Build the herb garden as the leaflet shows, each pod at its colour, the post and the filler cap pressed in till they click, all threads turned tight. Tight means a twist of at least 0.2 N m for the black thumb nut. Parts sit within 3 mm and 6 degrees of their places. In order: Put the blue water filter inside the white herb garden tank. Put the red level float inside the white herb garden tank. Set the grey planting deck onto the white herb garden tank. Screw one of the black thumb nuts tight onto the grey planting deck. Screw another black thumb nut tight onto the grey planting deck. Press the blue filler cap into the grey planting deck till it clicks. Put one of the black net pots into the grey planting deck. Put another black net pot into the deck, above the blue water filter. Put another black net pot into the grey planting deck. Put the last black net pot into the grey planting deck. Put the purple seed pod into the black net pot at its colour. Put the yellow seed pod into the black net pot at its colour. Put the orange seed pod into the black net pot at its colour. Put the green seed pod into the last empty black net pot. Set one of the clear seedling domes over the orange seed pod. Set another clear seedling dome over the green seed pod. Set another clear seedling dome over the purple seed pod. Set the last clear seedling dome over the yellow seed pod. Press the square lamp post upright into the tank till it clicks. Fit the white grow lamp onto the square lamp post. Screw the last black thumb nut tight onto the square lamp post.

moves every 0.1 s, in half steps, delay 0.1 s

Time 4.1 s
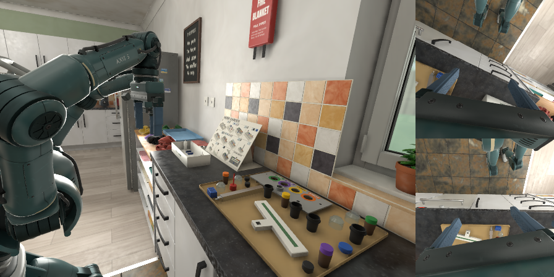C514 R461533378500600500434500576110e433513317 L437548446500600501435499576110e367517458

hold
R500496500 L500496500
R500486500e500486500 L500486500e500486500
R500472500e501470499 L500472500e499470501
R500460500e500460500 L500460500e500460500
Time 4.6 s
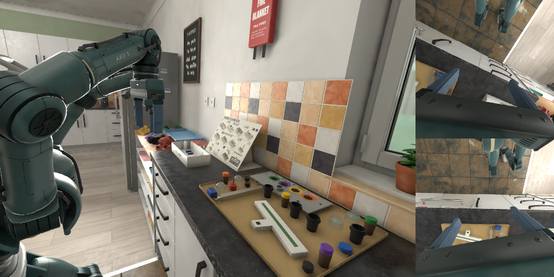C514 R461530378499600500434500576110e433512318 L437546446500600501435499576110e367516458

R500452500e499456504 L500452500e503460497
R500450500e499456504 L500450500e504460496
R500456500e500458503 L500456500e501460499
R500460500e500460500 L500460500e500460500
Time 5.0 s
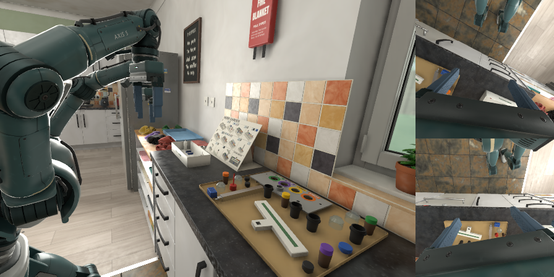C514 R461520378499600500434500576110e433503318 L437535446500600501435499576110e367507457

R500462500e500460500 L500460500e500460500
R500462500e500460500 L500460500e500460500
R500462500e500460500 L500462500e500460500
R500460500e500460500 L500462500e500460500
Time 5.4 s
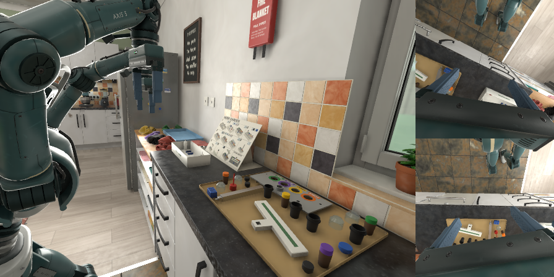C514 R461511378499600500434500576110e433494318 L437526446500600501435499576110e367498457

R500460500e500460500 L500462500e500460500
R500462500e501462499 L500462500e499460501
R500464500e501462499 L500462500e499460501
R500470500e501462496 L500470500e497460503
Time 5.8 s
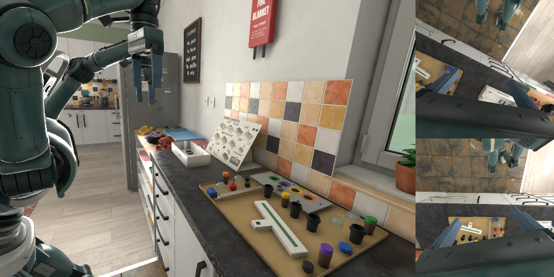C514 R461502378500600500434500576110e433485318 L437518446500600501435499576110e367489457

R500482500e501472493 L500482500e497470506
hold
hold
hold
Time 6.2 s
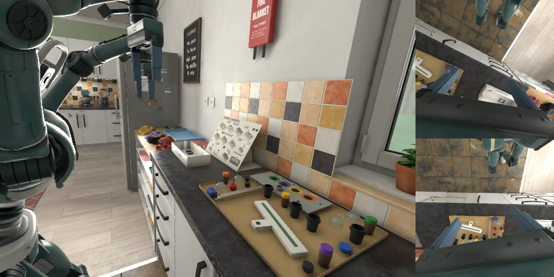C514 R461499378500600500435500576110e433479317 L437515445500600501435499576110e367483458

hold
hold
B502501505
B505504514
B508507526
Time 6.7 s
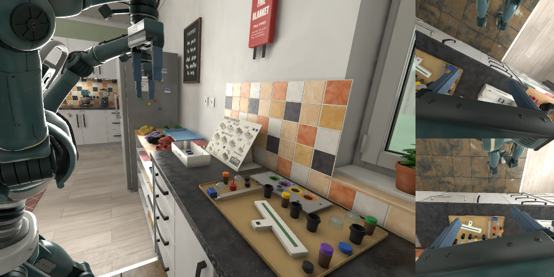C514 R461499379500600500434500575110e434479318 L437515447500600501434499575110e366483458

B512510538
B516513548
B519516557
B520518564
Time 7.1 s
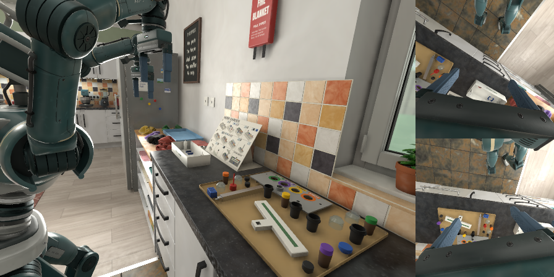C514 R461499400500600500425500566110e441479333 L429515464500600501425499566110e359483465

B522519570
R497498500 B523520574
B524521576
B524521576
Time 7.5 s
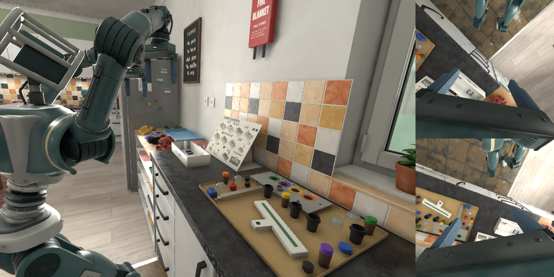C514 R456499436500600499412500548110e450479365 L410515491500600500412499548110e342483477

B523520573
B522519569
B520518564
B518516557
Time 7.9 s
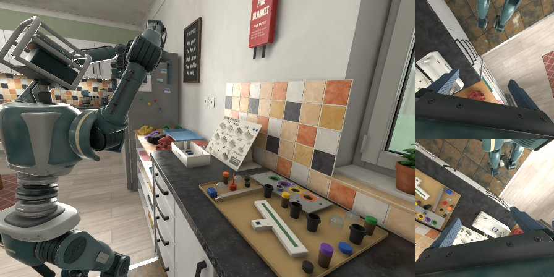C514 R442499470500600499404500527110e453479401 L385515514500600500404500527110e322483485

B515513548
B512510538
B509507528
B505504516
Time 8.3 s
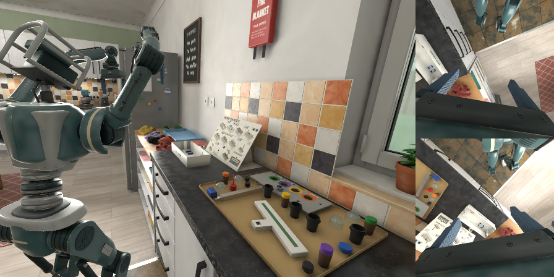C514 R431499488500600499401500515110e449479424 L369515524500600500401500515110e307483487

hold
hold
hold
hold
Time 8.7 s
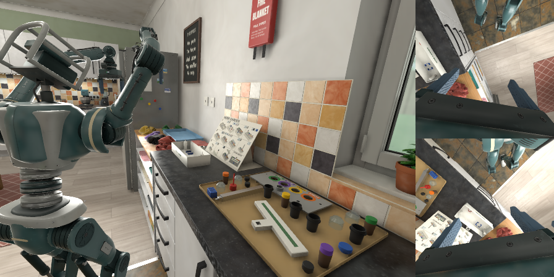C514 R428499491500600499401500512110e448479428 L366515526499600500401499512110e305483488

hold
hold
hold
hold
R503500500500502500500
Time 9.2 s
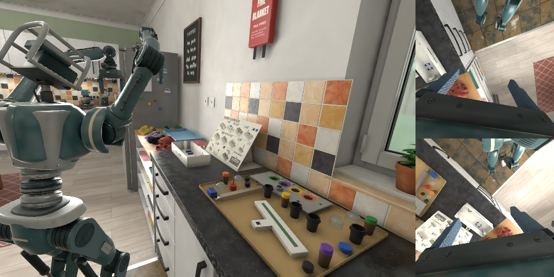C514 R428499491500600499401500512110e448479428 L365515526499600500401499512110e305483488

R508500497501508499500
R518498493503516497500
R528498488506524497500
R539498482507532496500e501504465
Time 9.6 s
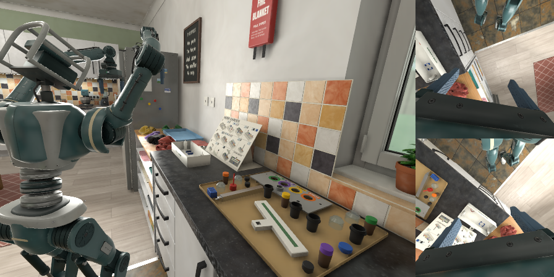C514 R431499490501600501402501521110e449480427 L365515526499600500401499512110e305483488

R549498475508540497500e500504456
R557500469510548496500e503508450
R567504462511556497500e504514443
R575506456513562498500e506520439
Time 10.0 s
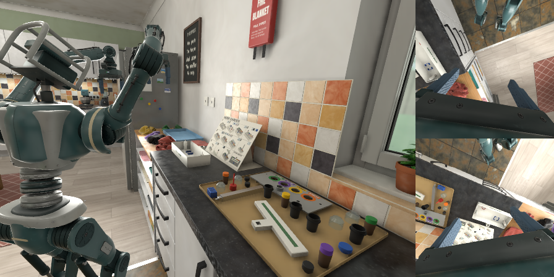C514 R443499485506600507414501552110e450481418 L365515526499600500401499512110e305483488

R579510449514568500500e506526436
R582518443514572503500e507530432
R583526436514574505500e507536429
R585536432516574510500e508544430
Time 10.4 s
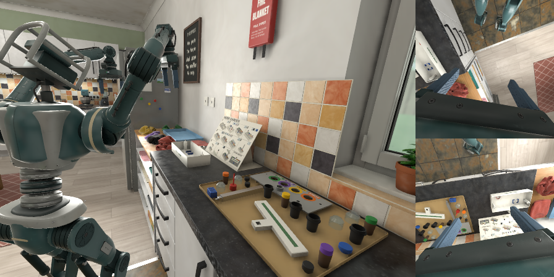C514 R461502473510599514453492588110e451487403 L365515526499600500401499512110e305483488

R582546432513574512500e508552433
R576556432513574515500e509556439
R568566435512572517500e509562442
R561574439510570518500e509564447
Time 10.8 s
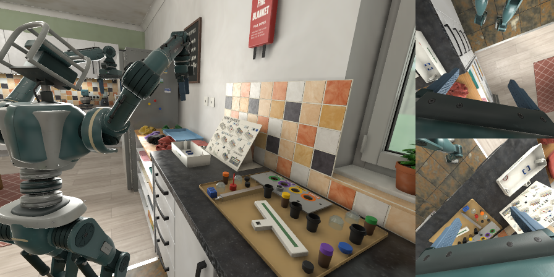C514 R479513458508598519509480598110e454498388 L365515526499600500401499512110e305483488

R554580446509566520500e510566455
R544584457508562521500e512570462
R535588467506556522500e512568470
R528586477506550522500e511568474
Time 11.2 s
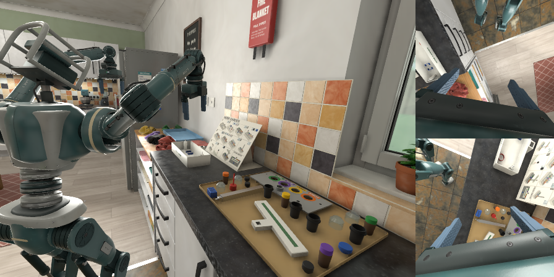C514 R490532447503597523558479579110e456514378 L365515526499600500401499512110e305483488

R519582485505546521500e511562483
R511578491500540520500e510558487
R507572498500534517500e510554493
R503562503502530516500e510548498
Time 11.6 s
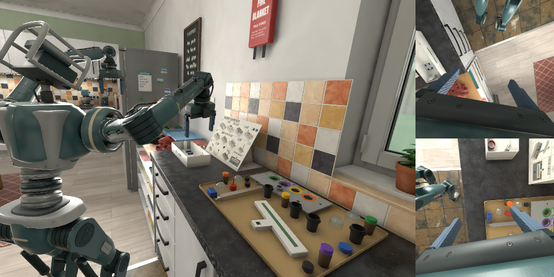C514 R494550444496597526583489555110e459528373 L365515526499600500401499512110e305483488

R500552506500524514500e508540500
R499542507500520511500e507532501
R496534507500514508500e506526503
R496524507500510506500e503520500
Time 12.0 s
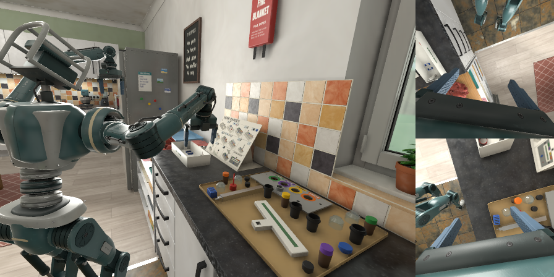C514 R494561445491596527592498539110e460537373 L365515526499600500401499512110e305483488

R499514504500506503500e501514499
hold
hold
hold
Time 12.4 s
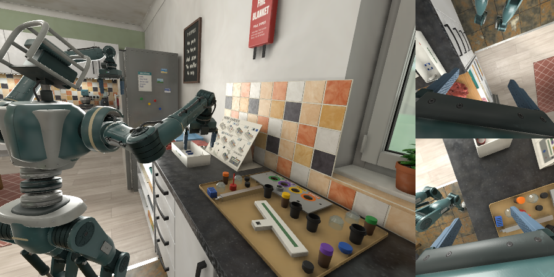C514 R493564446490596528593500536110e461541373 L365515526499600500401499512110e304482488

hold
R506508494
R513520490499500501500
R525536482
R536552474500500500460
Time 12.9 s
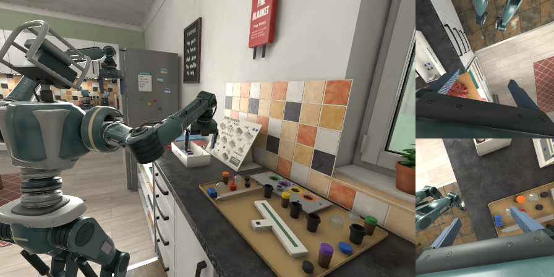C514 R494565445490596528593500536110e460541372 L365515526499600500401499512110e304482488

R544568465500500500460
R547578462500500500460
R542588468500500500460e494526497
R533590474500500500460e500528500
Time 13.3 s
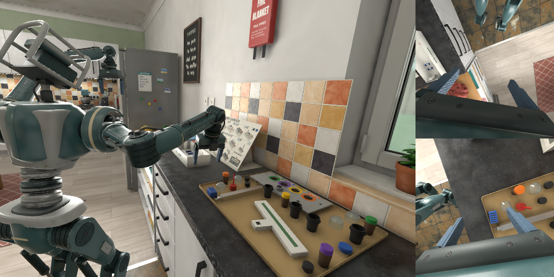C514 R504580438489596527593501536090e458544371 L365515526499600500401499512110e304482488

R522582483500500500460e499524499 Le503504500
R511568491499500499466e497522500
R504546496e500512500 Le497496500
R501528499
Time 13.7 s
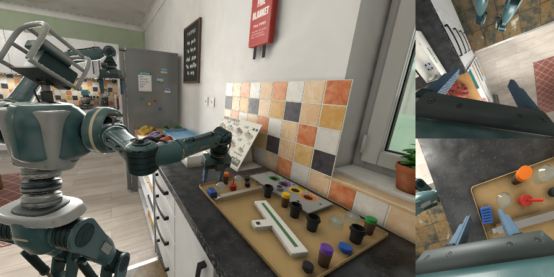C514 R509597434488596527593501536059e458550370 L366514526499600500401499512110e304482488

R500512500
hold
R500500500
hold
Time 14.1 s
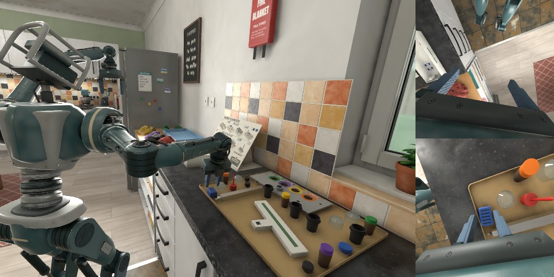C514 R509602434489596527593501536038e458550370 L365515526499600500401499512110e305483488

hold
R500506500500504500500
R499514499500506500500
R499522499
R500528500500502500500
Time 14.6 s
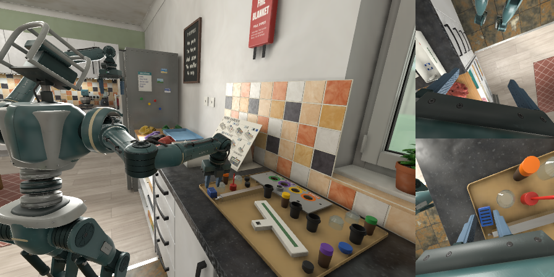C514 R509603434490596527594501534038e458551370 L365515526499600500401499512110e305483488

R500524500
R500518500
hold
hold
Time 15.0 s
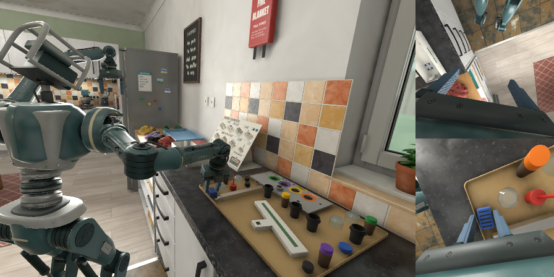C514 R509609434490596527594501533038e457552370 L365515526499600500401499512110e305483488

R499500501500500500496
hold
R500500500500500500496
hold
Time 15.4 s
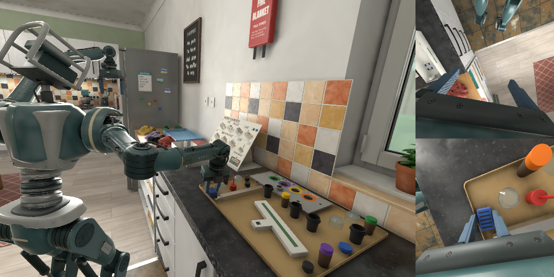C514 R509609434490596527594501533034e457552370 L365515526499600500401499512110e305483488

R500500500500500500496
R500500500
hold
hold
R500488500500500500496
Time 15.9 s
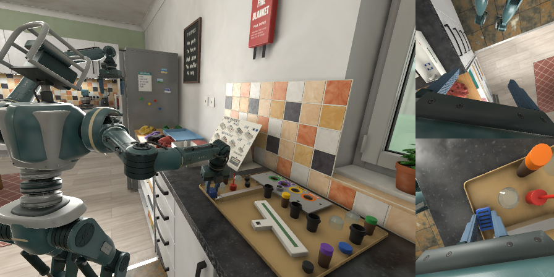C514 R509609434490596527594501533029e457552370 L365515526499600500401499512110e305483488

R500474500
R497452506
R496436518e509484505
R488438547499498499500e519488515
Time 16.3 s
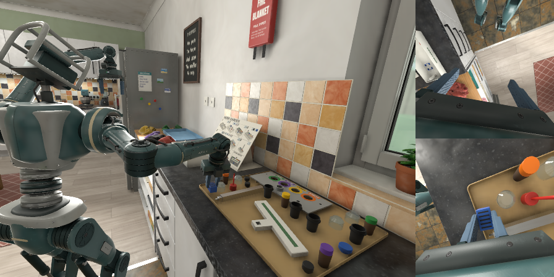C514 R509601435490596527594501533029e457550370 L365515526499600500401499512110e305483488

R480448575498498496500e529486525
R477464594498498496500e538490536
R474480602500498497500
R473490607500498497500
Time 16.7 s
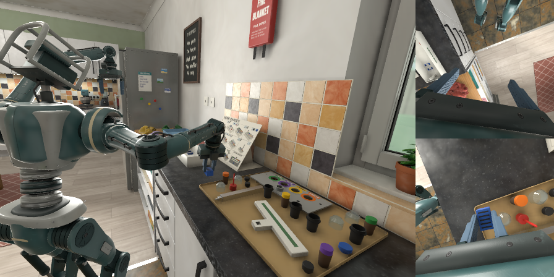C514 R504591452492596526594499534029e464547376 L365514526499600500401499512110e305483488

R471494605498498496500
R471494605500498494500
R471496605501496496500e545500571
R473496607500496497500e543504582
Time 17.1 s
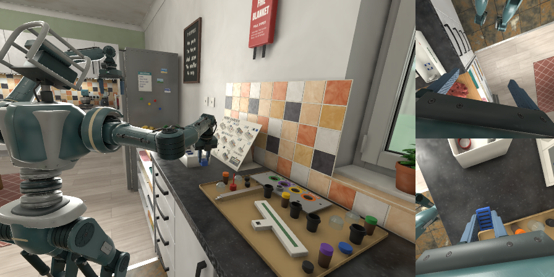C514 R498590473495597525593496536029e474545389 L365515526499600500401499512110e305483488

R474496605500498497500
R473494607500498494500
R471494605500498494500
R471494605500498497500
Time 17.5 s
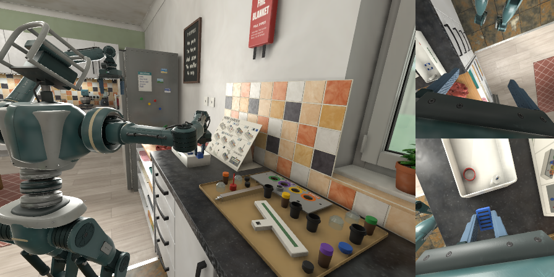C514 R491589499497597524592493538029e482545409 L365515526499600500401499512110e305483488

R474496605500498497500
R474496605500496494500
R471494605
R473494604501498496500e488496605
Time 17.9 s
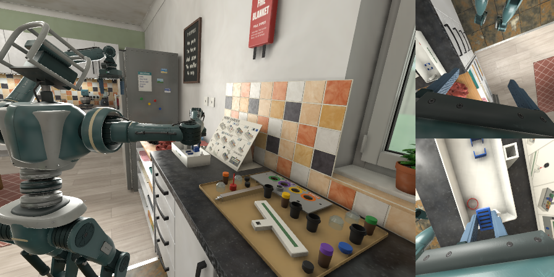C514 R485588523499597523591491540029e485545432 L365515526499600500401499512110e305483488

R473496604500498494500e480492605 Le496496502
R471498605500496494500e470496607
R474504605e461494604
R475516601501498496500e457500597
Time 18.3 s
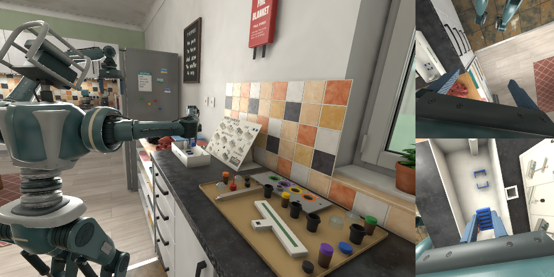C514 R479588543501597523590489542029e480544456 L365515526499600500401499512110e304483488

R477528594501498496500e451508589
R482548568501498496500e460514567
R490556543
R498546520
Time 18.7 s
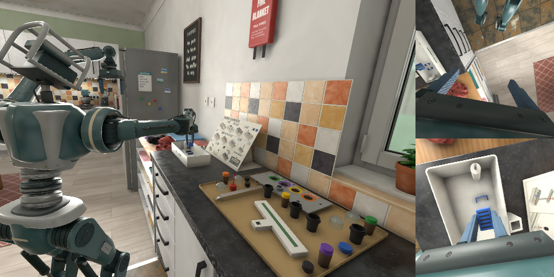C514 R473596564504597523589486543029e470545475 L365515526499600500401499512110e305483488

R503530506
R501514501
R500504500
hold
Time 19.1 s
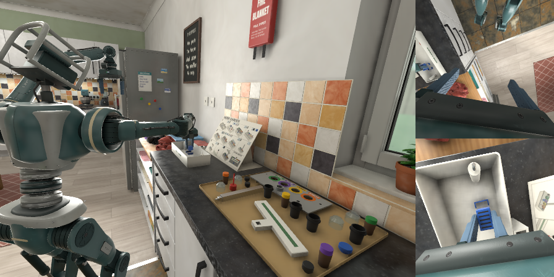C514 R473602565504597523589486543029e468548477 L365515526499600500401499512110e305483488

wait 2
R496506507497500500500
R493514513
R493516513
R497512509
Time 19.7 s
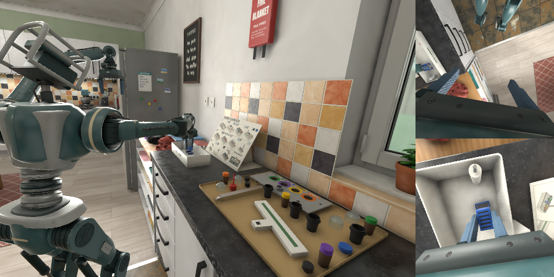C514 R472602566504597522589487544029e466549480 L365515526499600500401499512110e305483488

R500508503
R500506500
R500506500
R500506500
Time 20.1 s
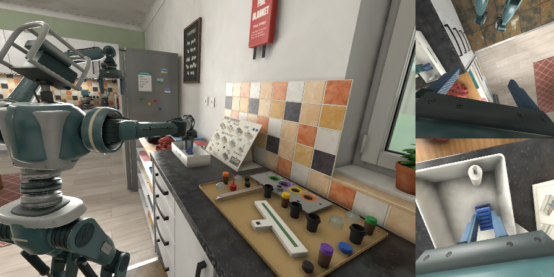C514 R472605568504597522589486544029e465550481 L365515526499600500401499512110e305483488

R497504500
R496500502
R496500502
R496500502499500501500
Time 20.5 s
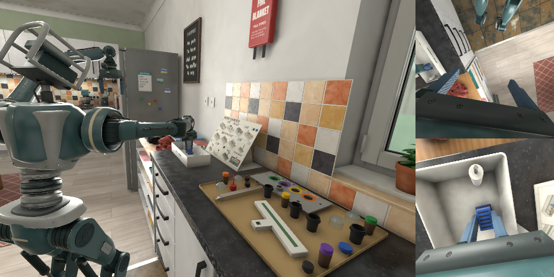C514 R471606568504597522589486544029e465550481 L365515526499600500401499512110e305483488

R499502501502500510500
R501506499505498518500
R503508500505500521500
R503510500503500520500
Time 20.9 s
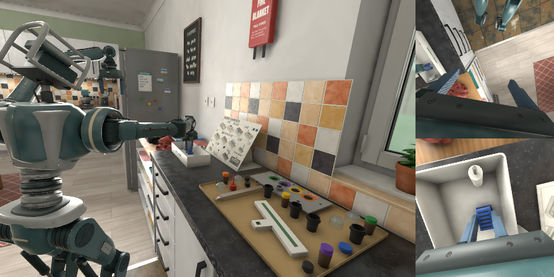C514 R471607568497597523590492544029e465551480 L365515526499600500401499512110e305483488

R501512499502500513500
R501512499
R500510500
R500510500
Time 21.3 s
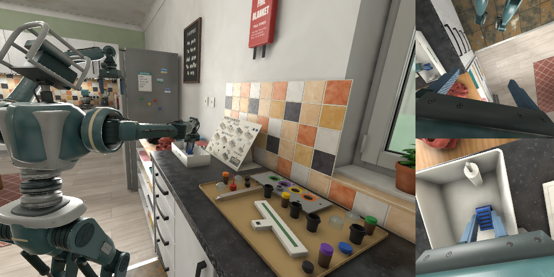C514 R472608568487596525590500543029e465553480 L365515526499600500401499512110e305483488

hold
hold
hold
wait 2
R500504500500500500510
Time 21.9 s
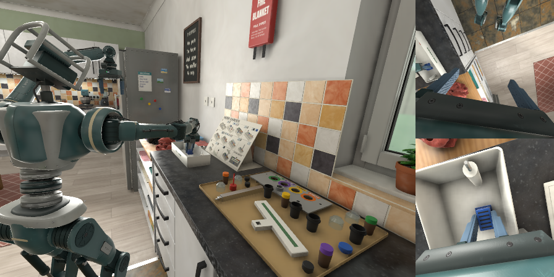C514 R472609568487596525590500543029e465553480 L365515526499600500401499512110e305483488

hold
hold
hold
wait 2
R501490499
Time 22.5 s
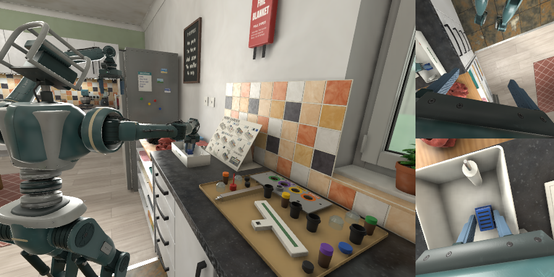C514 R472609568487596525590501543039e465554480 L365515526499600500401499512110e305483488

R501476496
R505454489499498499500
R511440477
R524436454496498499500e530470463
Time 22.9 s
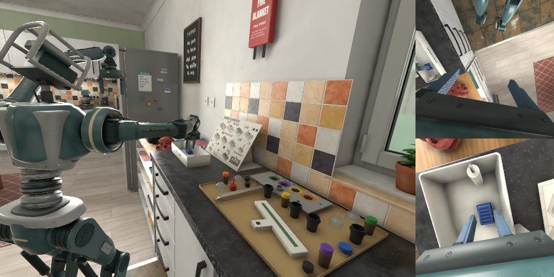C514 R472604567488596525590500544039e466551479 L365515526499600500401499512110e305483488

R535442431496496499487e543470444
R542456416494494497500
R546474408494494497500
R547484407493494499500
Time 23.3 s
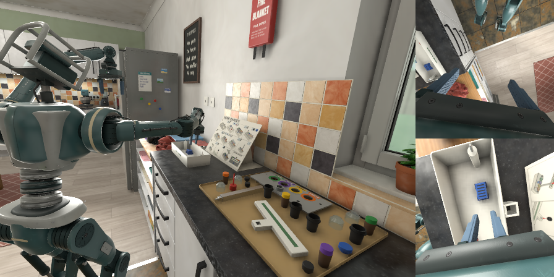C514 R479592553489597522589500546027e475546467 L365515526499600500401499512110e305483488

R546490406493492499500
R546494406494492497500
R547494404493494496500
R547492404493494496500
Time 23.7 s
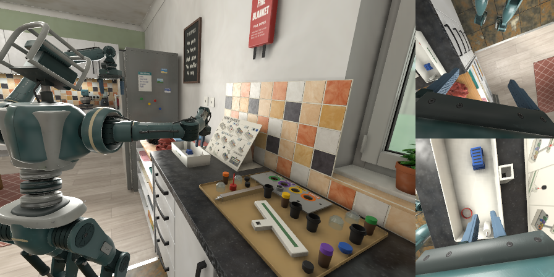C514 R491589530490598516586500551026e482545450 L365515526499600500401499512110e305483488

R547492404494494497500
R547492404494494497500
R547492407494494497500
R547492407493494496500
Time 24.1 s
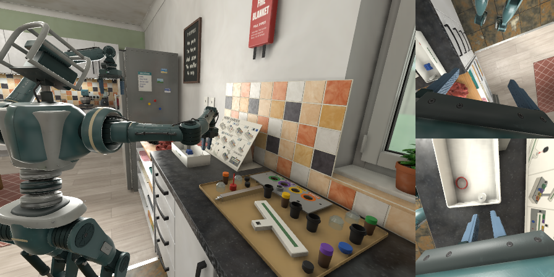C514 R501587511492599512584500555026e485545433 L365515526499600500401499512110e305483488

R547492404493494496500
R549492406494494497500
R549492406494494497500
R547492407493494496500
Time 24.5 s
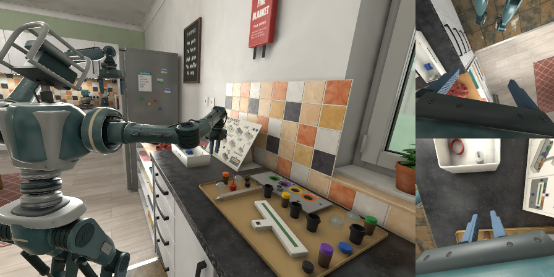C514 R513585488494600507580500559026e484544419 L365515526499600500401499512110e305483488

R547492404493494496500e490502452
R547492404496494496500e489504454
R547494407496494496500e489506456
R547502407493494496500
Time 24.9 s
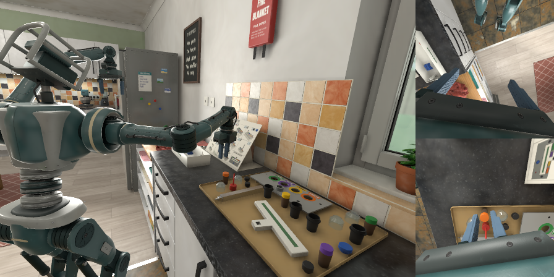C514 R524583466497600503578500563026e482544407 L365515526499600500401499512110e305483488

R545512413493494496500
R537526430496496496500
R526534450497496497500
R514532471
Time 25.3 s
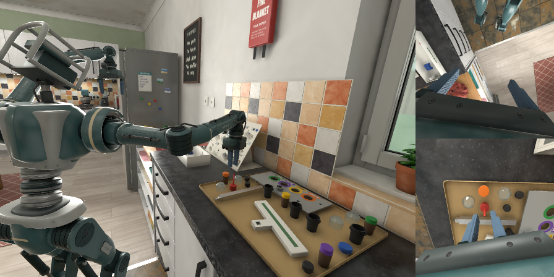C514 R532585451499600500575501566026e479544400 L365515526499600500401499512110e305483488

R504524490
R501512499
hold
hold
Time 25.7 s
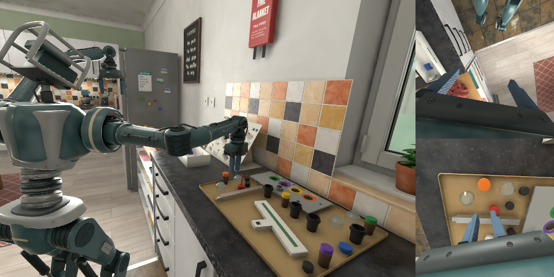C514 R534591447500600499574501567026e478544398 L365515526499600500401499512110e305483488

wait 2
R506498500500496500500
R511496500500490500500
R521494498500482500500
R531492496500474500500
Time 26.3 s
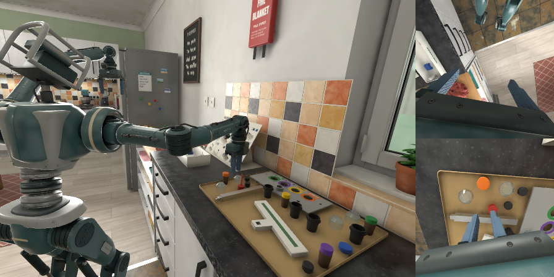C514 R536590447500600499571501571026e479544399 L365515526499600500401499512110e305483488

R532494498500474500500
R527500498500478500500
R517508497500486500500
R510512498499492499500
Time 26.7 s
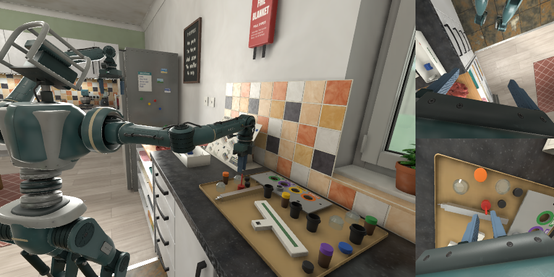C514 R542589446499600499557501582026e481544404 L365515526499600500401499512110e305483488

R506508500
hold
R500500500
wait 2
R500510500500500500497
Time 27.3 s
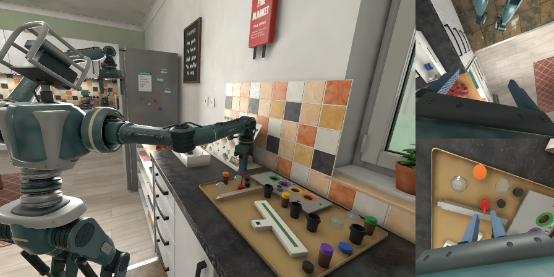C514 R543591446500600498555501583026e481544405 L365515526499600500401499512110e305483488

R500522500
R500538500500500500497
R500548500500500500497
R500548500500500500497
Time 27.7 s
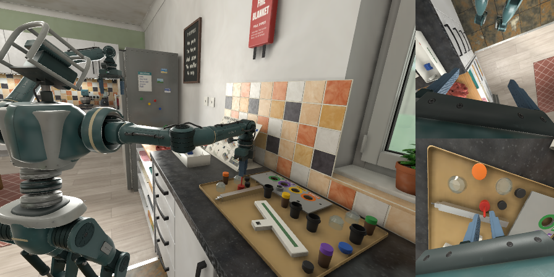C514 R543596446500600498555501583021e481544405 L365515526499600500401499512110e305483488

R500542500501500499497
R500532500501500499497
R499520499501500501497
R499510499500500500497
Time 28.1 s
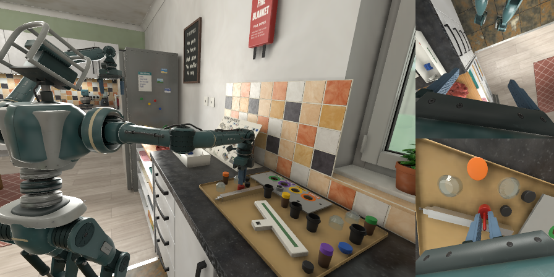C514 R543605446501600499555501584015e481545404 L365515526499600500401499512110e305483488

R500502500500500500500
hold
R501500501500500500497
hold
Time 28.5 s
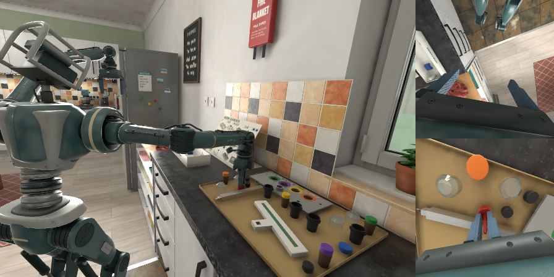C514 R543606446500600499555501583012e481545405 L365515526499600500401499512110e305483488

R500500500500500500497
hold
hold
hold
hold
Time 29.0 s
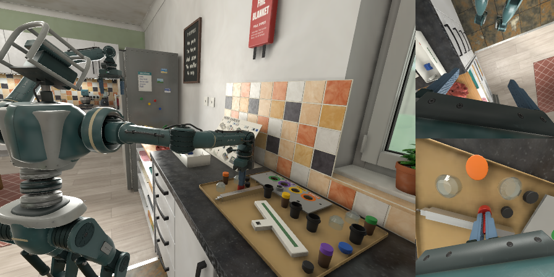C514 R543606446500600499555501584005e481545405 L365515526499600500401499512110e305483488

hold
R500490500
R499476501
R494454506500498500500
R489438512500496500500
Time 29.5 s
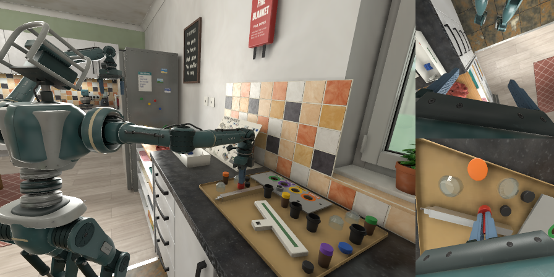C514 R543602446500600499555501584005e481544404 L365515526499600500401499512110e305483488

R475428529500492500500e501500501
R461428546500486500500e503504506
R448446561500482500500
R438466571499480501500
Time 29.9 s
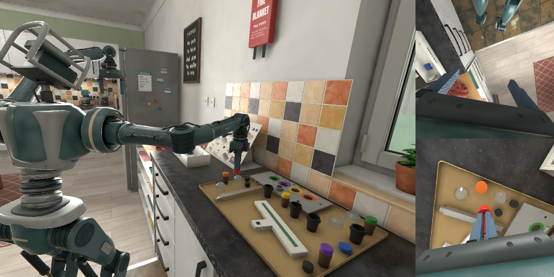C514 R537587454501600499548500588005e481544404 L365515526499600500401499512110e305483488

R432484576499478501500
R432496579500478500500
R432500579501478501500
R431502578501478501500
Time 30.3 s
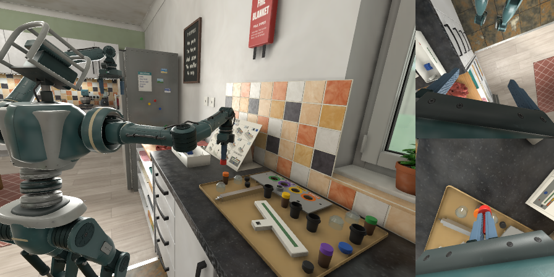C514 R522584471501600499533501595005e482544408 L365515526499600500401499512110e305483488

R431502578500478500500
R432500579500478500500
R434500578501476501500
R432502576501476501500
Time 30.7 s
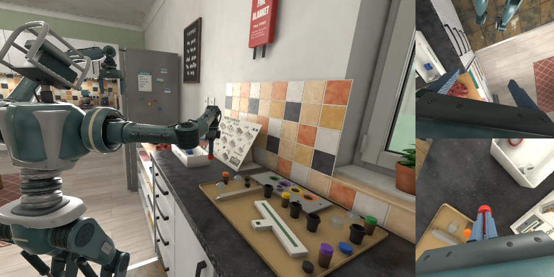C514 R506584488501600499516501599005e484544416 L365515526499600500401499512110e305483488

R431502578500478500500
R432502579500478500500
R434506578500478500500
R435512576500478500500
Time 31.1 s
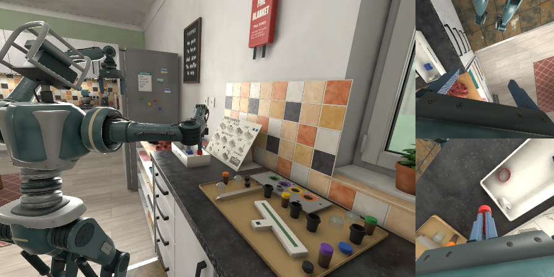C514 R493585503501600499500501600005e485544430 L365515526499600500401499512110e305483488

R437526572501480501500
R443540565501482501500e491502558 Le501500499
R461550546500486500500
R477550527500492500500
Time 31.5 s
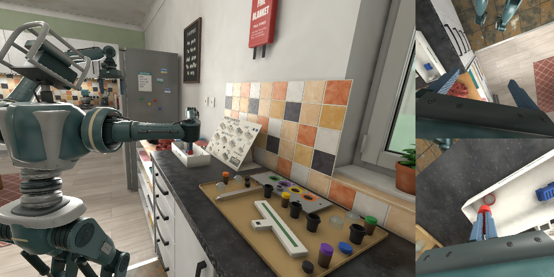C514 R477592520501600499483501599005e483546445 L365515526499600500401499512110e305483488

R489542512
R497528503
R500512500
hold
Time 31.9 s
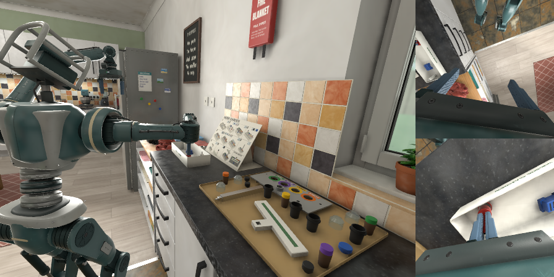C514 R475600522501600499481501598005e483547448 L365515526499600500401499512110e305483487

hold
hold
R500500500
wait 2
R500508500
R500516500
R501520501
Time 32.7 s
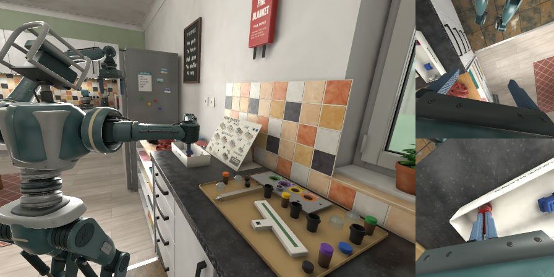C514 R475601522501600499481501598005e483548448 L365515526499600500401499512110e305483487

R501520501
R500518500
R500516500501500499500
R500510500
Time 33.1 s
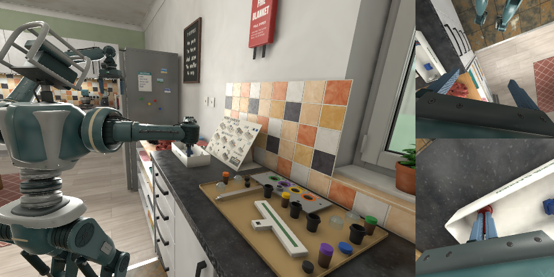C514 R475605522500600499481501598005e482549448 L365515526499600500401499512110e305483487

hold
hold
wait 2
R500502500500500500511
hold
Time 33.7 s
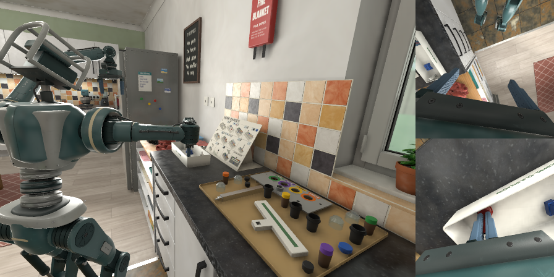C514 R475606523501600500481501598005e483549448 L365515526499600500401499512110e305483487

hold
hold
R500494500
R500486500
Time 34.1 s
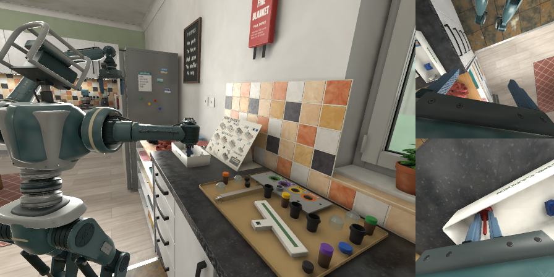C514 R475606522501600499481501598016e483549448 L365515526499600500401499512110e305483487

R500470500
R500452500
R500442500
R500442500
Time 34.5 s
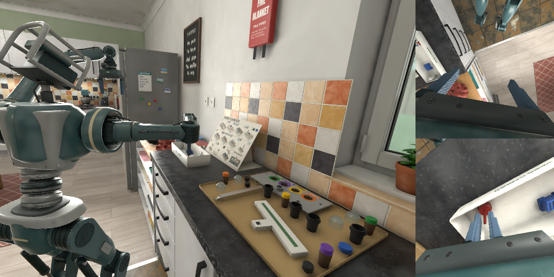C514 R475598523501600500481501598016e483548448 L365515526499600500401499512110e305483487

R500452500
R500468500
R499484501
hold
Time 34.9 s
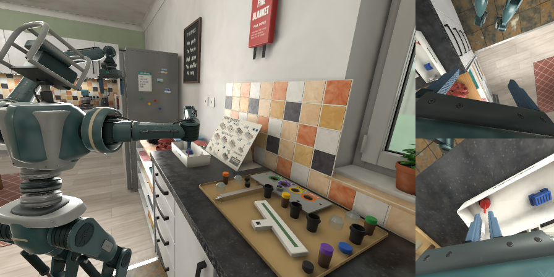C514 R475589523501600500481501598016e482546449 L365515526499600500401499512110e305483487

R500500500
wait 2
R500500500 B500498501
B500494506
B501488513
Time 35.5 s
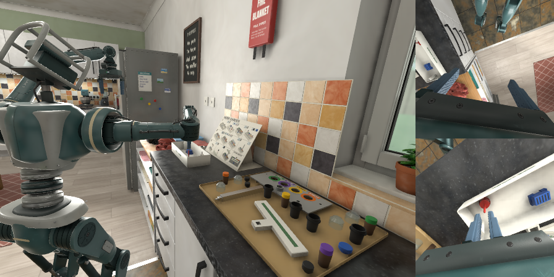C514 R475589523501600500481501598016e483546449 L365515526500600500401499512110e305483487

B502481519
B502475524
B502471528
B503469531
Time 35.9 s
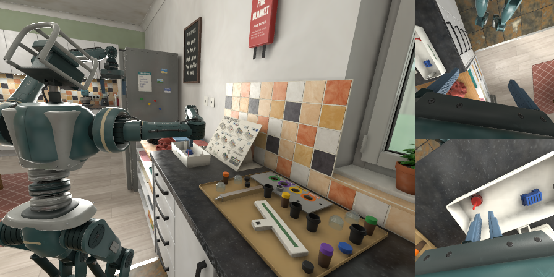C514 R478589531501600500475501597016e489546456 L368515527499600500400499505110e309483485

B503467533
B503466533
R500500500 B503467533
B503470531
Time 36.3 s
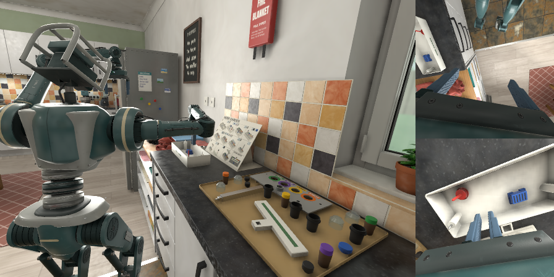C514 R481589543501600500465501594016e499546470 L373515528499600500400499495110e318483480

B503473527
B502478522
B502483517
B501489511
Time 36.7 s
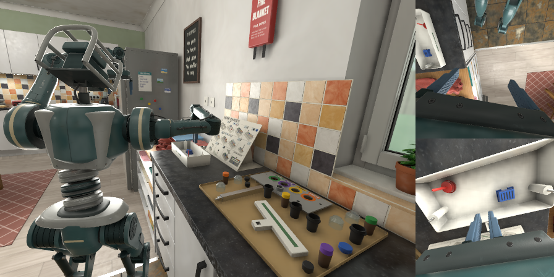C514 R483589553501600500458501591016e507546482 L376515529499600500401499487110e325483477

hold
hold
hold
hold
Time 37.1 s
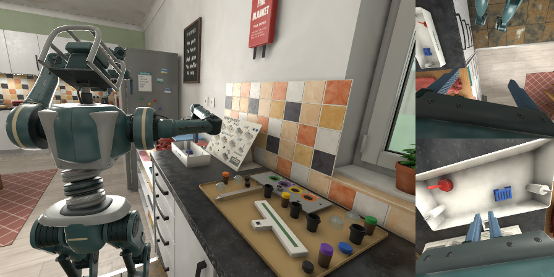C514 R483588555501600500457501590016e509546485 L376515529499600500401499486110e327483477

hold
hold
hold
R508500491
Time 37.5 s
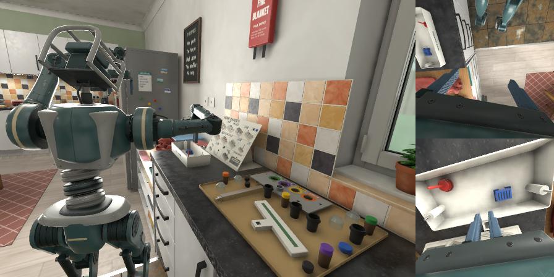C514 R483589555501600500457501590016e509546485 L376515530499600500401499486110e327483477

R518502481
R533502462
R547502445500500500538
R561504431
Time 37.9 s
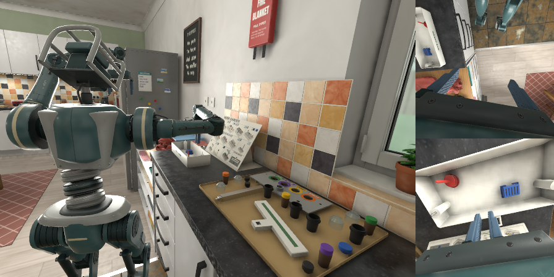C514 R488589549501600500457501590017e511546480 L376515530499600500401499486110e327483477

R570504423
R573504421
R572506419
R572506419
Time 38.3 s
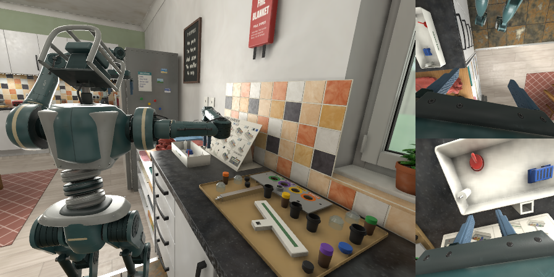C514 R504590532501600500457500590052e518544461 L376515530499600500401499486110e327483477

R572504419
R572504419499498501500e498496418
R572504419e494504422
R572506419e490500429
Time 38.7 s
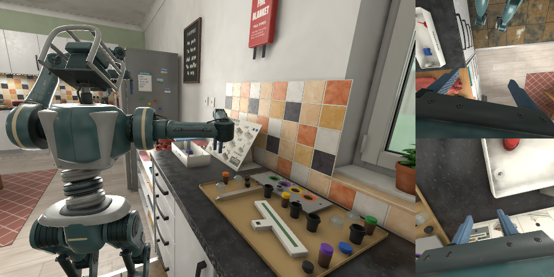C514 R520591514500600500456500590054e519542441 L376515530499600500401499486110e327483477

R572506419
R572506419
R573504421
R573504421
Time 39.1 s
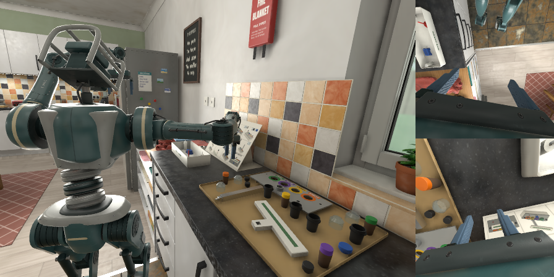C514 R536592496500600500456500590054e516542425 L376515530499600500401499486110e327483477

R572504419e483504457
R572504419
R572504419
R573506421499498499500
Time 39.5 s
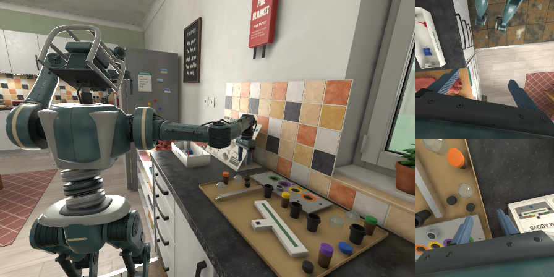C514 R553593478500600500456500590054e513542416 L376515530499600500401499486110e327483477

R572506422
R572504419
R572506419
R572510422
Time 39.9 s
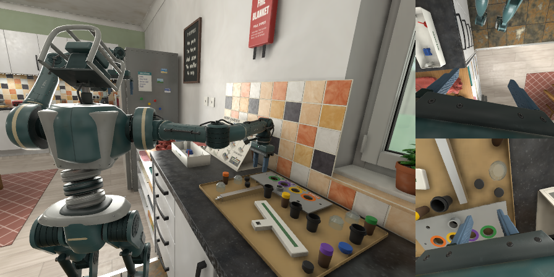C514 R569594460500600500455501589054e511541413 L376515530499600500401499486110e327483477

R568514426
R557520438
R546526452
R529524472
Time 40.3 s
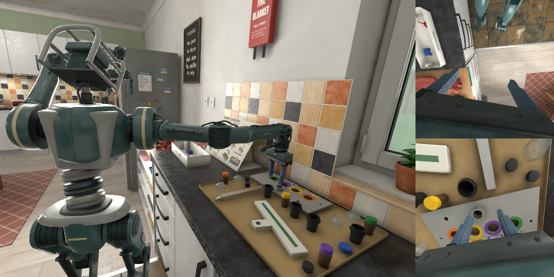C514 R583597445500600500455500589054e513543416 L376515530499600500401499486110e327483477

R514520488
R504512496
hold
hold
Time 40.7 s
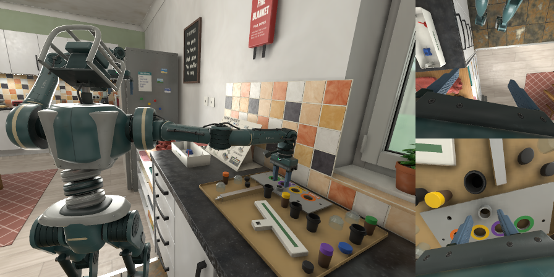C514 R586601442500600499455501589054e514545419 L376515530499600500401499486110e327483477

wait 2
R500506503499500501487
R500516503
R501524501
R501528499
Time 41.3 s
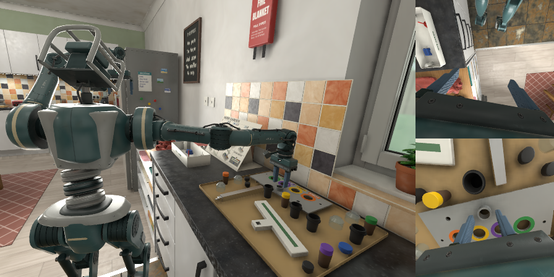C514 R586602442500600499455501589047e514545420 L376515530499600500401499486110e327483477

R500526500
R500518500
R500508500
hold
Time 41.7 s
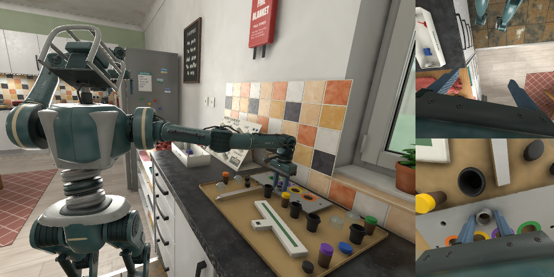C514 R586608442500600499455501589041e514548421 L376515530499600500401499486110e327483477

hold
R500500500500500500460
hold
hold
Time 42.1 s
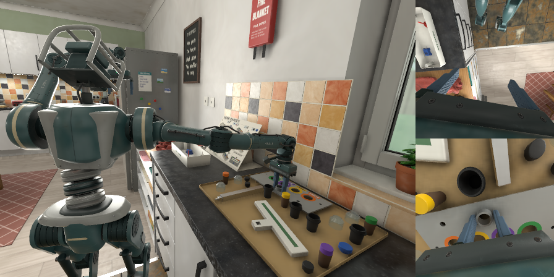C514 R586608442500600499455501589034e514548421 L376515530499600500401499486110e327483477

hold
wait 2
R500488500
R500474500
R500450500
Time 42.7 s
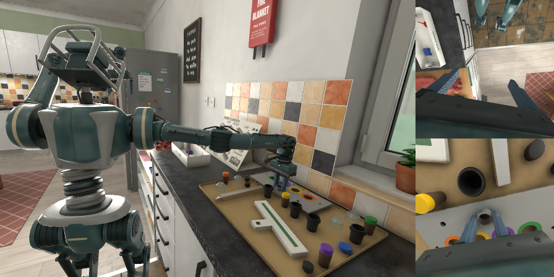C514 R586607442500600498455501589032e514547421 L376515530499600500401499486110e327483477

R497430500
R482426502
R462434508
R434448514
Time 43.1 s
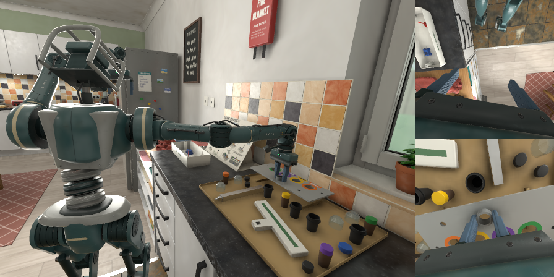C514 R585596443500600499455501589032e514542418 L376515530499600500401499486110e327483477

R410464519
R399478522
R396490528
R396496533
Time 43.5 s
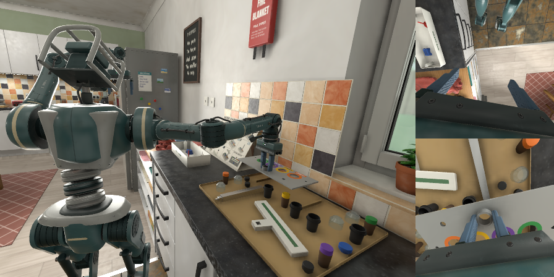C514 R566586446501600498455502589032e505538403 L376515530499600500401499486110e327483477

R398498538
R399500542e477510472
R399500545
R402498547
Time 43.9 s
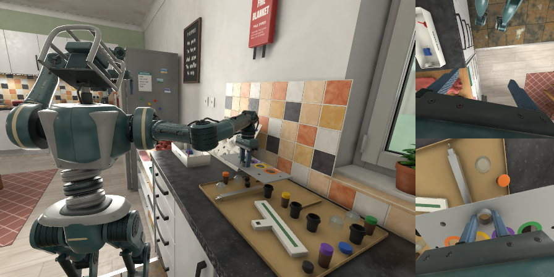C514 R544585454501600498455502589032e499539395 L376515530499600500401499486110e327483477

R405498553
R408498559
R409498563e523506525
R414498567
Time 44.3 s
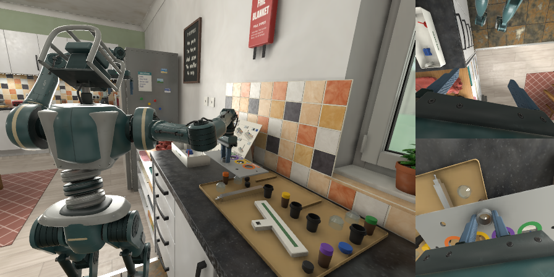C514 R523585465501600498455502589032e499538395 L376515530499600500401499486110e327483477

R417498570
R418498574
R423498578503500500500
R427498582e550504595
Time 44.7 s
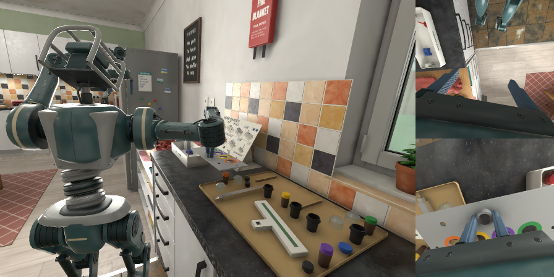C514 R504585480500600498455502589032e507537406 L376515530499600500401499486110e327483477

R431498584e548512609
R434498586
R438498588
R443496592500502500500
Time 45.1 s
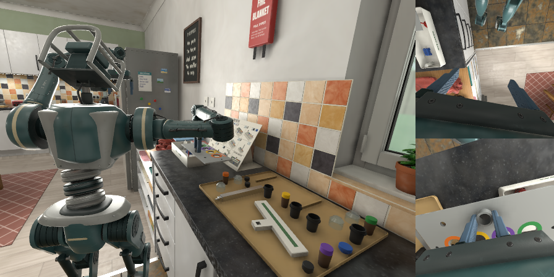C514 R488585498501600499455501590032e517538430 L376515530499600500401499486110e327483477

R446496595
R448498595
R453498596
R457500597
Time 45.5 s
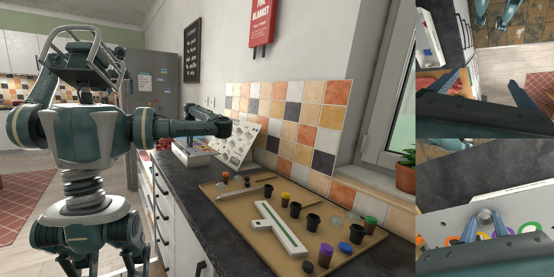C514 R477584516500600498456502590032e518543459 L376515530499600500401499486110e327483477

R461502596
R468504583
R477506567e473506557
R487508543
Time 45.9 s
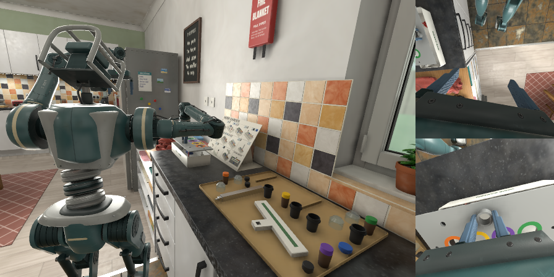C514 R466585539500600498456502590032e510549482 L376515530499600500401499486110e327483477

R493508524
R499506510
hold
hold
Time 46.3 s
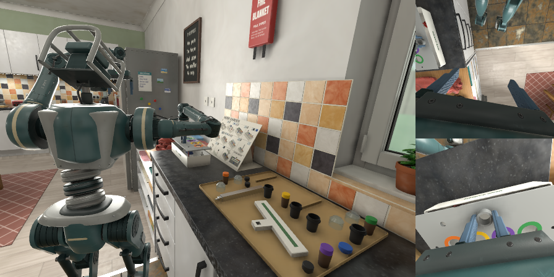C514 R464587545500600499456501590032e507549487 L376515530499600500401499486110e327483477

R500498500501500499500
hold
hold
hold
R499506499
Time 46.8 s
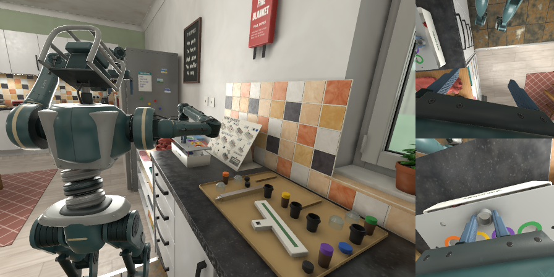C514 R464587545501600499456501590032e508549487 L376515530499600500401499486110e327483477

R500512497
R501516499
R500516500
R500520500
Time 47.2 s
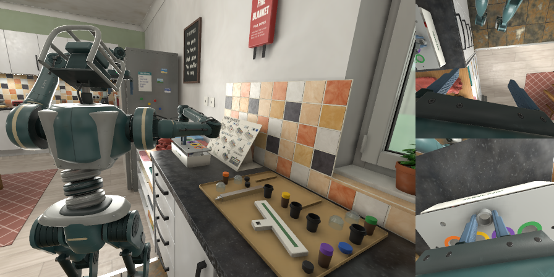C514 R464590545501600499456501590032e508550487 L376515530499600500401499486110e327483477

R500522500
R500518500
R500514500
hold
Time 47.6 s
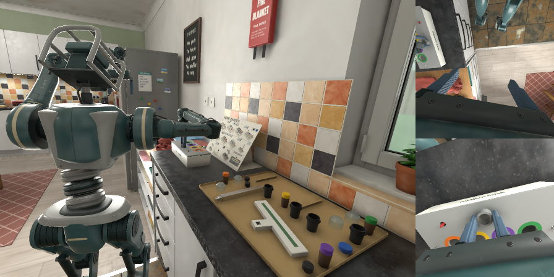C514 R464595545501600499456501590032e508551486 L376515530499600500401499486110e327483477

hold
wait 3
R500502500500500500511
hold
hold
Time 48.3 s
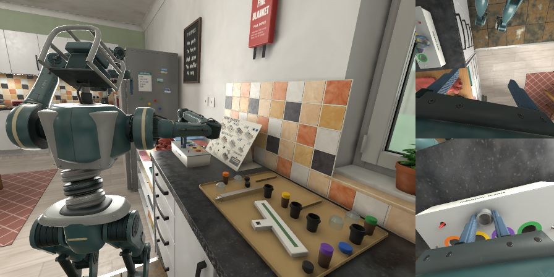C514 R464595545501600499456501590039e508551486 L376515530499600500401499486110e327483477

hold
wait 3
R500490500
R501478499
R501462499500498500500
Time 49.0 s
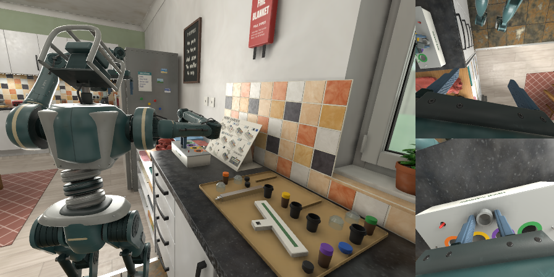C514 R464595545501600499456501590043e508551486 L376515530499600500401499486110e327483477

R507452496500494500500
R524460481500480500500
R543474464500464500494
R561488448500450500500
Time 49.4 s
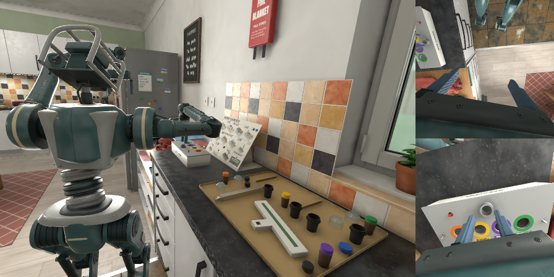C514 R467586543501600499450501586043e509549484 L376515530499600500401499486110e327483477

R574500438499438501500
R579508432499434501500
R579512432500432500500
R578514433500432500500
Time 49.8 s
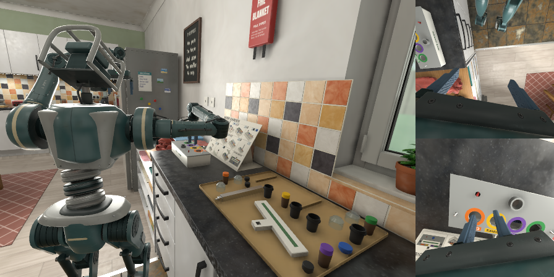C514 R482585530500600499418500557037e517545466 L376515530499600500401499486110e327483477

R579516435499432499500e508478402
R579516435499432499500e499482411
R578514433500432500500
R579514432500432500500
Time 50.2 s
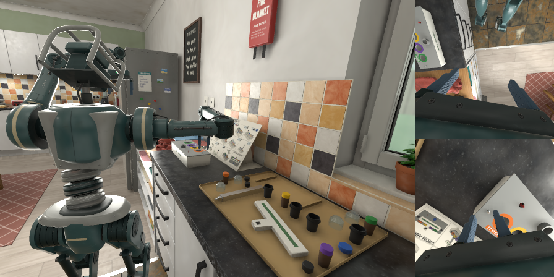C514 R498588518500600499401500515037e519540444 L376515530499600500401499486110e327483477

R581514433499432499500
R579514435499432499500
R579514435500432500500e482496438
R578514433500432500500e482502447
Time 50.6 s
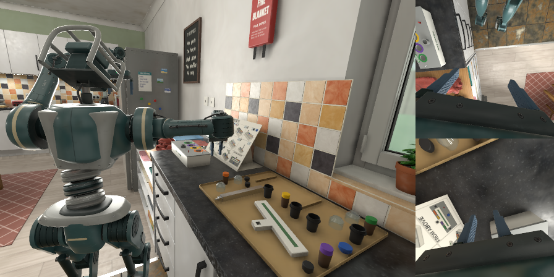C514 R518592501500600499409500458037e516535426 L376515530499600500401499486110e327483477

R578516433499432499500e483502457
R578516433499432499500
R579516435500432500500
R578518436500434500500
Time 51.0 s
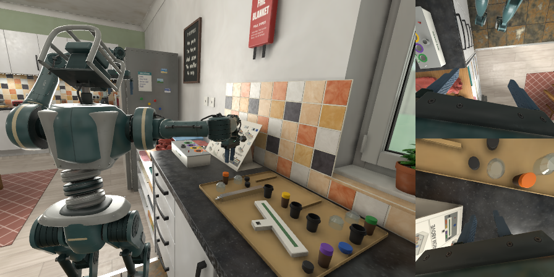C514 R535595486500600499441499419037e512536416 L376515530499600500401499486110e327483477

R572524439499438499500
R560528449499448499500
R546530461501460499500
R528526477501474499500
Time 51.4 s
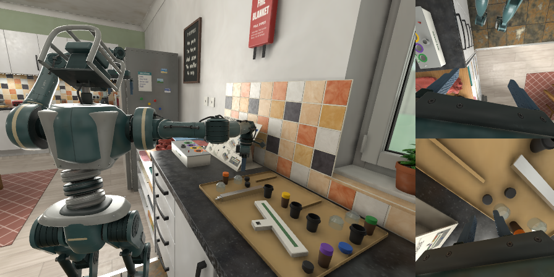C514 R551600473500600499483499402037e510537412 L376515530499600500401499486110e327483477

R511520491
R501512499499496499500
R500504500
R500500500500500500500
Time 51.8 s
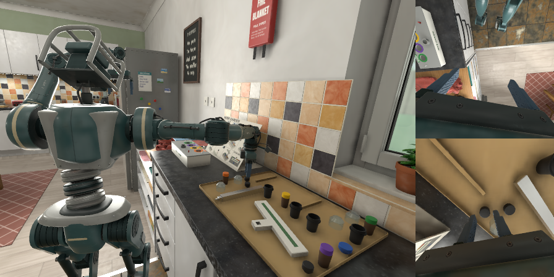C514 R555605470500600499495499400037e510539411 L376515530499600500401499486110e327483477

hold
hold
R499508501500500500496
R499516501
R500524500
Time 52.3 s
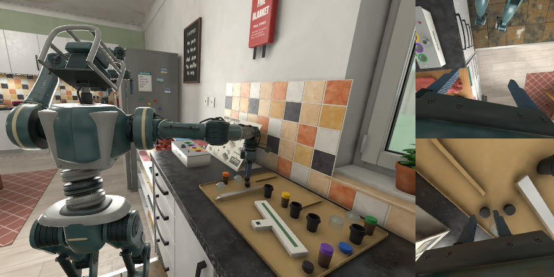C514 R555605470500600499495499400036e510539411 L376515530499600500401499486110e327483477

R500530500e503516503
R500526500
R500518500
hold
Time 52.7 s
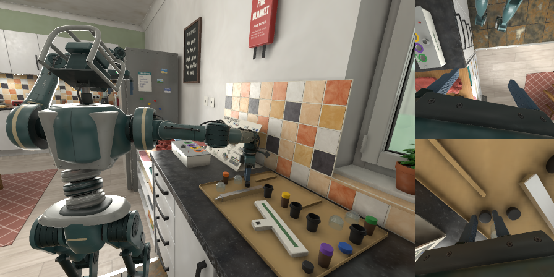C514 R555611470500600499495499400033e511541412 L376515530499600500401499486110e327483477

R500502500
R500500500500500500467
hold
hold
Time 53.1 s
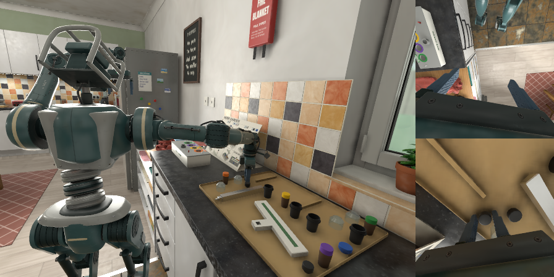C514 R555612470500600499495499400028e511541412 L376515530499600500401499486110e327483477

hold
hold
hold
R500490500
R500476500
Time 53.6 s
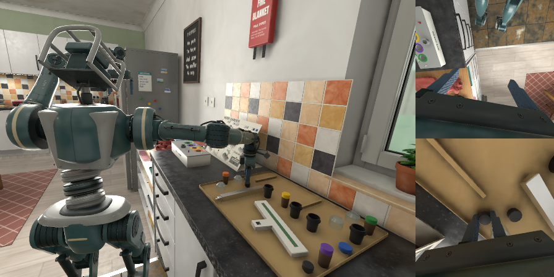C514 R555612470500600499495499400025e511541412 L376515530499600500401499486110e327483477

R493458507500498500500
R485446519500494500500
R468448542500486500500
R450456563500480500500
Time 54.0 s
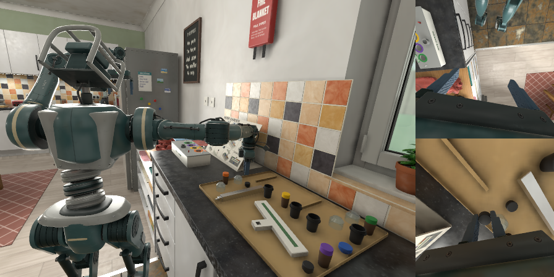C514 R553602473501600499498499400025e510539411 L376515530499600500401499486110e327483477

R442466575500476500500
R440478581500474503500
R437484583500474503500e521506550
R437486583500474500500e521512556
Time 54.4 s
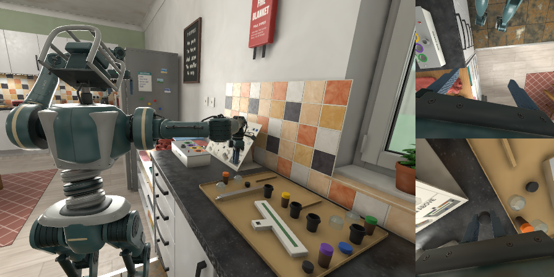C514 R539596490500600499517499401025e513537418 L376515530499600500401499486110e327483477

R435488582500474500500
R435488582500474500500
R435488582500474500500
R438488582501474501500
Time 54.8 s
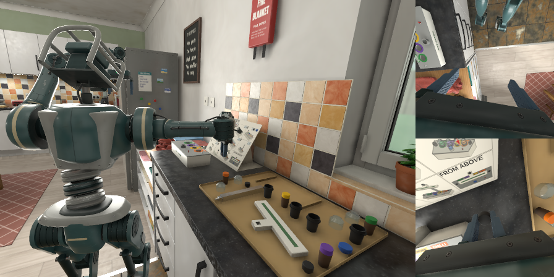C514 R525593508500600499537499407025e517539432 L376515530499600500401499486110e327483477

R438488582501474501500
R437488583500474500500
R435488582501474499500
R437488581500474500500
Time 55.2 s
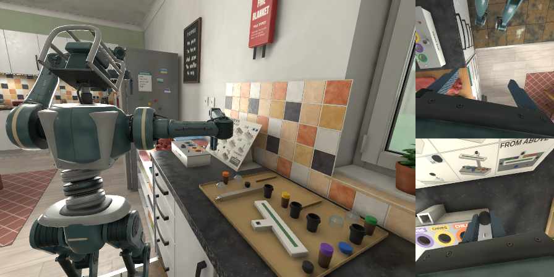C514 R510590527500600499555499416025e519542450 L376515530499600500401499486110e327483477

R438486582500474500500
R437486583501474501500
R435488582501474501500e472510593
R435488582501474499500e463504594
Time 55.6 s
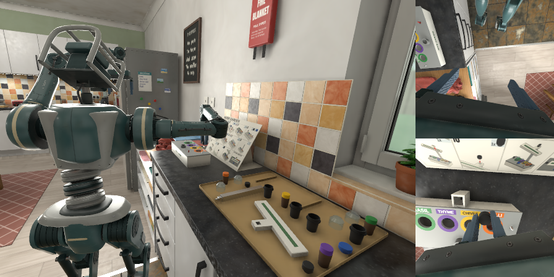C514 R496587545500600499570500429025e515546471 L376515530499600500401499486110e327483477

R437488583501474499500e455504590
R437488583500474500500e448500589
R435488582500474500500
R437488581503474500500
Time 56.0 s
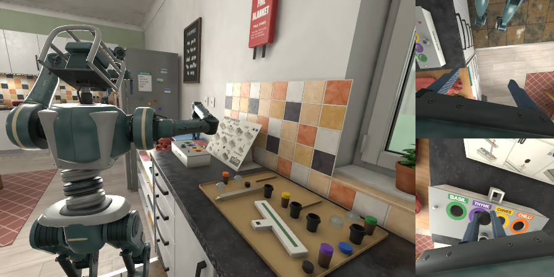C514 R482585563500600498583499445025e505547491 L376515530499600500401499486110e327483477

R437492581503476500500
R441496579501476499500
R448506569501478499500
R460514553501484501500
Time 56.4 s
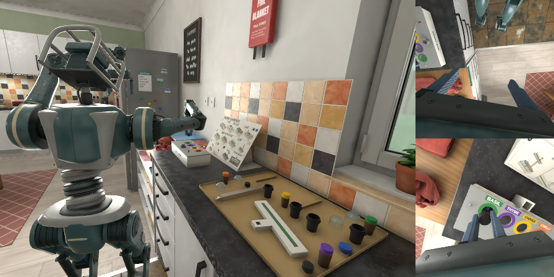C514 R468583580500600499592499461025e488545508 L376515530499600500401499486110e327483477

R478518532501490501500
R490518513
R497512503
hold
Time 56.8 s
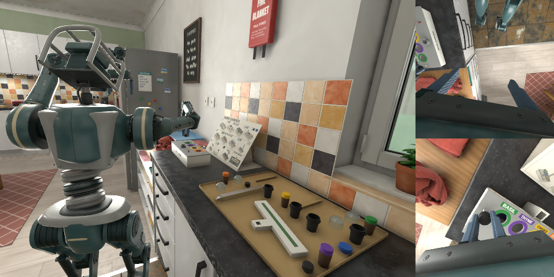C514 R463587586500600499595500467025e479545514 L376515530499600500401499486110e327483477

hold
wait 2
R500510503501500499500
R500520503
R499522501
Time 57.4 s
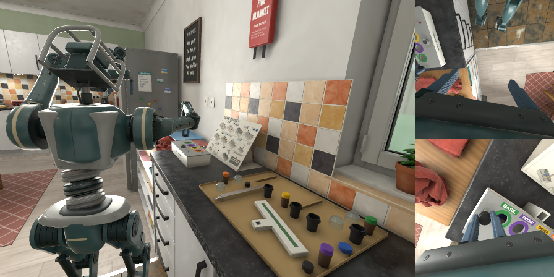C514 R463588586500600500594500467025e479546514 L376515530499600500401499486110e327483477

R500520500
R500520500
R500518500
hold
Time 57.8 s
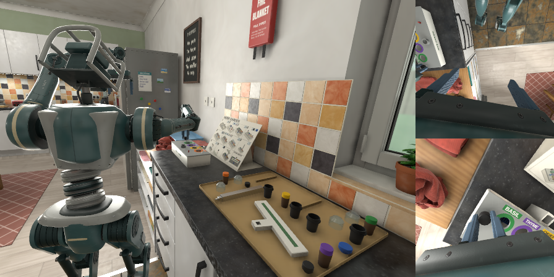C514 R463592586501600500594499467025e480548514 L376515530499600500401499486110e327483477

hold
hold
hold
hold
R500502503500546500500e499494501
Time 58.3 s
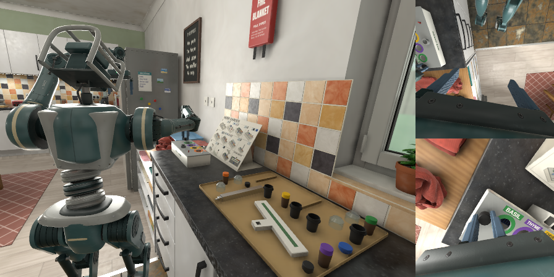C514 R463594586501600500594499467025e480549514 L376515529499600500401499486110e327483477

R500502503501592501500
R500502503501606501500
R500502503500608500500
R500502503501610501500
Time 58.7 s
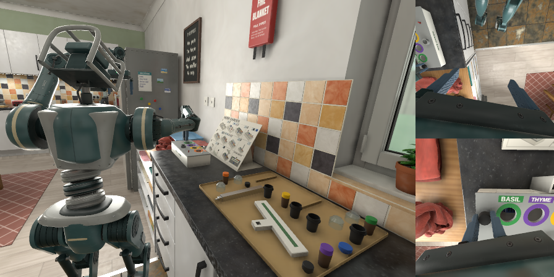C514 R463594586501600500556499417025e480549514 L376515529499600500401499486110e327483477

R500502503501610501500
R500502503501610501500e501500499
R500502503501608501500
R500502503501608501500
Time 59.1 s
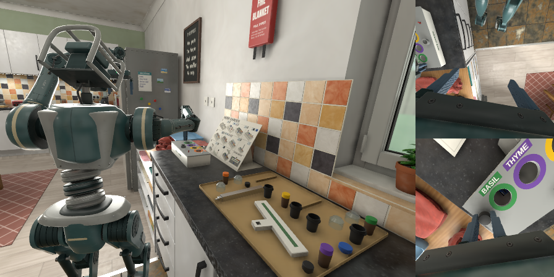C514 R463594586501600499477500403025e480550514 L376514529499600500401499486110e327483477

R500500503503608500500
R500500503501608501500
R500500503501608501500e501500499
R500500503503608500500
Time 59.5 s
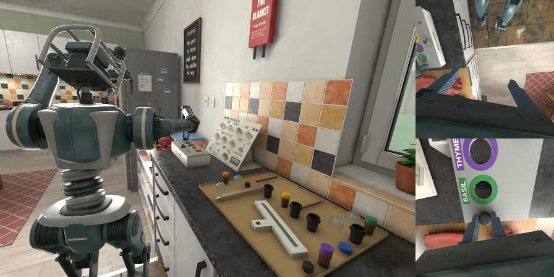C514 R463594586501600499419500442025e479551514 L376515530499600500401499486110e327483477

R500500503503608500500
R500500503503608500500
R500500503503608500500
R500500503503608500500
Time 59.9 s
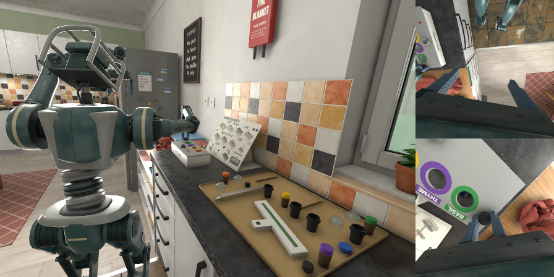C514 R463594586501600499402501520025e479551514 L376515529499600500401499486110e327483477

R500500503501610501500e501500499
R500500503501608501500
R500500503503608500500
R500500503503608500500
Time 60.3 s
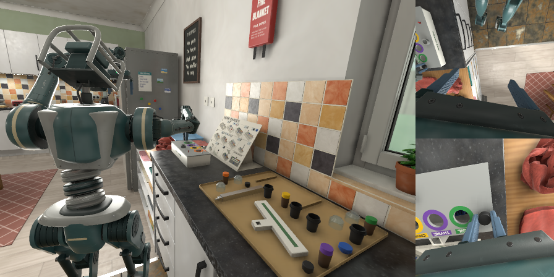C514 R463594586500600499449501586025e479552514 L376515529499600500401499486110e327483477

R500500503503608500500
R500500503503608500500e503502497
R500500503503608500500
R500500503503608500500
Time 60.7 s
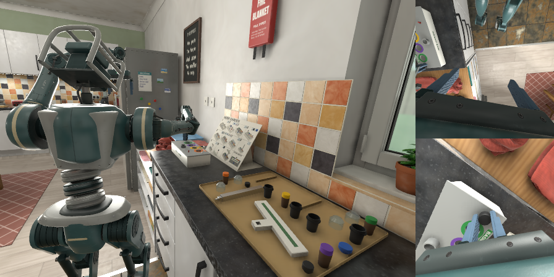C514 R463594586501600499538501593025e478553515 L376515529499600500401499486110e327483477

R500500503503600500500
R500500503503562500500
R500500503503522500500
hold
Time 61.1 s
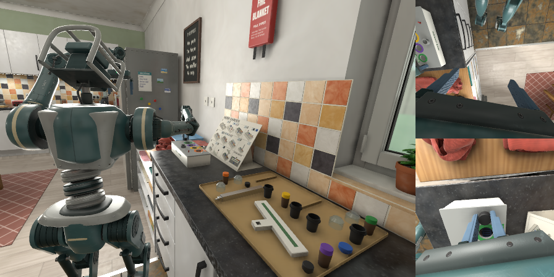C514 R463594586500600499583500556025e478555515 L376515529499600500401499486110e327483477

hold
R500500503501498499510
R500500503501488499509
R500500503503450500500
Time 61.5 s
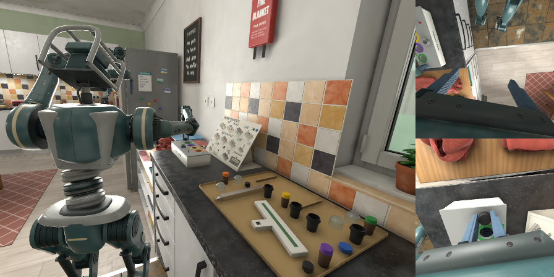C514 R463594586501600499582500557030e477555515 L376515529499600500401499486110e327483477

R500500500500414500500
R501500499499398499500e504488498
R500500500500394500500
R500500500500394500500
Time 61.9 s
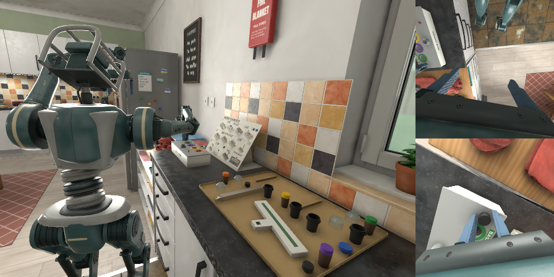C514 R463594586501600500532500595034e478554515 L376515530499600500401499486110e327483477

R500500500500396500500
R500498500500396500500
R500500500500394500500
R500500500501394499500
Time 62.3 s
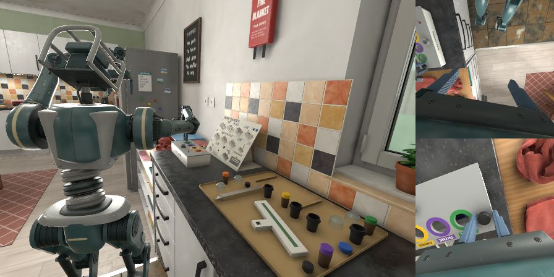C514 R463594586500600500454500589034e479553514 L376515530499600500401499486110e327483477

R500500500500396497500e504488498
R500500500499396499500
R500500500500394500500
R500500500500394500500
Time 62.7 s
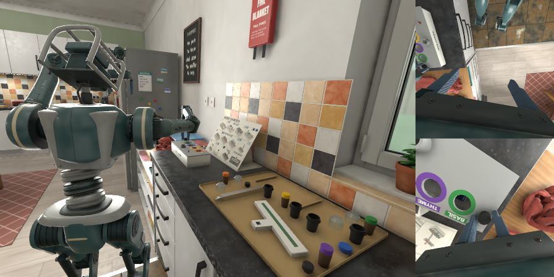C514 R463594587500600500404500528034e479551514 L376515530499600500401499486110e327483477

R501500499499396499500
R500500500499396499500
R500500500500394500500
R500500500500394500500e503492500
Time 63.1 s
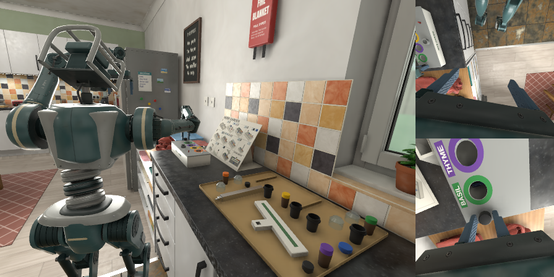C514 R463594586500600500408500460034e479551514 L376515530499600500401499486110e327483477

R500500500500396497500
R500500500501396499500
R500500500500394500500
R500500500499394499500
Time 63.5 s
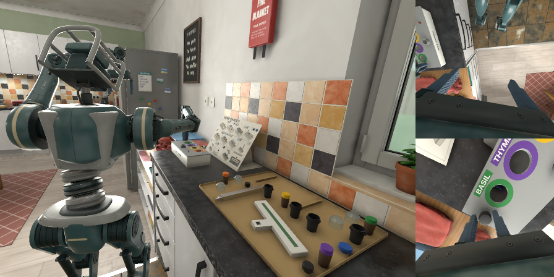C514 R463594586500600500475500403034e480550514 L376515530499600500401499486110e327483477

R499500501499394499500
R500500500500394500500e501492501
R500500500500396500500
R500500500501396499500
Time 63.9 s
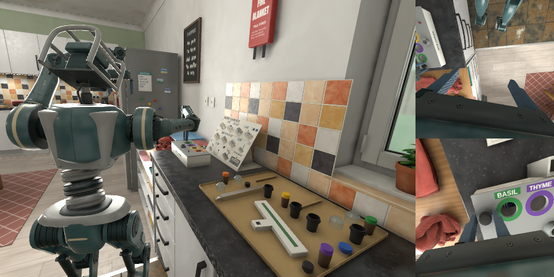C514 R463594586500600500553500415034e480549514 L376515530499600500401499486110e327483477

R500500500501394499500
R500500500500394500500
R500500500499402499466
R500502500499438499500e500490500
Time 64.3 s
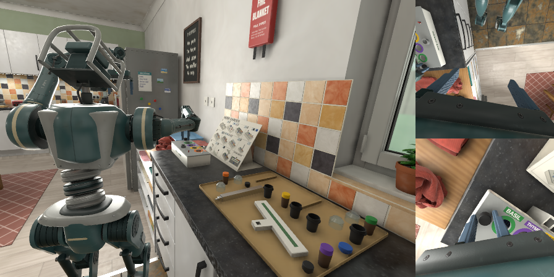C514 R463594586500600500598500478033e480549514 L376515530499600500401499486110e327483477

R500502500500482500500
R500502500501540501500
R500502500500586500500
R500502500499604501500
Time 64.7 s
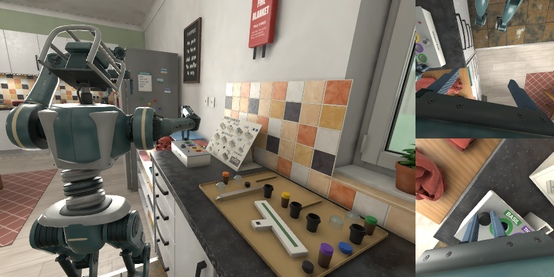C514 R463594586501600500597499474026e480548514 L376515530499600500401499486110e327483477

R500502500501606501500
R500502500501606501500
R499502501501606501500
R499502501501606501500e500502500
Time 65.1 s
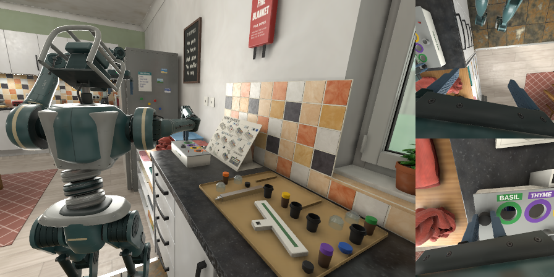C514 R463594586501600500548499412026e480549514 L376515530499600500401499486110e327483477

R499502501501606501500
R499500501501608501500
R499500501503608503500
R497500503504606501500e506500497
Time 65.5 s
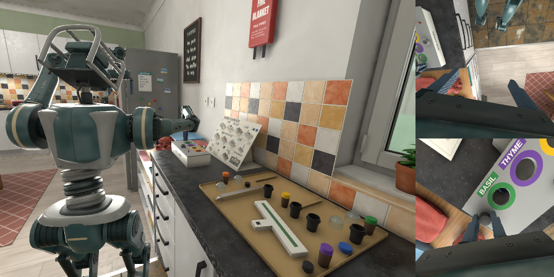C514 R463594586501600499469499405026e479550514 L376515529499600500401499486110e327483477

R499500504503606500500
R499500504503606500500
R499500504503606500500
R499500504503608500500
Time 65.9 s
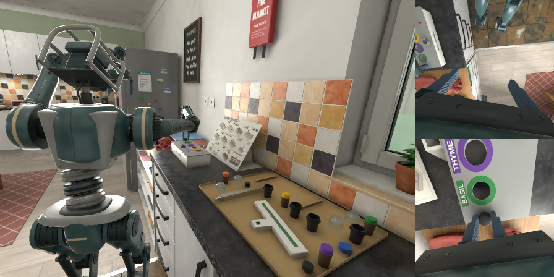C514 R463594586500600499415500448026e479550514 L376515529499600500401499486110e327483477

R499500504503608500500
R500500506503606500500e500502500
R502500504503606500500
R502500504503606500500
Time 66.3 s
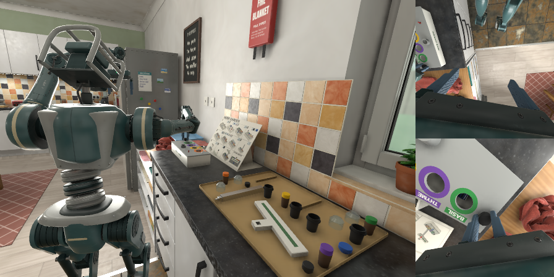C514 R463594586500600499407501536026e479552514 L376515529499600500401499486110e327483477

R502500504503606500500e501500501
R502500504503608500500
R502500504503608500500
R502500504503606500500
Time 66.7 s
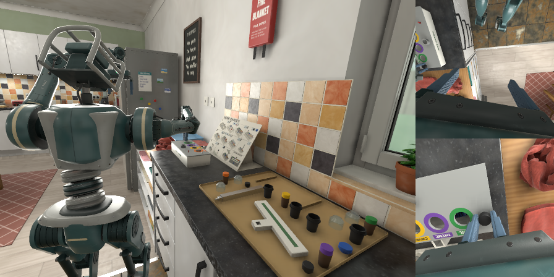C514 R463594586500600499462501593026e479552514 L376515529499600500401499486110e327483477

R503500503503606500500
R503500503503608500500
R503500503503608500500e501500501
R501500501503608500500
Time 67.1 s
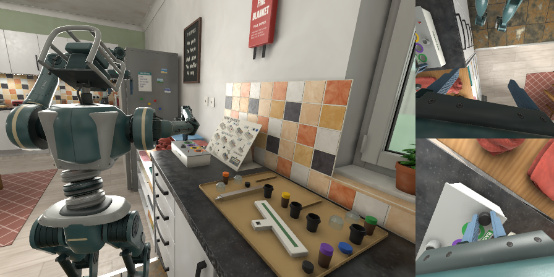C514 R463594586500600499542500591026e478554515 L376515530499600500401499486110e327483477

R501500501503600500500
R501500501501560499500
R501500501501520499500
hold
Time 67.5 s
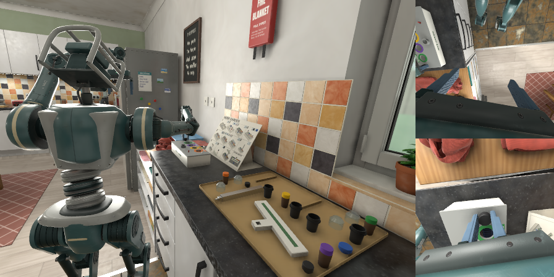C514 R463594586500600500584500554026e478555515 L376515530499600500401499486110e327483477

hold
R501500501500498500510
R501500501500488500508
R500500500501452499500
R500500500501414499500
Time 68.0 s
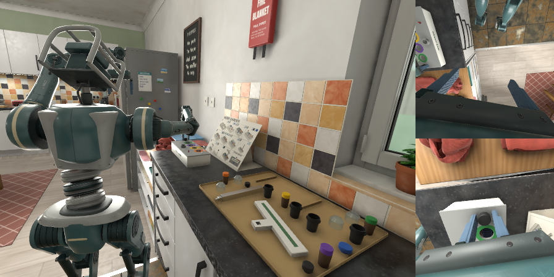C514 R463594587500600500583500556036e478555515 L376515530499600500401499486110e327483477

R500500500501398499500
R500500500500394500500e506490497
R500500500499394499500
R500498500499394499500
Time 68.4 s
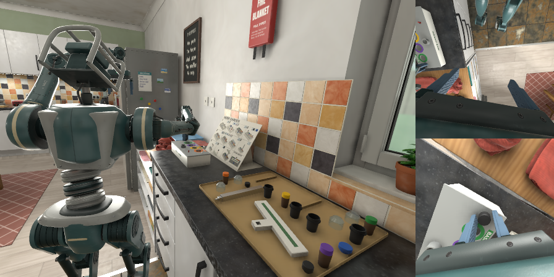C514 R463594586500600500525500597034e479554514 L376515530499600500401499486110e327483477

R499500499500394500500
R500500500500394500500
R500500500499396499500
R500500500500396500500e504490498
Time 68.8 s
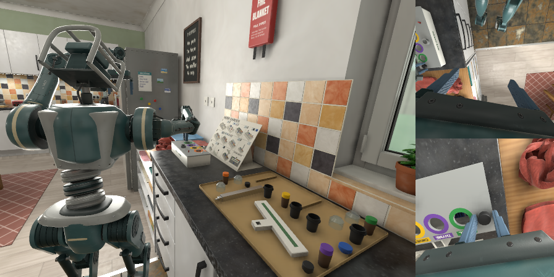C514 R463594586500600500447500585034e479553514 L376515530499600500401499486110e327483477

R500502500500394500500
R501500501501394499500
R500498500501394499500
R500498500499394499500
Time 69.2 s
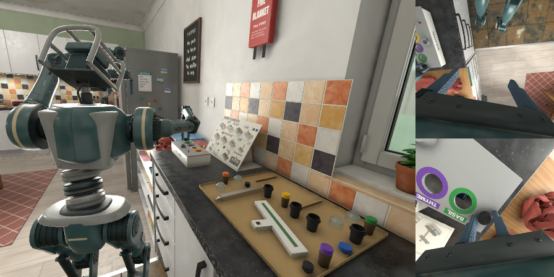C514 R463595587500600500402500521034e479551514 L376515530499600500401499486110e327483477

R500500500499394499500
R499502499499394499500e501490501
R500502500500394500500
R500498500500394500500
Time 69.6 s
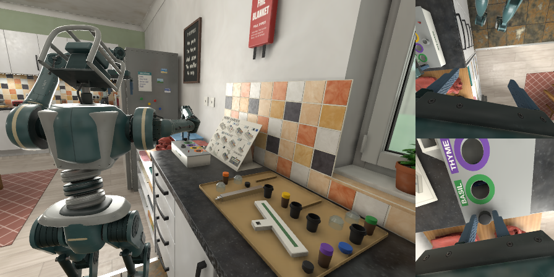C514 R463594587501600500412500452034e479550514 L376515530499600500401499486110e327483477

R500500500501394499500
R500500500501394499500
R500500500499396499500
R500500500499394499500
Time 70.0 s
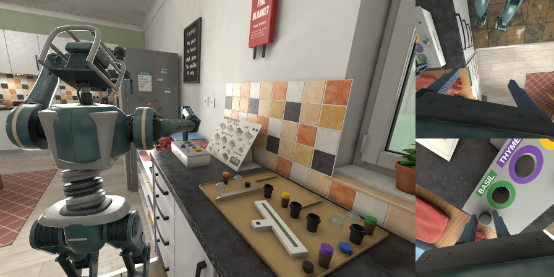C514 R463594586500600500484501401034e480550514 L376515530499600500401499486110e327483477

R500500500500394500500e503490500
R500500500500394500500
R500500500501394499500
R500500500501394499500
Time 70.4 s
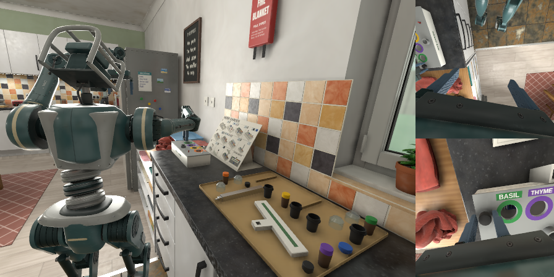C514 R463594586500600500560500420034e480549514 L376515530499600500401499486110e327483477

R500500500499394499500
R500500500499402499466
R500500500500438500500
R500502500500482500500
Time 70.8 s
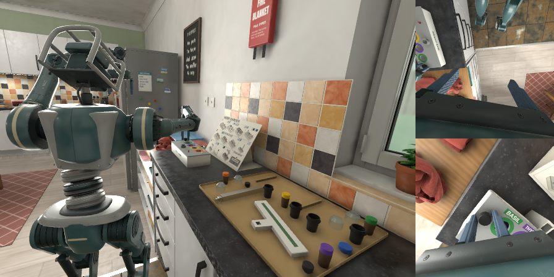C514 R463594586501600500599499487032e480549514 L376515530499600500401499486110e327483477

R500502500500538500500e500498500
R500502500500586500500
R500502500501604501500
R500502500501606501500
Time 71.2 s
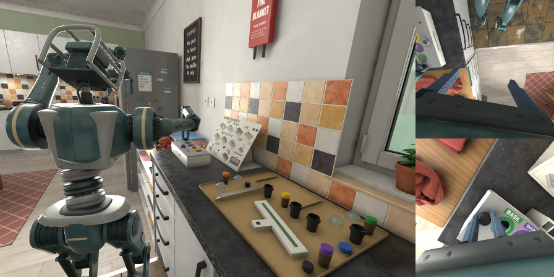C514 R463594586501600500594499465026e480549514 L376514529499600500401499486110e327483477

R499502501501606501500e501500499
R499502501501606501500
R499502501501606501500
R499502501501608501500
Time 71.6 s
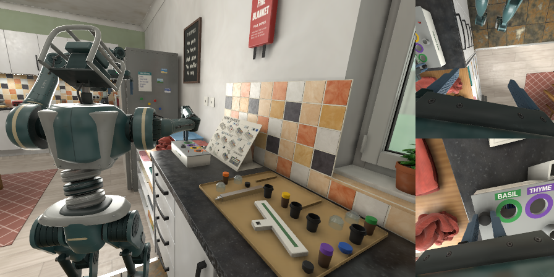C514 R463594586501600500539499408026e480549514 L376515529499600500401499486110e327483477

R499502501501608501500
R499500501503606503500e506500497
R499500501503606503500
R499500504503606500500
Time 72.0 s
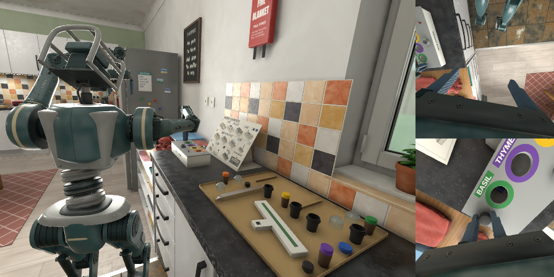C514 R463594586501600499469499405026e480550514 L376515529499600500401499486110e327483477

R499500504503606500500
R499500504503608500500
R500500503503608500500
R500500503503606500500e503498500
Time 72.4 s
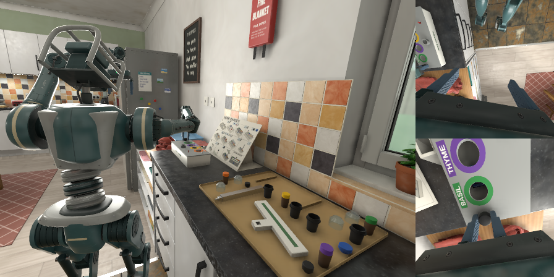C514 R463595586500600499406500467026e479551514 L376515529499600500401499486110e327483477

R500500503503606500500
R502500504503608500500
R502500504500608500500
R502500504501606501500
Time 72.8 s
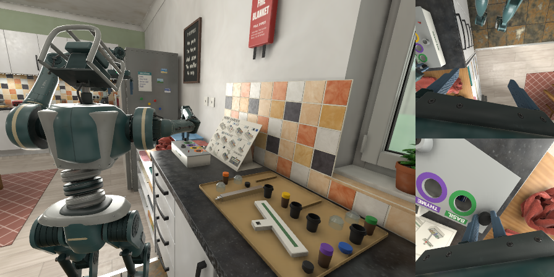C514 R463595586500600500411501546026e479552514 L376515529499600500401499486110e327483477

R502500504503606500500
R500500503500608500500e499500499
R500500503501608501500
R501500501503606500500
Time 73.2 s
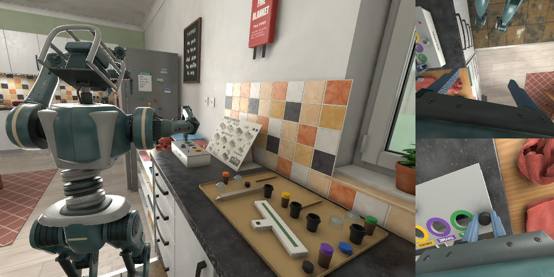C514 R463595586501600499472501596026e478553514 L376515529499600500401499486110e327483477

R501500501501606501500
R501500501501606501500
R501500501503606500500e503500500
R501500501503600500500
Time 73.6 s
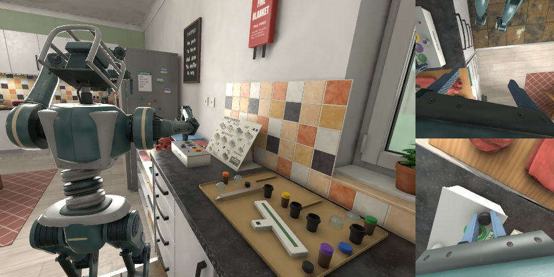C514 R463595586500600499550500586026e478554515 L376515530499600500401499486110e327483477

R501500501503562500500
R501500501501522499500
hold
hold
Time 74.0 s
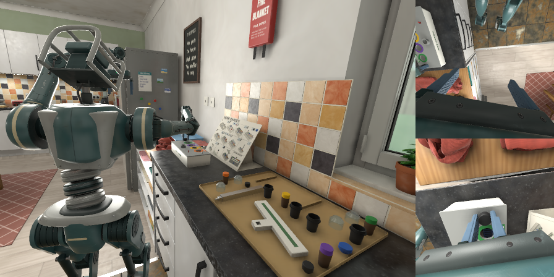C514 R463595586500600500585500553026e478554515 L376515530499600500401499486110e327483477

R500500500501498499510
R500500500501488499508
R500500500500452500500
R500500500500414500500
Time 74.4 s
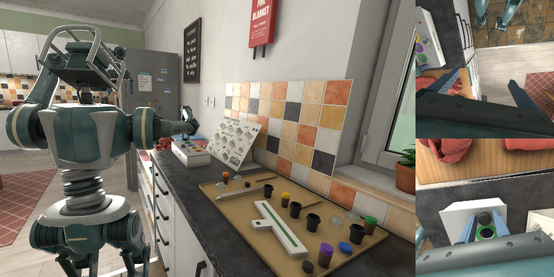C514 R463595586501600500583499556034e478554514 L376515530499600500401499486110e327483477

R500500500500396500500
R500500500500394500500
R500500500500394497500
R500500500500394497500e504490498
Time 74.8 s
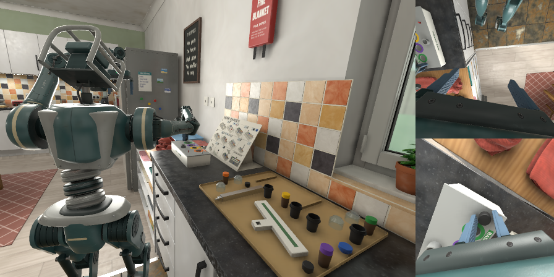C514 R463595586500600500525500597034e478554514 L376515530499600500401499486110e327483477

R500500500500394500500
R500498500500394500500
R500500500499394499500
R500500500499394499500
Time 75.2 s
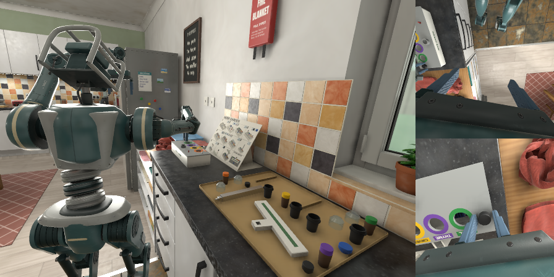C514 R463595586501600500447500585034e479552514 L376515530499600500401499486110e327483477

R500500500500394500500
R500500500500396500500e504490498
R500500500499394499500
R500500500499394499500
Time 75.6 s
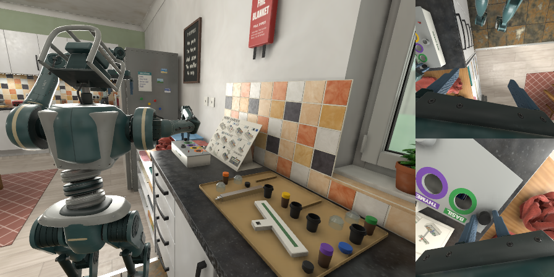C514 R463595586500600500402500521034e479551514 L376515530499600500401499486110e327483477

R500500500500394500500
R500500500500394500500
R500500500500394500500
R500500500500394497500
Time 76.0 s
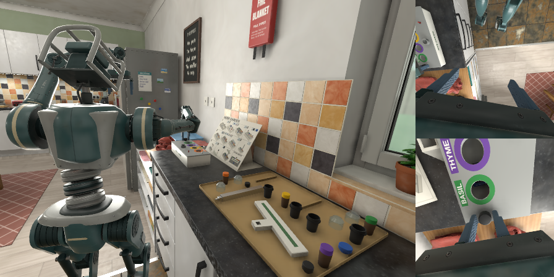C514 R463595586500600500418500443034e480551514 L376515530499600500401499486110e327483477

R500500500500394497500e503488500
R500500500500394500500
R500498500500396500500
R500500500500396500500
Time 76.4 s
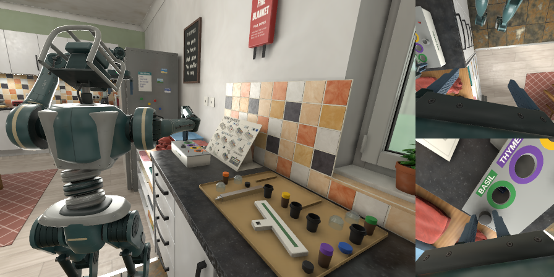C514 R463595586501600500475500403034e480549514 L376515530499600500401499486110e327483477

R500502500499394499500
R500502500499394499500
R500500500500394500500
R500498500500394500500e504492496
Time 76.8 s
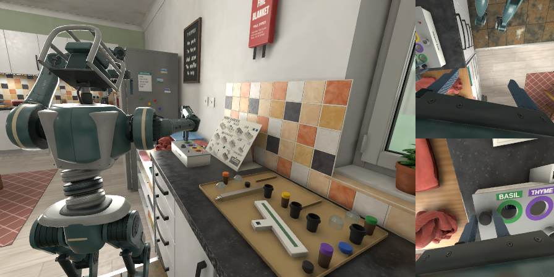C514 R463595586501600500560499420034e480549514 L376515530499600500401499486110e327483477

R500500500501394499500
R500500500501400499466
R500502500500436500500
R500500500500484500500
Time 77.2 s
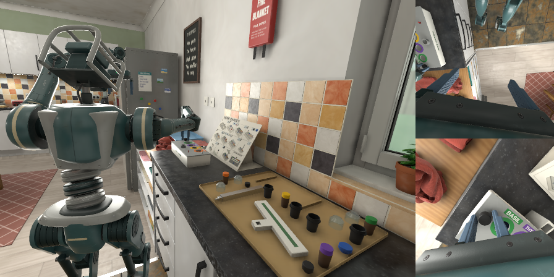C514 R463595586501600500598499478034e480548514 L376515530499600500401499486110e327483477

R499502501500540500500
R499502501499584501500
R500500500501604501500
R500500500501608501500e503500500
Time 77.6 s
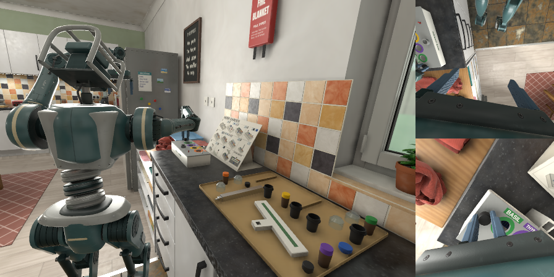C514 R463595586501600500594499465026e480549514 L376515529499600500401499486110e327483477

R499500501500606503500
R499500501501606501500
R499500501501606501500
R499500501501606501500e500502500
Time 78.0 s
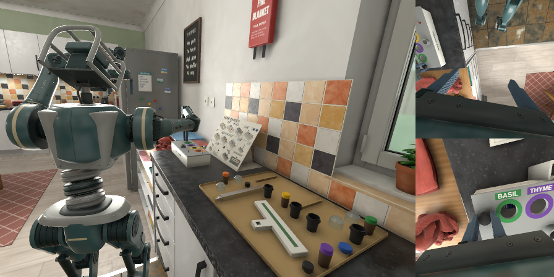C514 R463595586501600500539499408026e480549514 L376515529499600500401499486110e327483477

R499500501501608501500
R499500501503608503500
R500500503503606503500e503502500
R500500503501606501500
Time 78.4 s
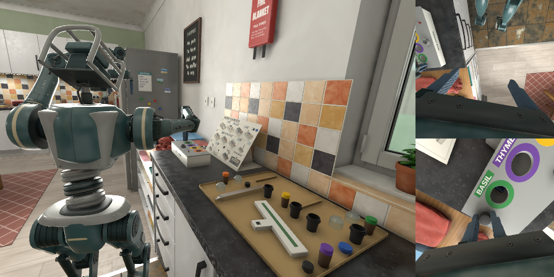C514 R463595586501600499459500409026e479550514 L376515530499600500401499486110e327483477

R500500503503606500500
R500500503503606500500
R500500503501608501500e503498497
R500500503503608500500
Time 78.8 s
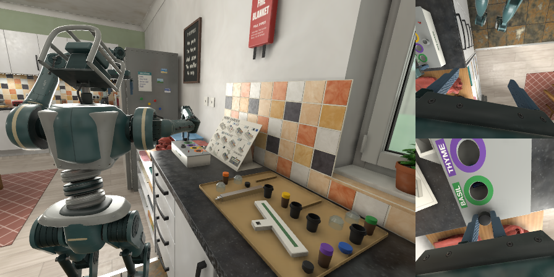C514 R463595586500600499406500466025e479551514 L376515529499600500401499486110e327483477

R500500503501606499500
R500500503501606501500
R500500503501606501500
R500500503500606500500
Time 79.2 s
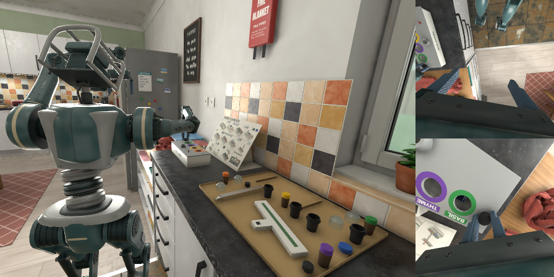C514 R463595586500600500411500545025e479552514 L376515529499600500401499486110e327483477

R500500503501608501500
R500500503501608501500e503500497
R500500503501606501500
R500500503503606500500
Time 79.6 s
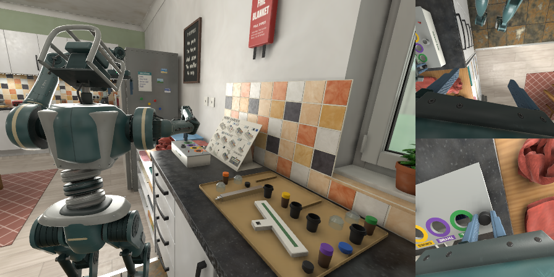C514 R463595586501600499462501593025e479553514 L376515529499600500401499486110e327483477

R500500503503608500500
R500500503501608501500
R500500503501606501500
R500500503503598500500e503502497
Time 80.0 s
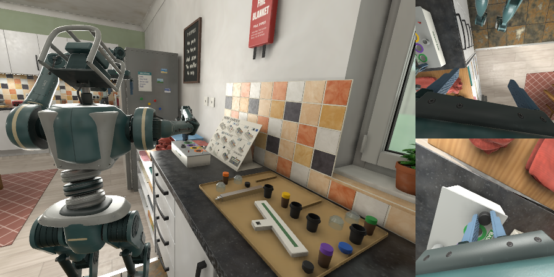C514 R463595586501600499551501586025e478554515 L376515530499600500401499486110e327483477

R500500503503562500500
hold
hold
hold
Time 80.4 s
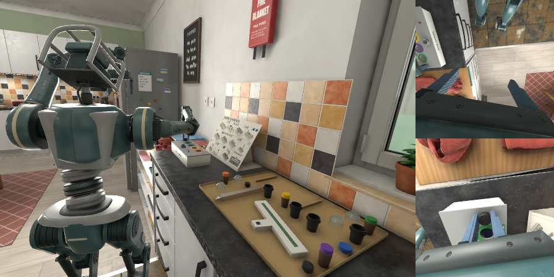C514 R463595586500600499585500553025e478554515 L376515529499600500401499486110e327483477

R501500501501498499510
R501500501501488499509
R500500500501450499500
R500500500500412500500
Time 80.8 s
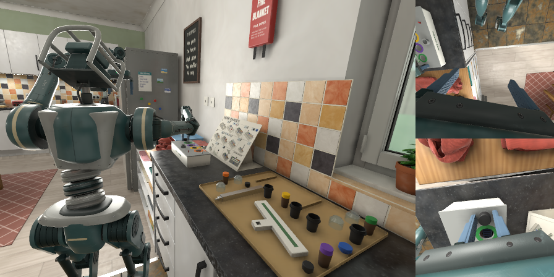C514 R463595587501600500583500556034e478554515 L376515530499600500401499486110e327483477

R500500500500396500500
R500500500500394500500
R500500500500394500500
R500500500500394500500e506488497
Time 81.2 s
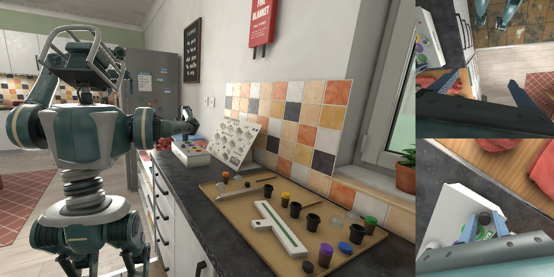C514 R463595586500600500524500597034e478554514 L376515530499600500401499486110e327483477

R500500500500394497500
R500498500500392497500
R500500500499392499500
R500500500500394500500
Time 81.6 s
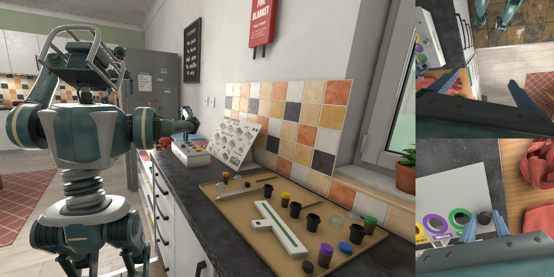C514 R463595586501600500455500589034e479552514 L376515530499600500401499486110e327483477

R500500500500394500500
R501500499499394499500
R500500500499392499500e501492499
R500500500499392499500
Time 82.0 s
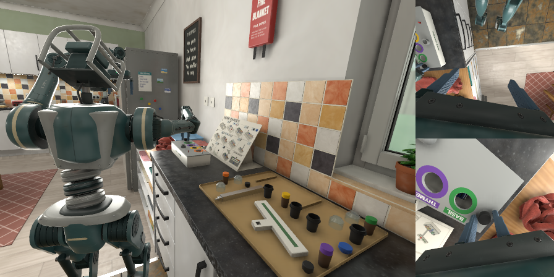C514 R463595586501600500402501518034e479552514 L376515530499600500401499486110e327483477

R501500501500394500500
R500500500500394500500
R500500500499392499500
R500500500499392499500e500488500
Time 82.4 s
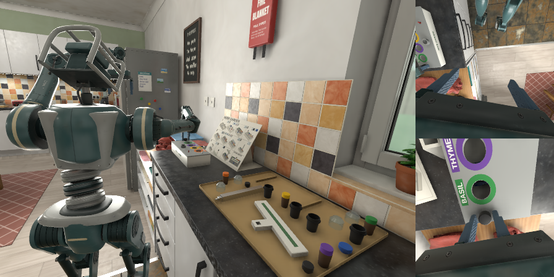C514 R463595587500600500420500441034e480551514 L376515530499600500401499486110e327483477

R500500500500394500500
R500500500501394499500
R500502500501392499500
R500500500500392500500
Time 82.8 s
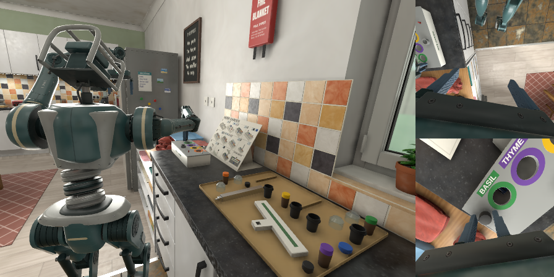C514 R463595586501600500488500401034e480549514 L376515530499600500401499486110e327483477

R500498500499394499500
R500498500499400499466
R500502500500436500500
R500502500500482500500
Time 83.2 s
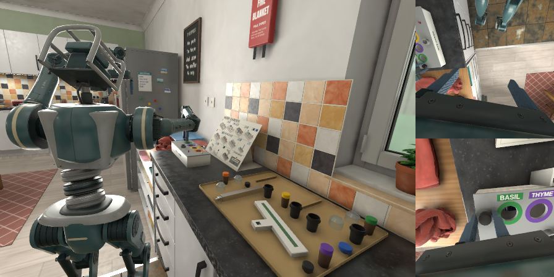C514 R463595586501600500563499422028e480549514 L376515530499600500401499486110e327483477

R499502501500536500500e500494500
R499502501501580501500
R499502501501600501500
R499502501501602501500
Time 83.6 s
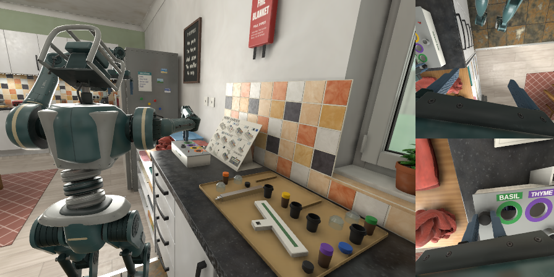C514 R463595586501600500546500411026e480549514 L376515529499600500401499486110e327483477

R499502501501602501500
R499502501501602501500
R499502501501602501500
R499502501501600501500e503502497
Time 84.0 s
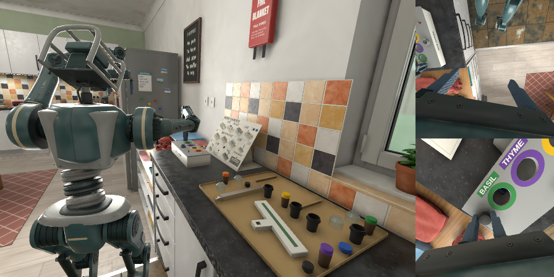C514 R463595586501600499470500404026e479550514 L376515529499600500401499486110e327483477

R499502501503600500500
R500502503503602500500
R500502503503602500500
R500502503503602500500e503498500
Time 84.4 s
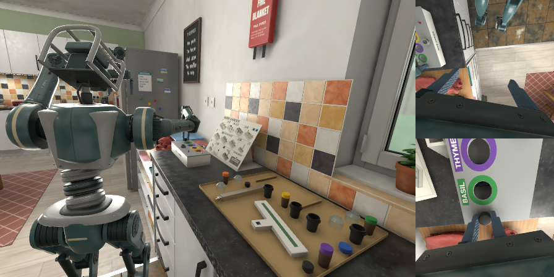C514 R463595586501600499412500452026e479551514 L376515529499600500401499486110e327483477

R500502503503602500500
R500502503503600500500
R500502503501600501500
R500502503501602501500
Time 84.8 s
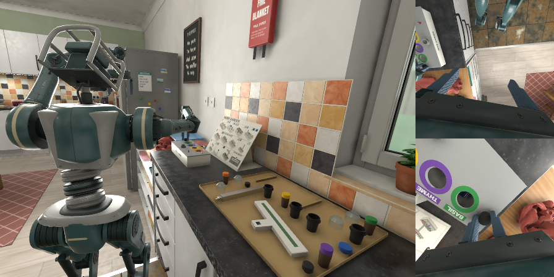C514 R463595586501600500404501527026e479551514 L376515529499600500401499486110e327483477

R500502503501602501500
R500502503501602501500
R500502503501604501500e501502499
R499502501500604500500
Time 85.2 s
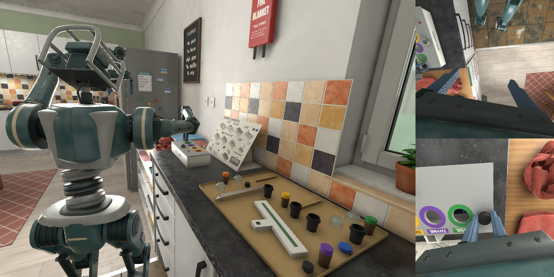C514 R463595586500600500450500586026e479553514 L376515529499600500401499486110e327483477

R500502503500604500500
R500502503501604501500
R500502503501606501500
R501502501500598500500e500500500
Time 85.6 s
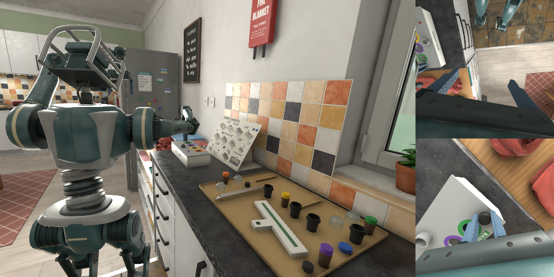C514 R463595586500600500523500597027e478554514 L376515529499600500401499486110e327483477

R501500501500560500500
R503500500501526499500
hold
hold
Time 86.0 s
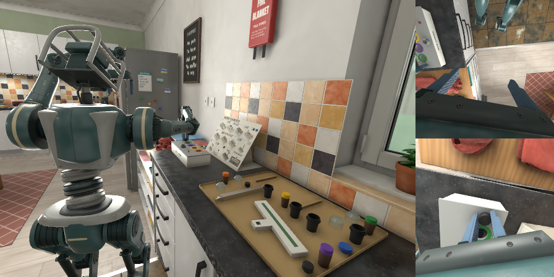C514 R463595586500600500564500577026e478554514 L376515530499600500401499486110e327483477

R501500501500502500510
R501500501500502500509
hold
hold
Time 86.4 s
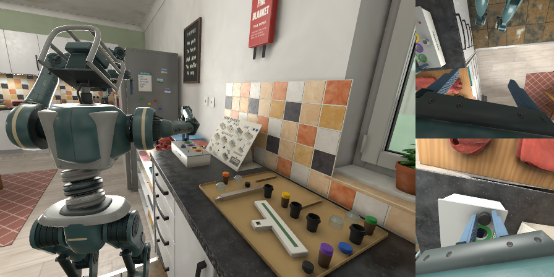C514 R463595586501600500565500576035e478554514 L376515530499600500401499486110e327483477

hold
R499492499
R500484500
R500472500
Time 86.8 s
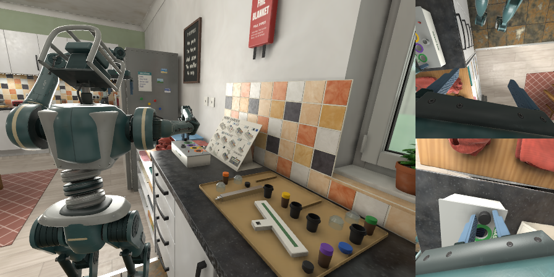C514 R463594586501600500565500576035e478554514 L376515530499600500401499486110e327483477

R500464500
R500470500
R500480500
R500490500
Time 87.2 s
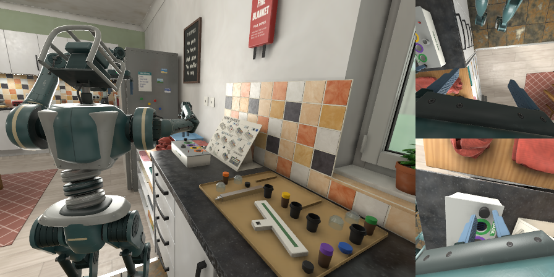C514 R463587587501600500565500576035e478551515 L376515530499600500401499486110e327483477

hold
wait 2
B499500496
B496501486
B491502472
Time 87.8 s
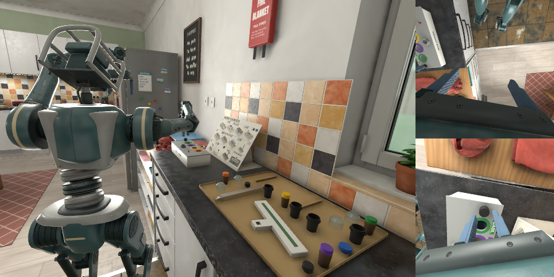C514 R463586586501600500565500576035e478550515 L376515530499600500401499487110e327483477

B486503458
B483504446
B481504437
B479505432
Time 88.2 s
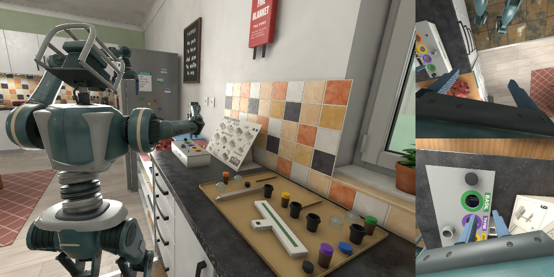C514 R482587570501600500574500567035e487550498 L388515524499600500400499499110e333483478

B478505430
B478505431
B480504436
B483504444
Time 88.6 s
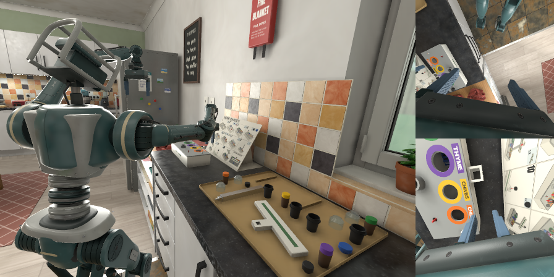C514 R509586537500600500587500550035e499550465 L408515512499600500402499520110e345483478

B486503454
B490502467
B495501482
hold
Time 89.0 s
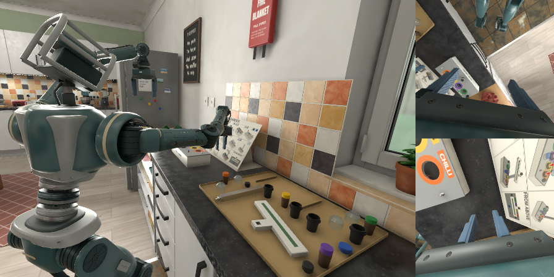C514 R523586511500600500593500537035e503550441 L420514501499600501406499534110e352483477

hold
hold
hold
hold
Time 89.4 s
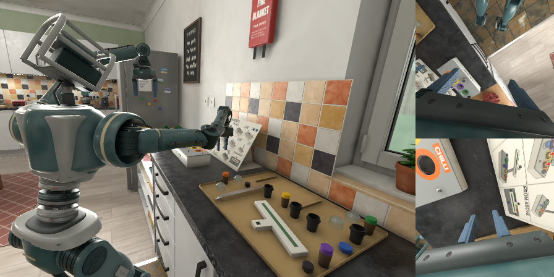C514 R524587510500600500593500536035e503550440 L420515501499600500406499535110e352483477

hold
hold
R500500489500494500500
R499502475500486500500
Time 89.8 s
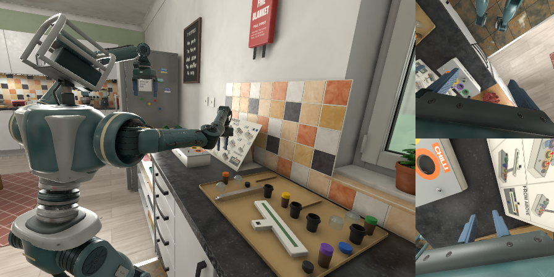C514 R524586510500600500593500537035e503550440 L420515501500600500406499535110e352483477

R500504450500476500500
R500506431500464500503
R502506411499454501500
R503508398499446501500
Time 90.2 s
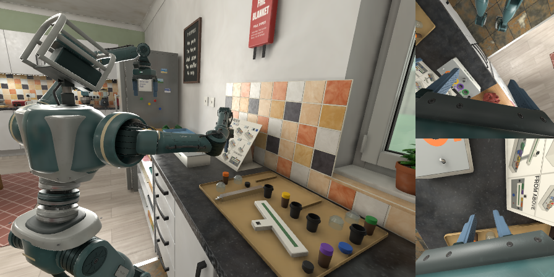C514 R524587497501600500583499556038e509553429 L420515501500600500406499535110e352483477

R505508394499442501500
R506508392499442501500
R509508392499442501500
R510508394499442501500
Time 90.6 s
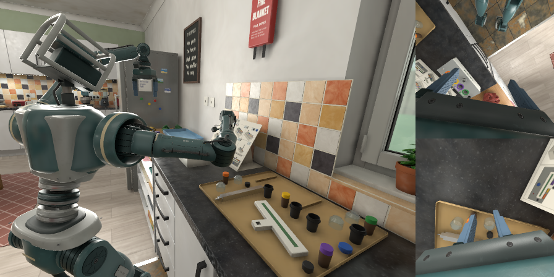C514 R526589474501600500551500586038e515554405 L420515501500600500406499535110e352483477

R513506394499442501500
R516506394499442501500
R517508395499442501500
R519508396499442501500
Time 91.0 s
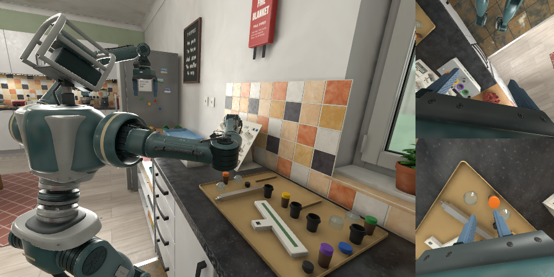C514 R528590453500600499514501599038e514548380 L420515501500600500406499535110e352483477

R522508396499442501500e463454409
R523508395500440500500e456458416
R526508398500440500500
R526508398499442501500
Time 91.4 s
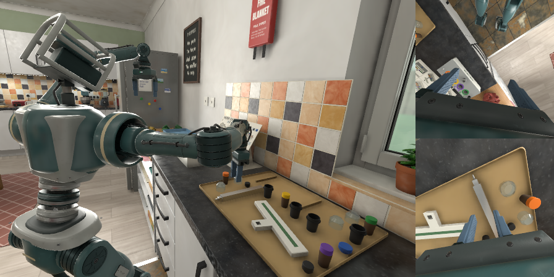C514 R533592430500600500470500595038e506537360 L420515501500600500406499535110e352483477

R530508399499442501500
R533506399500440500500
R535506400499440499500
R536508399499440499500
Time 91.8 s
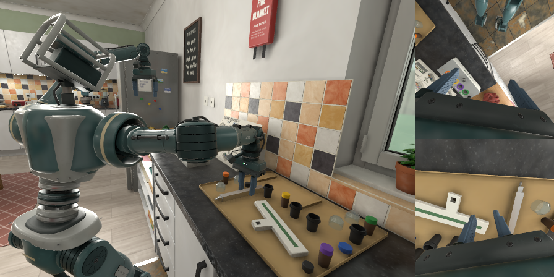C514 R541594404500600499428500569038e496530347 L420515501500600500406499535110e352483477

R537508400499440501500
R540508403500442500500
R543508403499442499500
R543508403499442499500
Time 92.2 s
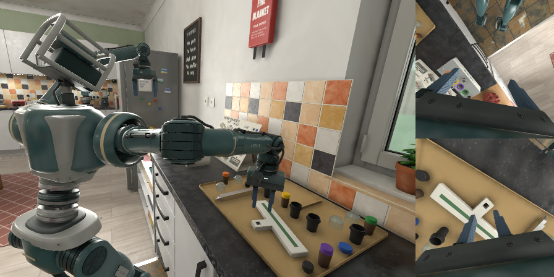C514 R550596382500600499405500531038e490529341 L420515501500600500406499535110e352483477

R545508404500440500500
R547508407500440500500
R549512408497442500500
R549518414499446499500
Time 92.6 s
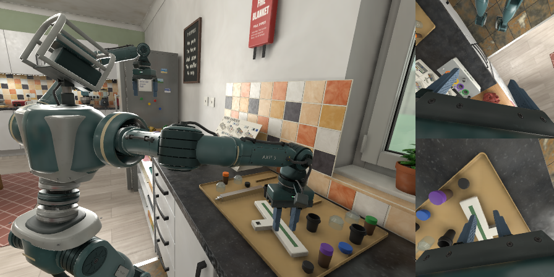C514 R559597364500600500400499492038e489532339 L420515501500600500406499535110e352483477

R542522427499454499500
R533526446499464499500
R522526468499478499500
R510520487499490499500
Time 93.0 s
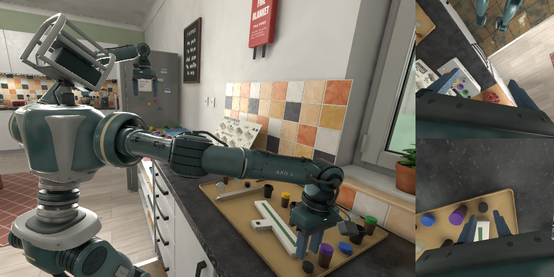C514 R569602346500600499410499457038e494537343 L420515501500600500406499535110e352483477

R504510496
hold
hold
hold
hold
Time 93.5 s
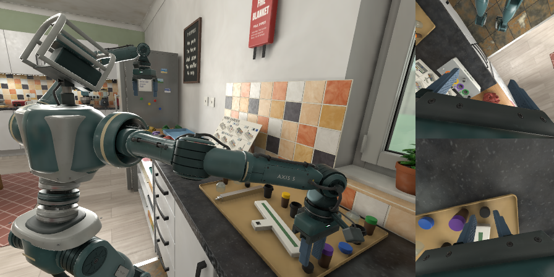C514 R570604345500600499411500455038e495538344 L420515501500600500406499535110e352483477

R499510501500500500495
R500518503
R501526501
R500530500
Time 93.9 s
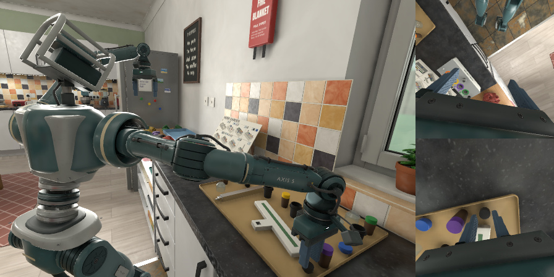C514 R570607346500600499411500455033e495539344 L420515501500600500406499535110e352483477

R500526500
R500518500
R500510500
hold
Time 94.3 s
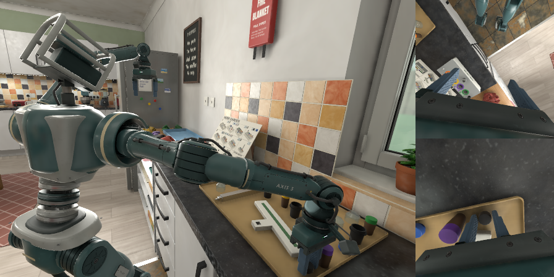C514 R570612346500600499411500455033e496541345 L420515501500600500406499535110e352483477

hold
R500500500500500500467
hold
hold
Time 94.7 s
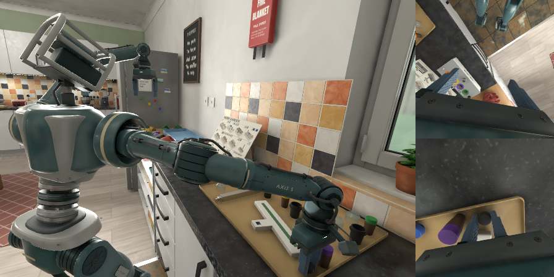C514 R570612346500600499411500455027e496541345 L420515501500600500406499535110e352483477

hold
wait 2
R500488500
R497472506500498500500
R491454521500492500500
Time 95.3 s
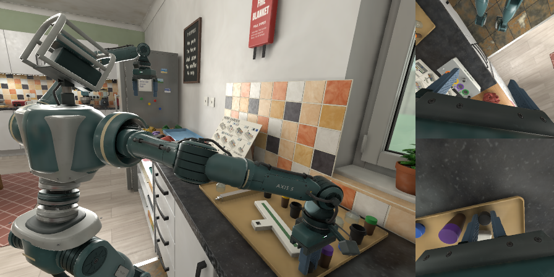C514 R570612346500600499411500455026e496541345 L420515501500600500406499535110e352483477

R484442540500486500500
R473448566501478501500
R462460586501470501500
R458472599500466500500
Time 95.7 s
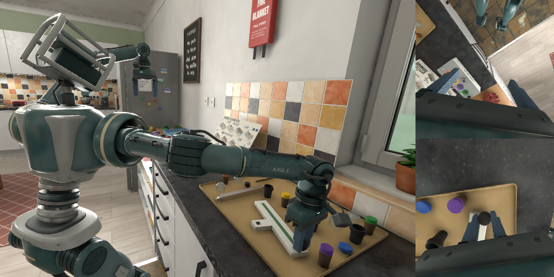C514 R567602352501600499415500448026e493536342 L420515501499600500406499535110e352483477

R458484601500464500500
R458490601501466501500
R457492603501466501500
R458492604501464501500e519510515
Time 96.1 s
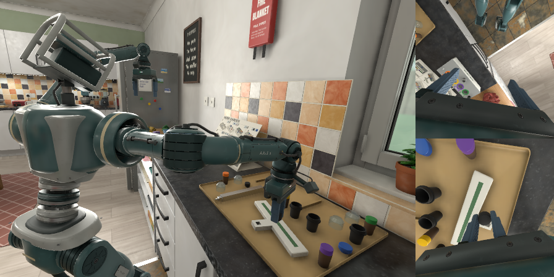C514 R556596377501600499433499425026e491533341 L420515501499600500406499535110e352483477

R458492604501464501500
R457492603500464500500
R457492603500464500500
R457492603501466501500
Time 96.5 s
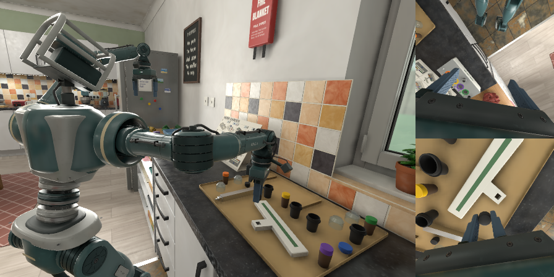C514 R548594397500600499453499412026e495534345 L420515501499600500406499535110e352483477

R458492601501466501500
R458492601500464500500
R457492603500464500500
R457492603500466500500
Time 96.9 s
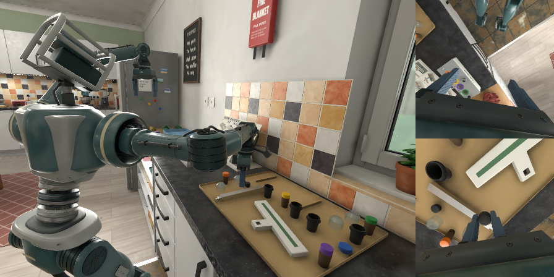C514 R537592422500600499482499402026e504537355 L420515501499600500406499535110e352483477

R457492603500466500500
R458492601500466500500
R458490601501464501500
R457490603501464501500
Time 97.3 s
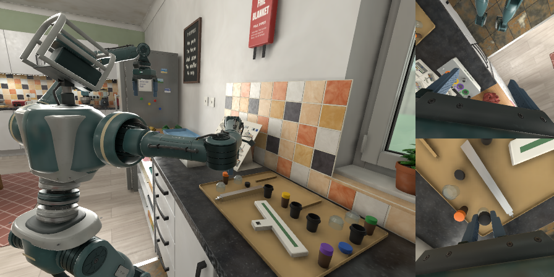C514 R527591445501600499509499400026e512544372 L420515501499600501406499535110e352483477

R458492604500466500500
R458492604501466499500e511520602
R457492603501464499500e502512602
R458490601500464500500e495506603
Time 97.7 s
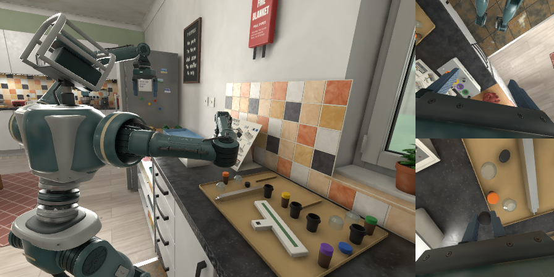C514 R517589468500600499536499407026e516550395 L420515501499600501406499535110e352483477

R458492601500466500500e487506604
R457492603501466499500
R457492603501464499500
R458492601500464500500
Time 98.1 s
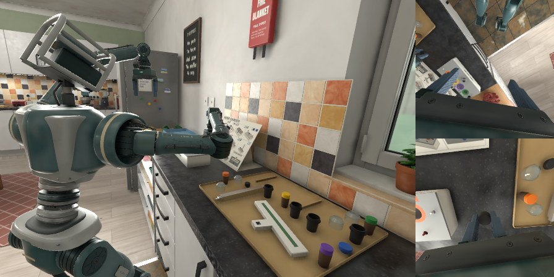C514 R508587491500600499560499420026e513551419 L420515501499600501406499535110e352483477

R460494597501466501500
R464500587503472500500
R472504570501476499500
R483508547501484499500
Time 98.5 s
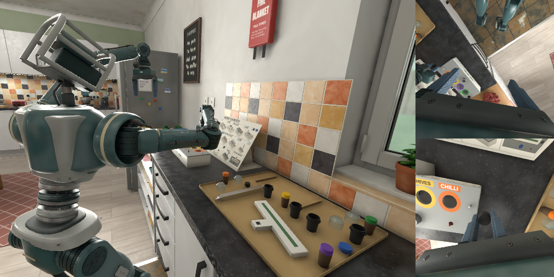C514 R498586512500600499578500437026e503549439 L420515501499600500406499535110e352483477

R492510526500492500500
R496508510501496501500
hold
hold
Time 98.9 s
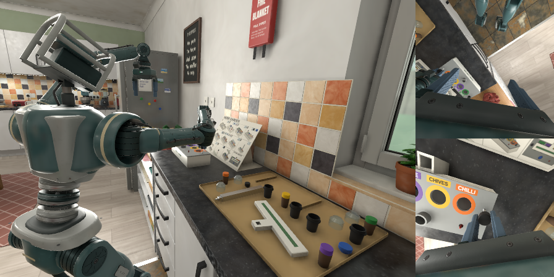C514 R496588519500600499583499444026e499549446 L420515501499600500406499535110e352483477

hold
hold
R501510501
R503518500
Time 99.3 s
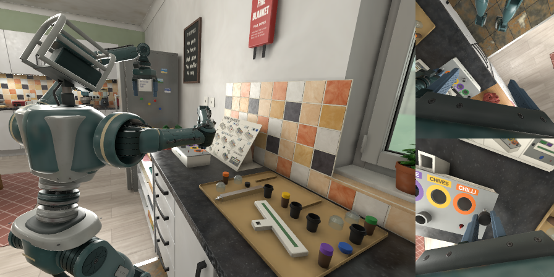C514 R495588519500600500583500444026e499549446 L420515501500600500406499535110e352483477

R500522500
R500522500
R500520500
R500516500
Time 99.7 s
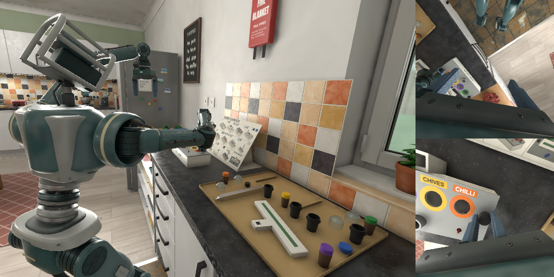C514 R496593519500600500583500444026e499551445 L420515501500600500406499535110e352483477

R500510500
hold
hold
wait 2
R500502500500544500500
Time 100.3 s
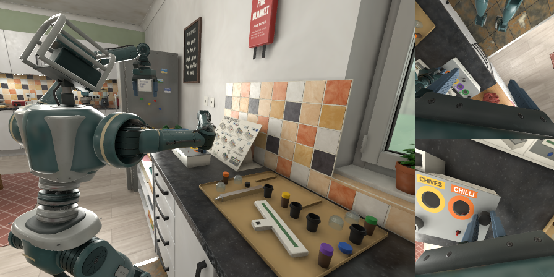C514 R496594519500600500583500444026e499552445 L420515501500600500406499535110e352483477

R500502500500590503500e500500503
R500502500500606503500
R500502500500608503500
R500502500500606503500
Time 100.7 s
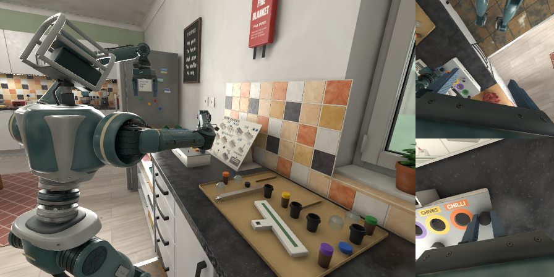C514 R496594519500600500533500406026e499553445 L420515501500600500406499535110e352483477

R501502499500606503500
R501502499500606503500e501502499
R501502499501608501500
R501502499501608501500
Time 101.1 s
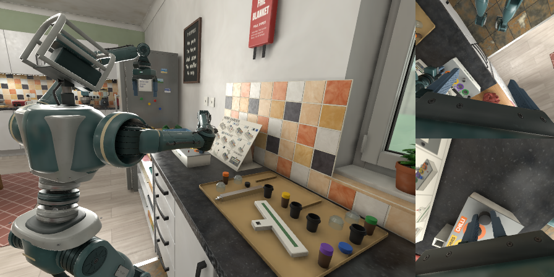C514 R495594519500600500455500411026e498554445 L420515501500600500406499535110e352483477

R501502499500606503500
R501502499500606503500
R501502499499606501500
R501502499499606501500
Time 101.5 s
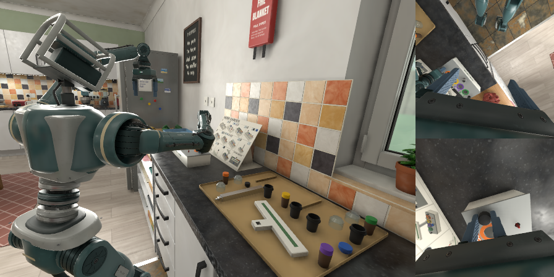C514 R496594519500600500404500472026e498556446 L420515501500600500406499535110e352483477

R500500497501608501500e501506499
R500500497500608503500
R500500497500606503500
R499500499500606503500
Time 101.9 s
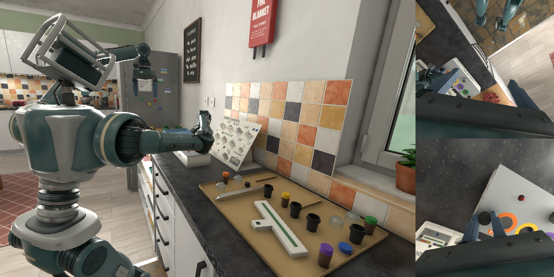C514 R496594519500600500409500542026e497557446 L420515501500600500406499535110e352483477

R499500499500606503500e499506499
R499500499500606503500
R499500499500608503500
R499500499501608501500
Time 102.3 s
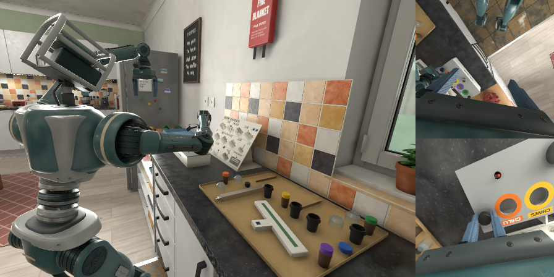C514 R496594519500600499477501597026e496559447 L420515501500600500406499535110e352483477

R499500499503606503500
R500500500503606503500e506496497
R500500500501606501500
R500500500501606501500
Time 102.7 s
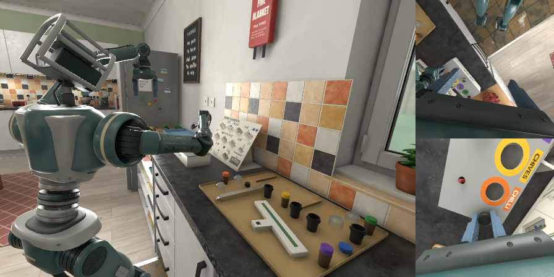C514 R496594519500600499555501583026e496560447 L420515501500600500406499535110e352483477

R500500500501600501500e499508499
R500500500501562501500
hold
hold
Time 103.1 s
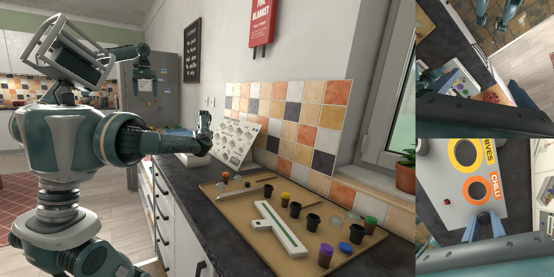C514 R496594519499600500591501540026e495561447 L420515501500600500406499535110e352483477

hold
R500500500500498500510
R500500500500490500508
R500500500501454501500
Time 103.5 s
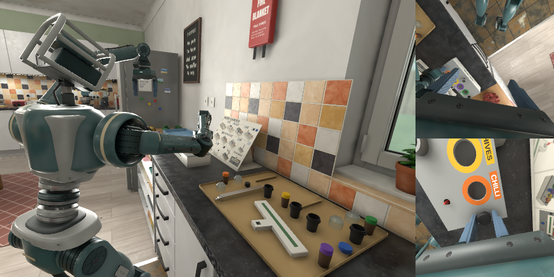C514 R496594519500600499591501541036e495561447 L420515501500600500406499535110e352483477

R500500500503414500500
R500500500501398499500
R500500500500396500500
R500500500500396500500e507484498
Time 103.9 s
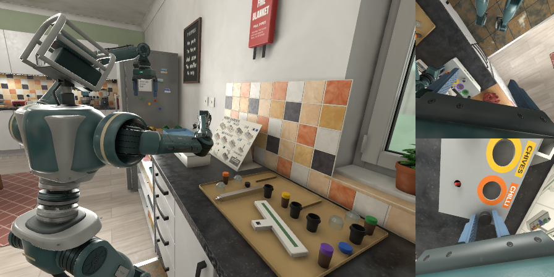C514 R496595519500600500558500582034e496560447 L420515501500600500406499535110e352483477

R501500501501396499500
R500500500501396499500
R499500501500396500500
R500500500500394500500
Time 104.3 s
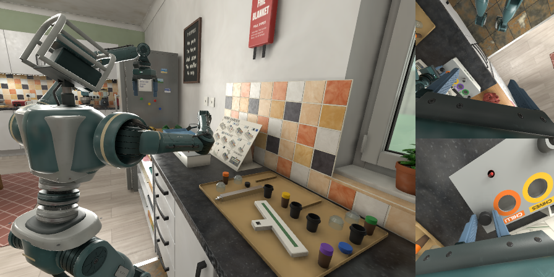C514 R496595519500600500472500596034e497558446 L420515501500600500406499535110e352483477

R500500500500394500500
R500500500501396499500e506486497
R500500500501396499500
R500498500501396499500
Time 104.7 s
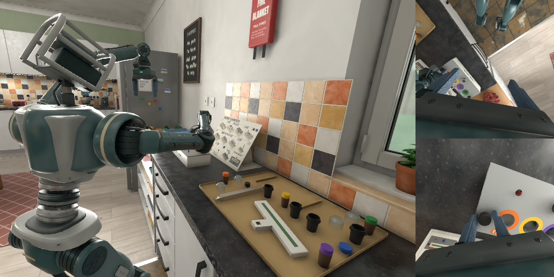C514 R496595519499600500412499547034e498556446 L420515501499600500406499535110e352483477

R500500500499396499500
R500500500499396499500
R500500500500394500500
R500500500501394499500
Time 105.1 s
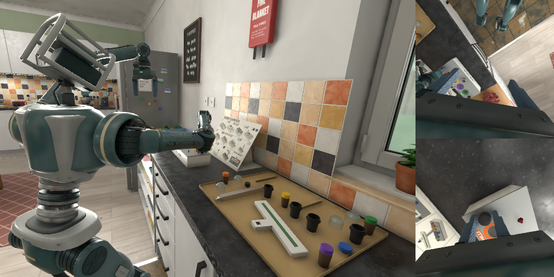C514 R496595519499600500405499470034e498555446 L420515501500600500406499535110e352483477

R500500500501396499500
R500500500500396500500e503490497
R500500500500396500500
R500500500500396500500
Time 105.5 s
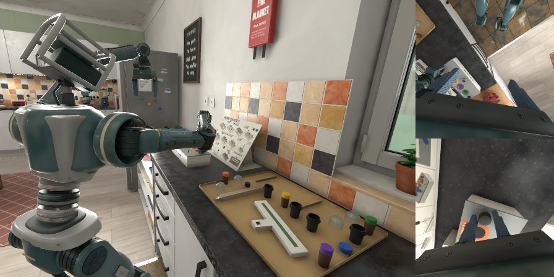C514 R496595519499600500447500415034e499553445 L420515501500600500406499535110e352483477

R500500500501394499500
R500500500501394499500
R500500500501396499500e503490500
R500500500500396500500
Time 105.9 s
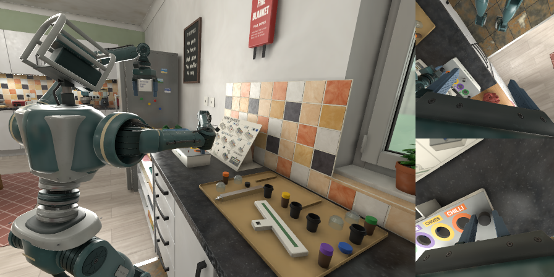C514 R496595519499600500534500406034e499553445 L420515501500600500406499535110e352483477

R500500500500396500500
R500500500501396499500
R500500500501402499466
R500500500500438500500
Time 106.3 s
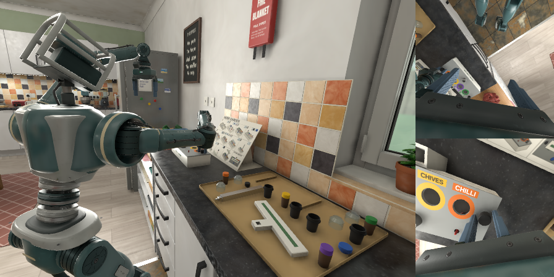C514 R496594519500600500591501458033e499551445 L420515501500600500406499535110e352483477

R500502500500482500500
R500502500500538500500
R500502500499586501500e500496500
R500502500499604501500
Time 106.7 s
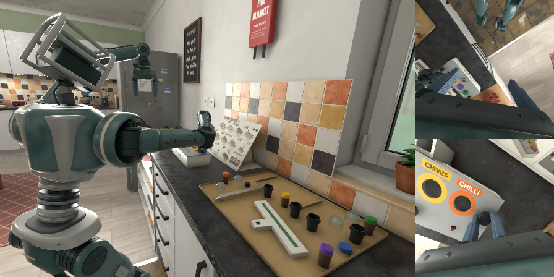C514 R496595519500600500589500454025e499551445 L420515501500600500406499535110e352483477

R500500500499606501500
R500500500499608501500
R500500500500608503500
R500500500500606503500
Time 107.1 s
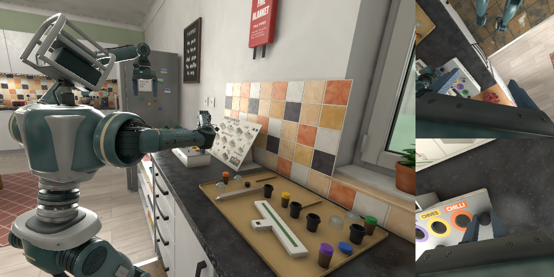C514 R496595519500600500528500404025e499552445 L420515501500600500406499535110e352483477

R500500500500606503500
R500500500500606503500e500502500
R500500500500608503500
R501500499501608501500
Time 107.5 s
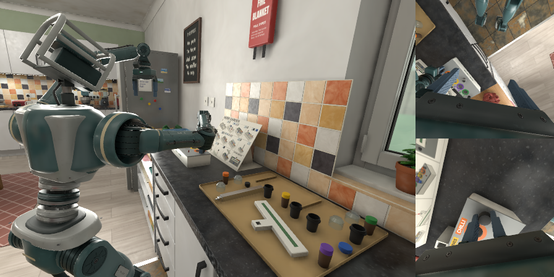C514 R496595519500600500449500414025e499553445 L420515501500600500406499535110e352483477

R501500499501606501500
R501500499500606503500
R500500500501606501500e501502496
R500500500501608501500
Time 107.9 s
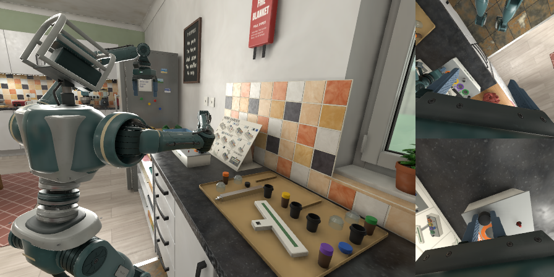C514 R496595519500600499403500478025e498555446 L420515501500600500406499535110e352483477

R501500499501608501500
R501500499501606501500
R500500500501606501500
R500500500501606501500
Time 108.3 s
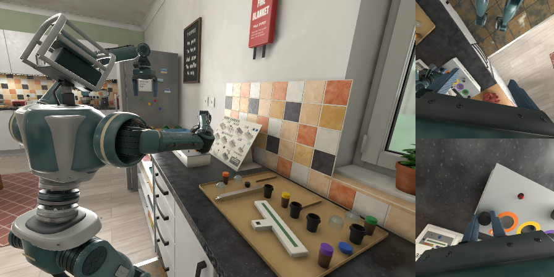C514 R496595519500600499417500556025e498556446 L420515501500600500406499535110e352483477

R500500500501606501500e500504500
R500500500501608501500
R500500500501608501500
R500500500501606501500
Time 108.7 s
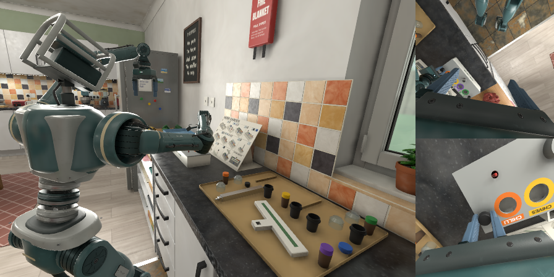C514 R496595519500600499484501599025e497557446 L420515501500600500406499535110e352483477

R500500500501606501500
R500500500501606501500e500506497
R500500500501606501500
R500500500501608501500
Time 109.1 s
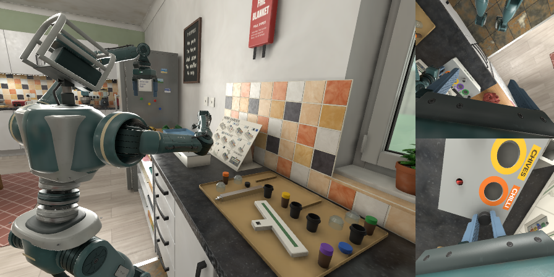C514 R496595519500600499552501585025e496559447 L420515501500600500406499535110e352483477

R500500500501600501500
R500500500501562501500
hold
hold
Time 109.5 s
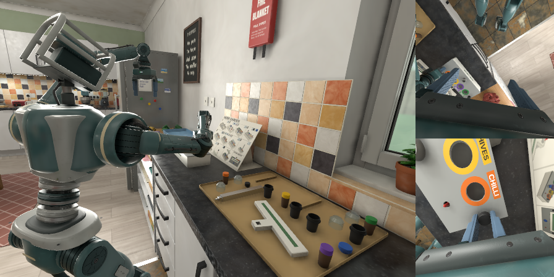C514 R496595519499600499594501534025e495561447 L420515501500600500406499535110e352483477

R500500500501500499500
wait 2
R500500500501498499510
R500500500501488499509
R500500500501452499500
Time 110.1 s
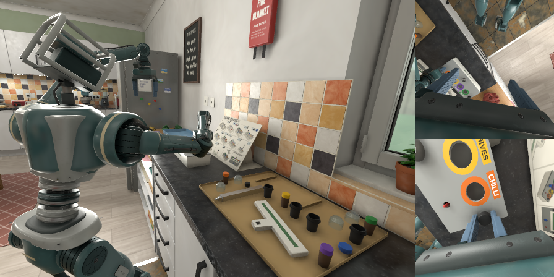C514 R496595519499600499594501535032e495562447 L420515501500600500406499535110e352483477

R500500500501414499500
R500498500500398500500e508484494
R500500500500394500500
R501500501500394500500
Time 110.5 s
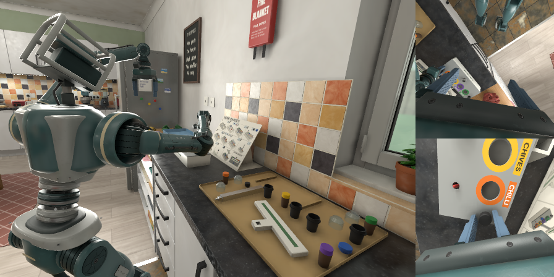C514 R496595519500600500554500584034e496560447 L420515501500600500406499535110e352483477

R500500500500394500500
R500500500500394500500
R500500500501394499500
R500500500501394499500
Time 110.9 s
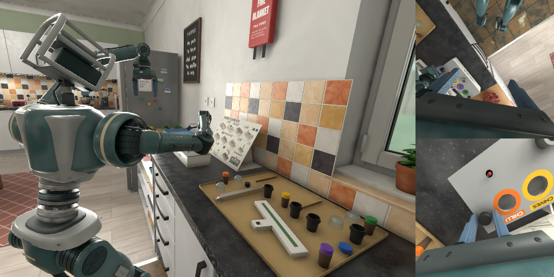C514 R496595519500600500476500597034e497558446 L420515501500600500406499535110e352483477

R500498500500394500500e506484497
R500498500500394500500
R500500500500396500500
R500500500500394500500
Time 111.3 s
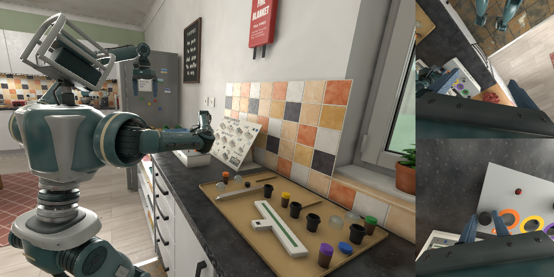C514 R496595519500600500413500550034e498556445 L420515501500600500406499535110e352483477

R500500500500394500500
R500500500501394499500
R500500500501394499500
R500500500501394499500e504488498
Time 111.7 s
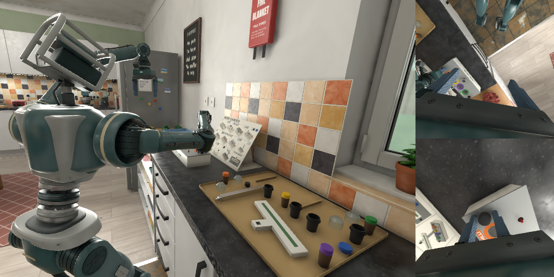C514 R496595519499600500404500472034e498555445 L420515501500600500406499535110e352483477

R500500500500394500500
R500500500499394499500
R500502500501394499500
R500500500501394499500
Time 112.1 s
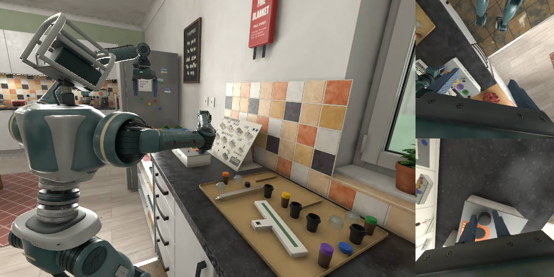C514 R496595519499600500454500411034e499553445 L420515501500600500406499535110e352483477

R500500500500396500500
R500500500500396500500
R500500500501394499500e504490496
R500500500501394499500
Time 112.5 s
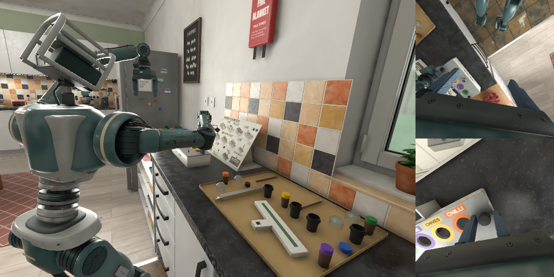C514 R496595519499600500532500405034e499553445 L420515501500600500406499535110e352483477

R500498500501394499500
R500500500500394500500
R500500500500402500466
R500502500500436500500
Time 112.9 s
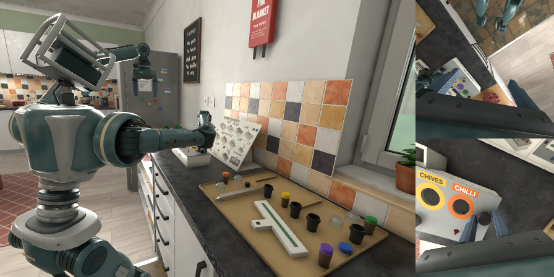C514 R496595519499600500590501457034e499551445 L420515501500600500406499535110e352483477

R500502500500482500500
R500502500500540500500
R500502500500584500500e501498499
R500502500500604500500
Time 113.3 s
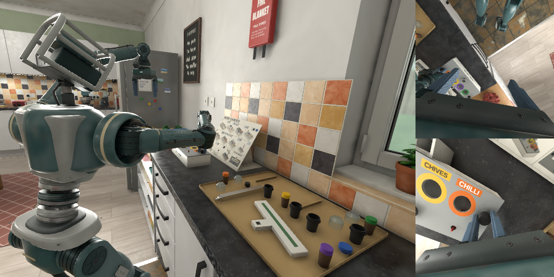C514 R496595519499600500593501462025e499551445 L420515501500600500406499535110e352483477

R500502500500608500500
R500502500499606501500
R500502500499606501500
R500502500499606501500
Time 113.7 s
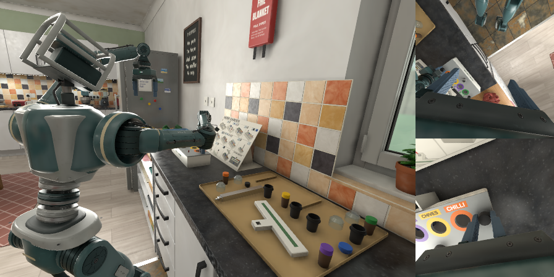C514 R496595519500600500538500407025e499552445 L420515501500600500406499535110e352483477

R501502499500606503500e501500501
R501500499500608503500
R501500499499608501500
R501500499499606501500
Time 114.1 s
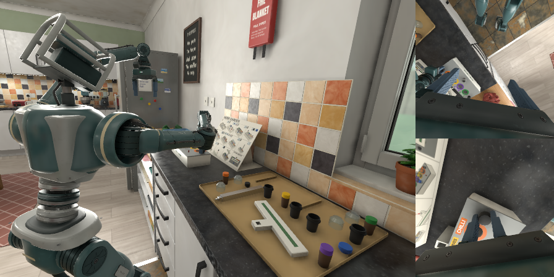C514 R496595519500600500449500414025e499553445 L420515501500600500406499535110e352483477

R501500499500606503500
R501500499500608503500
R501500499500608503500e500502500
R501500499500606503500
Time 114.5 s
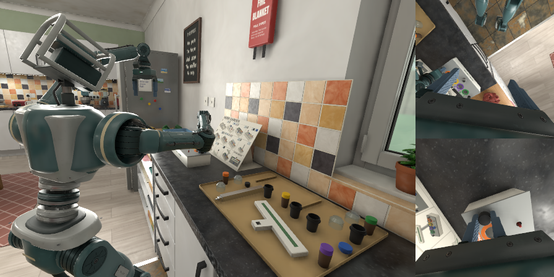C514 R496595519500600500403500478025e498555445 L420515501500600500406499535110e352483477

R500500497500606503500
R500500497500608503500
R499500499500608503500
R499500499500606503500e500504497
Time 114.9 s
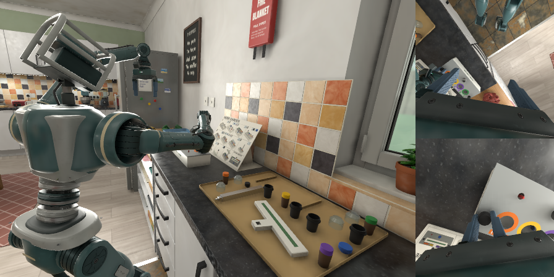C514 R496595519501600499417501556025e498556446 L420515501500600500406499535110e352483477

R499500499503606503500
R499500499503606503500
R499500499503606503500
R500500500501606501500
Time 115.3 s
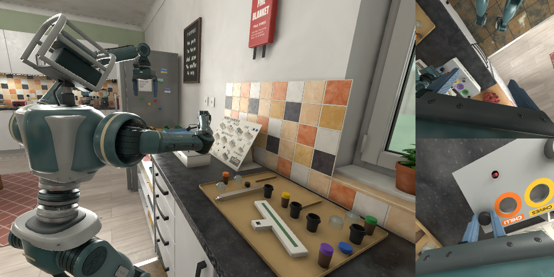C514 R496595519500600499473501596025e497557446 L420515501500600500406499535110e352483477

R500500500501606501500
R500500500501608501500e499508499
R500500500501608501500
R500500500503606500500
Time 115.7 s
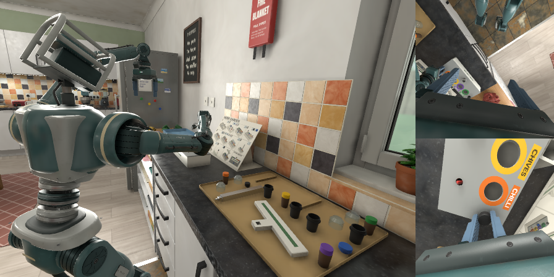C514 R496595519500600499552501585025e496559447 L420515501500600500406499535110e352483477

R500500500501598501500
R500500500501562501500
hold
hold
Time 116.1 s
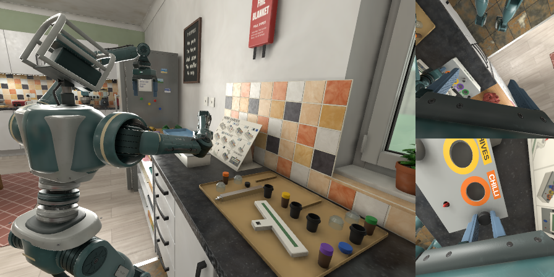C514 R496595519499600499594501534025e495562447 L420515501500600500406499535110e352483477

hold
R500500500500498500510
R500500500501490499509
R500500500503452500500e508492494
R500500500501414501500
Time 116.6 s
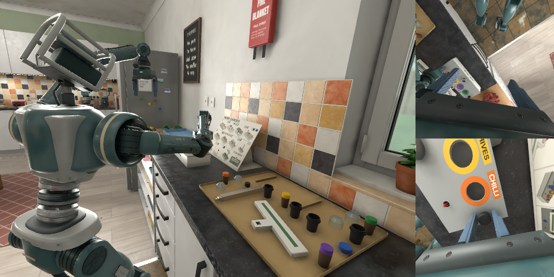C514 R496595519500600500593500537034e495562447 L420515501500600500406499535110e352483477

R500498500500398500500
R500500500500394500500
R500500500501394499500
R500500500501394499500e507486496
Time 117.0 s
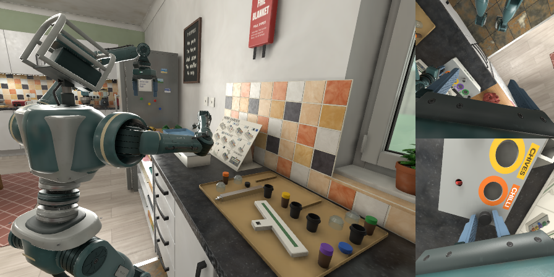C514 R496595519499600500545500589034e496560446 L420515501500600500406499535110e352483477

R500500500500394500500
R500500500500394500500
R500500500500394500500
R500500500501394499500
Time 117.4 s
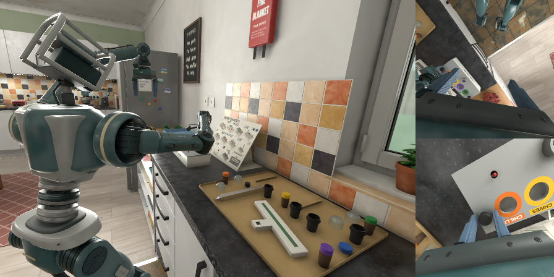C514 R496595519499600500476500597034e498557446 L420515501500600500406499535110e352483477

R500500500501396499500
R500500500500394500500
R501500501499394499500e503486497
R500500500501394499500
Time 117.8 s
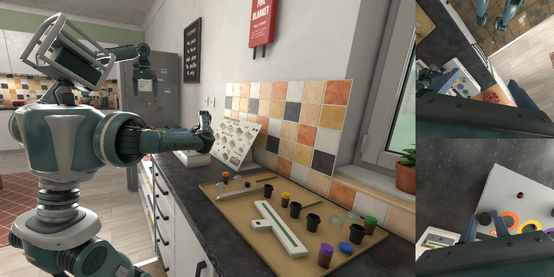C514 R496595519499600500409499541034e498556445 L420515501500600500406499535110e352483477

R500498500501396499500
R499500501500394500500
R499500501500394500500
R500500500501394499500
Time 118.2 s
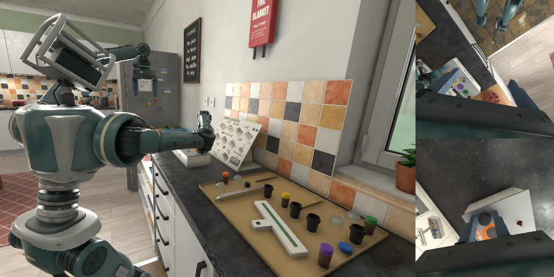C514 R496595519499600500407499462034e499554445 L420515501500600500406499535110e352483477

R501500499501394499500e504492496
R500500500500394497500
R500500500499394499500
R500500500500394500500
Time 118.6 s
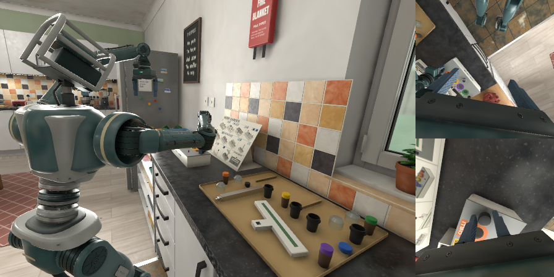C514 R496595519499600500454500411034e499553445 L420515501500600500406499535110e352483477

R500500500500396500500
R500500500501396499500e503490500
R499500501501394499500
R500500500500394500500
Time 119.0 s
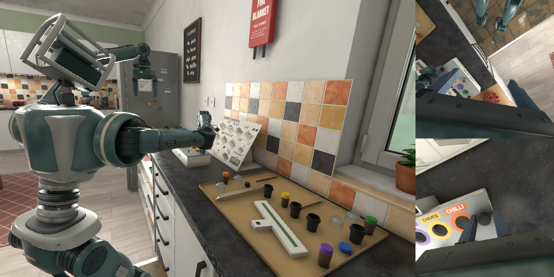C514 R496595519500600499532500405034e499552445 L420515501499600500406499535110e352483477

R500500500500394500500
R500500500500402500466
R500500500500436500500
R500502500500482500500
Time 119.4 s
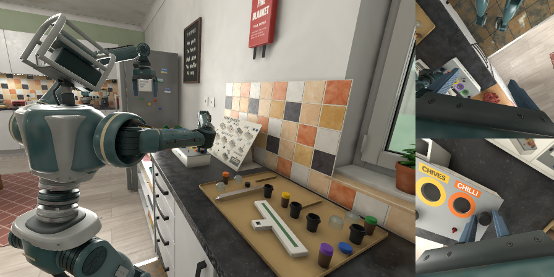C514 R496595519500600500590500457034e499551445 L420515501500600500406499535110e352483477

R500502500500540500500e501496499
R500502500500584500500
R500502500500604500500
R500502500500608500500
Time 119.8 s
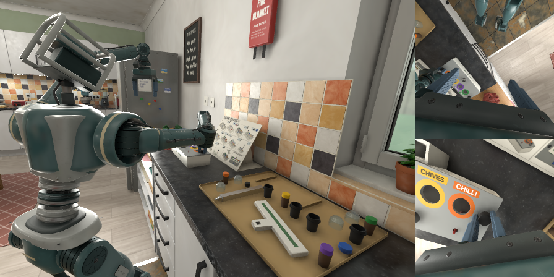C514 R496595519500600500584500446026e499551445 L420515501500600500406499535110e352483477

R500502500500606500500
R500502500500606500500e500502500
R500502500500606503500
R500502500500606503500
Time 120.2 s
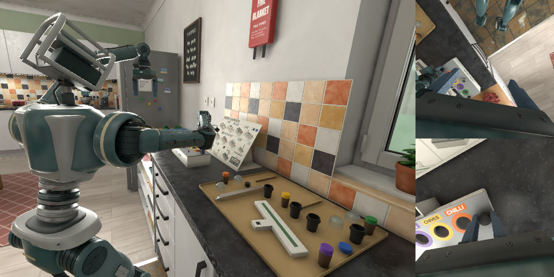C514 R496595519500600500518500402026e499552445 L420515501500600500406499535110e352483477

R500502500500608500500
R500502500500608500500
R500500500500606503500e500502500
R500500500500606503500
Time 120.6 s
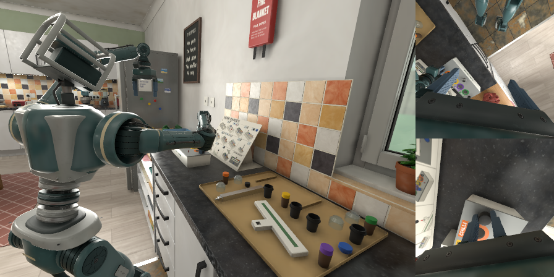C514 R496595519500600500440500420026e499554445 L420515501500600500406499535110e352483477

R500500500500606503500
R500500500500606503500
R500500500500608503500
R500500500500608503500e500504497
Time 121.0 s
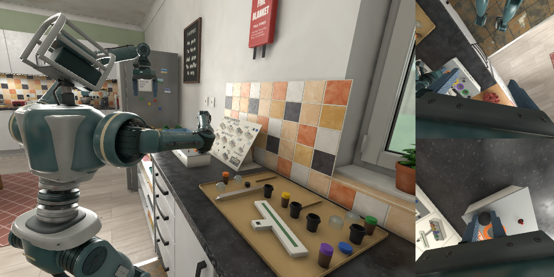C514 R496595519500600500403500477026e498555445 L420515501500600500406499535110e352483477

R500500500500606503500
R500500500500606503500
R500500500501608501500
R500500500501608501500
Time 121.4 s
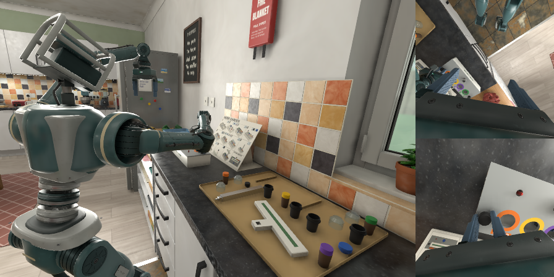C514 R496595519500600499423501564026e498556446 L420515501500600500406499535110e352483477

R500500500503606503500e501506499
R500500500501606501500
R500500500501606501500
R500500500501606501500
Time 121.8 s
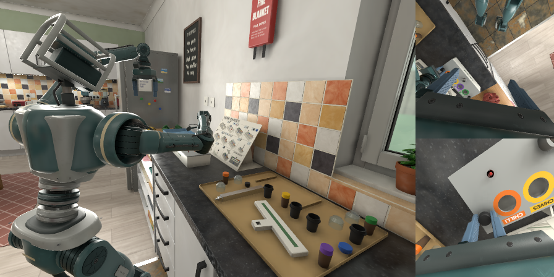C514 R496595519500600499494501600026e497558447 L420515501500600500406499535110e352483477

R500500500501606501500
R500500500503608500500e501506496
R500500500501608501500
R500500500501600501500
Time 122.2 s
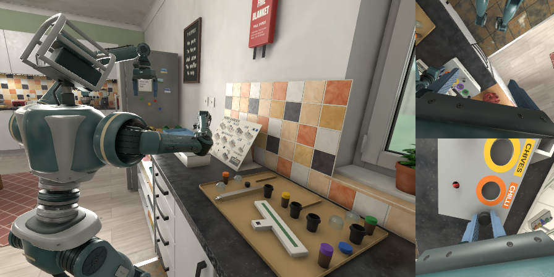C514 R496595519500600499568501573026e496560447 L420515501499600500406499535110e352483477

R500500500501562499500
hold
hold
hold
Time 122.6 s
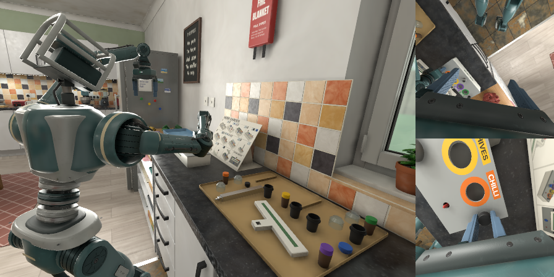C514 R496595519499600499594501533026e495561447 L420515501499600500406499535110e352483477

R500500500503498500510
R500500500503488500508
R500500500501450499500
R500500500501412499500
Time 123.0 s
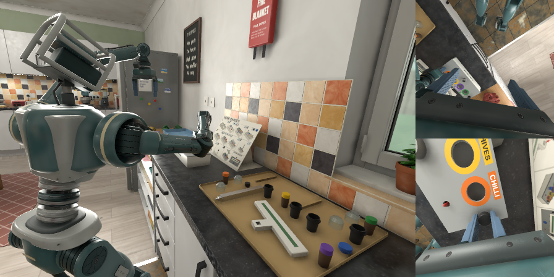C514 R496595519499600500593501537026e496561447 L420515501500600500406499535110e352483477

R500500500501394499500
R500500500500392500500e507486496
R501500499500392500500
R503498500501392499500
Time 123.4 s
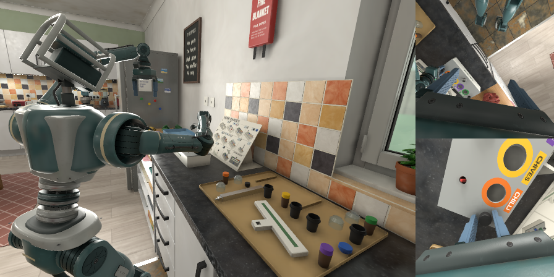C514 R496595519499600500534501594034e497559446 L420515501500600500406499535110e352483477

R499498501501390499500
R499500501500390500500
R500500500500392500500e504486498
R501500499501392499500
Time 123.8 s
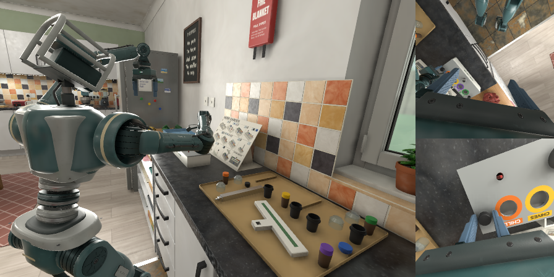C514 R496595519499600500454500589034e497558446 L420515501500600500406499535110e352483477

R500500500501392499500
R500500500500392500500
R500500500500392500500
R500500500500392497500
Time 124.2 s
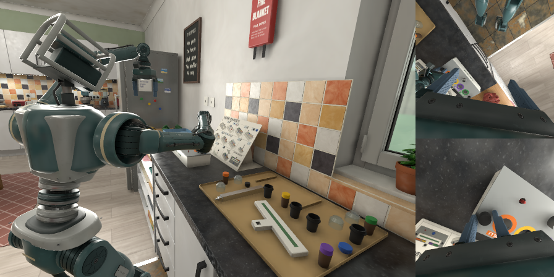C514 R496595519499600500403499526034e498556445 L420515501500600500406499535110e352483477

R500500500500392497500
R500500500500392500500e503488500
R500500500500390500500
R500500500501390499500
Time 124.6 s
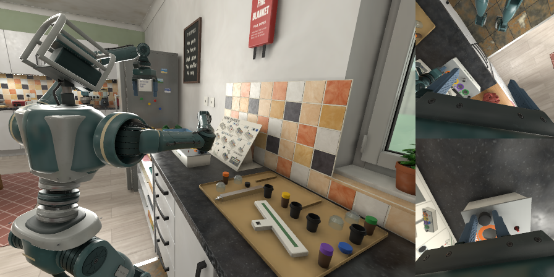C514 R496595519499600500416499446034e499554445 L420515501500600500406499535110e352483477

R500500500500392500500
R500500500500392500500
R500500500501392499500
R500500500501392499500e503490500
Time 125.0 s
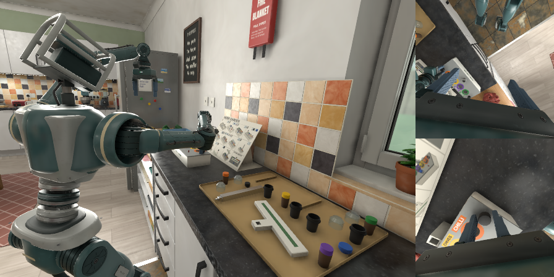C514 R496595519499600500483500401034e499553445 L420515501500600500406499535110e352483477

R500500500500392500500
R500500500500398500466
R500502500501434499500
R500500500501482499500
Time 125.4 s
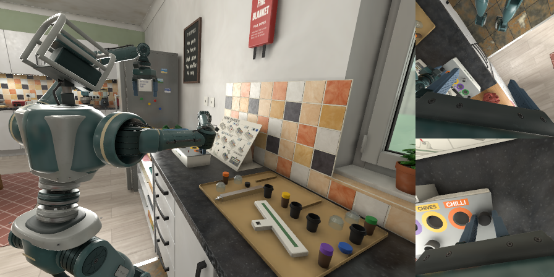C514 R496595519499600500556500417028e499552445 L420515501500600500406499535110e352483477

R500500500500538500500
R500500500499582501500
R500500500499600501500e499500501
R500500500500602500500
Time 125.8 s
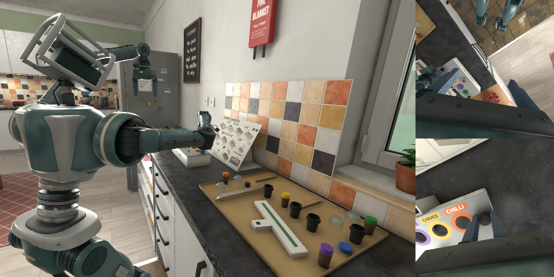C514 R496595519500600500522500403025e499553445 L420515501500600500406499535110e352483477

R500500500499602501500
R500500500500604503500
R500500500500604503500
R500500500500602503500e500502500
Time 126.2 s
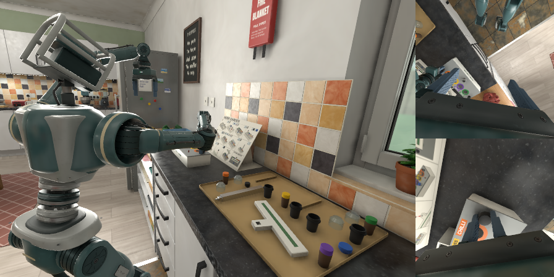C514 R496595519500600500447500415025e499554445 L420515501500600500406499535110e352483477

R500500500500602503500
R500500500500604503500
R500500500500604503500
R500500500500602503500
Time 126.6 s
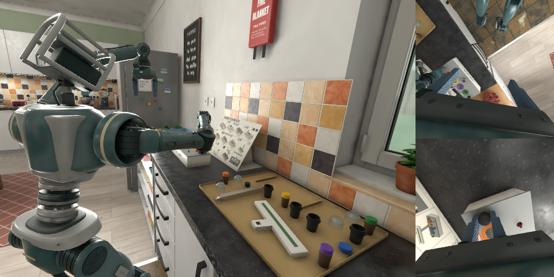C514 R496595519500600500405500468025e498555445 L420515501500600500406499535110e352483477

R500500500500602503500e500500500
R500500500500604503500
R500500500502604504500
R500500500503602503500
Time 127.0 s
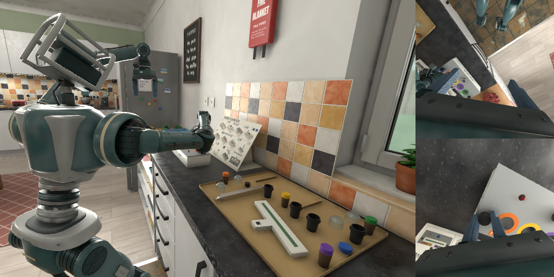C514 R496595519501600499415501553025e498555446 L420515501500600500406499535110e352483477

R500500500501602501500
R500500500503604503500
R500500500503604503500e503506494
R500500500501604501500
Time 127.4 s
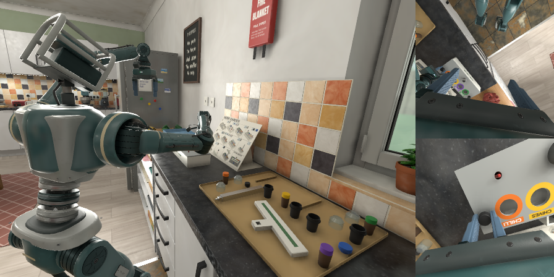C514 R496595519500600499476501597025e497558446 L420515501500600500406499535110e352483477

R500500500501606501500
R500500500501608501500
R500500500500610500500
R501500499500604500500
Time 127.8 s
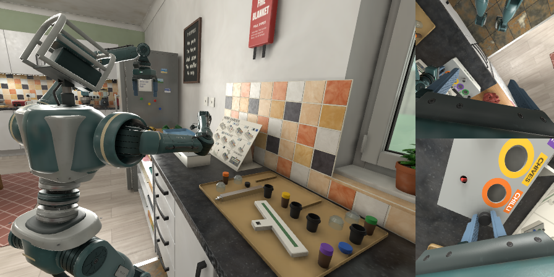C514 R496595519499600500550500586027e497559446 L420515501500600500406499535110e352483477

R500500500500566500500
hold
hold
hold
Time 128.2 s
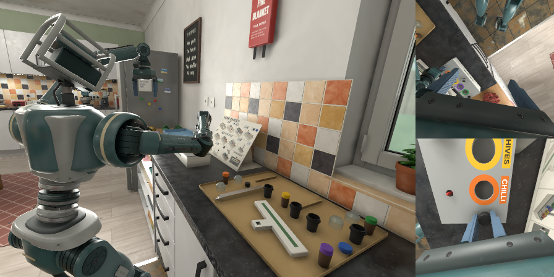C514 R496595519500600500578501562026e496561447 L420515501500600500406499535110e352483477

R500500500500506500510
hold
hold
hold
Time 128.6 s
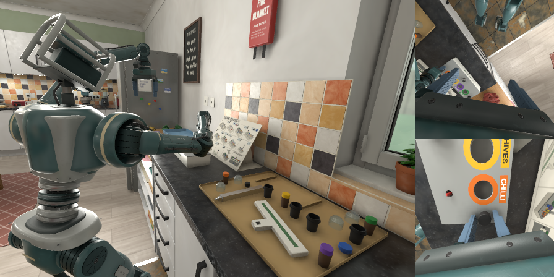C514 R496595519500600500580501560036e496561447 L420515501500600500406499535110e352483477

R500496500
R500488500e504486498
R500476500e503482503
R500464500
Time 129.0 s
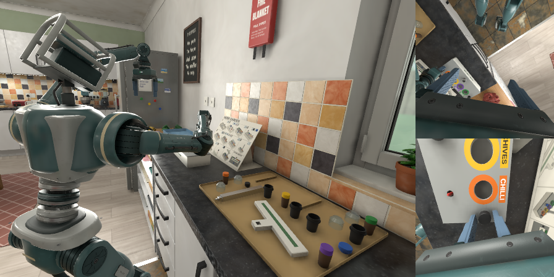C514 R496593519500600500580500560036e496560447 L420515501499600500406499535110e352483477

R500464500
R500472500
R500486500
R500494500
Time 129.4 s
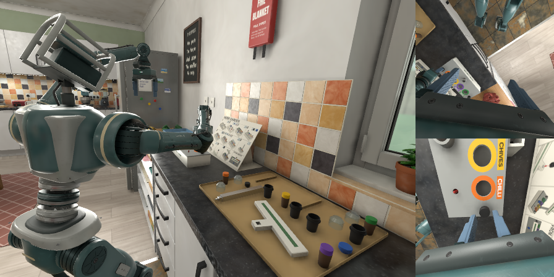C514 R496587519500600500580500560036e496556448 L420515501500600500406499535110e352483477

hold
hold
B500500501
B498496508
B494490521
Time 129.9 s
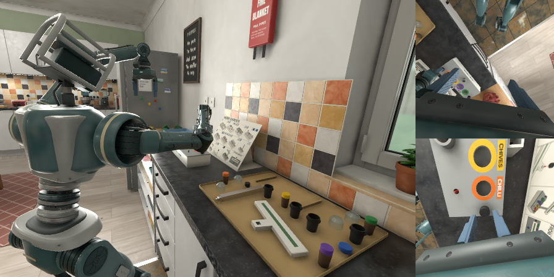C514 R495586519500600500580501560036e496556448 L420515501500600500406499534110e352483477

B489483536
B485477549
B482472559
B481469566
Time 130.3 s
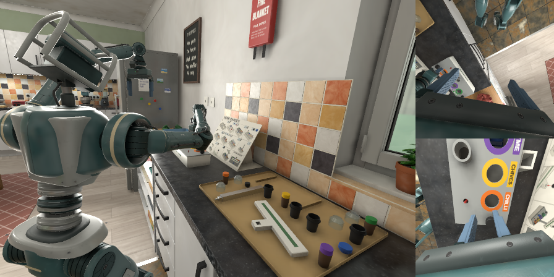C514 R487586525500600499572501570036e496556453 L414515497500600500403499523110e350483468

B480467570
B480466571
B481468568
B482471561
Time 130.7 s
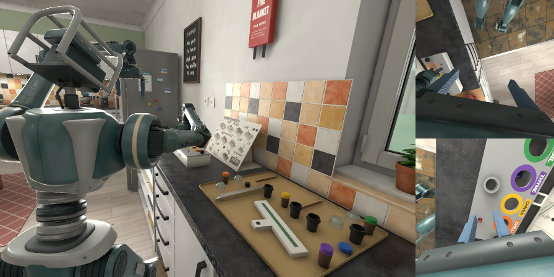C514 R472586531500600499557501582036e494556464 L406515490500600500400500504110e349483447

B485476551
B489482539
B493489525
B497495511
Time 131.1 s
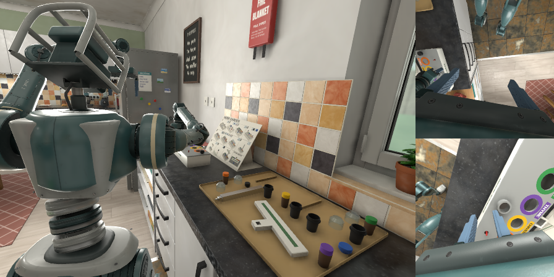C514 R459586534500600499543501590036e491556472 L400514483499600500401499488110e350483432

hold
hold
hold
hold
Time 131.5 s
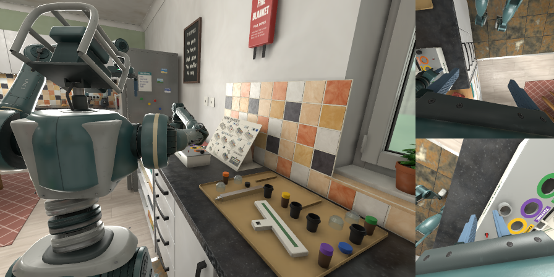C514 R457587535500600499541501591036e491556473 L399515483499600500401499486110e351483430

R508500491
R518500478500502500500e532502487
R533502460500506500500e560494475
R548502444500506500517e580494460
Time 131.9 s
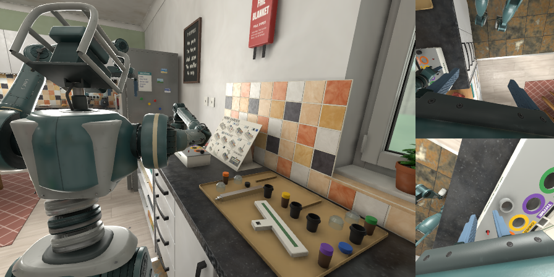C514 R460587531500600500543500591036e494556471 L399515483499600500401499486110e351483430

R562504429500508500500e595486444
R567506418499510501500e597492430
R572504414499510501500e586498427
R572504414499508501500
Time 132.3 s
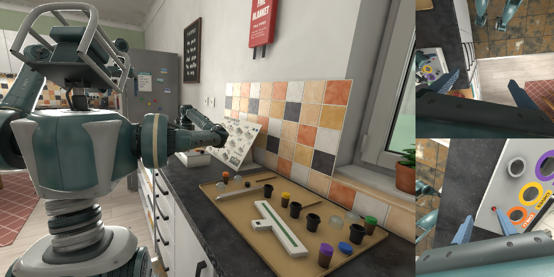C514 R474587515500600500548500587053e514554460 L399515483499600500401499486110e351483430

R573504415499508499500
R573504415499510499500
R570504415499510501500
R570504415499510501500
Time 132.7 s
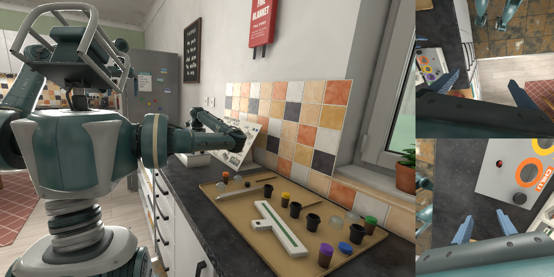C514 R490588497500600500554500584053e531553441 L399515483499600500401499486110e351483430

R573504415497510500500
R572504416499510499500
R572504416500508500500
R570504415499508501500
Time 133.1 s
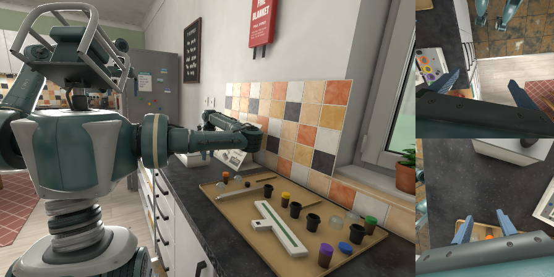C514 R506589478500600500561500580053e541545416 L399515483499600500401499486110e351483430

R570504415499510501500
R572504416500510500500
R573504415499510499500e476462394
R573504415499510499500e471474400
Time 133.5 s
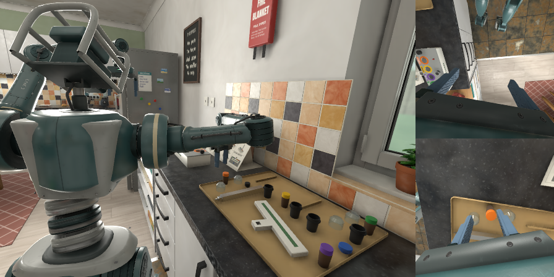C514 R522590459500600500566500575053e541531389 L399515483499600500401499486110e351483430

R572504416500510500500
R572504416500508500500
R572504416499508499500e464500424
R570504415499510499500e465510433
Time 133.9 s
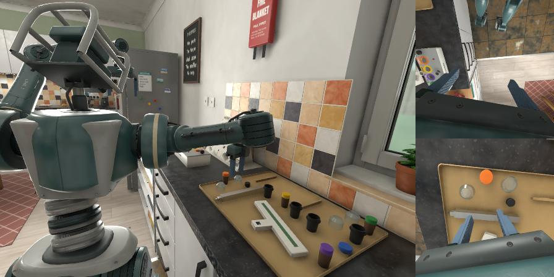C514 R538591441500600500571500570053e533526368 L399515483499600500401499486110e351483430

R572504416500510500500
R572504416500510500500
R572504416499510499500
R572504416499510499500
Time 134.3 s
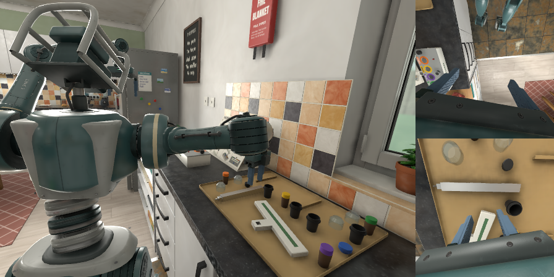C514 R554592422500600500576500565053e525527355 L399515483499600500401499486110e351483430

R572504416499508499500e481512474
R570504415499508499500
R570504415500510500500
R572504416500510500500
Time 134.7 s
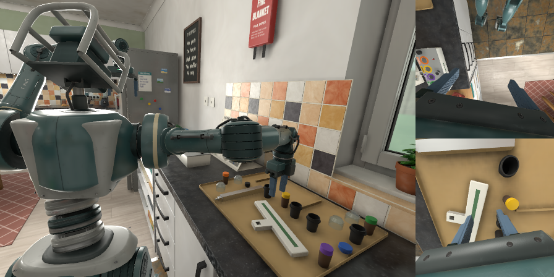C514 R570593403500600499581500559053e521529348 L399515483499600500401499486110e351483430

R572504416499510499500
R572504416499510499500
R572506416499510499500
R570508418499510499500
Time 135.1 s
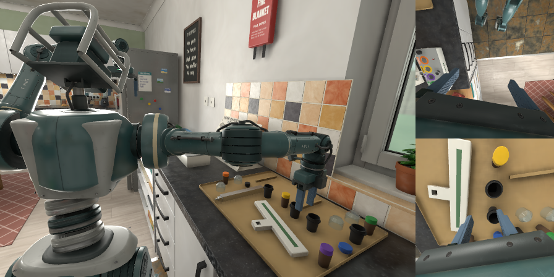C514 R587593384500600500585500553053e521531348 L399515483499600500401499486110e351483430

R570514421499508499500
R568522424500508500500
R555534439500508500500
R540540458
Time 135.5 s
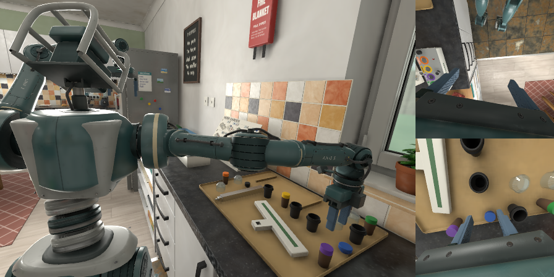C514 R601597367499600500588501547053e527536354 L399515483499600500401499486110e351483430

R524536478499502499500
R511526491
R503514497
R501504501499500499500
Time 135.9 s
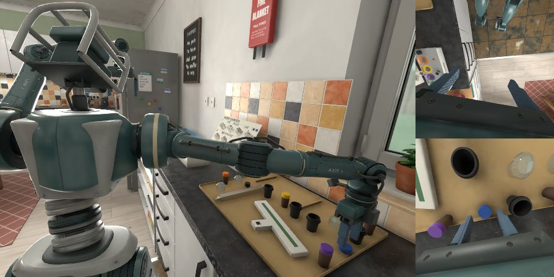C514 R606604362499600499589501545053e531543359 L399515483499600500401499486110e351483430

hold
hold
hold
R500512500500500500487
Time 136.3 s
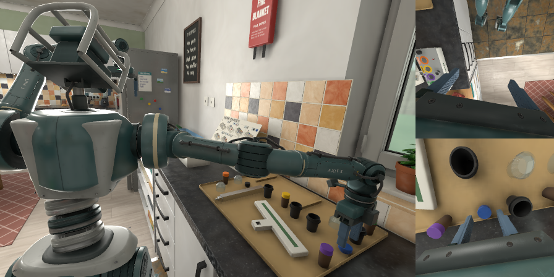C514 R606604362500600499589501545053e531543359 L399515483499600500401499486110e351483430

R499524501
R499528501
R500524500
R500514500
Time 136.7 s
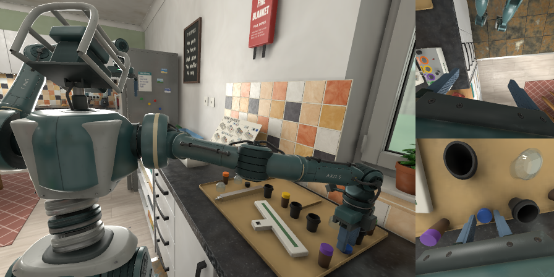C514 R606609363500600499589501545040e531545359 L399515483499600500401499486110e351483430

hold
hold
R500500500500500500460
hold
hold
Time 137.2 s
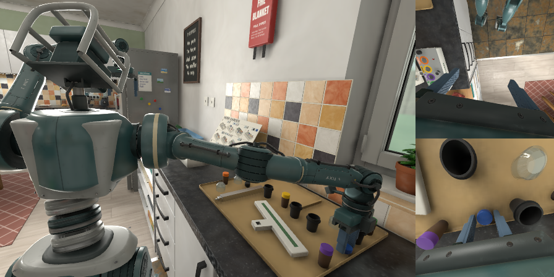C514 R606610363500600499589501545036e531546360 L399515483499600500401499486110e351483430

hold
hold
hold
R501488501
R499472504
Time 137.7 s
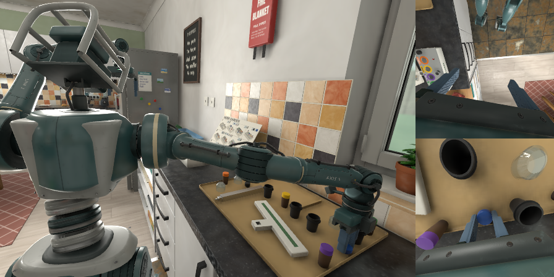C514 R606610363500600499589501545031e531546360 L399515483499600500401499486110e351483430

R490452513
R481436523500498500500
R463434545500494500500
R448444566500492500500
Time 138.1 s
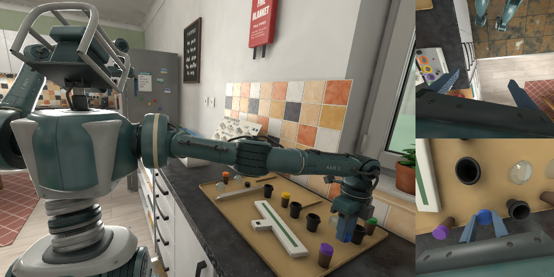C514 R604603365500600499589501546031e529540357 L399515483499600500401499486110e351483430

R441462579500490500500
R435480585501490501500
R434490589501490501500
R434492589501490501500
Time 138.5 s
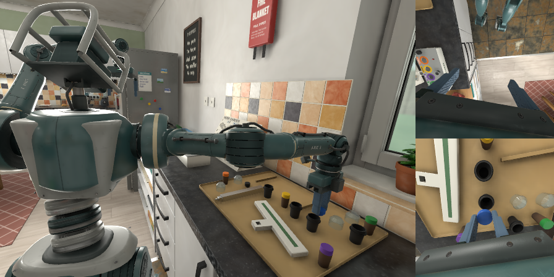C514 R593592380501600498586500551031e523532350 L399515483499600500401499486110e351483430

R431494589501488501500
R431494589501488501500
R434494589501490501500
R434494589501490501500
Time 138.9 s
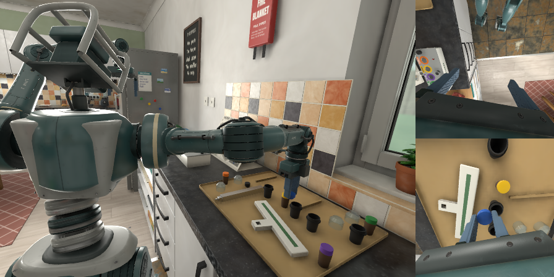C514 R576590401501600498580500559031e522529350 L399515483499600500401499486110e351483430

R434496589501490501500
R434494589500490500500
R434494589500488500500
R434494586501488501500
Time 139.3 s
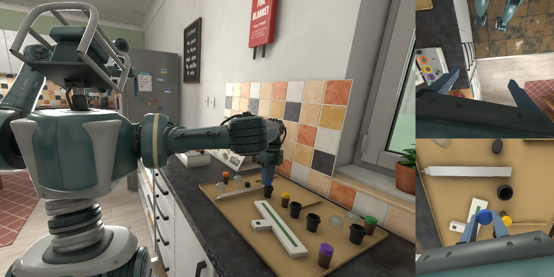C514 R561589421501600499576500565031e526527355 L399515483499600500401499486110e351483430

R434494586501490501500
R434494586501490501500
R434494589500490500500e537512568
R434492589500490500500e537520577
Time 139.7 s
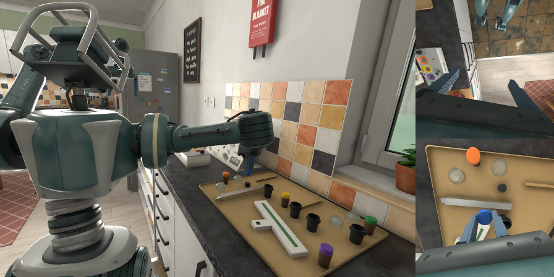C514 R546587440501600499570500571031e532526367 L399515483499600500401499486110e351483430

R434492586500490500500
R434494586501488501500
R435494588501488501500
R435494588500490500500
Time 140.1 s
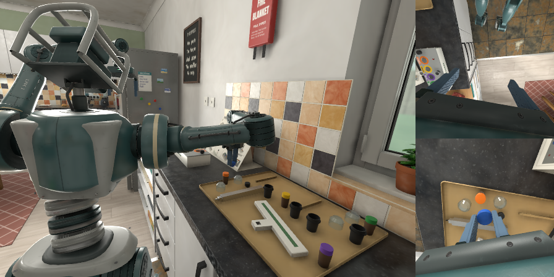C514 R533586457501600499565501576031e540530386 L399515483499600500401499486110e351483430

R434494589500490500500
R433494588500490500500
R433494588501490501500
R434494589503490500500
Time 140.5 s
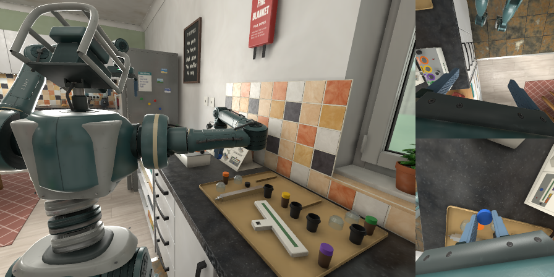C514 R516585479500600498558501582031e542541410 L399515483499600500401499486110e351483430

R435494588501488499500e463546614
R433494588500488500500
R433492588500490500500
R431496586500490500500e441504593
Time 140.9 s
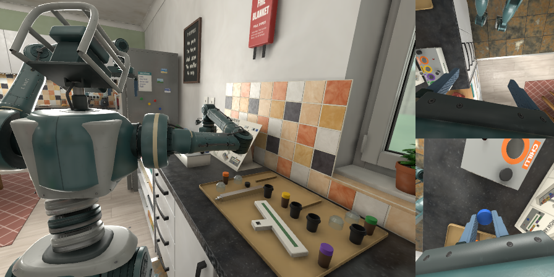C514 R501583499500600499551501586031e533552436 L399515483499600500401499486110e351483430

R433494588503488500500e442480581
R434492589503488500500e437472575
R433494588503490500500e428468575
R434496589503490500500
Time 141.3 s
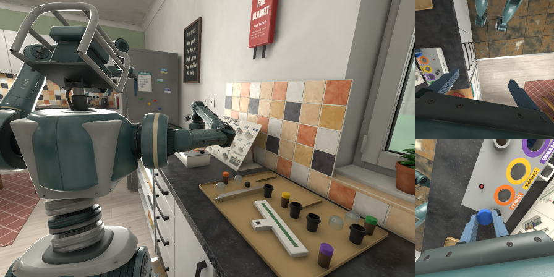C514 R486582518500600498543501590031e519550456 L399514483499600500401499486110e351483430

R435498588501490501500
R435502585500490500500
R446510573501490499500
R457518559503492500500
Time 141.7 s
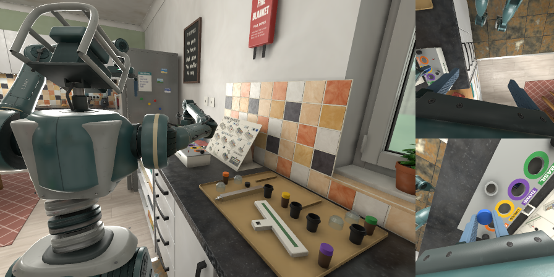C514 R473581534500600498537502593031e498545470 L399515483499600500401499486110e351483430

R475524537
R491522519501498501500
R500514506
hold
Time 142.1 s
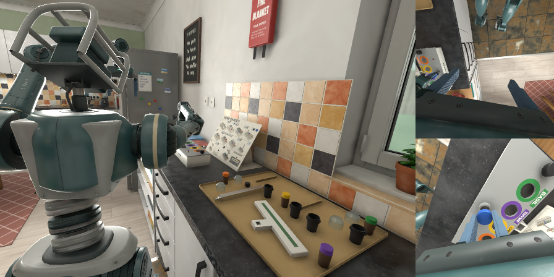C514 R464586545501600499533501594031e485544475 L399515483499600500401499486110e351483430

hold
hold
hold
R500508500
R499516499
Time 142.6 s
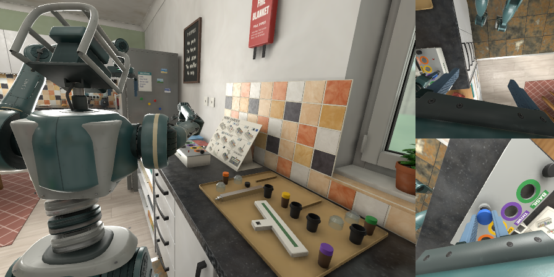C514 R464586545500600499533501595031e485545475 L399515483499600500401499486110e351483430

R499520499
R500520500
R500518500
R500514500
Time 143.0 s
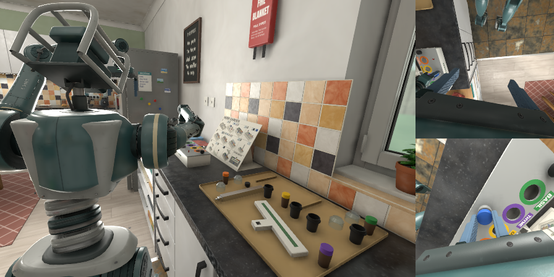C514 R464590545500600499533501594031e486547475 L399515483499600500401499486110e351483430

R500508500
R500506500
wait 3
R500512500
R500518500
R500524500
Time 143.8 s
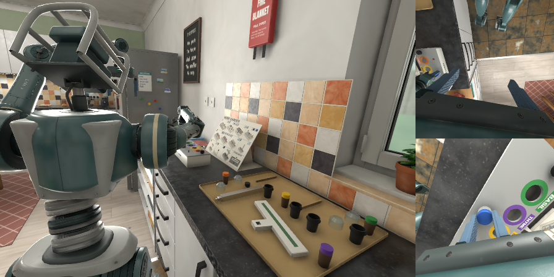C514 R464591545500600499533500595031e486548475 L399515483499600500401499486110e351483430

R500532500
R500536500
R500540500
hold
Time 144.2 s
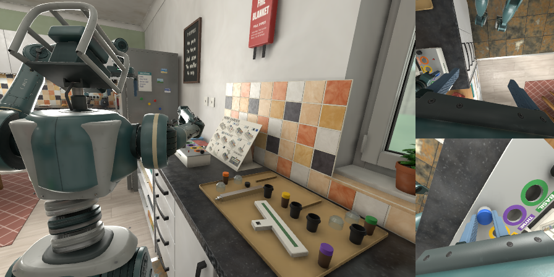C514 R464592545500600500533500594031e486548475 L399514482499600500401499486110e351483430

hold
R500532500497500500500
R500522500
R500514500
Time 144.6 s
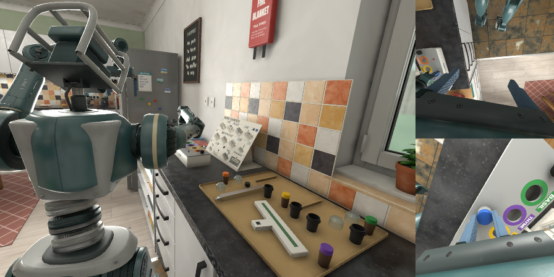C514 R464592545500600500533500594031e486548475 L399514482499600500401500486110e351483430

R500506500
R500504500
hold
hold
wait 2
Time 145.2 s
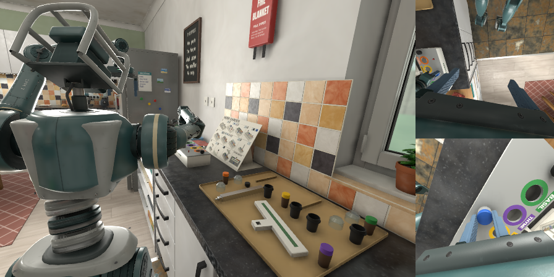C514 R464592545500600500533500594031e487548475 L399514483499600500401499486110e351483430

R500500500
R500498500
R500496500
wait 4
R500496500500500500511
hold
hold
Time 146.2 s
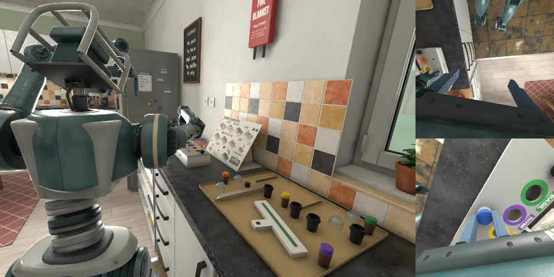C514 R464591545500600500533500594036e487548475 L399515483499600500401499486110e351483430

hold
hold
hold
hold
R500490500
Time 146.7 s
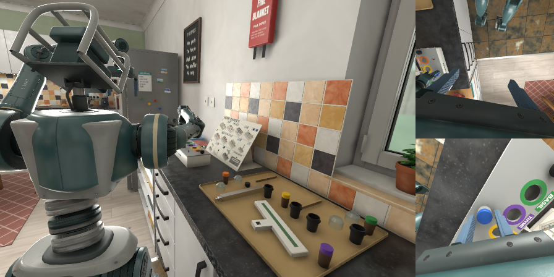C514 R464591545500600500533500594042e486548475 L399515483499600500401499486110e351483430

R501478499e503482500
R504466493500496500500
R514462483500492500500
R533472462500482503500
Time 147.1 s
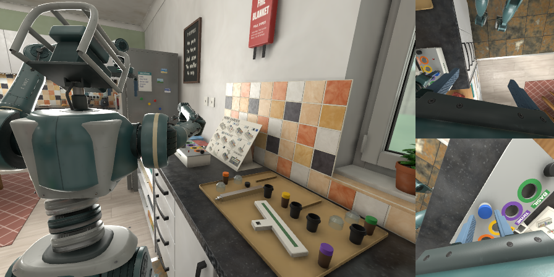C514 R465585544500600500531500595042e487545474 L399515483499600500401499486110e351483430

R551484444500472503513
R563494428500466503500
R568498421499462504500
R569502419499462504500
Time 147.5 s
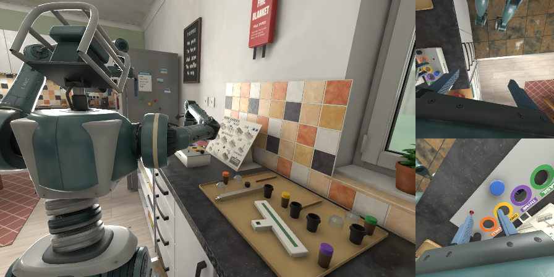C514 R477582531498600500510500600055e504547467 L399515483499600500401499486110e351483430

R570504421499462504500e583506427
R570506421499462504500e576498423
R569506419499462504500
R570506418496462504500
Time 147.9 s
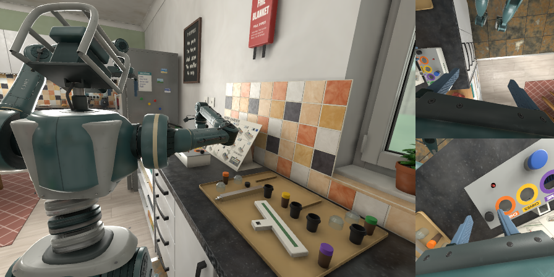C514 R492583514495600499481500598055e523549451 L399515483499600500401499486110e351483430

R570504418496462504500
R569504419497462503500
R569504419497462503500
R569504419496462504500
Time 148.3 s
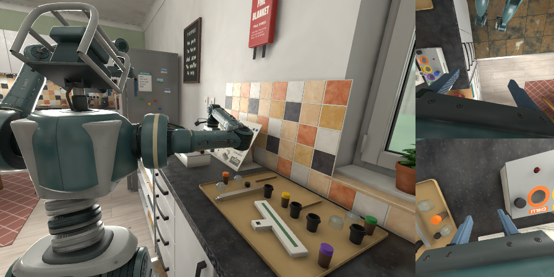C514 R508584496493600496453501588055e536548432 L399515483499600500401499486110e351483430

R570504421496462504500
R570504421497462503500
R569506419497462503500
R569504419496462502500
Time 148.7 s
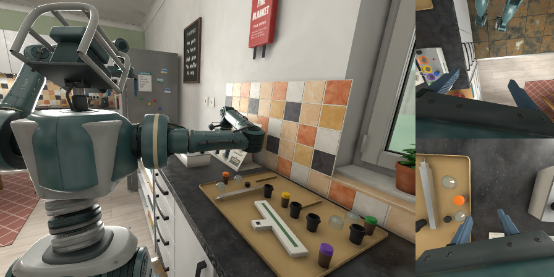C514 R524584478492599491430501571055e542544413 L399515483499600500401499486110e351483430

R570504421496460502500
R570504421496460502500e497486428
R570504418496462502500e493488429
R572504419496462502500e490486435
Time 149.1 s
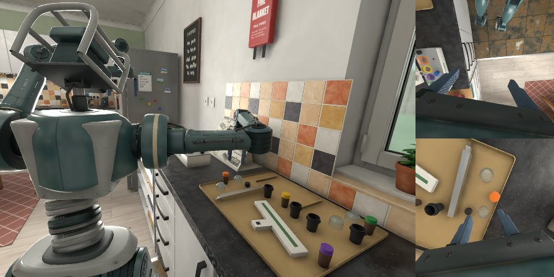C514 R539585460494599487412501547055e542539395 L399515483499600500401499486110e351483430

R572504419496462502500
R570504421496462502500e483472442
R570504421494462500500e482470449
R572504422494460500500
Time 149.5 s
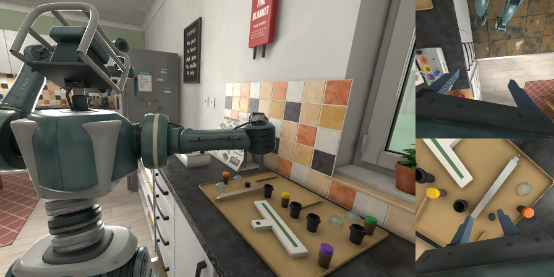C514 R556586442497598482402500520055e539535381 L399515483499600500401499486110e351483430

R573504421496460499500
R572504419496462499500
R570504421496462499500
R572504422496462499500
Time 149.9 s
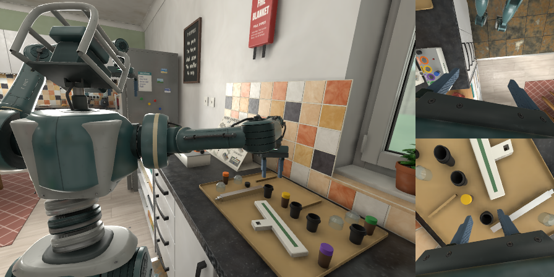C514 R570587427502598479400501494055e536531371 L399515483499600500401499486110e351483430

R573504421496462499500
R573504421496462499500
R572504422496460499500
R572504422496460499500
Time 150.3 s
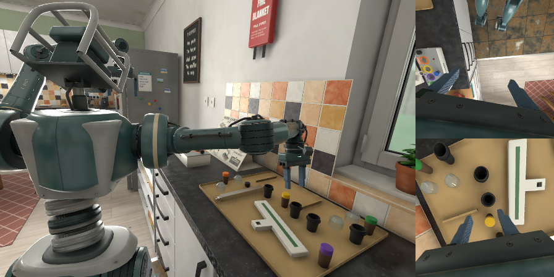C514 R586588410508597478406500466055e533530365 L399515483499600500401499486110e351483430

R572502422496462496500e495518485
R572504422496462496500e497526486
R572506422497462497500
R573508423497462497500
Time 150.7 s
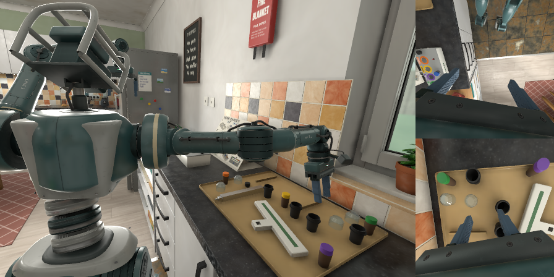C514 R604589390517596479422500437055e531533362 L399515483499600500401499486110e351483430

R571512429497462497500
R561520439497466497500
R548524452498474496500
R530524471498484496500
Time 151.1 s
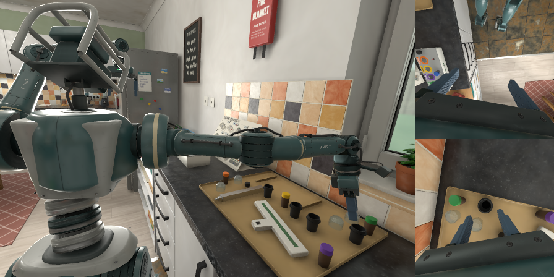C514 R619592375523596482441499419055e533538364 L399515483499600500401499486110e351483430

R514522488499492499500
R504512498
hold
R500500500
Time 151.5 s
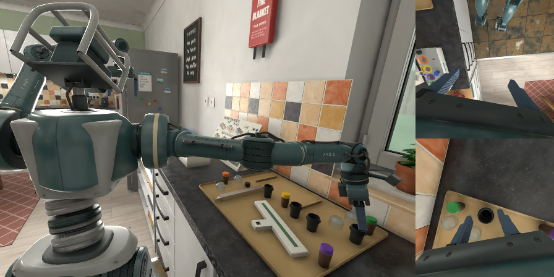C514 R622596372525595483445499416055e534541366 L399515483499600500401499486110e351483430

hold
hold
hold
R500510500500500500497
R500520500500500500496
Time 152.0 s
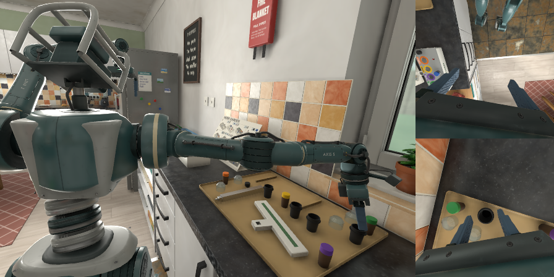C514 R622596372525595483445499416055e534541366 L399515483499600500401499486110e351483430

R501524499
R501522499500500500497
R500514500
R499504501500500500497
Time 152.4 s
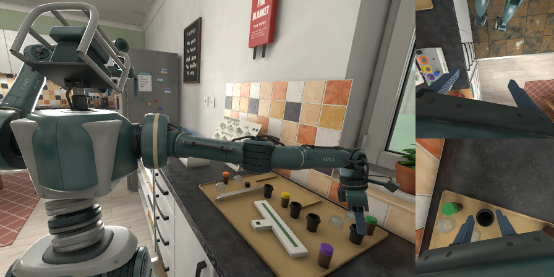C514 R622600372525595483445499416048e535543366 L399515483499600500401499486110e351483430

hold
R500498500500500500497
hold
R500500500500500500497
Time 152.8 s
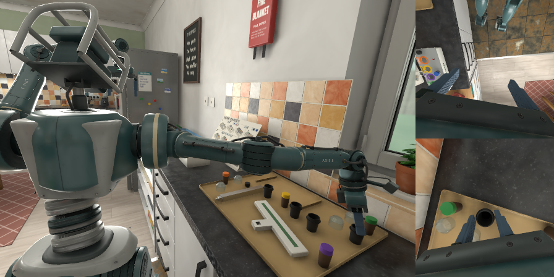C514 R622601372525595483445499416042e535543366 L399515483499600500401499486110e351483430

hold
R500500500500500500497
hold
R500500500500500500497
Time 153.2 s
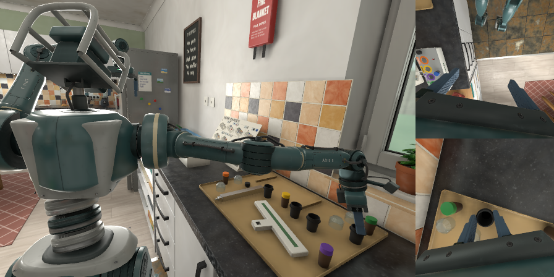C514 R622601372525595483445499416037e535543366 L399515483499600500401499486110e351483430

hold
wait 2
R500488500
R497474503
R488456516500496500500
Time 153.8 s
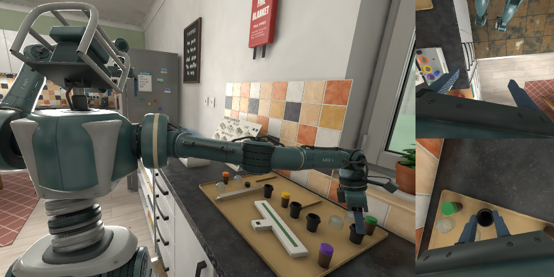C514 R622600372525595483445499416035e535543366 L399515483499600500401499486110e351483430

R475444532500492500500
R457446553500488500500
R442458572500484500500
R435472582500482500500
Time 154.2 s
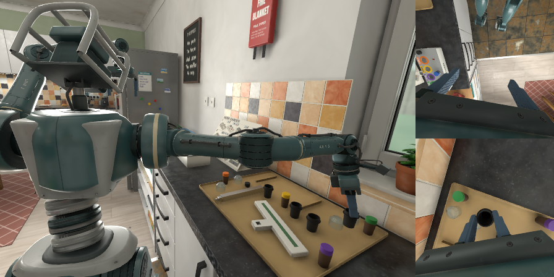C514 R616589379526595484450499413035e531537361 L399515483499600500401499486110e351483430

R433482585500480500500
R431490586501480501500
R431492586501480501500
R431492586501480501500
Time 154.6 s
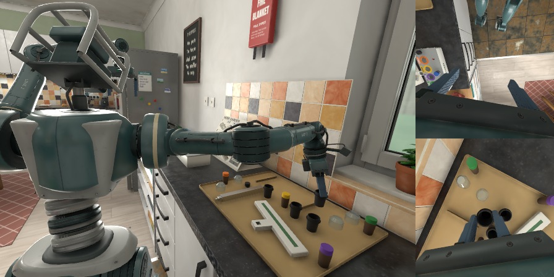C514 R601584397529595488463499407035e527532356 L399515483499600500401499486110e351483430

R433492588501480501500
R433492588500480500500
R433492588500480500500
R431492586501480501500
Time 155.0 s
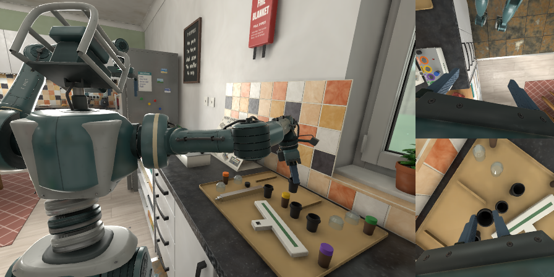C514 R586582416530595493478499402035e528530357 L399515483499600500401499486110e351483430

R431492586500480503500
R431492586500480503500e525504540
R431492586500480500500e526510545
R433490585500480500500
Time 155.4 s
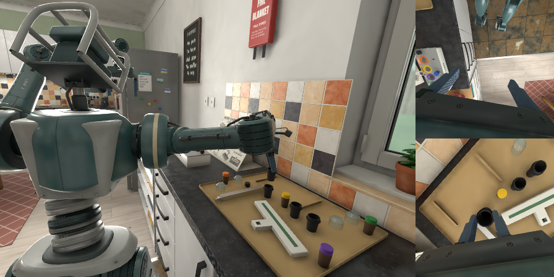C514 R570581435530595497493499400035e532529365 L399515483499600500401499486110e351483430

R433490585500480500500
R431492586501480501500
R431492586501480501500
R431490586500480500500
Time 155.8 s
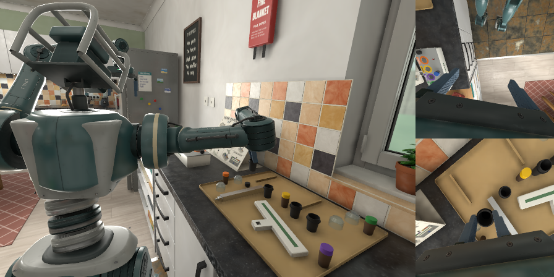C514 R555579454530595502509499400035e538531378 L399515483499600500401499486110e351483430

R431490586500480500500
R433492585500480500500
R433492585500480500500
R431492586501480501500
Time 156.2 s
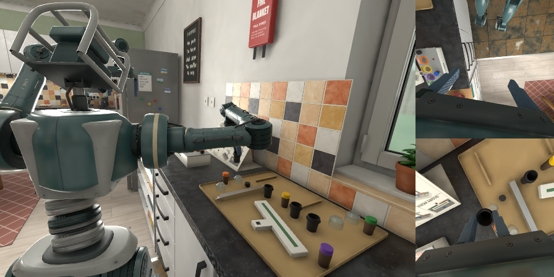C514 R539577473530595506524499403035e542536398 L399515483499600500401499486110e351483430

R431492586501480501500
R431490586500480500500
R431490586501480499500e470538607
R431490586501480499500e460524603
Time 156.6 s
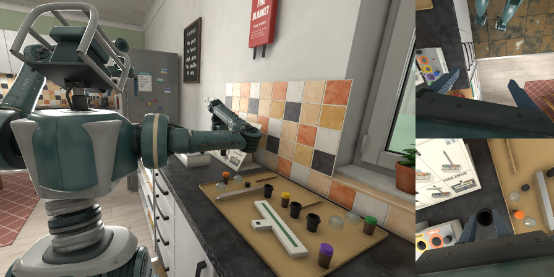C514 R524575492528596511539499408035e539547422 L399515483499600500401499486110e351483430

R431490586500480500500e455514593
R430492585500480500500e454494583
R430494585501480501500e452476576
R433500585503482500500e451480566
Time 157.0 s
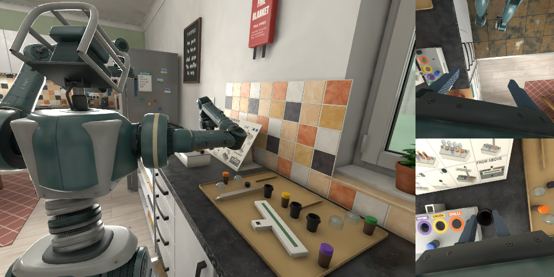C514 R508573511526596514552499415035e529549444 L399515483499600500401499486110e351483430

R435508582501482499500e445492563
R445524566500484500500e453500549
R460536548501488501500
R481534526
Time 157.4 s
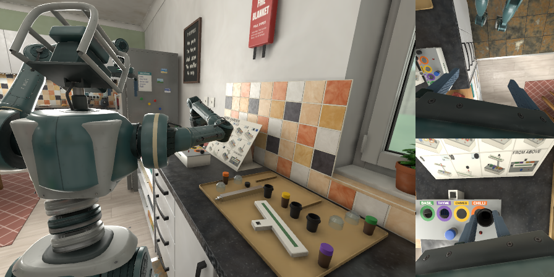C514 R493575528524595518563499422035e517546458 L399515483499600500401499486110e351483430

R493526510
R499514501500498500500
R500506500500498500500
hold
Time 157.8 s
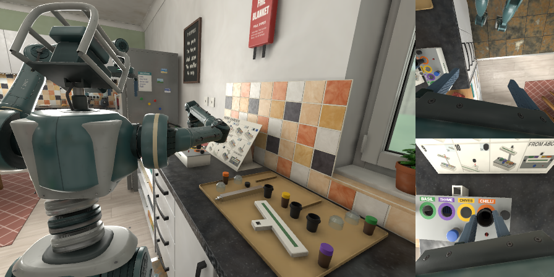C514 R491580532523595519565499424035e515548459 L399515483499600500401499486110e351483430

hold
hold
R500508500
R500518500
R501528501
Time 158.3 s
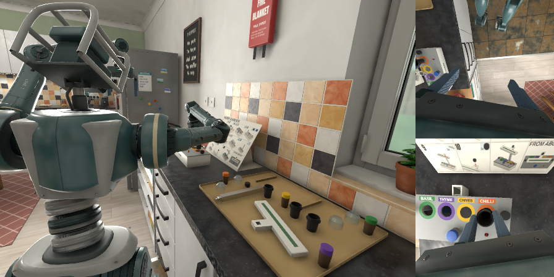C514 R491581532523595519566500425035e515549459 L399515483499600500401499486110e351483430

R501534501
R500542500
R500544500
R500536500
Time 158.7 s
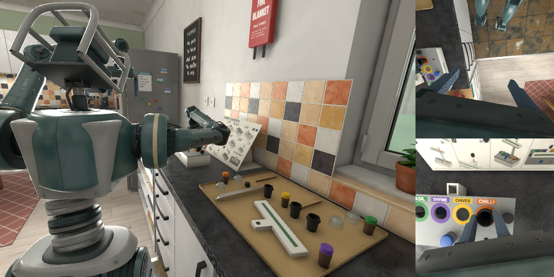C514 R491589532523595519566499425035e516552458 L399515483499600500401499486110e351483430

R500522500
R500510500
hold
hold
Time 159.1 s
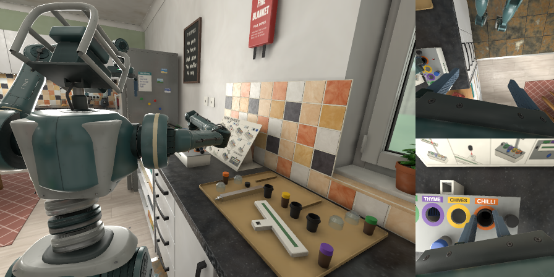C514 R491594532523595519566500425035e516554458 L399515483499600500401499486110e351483430

hold
hold
R500502500500500500510
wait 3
R501496501
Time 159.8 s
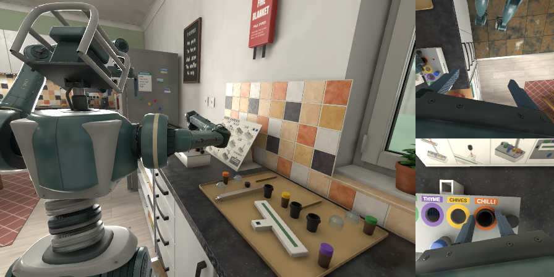C514 R491594532523595519566500425045e516554458 L399515483499600500401499486110e351483430

R501488501
R500476500
R499466499
R500466500
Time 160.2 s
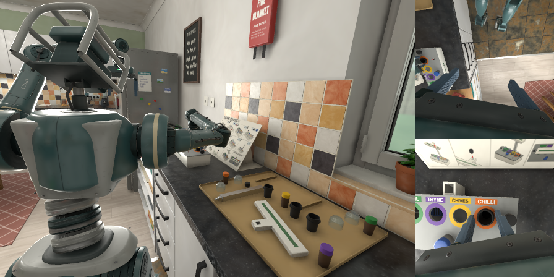C514 R491591532523595519566500425045e516553458 L399515483499600500401499486110e351483430

R500474500
R500486500
R500494500
hold
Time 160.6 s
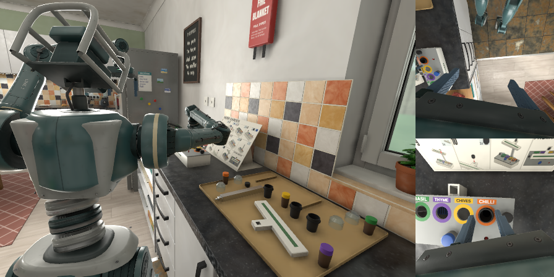C514 R491586532523595519566500424045e516551458 L399515483499600500401499486110e351483430

hold
hold
B504502497
B513506487
B527512474
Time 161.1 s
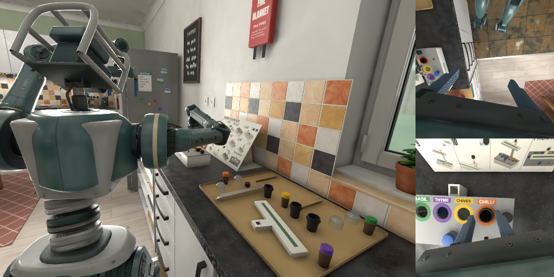C514 R491585532523595519565500424045e516551459 L400514483499600500401499486110e351483431

R499504504 B539518462
B548521455
B551522452
B549522453
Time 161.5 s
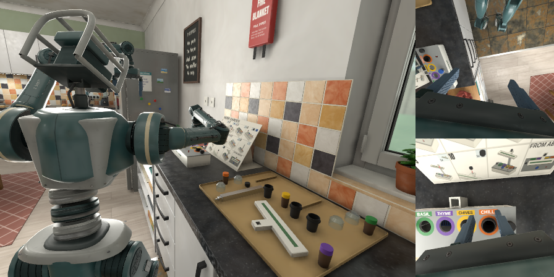C514 R498586537525595517557500418045e515551462 L401515498499600500400499497110e347483451

B543519458
B533514468
B520509480
hold
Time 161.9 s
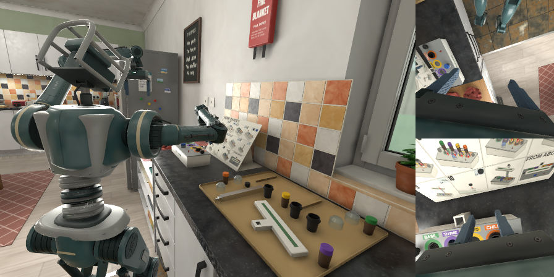C514 R506586543527595514547499412045e514551466 L405515516499600500400499508110e347483477

hold
hold
hold
hold
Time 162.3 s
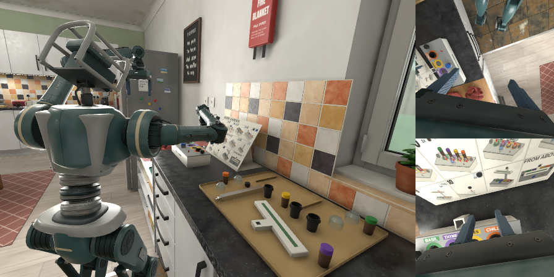C514 R508586543527595513545500411045e514551466 L407514518499600500401499511110e347483479

hold
hold
R505500489499504501500
R512502476499512501500
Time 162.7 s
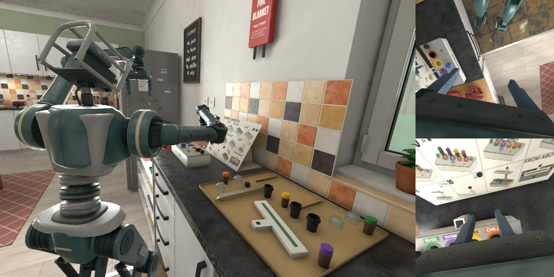C514 R508586543527595513545500411045e514551466 L407515518499600500401499511110e347483479

R523502453499522504500
R534502430499530507511
R545502413497540509500
R549504403497544511500
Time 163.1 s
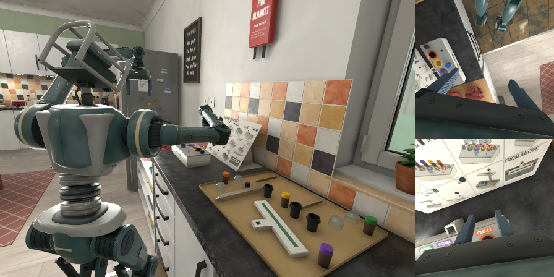C514 R511586536526596509534500406045e518551459 L407515518499600500401499511110e347483479

R549504400497546511500
R549504400499546510500
R549502400500546511500
R547502401500546511500
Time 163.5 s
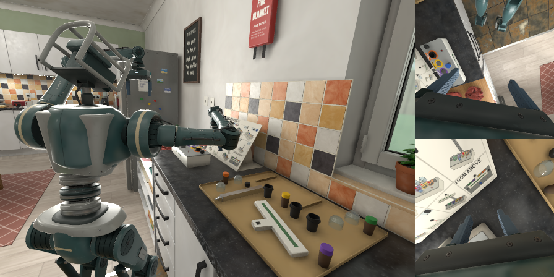C514 R524587511519598499496500400056e525550440 L407515518499600500401499511110e347483479

R547504401502546510500
R549504403503546511500
R549502403503546511500
R549502403504546510500
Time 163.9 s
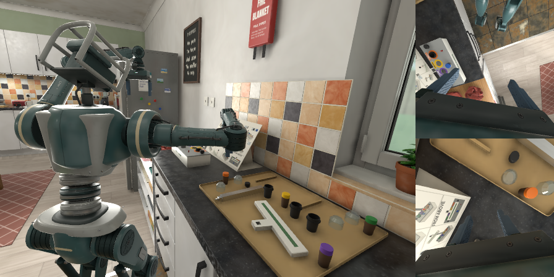C514 R535587490510599496461500408056e527544418 L407515518499600500401499511110e347483479

R549504403506544508500e480474411
R550504404506544508500
R549502406507546507500
R550502404507546507500
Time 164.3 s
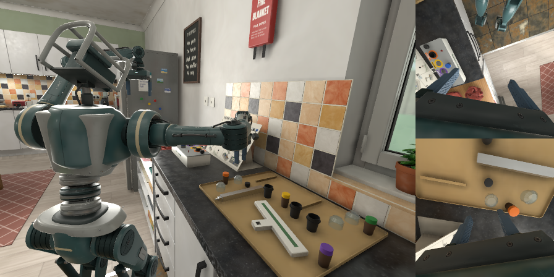C514 R546588468502600498432500427056e523538397 L407515518499600500401499511110e347483479

R550502404509546505500
R552502405509546505500
R552502405509546505500
R552504405509546503500
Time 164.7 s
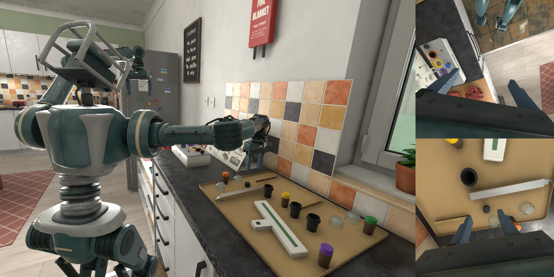C514 R556588450498600504412500452056e516534382 L407515518499600500401499511110e347483479

R552502405510546501500
R552502405510546501500e477512467
R554502405510544501500
R554504405510544498500
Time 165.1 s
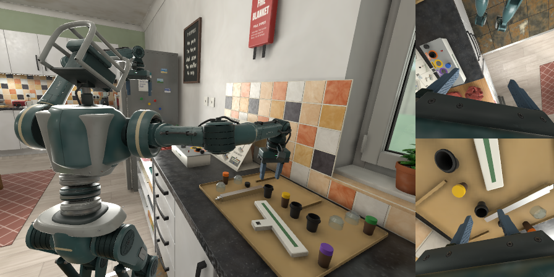C514 R569589426499599513400500490056e510534374 L407515518499600500401499511110e347483479

R554502405510546498500
R554502405510546498500
R554506405508546497500
R553512410508544494500
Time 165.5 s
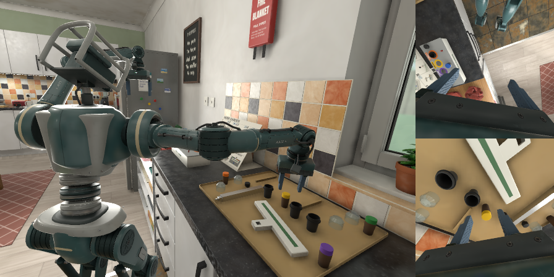C514 R582589405505598521403500525056e507537370 L407515518499600500401499511110e347483479

R545518421507538496500
R535522440506530497500
R523524464503518497500
R511522483
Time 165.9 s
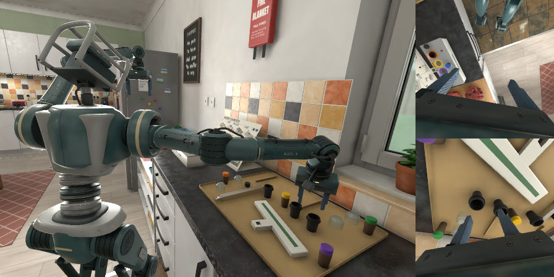C514 R592593387514596524415500552056e508541371 L407515518499600500401499511110e347483479

R504512496499502499500
hold
hold
R499500499
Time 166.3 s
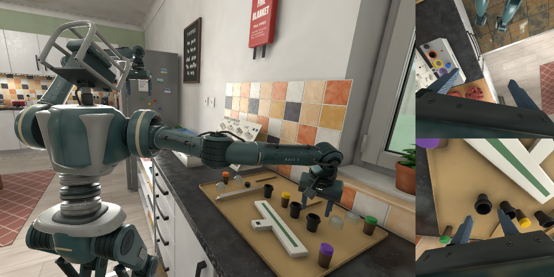C514 R593596385516596524416501555056e509543372 L407515518499600500401499511110e347483479

hold
hold
hold
R500510500500500500497
R500522500500500500496
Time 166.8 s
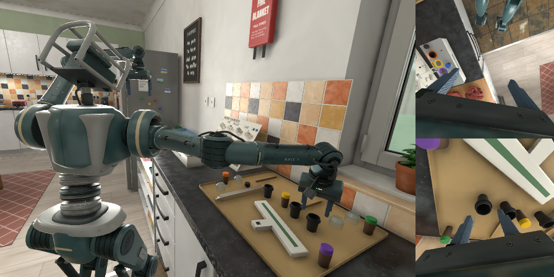C514 R593596385516596523416501555056e509543372 L407515518499600500401499511110e347483479

R501524499
R500520500500500500497
R500512500
R500504500500500500497
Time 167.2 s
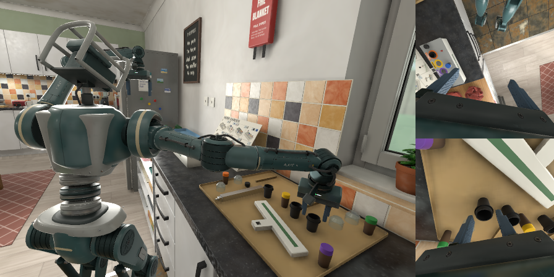C514 R593601385516596523416501555049e509545372 L407515518499600500401499511110e347483479

hold
R500500500500500500497
hold
R500500500500500500497
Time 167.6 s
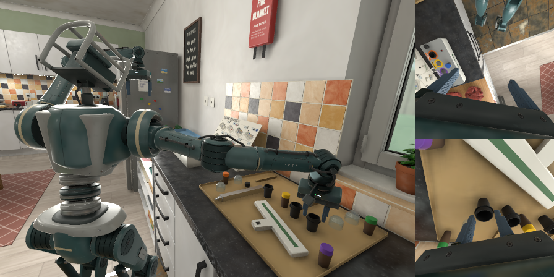C514 R593601385516596523416501555043e509545372 L407515518499600500401499511110e347483479

hold
R500500500500500500497
hold
R500500500500500500497
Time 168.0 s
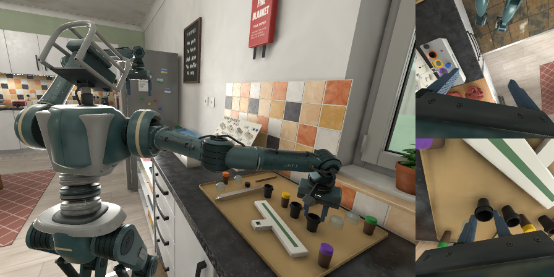C514 R593601385516596523416501555036e509545372 L407515518499600500401499511110e347483479

hold
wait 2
R500488500
R499472501
R495450509
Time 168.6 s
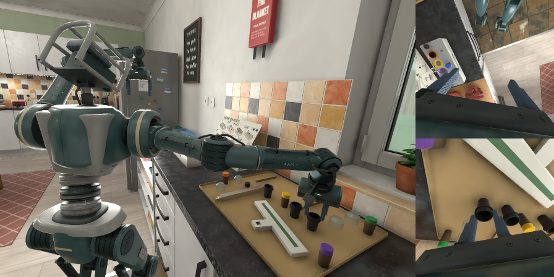C514 R593599385516596523416501555035e509545372 L407515518499600500401499511110e347483479

R489432517
R477424536500498500500
R465428557e473456479
R451446575500498500500e470462477
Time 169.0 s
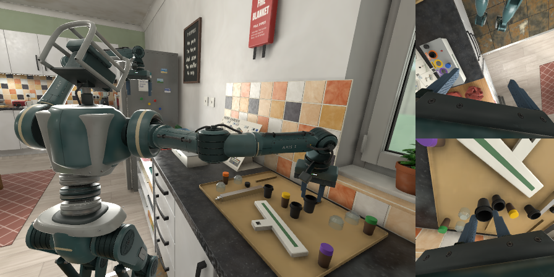C514 R590586390516596523416501554035e507538369 L407515518499600500401499511110e347483479

R445466586501496501500e470474479
R443484592501496501500
R441494593501496501500
R441498593500496500500
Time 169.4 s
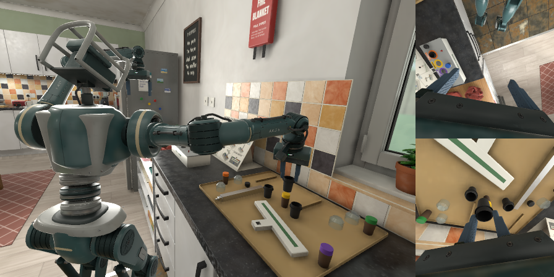C514 R577578410516596523415501552035e501531365 L407515518499600500401499511110e347483479

R441498593500496500500
R441498593501496501500
R441498593501496501500
R441498593503496500500
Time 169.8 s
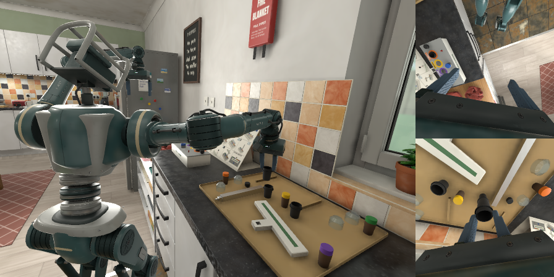C514 R563577431515596524413501550035e500528365 L407515518499600500401499511110e347483479

R440498592501496501500
R443498592500496500500
R441498593500496500500
R441498593501496501500
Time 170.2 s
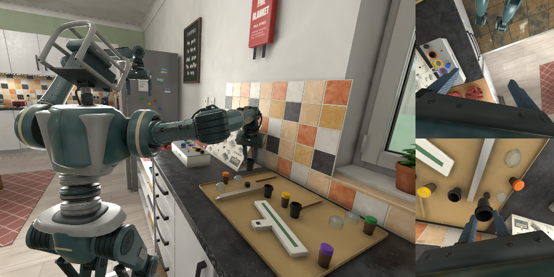C514 R550577451515596524412502548035e505526371 L407515518499600500401499511110e347483479

R443498592501496501500
R441498593500496500500
R441496593500496500500
R441496593501496501500
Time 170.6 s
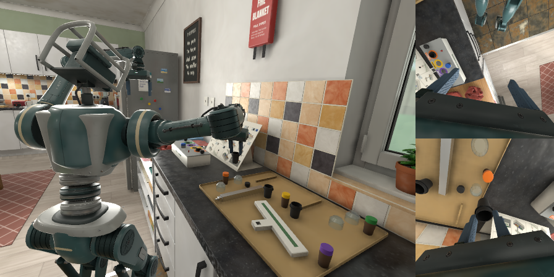C514 R537577472514596525411501545035e514525382 L407515518499600500401499511110e347483479

R440498592
R440498592500496500500
R443498592
R444498593501496499500
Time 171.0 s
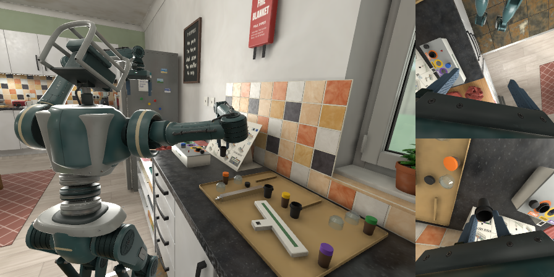C514 R523576492513596525409501543035e524532401 L407515518499600500401499511110e347483479

R441498593
R441496593501496501500e500580633
R440496595
R438496593500496500500
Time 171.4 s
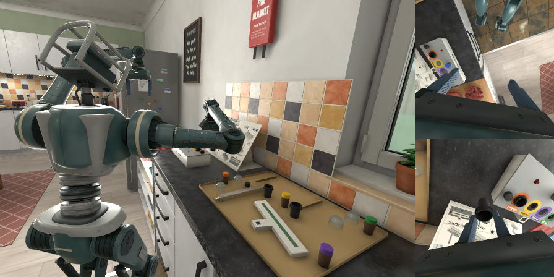C514 R512576510512596526409501541035e527550430 L407515518499600500401499511110e347483479

R438500593500496500500
R438500593501496499500e460504603
R441498593501496499500e457492591
R441496593501496501500
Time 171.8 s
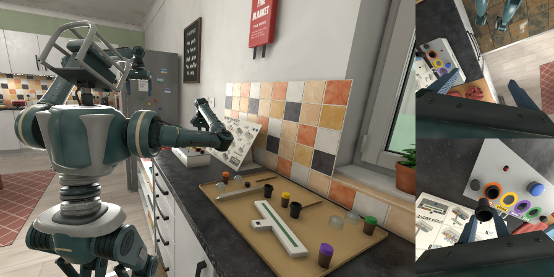C514 R496575533512596526408501538035e519557456 L407515518499600500401499511110e347483479

R440498592501496501500
R441498593501496499500
R441498593501496499500
R441502593501496501500
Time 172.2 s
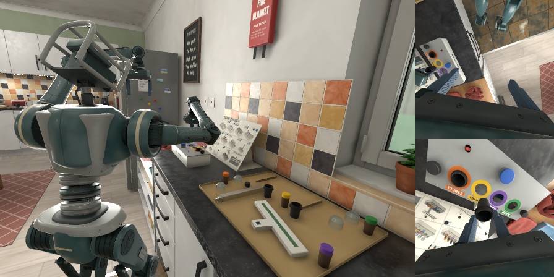C514 R483574554511596526407501536035e505555475 L407515518499600500401499511110e347483479

R444508590501496501500
R452514576503496500500
R462522560503496500500
R480524539
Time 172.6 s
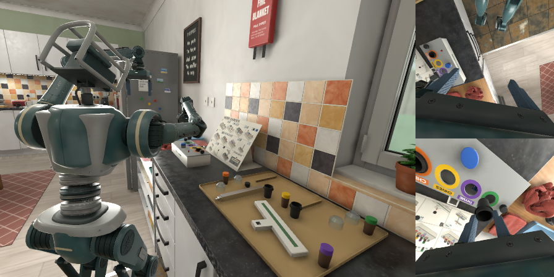C514 R472576570510596526406501534035e488551489 L407515518499600500401499511110e347483479

R493522519
R500514506
hold
R500500500
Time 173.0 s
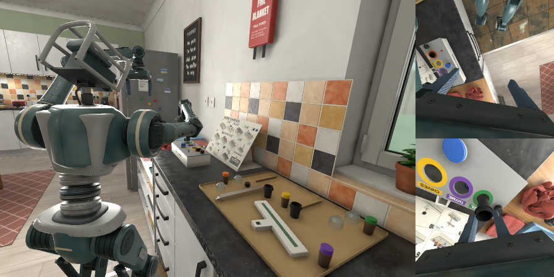C514 R469580575510596527405501533035e483551492 L407515518499600500401499511110e347483479

hold
hold
R501510501
R501518501
R500528500
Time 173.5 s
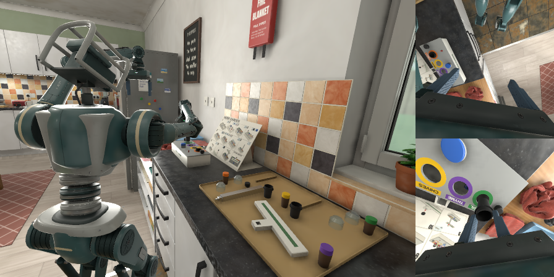C514 R469582575510596527405501533035e483551492 L407515518499600500401499511110e347483479

R500536500
R501542501
R501546501
R500536500
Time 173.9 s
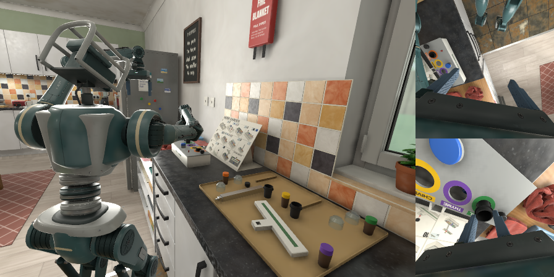C514 R469590575510596527405501533035e484556491 L407515518499600500401499511110e347483479

R499522499
R499508499
R500502500
hold
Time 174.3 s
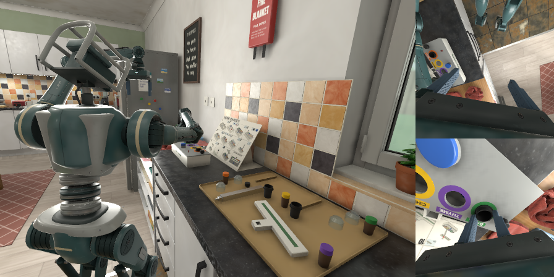C514 R469594575510596527405501533035e484559490 L407515518499600500401499511110e347483479

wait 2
R500500500499500499510
hold
R500500500500500500500
hold
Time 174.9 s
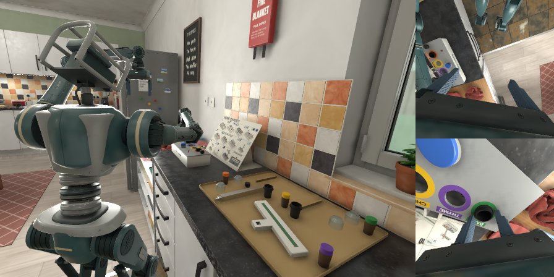C514 R469594575510596526405501533045e484558491 L407515518499600500401499511110e347483479

hold
hold
R500490500e504490498
R501474499e504482501
R507456490e511480497
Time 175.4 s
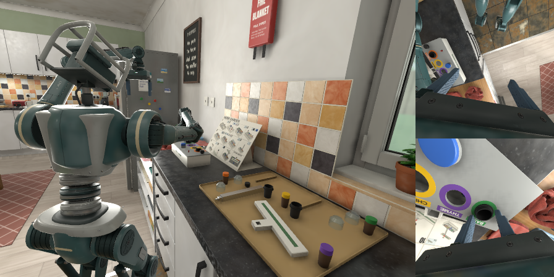C514 R469593575510596527405501533045e484558490 L407515518499600500401499511110e347483479

R516448474499500501500
R533456448
R549472425496500502511
R560488411
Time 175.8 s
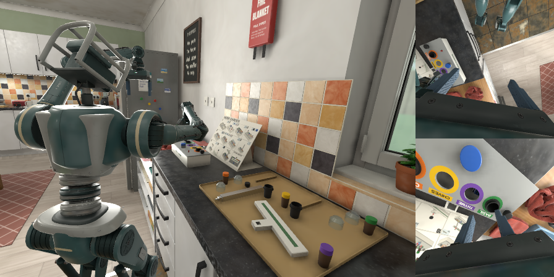C514 R475583567510596526405501533045e491555487 L407515518500600500401499511110e347483479

R562498407496500502500
R560504405493500502500
R560508405493500502500
R562508404494500503500e564500409
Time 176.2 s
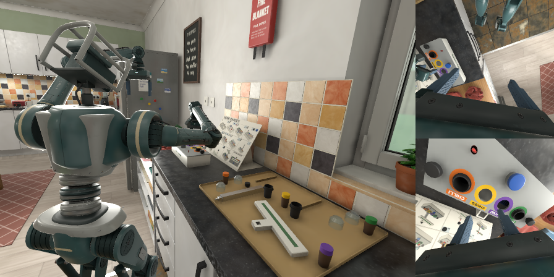C514 R488582547509597523405501533056e507558473 L407515518499600500401499511110e347483479

R562508404494500503500
R563506405
R562508407493498502500
R562508407
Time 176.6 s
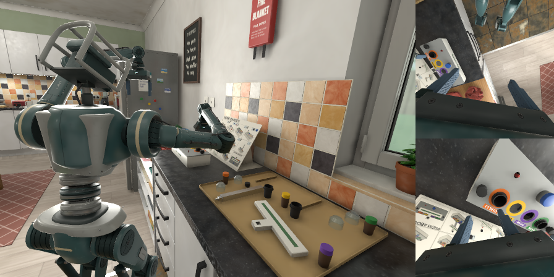C514 R502583526508598520405501532056e520558452 L407515518499600500401499511110e347483479

R562506407494500503500
R560506405494500503500
R560506405494500500500
R562506407494500500500
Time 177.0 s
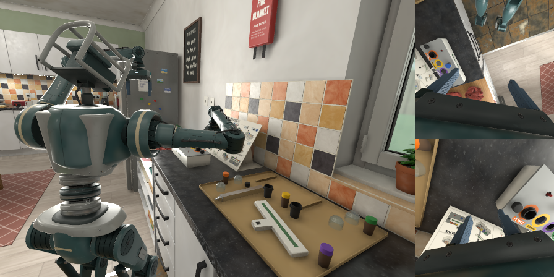C514 R514585508506598517405500532056e527550428 L407515518499600500401499511110e347483479

R562506407494500503500
R562506407494500503500e478438407
R562506407496500502500
R562506407496500502500
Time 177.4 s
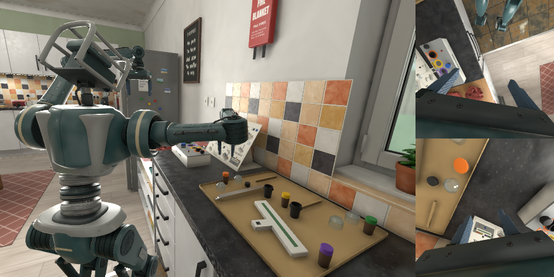C514 R530586485505599513405500532056e525535405 L407515518499600500401499511110e347483479

R562504407494500500500
R562504407494500500500
R562506407496500502500
R562506407496500502500
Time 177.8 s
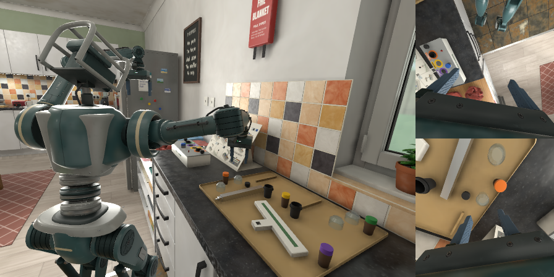C514 R544587464504599509405501531056e518526389 L407515518499600500401499511110e347483479

R560506408496500502500
R559506407493500502500
R562506407
R562506407496500502500
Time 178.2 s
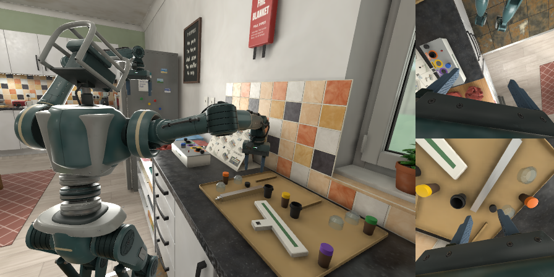C514 R557588443502600506405500531056e512523381 L407515518499600500401499511110e347483479

R562506407496500502500
R562506407494500500500
R560506408494500500500
R560510408493500502500
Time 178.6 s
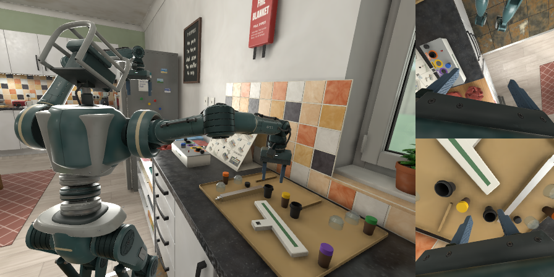C514 R571589422501600503405500531056e510524378 L407515518499600500401499511110e347483479

R559514412
R549520425497500500500
R537526441497500500500
R523526464496500499500
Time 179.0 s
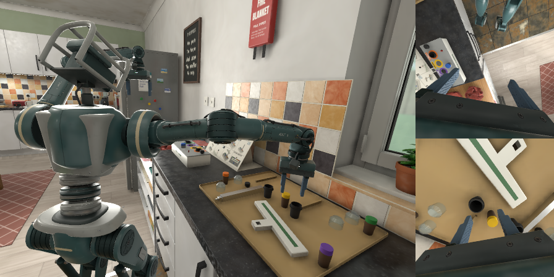C514 R582592406500600501405500531056e512528379 L407515518499600500401499511110e347483479

R511522486
R504512496
hold
hold
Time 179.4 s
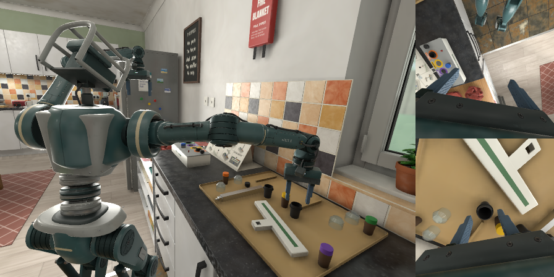C514 R585597401500600499405501531056e514530381 L407515518499600500401499511110e347483479

hold
hold
R501510501500500500497
R500520500500498500496
R500524500
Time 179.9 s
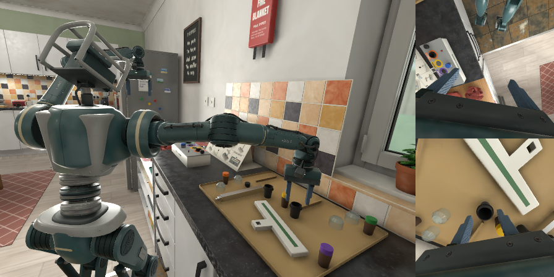C514 R586598401501600499405501531052e514531381 L407515518499600500401499511110e347483479

R500522500500500500497
hold
R500504500500500500497
hold
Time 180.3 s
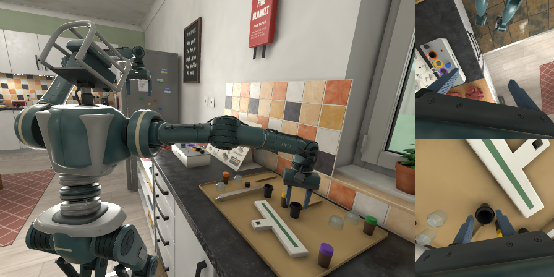C514 R586602401501600499405501531046e514532381 L407515518499600500401499511110e347483479

R500500500500500500497
hold
R500498500500500500497
hold
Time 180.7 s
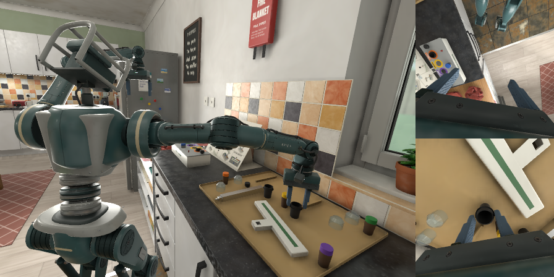C514 R586602401501600499405501531040e515532381 L407515518499600500401499511110e347483479

R500500500500500500497
hold
R500500500500500500497
hold
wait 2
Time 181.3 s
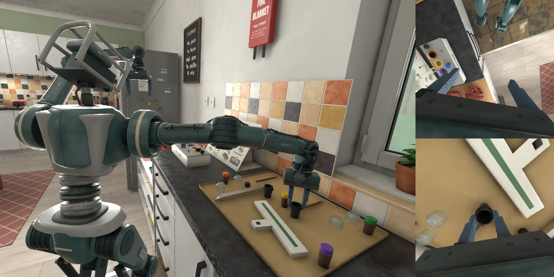C514 R586602401501600499405501531035e514532381 L407515518499600500401499511110e347483479

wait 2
R500490500
R500474500
R499452501
R494434506
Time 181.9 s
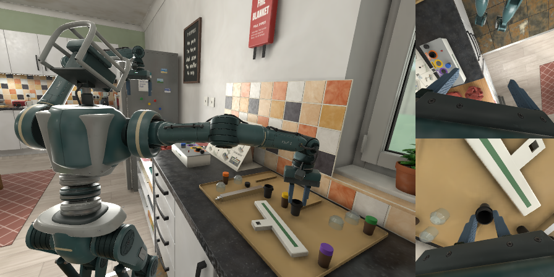C514 R586598401501600499405501531035e514531381 L407515518499600500401499511110e347483479

R482426524
R469428547
R455446567
R447466579
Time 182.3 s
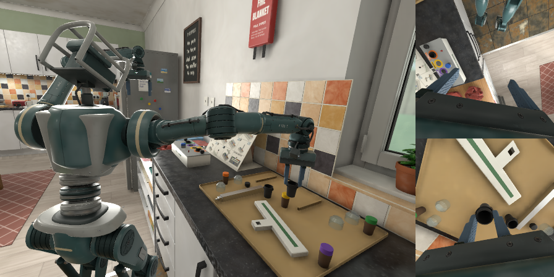C514 R581582409501600499405501531035e512525379 L407515518499600500401499511110e347483479

R443482586
R441492588501502501500
R440496589
R440498589
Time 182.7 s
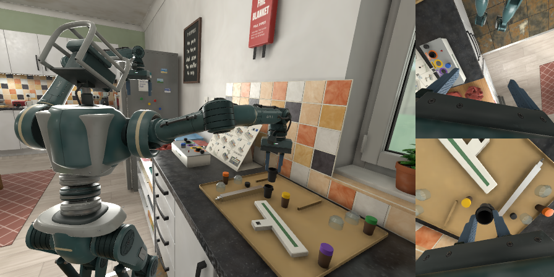C514 R567579428501600499405501532035e510521379 L407515518499600500401499511110e347483479

R441498590
R443498589
R441498588
R441498588
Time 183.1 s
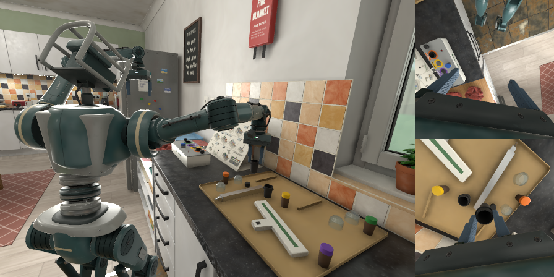C514 R554578447501600499405501532035e512520384 L407515518499600500401499511110e347483479

R441498588
R440498589
R440498589
R441496588
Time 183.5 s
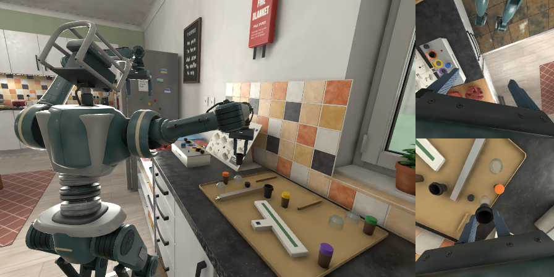C514 R540578467501600499405501532035e518522393 L407515518499600500401499511110e347483479

R441496588
R440498589
R443500589
R445500586e514624624
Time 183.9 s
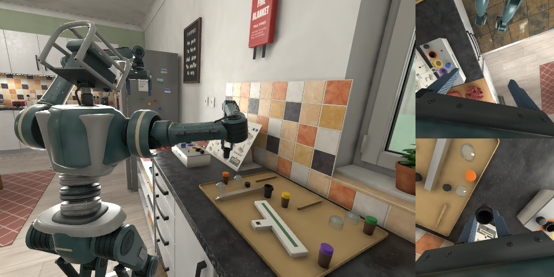C514 R528577484501600499405501532035e526535410 L407515518499600500401499511110e347483479

R445498580501502501500e497582616
R448494578e491526594
R447496576e486504584
R444498582e481498587
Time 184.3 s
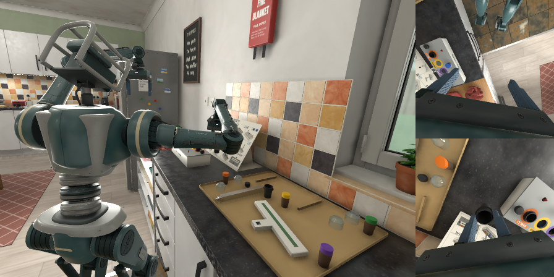C514 R515576504500600499405500533035e526552434 L407515518499600500401499511110e347483479

R441498588e474492591
R440498589e469484587
R440498589e465474583
R441496588e461464579
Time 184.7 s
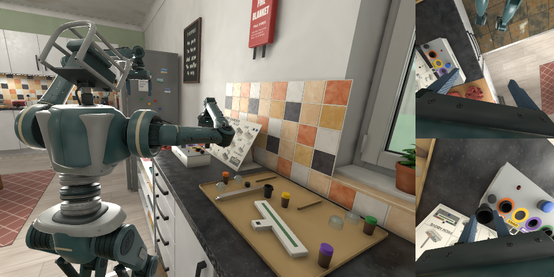C514 R501576523500600499405501532035e520551454 L407515518499600500401499511110e347483479

R441496588e454456575 Le497498500
R441498588e445462578
R441500588e435476579
R441504588e427484577
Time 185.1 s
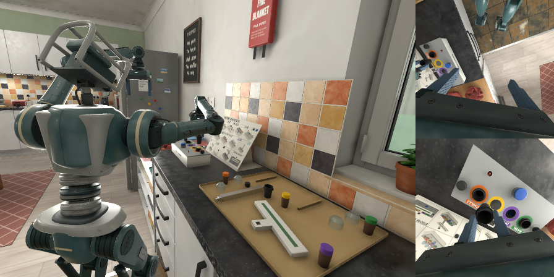C514 R488575542501600499405501533035e510542472 L407515518499600500401499511110e346483479

R447512579
R458520565
R471524544
R484526523
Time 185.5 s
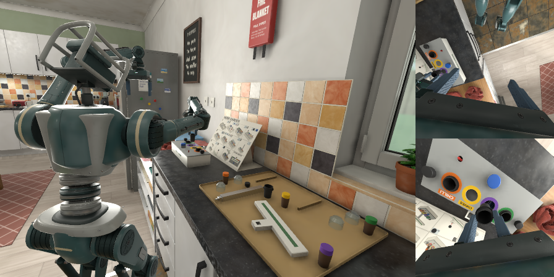C514 R477578558501600499405501533035e493540486 L407515518499600500401499511110e347483479

R495518509
R500508503
hold
hold
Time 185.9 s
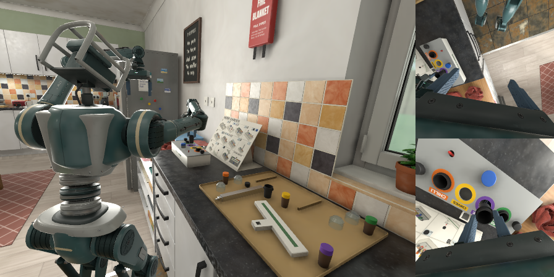C514 R476581560500600500405500532035e490541488 L407515518499600500401499511110e347483479

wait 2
R499508499
R499518499
R500528500499500499500
R500536500
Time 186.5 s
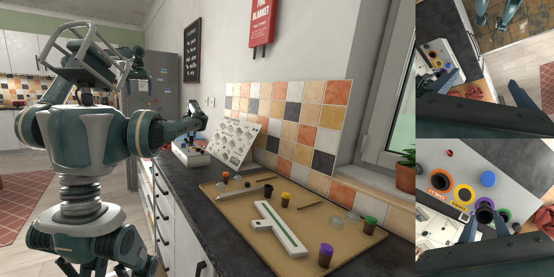C514 R476583560500600500405500532035e491542488 L407515518499600500401499511110e347483479

R500542500
R501546501
R501536501
R500522500
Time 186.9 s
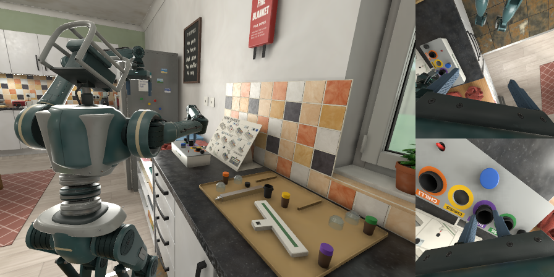C514 R476592560501600499405501532035e491547488 L407515518499600500401499511110e347483479

R500508500
hold
hold
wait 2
R500502500500500500510
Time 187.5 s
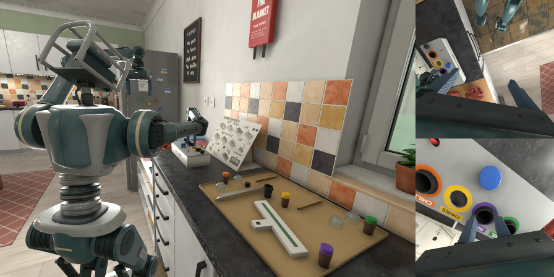C514 R476595560501600499405501532035e491548488 L407515518499600500401499511110e347483479

hold
hold
hold
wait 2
R500488500
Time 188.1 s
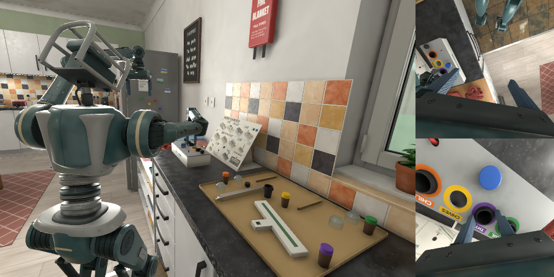C514 R476595560501600499405501532045e491548488 L407515518499600500401499511110e347483479

R501472499
R507456490
R516448477
R536456451e553482459
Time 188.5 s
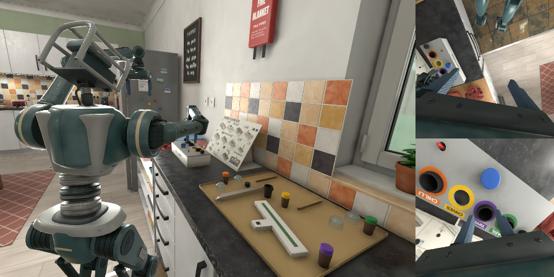C514 R476590559501600499405501532045e492546487 L407515518499600500401499511110e347483479

R552472428500500500511e576492435
R562488415
R564500409
R566506408
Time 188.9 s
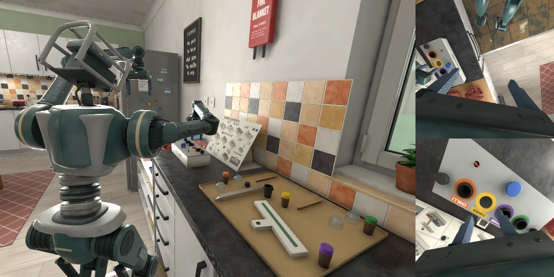C514 R487583545501600500405501532055e506544475 L407515518499600500401499511110e347483479

R566508411
R566508411
R564508409
R564508409
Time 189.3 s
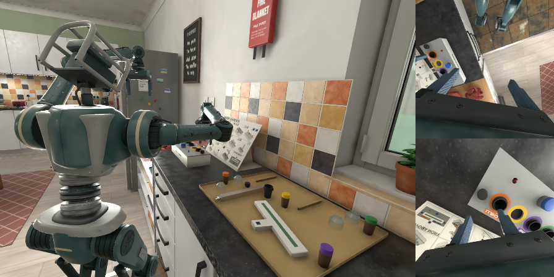C514 R502584526501600500405501532056e520547455 L407515518499600500401499511110e347483479

R566506411
R566508411
R565508412
R563506411
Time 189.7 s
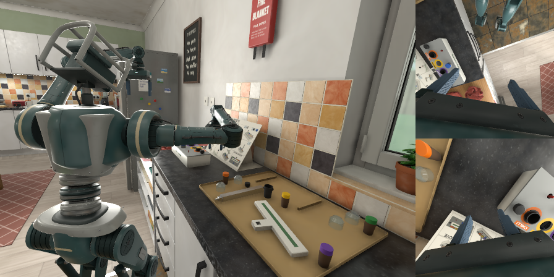C514 R515585508501600500405501532056e527546433 L407515518499600500401499511110e347483479

R563506411
R566508411
R566508411499498501500
R565506412e486494423
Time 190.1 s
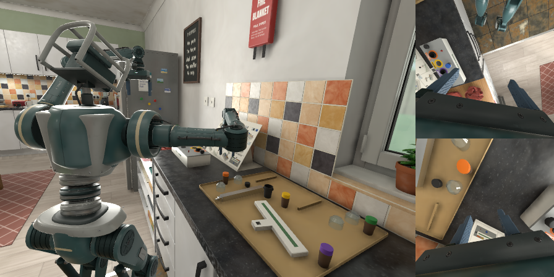C514 R531587486501600500405501532056e527543412 L407515518499600500401499511110e347483479

R565506412
R565508412
R564508409
R564508409
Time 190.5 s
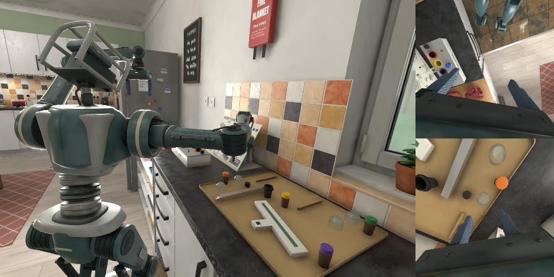C514 R546588467500600499405500531056e523542396 L407515518499600500401499511110e347483479

R565508412
R565510412
R562516415e485502472
R552522428e487508476
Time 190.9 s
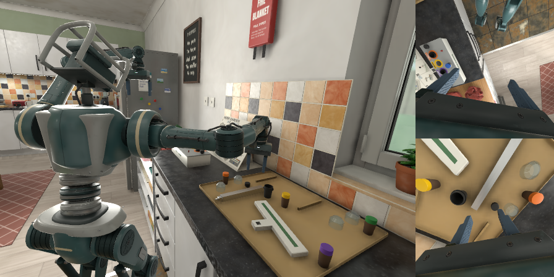C514 R560590447500600499405500531056e518540385 L407515518499600500401499511110e347483479

R541526445
R525526465
R511522486
R504512496
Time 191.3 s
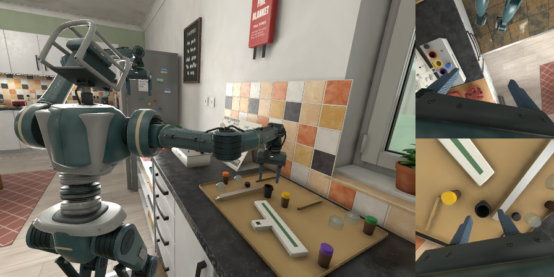C514 R570595434500600499405500531056e516541382 L407515518499600500401499511110e346482479

hold
hold
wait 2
R499510501500500500497
R500520503500500500496
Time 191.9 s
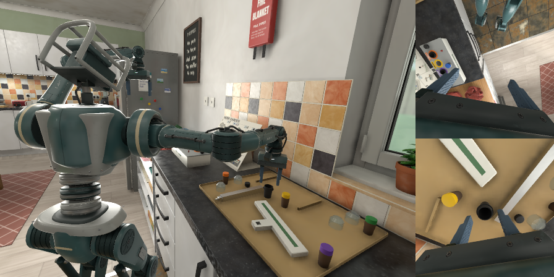C514 R570597434500600499405500531056e516541382 L407515518499600500401499511110e346482479

R500522503500500500497
R500520500
R500512500500500500497
hold
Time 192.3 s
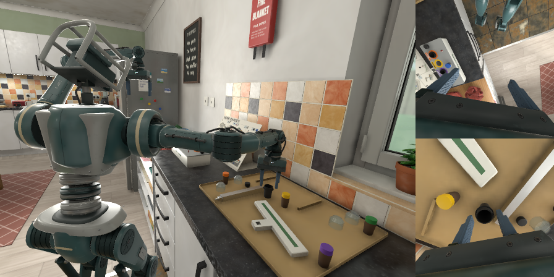C514 R570601434500600499405500532050e516542382 L407515518499600500401499511110e346482479

R500500500500500500497
hold
R500500500500500500497
hold
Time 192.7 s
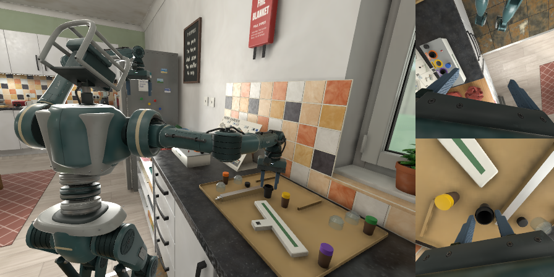C514 R570602434500600499405501532044e516542382 L407515518499600500401499511110e346482479

R500500500500500500497
hold
R500500500500500500497
hold
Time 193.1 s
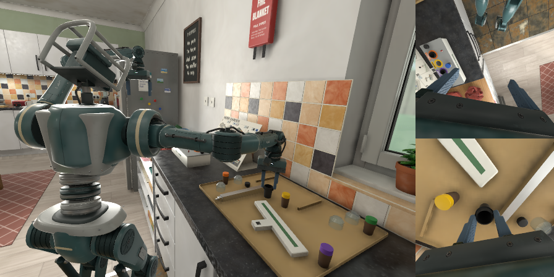C514 R570602434500600499405501532038e516542382 L407515518499600500401499511110e346482479

R500500500500500500497
hold
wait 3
R500488500
R499474501
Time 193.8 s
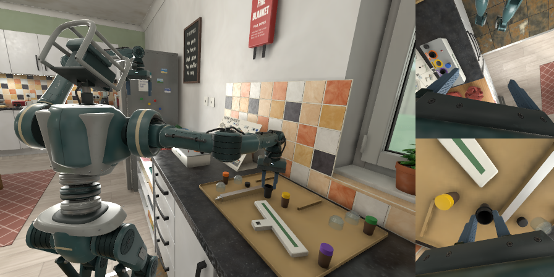C514 R570602434500600499405500532035e516542382 L407515518499600500401499511110e346482479

R493456510
R482444522
R463446548
R448456569
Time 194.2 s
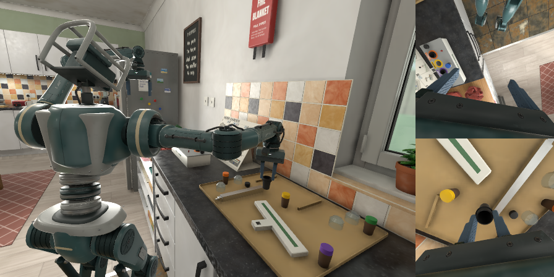C514 R567591437500600499405501532035e516540382 L407515518499600500401499511110e346482479

R440468581
R435478585e518506534
R434484586e522514543
R434486586e522510549
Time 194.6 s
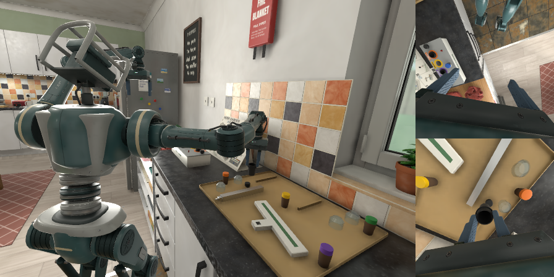C514 R553585455501600499405501532035e519540388 L407515518499600500401499511110e346483479

R434486586
R434488586
R434486586
R434486586
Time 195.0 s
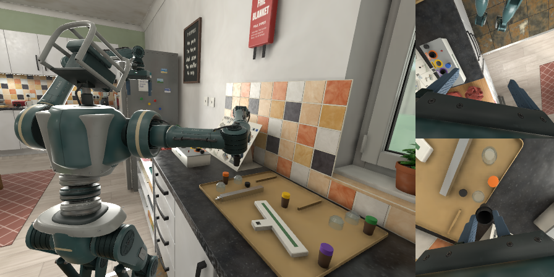C514 R538582475501600499405501532035e524542401 L407515518499600500401499511110e347483479

R434488586
R434488586
R434486586
R435486585
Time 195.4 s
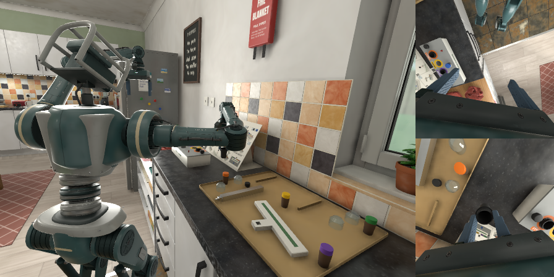C514 R523579494500600499405501532035e527544419 L407515518499600500401499511110e347483479

R435486585e491504596
R434486586e485498597
R434486586501502499500e478498598
R434488586e471500597
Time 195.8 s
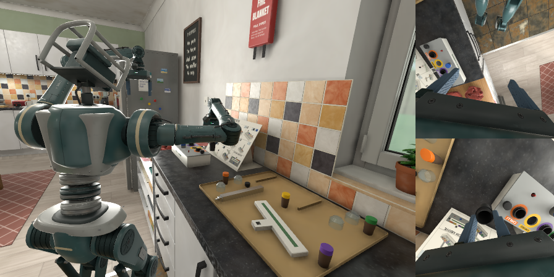C514 R509576513500600499405501532035e525545441 L407515518499600500401499511110e346483479

R434488586501500501500e462486591 Le501502501
R434490586e458474582
R434494586e451468580
R438504582e448476575
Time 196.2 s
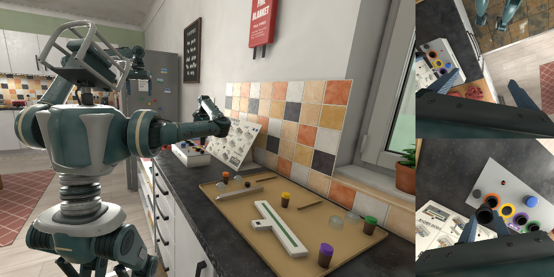C514 R493574532500600499405500532035e516543462 L407515518499600500401499511110e346483479

R449518568
R463532550
R479534527
R493526510
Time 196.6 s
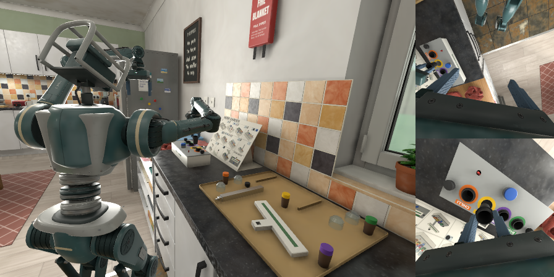C514 R483578545500600499405501532035e506540475 L407515518499600500401499511110e346483479

R499514501
hold
hold
hold
hold
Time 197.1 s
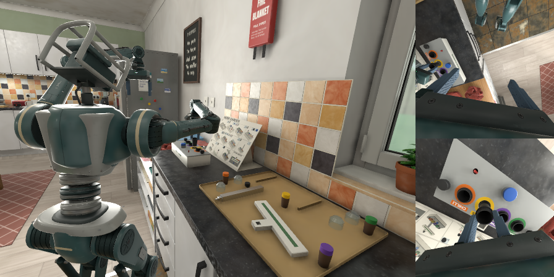C514 R483581546500600499405500532035e505542476 L407515518499600500401499511110e346483479

R501508499
R501518499
R500528500
R500534500
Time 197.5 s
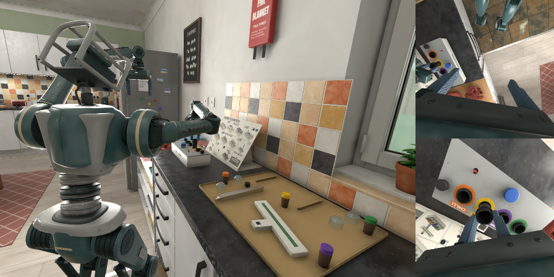C514 R483584545500600500405500532035e506543476 L407515518499600500401499511110e346483479

R501542501
R501544501
R501536499
R500522500
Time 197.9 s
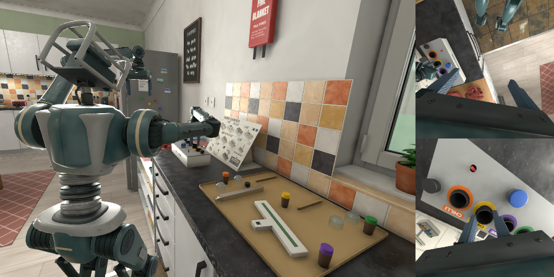C514 R483593545500600499405500532035e506547475 L407515518499600500401499511110e346483479

R500510500
hold
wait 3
R500502500500500500510
hold
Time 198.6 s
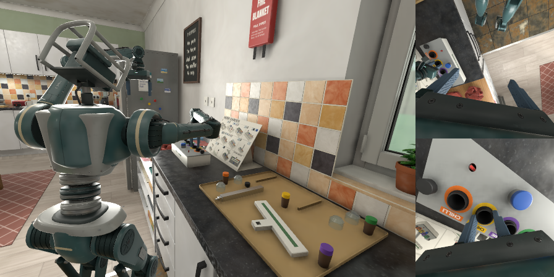C514 R483595545500600500405500532035e507548475 L407515518499600500401499511110e346483479

hold
hold
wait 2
R500486500
R500474500
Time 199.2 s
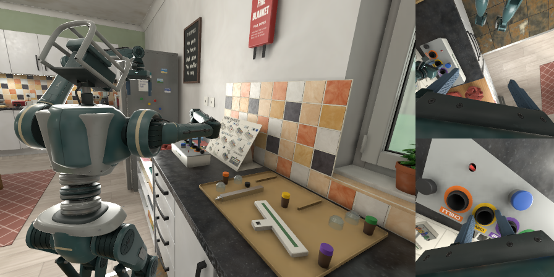C514 R483595545500600499405500532045e507548475 L407515518499600500401499511110e346483479

R504466493
R509464479
R523470453497498500500e530484463 Le500502500
R535480428497496500504
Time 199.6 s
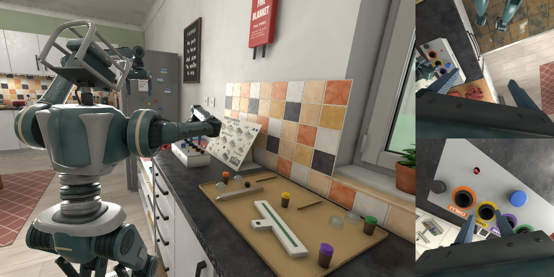C514 R484588543500600500405500532045e508546473 L407515518499600500401499511110e346483479

R543490411496496502500
R549496403496496502500
R550502398496496502500
R549504400494496503500
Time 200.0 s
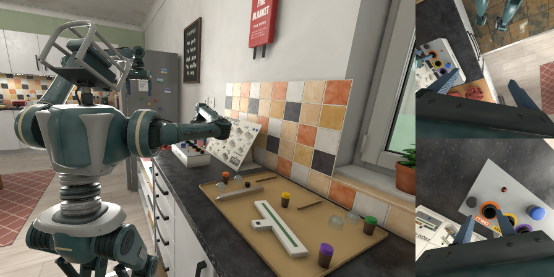C514 R493585525500600497404501530049e519545457 L407515518499600500401499511110e346483479

R550504398493496502500
R550502398493496502500
R549502400
R549502400496496502500
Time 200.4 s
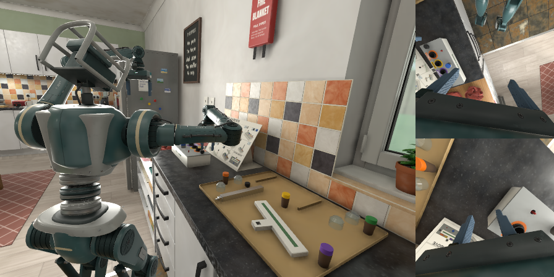C514 R505585503499600494404501527049e526545436 L407515518499600500401499511110e346483479

R549502400493496502500
R549502400493496502500
R550502401494496500500e489500401
R549502400494496500500
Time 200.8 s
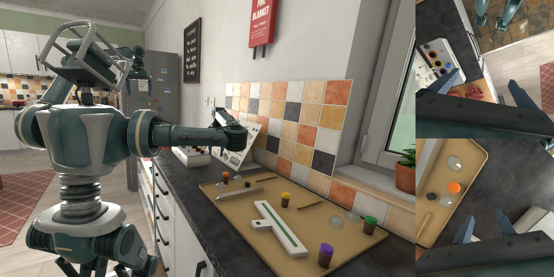C514 R516586481498599490403500524049e527544412 L407515518499600500401499511110e346483479

R549502400496496502500
R550502398496496502500e465480412
R550504398494496500500e460464417
R549502400494496500500e454446426
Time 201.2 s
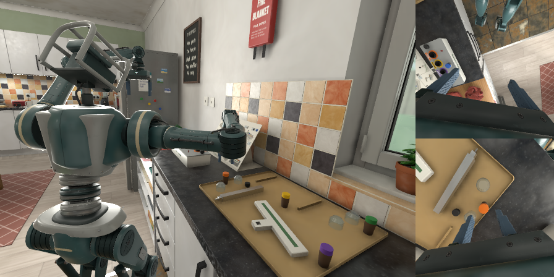C514 R527586458497599487402500521049e521542391 L407515518499600500401499511110e347483479

R550500401494496500500
R550500401494496500500
R549502400494496500500
R549502400494496500500
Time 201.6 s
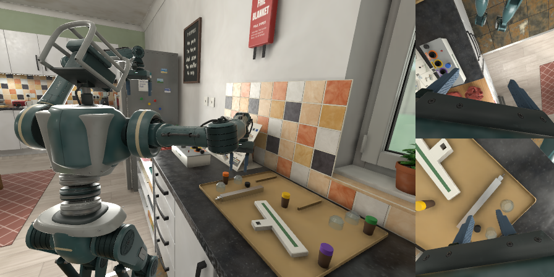C514 R537586439498599484402501518049e511534376 L407515518499600500401499511110e346483479

R550502401496496502500
R550502401496496502500e470498471
R550502398494496500500e473502474
R549502400494496500500
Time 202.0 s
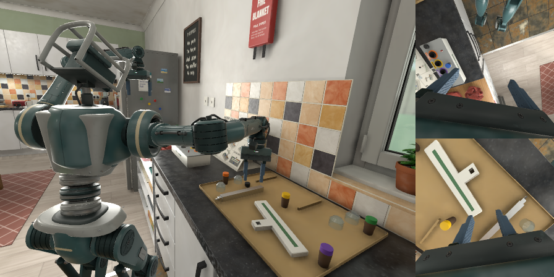C514 R550587414497598480401500515049e503532367 L407515518500600500401499511110e347483479

R550502401494496500500
R550502401496496499500
R549502400496496499500
R550502398494494500500
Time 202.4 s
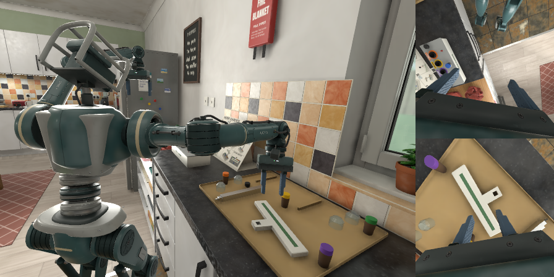C514 R561587392497597477401500512049e499532364 L407515518499600500401499511110e346483479

R550502401494494500500
R552502403494496500500
R552506403493496499500
R549512406494496497500
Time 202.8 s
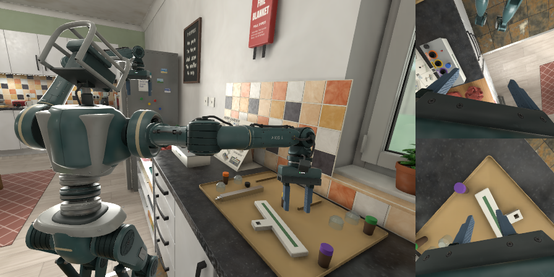C514 R572587369497596473400499509049e501532365 L407515518499600500401499511110e346483479

R541518420496496499500
R534522438e529532525
R523524464499498499500
R511524486499498499500
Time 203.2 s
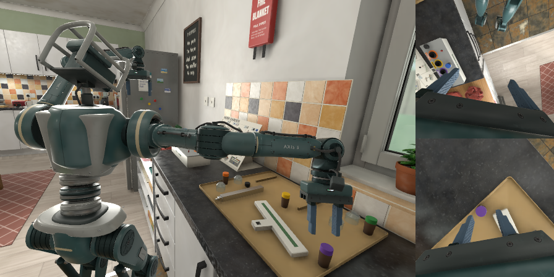C514 R580590352498596471400500506049e507537370 L407515518499600500401499511110e346483479

hold
R503504503
hold
hold
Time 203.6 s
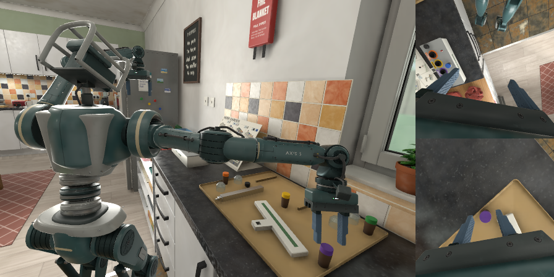C514 R582594349499595470400500505049e508539371 L407515518499600500401499511110e346483479

hold
R501510501500500500497
R501522501
R501526501
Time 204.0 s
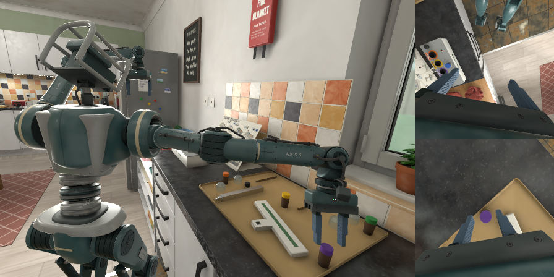C514 R583595349499595470400501505049e508540371 L407515518499600500401499511110e347483479

R500524500
R500514500
R500504500500500500497
hold
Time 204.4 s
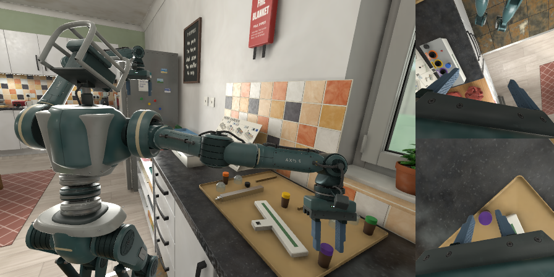C514 R583600349499595470400500505046e509542371 L407515518499600500401499511110e347483479

R500500500500500500497
hold
R500500500500500500497
hold
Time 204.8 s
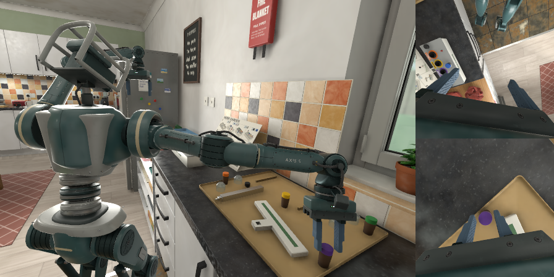C514 R583600349499595470400500505037e509542371 L407515518499600500401499511110e346483479

R500500500500500500497
hold
R500500500500500500497
hold
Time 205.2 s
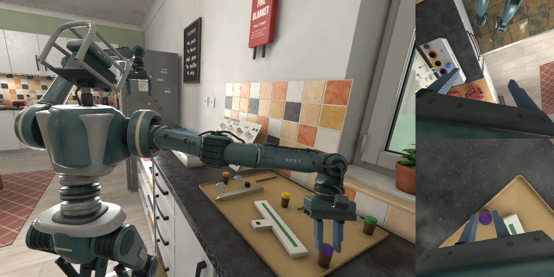C514 R583600349499595470400500505031e509542371 L407515518499600500401499511110e346483479

R500500500500500500497
hold
R500500500500500500497
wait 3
R499488501
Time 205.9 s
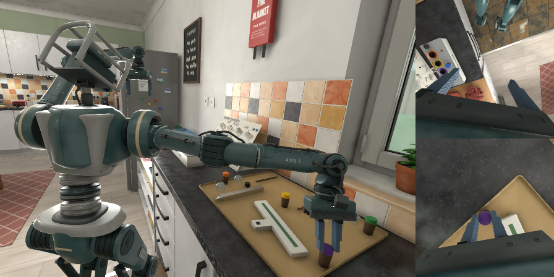C514 R583600349499595470400500505028e509542371 L407515518499600500401499511110e346483479

R496474507500498500500
R488462524500492500500
R477456547500484500500
R465460572500478500500
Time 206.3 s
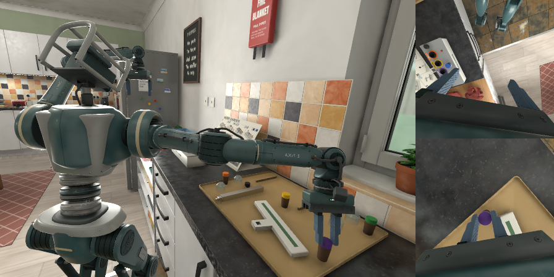C514 R582595352500595470400500503028e507539369 L407515518499600500401499511110e347483479

R458470587500472500500
R455480596500470500500
R454486600501468501500
R453490599501468501500
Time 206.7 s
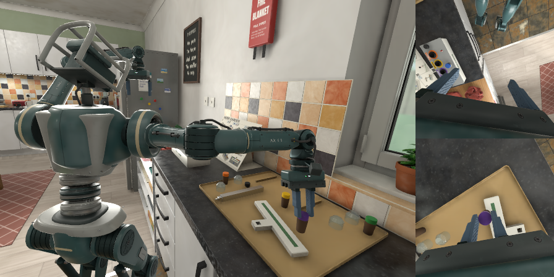C514 R573588370506595470402501483028e498533362 L407515518499600500401499511110e347483479

R453492599501470501500
R453492601501470501500
R453492601501468501500
R454492600501468501500
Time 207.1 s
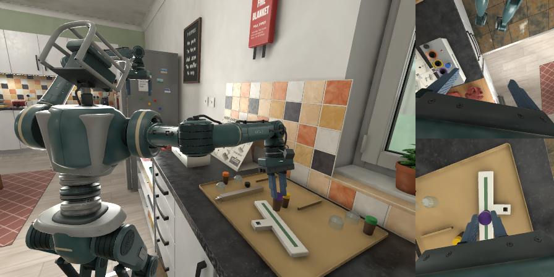C514 R562585392513595472409501460028e495531361 L407515518499600500401499511110e347483479

R453492599501468501500e519506512
R453492599501468501500
R454492600501468501500
R453492601501470501500
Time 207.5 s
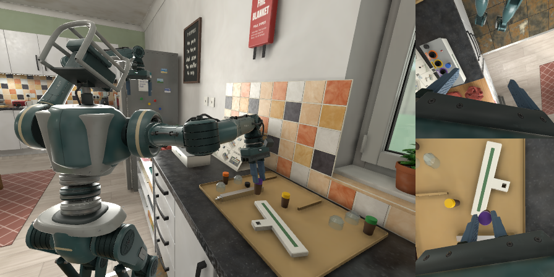C514 R551583413519595476421500438028e499531364 L407515518499600500401499511110e346483479

R453490599500470500500
R453490599500468500500e546508547
R453492599501468501500e549514555
R454492600501468501500e550504567
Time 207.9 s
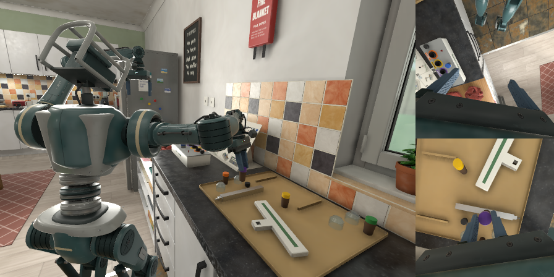C514 R540581435524595481438500421028e508531373 L407515518499600500401499511110e346483479

R453490599500470500500e547492573
R453492599500470500500e547504581
R451492600501468501500e547528592
R451490600501468501500
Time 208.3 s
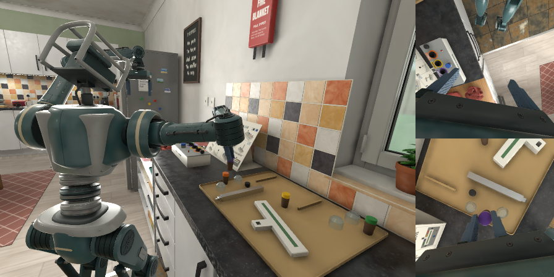C514 R529580457527595488459500409028e519532389 L407515518499600500401499511110e346483479

R453490599500468500500
R453492599500470500500
R453492599501470501500
R453492599500468500500e505534613 Le499500501
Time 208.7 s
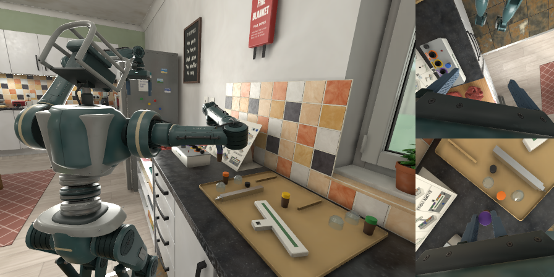C514 R518578480529596494482500402028e527542413 L407515518499600500401499511110e347483479

R454490597500470500500e495512606
R453488599501470499500e487500601 Le501498499
R450494599500468500500e482496597
R450490599501468501500e475484590 Le501502499
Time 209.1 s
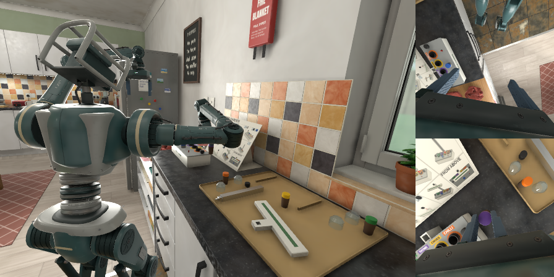C514 R509576498529596500502499400028e526546438 L407514518499600500401499511110e346483479

R450490599501468501500e471470580
R450490599501468499500e466466576
R451490600501468499500e459470577
R451492600501468501500e455478573
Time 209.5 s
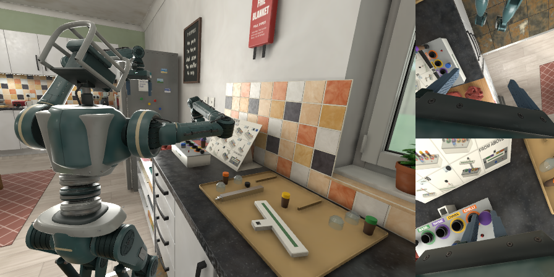C514 R496574523528596508530499404028e519541457 L407515518499600500401499511110e347483479

R451492600501468501500
R450496599501470501500
R451500597501470501500
R458508584501472501500
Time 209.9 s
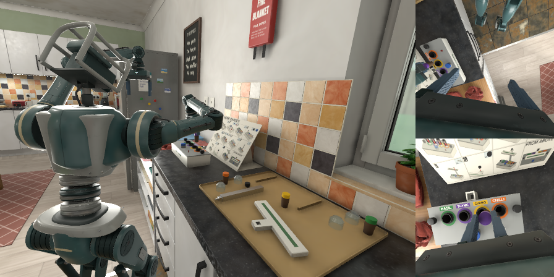C514 R485572545525596514551499414028e507537474 L407515518499600500401499511110e347483479

R466516567503478500500
R480522541503486500500
R492524520
R499516507
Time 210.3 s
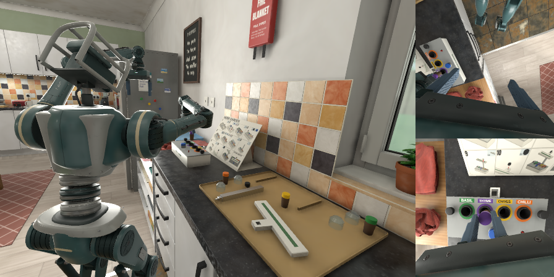C514 R477575560522596519565500424028e497537483 L407515518499600500401499511110e347483479

hold
hold
hold
hold
R500510500
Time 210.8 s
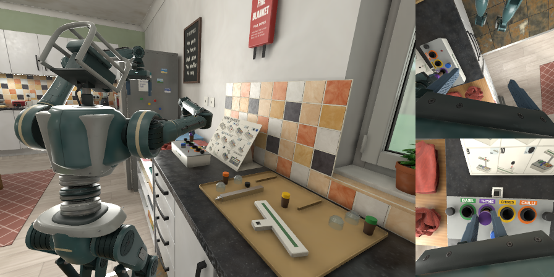C514 R477576561522596519565500424028e496538484 L407515518499600500401499511110e347483479

R497520500
R497532500499500501500
R500542500
R501548499e507514496
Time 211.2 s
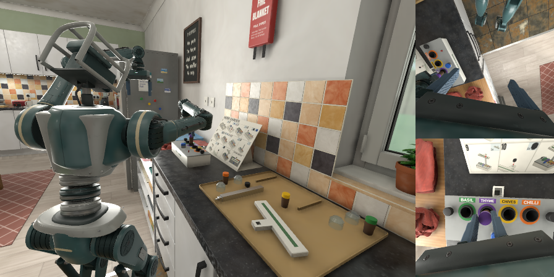C514 R476581561521596519565500424028e497540484 L407515518499600500401499511110e347484479

R501550499
R500540500
R500528500
R500512500
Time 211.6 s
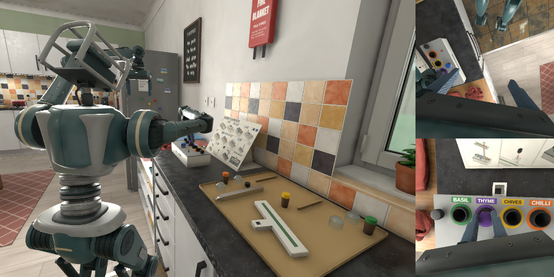C514 R477591560521596518565500424028e498544483 L407515518499600500401499511110e347483479

hold
hold
hold
hold
R500500500500500500511
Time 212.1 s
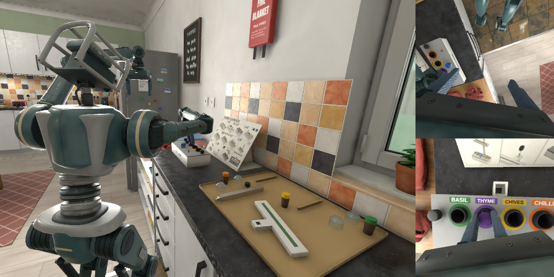C514 R477592560521596519565500424028e498545483 L407515518499600500401499511110e347483479

hold
hold
hold
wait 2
R500488500
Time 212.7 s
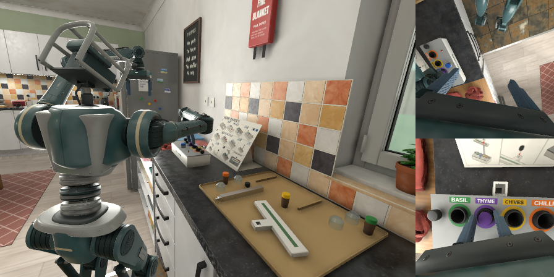C514 R477592560521596519565500424039e498545483 L407515518499600500401499511110e347483479

R500474500
R501460499
R507450490500502500500
R525456465499506501500
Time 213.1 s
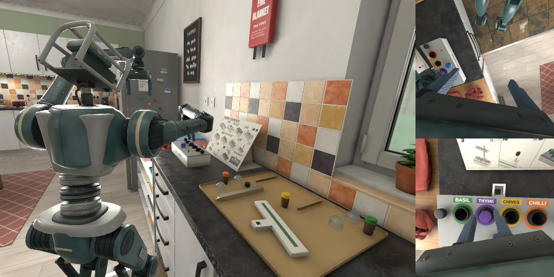C514 R477586560521596519565500424039e498543483 L407515518499600500401499511110e347483479

R541470442497508503511
R556486424497512503500
R563496414496514504500
R564504409496514504500
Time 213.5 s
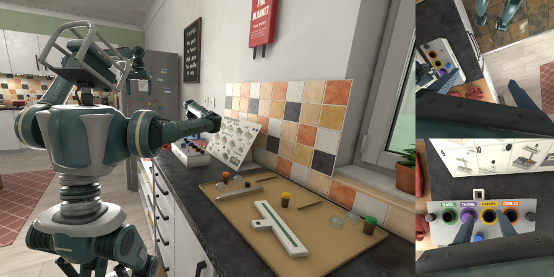C514 R485580549521596517560500420050e507541474 L407515518499600500401499511110e347483479

R564508409496514504500e556502412
R566508408496514504500
R566506408496514504500
R564508409496512504500
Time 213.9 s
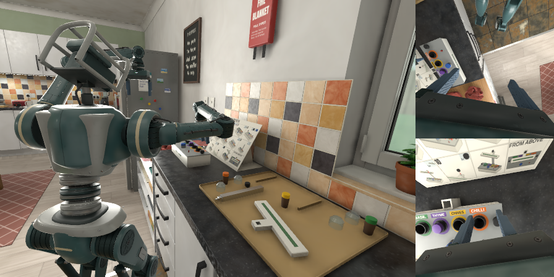C514 R502581526519597512550500414050e520542455 L407515518499600500401499511110e347483479

R566508411497512506500
R564506409497514506500
R564506409496514504500
R563508411496514504500
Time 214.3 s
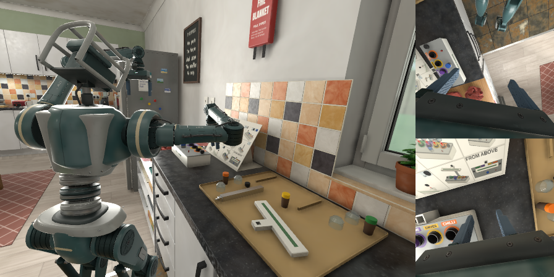C514 R515582509517598509542501409050e527544434 L407515518499600500401499511110e347483479

R563508411497514506500
R564506409497514506500
R564506409499514504500
R565508412499514504500e485504420
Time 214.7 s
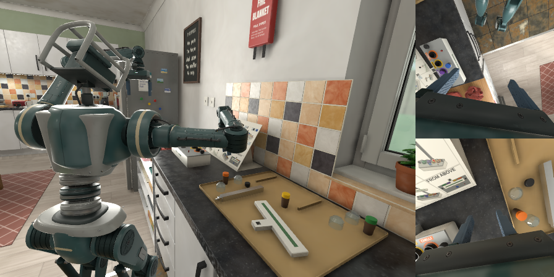C514 R531584486513599505531500405050e527544413 L407515518499600500401499511110e347483479

R565508412496514504500e481506427
R564506409496514504500e482506433
R564506409499514504500e476504438
R563506411499514504500e475506445
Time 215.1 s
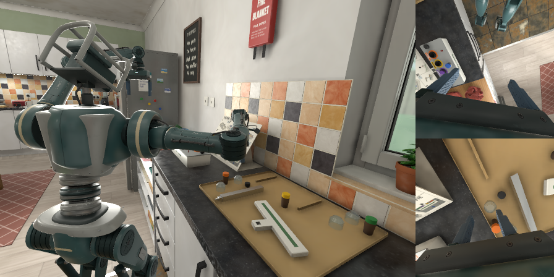C514 R546585467510599502521500402050e523545396 L407515518499600500401499511110e347483479

R563506411499514504500e478506454
R565508412499512504500
R565508412499512504500
R564506409499514504500
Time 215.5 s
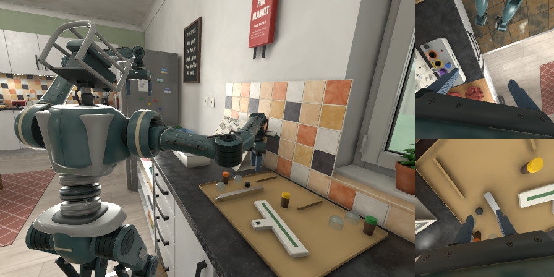C514 R560587447506600501511500401050e518546385 L407515518499600500401499511110e347483479

R564506409499514504500
R565510412499514504500
R560516417499514504500e497504500
R552522428500512503500
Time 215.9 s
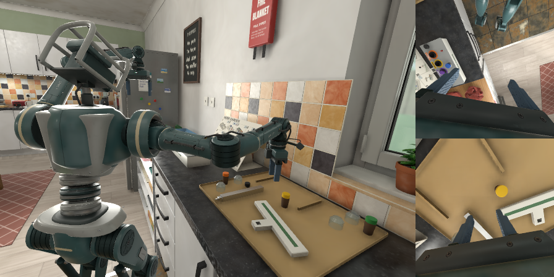C514 R574589427502600500500500400050e516545381 L407515518499600500401499511110e347483479

R540526444500508503500
R523526467
R512522487500502500500
R504512496
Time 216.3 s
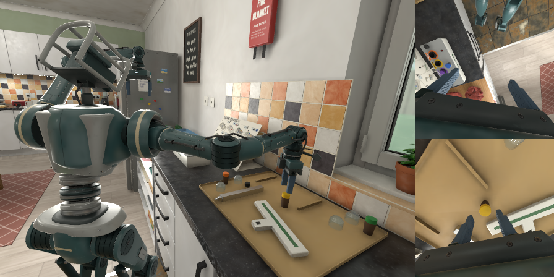C514 R582594417500600500495500400050e516546381 L407515518499600500401499511110e347483479

hold
hold
hold
hold
R500510503500500500497
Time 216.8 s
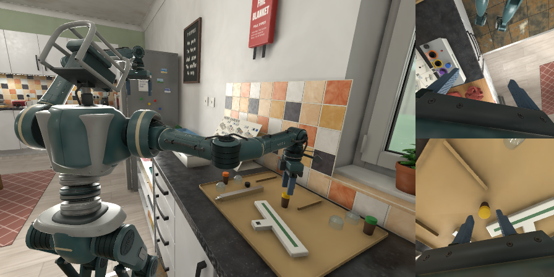C514 R582595416500600500495500400050e516547381 L407515518499600500401499511110e347483479

R497522503500500500496
R499526501
R500522500500500500497
R500514500
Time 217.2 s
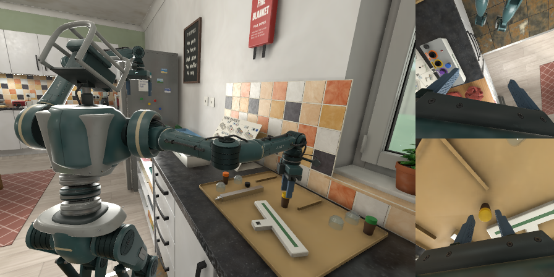C514 R582600417500600500495500400043e516548381 L407515518499600500401499511110e347483479

R500504500500500500497
hold
R500500500500500500497
hold
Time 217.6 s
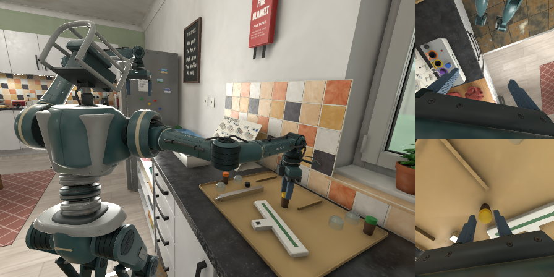C514 R582601417500600500495500400037e516548381 L407515518499600500401499511110e347483479

R500500500500500500497
hold
R500500500500500500497
hold
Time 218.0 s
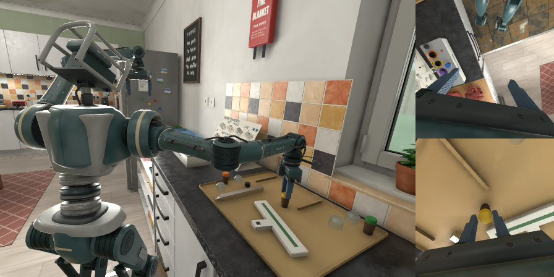C514 R582601417500600500495500400031e516548381 L407515518499600500401499511110e347483479

R500500500500500500497
hold
R500500500500500500497
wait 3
R499488501
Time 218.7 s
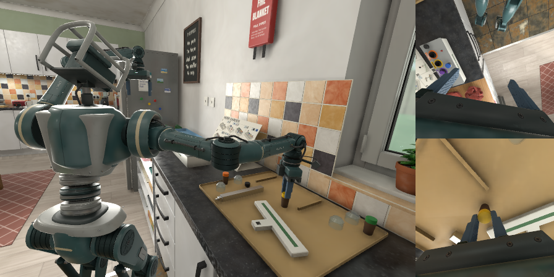C514 R582601417500600500495500400028e516548381 L407515518499600500401499511110e347483479

R494474506
R484462523
R468454542
R452456565
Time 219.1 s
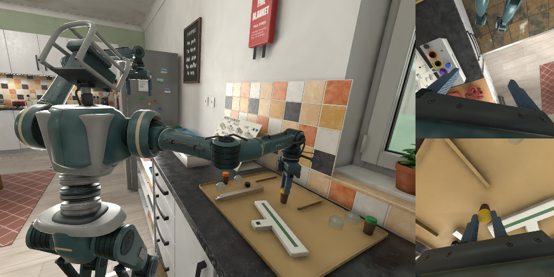C514 R580596419500600500495500400028e516547381 L407515518499600500401499511110e347483479

R441466579e503502506
R435476585e509506514
R434482586
R434486589500500500500
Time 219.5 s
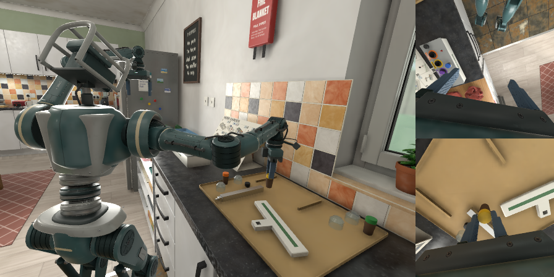C514 R568588435500600500495500400028e516546382 L407515518499600500401499511110e347483479

R434488589
R434488589
R434486586
R434486586
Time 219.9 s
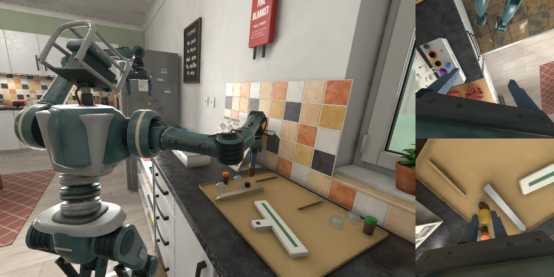C514 R553585455501600499495499400028e520546389 L407515518499600500401499511110e347483479

R435486588501502501500
R434486589
R433488588
R434488586
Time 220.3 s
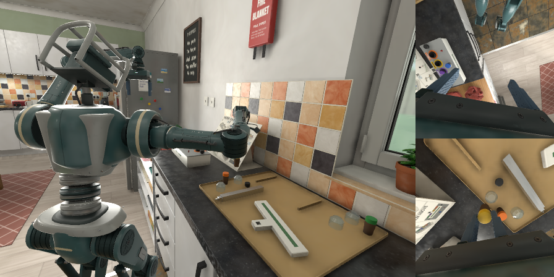C514 R538582474500600500494500400028e525544402 L407515518499600500401499511110e347483479

R435486588
R435486588
R435486588
R435486588
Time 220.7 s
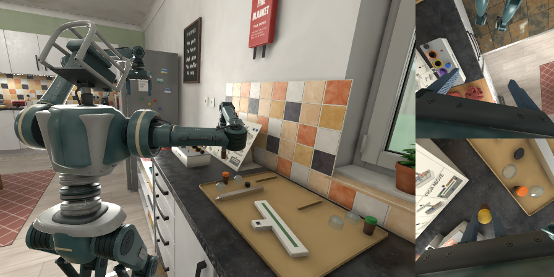C514 R523579493500600500494500400028e527544421 L407515518499600500401499511110e347483479

R433486588e485486597
R433486588
R435484588
R435488588
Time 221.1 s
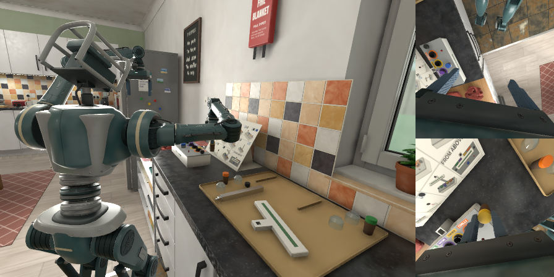C514 R510576510500600500494500400028e525542443 L407515518499600500401499511110e347483479

R435488588
R434490586
R437494583500502500500
R445504572
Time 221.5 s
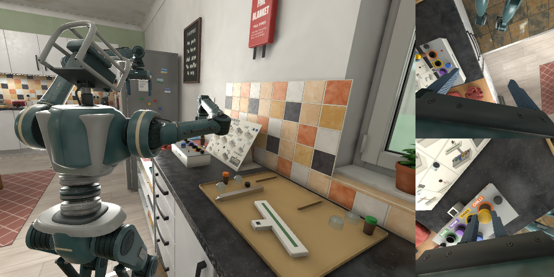C514 R493573532500600500494500400028e515540464 L407515518499600500401499511110e347483479

R456514558
R474520536
R489518517
R497510506
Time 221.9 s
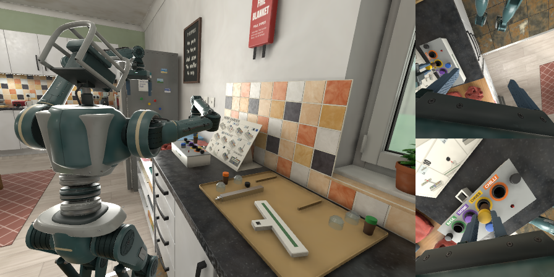C514 R483576545500600499493499400028e505539476 L407515518499600500401499511110e347483479

hold
hold
hold
hold
R499510499501500501500
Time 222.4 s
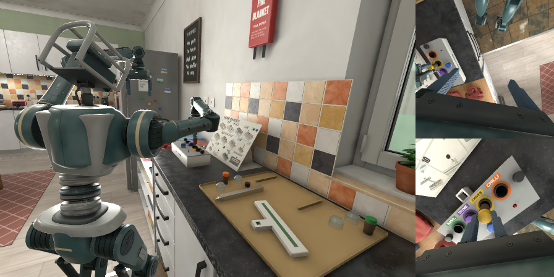C514 R483577546500600500493500400028e505540476 L407515518499600500401499511110e347483479

R499522499e507504493
R500532500
R501540501
R500550500
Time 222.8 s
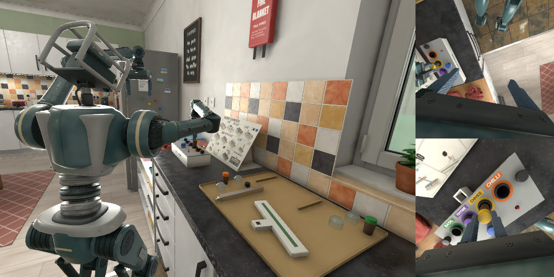C514 R483583545500600500493500400028e506541475 L407515518499600500401499511110e347483479

R500550500
R500540500
R500526500
R500512500
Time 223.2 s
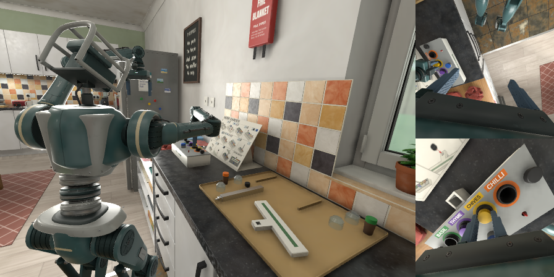C514 R483592545500600500493500400028e507546475 L407515518499600500401499511110e347483479

hold
hold
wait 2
R500502500500500500510
hold
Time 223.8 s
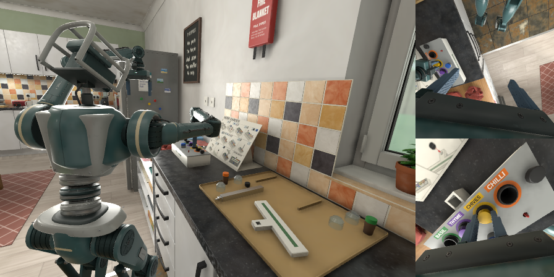C514 R483593545500600500493500400029e507546475 L407515518499600500401499511110e347483479

hold
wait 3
R500492500
R500480500
R501468496
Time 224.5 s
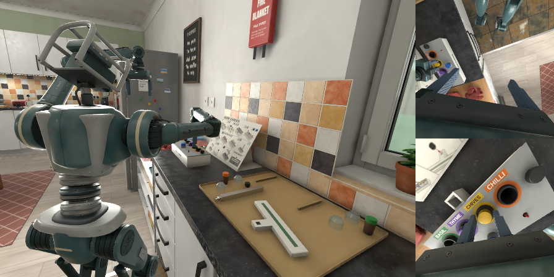C514 R483592545500600500493500400038e507546475 L407515518499600500401499511110e347483479

R507464487
R519470466
R530482443500500500511
R538492423e548494432
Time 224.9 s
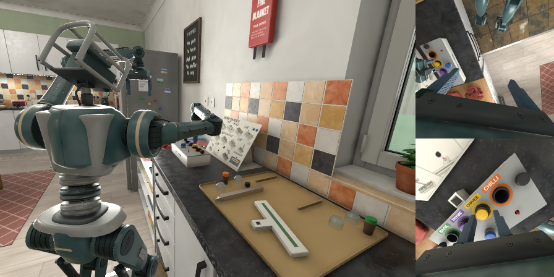C514 R485586542500600501493501400038e509544472 L407515518499600500401499511110e347483479

R543498411
R546502408
R546506408
R546508408497498500500
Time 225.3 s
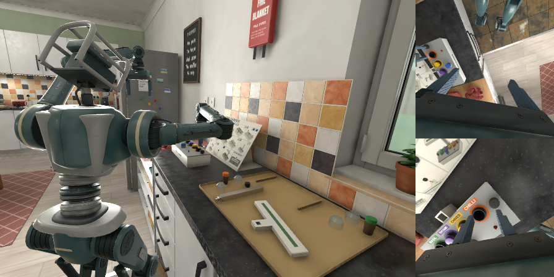C514 R494585523500600501493501400049e521544454 L407515518499600500401499511110e347483479

R546508408
R546508408
R546508408
R546508408
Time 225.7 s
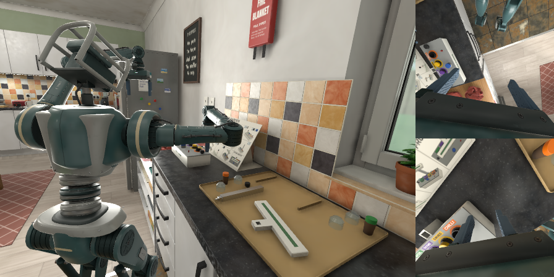C514 R505586503500600500494500400049e527545432 L407515518499600500401499511110e347483479

R546506408
R546506408
R546508408
R545512410499498499500e477500406
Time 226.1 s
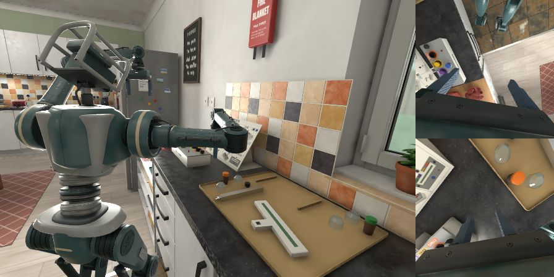C514 R514587485500600500494500400049e526544409 L407515518499600500401499511110e347483479

R542518416e471504414
R535524431e473502433
R526526447
R515524470
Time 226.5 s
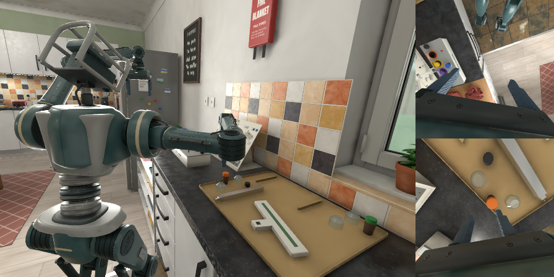C514 R524591465500600500495500400049e521544390 L407515518499600500401499511110e347483479

R507520487
R503510497
R501502499
R500500500
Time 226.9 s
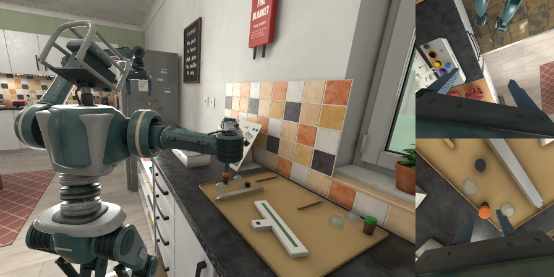C514 R527595460500600500495500400049e518544386 L407515518499600500401499511110e347483479

hold
hold
R500512500500500500497
R500522500
R500524500
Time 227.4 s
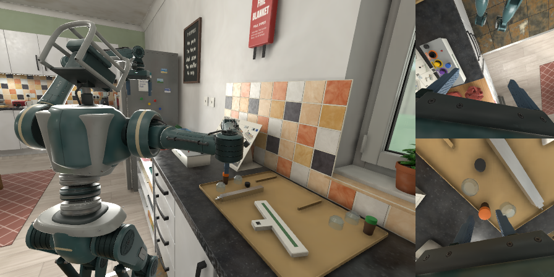C514 R527597460500600500495500400046e518544386 L407515518499600500401499511110e347483479

R500522500501500501497
R499514499
R500504500500500500497
hold
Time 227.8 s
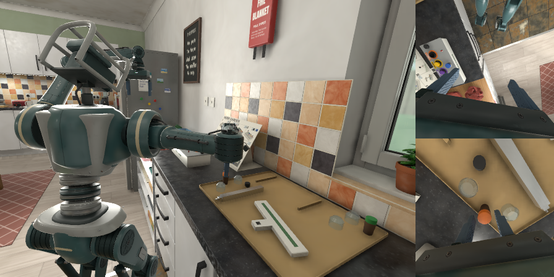C514 R526601460500600500495500400040e518543385 L407515518499600500401499511110e347483479

R500500500500500500497
hold
R500500500500500500497
hold
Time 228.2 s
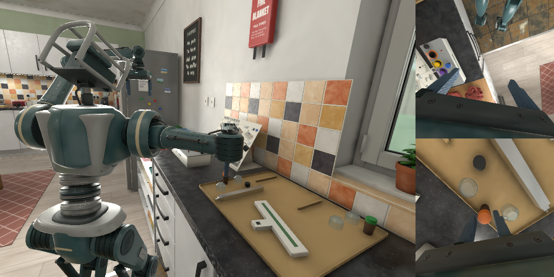C514 R526601460500600500495500400034e518543385 L407515518499600500401499511110e347483479

R500500500500500500497
hold
R500500500500500500497
hold
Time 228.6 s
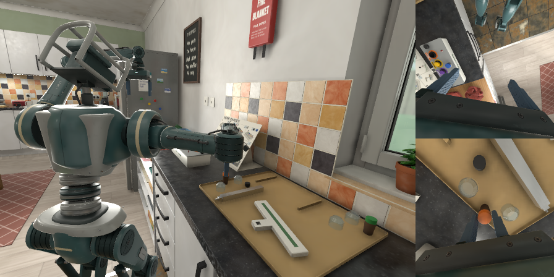C514 R526601460500600500495500400029e518543385 L407515518499600500401499511110e347483479

R500500500500500500497
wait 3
R500488500
R500472500
R497452506
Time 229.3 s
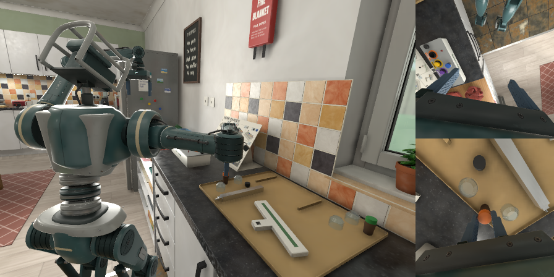C514 R526601460500600500495500400028e518543385 L407515518499600500401499511110e347483479

R492436517e512510522
R478432543
R466438567
R459454583
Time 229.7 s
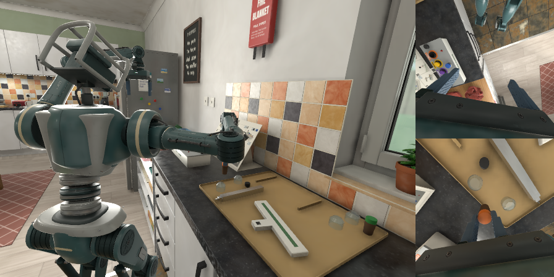C514 R524587465500600500495500400028e521545391 L407515518499600500401499511110e347483479

R455468593500502500500
R453478596
R453482596
R451482597
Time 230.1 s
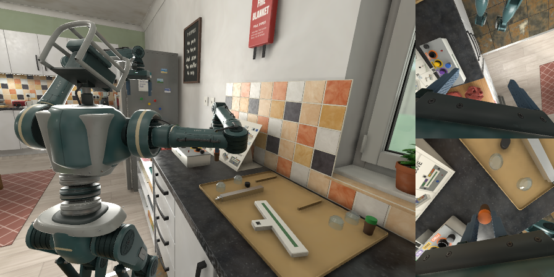C514 R514579485500600500494500400028e527544413 L407515518499600500401499511110e347483479

R451484597
R453484596
R453484596e477492605
R453486596e470486601
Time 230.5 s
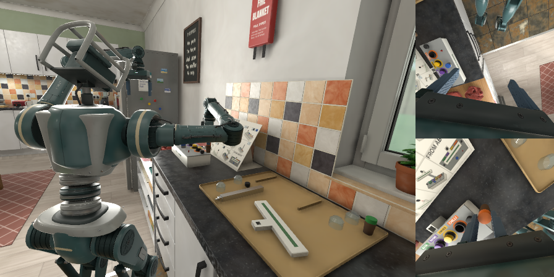C514 R503576506500600500494500400028e526544438 L407515518499600500401499511110e347483479

R453490593501502499500
R459502580
R469512564
R482518539
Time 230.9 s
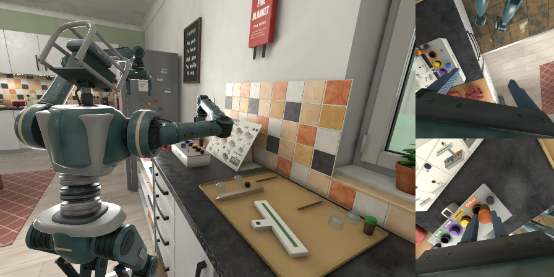C514 R494573524500600500493500400028e518542459 L407515518499600500401499511110e347483479

R492518517
R497512506
hold
hold
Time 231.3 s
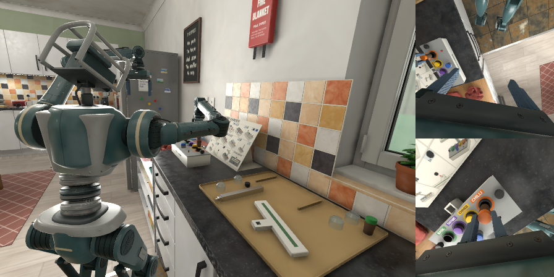C514 R490577531500600500493500400028e515543464 L407515518499600500401499511110e347483479

hold
hold
R500508500
R500520500500500503500
R501532499
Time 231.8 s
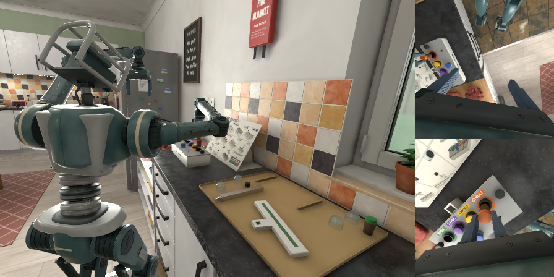C514 R490578531500600500493500400028e515543464 L407515518499600500401499511110e347483479

R500540500
R499548499
R499550499
R500540500
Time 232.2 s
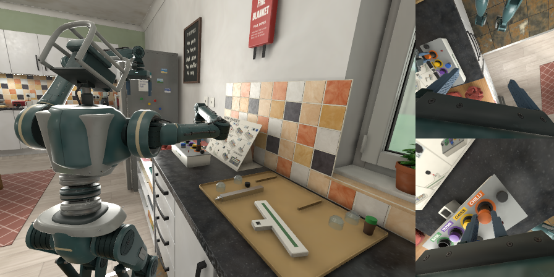C514 R490587531499600500493500400028e516546462 L407515518499600500401499511110e347483479

R501526501
R500512500
hold
hold
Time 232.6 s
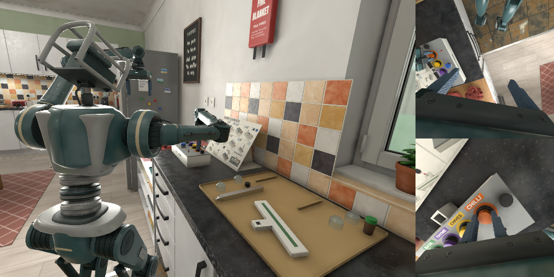C514 R490593531499600500493500400028e517549462 L407515518499600500401499511110e347483479

hold
hold
R500502500500500500510
hold
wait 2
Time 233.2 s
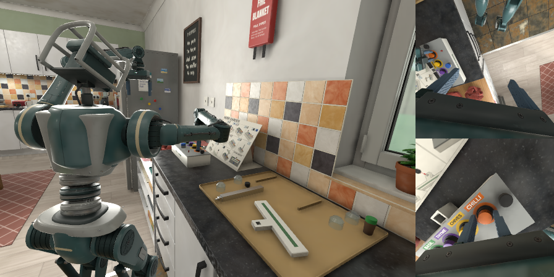C514 R490593531499600500493500400038e517549461 L407515518499600500401499511110e347483479

R500498500
R500492500
R500480500
R500470500
R500470500e500482503
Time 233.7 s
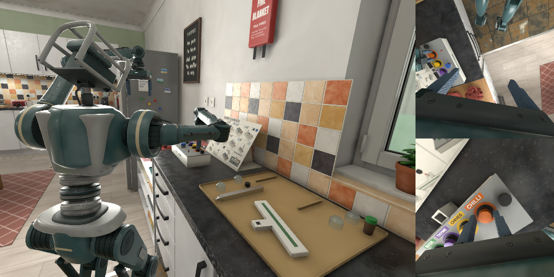C514 R490592531499600500493500400038e517548462 L407515518499600500401499511110e347483479

R501478501
R501488501
R500496500
hold
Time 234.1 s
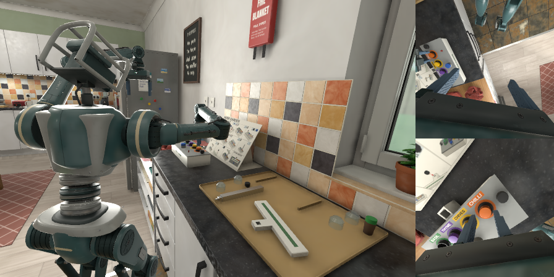C514 R490586531499600500493500400038e516545462 L407515518499600500401499511110e347483479

hold
B499499500
B494496500
B486491500
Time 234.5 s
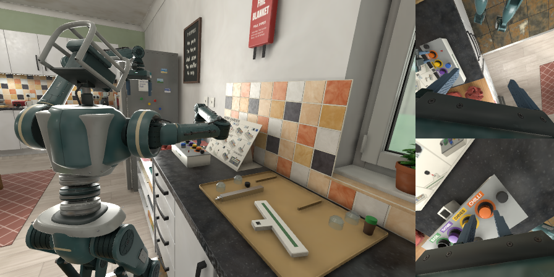C514 R490586531499600500493500400038e516545462 L407515518499600500401499511110e347483479

B476485500
R501498496500500500500 B467479500
B459473500
B454469500
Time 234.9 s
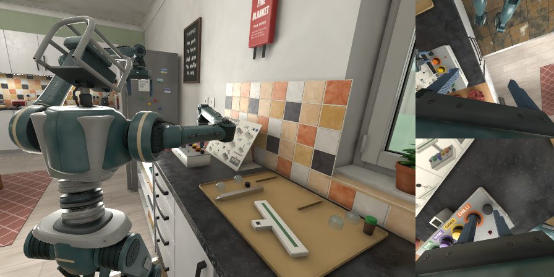C514 R496586518500600500493500400038e522545452 L413515506500600500401500511110e352483469

B450467500
B448467500
B448467500
B451468500
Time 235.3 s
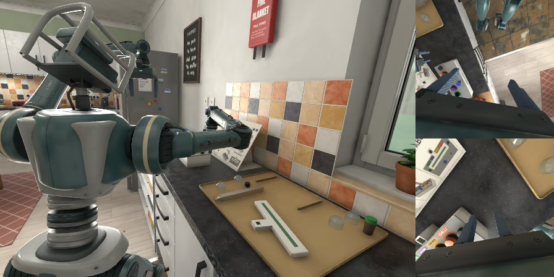C514 R509586494499600500493500400038e533545428 L425515481499600500401499511110e364483445

B455470500
B461474500
B468479500
B477485500
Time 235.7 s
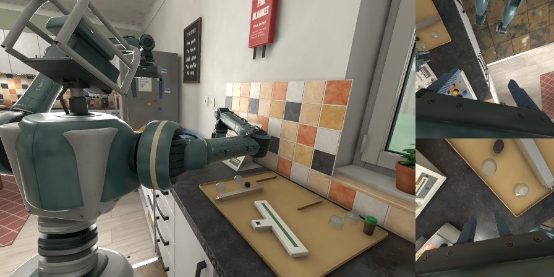C514 R519586474499600500493500400038e545545407 L436514461499600500401499511110e375483424

B486492500
hold
hold
hold
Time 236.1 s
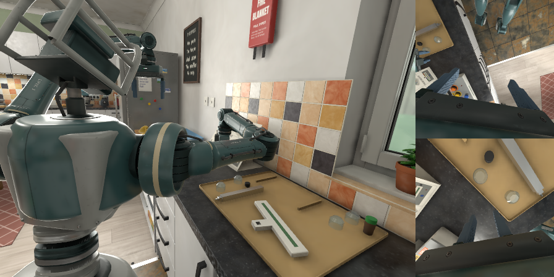C514 R522586468499600500493500400038e548545399 L439514455499600501401499511110e378483416

hold
hold
R500500500
hold
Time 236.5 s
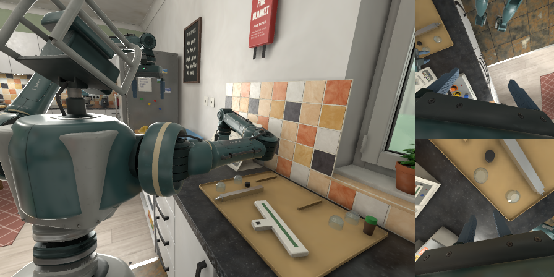C514 R522586469499600500493500400038e548545400 L438515456499600500401499511110e378483417

hold
R510500493500506500500
R522500483500516503500
R542502468500530503500
R558502456502542504511
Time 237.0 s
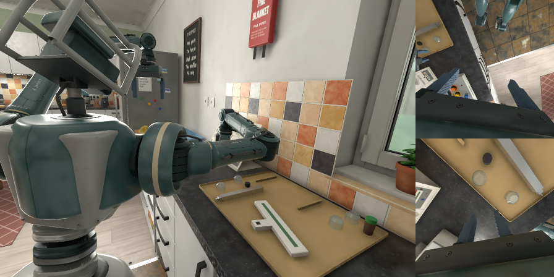C514 R524586467499600500487500401038e549546397 L438515456499600500401499511110e378483417

R574502443503554506500
R583502436503560506500
R586502433503562506500
R588502434503564506500
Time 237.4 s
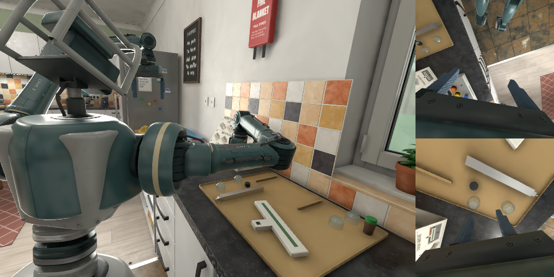C514 R540586455496600503450501413049e556546381 L438515456499600500401499511110e378483416

R588502434503564506500
R588502437504562504500
R589502436506562503500
R590502434506564503500
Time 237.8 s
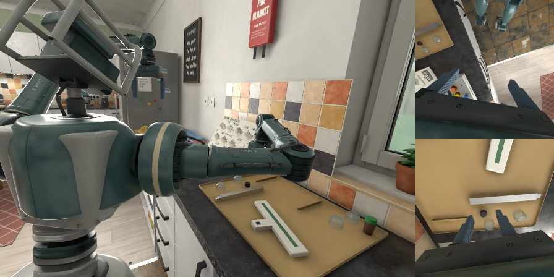C514 R557587443495600508418500442049e559545362 L438515456499600500401499511110e378483417

R590502434506564503500
R589504436506562500500
R589502436506562500500e493498449
R590502434506562500500e492502456
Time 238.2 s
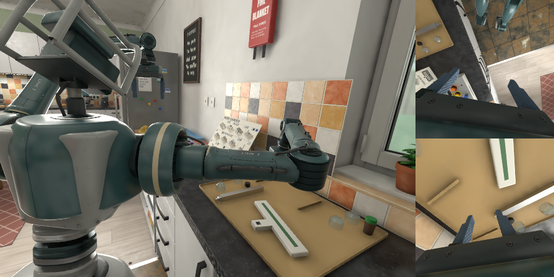C514 R580587427499599515400500494049e558543347 L438515456499600500401499511110e378483416

R592502433506562497500
R592502433506564497500
R592502433506564497500
R592502433504562496500
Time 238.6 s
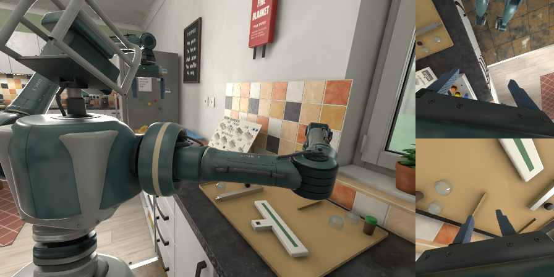C514 R598588414507598517407500535049e556543339 L438515456499600500401499511110e378483416

R592502433504562496500
R592504433506562494500
R592506433504562493500
R588510434501560493500
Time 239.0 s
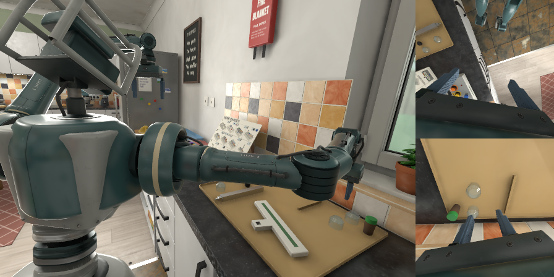C514 R621588397519597515439500579049e556542337 L438515456499600500401499511110e378483416

R574518443500552494500
R558524456501540496500
R536524474500524497500
R517520488500512497500
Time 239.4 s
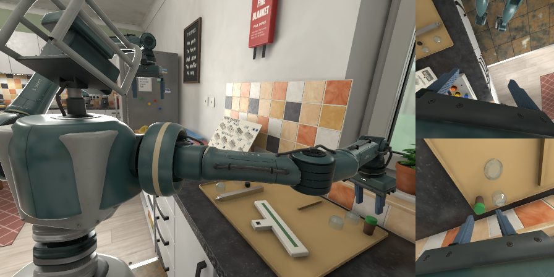C514 R636591385527596507471501596049e558543343 L438515456499600500401499511110e378483416

R506512497
hold
hold
hold
hold
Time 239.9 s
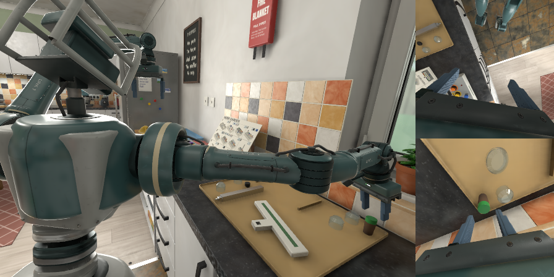C514 R640595383529596505480501598049e558543345 L438515456499600500401499511110e378483416

R500512500500500500497
R500524500500500500496
R499526501500500500497
R499522501
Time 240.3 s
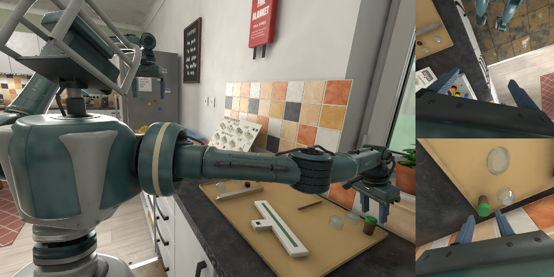C514 R640598383529596505480501598043e558543345 L438515456499600500401499511110e378483416

R500514500500500500497
hold
R500500500500500500497
hold
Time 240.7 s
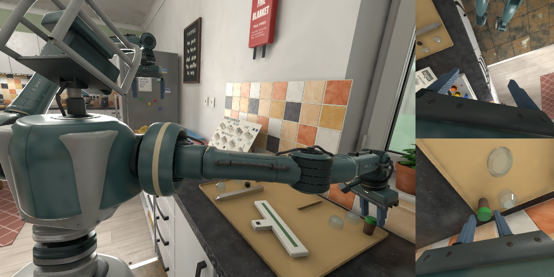C514 R640600383529596505480501598037e558543345 L438515456499600500401499511110e378483416

R500500500500500500497
hold
R500500500500500500497
hold
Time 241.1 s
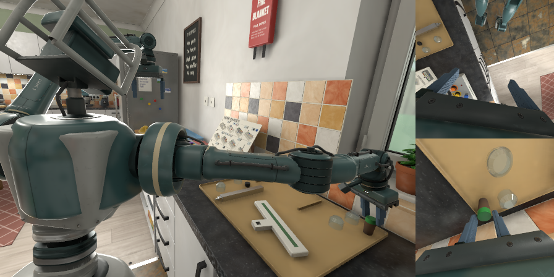C514 R640600383529596505480501598034e558543345 L438515456499600500401499511110e378483416

R500500500500500500497
hold
R500500500500500500497
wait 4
R500486500
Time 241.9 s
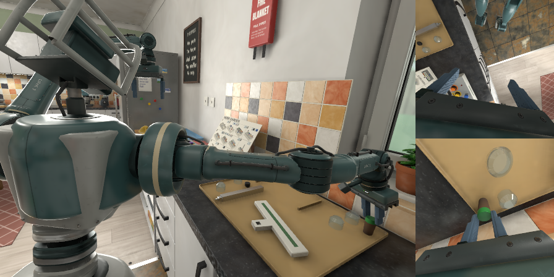C514 R640600383529596505480501598028e558543345 L438515456499600500401499511110e378483416

R500472500
R500454500
R500442500
R500452500
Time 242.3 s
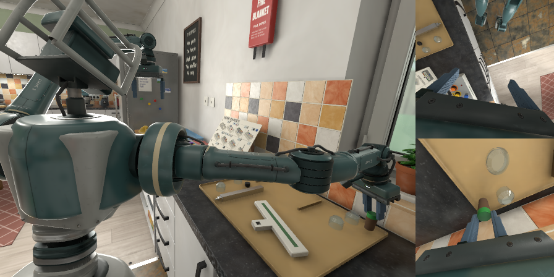C514 R640596383529596505480501598028e558543345 L438515456499600500401499511110e378483416

R500470500
R500486500
hold
hold
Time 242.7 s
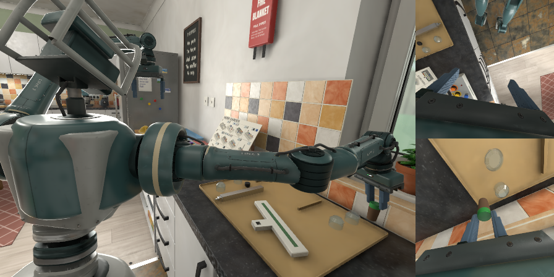C514 R640587383529596505480501598028e558543345 L438515456499600500401499511110e378483416

R500500500 B501501501
B508505506
B521512515
B534520525
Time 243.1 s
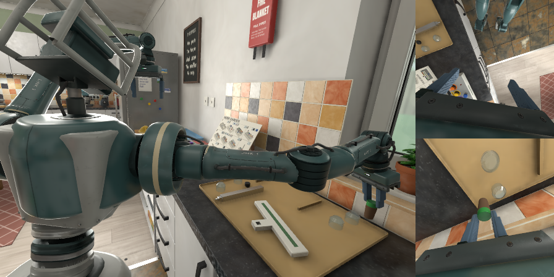C514 R639587387529596506479501598028e557543347 L436514457499600501400499509110e377483417

B541524531
B542525532
B536521527
B524514518
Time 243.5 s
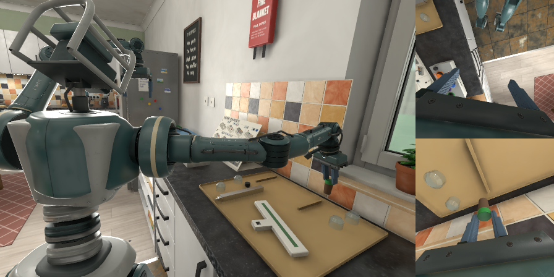C514 R625587427528596508470501595028e549543377 L417515478499600500400499500110e364483431

B510506508
B509504507
B520508514
B535515524
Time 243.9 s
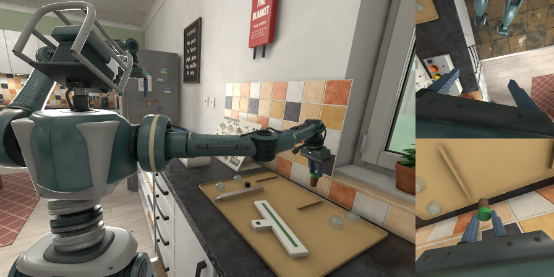C514 R620587439528596509467501594028e544543390 L411514483499600501400499497110e357483436

B544520530
B545520531
B539517527
B526511518
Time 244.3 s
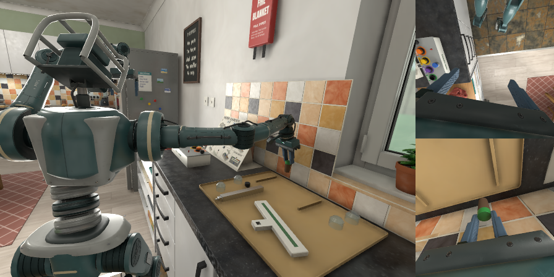C514 R604587477527596511458501591028e535543418 L391515502500600500401500488110e344483449

B511504507
hold
hold
hold
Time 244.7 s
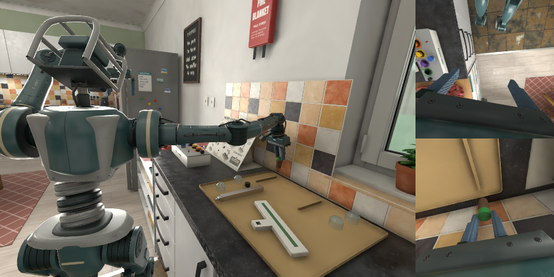C514 R601587485527596512456501590028e530543429 L387514506499600500401499486110e339483454

hold
hold
hold
hold
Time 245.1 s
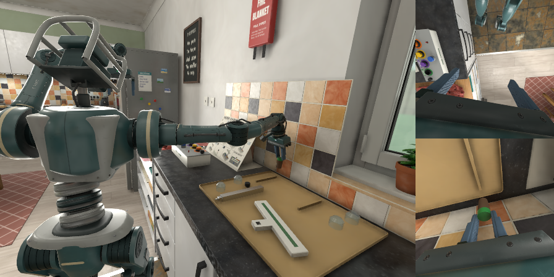C514 R601587485527596512456501590028e530543429 L387515506499600500401499486110e339483453

hold
R487498502500498500500
R473496502500496500500
R449494504500492500500
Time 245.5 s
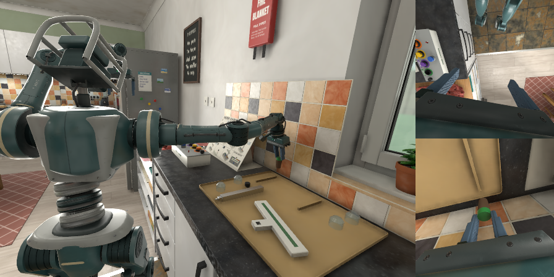C514 R599586486527596512455501589028e530542427 L387515506499600500401499486110e339483453

R424492507500488500500
R404490511500484500500
R394488515500482500500
R390488519499480501500
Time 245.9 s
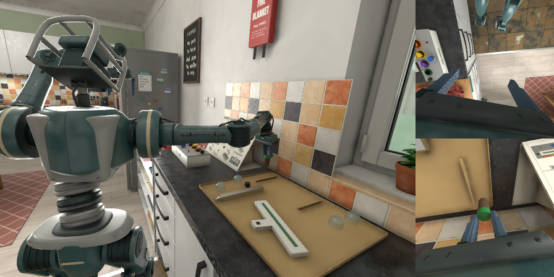C514 R581585487526595515447501585028e530540416 L387515506499600500401499486110e339483453

R390486525500480503500
R390486531500480503500e498504490
R390486534500480500500e502508504
R393486539500478500500
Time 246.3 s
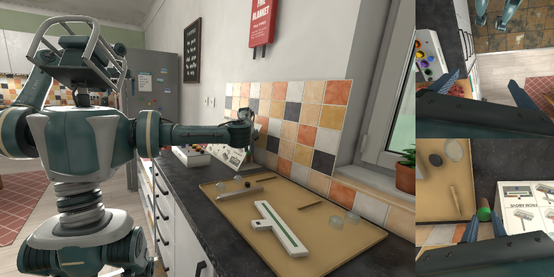C514 R557582493523596518434501575028e529539410 L387515506499600500401499486110e339483453

R395486543500478503500
R398486549500480503500
R401486552500480500500
R404486557500478500500
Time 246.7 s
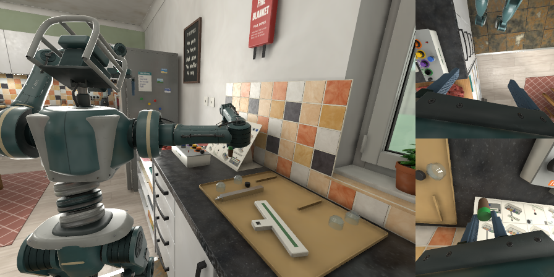C514 R536579501520596522425501566028e530540415 L387515506499600500401499486110e339483453

R407486563500478500500
R410486566500478500500
R412486568500478500500
R415486574500480500500
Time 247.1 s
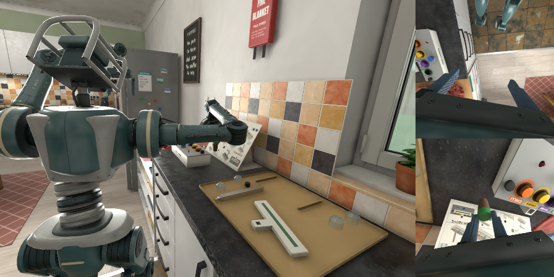C514 R513576516516596525414502550028e530543432 L387515506499600500401499486110e339483453

R420486578501480501500
R424486582501480501500
R427486585500480500500e460504597
R431486586500480500500
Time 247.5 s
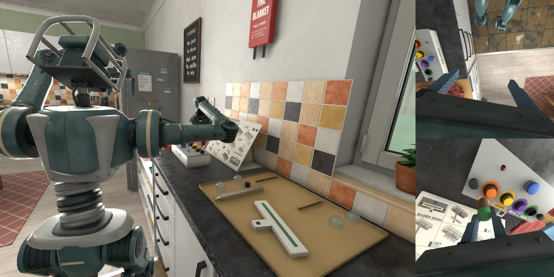C514 R495573534511596527407501536028e524546455 L387515506499600500401499486110e339483453

R434486589500480500500
R438490593500480500500
R441490596503480500500
R446496597503480500500
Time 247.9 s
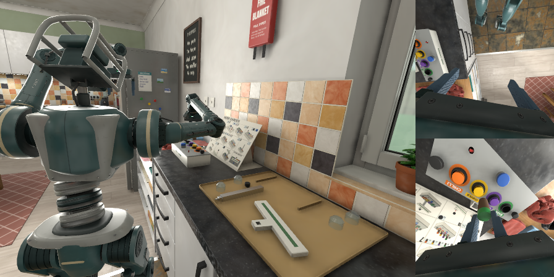C514 R480570554507596527402501522028e511546475 L387515506499600500401499486110e339483453

R453504596503482500500e425484564 Le500502500
R464520581501486499500
R474530561501488499500
R488532536
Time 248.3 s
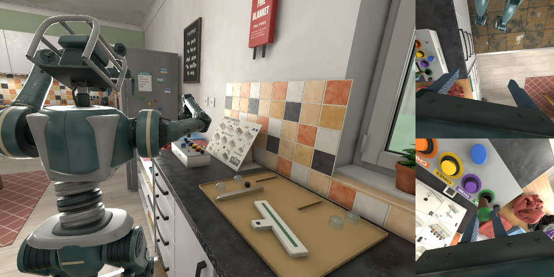C514 R470573572504596528400501509028e494544489 L387515506499600500401499486110e339483453

R497526514501498501500
R502514504
R503506500
hold
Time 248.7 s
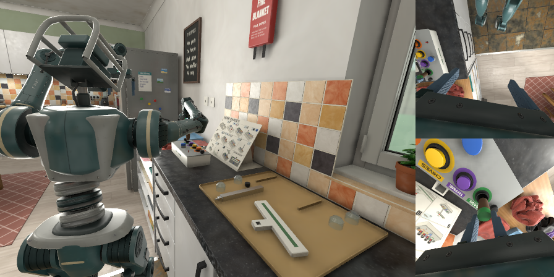C514 R469577576503596529400501507028e490545492 L387515506499600500401499486110e339483453

hold
hold
R501508499
R501520499501500499500
R501532499
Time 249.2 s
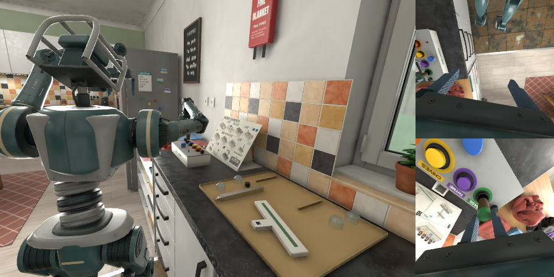C514 R469578575503596529400501507028e491546491 L387515506499600500401499486110e339483453

R500542500
R500548500
R500550500
R500540500
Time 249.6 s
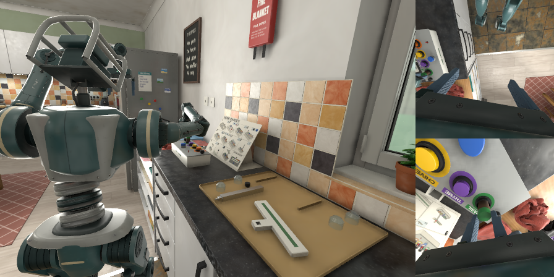C514 R469587575503596529400501507028e492550490 L387515506499600500401499486110e339483453

R500526500
hold
hold
R500504500
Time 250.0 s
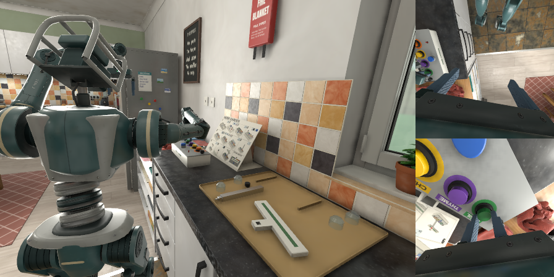C514 R469592575503595530400501507028e493553490 L387515506499600500401499486110e339483453

hold
hold
R500504500499500501511
hold
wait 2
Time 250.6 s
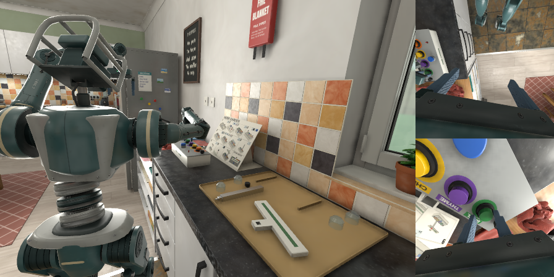C514 R469592575503596529400500507039e493553490 L387515506499600500401499486110e339483453

R500500500
R500494500
R499482501
R499468501
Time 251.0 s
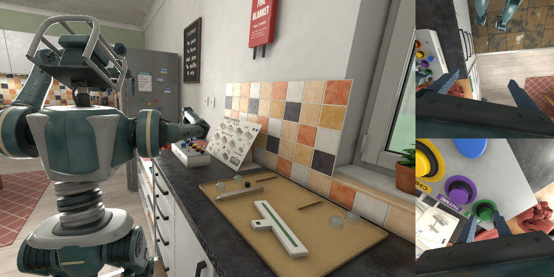C514 R469592575503596529400501507039e493553490 L387515506499600500401499486110e339483453

R500468500
R500476500
R500488500
hold
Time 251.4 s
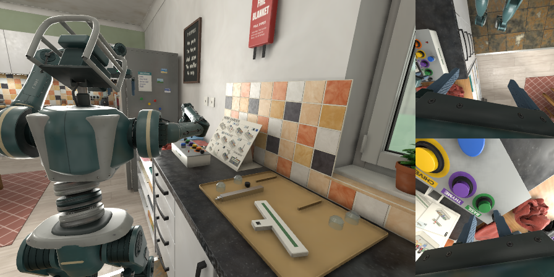C514 R469586575503596529400500507039e492550490 L387515506499600500401499486110e339483453

hold
B497499500
B487496500
R501498499 B474491500
B462487500
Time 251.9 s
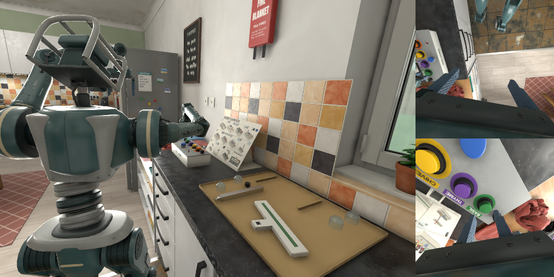C514 R470586574503596529400501507039e493550488 L388515505500600500401500486110e340483451

B452484500
B446482499
B444481499
B445481500
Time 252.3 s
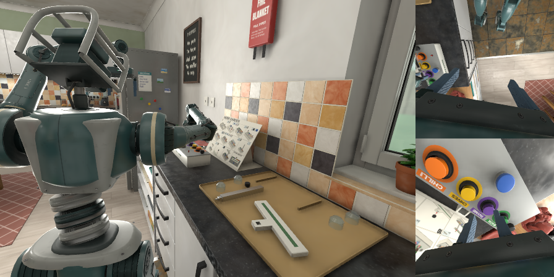C514 R480585555503596529400501507039e503550470 L398515485499600500401499486110e349483433

B450483500
B458486500
B469490500
B482494500
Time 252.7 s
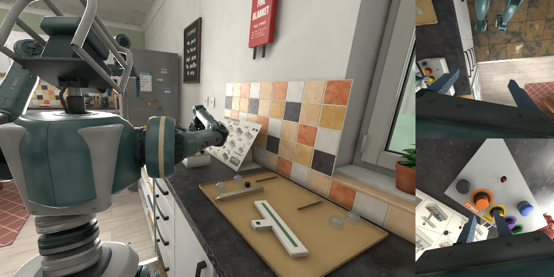C514 R491585533503596529400500507039e514550448 L409514464499600500401499486110e360483411

hold
hold
hold
hold
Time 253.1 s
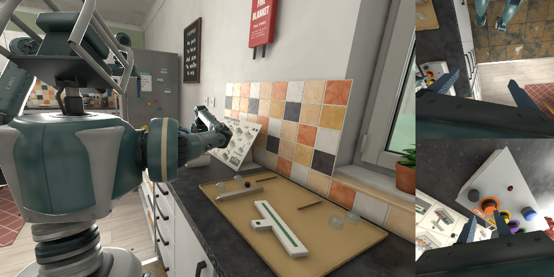C514 R493585529503596529400501507039e516550444 L411515460499600500401499486110e362483407

hold
hold
hold
R508500491500502500500
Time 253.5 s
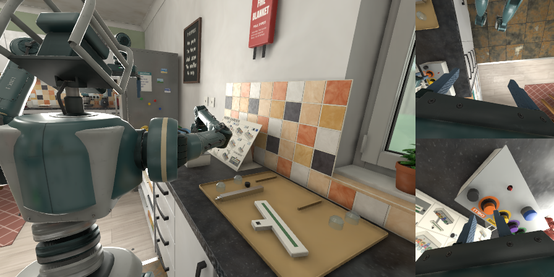C514 R493585529503596529400501507039e516550444 L411515460499600500401499486110e362483407

R521502481500506500500
R540504464500510500500
R555504451500514500524
R571504438500518500500
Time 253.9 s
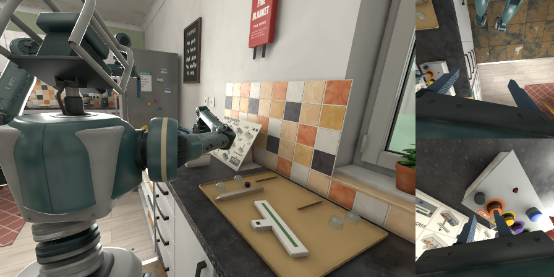C514 R496586526504596529401501510039e521551440 L411515460499600500401499486110e362483407

R579506426500520500500
R582506423499520501500
R582504423499522501500
R582504426500522500500
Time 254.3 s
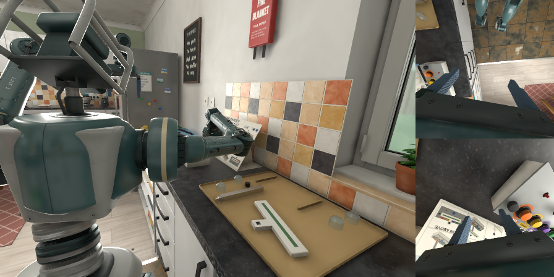C514 R512587512508595529403501524061e536552426 L411515460499600500401499486110e362483407

R582506426500520500500
R583506425497520500500
R582506423497522500500
R580506425500522500500
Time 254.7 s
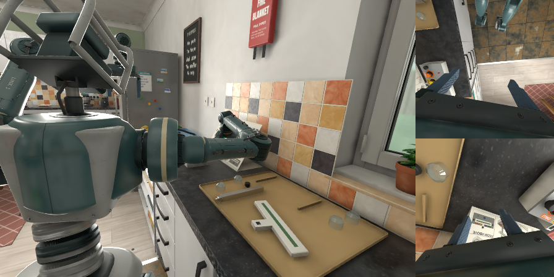C514 R533588493513596527409501541063e548550408 L411515460499600500401499486110e362483407

R582504426500522500500
R582504423499522501500
R582506423499520501500
R582506423500520500500e505474425
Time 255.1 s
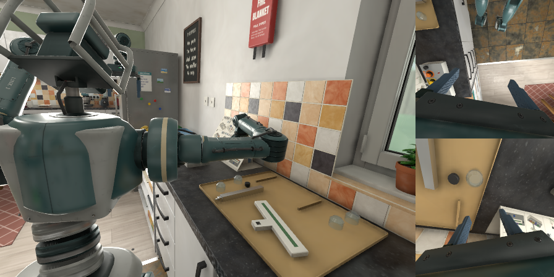C514 R549589478517596524416501555063e553543389 L411515460499600500401499486110e362483407

R580506425500522500500
R583506425500522500500
R582506423499520499500
R582504423499520499500
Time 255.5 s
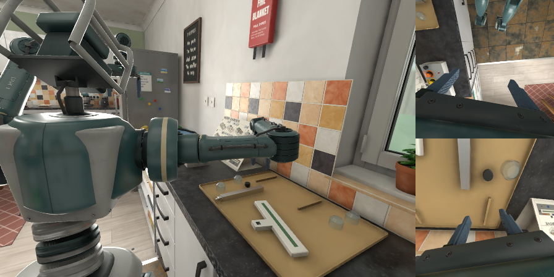C514 R570590459521596521428500569063e554537373 L411515460499600500401499486110e362483407

R582504423500522500500
R583506425500522500500
R580506425500522500500
R580504425500522500500
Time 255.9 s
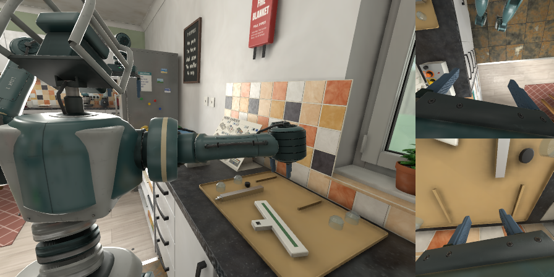C514 R589591443524596517440501580063e552533362 L411515460499600500401499486110e362483407

R582504423499522499500e494500478
R582506423499520499500e495506482
R582506423500520500500
R582506423500522500500
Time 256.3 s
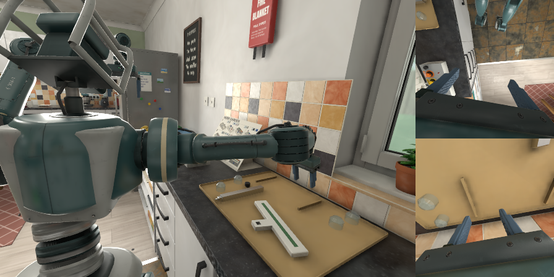C514 R607592426527595513454501589063e550532357 L411515460499600500401499486110e362483407

R580506425500522500500
R579508426499520499500
R578514428499520499500
R567520439500518500500
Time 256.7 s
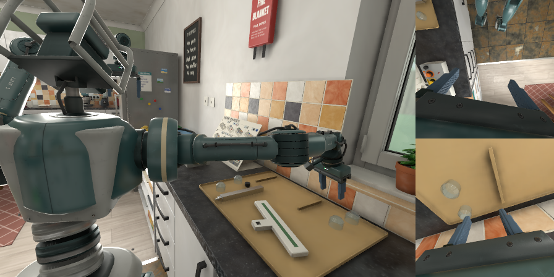C514 R625593409528596508469501595063e551534358 L411515460499600500401499486110e362483407

R551526452500514500500
R532524472499508499500
R515520487499504499500
R504512496
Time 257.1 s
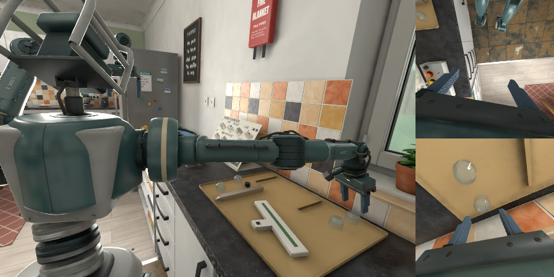C514 R637598398529596505479501598063e553539364 L411515460499600500401499486110e362483407

hold
hold
hold
hold
R500510500500500500497
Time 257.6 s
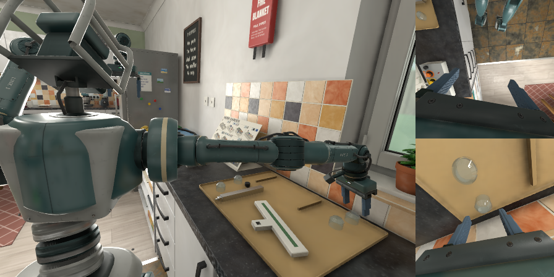C514 R637600398529596505479501598063e553540365 L411515460499600500401499486110e362483407

R501524501500500500496
R501536501
R500540500500500500497
R499534499
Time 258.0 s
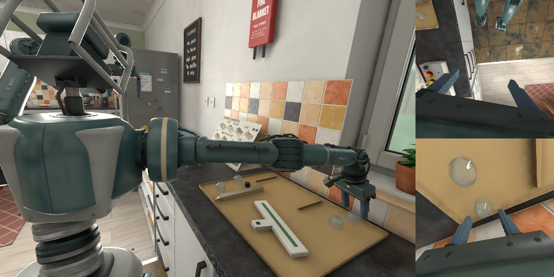C514 R637604398529596505479501598059e553542366 L411515460499600500401499486110e362483407

R500524500500500500497
R500512500
R500502500500500500497
hold
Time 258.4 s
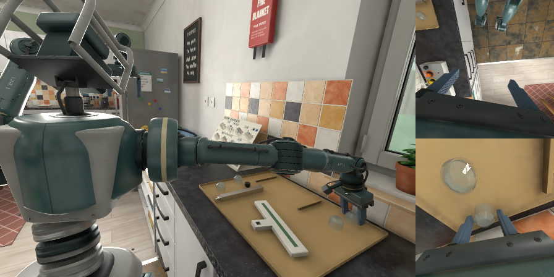C514 R637610398529596505479501598053e553544366 L411515460499600500401499486110e362483407

R500500500500500500497
hold
R500500500500500500497
hold
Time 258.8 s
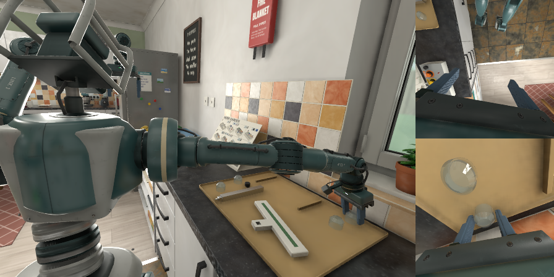C514 R637610398529596505480501598047e553544366 L411515460499600500401499486110e362483407

R500500500500500500497
hold
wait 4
R500500500
R500498500
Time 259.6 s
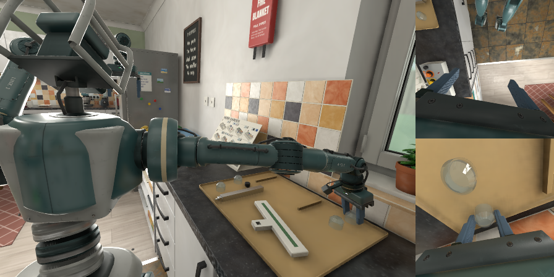C514 R637610398529596505480501598042e553544366 L411515460499600500401499486110e362483407

R497490503
R489480509500498500500
R472472526500496500500
R454466542500494500500
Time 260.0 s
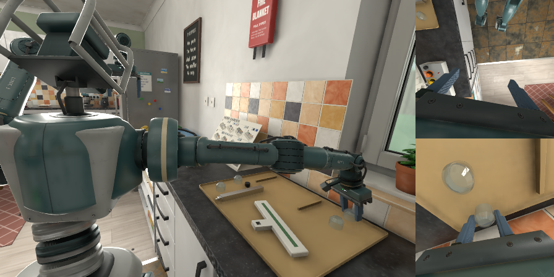C514 R636607399529596505478501598042e553542365 L411515460499600500401499486110e362483407

R438470559500490500500
R425476570500488500500
R420480575500488500500
R420482575501488501500
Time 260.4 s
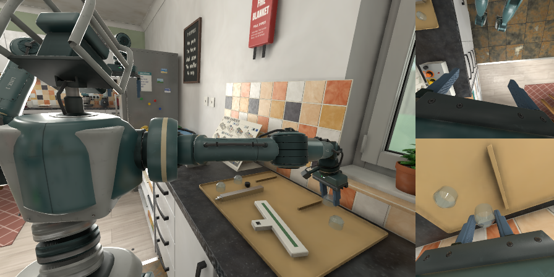C514 R621601413529595507471502596042e551536359 L411515460499600500401499486110e362483407

R420486575501488501500
R421486574500488500500
R420486575500488500500
R421486577501488501500
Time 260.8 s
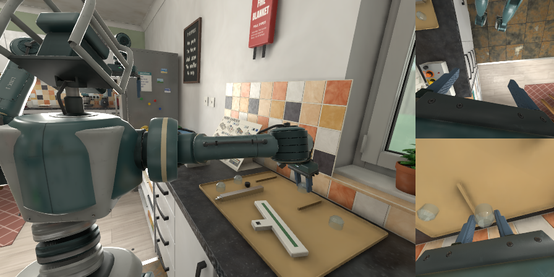C514 R603598429529595510463502593042e551533359 L411515460499600500401499486110e362483407

R421486577500486503500e509514531
R421486574499486501500
R420484575500488500500
R421486574500488500500
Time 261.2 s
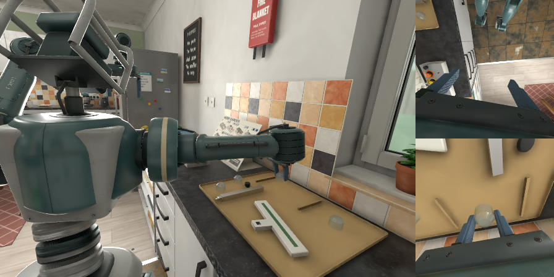C514 R585594446527596512454501589042e552534365 L411515460499600500401499486110e362483407

R421486574500488500500
R421486574500488500500
R420484575500488500500
R421484577500488500500
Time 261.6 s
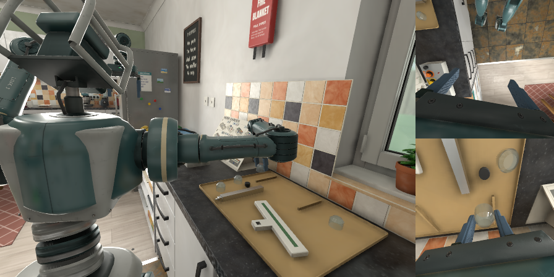C514 R567591462526595515446502584042e554538377 L411515460499600500401499486110e362483407

R421486577501488501500
R421486574501488501500
R421484574500488500500
R420484575500488500500
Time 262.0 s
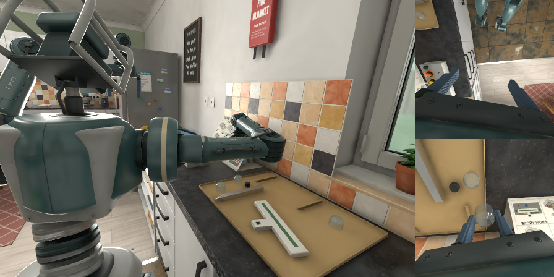C514 R549588479524596517438501579042e552545394 L411515460499600500401499486110e362483407

R420486575500486500500
R421484574500486500500e461514587
R421484574500488500500e454506586
R421484577501488499500
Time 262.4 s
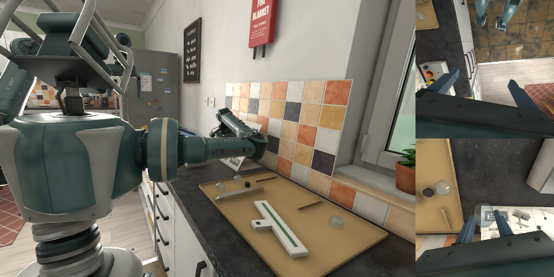C514 R531584495522596519431501572042e545550414 L411515460499600500401499486110e362483407

R420486575503488500500
R421486574501488501500
R421486574500488500500
R420488575501488499500
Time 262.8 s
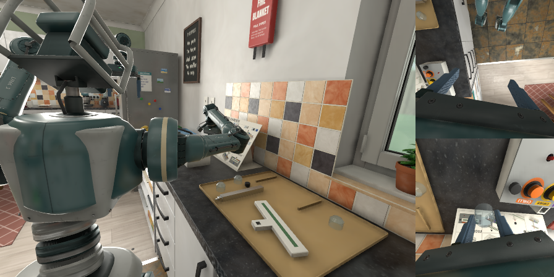C514 R513581512520596521425501566042e531551432 L411515460499600500401499486110e362483407

R420492575501488499500
R424502571500488500500
R438518559501490501500
R454532545503492500500
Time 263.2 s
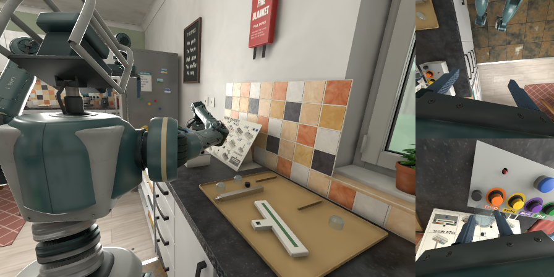C514 R495581528518596522419501558042e512548446 L411515460499600500401499486110e362483407

R477532525
R492526509500498500500
R499514501
R500504500
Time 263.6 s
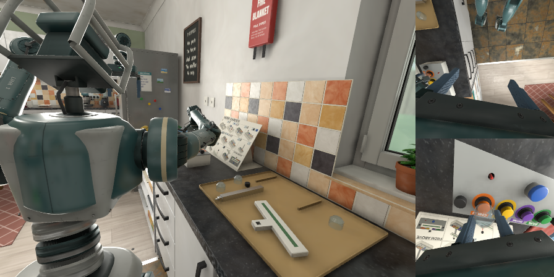C514 R491587532517596523417501556042e504549450 L411515460499600500401499486110e362483407

hold
hold
hold
R500508500
R500516500e506500497
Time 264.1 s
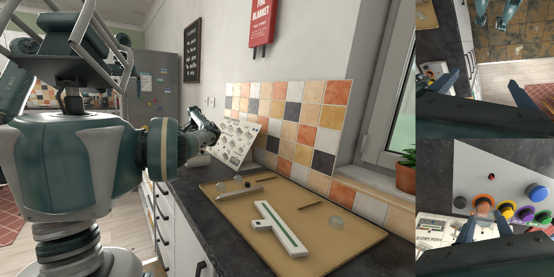C514 R491587532517596524417501556042e504550450 L411515460499600500401499486110e362483407

R500518500
R500516500
R500518500
R501516501
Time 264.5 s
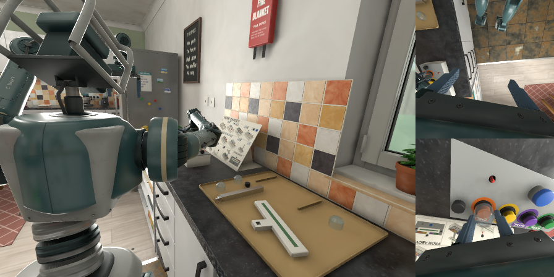C514 R491591532517596524417501556042e505551449 L411515460499600500401499486110e362483407

hold
hold
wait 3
R499500499500500500510
hold
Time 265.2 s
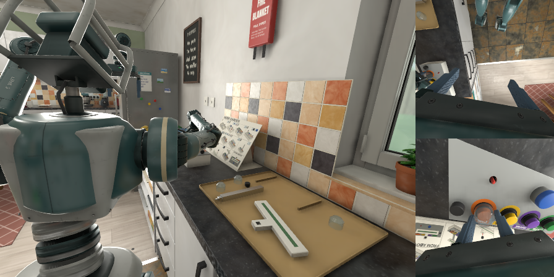C514 R491593532517596524417501556042e505551449 L411515460499600500401499486110e362483407

hold
hold
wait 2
R501488501
R501474499
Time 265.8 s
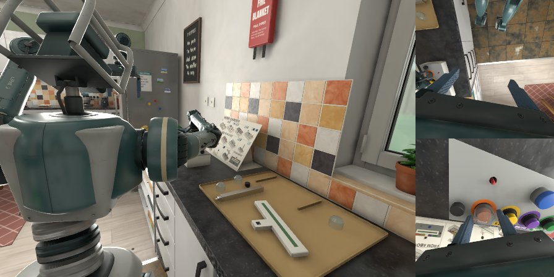C514 R491593532517596524417501556052e505552449 L411515460499600500401499486110e362483407

R501460496
R508452491
R526458470499500501500
R545472447497500503511
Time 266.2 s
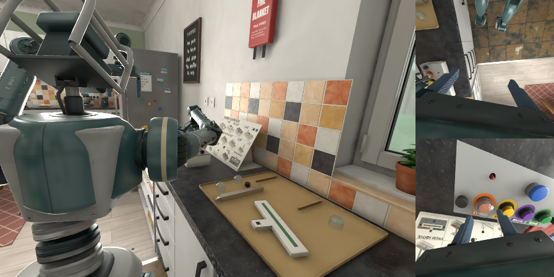C514 R491586532517596524417501556052e506548449 L411515460499600500401499486110e362483407

R564488431497500503500
R570500421496500502500
R572506416494500503500
R572508416494500503500e579506426
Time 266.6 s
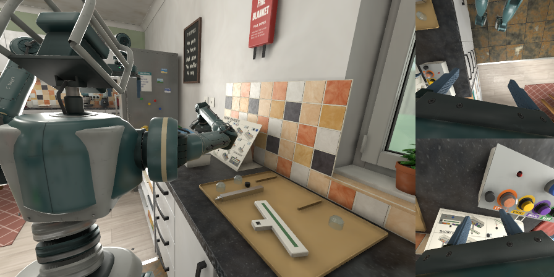C514 R502581520516596522417501556063e523550439 L411515460499600500401499486110e362483407

R573510415494500503500e575500419
R573512415494500503500e567496415
R572512416494500503500e560488411
R572512416493500504500e552488408
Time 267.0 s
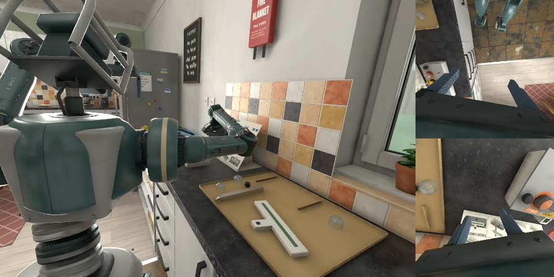C514 R521582499514597519417501556063e540551422 L411515460499600500401499486110e362483407

R573510415
R572510416494500503500
R572510416494500503500
R572510416494500503500
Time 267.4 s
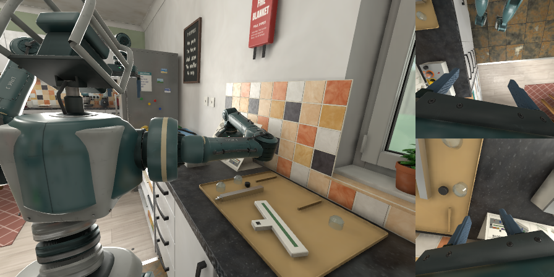C514 R537585480512598515417501556063e550547401 L411515460499600500401499486110e362483407

R572510416494500503500
R572510416496500504500
R573508418496500504500e501476418
R573508418494500503500e496480427
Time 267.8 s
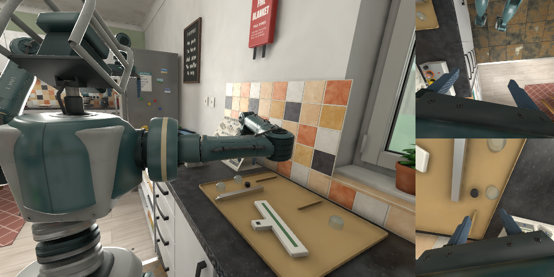C514 R551587464510599512417501556063e554539380 L411515460499600500401499486110e362483407

R572510416494500503500
R572510416496500502500
R572508416496500502500
R572510416494500503500
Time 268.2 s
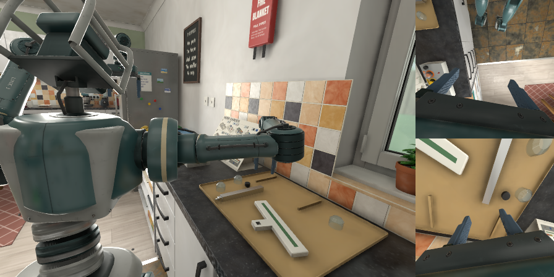C514 R569589443507599509417501555063e552534364 L411515460499600500401499486110e362483407

R573510418494500503500
R573510418494500503500
R572510416e492504470
R572508416496500502500
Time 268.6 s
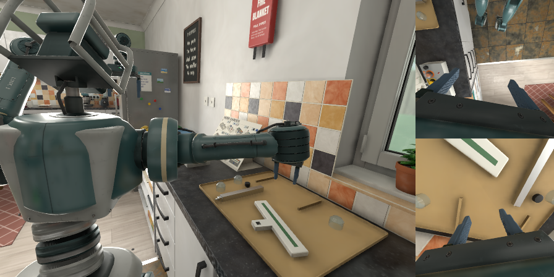C514 R586591425504600505417501555063e550531355 L411515460499600500401499486110e362483407

R572508416494500503500
R572510416494498503500
R572514419496498502500
R569518422496500502500
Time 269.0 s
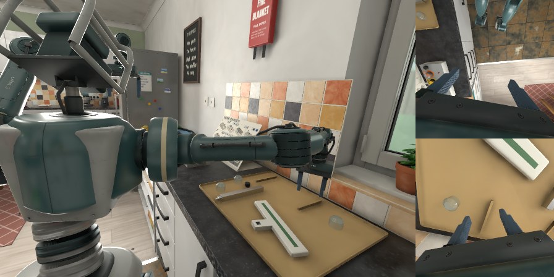C514 R602593406502600502416500555063e549532351 L411515460499600500401499486110e362483407

R558524434496500502500
R546528449
R526526470497500500500
R512522487
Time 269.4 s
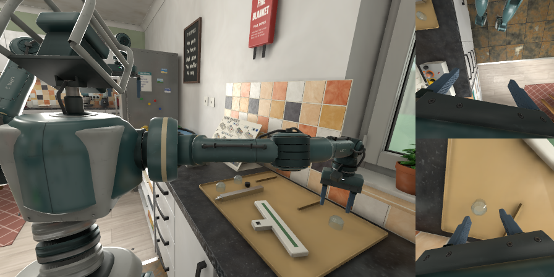C514 R615598392500600500416500555063e550536354 L411515460499600500401499486110e362483407

R504512496
hold
R500500500
hold
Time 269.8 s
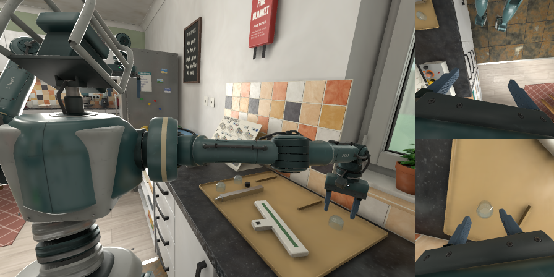C514 R617601390500600499416501555063e551537355 L411515460499600500401499486110e362483407

hold
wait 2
R500510500500500500497
R500524500500500500496
R499534501
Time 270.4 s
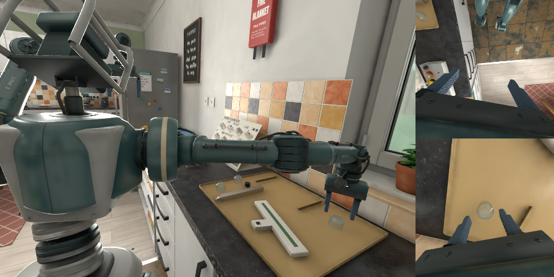C514 R617602390500600499416501555059e551537355 L411515460499600500401499486110e362483407

R499540501500500500497
R500534500
R501524499500500500497
R500512500
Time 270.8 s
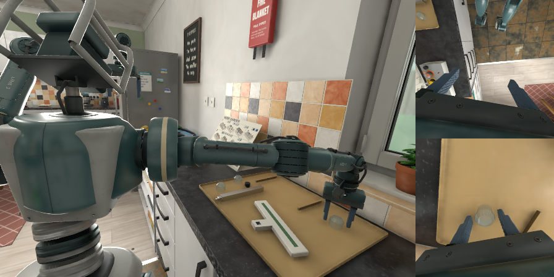C514 R617610390500600499416501555053e551540356 L411515460499600500401499486110e362483407

R500502500500500500497
R500500500
R500500500500500500497
hold
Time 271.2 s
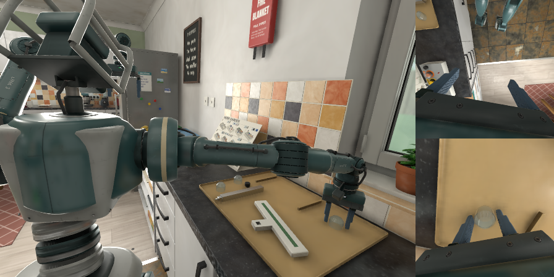C514 R617611390500600499416501555047e551541357 L411515460499600500401499486110e362483407

R500500500500500500497
hold
R500500500500500500497
hold
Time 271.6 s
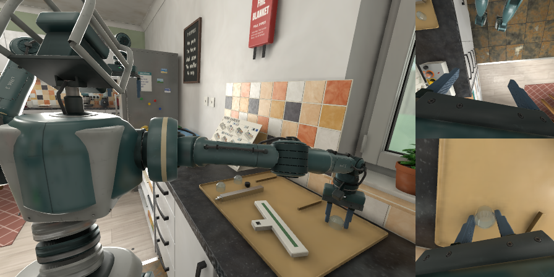C514 R617611390500600499416501555043e551541357 L411515460499600500401499486110e362483407

hold
R500500500500500500497
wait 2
R500496500 L500496500
R500484500e500486497 L500484500e500486500
R500468500e500468497 L500468500e500468500
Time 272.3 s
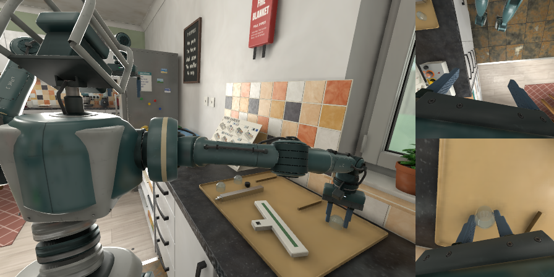C514 R617610390500600499416501555041e551541357 L411514460499600500401499486110e362483407

R500456500e500456497 L500456500e503458500
R500448500e500454497 L500448500e506458500
R500450500e500454497 L500450500e503458500
R500458500e499456499 L500458500e500458500
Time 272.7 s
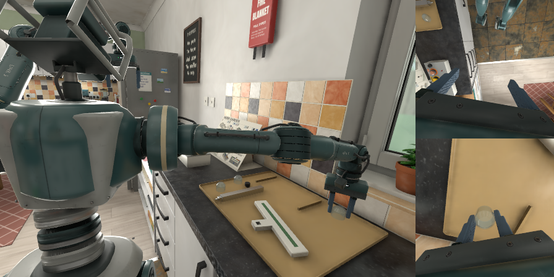C514 R617600390500600499416501555041e551532356 L411503460499600500401499486110e363474407

R500460500e499458499 L500460500e500460500
R500460500e499460499 L500460500e500460500
R500466500e500462500 L500466500e497460500
R500478500e500470500 L500478500e492464500
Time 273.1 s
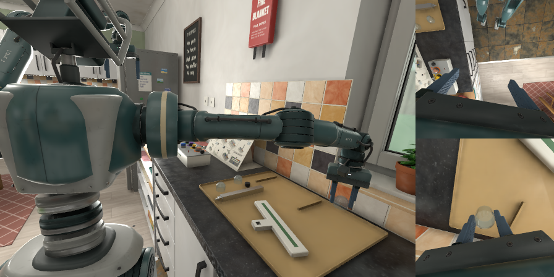C514 R617591390500600499416501555041e551523356 L411494460499600500401499486110e363465407

Re499484501
hold
hold
hold
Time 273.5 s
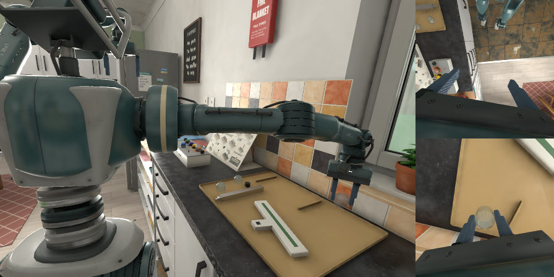C514 R617589390500600499416501555041e551519357 L411493460499600500401499486110e362461407

hold
B502501499
B506504497
B512509494
B520514491
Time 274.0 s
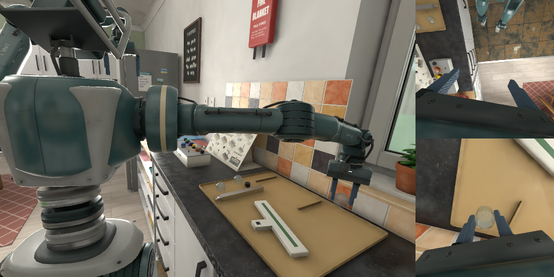C514 R616589390500600499416501555041e550519357 L411492461499600500401499486110e362461409

B528519488
B534523485
B539526482
B543529480
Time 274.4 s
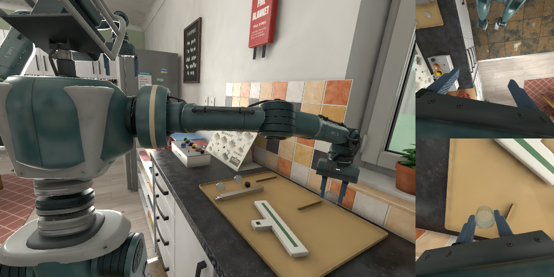C514 R609589393500600499418501557041e541519363 L406492469499600500401499489110e354461421

B547532479
B550534478
B551535477
R500500500 B551534476
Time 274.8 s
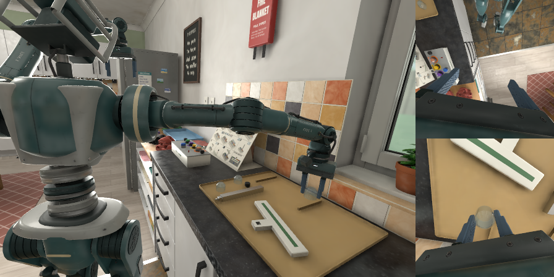C514 R593589400500600499422501563041e525519374 L396492491499600500400499496110e342461444

B550534476
B549533478
B546531479
B542528481
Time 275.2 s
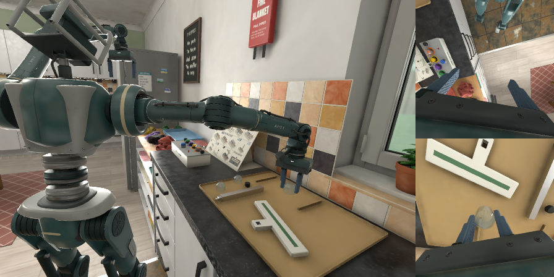C514 R578589408500600499427501569041e507519386 L388493513499600500400499504110e331461470

B536524483
B530521486
B524517489
B518512492
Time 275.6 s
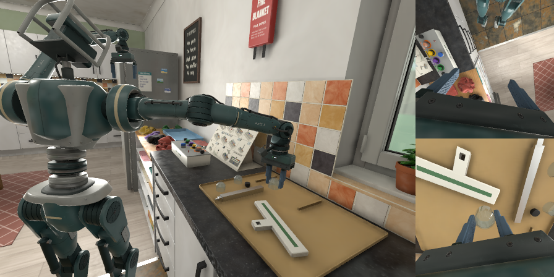C514 R567589414500600499431501572041e496519397 L383493530499600500400499509110e323461489

B510507495
hold
hold
hold
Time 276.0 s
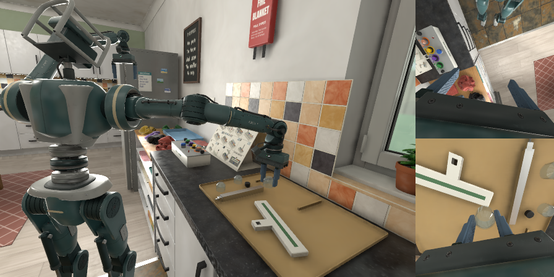C514 R564589417500600499432501573041e492519400 L381493535499600500401499511110e321461496

hold
hold
hold
hold
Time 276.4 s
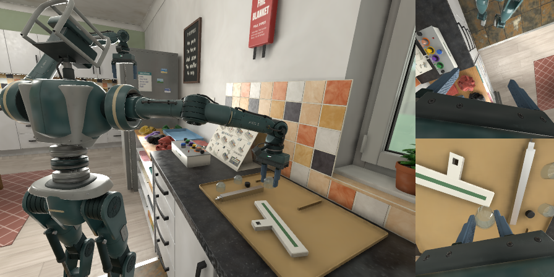C514 R564589416500600499432501573041e492519400 L381493535499600500401499511110e321461495

R497500511
R492498526500498500500
R485496547500496500500
R480494567500494500500
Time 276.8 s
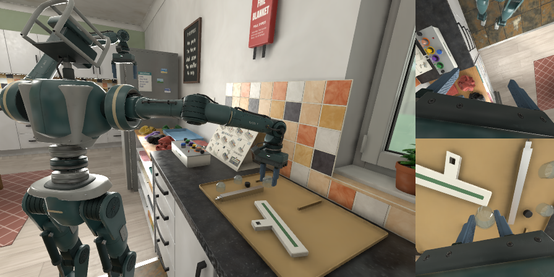C514 R563589419500600499432501573041e492518400 L381493535499600500401499511110e321461495

R475494587500492500500
R468494600500492500500
R466494603500492500500
R464492601500492500500
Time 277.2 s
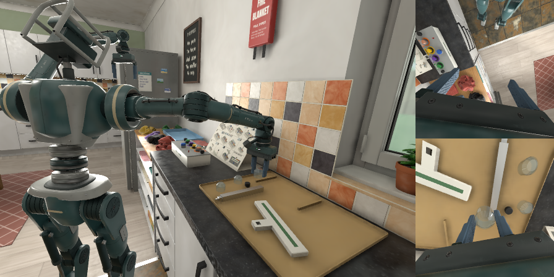C514 R558588434500600499428501570041e493516402 L381492535499600500401499511110e321461495

R461492601500492500500
R460494600501492501500
R460494600503492500500
R457492600501492499500
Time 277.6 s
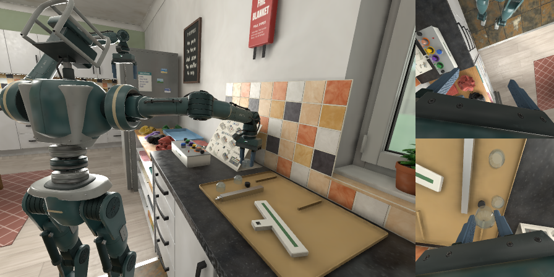C514 R548586459500600499424501565041e496516408 L381493535499600500401499511110e321461495

R454492597500492500500
R454494597501492501500
R453494596500492500500
R450492596500492500500
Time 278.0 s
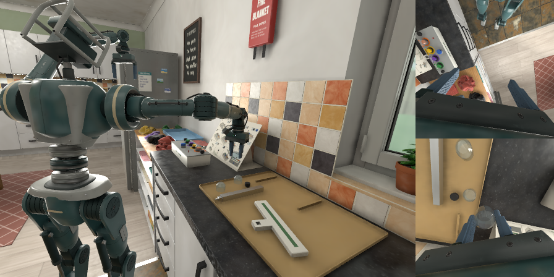C514 R538585481501600499420501560041e499519418 L381493535499600500401499511110e321461495

R448492595500490500500
R447492593503490500500
R446492595503492500500
R444494593500492500500
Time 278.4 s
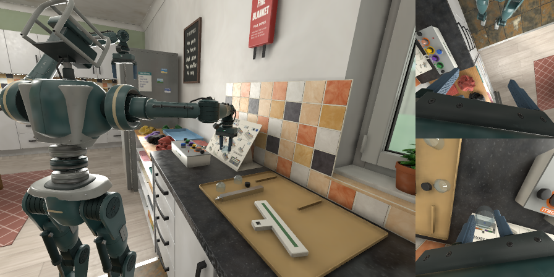C514 R526583502501600500416501554041e502523431 L381493535499600500401499511110e321461495

R443494592500492500500
R440492589500492500500e496512579
R438492588500492500500
R438492588501492499500
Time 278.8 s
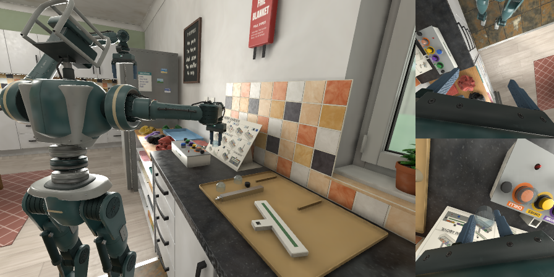C514 R515582520501600500413501550041e501527448 L381493535499600500401499511110e321461495

R435494585501492499500
R434494586503492500500
R433492585501492501500
R433492582500492500500
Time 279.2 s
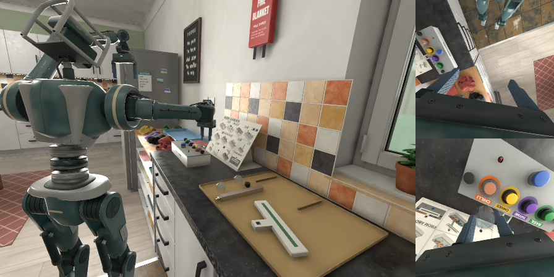C514 R499580542501600501410501543041e497529466 L381493535499600500401499511110e321461495

R430494582500492500500e455496582
R428496581501492499500e451492577
R428504578501492499500
R430512574500492500500
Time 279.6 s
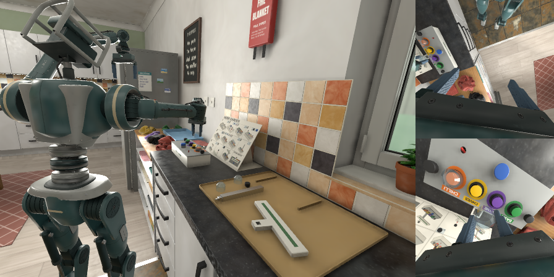C514 R483579560501600500407501538041e487529485 L381493535499600500401499511110e321461495

R443524559501492501500
R459534543
R478534523501498499500
R492526509
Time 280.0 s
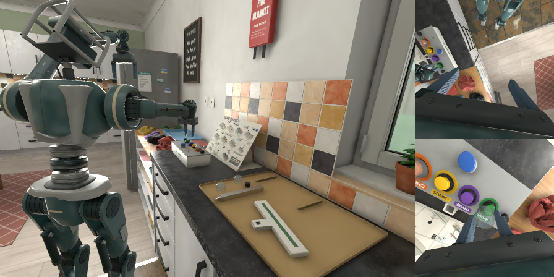C514 R471583572501600501406500533041e474531498 L381493535499600500401499511110e321461495

R500514500
R500504500
hold
hold
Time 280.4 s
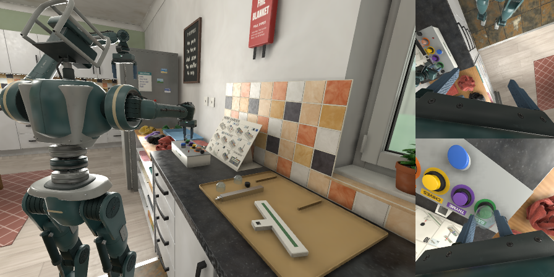C514 R469587574502600501406501533041e473532499 L381492535499600500401499511110e321461495

hold
R500508500
R500516500
R500520500
R500520500
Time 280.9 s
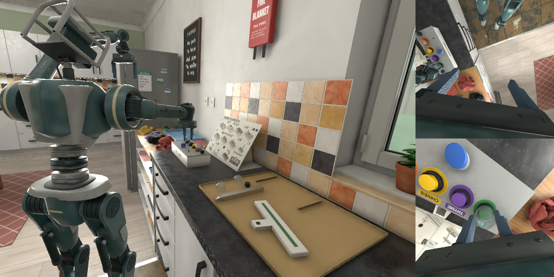C514 R469590574501600501405501533041e473533499 L381493535499600500401499511110e321461495

R500518500
R500514500
R500508500
hold
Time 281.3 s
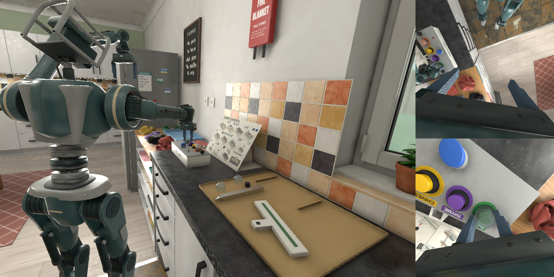C514 R469593574501600501406501533041e472535499 L381492535499600500401499511110e321461495

hold
hold
hold
R500502500499500501511
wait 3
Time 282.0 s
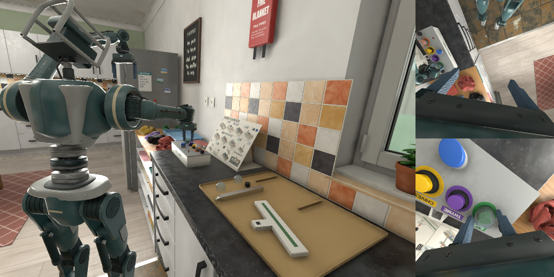C514 R469593574501600500406501533052e472535499 L381493535499600500401499511110e321461495

hold
hold
R500488500
R501472499
R501454499
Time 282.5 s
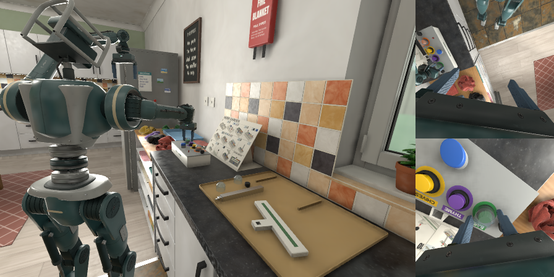C514 R469592574501600500406501533052e472535499 L381493535499600500401499511110e321461495

R503442494
R509446473
R520460447500500500511e554480452
R532482420
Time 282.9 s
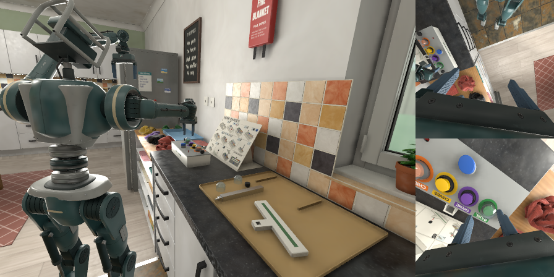C514 R470581572501600501405501533052e476530496 L381493535499600500401499511110e321461495

R537498403
R539510396
R539516396
R539520396
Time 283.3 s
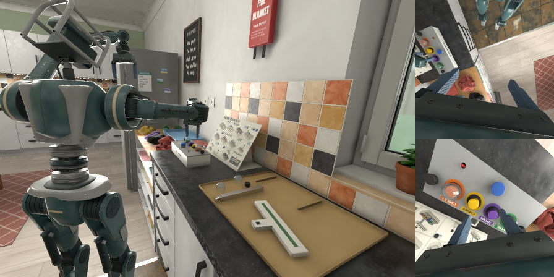C514 R479580549501600501405501533063e491530478 L381493535499600500401499511110e321461495

R540520397
R540518397
R539518399499498501500
R537518397
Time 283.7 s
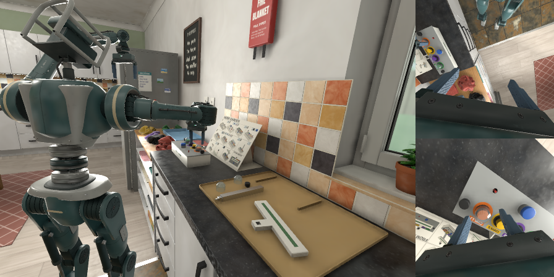C514 R488584526501600501405501532063e500529455 L381493535499600500401499511110e321461495

R537518397
R539518399497500500500
R540518397
R539518399e484472404
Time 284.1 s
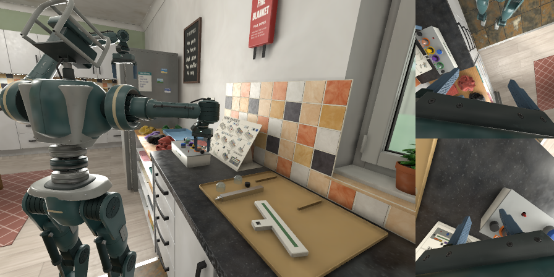C514 R497588504501600500405501532063e502523432 L381492535499600500401499511110e321461495

R539518399
R539518399
R539518396
R539518399
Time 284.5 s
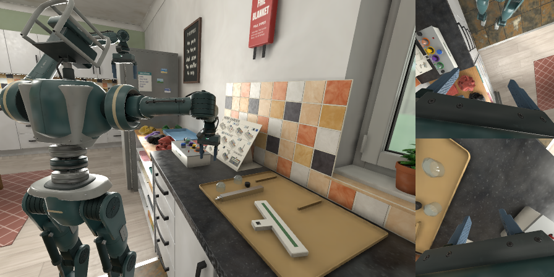C514 R506592481501600500405501532063e497516411 L381493535499600500401499511110e321461495

R539518399
R539518399e460482440
R537518403499498501500e463490448
R533520416e471494461
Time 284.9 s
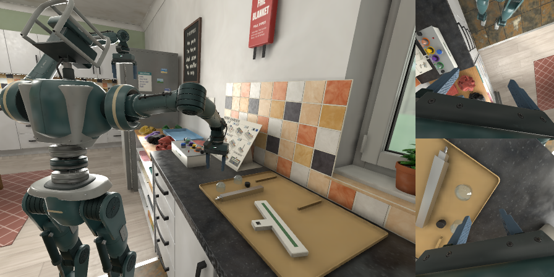C514 R514596458500600500405500532063e489510396 L381493535499600500401499511110e321461495

R527522432
R517520456
R509516476
R503508491499500499500
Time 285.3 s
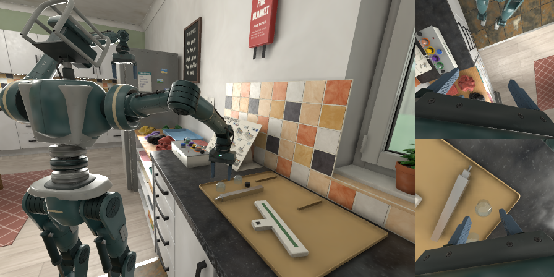C514 R520600445500600500405500531063e484509390 L381492534499600500401499511110e321461495

hold
R500500500
hold
hold
R500510500500500500497
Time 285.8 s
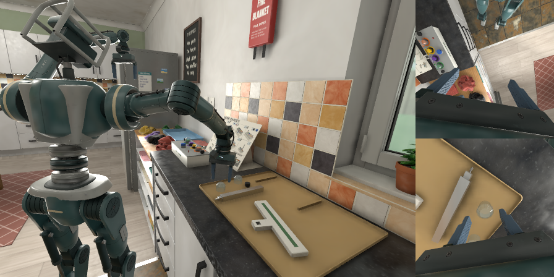C514 R520601444500600499405501531063e484509390 L381492535499600500401499511110e321461495

R500522500500502500496
R500534503
R500540503500500500497
R500534500
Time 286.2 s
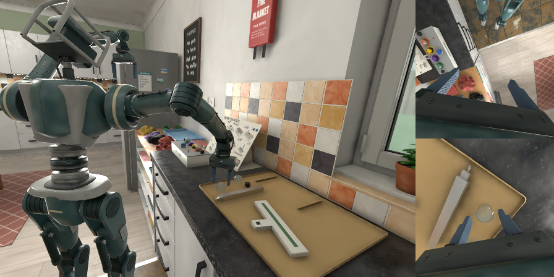C514 R520607445500600499405501532056e485510392 L381492535499600500401499511110e321461495

R500524500500500500497
R501512499
R500504500500500500497
hold
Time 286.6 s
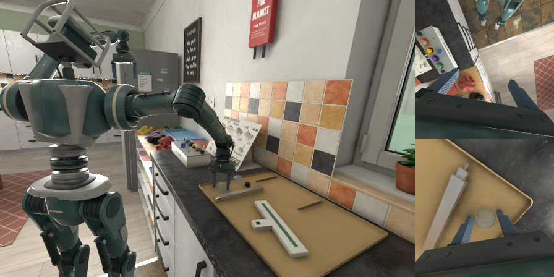C514 R520611444500600499405501532050e487512394 L381492535499600500401499511110e321461495

R500500500500500500497
hold
R500498500500500500497
hold
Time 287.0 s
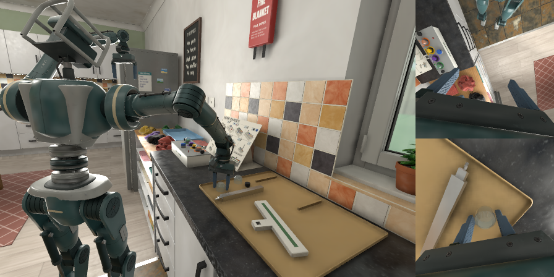C514 R520611444500600499405501532044e487512394 L381492535499600500401499511110e321461495

R500500500500500500497
hold
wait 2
R499490501
R496476504
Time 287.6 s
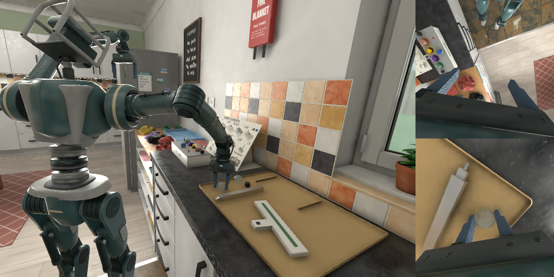C514 R520611444500600499405501532042e487512394 L381493535499600500401499511110e321461495

R488458513e487492485
R475444526e488490489
R460444548e497490500
R448450566e507494510
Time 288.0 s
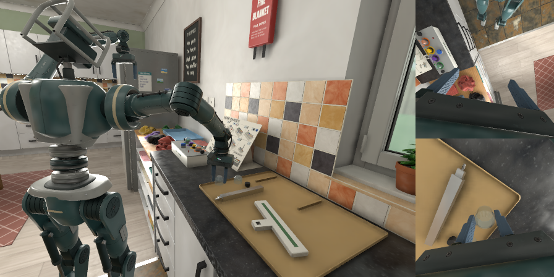C514 R517602448500600499405501531042e485510391 L381492534499600500401499511110e321461495

R441462576e519502524
R441474582500500500500e529510539
R443480586e535516547
R443482589e538522556
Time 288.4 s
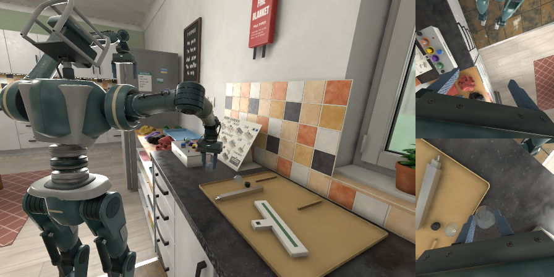C514 R506594461501600499405501532042e489510397 L381492535499600500401499511110e321461495

R448484592
R453484593
R454484594
R457484597
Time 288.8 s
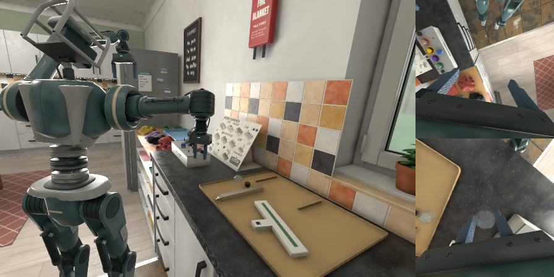C514 R492590484501600499405501532042e497516412 L381492535499600500401499511110e321462495

R463482600
R467482598
R471482600503500500500
R473482601
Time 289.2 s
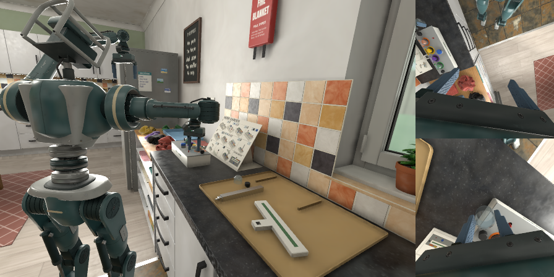C514 R484586503501600499405501532042e502524434 L381492535499600500401499511110e321462495

R477482602e491520602
R481484604
R485484605501502499500
R488488605
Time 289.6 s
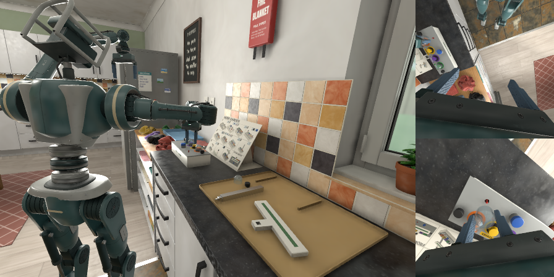C514 R478582528501600500405501532042e500529457 L381492535499600500401499511110e321461495

R492494603
R497502599
R500518581
R501530559e467506549
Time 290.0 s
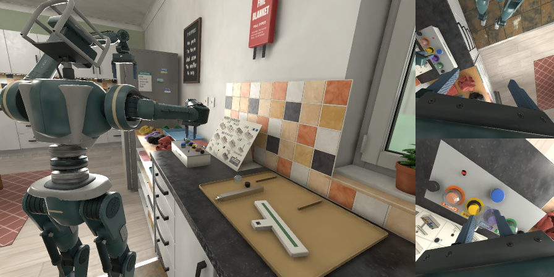C514 R476581551501600499406501533042e491532478 L381493535499600500401499511110e321461495

R502530532e481504529
R505524513
R503514503
hold
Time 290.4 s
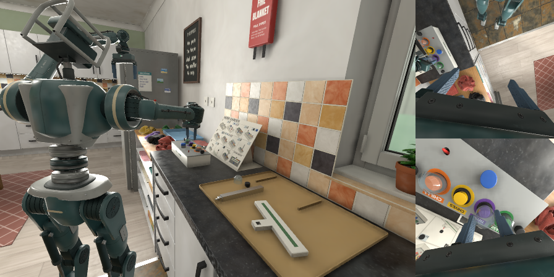C514 R476587560501600500405501533042e485533486 L381493535499600500401499511110e321461495

hold
hold
hold
R500508500
R500516500
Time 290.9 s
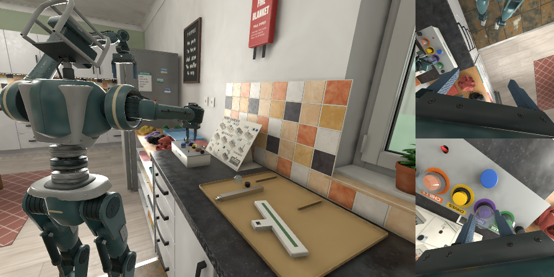C514 R476587560501600500405501533042e486533485 L381492535499600500401499511110e321461495

R500520500
R501520499
R501518499
R500514500
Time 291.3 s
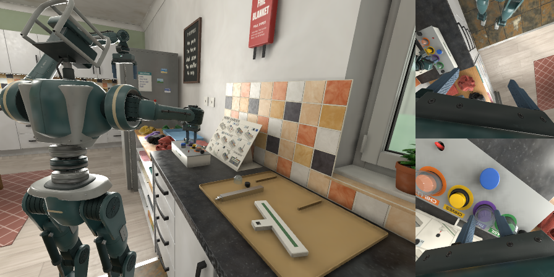C514 R476592560501600500405501533042e485535485 L381493535499600500401499511110e321461495

R500508500
hold
R500502500
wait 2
R500502500500500500510
hold
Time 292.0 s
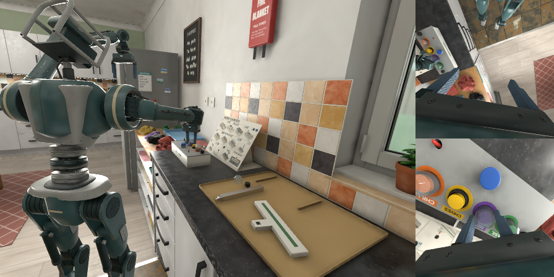C514 R476593560501600500405501533042e485536485 L381492534499600500401499511110e321461495

hold
hold
hold
hold
R500488500
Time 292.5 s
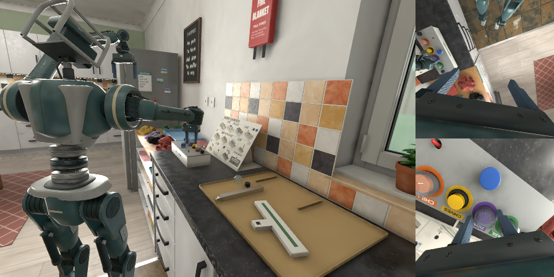C514 R476593560501600500405501533052e485536485 L381492535499600500401499511110e321461495

R500476500
R500458500
R503444497
R514446480500496500500
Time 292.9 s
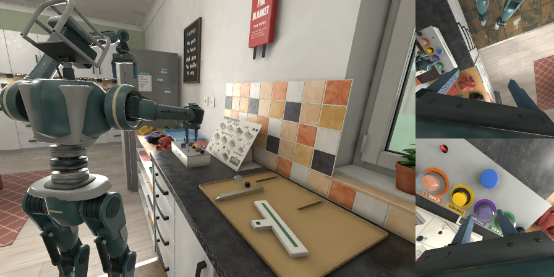C514 R476586560501600500405501533052e486534485 L381492535499600500401499511110e321461495

R526458461500494500500
R541478440500490500500
R552494422499488501511
R559506415499486501500e542488413
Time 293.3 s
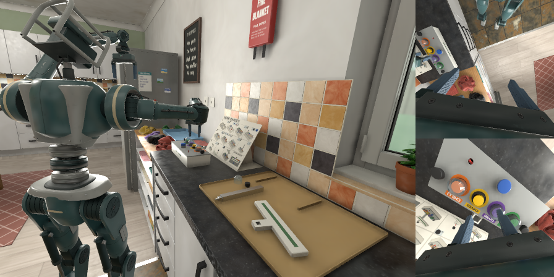C514 R483579549501600500404501527052e491531477 L381493535499600500401499511110e321461495

R559514415500486500500
R557516414500486500500
R557518414499486501500
R559518415497486500500
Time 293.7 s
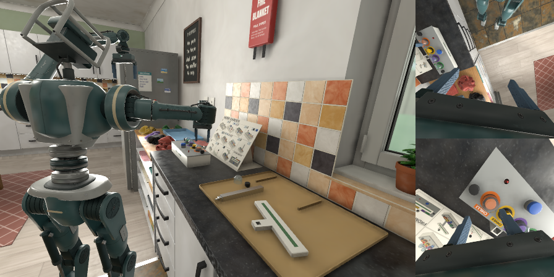C514 R496582530501600501401501516063e500529458 L381492535499600500401499511110e321462495

R559518415499486499500
R559518415500486500500
R559518415499488501500
R559516415499488501500
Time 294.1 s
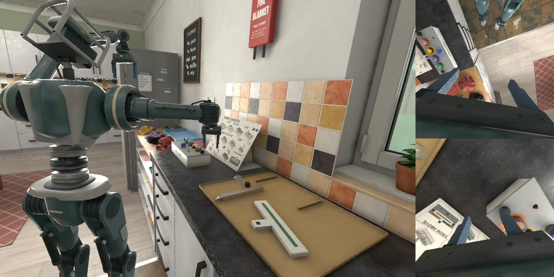C514 R508585514501600500400501507063e502525439 L381493535499600500401499511110e321462495

R559516415500486500500
R557518414499486499500
R557518414499486499500
R559518415500486500500
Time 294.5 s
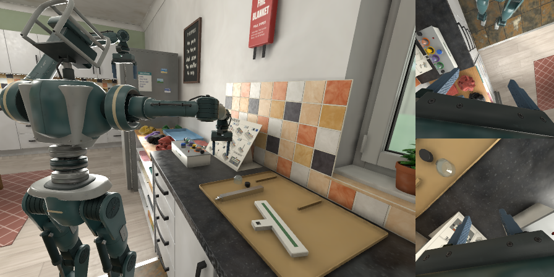C514 R523589493501600499400500495063e501520424 L381492535499600500401499511110e321462495

R558518417500486500500
R556522418500486500500e489494465
R555526422500488500500
R545530435500490500500
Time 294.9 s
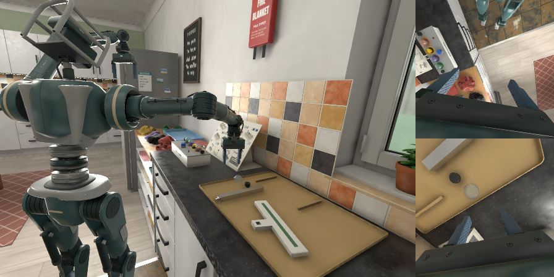C514 R536594474500600500401500485063e498517414 L381492535499600500401499511110e321461495

R534532450499492499500
R519528471
R510520487500498500500
R503512497
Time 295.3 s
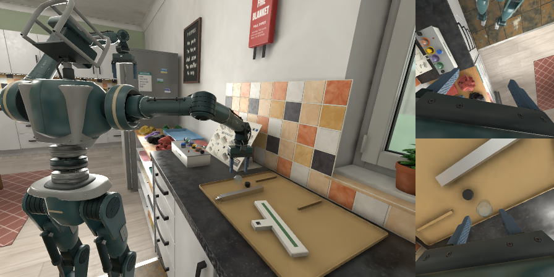C514 R542600465500600499402500480063e497516412 L381493535499600500401499511110e321461495

hold
R500500500
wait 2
R500510500499500499497
R499522501
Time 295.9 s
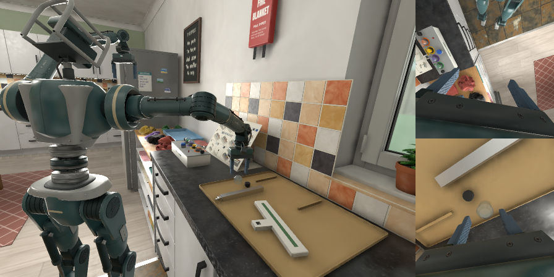C514 R543601465500600500402500479063e497517412 L381492535499600500401499511110e321461495

R499534501500500500500
R500540500500500500497
R500536500
R500524500500500500497
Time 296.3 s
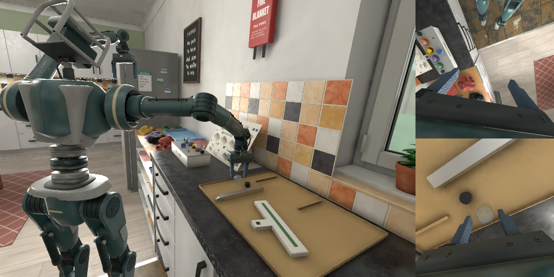C514 R543608465501600499402500479057e498518415 L381493535499600500401499511110e321461495

R500512500
R500504500500500500497
hold
R500498500500500500497
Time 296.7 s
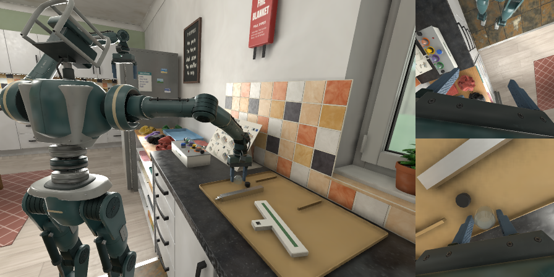C514 R543611465501600499402500479051e499519417 L381492535499600500401499511110e321461495

hold
R500500500500500500497
hold
R500500500501500501497
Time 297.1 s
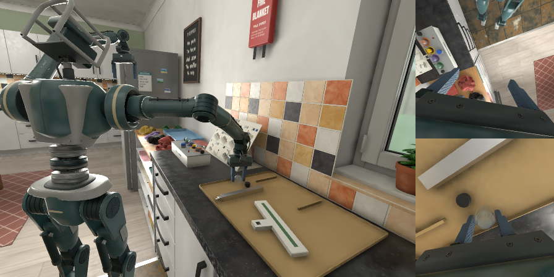C514 R543611465501600499402500479045e499518417 L381492535499600500401499511110e321461495

hold
R500500500500500500497
hold
hold
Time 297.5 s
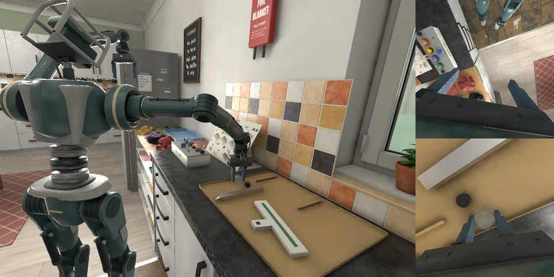C514 R543611465500600499402500479042e499518417 L381492535499600500401499511110e321461495

hold
R500488500
R499472501
R494450506
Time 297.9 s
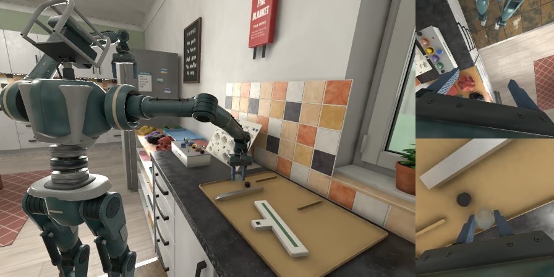C514 R543609465500600499402500479041e499518416 L381493535499600500401499511110e321461495

R489432514
R471430539
R455436562
R445450578
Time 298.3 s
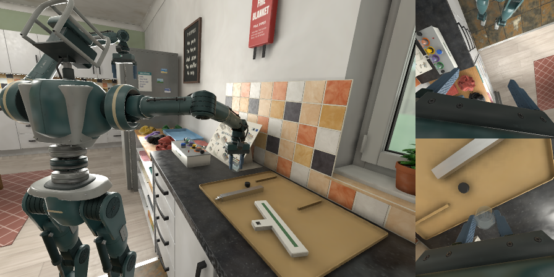C514 R538595471500600499402500479041e497516413 L381492534499600500401499511110e321461495

R440464583
R437472586500502500500
R435476588
R435478588
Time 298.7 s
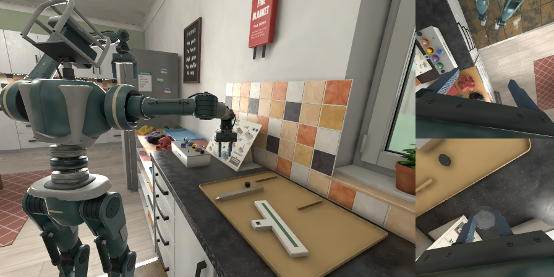C514 R524587489501600499402501480041e499517419 L381492535499600500401499511110e321461495

R437478589
R438478588
R437478586
R435476588
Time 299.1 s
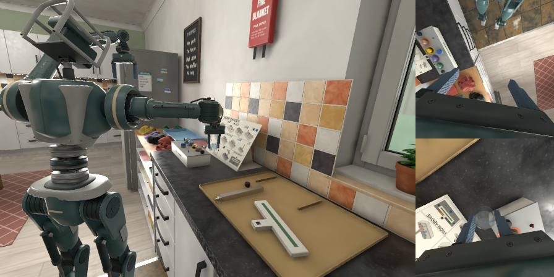C514 R510582509501600499402501480041e502523432 L381493535499600500401499511110e321461495

R437476589e498520586
R435480588e491514588
R437484586e485510588
R437498586
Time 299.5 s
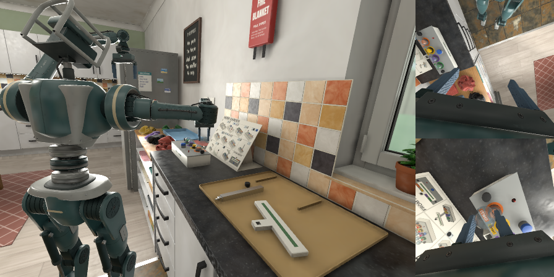C514 R495577528501600499402500480041e501527451 L381492535499600500401499511110e321461495

R441512582
R456534560501502499500
R473550537
R488544519
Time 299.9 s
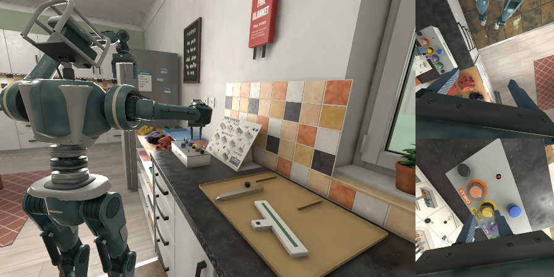C514 R484582544501600499402501481041e496531469 L381493535499600500401499511110e321461495

R496528507
R500514500
hold
R501500499
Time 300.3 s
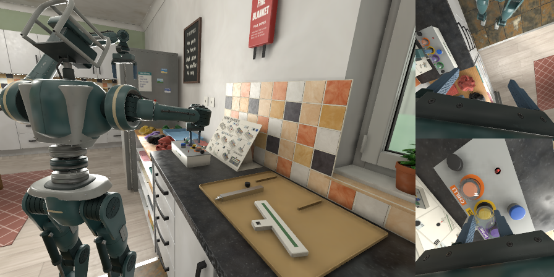C514 R483588545501600499402501481041e494533471 L381492535499600500401499511110e321461495

hold
hold
R500500500
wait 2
R500508500
R500516500
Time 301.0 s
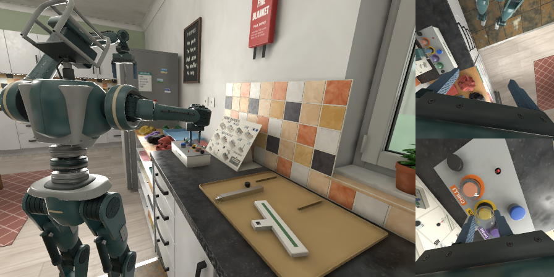C514 R483588545501600500402501481041e494533471 L381493535499600500401499511110e321461495

R500520500499500501500
R500520500
R499518501
R499514501
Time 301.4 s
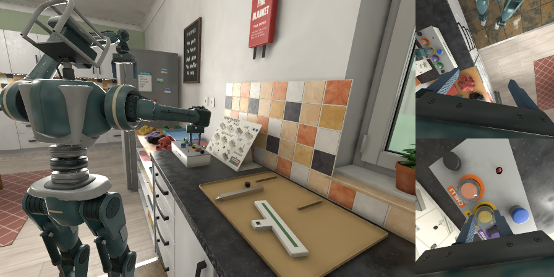C514 R483592545500600499402500481041e494535471 L381493535499600500401499511110e321461495

R500508500
hold
hold
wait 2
R500504500500500500511
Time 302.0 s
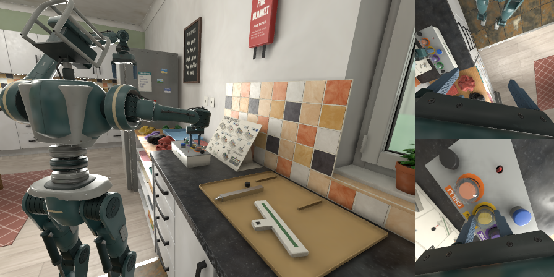C514 R483593545500600499402500481041e494535471 L381492534499600500401499511110e321461495

hold
hold
hold
hold
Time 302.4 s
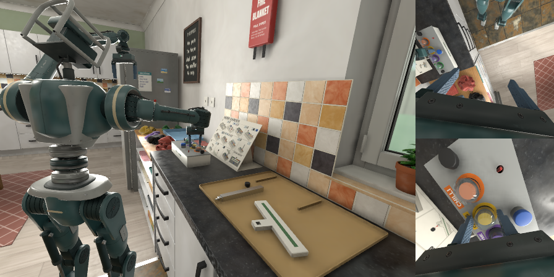C514 R483594545500600499402500481052e494535471 L381492535499600500401499511110e321461495

hold
R500488500
R500474500
R503460497
R504452490501504499500
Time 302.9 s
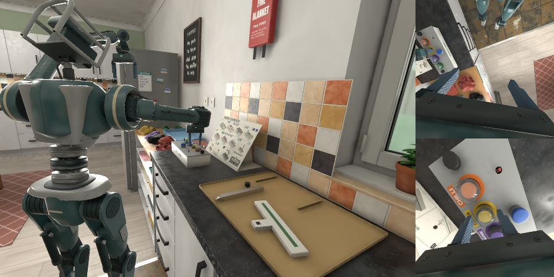C514 R483590545500600499402500481052e494535471 L381492535499600500401499511110e321461495

R515460467503512500500
R528474441503520500490
R539490418504526501500
R543502406507530501500
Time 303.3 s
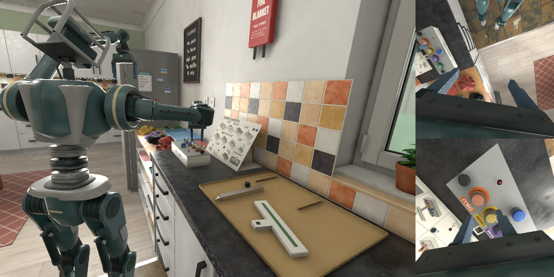C514 R487582536501600502400501492045e498531463 L381493535499600500401499511110e321461495

R543510403506532500500
R543512403506532500500
R546514403506532500500
R544514401506532500500
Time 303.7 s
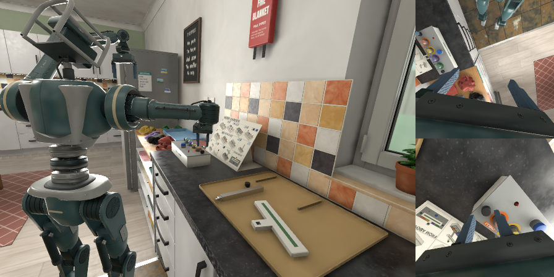C514 R497584514502600506401501517042e502525439 L381493535499600500401499511110e321461495

R544514401504532498500e484464401
R546514403504532498500
R545516404507532498500
R544516401506532497500
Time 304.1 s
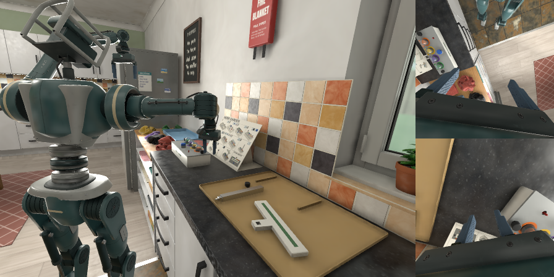C514 R508587493505599510409501541042e499517417 L381493535499600500401499511110e321461495

R546514403504532496500
R547514401503532497500
R547514401504530498500
R547514401506530497500e458486443
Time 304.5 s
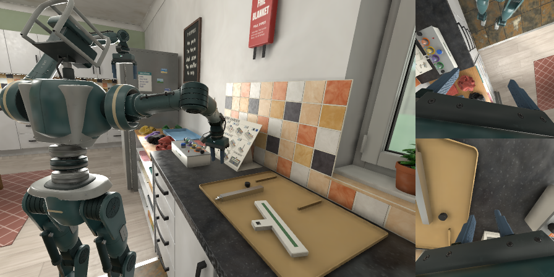C514 R518591471510599512421501562042e491509400 L381493535499600500401499511110e321461495

R547514401504532496500e459490450
R546514403503532494500e462496456
R546518403503532494500
R543522406503530494500
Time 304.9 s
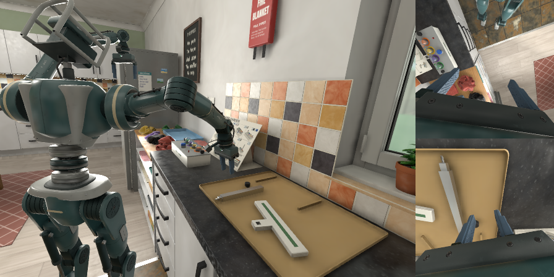C514 R529594449517598512439501579042e482507388 L381492535499600500401499511110e321461495

R538528420501526496500
R530530440501520496500
R518528464501512499500
R507522484500506500500
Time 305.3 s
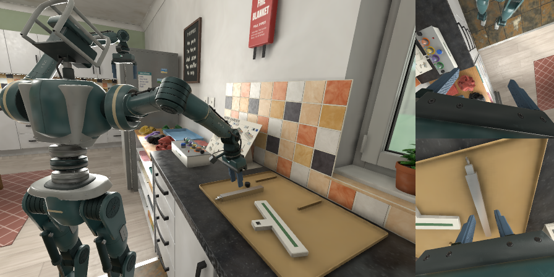C514 R537600433522597510454501589042e477508383 L381493535499600500401499511110e321461495

R501512496
hold
hold
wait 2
R500510500500500500487
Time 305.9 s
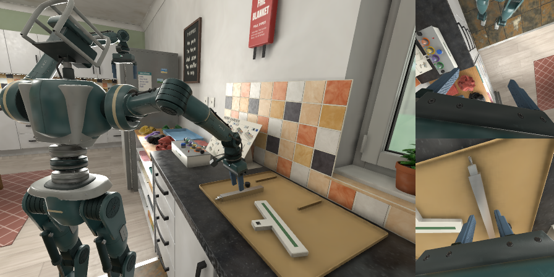C514 R537602432522597510455501589042e478509384 L381492535499600500401499511110e321461495

R500522500
R501534501
R501540501
R500534500
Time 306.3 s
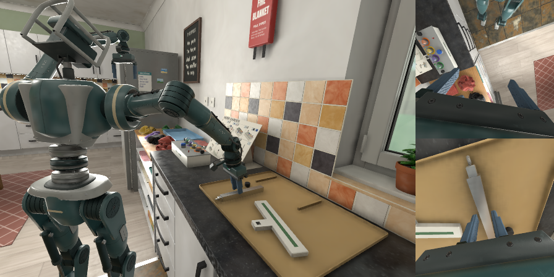C514 R537608432522597510455501589029e479510385 L381492535499600500401499511110e321461495

R499522499
R500512500
R500504500
Re497502497
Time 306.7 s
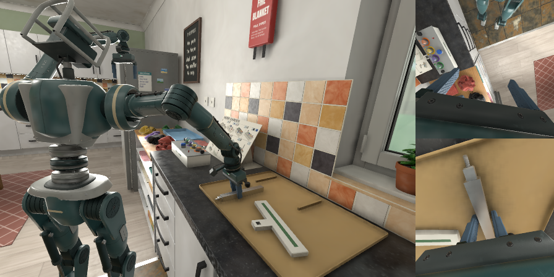C514 R537612432522597510455501589029e481512386 L381492535499600500401499511110e321461495

R499498499499500499471
R500498500
R500500500500500500500
hold
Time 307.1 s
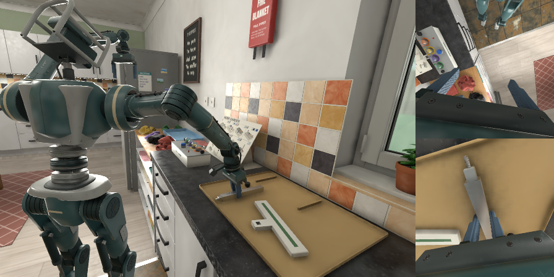C514 R537612432523597509455502589021e481512386 L381492535499600500401499511110e321462495

hold
hold
R501488501
R500472503500498500500
R502448510499494501500
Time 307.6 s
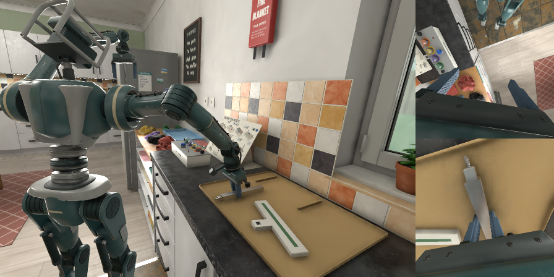C514 R537611432522597510455501589021e481512386 L381493535499600500401499511110e321462495

R505428521497488506500
R509418539493478510500e506488508
R513420559490466513500
R514434577486454517500
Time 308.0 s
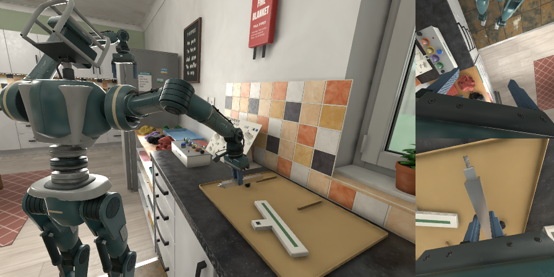C514 R538596437517598509446502584021e480509386 L381492534499600500401499511110e321461495

R513448587482448519500
R509462589479446519500
R506472586476444516500
R506478583476444513500
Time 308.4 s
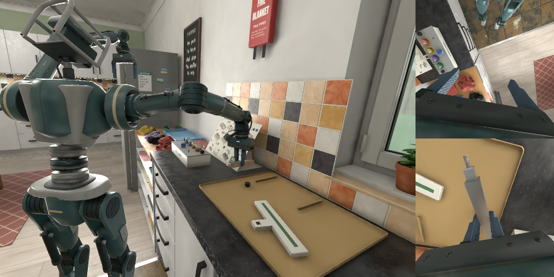C514 R540584455501600499419501558021e492510401 L381493535499600500401499511110e321461495

R503478581475446509500
R499478579473446508500
R496476579473444505500
R495476578472444501500
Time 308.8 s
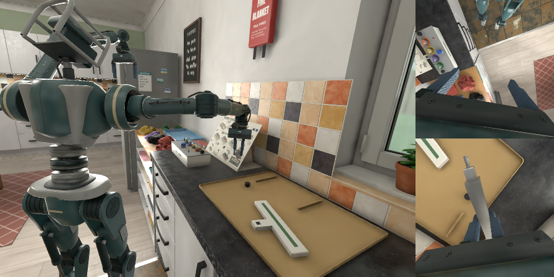C514 R541579474497598479402501519021e501518423 L381492535499600500401499511110e321461495

R493476577472446498500
R490476577472446495500
R489476575474444492500e495516581
R483476575474444489500e492494570
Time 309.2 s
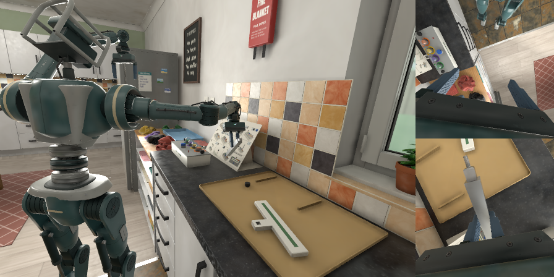C514 R539574491510591459403500476021e502528445 L381493535499600500401499511110e321461495

R480472575476446488500e490482565
R478472575476446485500e487482557
R475474576478444482500e487488548
R471474577483444481500e488492541
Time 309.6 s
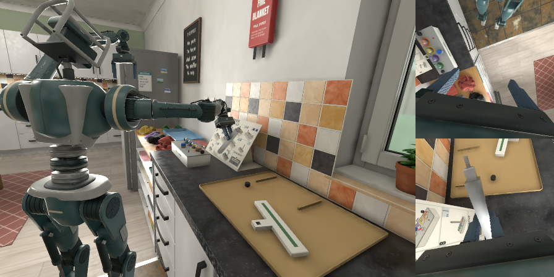C514 R535568508538579452422500438021e499525460 L381492535499600500401499511110e321461495

R466474576484444479500
R461472576485446478500
R458472576488446475500
R452472576490444473500
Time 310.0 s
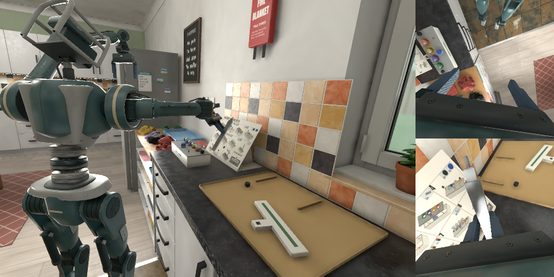C514 R527563525568565466455500411021e496524469 L381492535499600500401499511110e321461495

R447474576492444473500
R441474576497446472500
R437476575499446472500
R431480575502446474500
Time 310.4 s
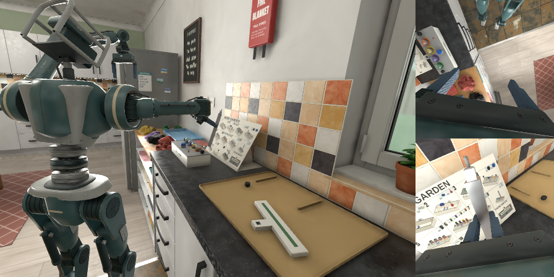C514 R515557542588547497496500400021e494523474 L381493535499600500401499511110e321461495

R429488571505446474500e489494517
R435506559505454477500
R447520546505464483500
R468526528504478490500
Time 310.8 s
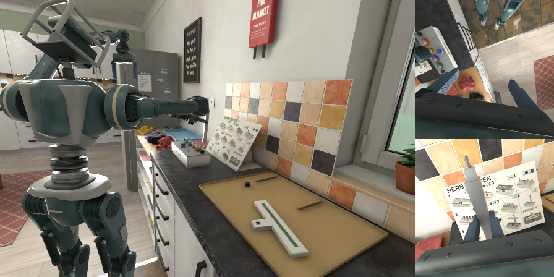C514 R500555557590529533535500406021e492523477 L381492535499600500401499511110e321461495

R487522510
R497514500500498500500
hold
hold
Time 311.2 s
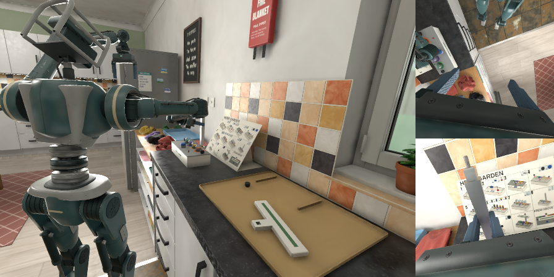C514 R495559561587524543544500410021e491525479 L381493535499600500401499511110e321461495

hold
hold
R501506501
R503514503500502503500
R501518501
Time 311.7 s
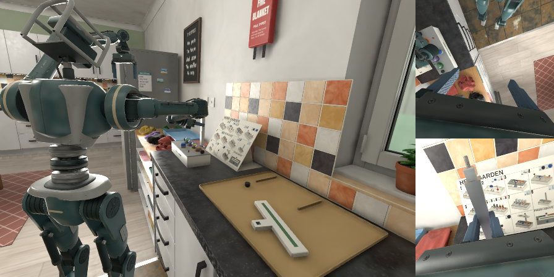C514 R495561561587525543544500410021e491525479 L381492535499600500401499511110e321461495

R500518500500500500500
R500520500
R500518500
R500510500
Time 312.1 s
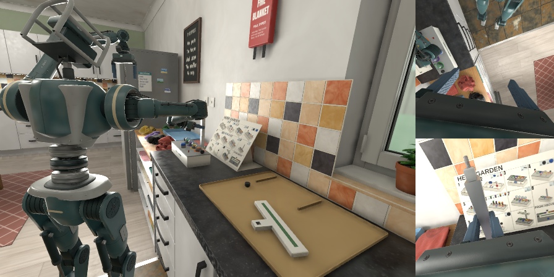C514 R496565561587525542544500410021e490527480 L381492534499600500401499511110e321461495

hold
hold
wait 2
R500510500
R500522500501500501500
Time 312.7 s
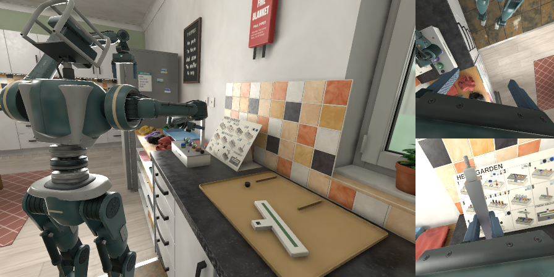C514 R496565561587525542544500410021e490528480 L381493535499600500401499511110e321461495

R499530501
R499532501
R499530501
R499526501
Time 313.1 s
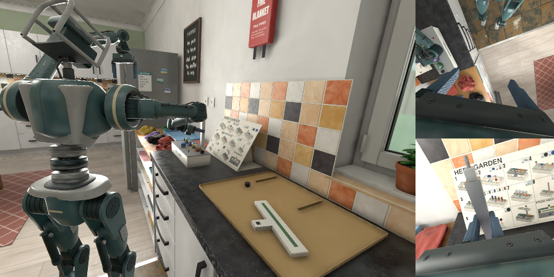C514 R496571561587526542544500410021e489530481 L381492535499600500401499511110e321461495

R499522501
R499520501
R500524500
R501528501
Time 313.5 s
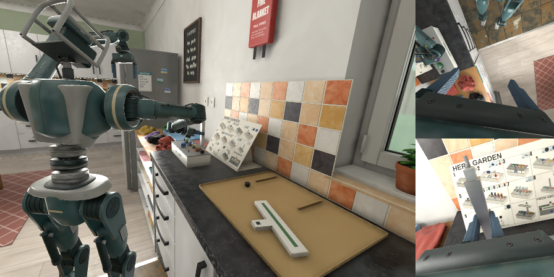C514 R495575560587524542544500410021e488532482 L381492534500600500401499511110e321461495

R501528501
hold
R501522501
R501516501
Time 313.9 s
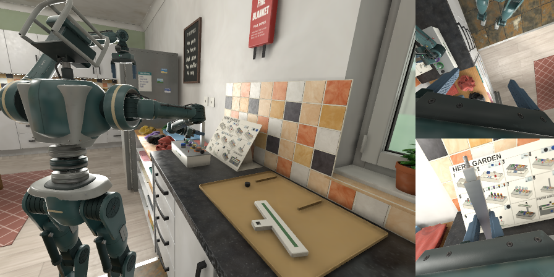C514 R496575560588523542543500410021e488532482 L381492534500600501401500511110e321461495

R501510501
R499504501
hold
hold
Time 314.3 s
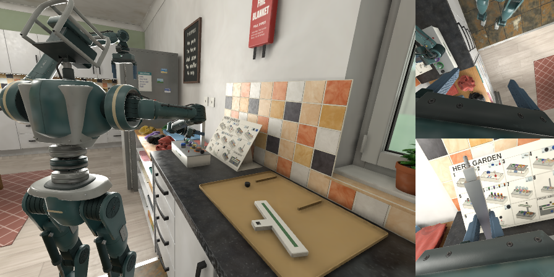C514 R496575561587524542544500410021e489532481 L381493534499600500401499511110e321461495

hold
hold
hold
R500500500
R500498500
R499496501
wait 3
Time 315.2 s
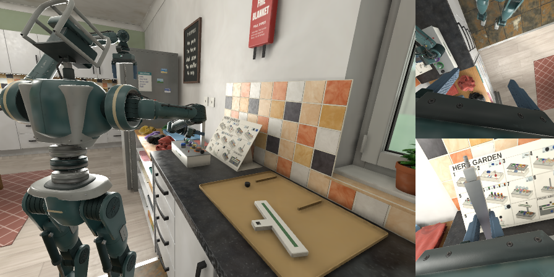C514 R496575561587525542544500410021e489532481 L381493535499600500401499511110e321461495

hold
R500496500500500503510
hold
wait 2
R500504500
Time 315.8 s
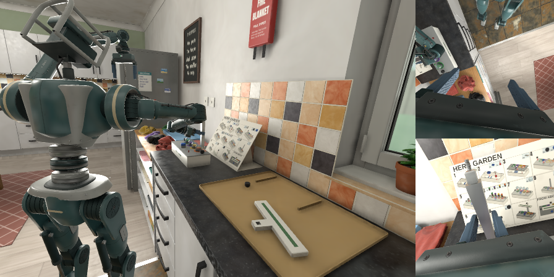C514 R496574561587525542544500410031e489532481 L381492534499600500401499511110e321461495

hold
hold
hold
R490498493e499490504
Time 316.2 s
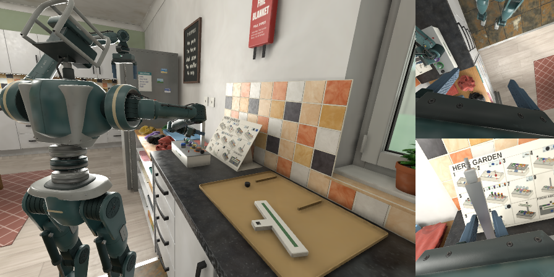C514 R496574561587526542544500410031e489532481 L381492535499600500401499511110e321461495

R477492489e497492506
R463480484
R456464477
R471432484
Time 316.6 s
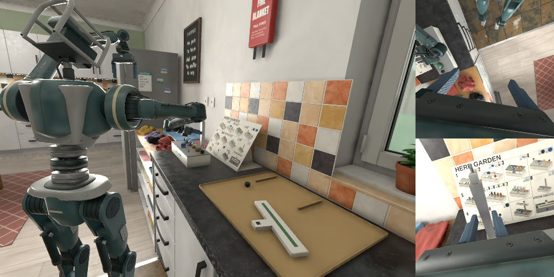C514 R489571558587526543544500410031e489530482 L381492535499600500401499511110e321461495

R497406492500502500500
R515392493499506501500
R524396487497512503500
R538416478497518506500e511466480
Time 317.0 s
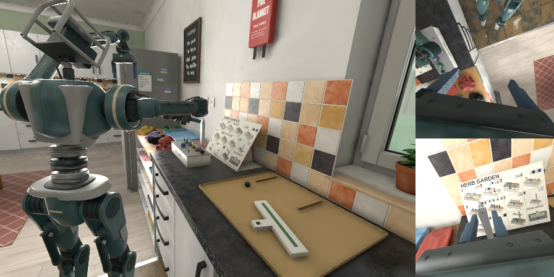C514 R489550555588527540541500409031e491524479 L381492535499600500401499511110e321461495

R552440469497524509523e512470476
R566476458497530511500
R577508449497538514500
R584524442499542516500
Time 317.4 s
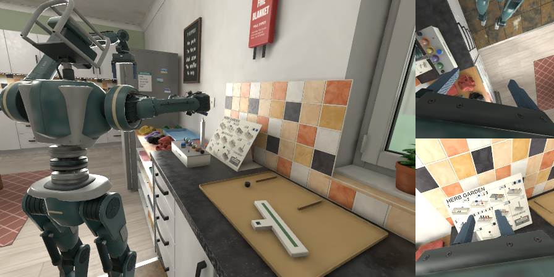C514 R502541547592535521522500402050e493518474 L381492535499600500401499511110e321462495

R585530434499546516500
R585534429500548517500e512502473
R582534426502548518500e509490476
R577534422505550518500e509492476
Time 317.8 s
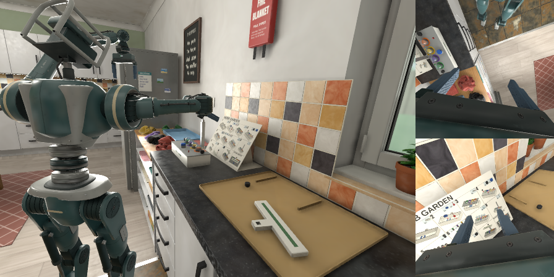C514 R521547533588546488486500401054e496520469 L381492535499600500401499511110e321461495

R573534421507552518500e509502473
R569536419507552518500e508504477
R565536418510552518500
R559536415512552517500
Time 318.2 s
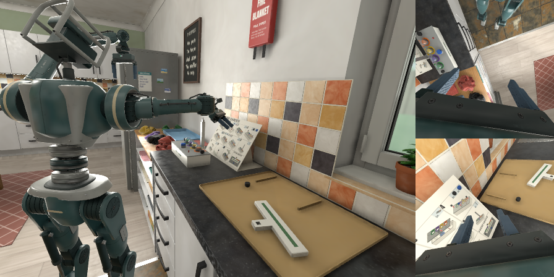C514 R537555515569559459449501414054e498519463 L381492535499600500401499511110e321461495

R555536411513554515500
R550536410517554514500
R547536410519554512500
R542536407517556511500
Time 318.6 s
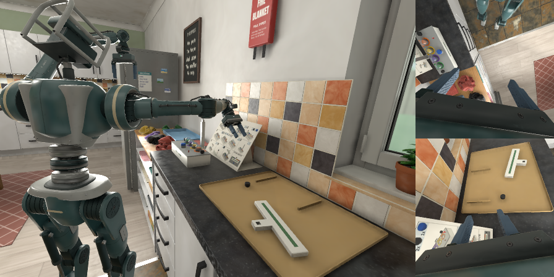C514 R549563495541572443418501443054e500522457 L381493535499600500401499511110e321461495

R536538407519556509500
R532538406521556507500
R528536405521556504500
R520534403521554501500
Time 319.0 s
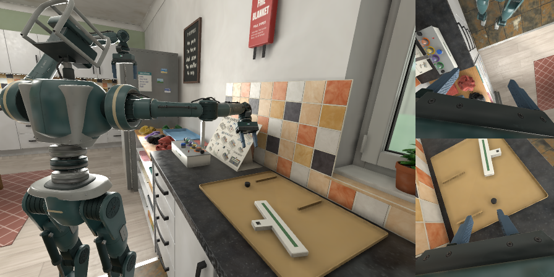C514 R557571474510582444401501484054e501523451 L381493535499600500401499511110e321461495

R518534403521554498500
R513534402521554498500
R511534402521554495500
R505534402520554491500
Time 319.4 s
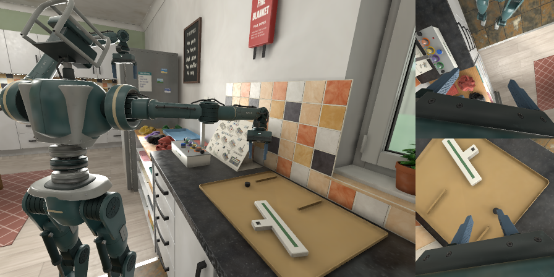C514 R561579453490590458403501526054e502524439 L381492535499600500401499511110e321461495

R502534402518552493500e493498421
R498532401517550491500e485504420 Le503504500
R495530401517550488500
R491532403515550487500
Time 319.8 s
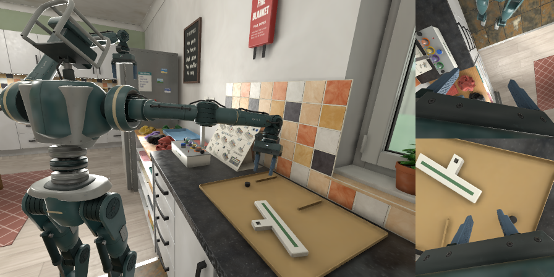C514 R562586430484596477422502562054e501524422 L381492535499600500401499511110e322462495

R488530400514550486500
R485528400511548486500
R484528399510546484500
R482530403508544483500
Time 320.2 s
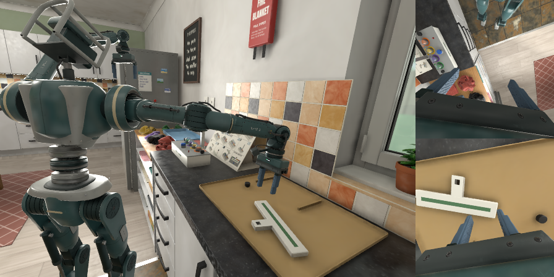C514 R559593408489599492450501587054e493525402 L381492535499600500401499511110e322462495

R479530406507542484500
R481534421504534487500
R485540441503526491500
R492536468501514496500
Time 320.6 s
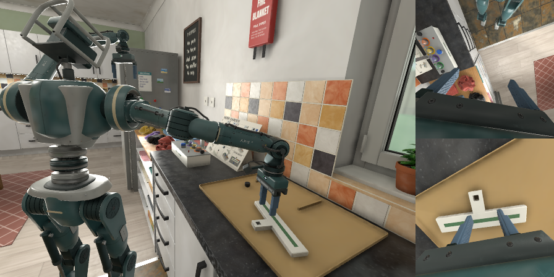C514 R555599390498600498475501597054e483528388 L381492534499600500401499511110e321462495

R497526486500506497500
hold
R499502499
hold
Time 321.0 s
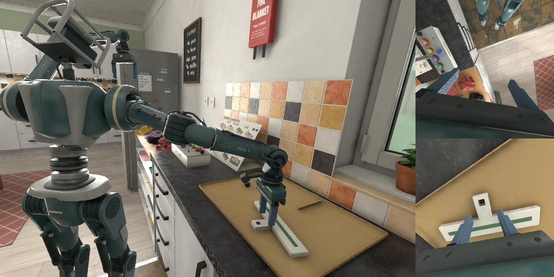C514 R554605386500600499482501598054e481531386 L381492535499600500401499511110e321462495

R500500500
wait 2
R500506500499500501487
R500516500
R500524500
R501528499
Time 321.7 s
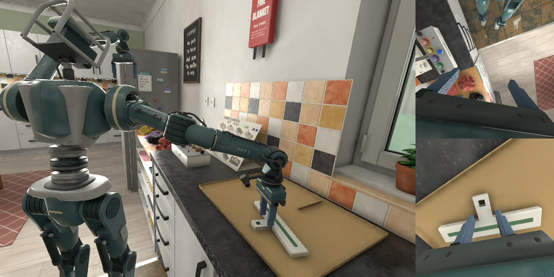C514 R554607386500600498482502598041e482532386 L381492535499600500401499511110e321462495

R500524500
R500518500
hold
R500502500
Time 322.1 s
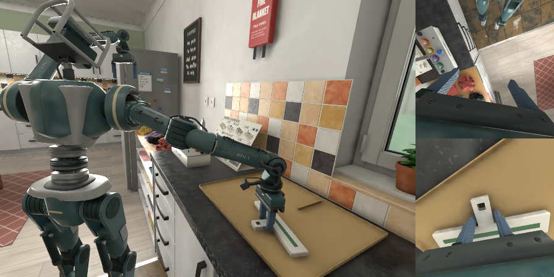C514 R554612386500600498482502598041e482535388 L381492535499600500401499511110e321462495

hold
R500500500500500500460
hold
hold
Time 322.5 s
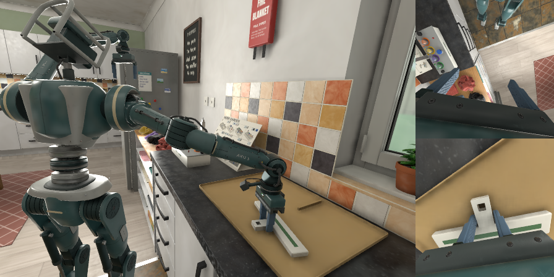C514 R554612386500600498482502598034e482535388 L381492535499600500401499511110e321462495

hold
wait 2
R499488501
R499474504500498500500
R495454514500490500500
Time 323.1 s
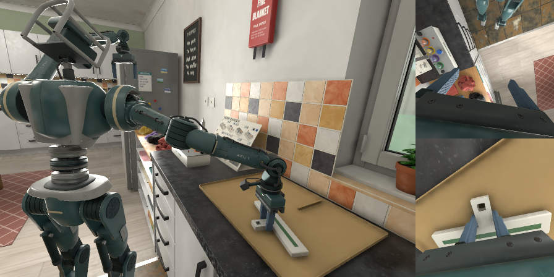C514 R554611386500600498482502598033e482535387 L381493535499600500401499511110e321462495

R488438530501482499500
R480432550500472500500
R473434568500462500500
R469442584501454501500
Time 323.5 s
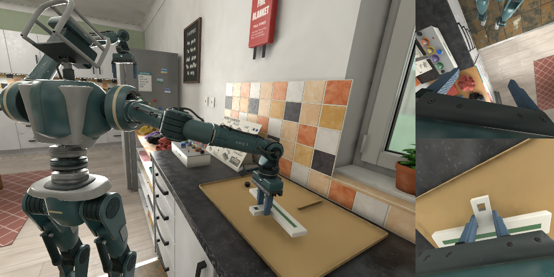C514 R552601390500600498472502596033e479527383 L381492535499600500401499511110e322462495

R467452590501448501500
R467458593500446500500
R467460593500446500500
R465462594501446501500e507494507
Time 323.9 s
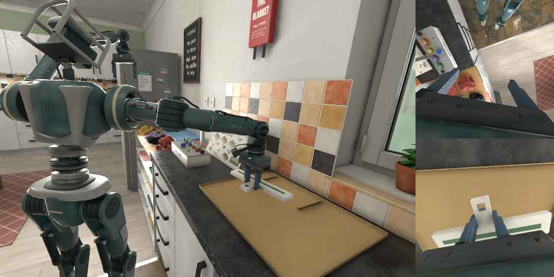C514 R544588412500600498436502577033e477520381 L381492535499600500401499511110e322462495

R465462594501446501500
R465462594500448500500
R465462594500448500500
R465462594501446501500
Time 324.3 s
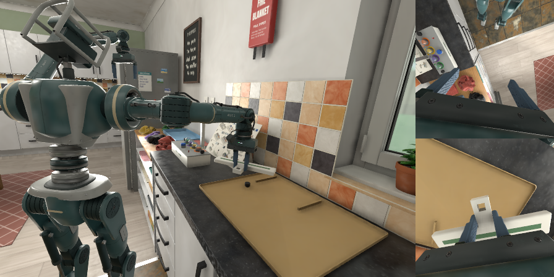C514 R536579432501600498410501544033e480518384 L381493534499600500401499511110e321461495

R465462594501446501500
R465462594500448500500
R465462594500448500500e535506544
R465462594501448501500e535512547
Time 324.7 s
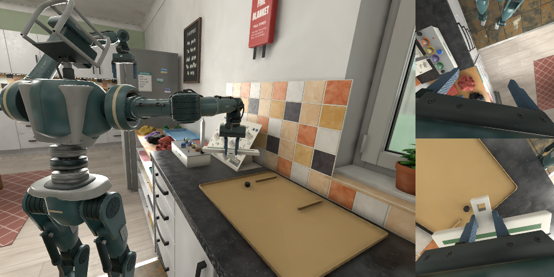C514 R528571453501600498400501504033e486516392 L381493535499600500401499511110e321461495

R467462593503448500500e537510557
R465462594501446499500
R465462594500446500500
R465462594500448500500
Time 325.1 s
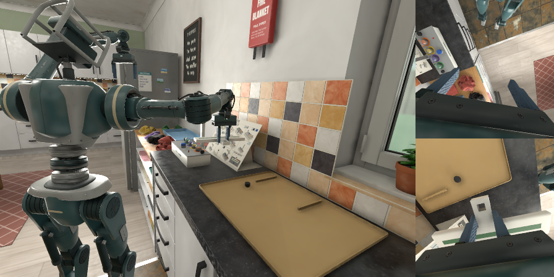C514 R521564472501600499405501469033e494518405 L381493535499600500401499511110e321461495

R465462594500448500500
R467462593500446500500
R467462593501446501500
R464462593501448501500
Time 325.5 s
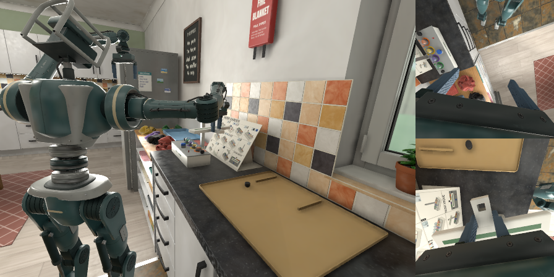C514 R513556493501600499426500433033e501520424 L381492535499600500401499511110e321461495

R465462594501448499500
R465462594501448499500e494502605
R464462593501448501500e488482599 Le497496500
R464462593500446500500e479466594
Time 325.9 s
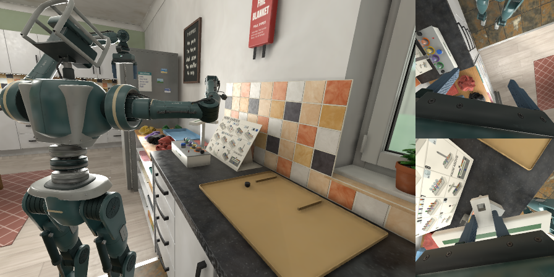C514 R504546516501600500464500407033e502522448 L381492535499600500401499511110e321461495

R465460594501446499500e472462593
R465464594503446500500e467462590
R465470594501446501500e458462587
R465484591500448500500e452464579
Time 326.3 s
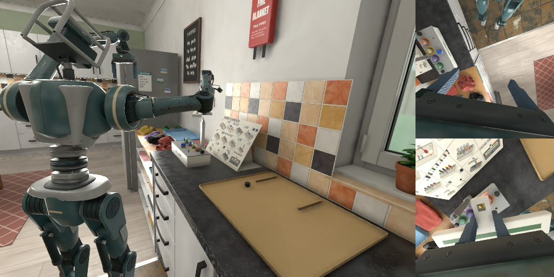C514 R496538537500600500505500400033e495515469 L381492535499600500401499511110e321461495

R468502586501452499500
R477526564503464500500
R487544540500478500500
R495542517500490500500
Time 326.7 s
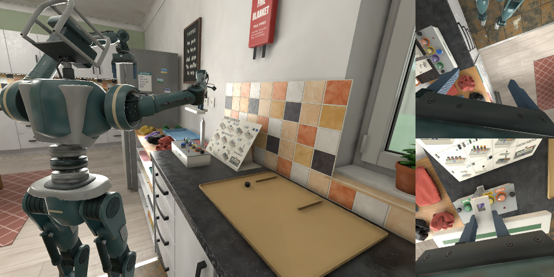C514 R489538555500600500539500408033e486510484 L381493535499600500401499511110e321461495

R497528506501496501500
R500514500
hold
hold
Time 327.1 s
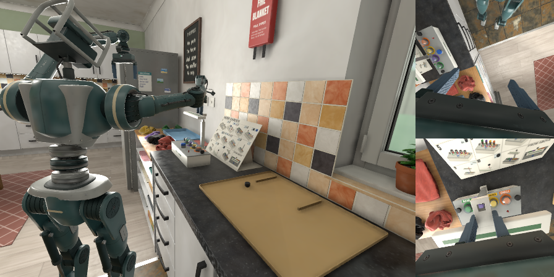C514 R488545557500600500544500410033e485512485 L381492535499600500401499511110e321461495

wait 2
R500504500
R500510500
R499516501
R499516501
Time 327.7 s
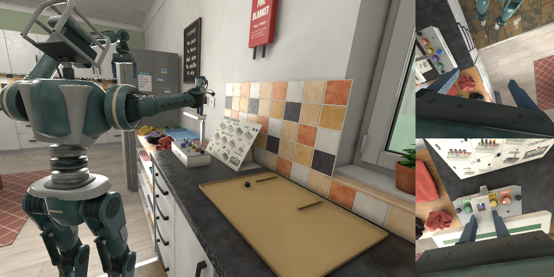C514 R488546557500600500544500410033e486513485 L381493535499600500401499511110e321461495

R500516500
R500518500
R500516500
R500512500
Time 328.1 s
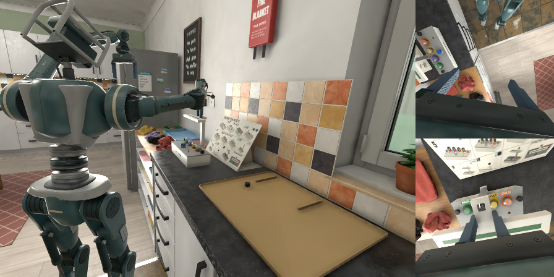C514 R488550557500600500544500410033e486515485 L381493535499600500401499511110e321461495

R500510500499500501500
hold
hold
hold
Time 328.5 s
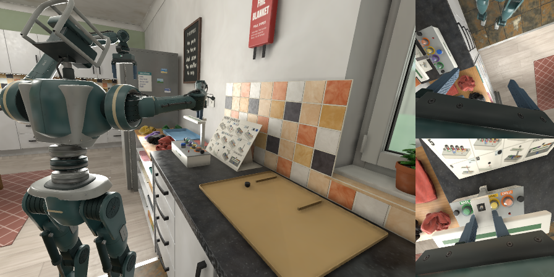C514 R488552557499600500544500410033e486516485 L381493535499600500401499511110e321461495

hold
hold
R500504500
R500510500
R500514500
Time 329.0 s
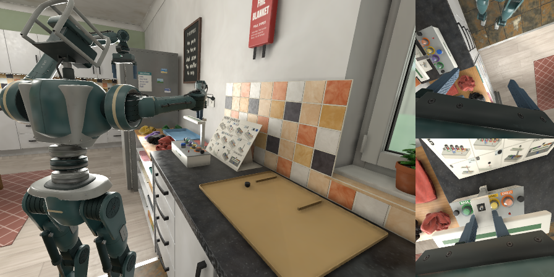C514 R488553557499600500544500410033e487516485 L381492535499600500401499511110e321461495

R500512500
hold
hold
hold
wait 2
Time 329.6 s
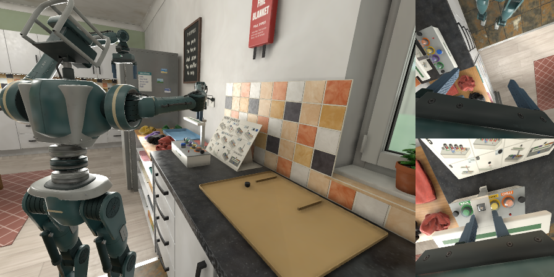C514 R488554557500600500544500410033e487517484 L381492534499600500401499511110e321461495

R500506500500500500510
hold
hold
hold
hold
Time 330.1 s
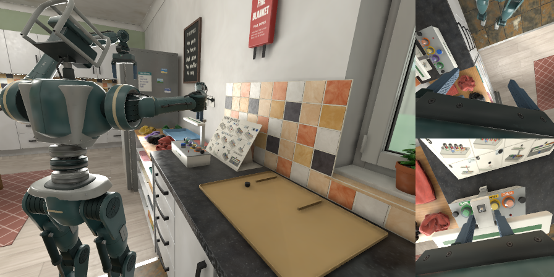C514 R488555557500600500544500410043e487517484 L381493535499600500401499511110e321461495

hold
hold
R500488500
R500472500
R501450499
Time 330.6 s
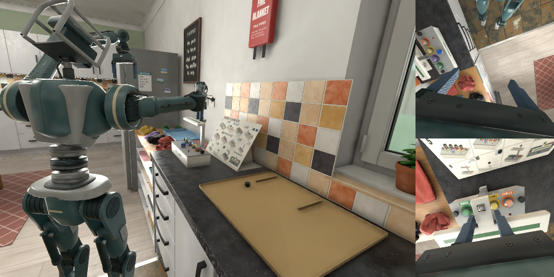C514 R488553557500600500543500410043e487517484 L381493535499600500401499511110e321461495

R504436493e493466502
R515442476500504500500
R526460456500508500503
R540492435500510500500
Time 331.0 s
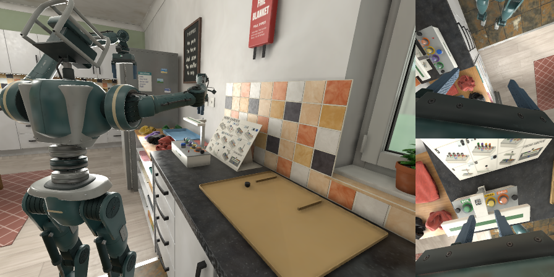C514 R491541553500600500542500409043e486511484 L381493535499600500401499511110e321461495

R549520423500510500500
R552540417499512501500
R552548417499512501500
R551552418500512500500
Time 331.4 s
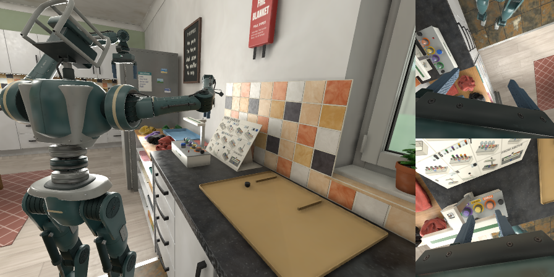C514 R502546536500600500534500406046e496515468 L381492535499600500401499511110e321461495

R549554417500512500500
R551554418500510500500
R551552418500510500500
R551554418497512500500
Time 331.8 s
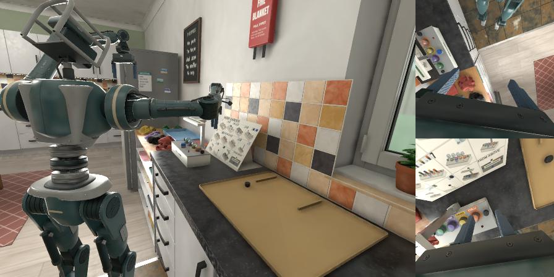C514 R513558518500600501526501403046e502521448 L381492535499600500401499511110e321461495

R551554418497512500500
R551552418500512500500
R551552418500512500500
R551552418500512500500e491504434
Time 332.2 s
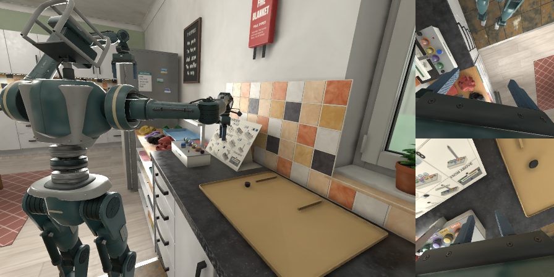C514 R523568502500600500518500402046e502523431 L381493535499600500401499511110e321461495

R551552418500512500500e489504439
R551552418500510500500e487502447
R551552418500510500500e489500454
R551554418499512499500e489502459
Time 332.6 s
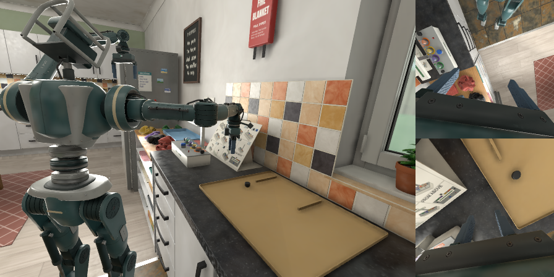C514 R536581482500600500508500400046e499523417 L381492535499600500401499511110e321462495

R549554420499512499500e489502468
R549556423500512500500e492502476
R546558425500512500500e495502485
R537556438500508500500e497506494 Le500500500
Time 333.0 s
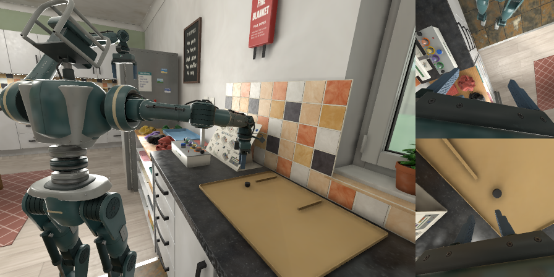C514 R547594464500600500499500400046e497524410 L381493535499600500401499511110e321462495

R527550454500506500500
R516538474
R508526488
R503512497
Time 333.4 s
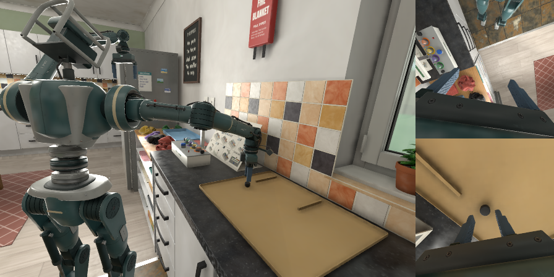C514 R552604455500600500495500400046e497525410 L381492535499600500401499511110e321462495

hold
hold
hold
hold
R499508501499502499487
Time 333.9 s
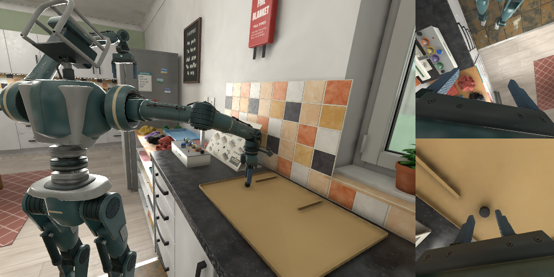C514 R553605455500600500495500400046e497525411 L381492535499600500401499511110e321462495

R499518501
R500526503500500500500
R501530501
R500526500
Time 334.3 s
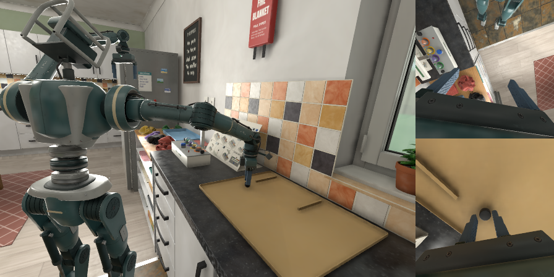C514 R552609455500600499494499400033e498525412 L381492535499600500401499511110e321462495

R500518500
R500510500
hold
hold
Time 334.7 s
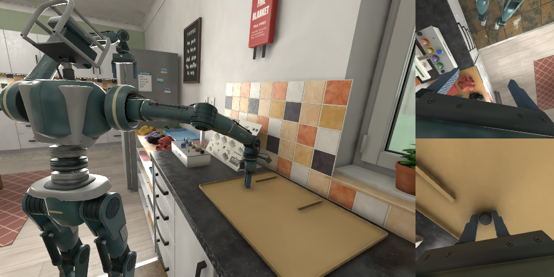C514 R552612455500600499494499400033e498526414 L381492535499600500401499511110e321462495

R500498500500500500467
hold
hold
hold
hold
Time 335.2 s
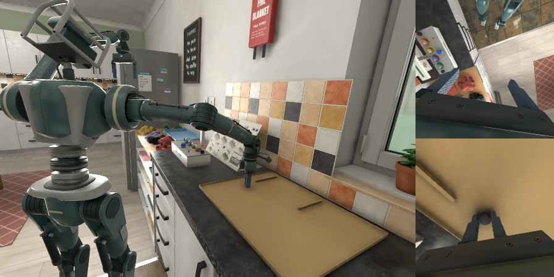C514 R552612455500600499494499400026e498526414 L381492535499600500401499511110e321462495

hold
R497490503
R495478509500498500500
R488460524500494500500
R478448543500490500500
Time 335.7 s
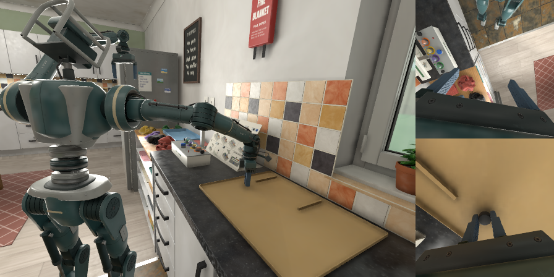C514 R552610456500600499495499400026e498525413 L381492535499600500401499511110e321462495

R466442562500486500500
R459440574500486500500
R457440580500484500500
R455444582500482500500
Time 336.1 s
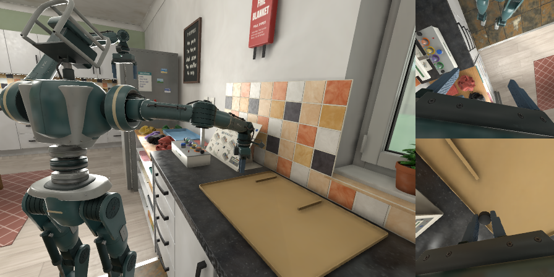C514 R546599467501600500503500400026e498524413 L381492535499600500401499511110e321462495

R455446582500482500500
R457446583501482501500
R457444583500484503500
R455444582499484501500
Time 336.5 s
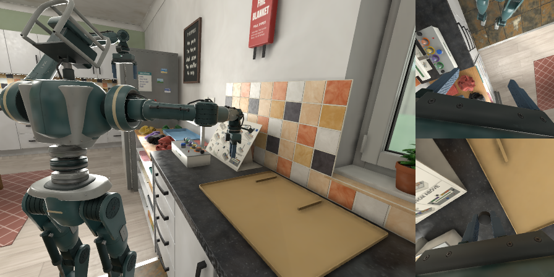C514 R535585487501600500518500402026e500524421 L381493535499600500401499511110e321462495

R455446584500482500500
R455446584500482500500
R455446582500482500500
R455446582500482500500e499488574
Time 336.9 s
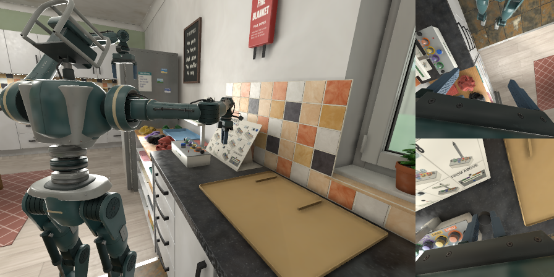C514 R525573506500600499531499405026e502524434 L381492535499600500401499511110e321462495

R457446583500484500500e493482577
R457446583500484500500e489480581
R455446582500482500500e485480582
R455444582501482499500e479476583
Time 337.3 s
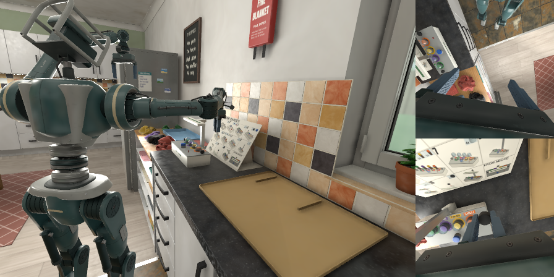C514 R515561524500600499543499410026e501520452 L381493535499600500401499511110e321461495

R457446583501482499500e472472584
R457446583500482500500e462470589
R454448583500484500500e454468589
R457454580500484500500e447468582
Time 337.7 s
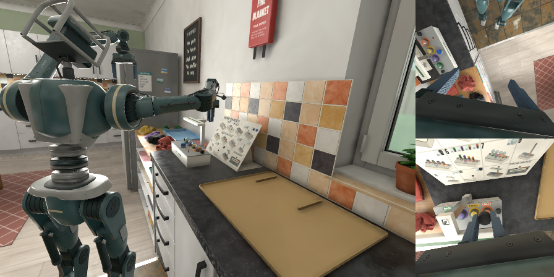C514 R505548542500600499555499417026e494514471 L381492535499600500401499511110e321461495

R462468572500484500500
R469484559503488500500
R481500537503492500500
R492512517
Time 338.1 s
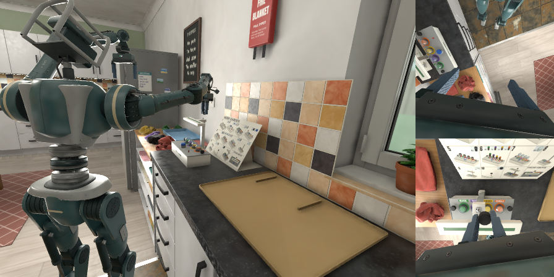C514 R496541558500600500564500423026e483508488 L381493535499600500401499511110e321461495

hold
hold
R500500500
hold
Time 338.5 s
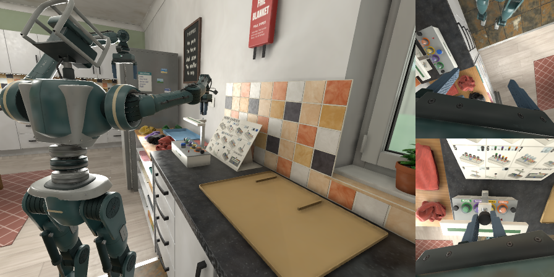C514 R494543560500600500565500424026e481509489 L381492535499600500401499511110e321461495

hold
R500508500
R497518500
R500522500
R500520500
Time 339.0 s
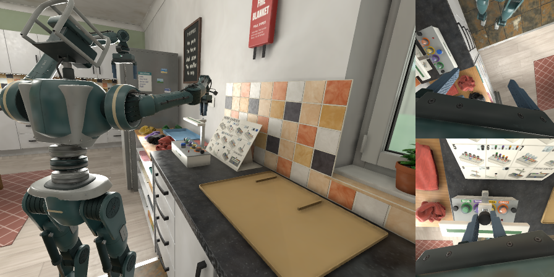C514 R494544560500600500565500424026e482510489 L381492535499600500401499511110e321461495

R500518500
R500516500
hold
hold
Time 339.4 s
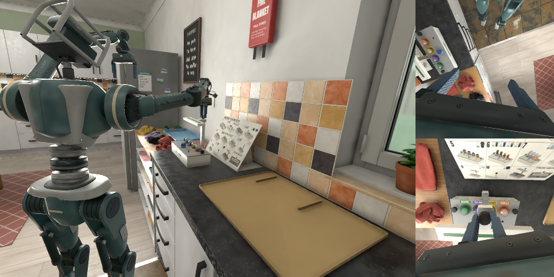C514 R494549560500600500565500424026e483512488 L381492534499600500401499511110e321461495

hold
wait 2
R500502503500544500500
R500502503500590500500
R499502501500604500500e500498500
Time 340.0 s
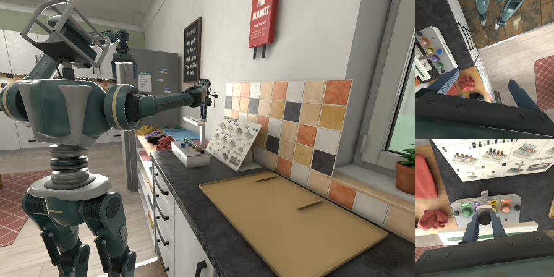C514 R494549560500600500555500416026e483512488 L381492534499600500401499511110e321461495

R500502500500604500500
R501502501501606501500
R500502503501606501500
R499502501499606501500e497498500
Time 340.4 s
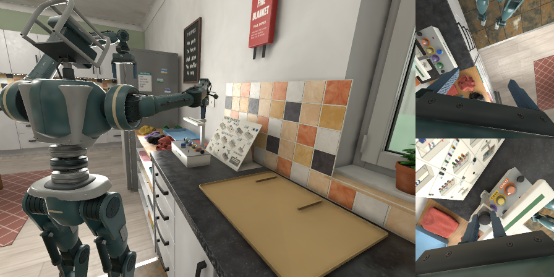C514 R494549560500600500468500405026e483512488 L381492534499600500401499511110e321461495

R499502501501606501500
R499502501501604501500
R500500503500604503500
R499500501501606501500
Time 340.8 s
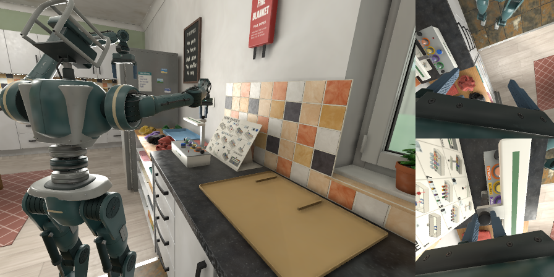C514 R494549560501600499410500457026e483512488 L381492534499600500401499511110e321461495

R499500501501606501500e501498499
R499500501501604501500
R499500501501604501500
R499500501501606501500
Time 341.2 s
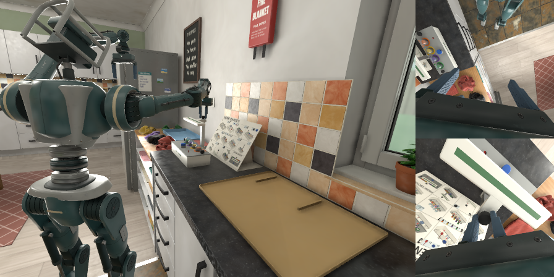C514 R494549560501600499406501535026e483512489 L381492535499600500401499511110e321462495

R499500501501606501500e501500499
R499500501501606501500
R499500501501604501500
R499500501501604501500e503498494
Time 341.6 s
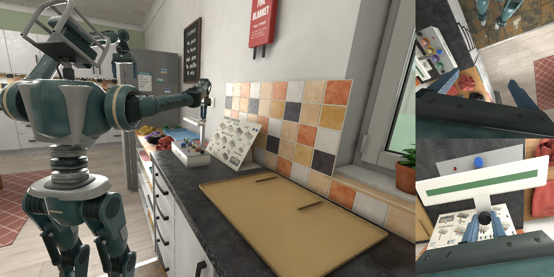C514 R494549560500600499451501587026e482513489 L381492534499600500401499511110e321461495

R499500501503606500500
R499500501503606500500
R500500503501606501500
R500500503503604500500
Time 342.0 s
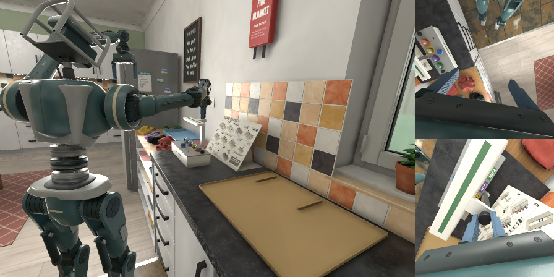C514 R494549560500600499529501596026e483513489 L381493534499600500401499511110e321461495

R499500501503604500500e504498498
R500500503503606500500
R500500503501598499500
R500500503501560499500
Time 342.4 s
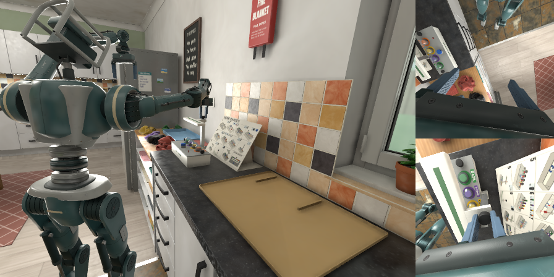C514 R494549560500600499593501537026e483513489 L381492534499600500401499511110e321462495

R500500503501522499500
hold
hold
R500500503501496499510
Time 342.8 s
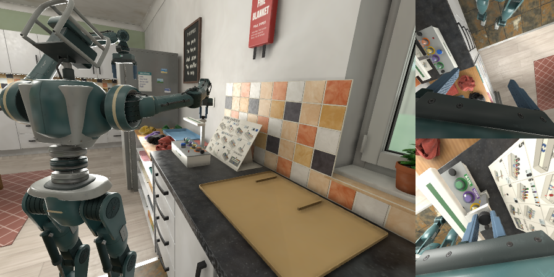C514 R494549560500600499598500520026e482513489 L381492534499600500401499511110e321462495

R500500503501488499508
R499500501501450499500
R501500499500412500500e501496499
R503500497500398500500
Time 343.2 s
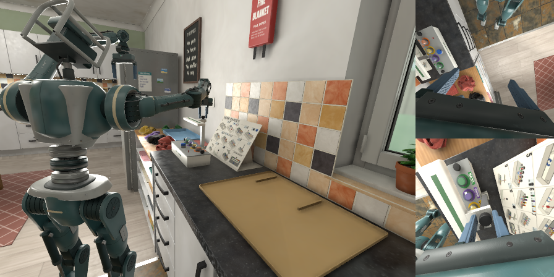C514 R494549560500600500589500545034e483514489 L381493535499600500401499511110e321462495

R500500500501396499500
R500500500501394499500
R500500500500394500500e500494500
R500500500499394499500
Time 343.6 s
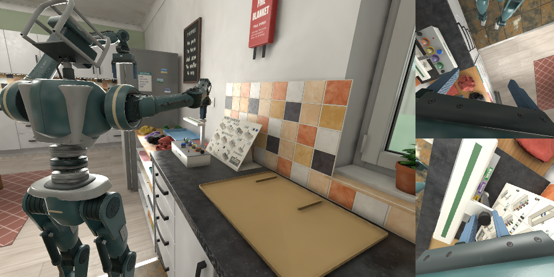C514 R494549560500600500530500595034e483513488 L381493535499600500401499511110e321461495

R500500500500394500500
R500500500500394500500
R503500500500394500500
R500500500500394500500e500494497
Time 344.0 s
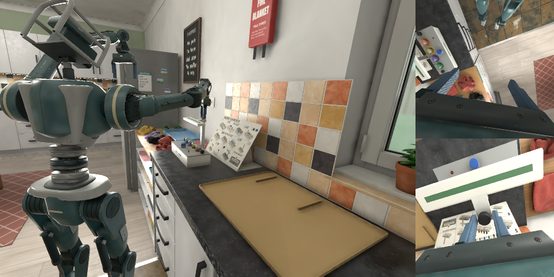C514 R494549560500600500452500588034e483513488 L381493535499600500401499511110e321461495

R499500501500394500500
R500500500501394499500
R500502500501394499500
R500500500499396499500
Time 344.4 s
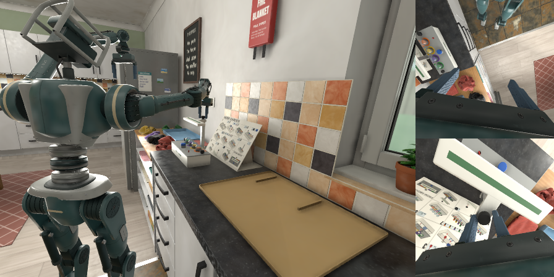C514 R494549560500600500403500525034e483513488 L381493535499600500401499511110e321461495

R500500500499396499500
R500500500500394500500e500494497
R500500500500394500500
R500498500501394499500
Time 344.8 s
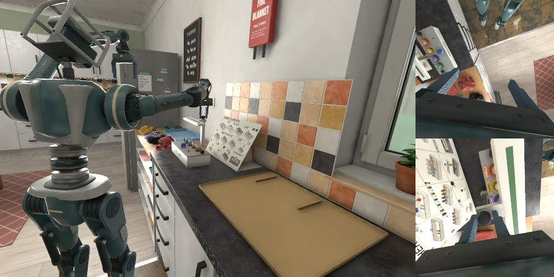C514 R494549560500600500415500448034e483512488 L381493535499600500401499511110e321461495

R500500500500394500500
R500500500500394500500
R500500500500394500500
R501500499501394499500e503494497
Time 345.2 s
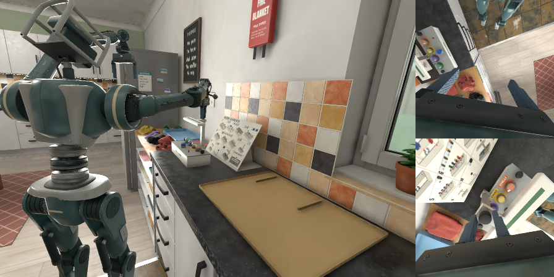C514 R494549560500600500479500402034e483513489 L381493535499600500401499511110e321461495

R500500500501394499500
R500500500500394500500
R499500501500394500500
R500500500500394500500
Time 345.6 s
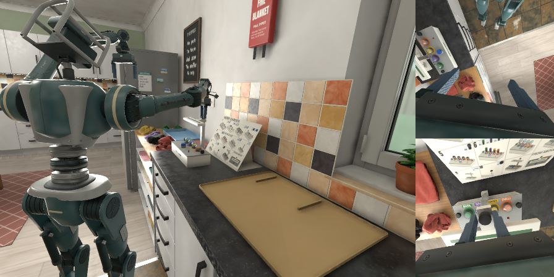C514 R494549560500600500556500417034e483512488 L381492535499600500401499511110e321462495

R500500500501402499466e503494497
R500502500501438499500
R500502500500482500500
R500502500500538500500
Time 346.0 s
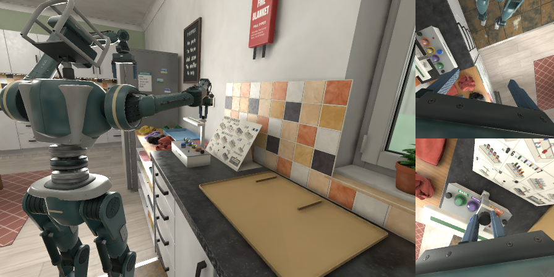C514 R494549560500600500592500460026e483512488 L381492534499600500401499511110e321461495

R500502500500586500500
R500502500499604501500
R499502501499606501500
R499502501500606500500e500496500
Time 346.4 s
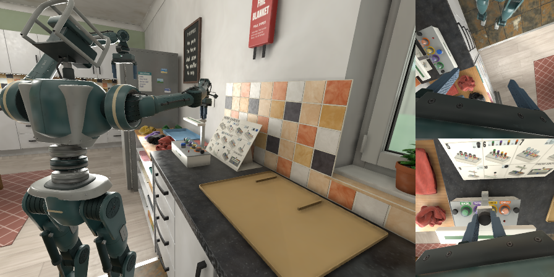C514 R494549560500600500552500415025e483512488 L381492534499600500401499511110e321461495

R499502501500608500500
R499502501500608503500
R499502501500606503500
R499502501501606501500
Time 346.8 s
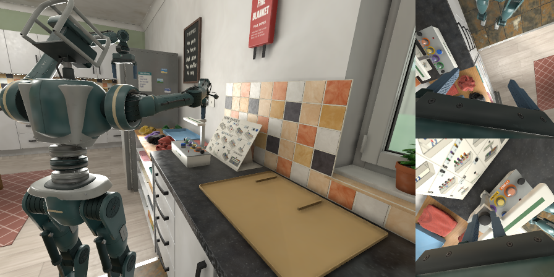C514 R494549560501600500474500404025e483512488 L381492534499600500401499511110e321461495

R499502501501606501500e501498499
R499500501500606503500
R499500501501608501500
R499500501501608501500
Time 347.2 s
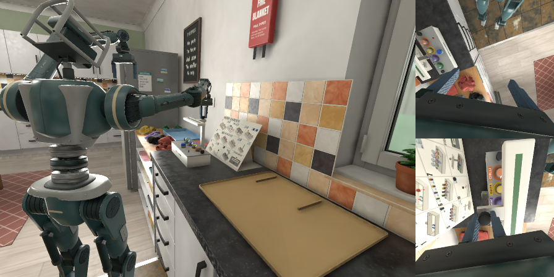C514 R494549560501600499412500453025e483512488 L381493535499600500401499511110e321461495

R500500503501606501500
R500500503501606501500e500496497
R500500503501606501500
R500500503501608501500
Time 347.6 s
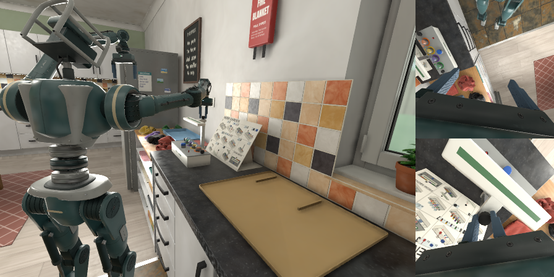C514 R494549560500600499405501532025e482512489 L381492534499600500401499511110e321461495

R500500503503608500500
R500500503503606500500
R500500503503606500500e504498493
R500500503503606500500
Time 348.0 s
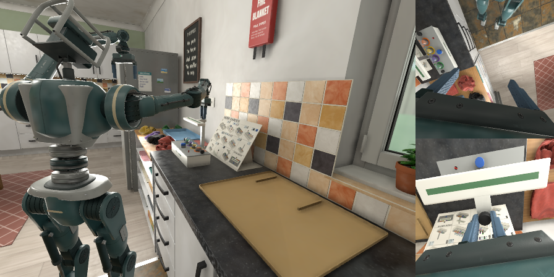C514 R494549560500600498458501591025e482513489 L381492534499600500401499511110e321461495

R500500503503606500500
R500500503503608500500
R501500501503608500500
R501500501501606499500e503496494
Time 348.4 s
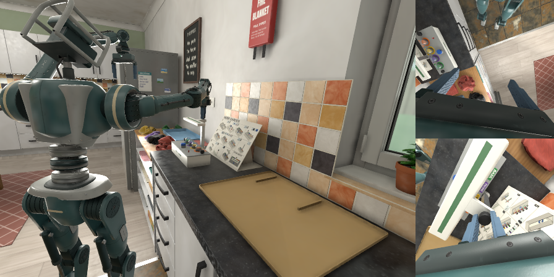C514 R494549560499600499537501593025e482513489 L381493535499600500401499511110e321461495

R501500501501606499500
R501500501501606499500
R501500501501600499500
R500500500501562499500
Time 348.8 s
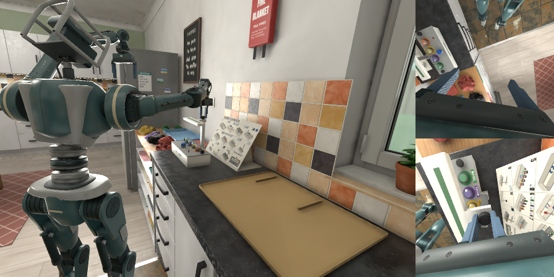C514 R494549560499600499593501538025e483513489 L381492535499600500401499511110e321461495

hold
hold
hold
R501500501499498499510
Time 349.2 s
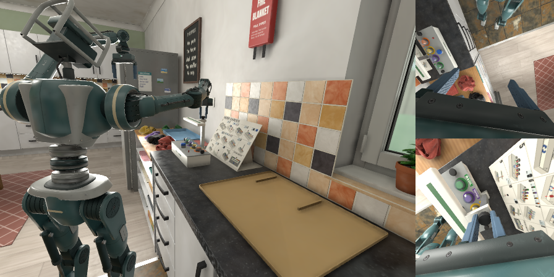C514 R494549560499600500598501521025e483514488 L381493535499600500401499511110e321461495

R501500501500490500509
R499500501501452499500
R500500500501414499500e503496491
R500500500501398499500
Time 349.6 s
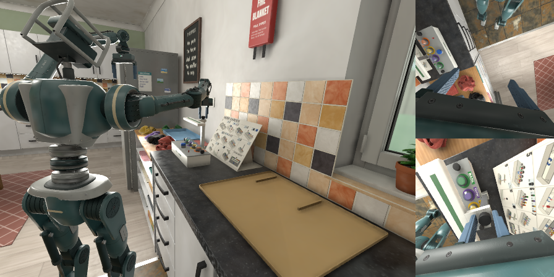C514 R494549560500600500589500545034e483514489 L381493535499600500401499511110e321461495

R500500500500396500500
R500500500500394500500
R500500500500394500500
R500500500499394499500e499494499
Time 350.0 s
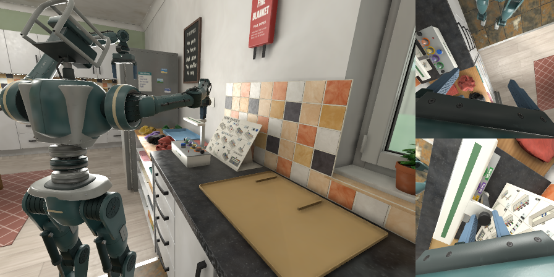C514 R494549560500600500540500592034e483513489 L381492535499600500401499511110e321461495

R500500500499394499500
R500500500500394500500
R500500500500394500500
R500500500500394500500
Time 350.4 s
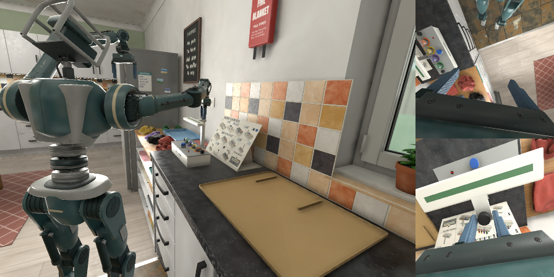C514 R494549560500600499461501592034e483513489 L381492535499600500401499511110e321461495

R500500500500396500500
R500500500500396500500e500494494
R500500500500394500500
R500500500500394500500
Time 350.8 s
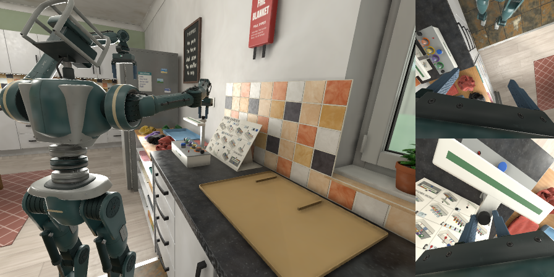C514 R494549560500600499404500526034e483513489 L381493535499600500401499511110e321461495

R500500500500394500500
R500500500501394499500
R500500500501394499500
R500500500500394500500e499494501
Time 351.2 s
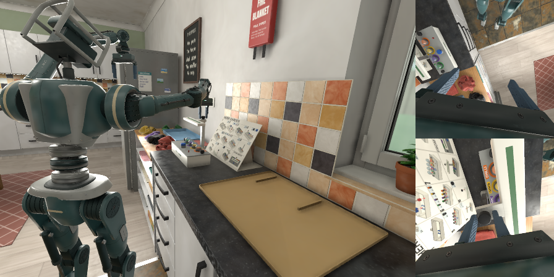C514 R494549560500600500415500448034e483513488 L381492535499600500401499511110e321461495

R500500500500394500500
R500498500500394500500
R500500500500396500500
R500502500501396499500
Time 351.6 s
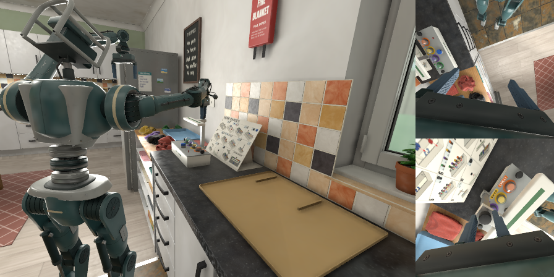C514 R494549560500600500478499402034e483512488 L381492535499600500401499511110e321462495

R500500500501394499500e503494497
R500500500500394500500
R500500500500394500500
R500500500500394497500
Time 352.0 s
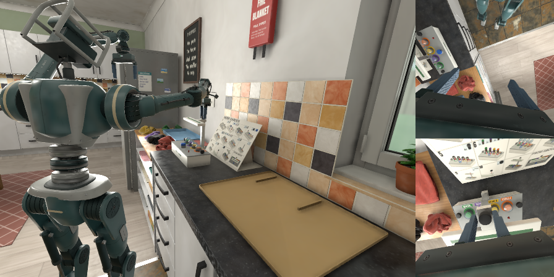C514 R494549560499600500555500417034e483512488 L381492534499600500401499511110e321461495

R500500500501402499466
R500502500500438500500
R500502500500482500500
R499502501500538500500e500494500
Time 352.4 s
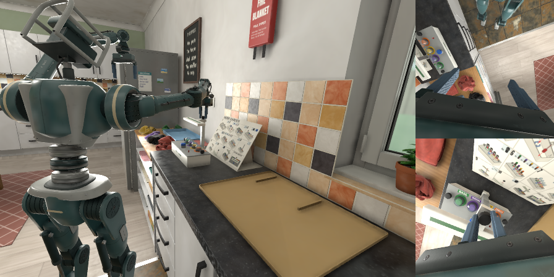C514 R494549560500600500591500459026e483513488 L381492534499600500401499511110e321461495

R500502500500584500500
R500502500499604501500
R499500501499608501500
R499500501500608500500
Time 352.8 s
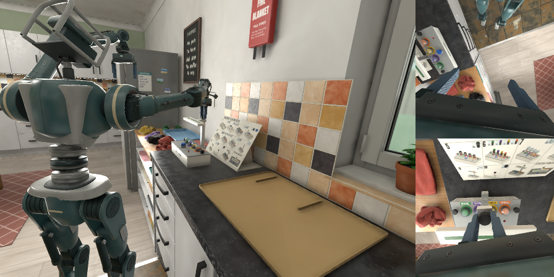C514 R494549560500600500552500414026e483512488 L381493534499600500401499511110e321461495

R499500501501606501500e501496499
R499500501500606503500
R499500501500606503500
R499500501501606501500
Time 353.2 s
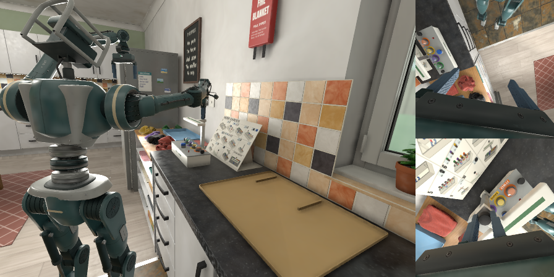C514 R494549560500600499473500404026e483512488 L381492535499600500401499511110e321461495

R499500501501606501500
R499500501501606501500e501496499
R499500501501608501500
R500500503501608501500
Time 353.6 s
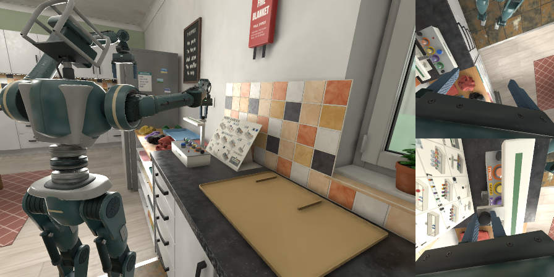C514 R494549560501600499412500453026e483512488 L381492534499600500401499511110e321461495

R500500503501606501500
R499500501501606501500
R499500501501606501500e501496499
R499500501501606501500
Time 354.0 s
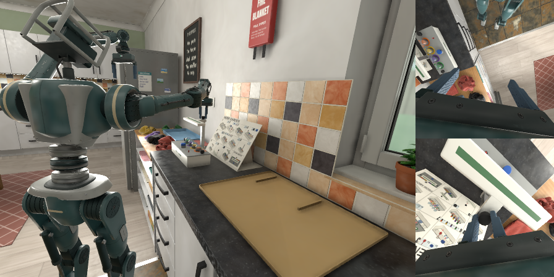C514 R494549560500600499405501532026e483513489 L381492534499600500401499511110e321461495

R500500503501608501500
R500500503503608500500
R499500501503606500500
R500500503503606500500e503496497
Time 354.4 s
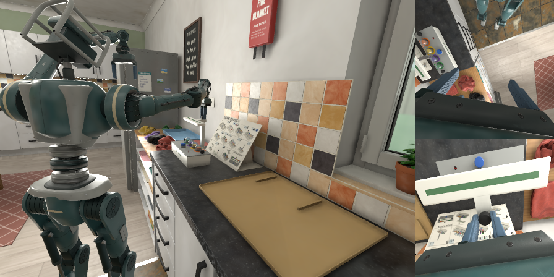C514 R494550560500600499459501591026e483513489 L381492534499600500401499511110e321461495

R500500503503606500500
R500500503503606500500
R500500503503606500500
R500500503501608499500
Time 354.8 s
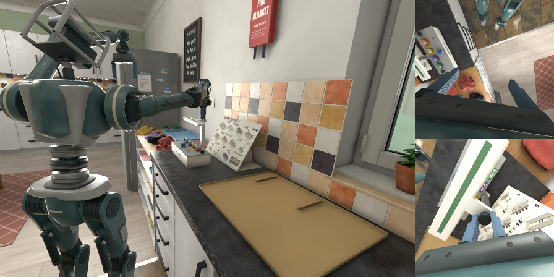C514 R494550560500600499528501596026e483513489 L381492534499600500401499511110e321461495

R501500501501608499500e503498494
R500500500501606499500
R500500500501598499500
R500500503500562500500
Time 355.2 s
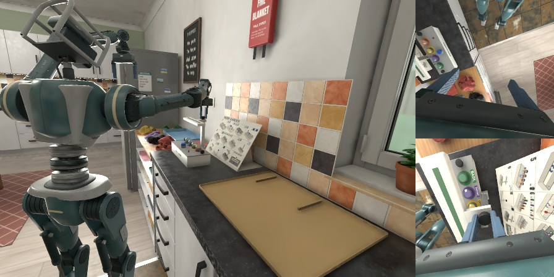C514 R494550560500600499593501537026e483513489 L381492535499600500401499511110e321461495

hold
R499500501501504499500
hold
hold
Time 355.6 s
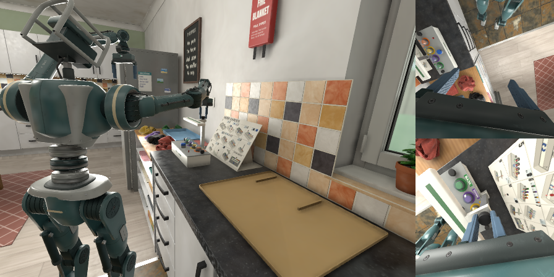C514 R494550560500600499598500519026e483514489 L381492534499600500401499511110e321461495

R500500500501496499510
R500500500501486499508
R501500501500452500500
R501500501500414500500
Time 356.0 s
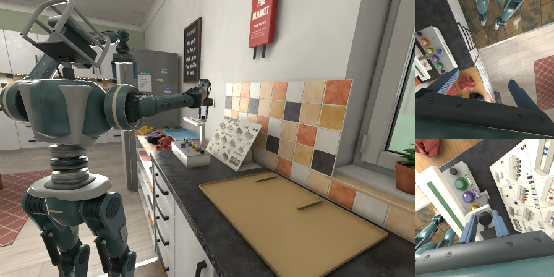C514 R494549560500600500597500523034e483514488 L381492535499600500401499511110e321461495

R500500500500398500500e500494497
R500500500501394499500
R500500500501394499500
R500500500499394499500
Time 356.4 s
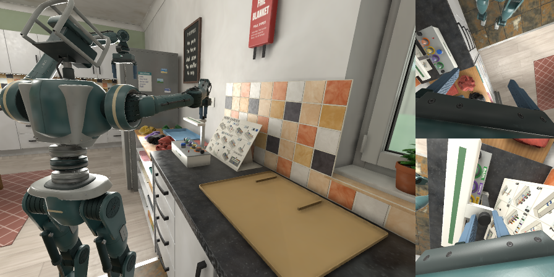C514 R494549560500600500558500582034e483513488 L381492535499600500401499511110e321461495

R500500500499394499500
R500500500500394500500e500494497
R501500499500394500500
R501498499500394500500
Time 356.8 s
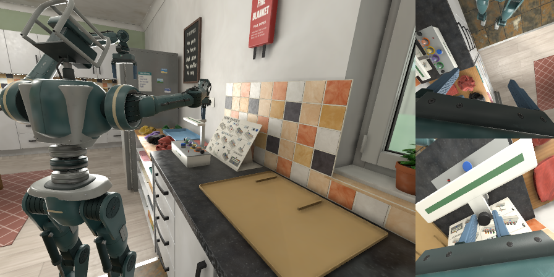C514 R494550560500600500471500596034e483513488 L381493535499600500401499511110e321461495

R500500500500394500500
R499500501500394500500
R500500500500394500500
R500500500500394500500e500494497
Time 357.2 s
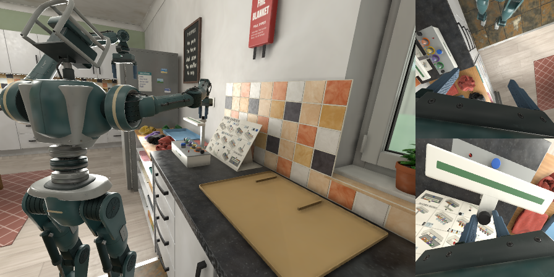C514 R494549560500600500411500545034e483513488 L381492535499600500401499511110e321462495

R500500500501394499500
R500500500501394499500
R500502500499394499500
R500500500499394499500
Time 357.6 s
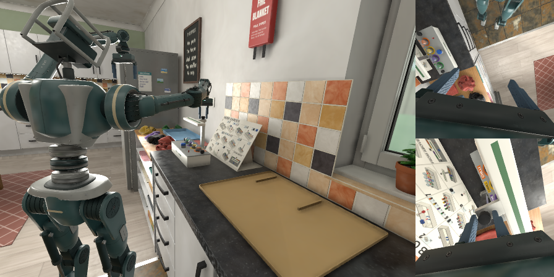C514 R494550560500600500406500466034e483513488 L381493534499600500401499511110e321461495

R500500500500394500500e500494497
R500500500500394500500
R500498500500394500500
R500500500500394500500
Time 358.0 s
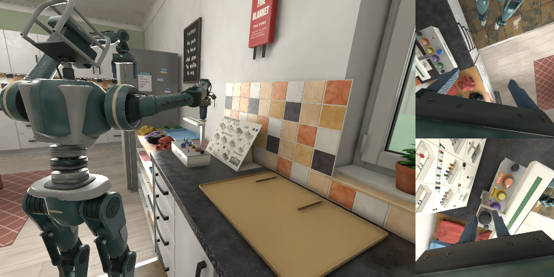C514 R494549560500600499460499408034e483512488 L381492535499600500401499511110e321461495

R500502500501394499500
R500500500501394499500
R500498500500394500500e499494501
R500500500500394500500
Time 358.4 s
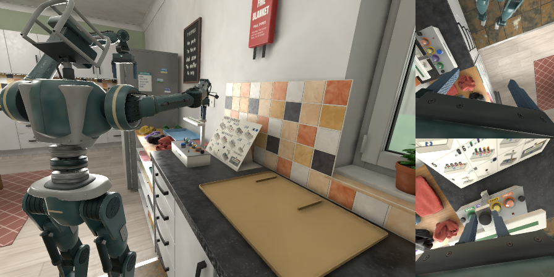C514 R494549560500600500539500408034e483513488 L381492535499600500401499511110e321461495

R500500500500394500500
R500500500500402500466
R500502500500438500500
R500502500500482500500
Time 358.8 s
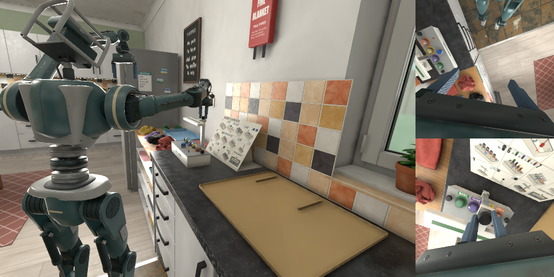C514 R494549560500600499591500458027e483513488 L381492535499600500401499511110e321462495

R499502501500538500500e500494500
R499502501500586500500
R500502500500604500500
R500502500500606500500
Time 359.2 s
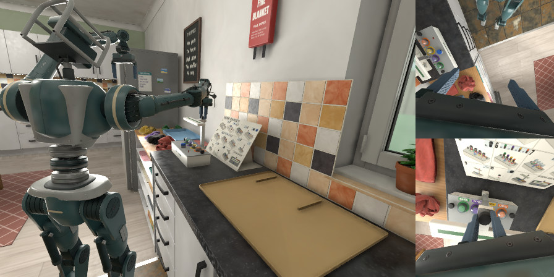C514 R494549560500600500576500435026e483512488 L381492534499600500401499511110e321461495

R499502501500606500500
R499502501500608500500e500496500
R499502501500608500500
R499502501500606500500
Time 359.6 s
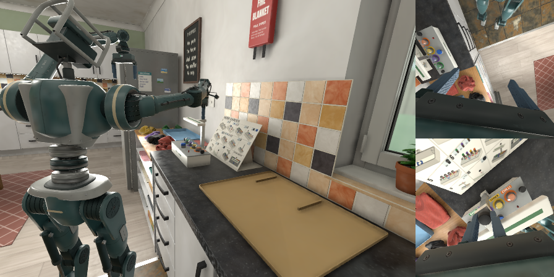C514 R494549560500600500504500400026e483512488 L381492534499600500401499511110e321461495

R499502501501606501500
R499502501501606501500
R500502503500606503500e497500503
R500502503500608503500
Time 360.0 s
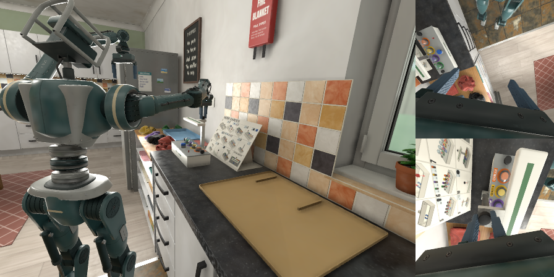C514 R494549560500600500424500435026e483513488 L381492534499600500401499511110e321461495

R499502501501608501500
R499502501501606501500e503498500
R500502503501606501500
R500502503501606501500
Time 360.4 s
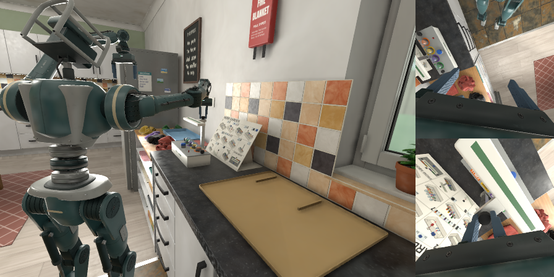C514 R494550560501600499401501511026e483513488 L381492534499600500401499511110e321461495

R499502501501606501500
R500502503501608501500e501498496
R500502503501608501500
R500502503501606501500
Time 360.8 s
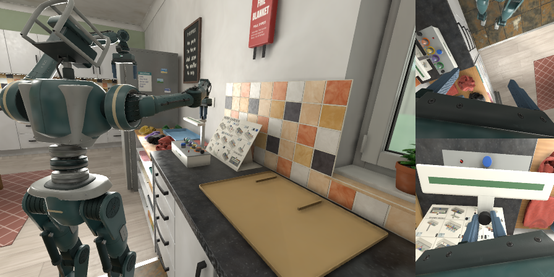C514 R494550560500600499440501580026e483513489 L381492534499600500401499511110e321461495

R500502503501606501500
R500502503503606500500
R499502501503608500500e506498494
R501500501501608501500
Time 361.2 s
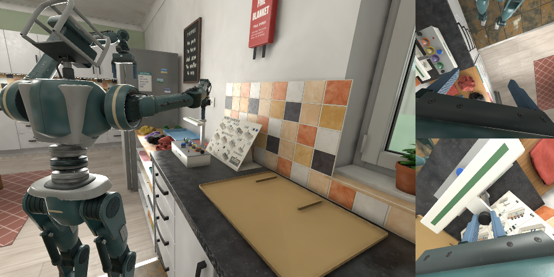C514 R494550560500600499507501600026e483513489 L381492534499600500401499511110e321461495

R500500503503606500500
R499500501501606499500
R501500501503606500500
R500500503501600499500e501498496
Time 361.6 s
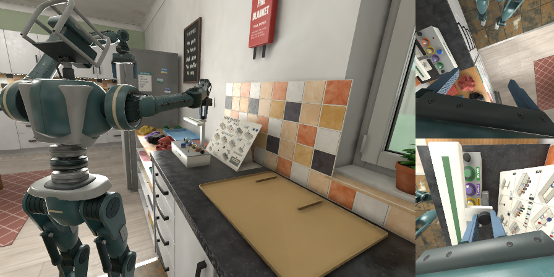C514 R494550560500600499583501555026e483513489 L381492535499600500401499511110e321461495

R500500503501562499500
R500500500501522499500
hold
hold
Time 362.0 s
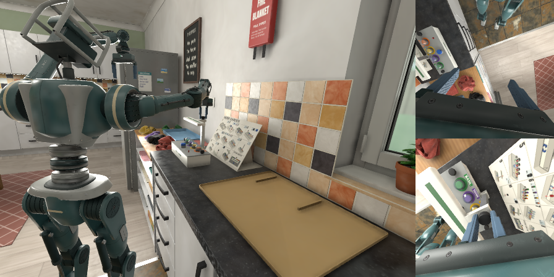C514 R494550560500600499598500520026e483513488 L381493535499600500401499511110e321461495

R500500503500496500510
R500500503500488500508
R500500500501454499500
R501500499501418499500
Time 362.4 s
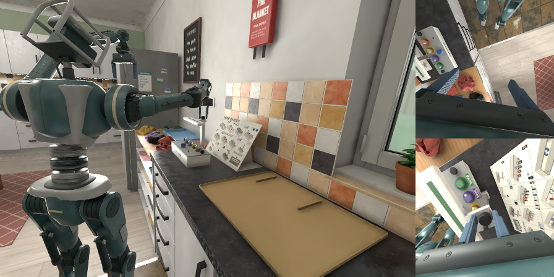C514 R494550560500600499596501529034e482513489 L381493535499600500401499511110e321461495

R501500499501402499500
R500502500500400500500
R500502500500398500500e500494500
R500500500500398500500
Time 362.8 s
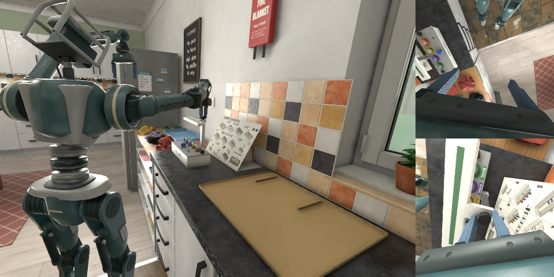C514 R494550560500600500552500586034e483514488 L381492535499600500401499511110e321461495

R500498500500400500500
R499500501500398500500
R500500500501398499500
R500500500501398499500e503494500
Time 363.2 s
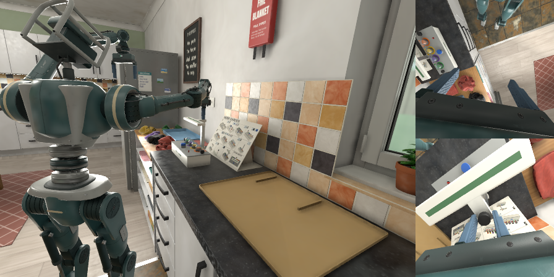C514 R494550560500600500476500597034e483513489 L381492535499600500401499511110e321461495

R500500500500398500500
R500500500500400500500
R500500500500400500500
R500500500499398499500
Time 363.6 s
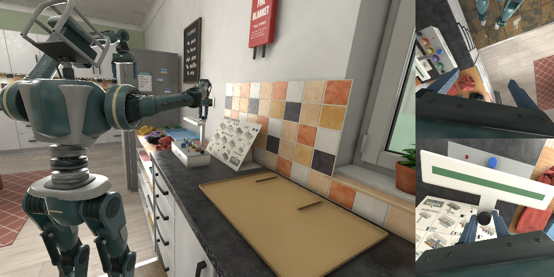C514 R494550560500600500415500553034e483513488 L381493535499600500401499511110e321461495

R500500500500398497500
R500500500501398499500e503494497
R500500500500398500500
R500500500500400500500
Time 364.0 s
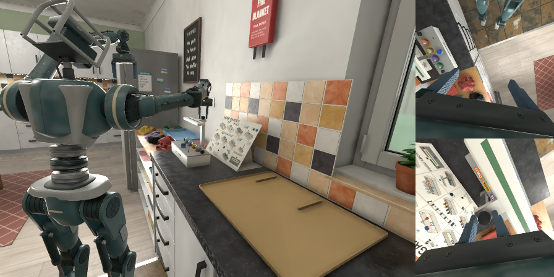C514 R494550560500600500402500478034e483513488 L381493535499600500401499511110e321461495

R500500500500400500500
R500500500500398500500
R500500500500398500500e499494501
R500500500500398500500
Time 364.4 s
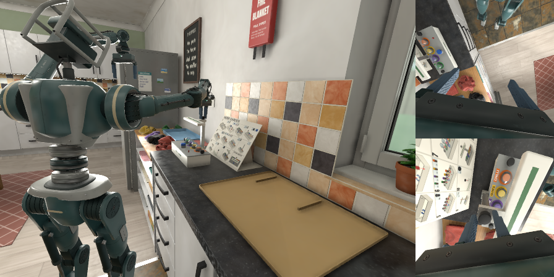C514 R494550560500600500437500422034e483513488 L381492535499600500401499511110e321461495

R500498500501398499500
R500500500501400499500
R501502499500400500500
R500502500499406499466
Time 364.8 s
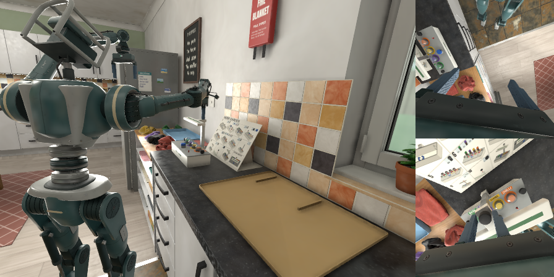C514 R494550560500600500519500402034e483513488 L381492535499600500401499511110e321462495

R499500501501438499500e501494501
R500500500500482500500
R500500503500538500500
R500500503500584500500
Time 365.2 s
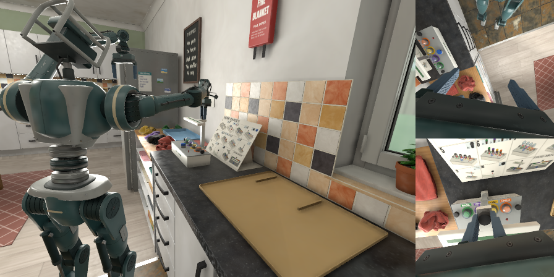C514 R494550560500600499549499413025e483512488 L381492534499600500401499511110e321462495

R500500500501602501500
R500500500501606501500e504498496
R500500503500606500500
R500500503500604500500
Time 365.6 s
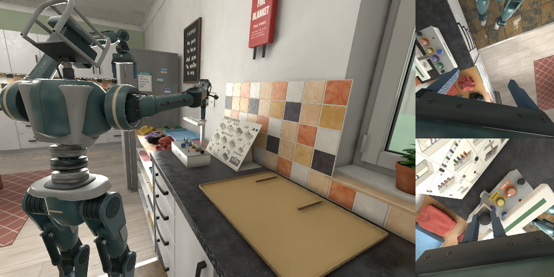C514 R494550560500600499475499403025e483513488 L381492535499600500401499511110e321461495

R500500500501604501500
R500500500501604501500
R499500501500604500500e499496499
R499500501500604500500
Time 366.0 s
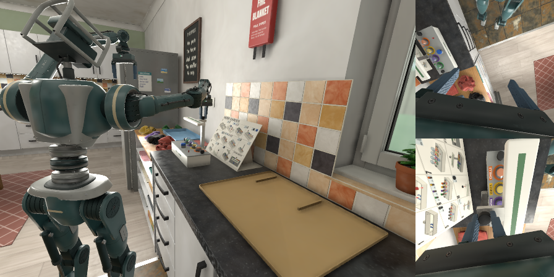C514 R494550560500600499413500450025e483513488 L381493535499600500401499511110e321461495

R500500500501604501500
R500500500501604501500
R499500501500604500500
R499500501500604500500e500496497
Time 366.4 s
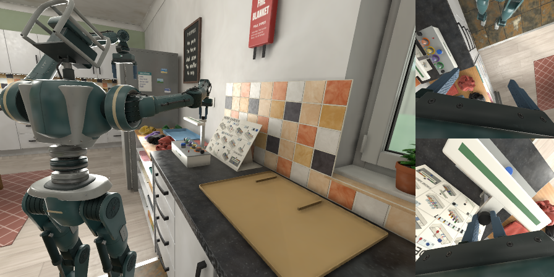C514 R494550560500600499404500527025e483513488 L381492535499600500401499511110e321462495

R500500500501604501500
R500500500501606501500
R499500501500606500500
R499500501501606501500
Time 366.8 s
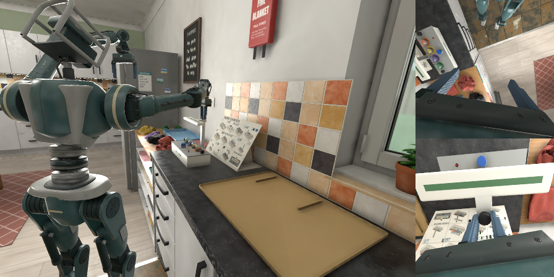C514 R494550560500600499443501582025e483513488 L381493535499600500401499511110e321461495

R499500501501606501500e501496499
R499500501500608500500
R500500503500608500500
R501500501500610500500
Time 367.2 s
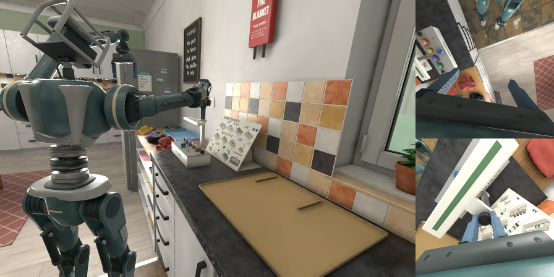C514 R494550560500600499527501596026e483513488 L381492534499600500401499511110e321461495

R501500501501612501500
R501500501501604501500e501498501
R501500499500566500500
R500500500
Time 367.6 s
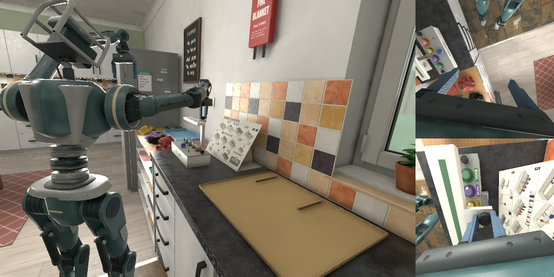C514 R494550560500600500581501558026e483514488 L381493535499600500401499511110e321461495

hold
R500500500500506500500
hold
R500500500500506500510
hold
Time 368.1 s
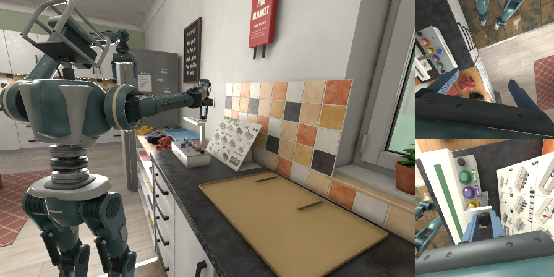C514 R494550560500600500586500551025e483513488 L381492535499600500401499511110e321461495

hold
hold
R500498500
R500488500
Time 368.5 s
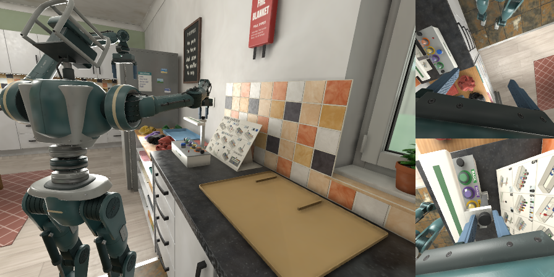C514 R494550560500600500587500549035e483513488 L381492535499600500401499511110e321461495

R500478500
R496466499
R489456495500496500534
R467460485500490500500
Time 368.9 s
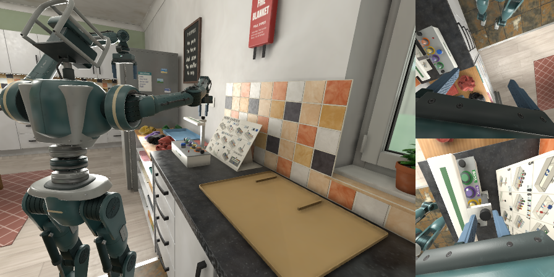C514 R494544560500600500587500549036e482511489 L381493535499600500401499511110e321461495

R443470473500484500500
R426480462499480499500e526492461
R417486459500478500500e523480461
R423494462499480501500e516482469
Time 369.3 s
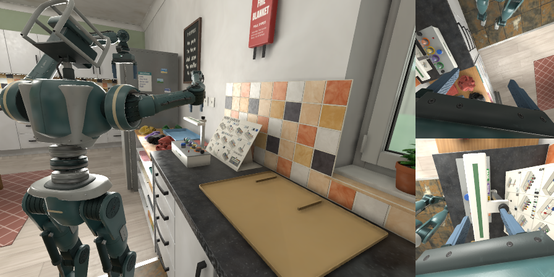C514 R480538554501600500580499560069e486509484 L381492535499600500401499511110e321461495

R436500469499484501500e511486477
R456502480499488501500e505488486
R474500486499492501500e503492491
R489500495e501496496
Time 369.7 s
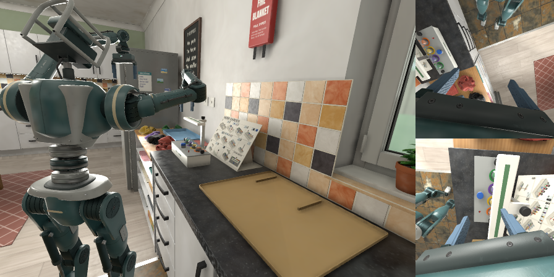C514 R469537548501600500573500568069e488506479 L381493535499600500401499511110e321461495

hold
hold
hold
R500500500
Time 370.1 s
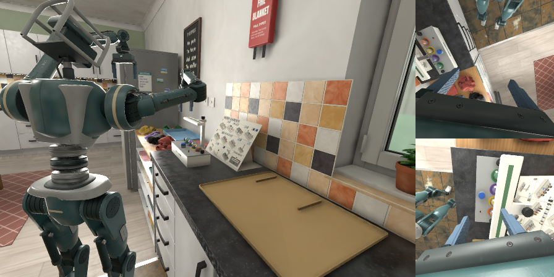C514 R467537547500600500572500569069e488505479 L381493535499600500401499511110e321461495

hold
hold
hold
hold
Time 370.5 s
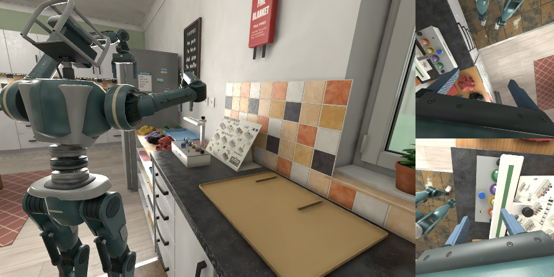C514 R467537547500600500572500569069e488505479 L381493535499600500401499511110e321461495

hold
hold
hold
hold
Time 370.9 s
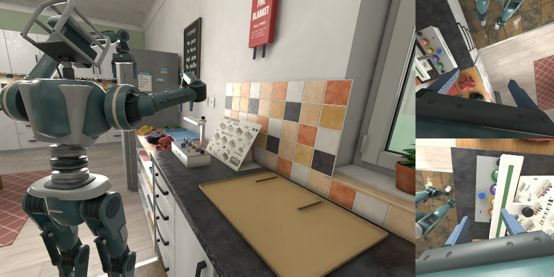C514 R467537547500600500572500569069e488505479 L381492535499600500401499511110e321461495

done
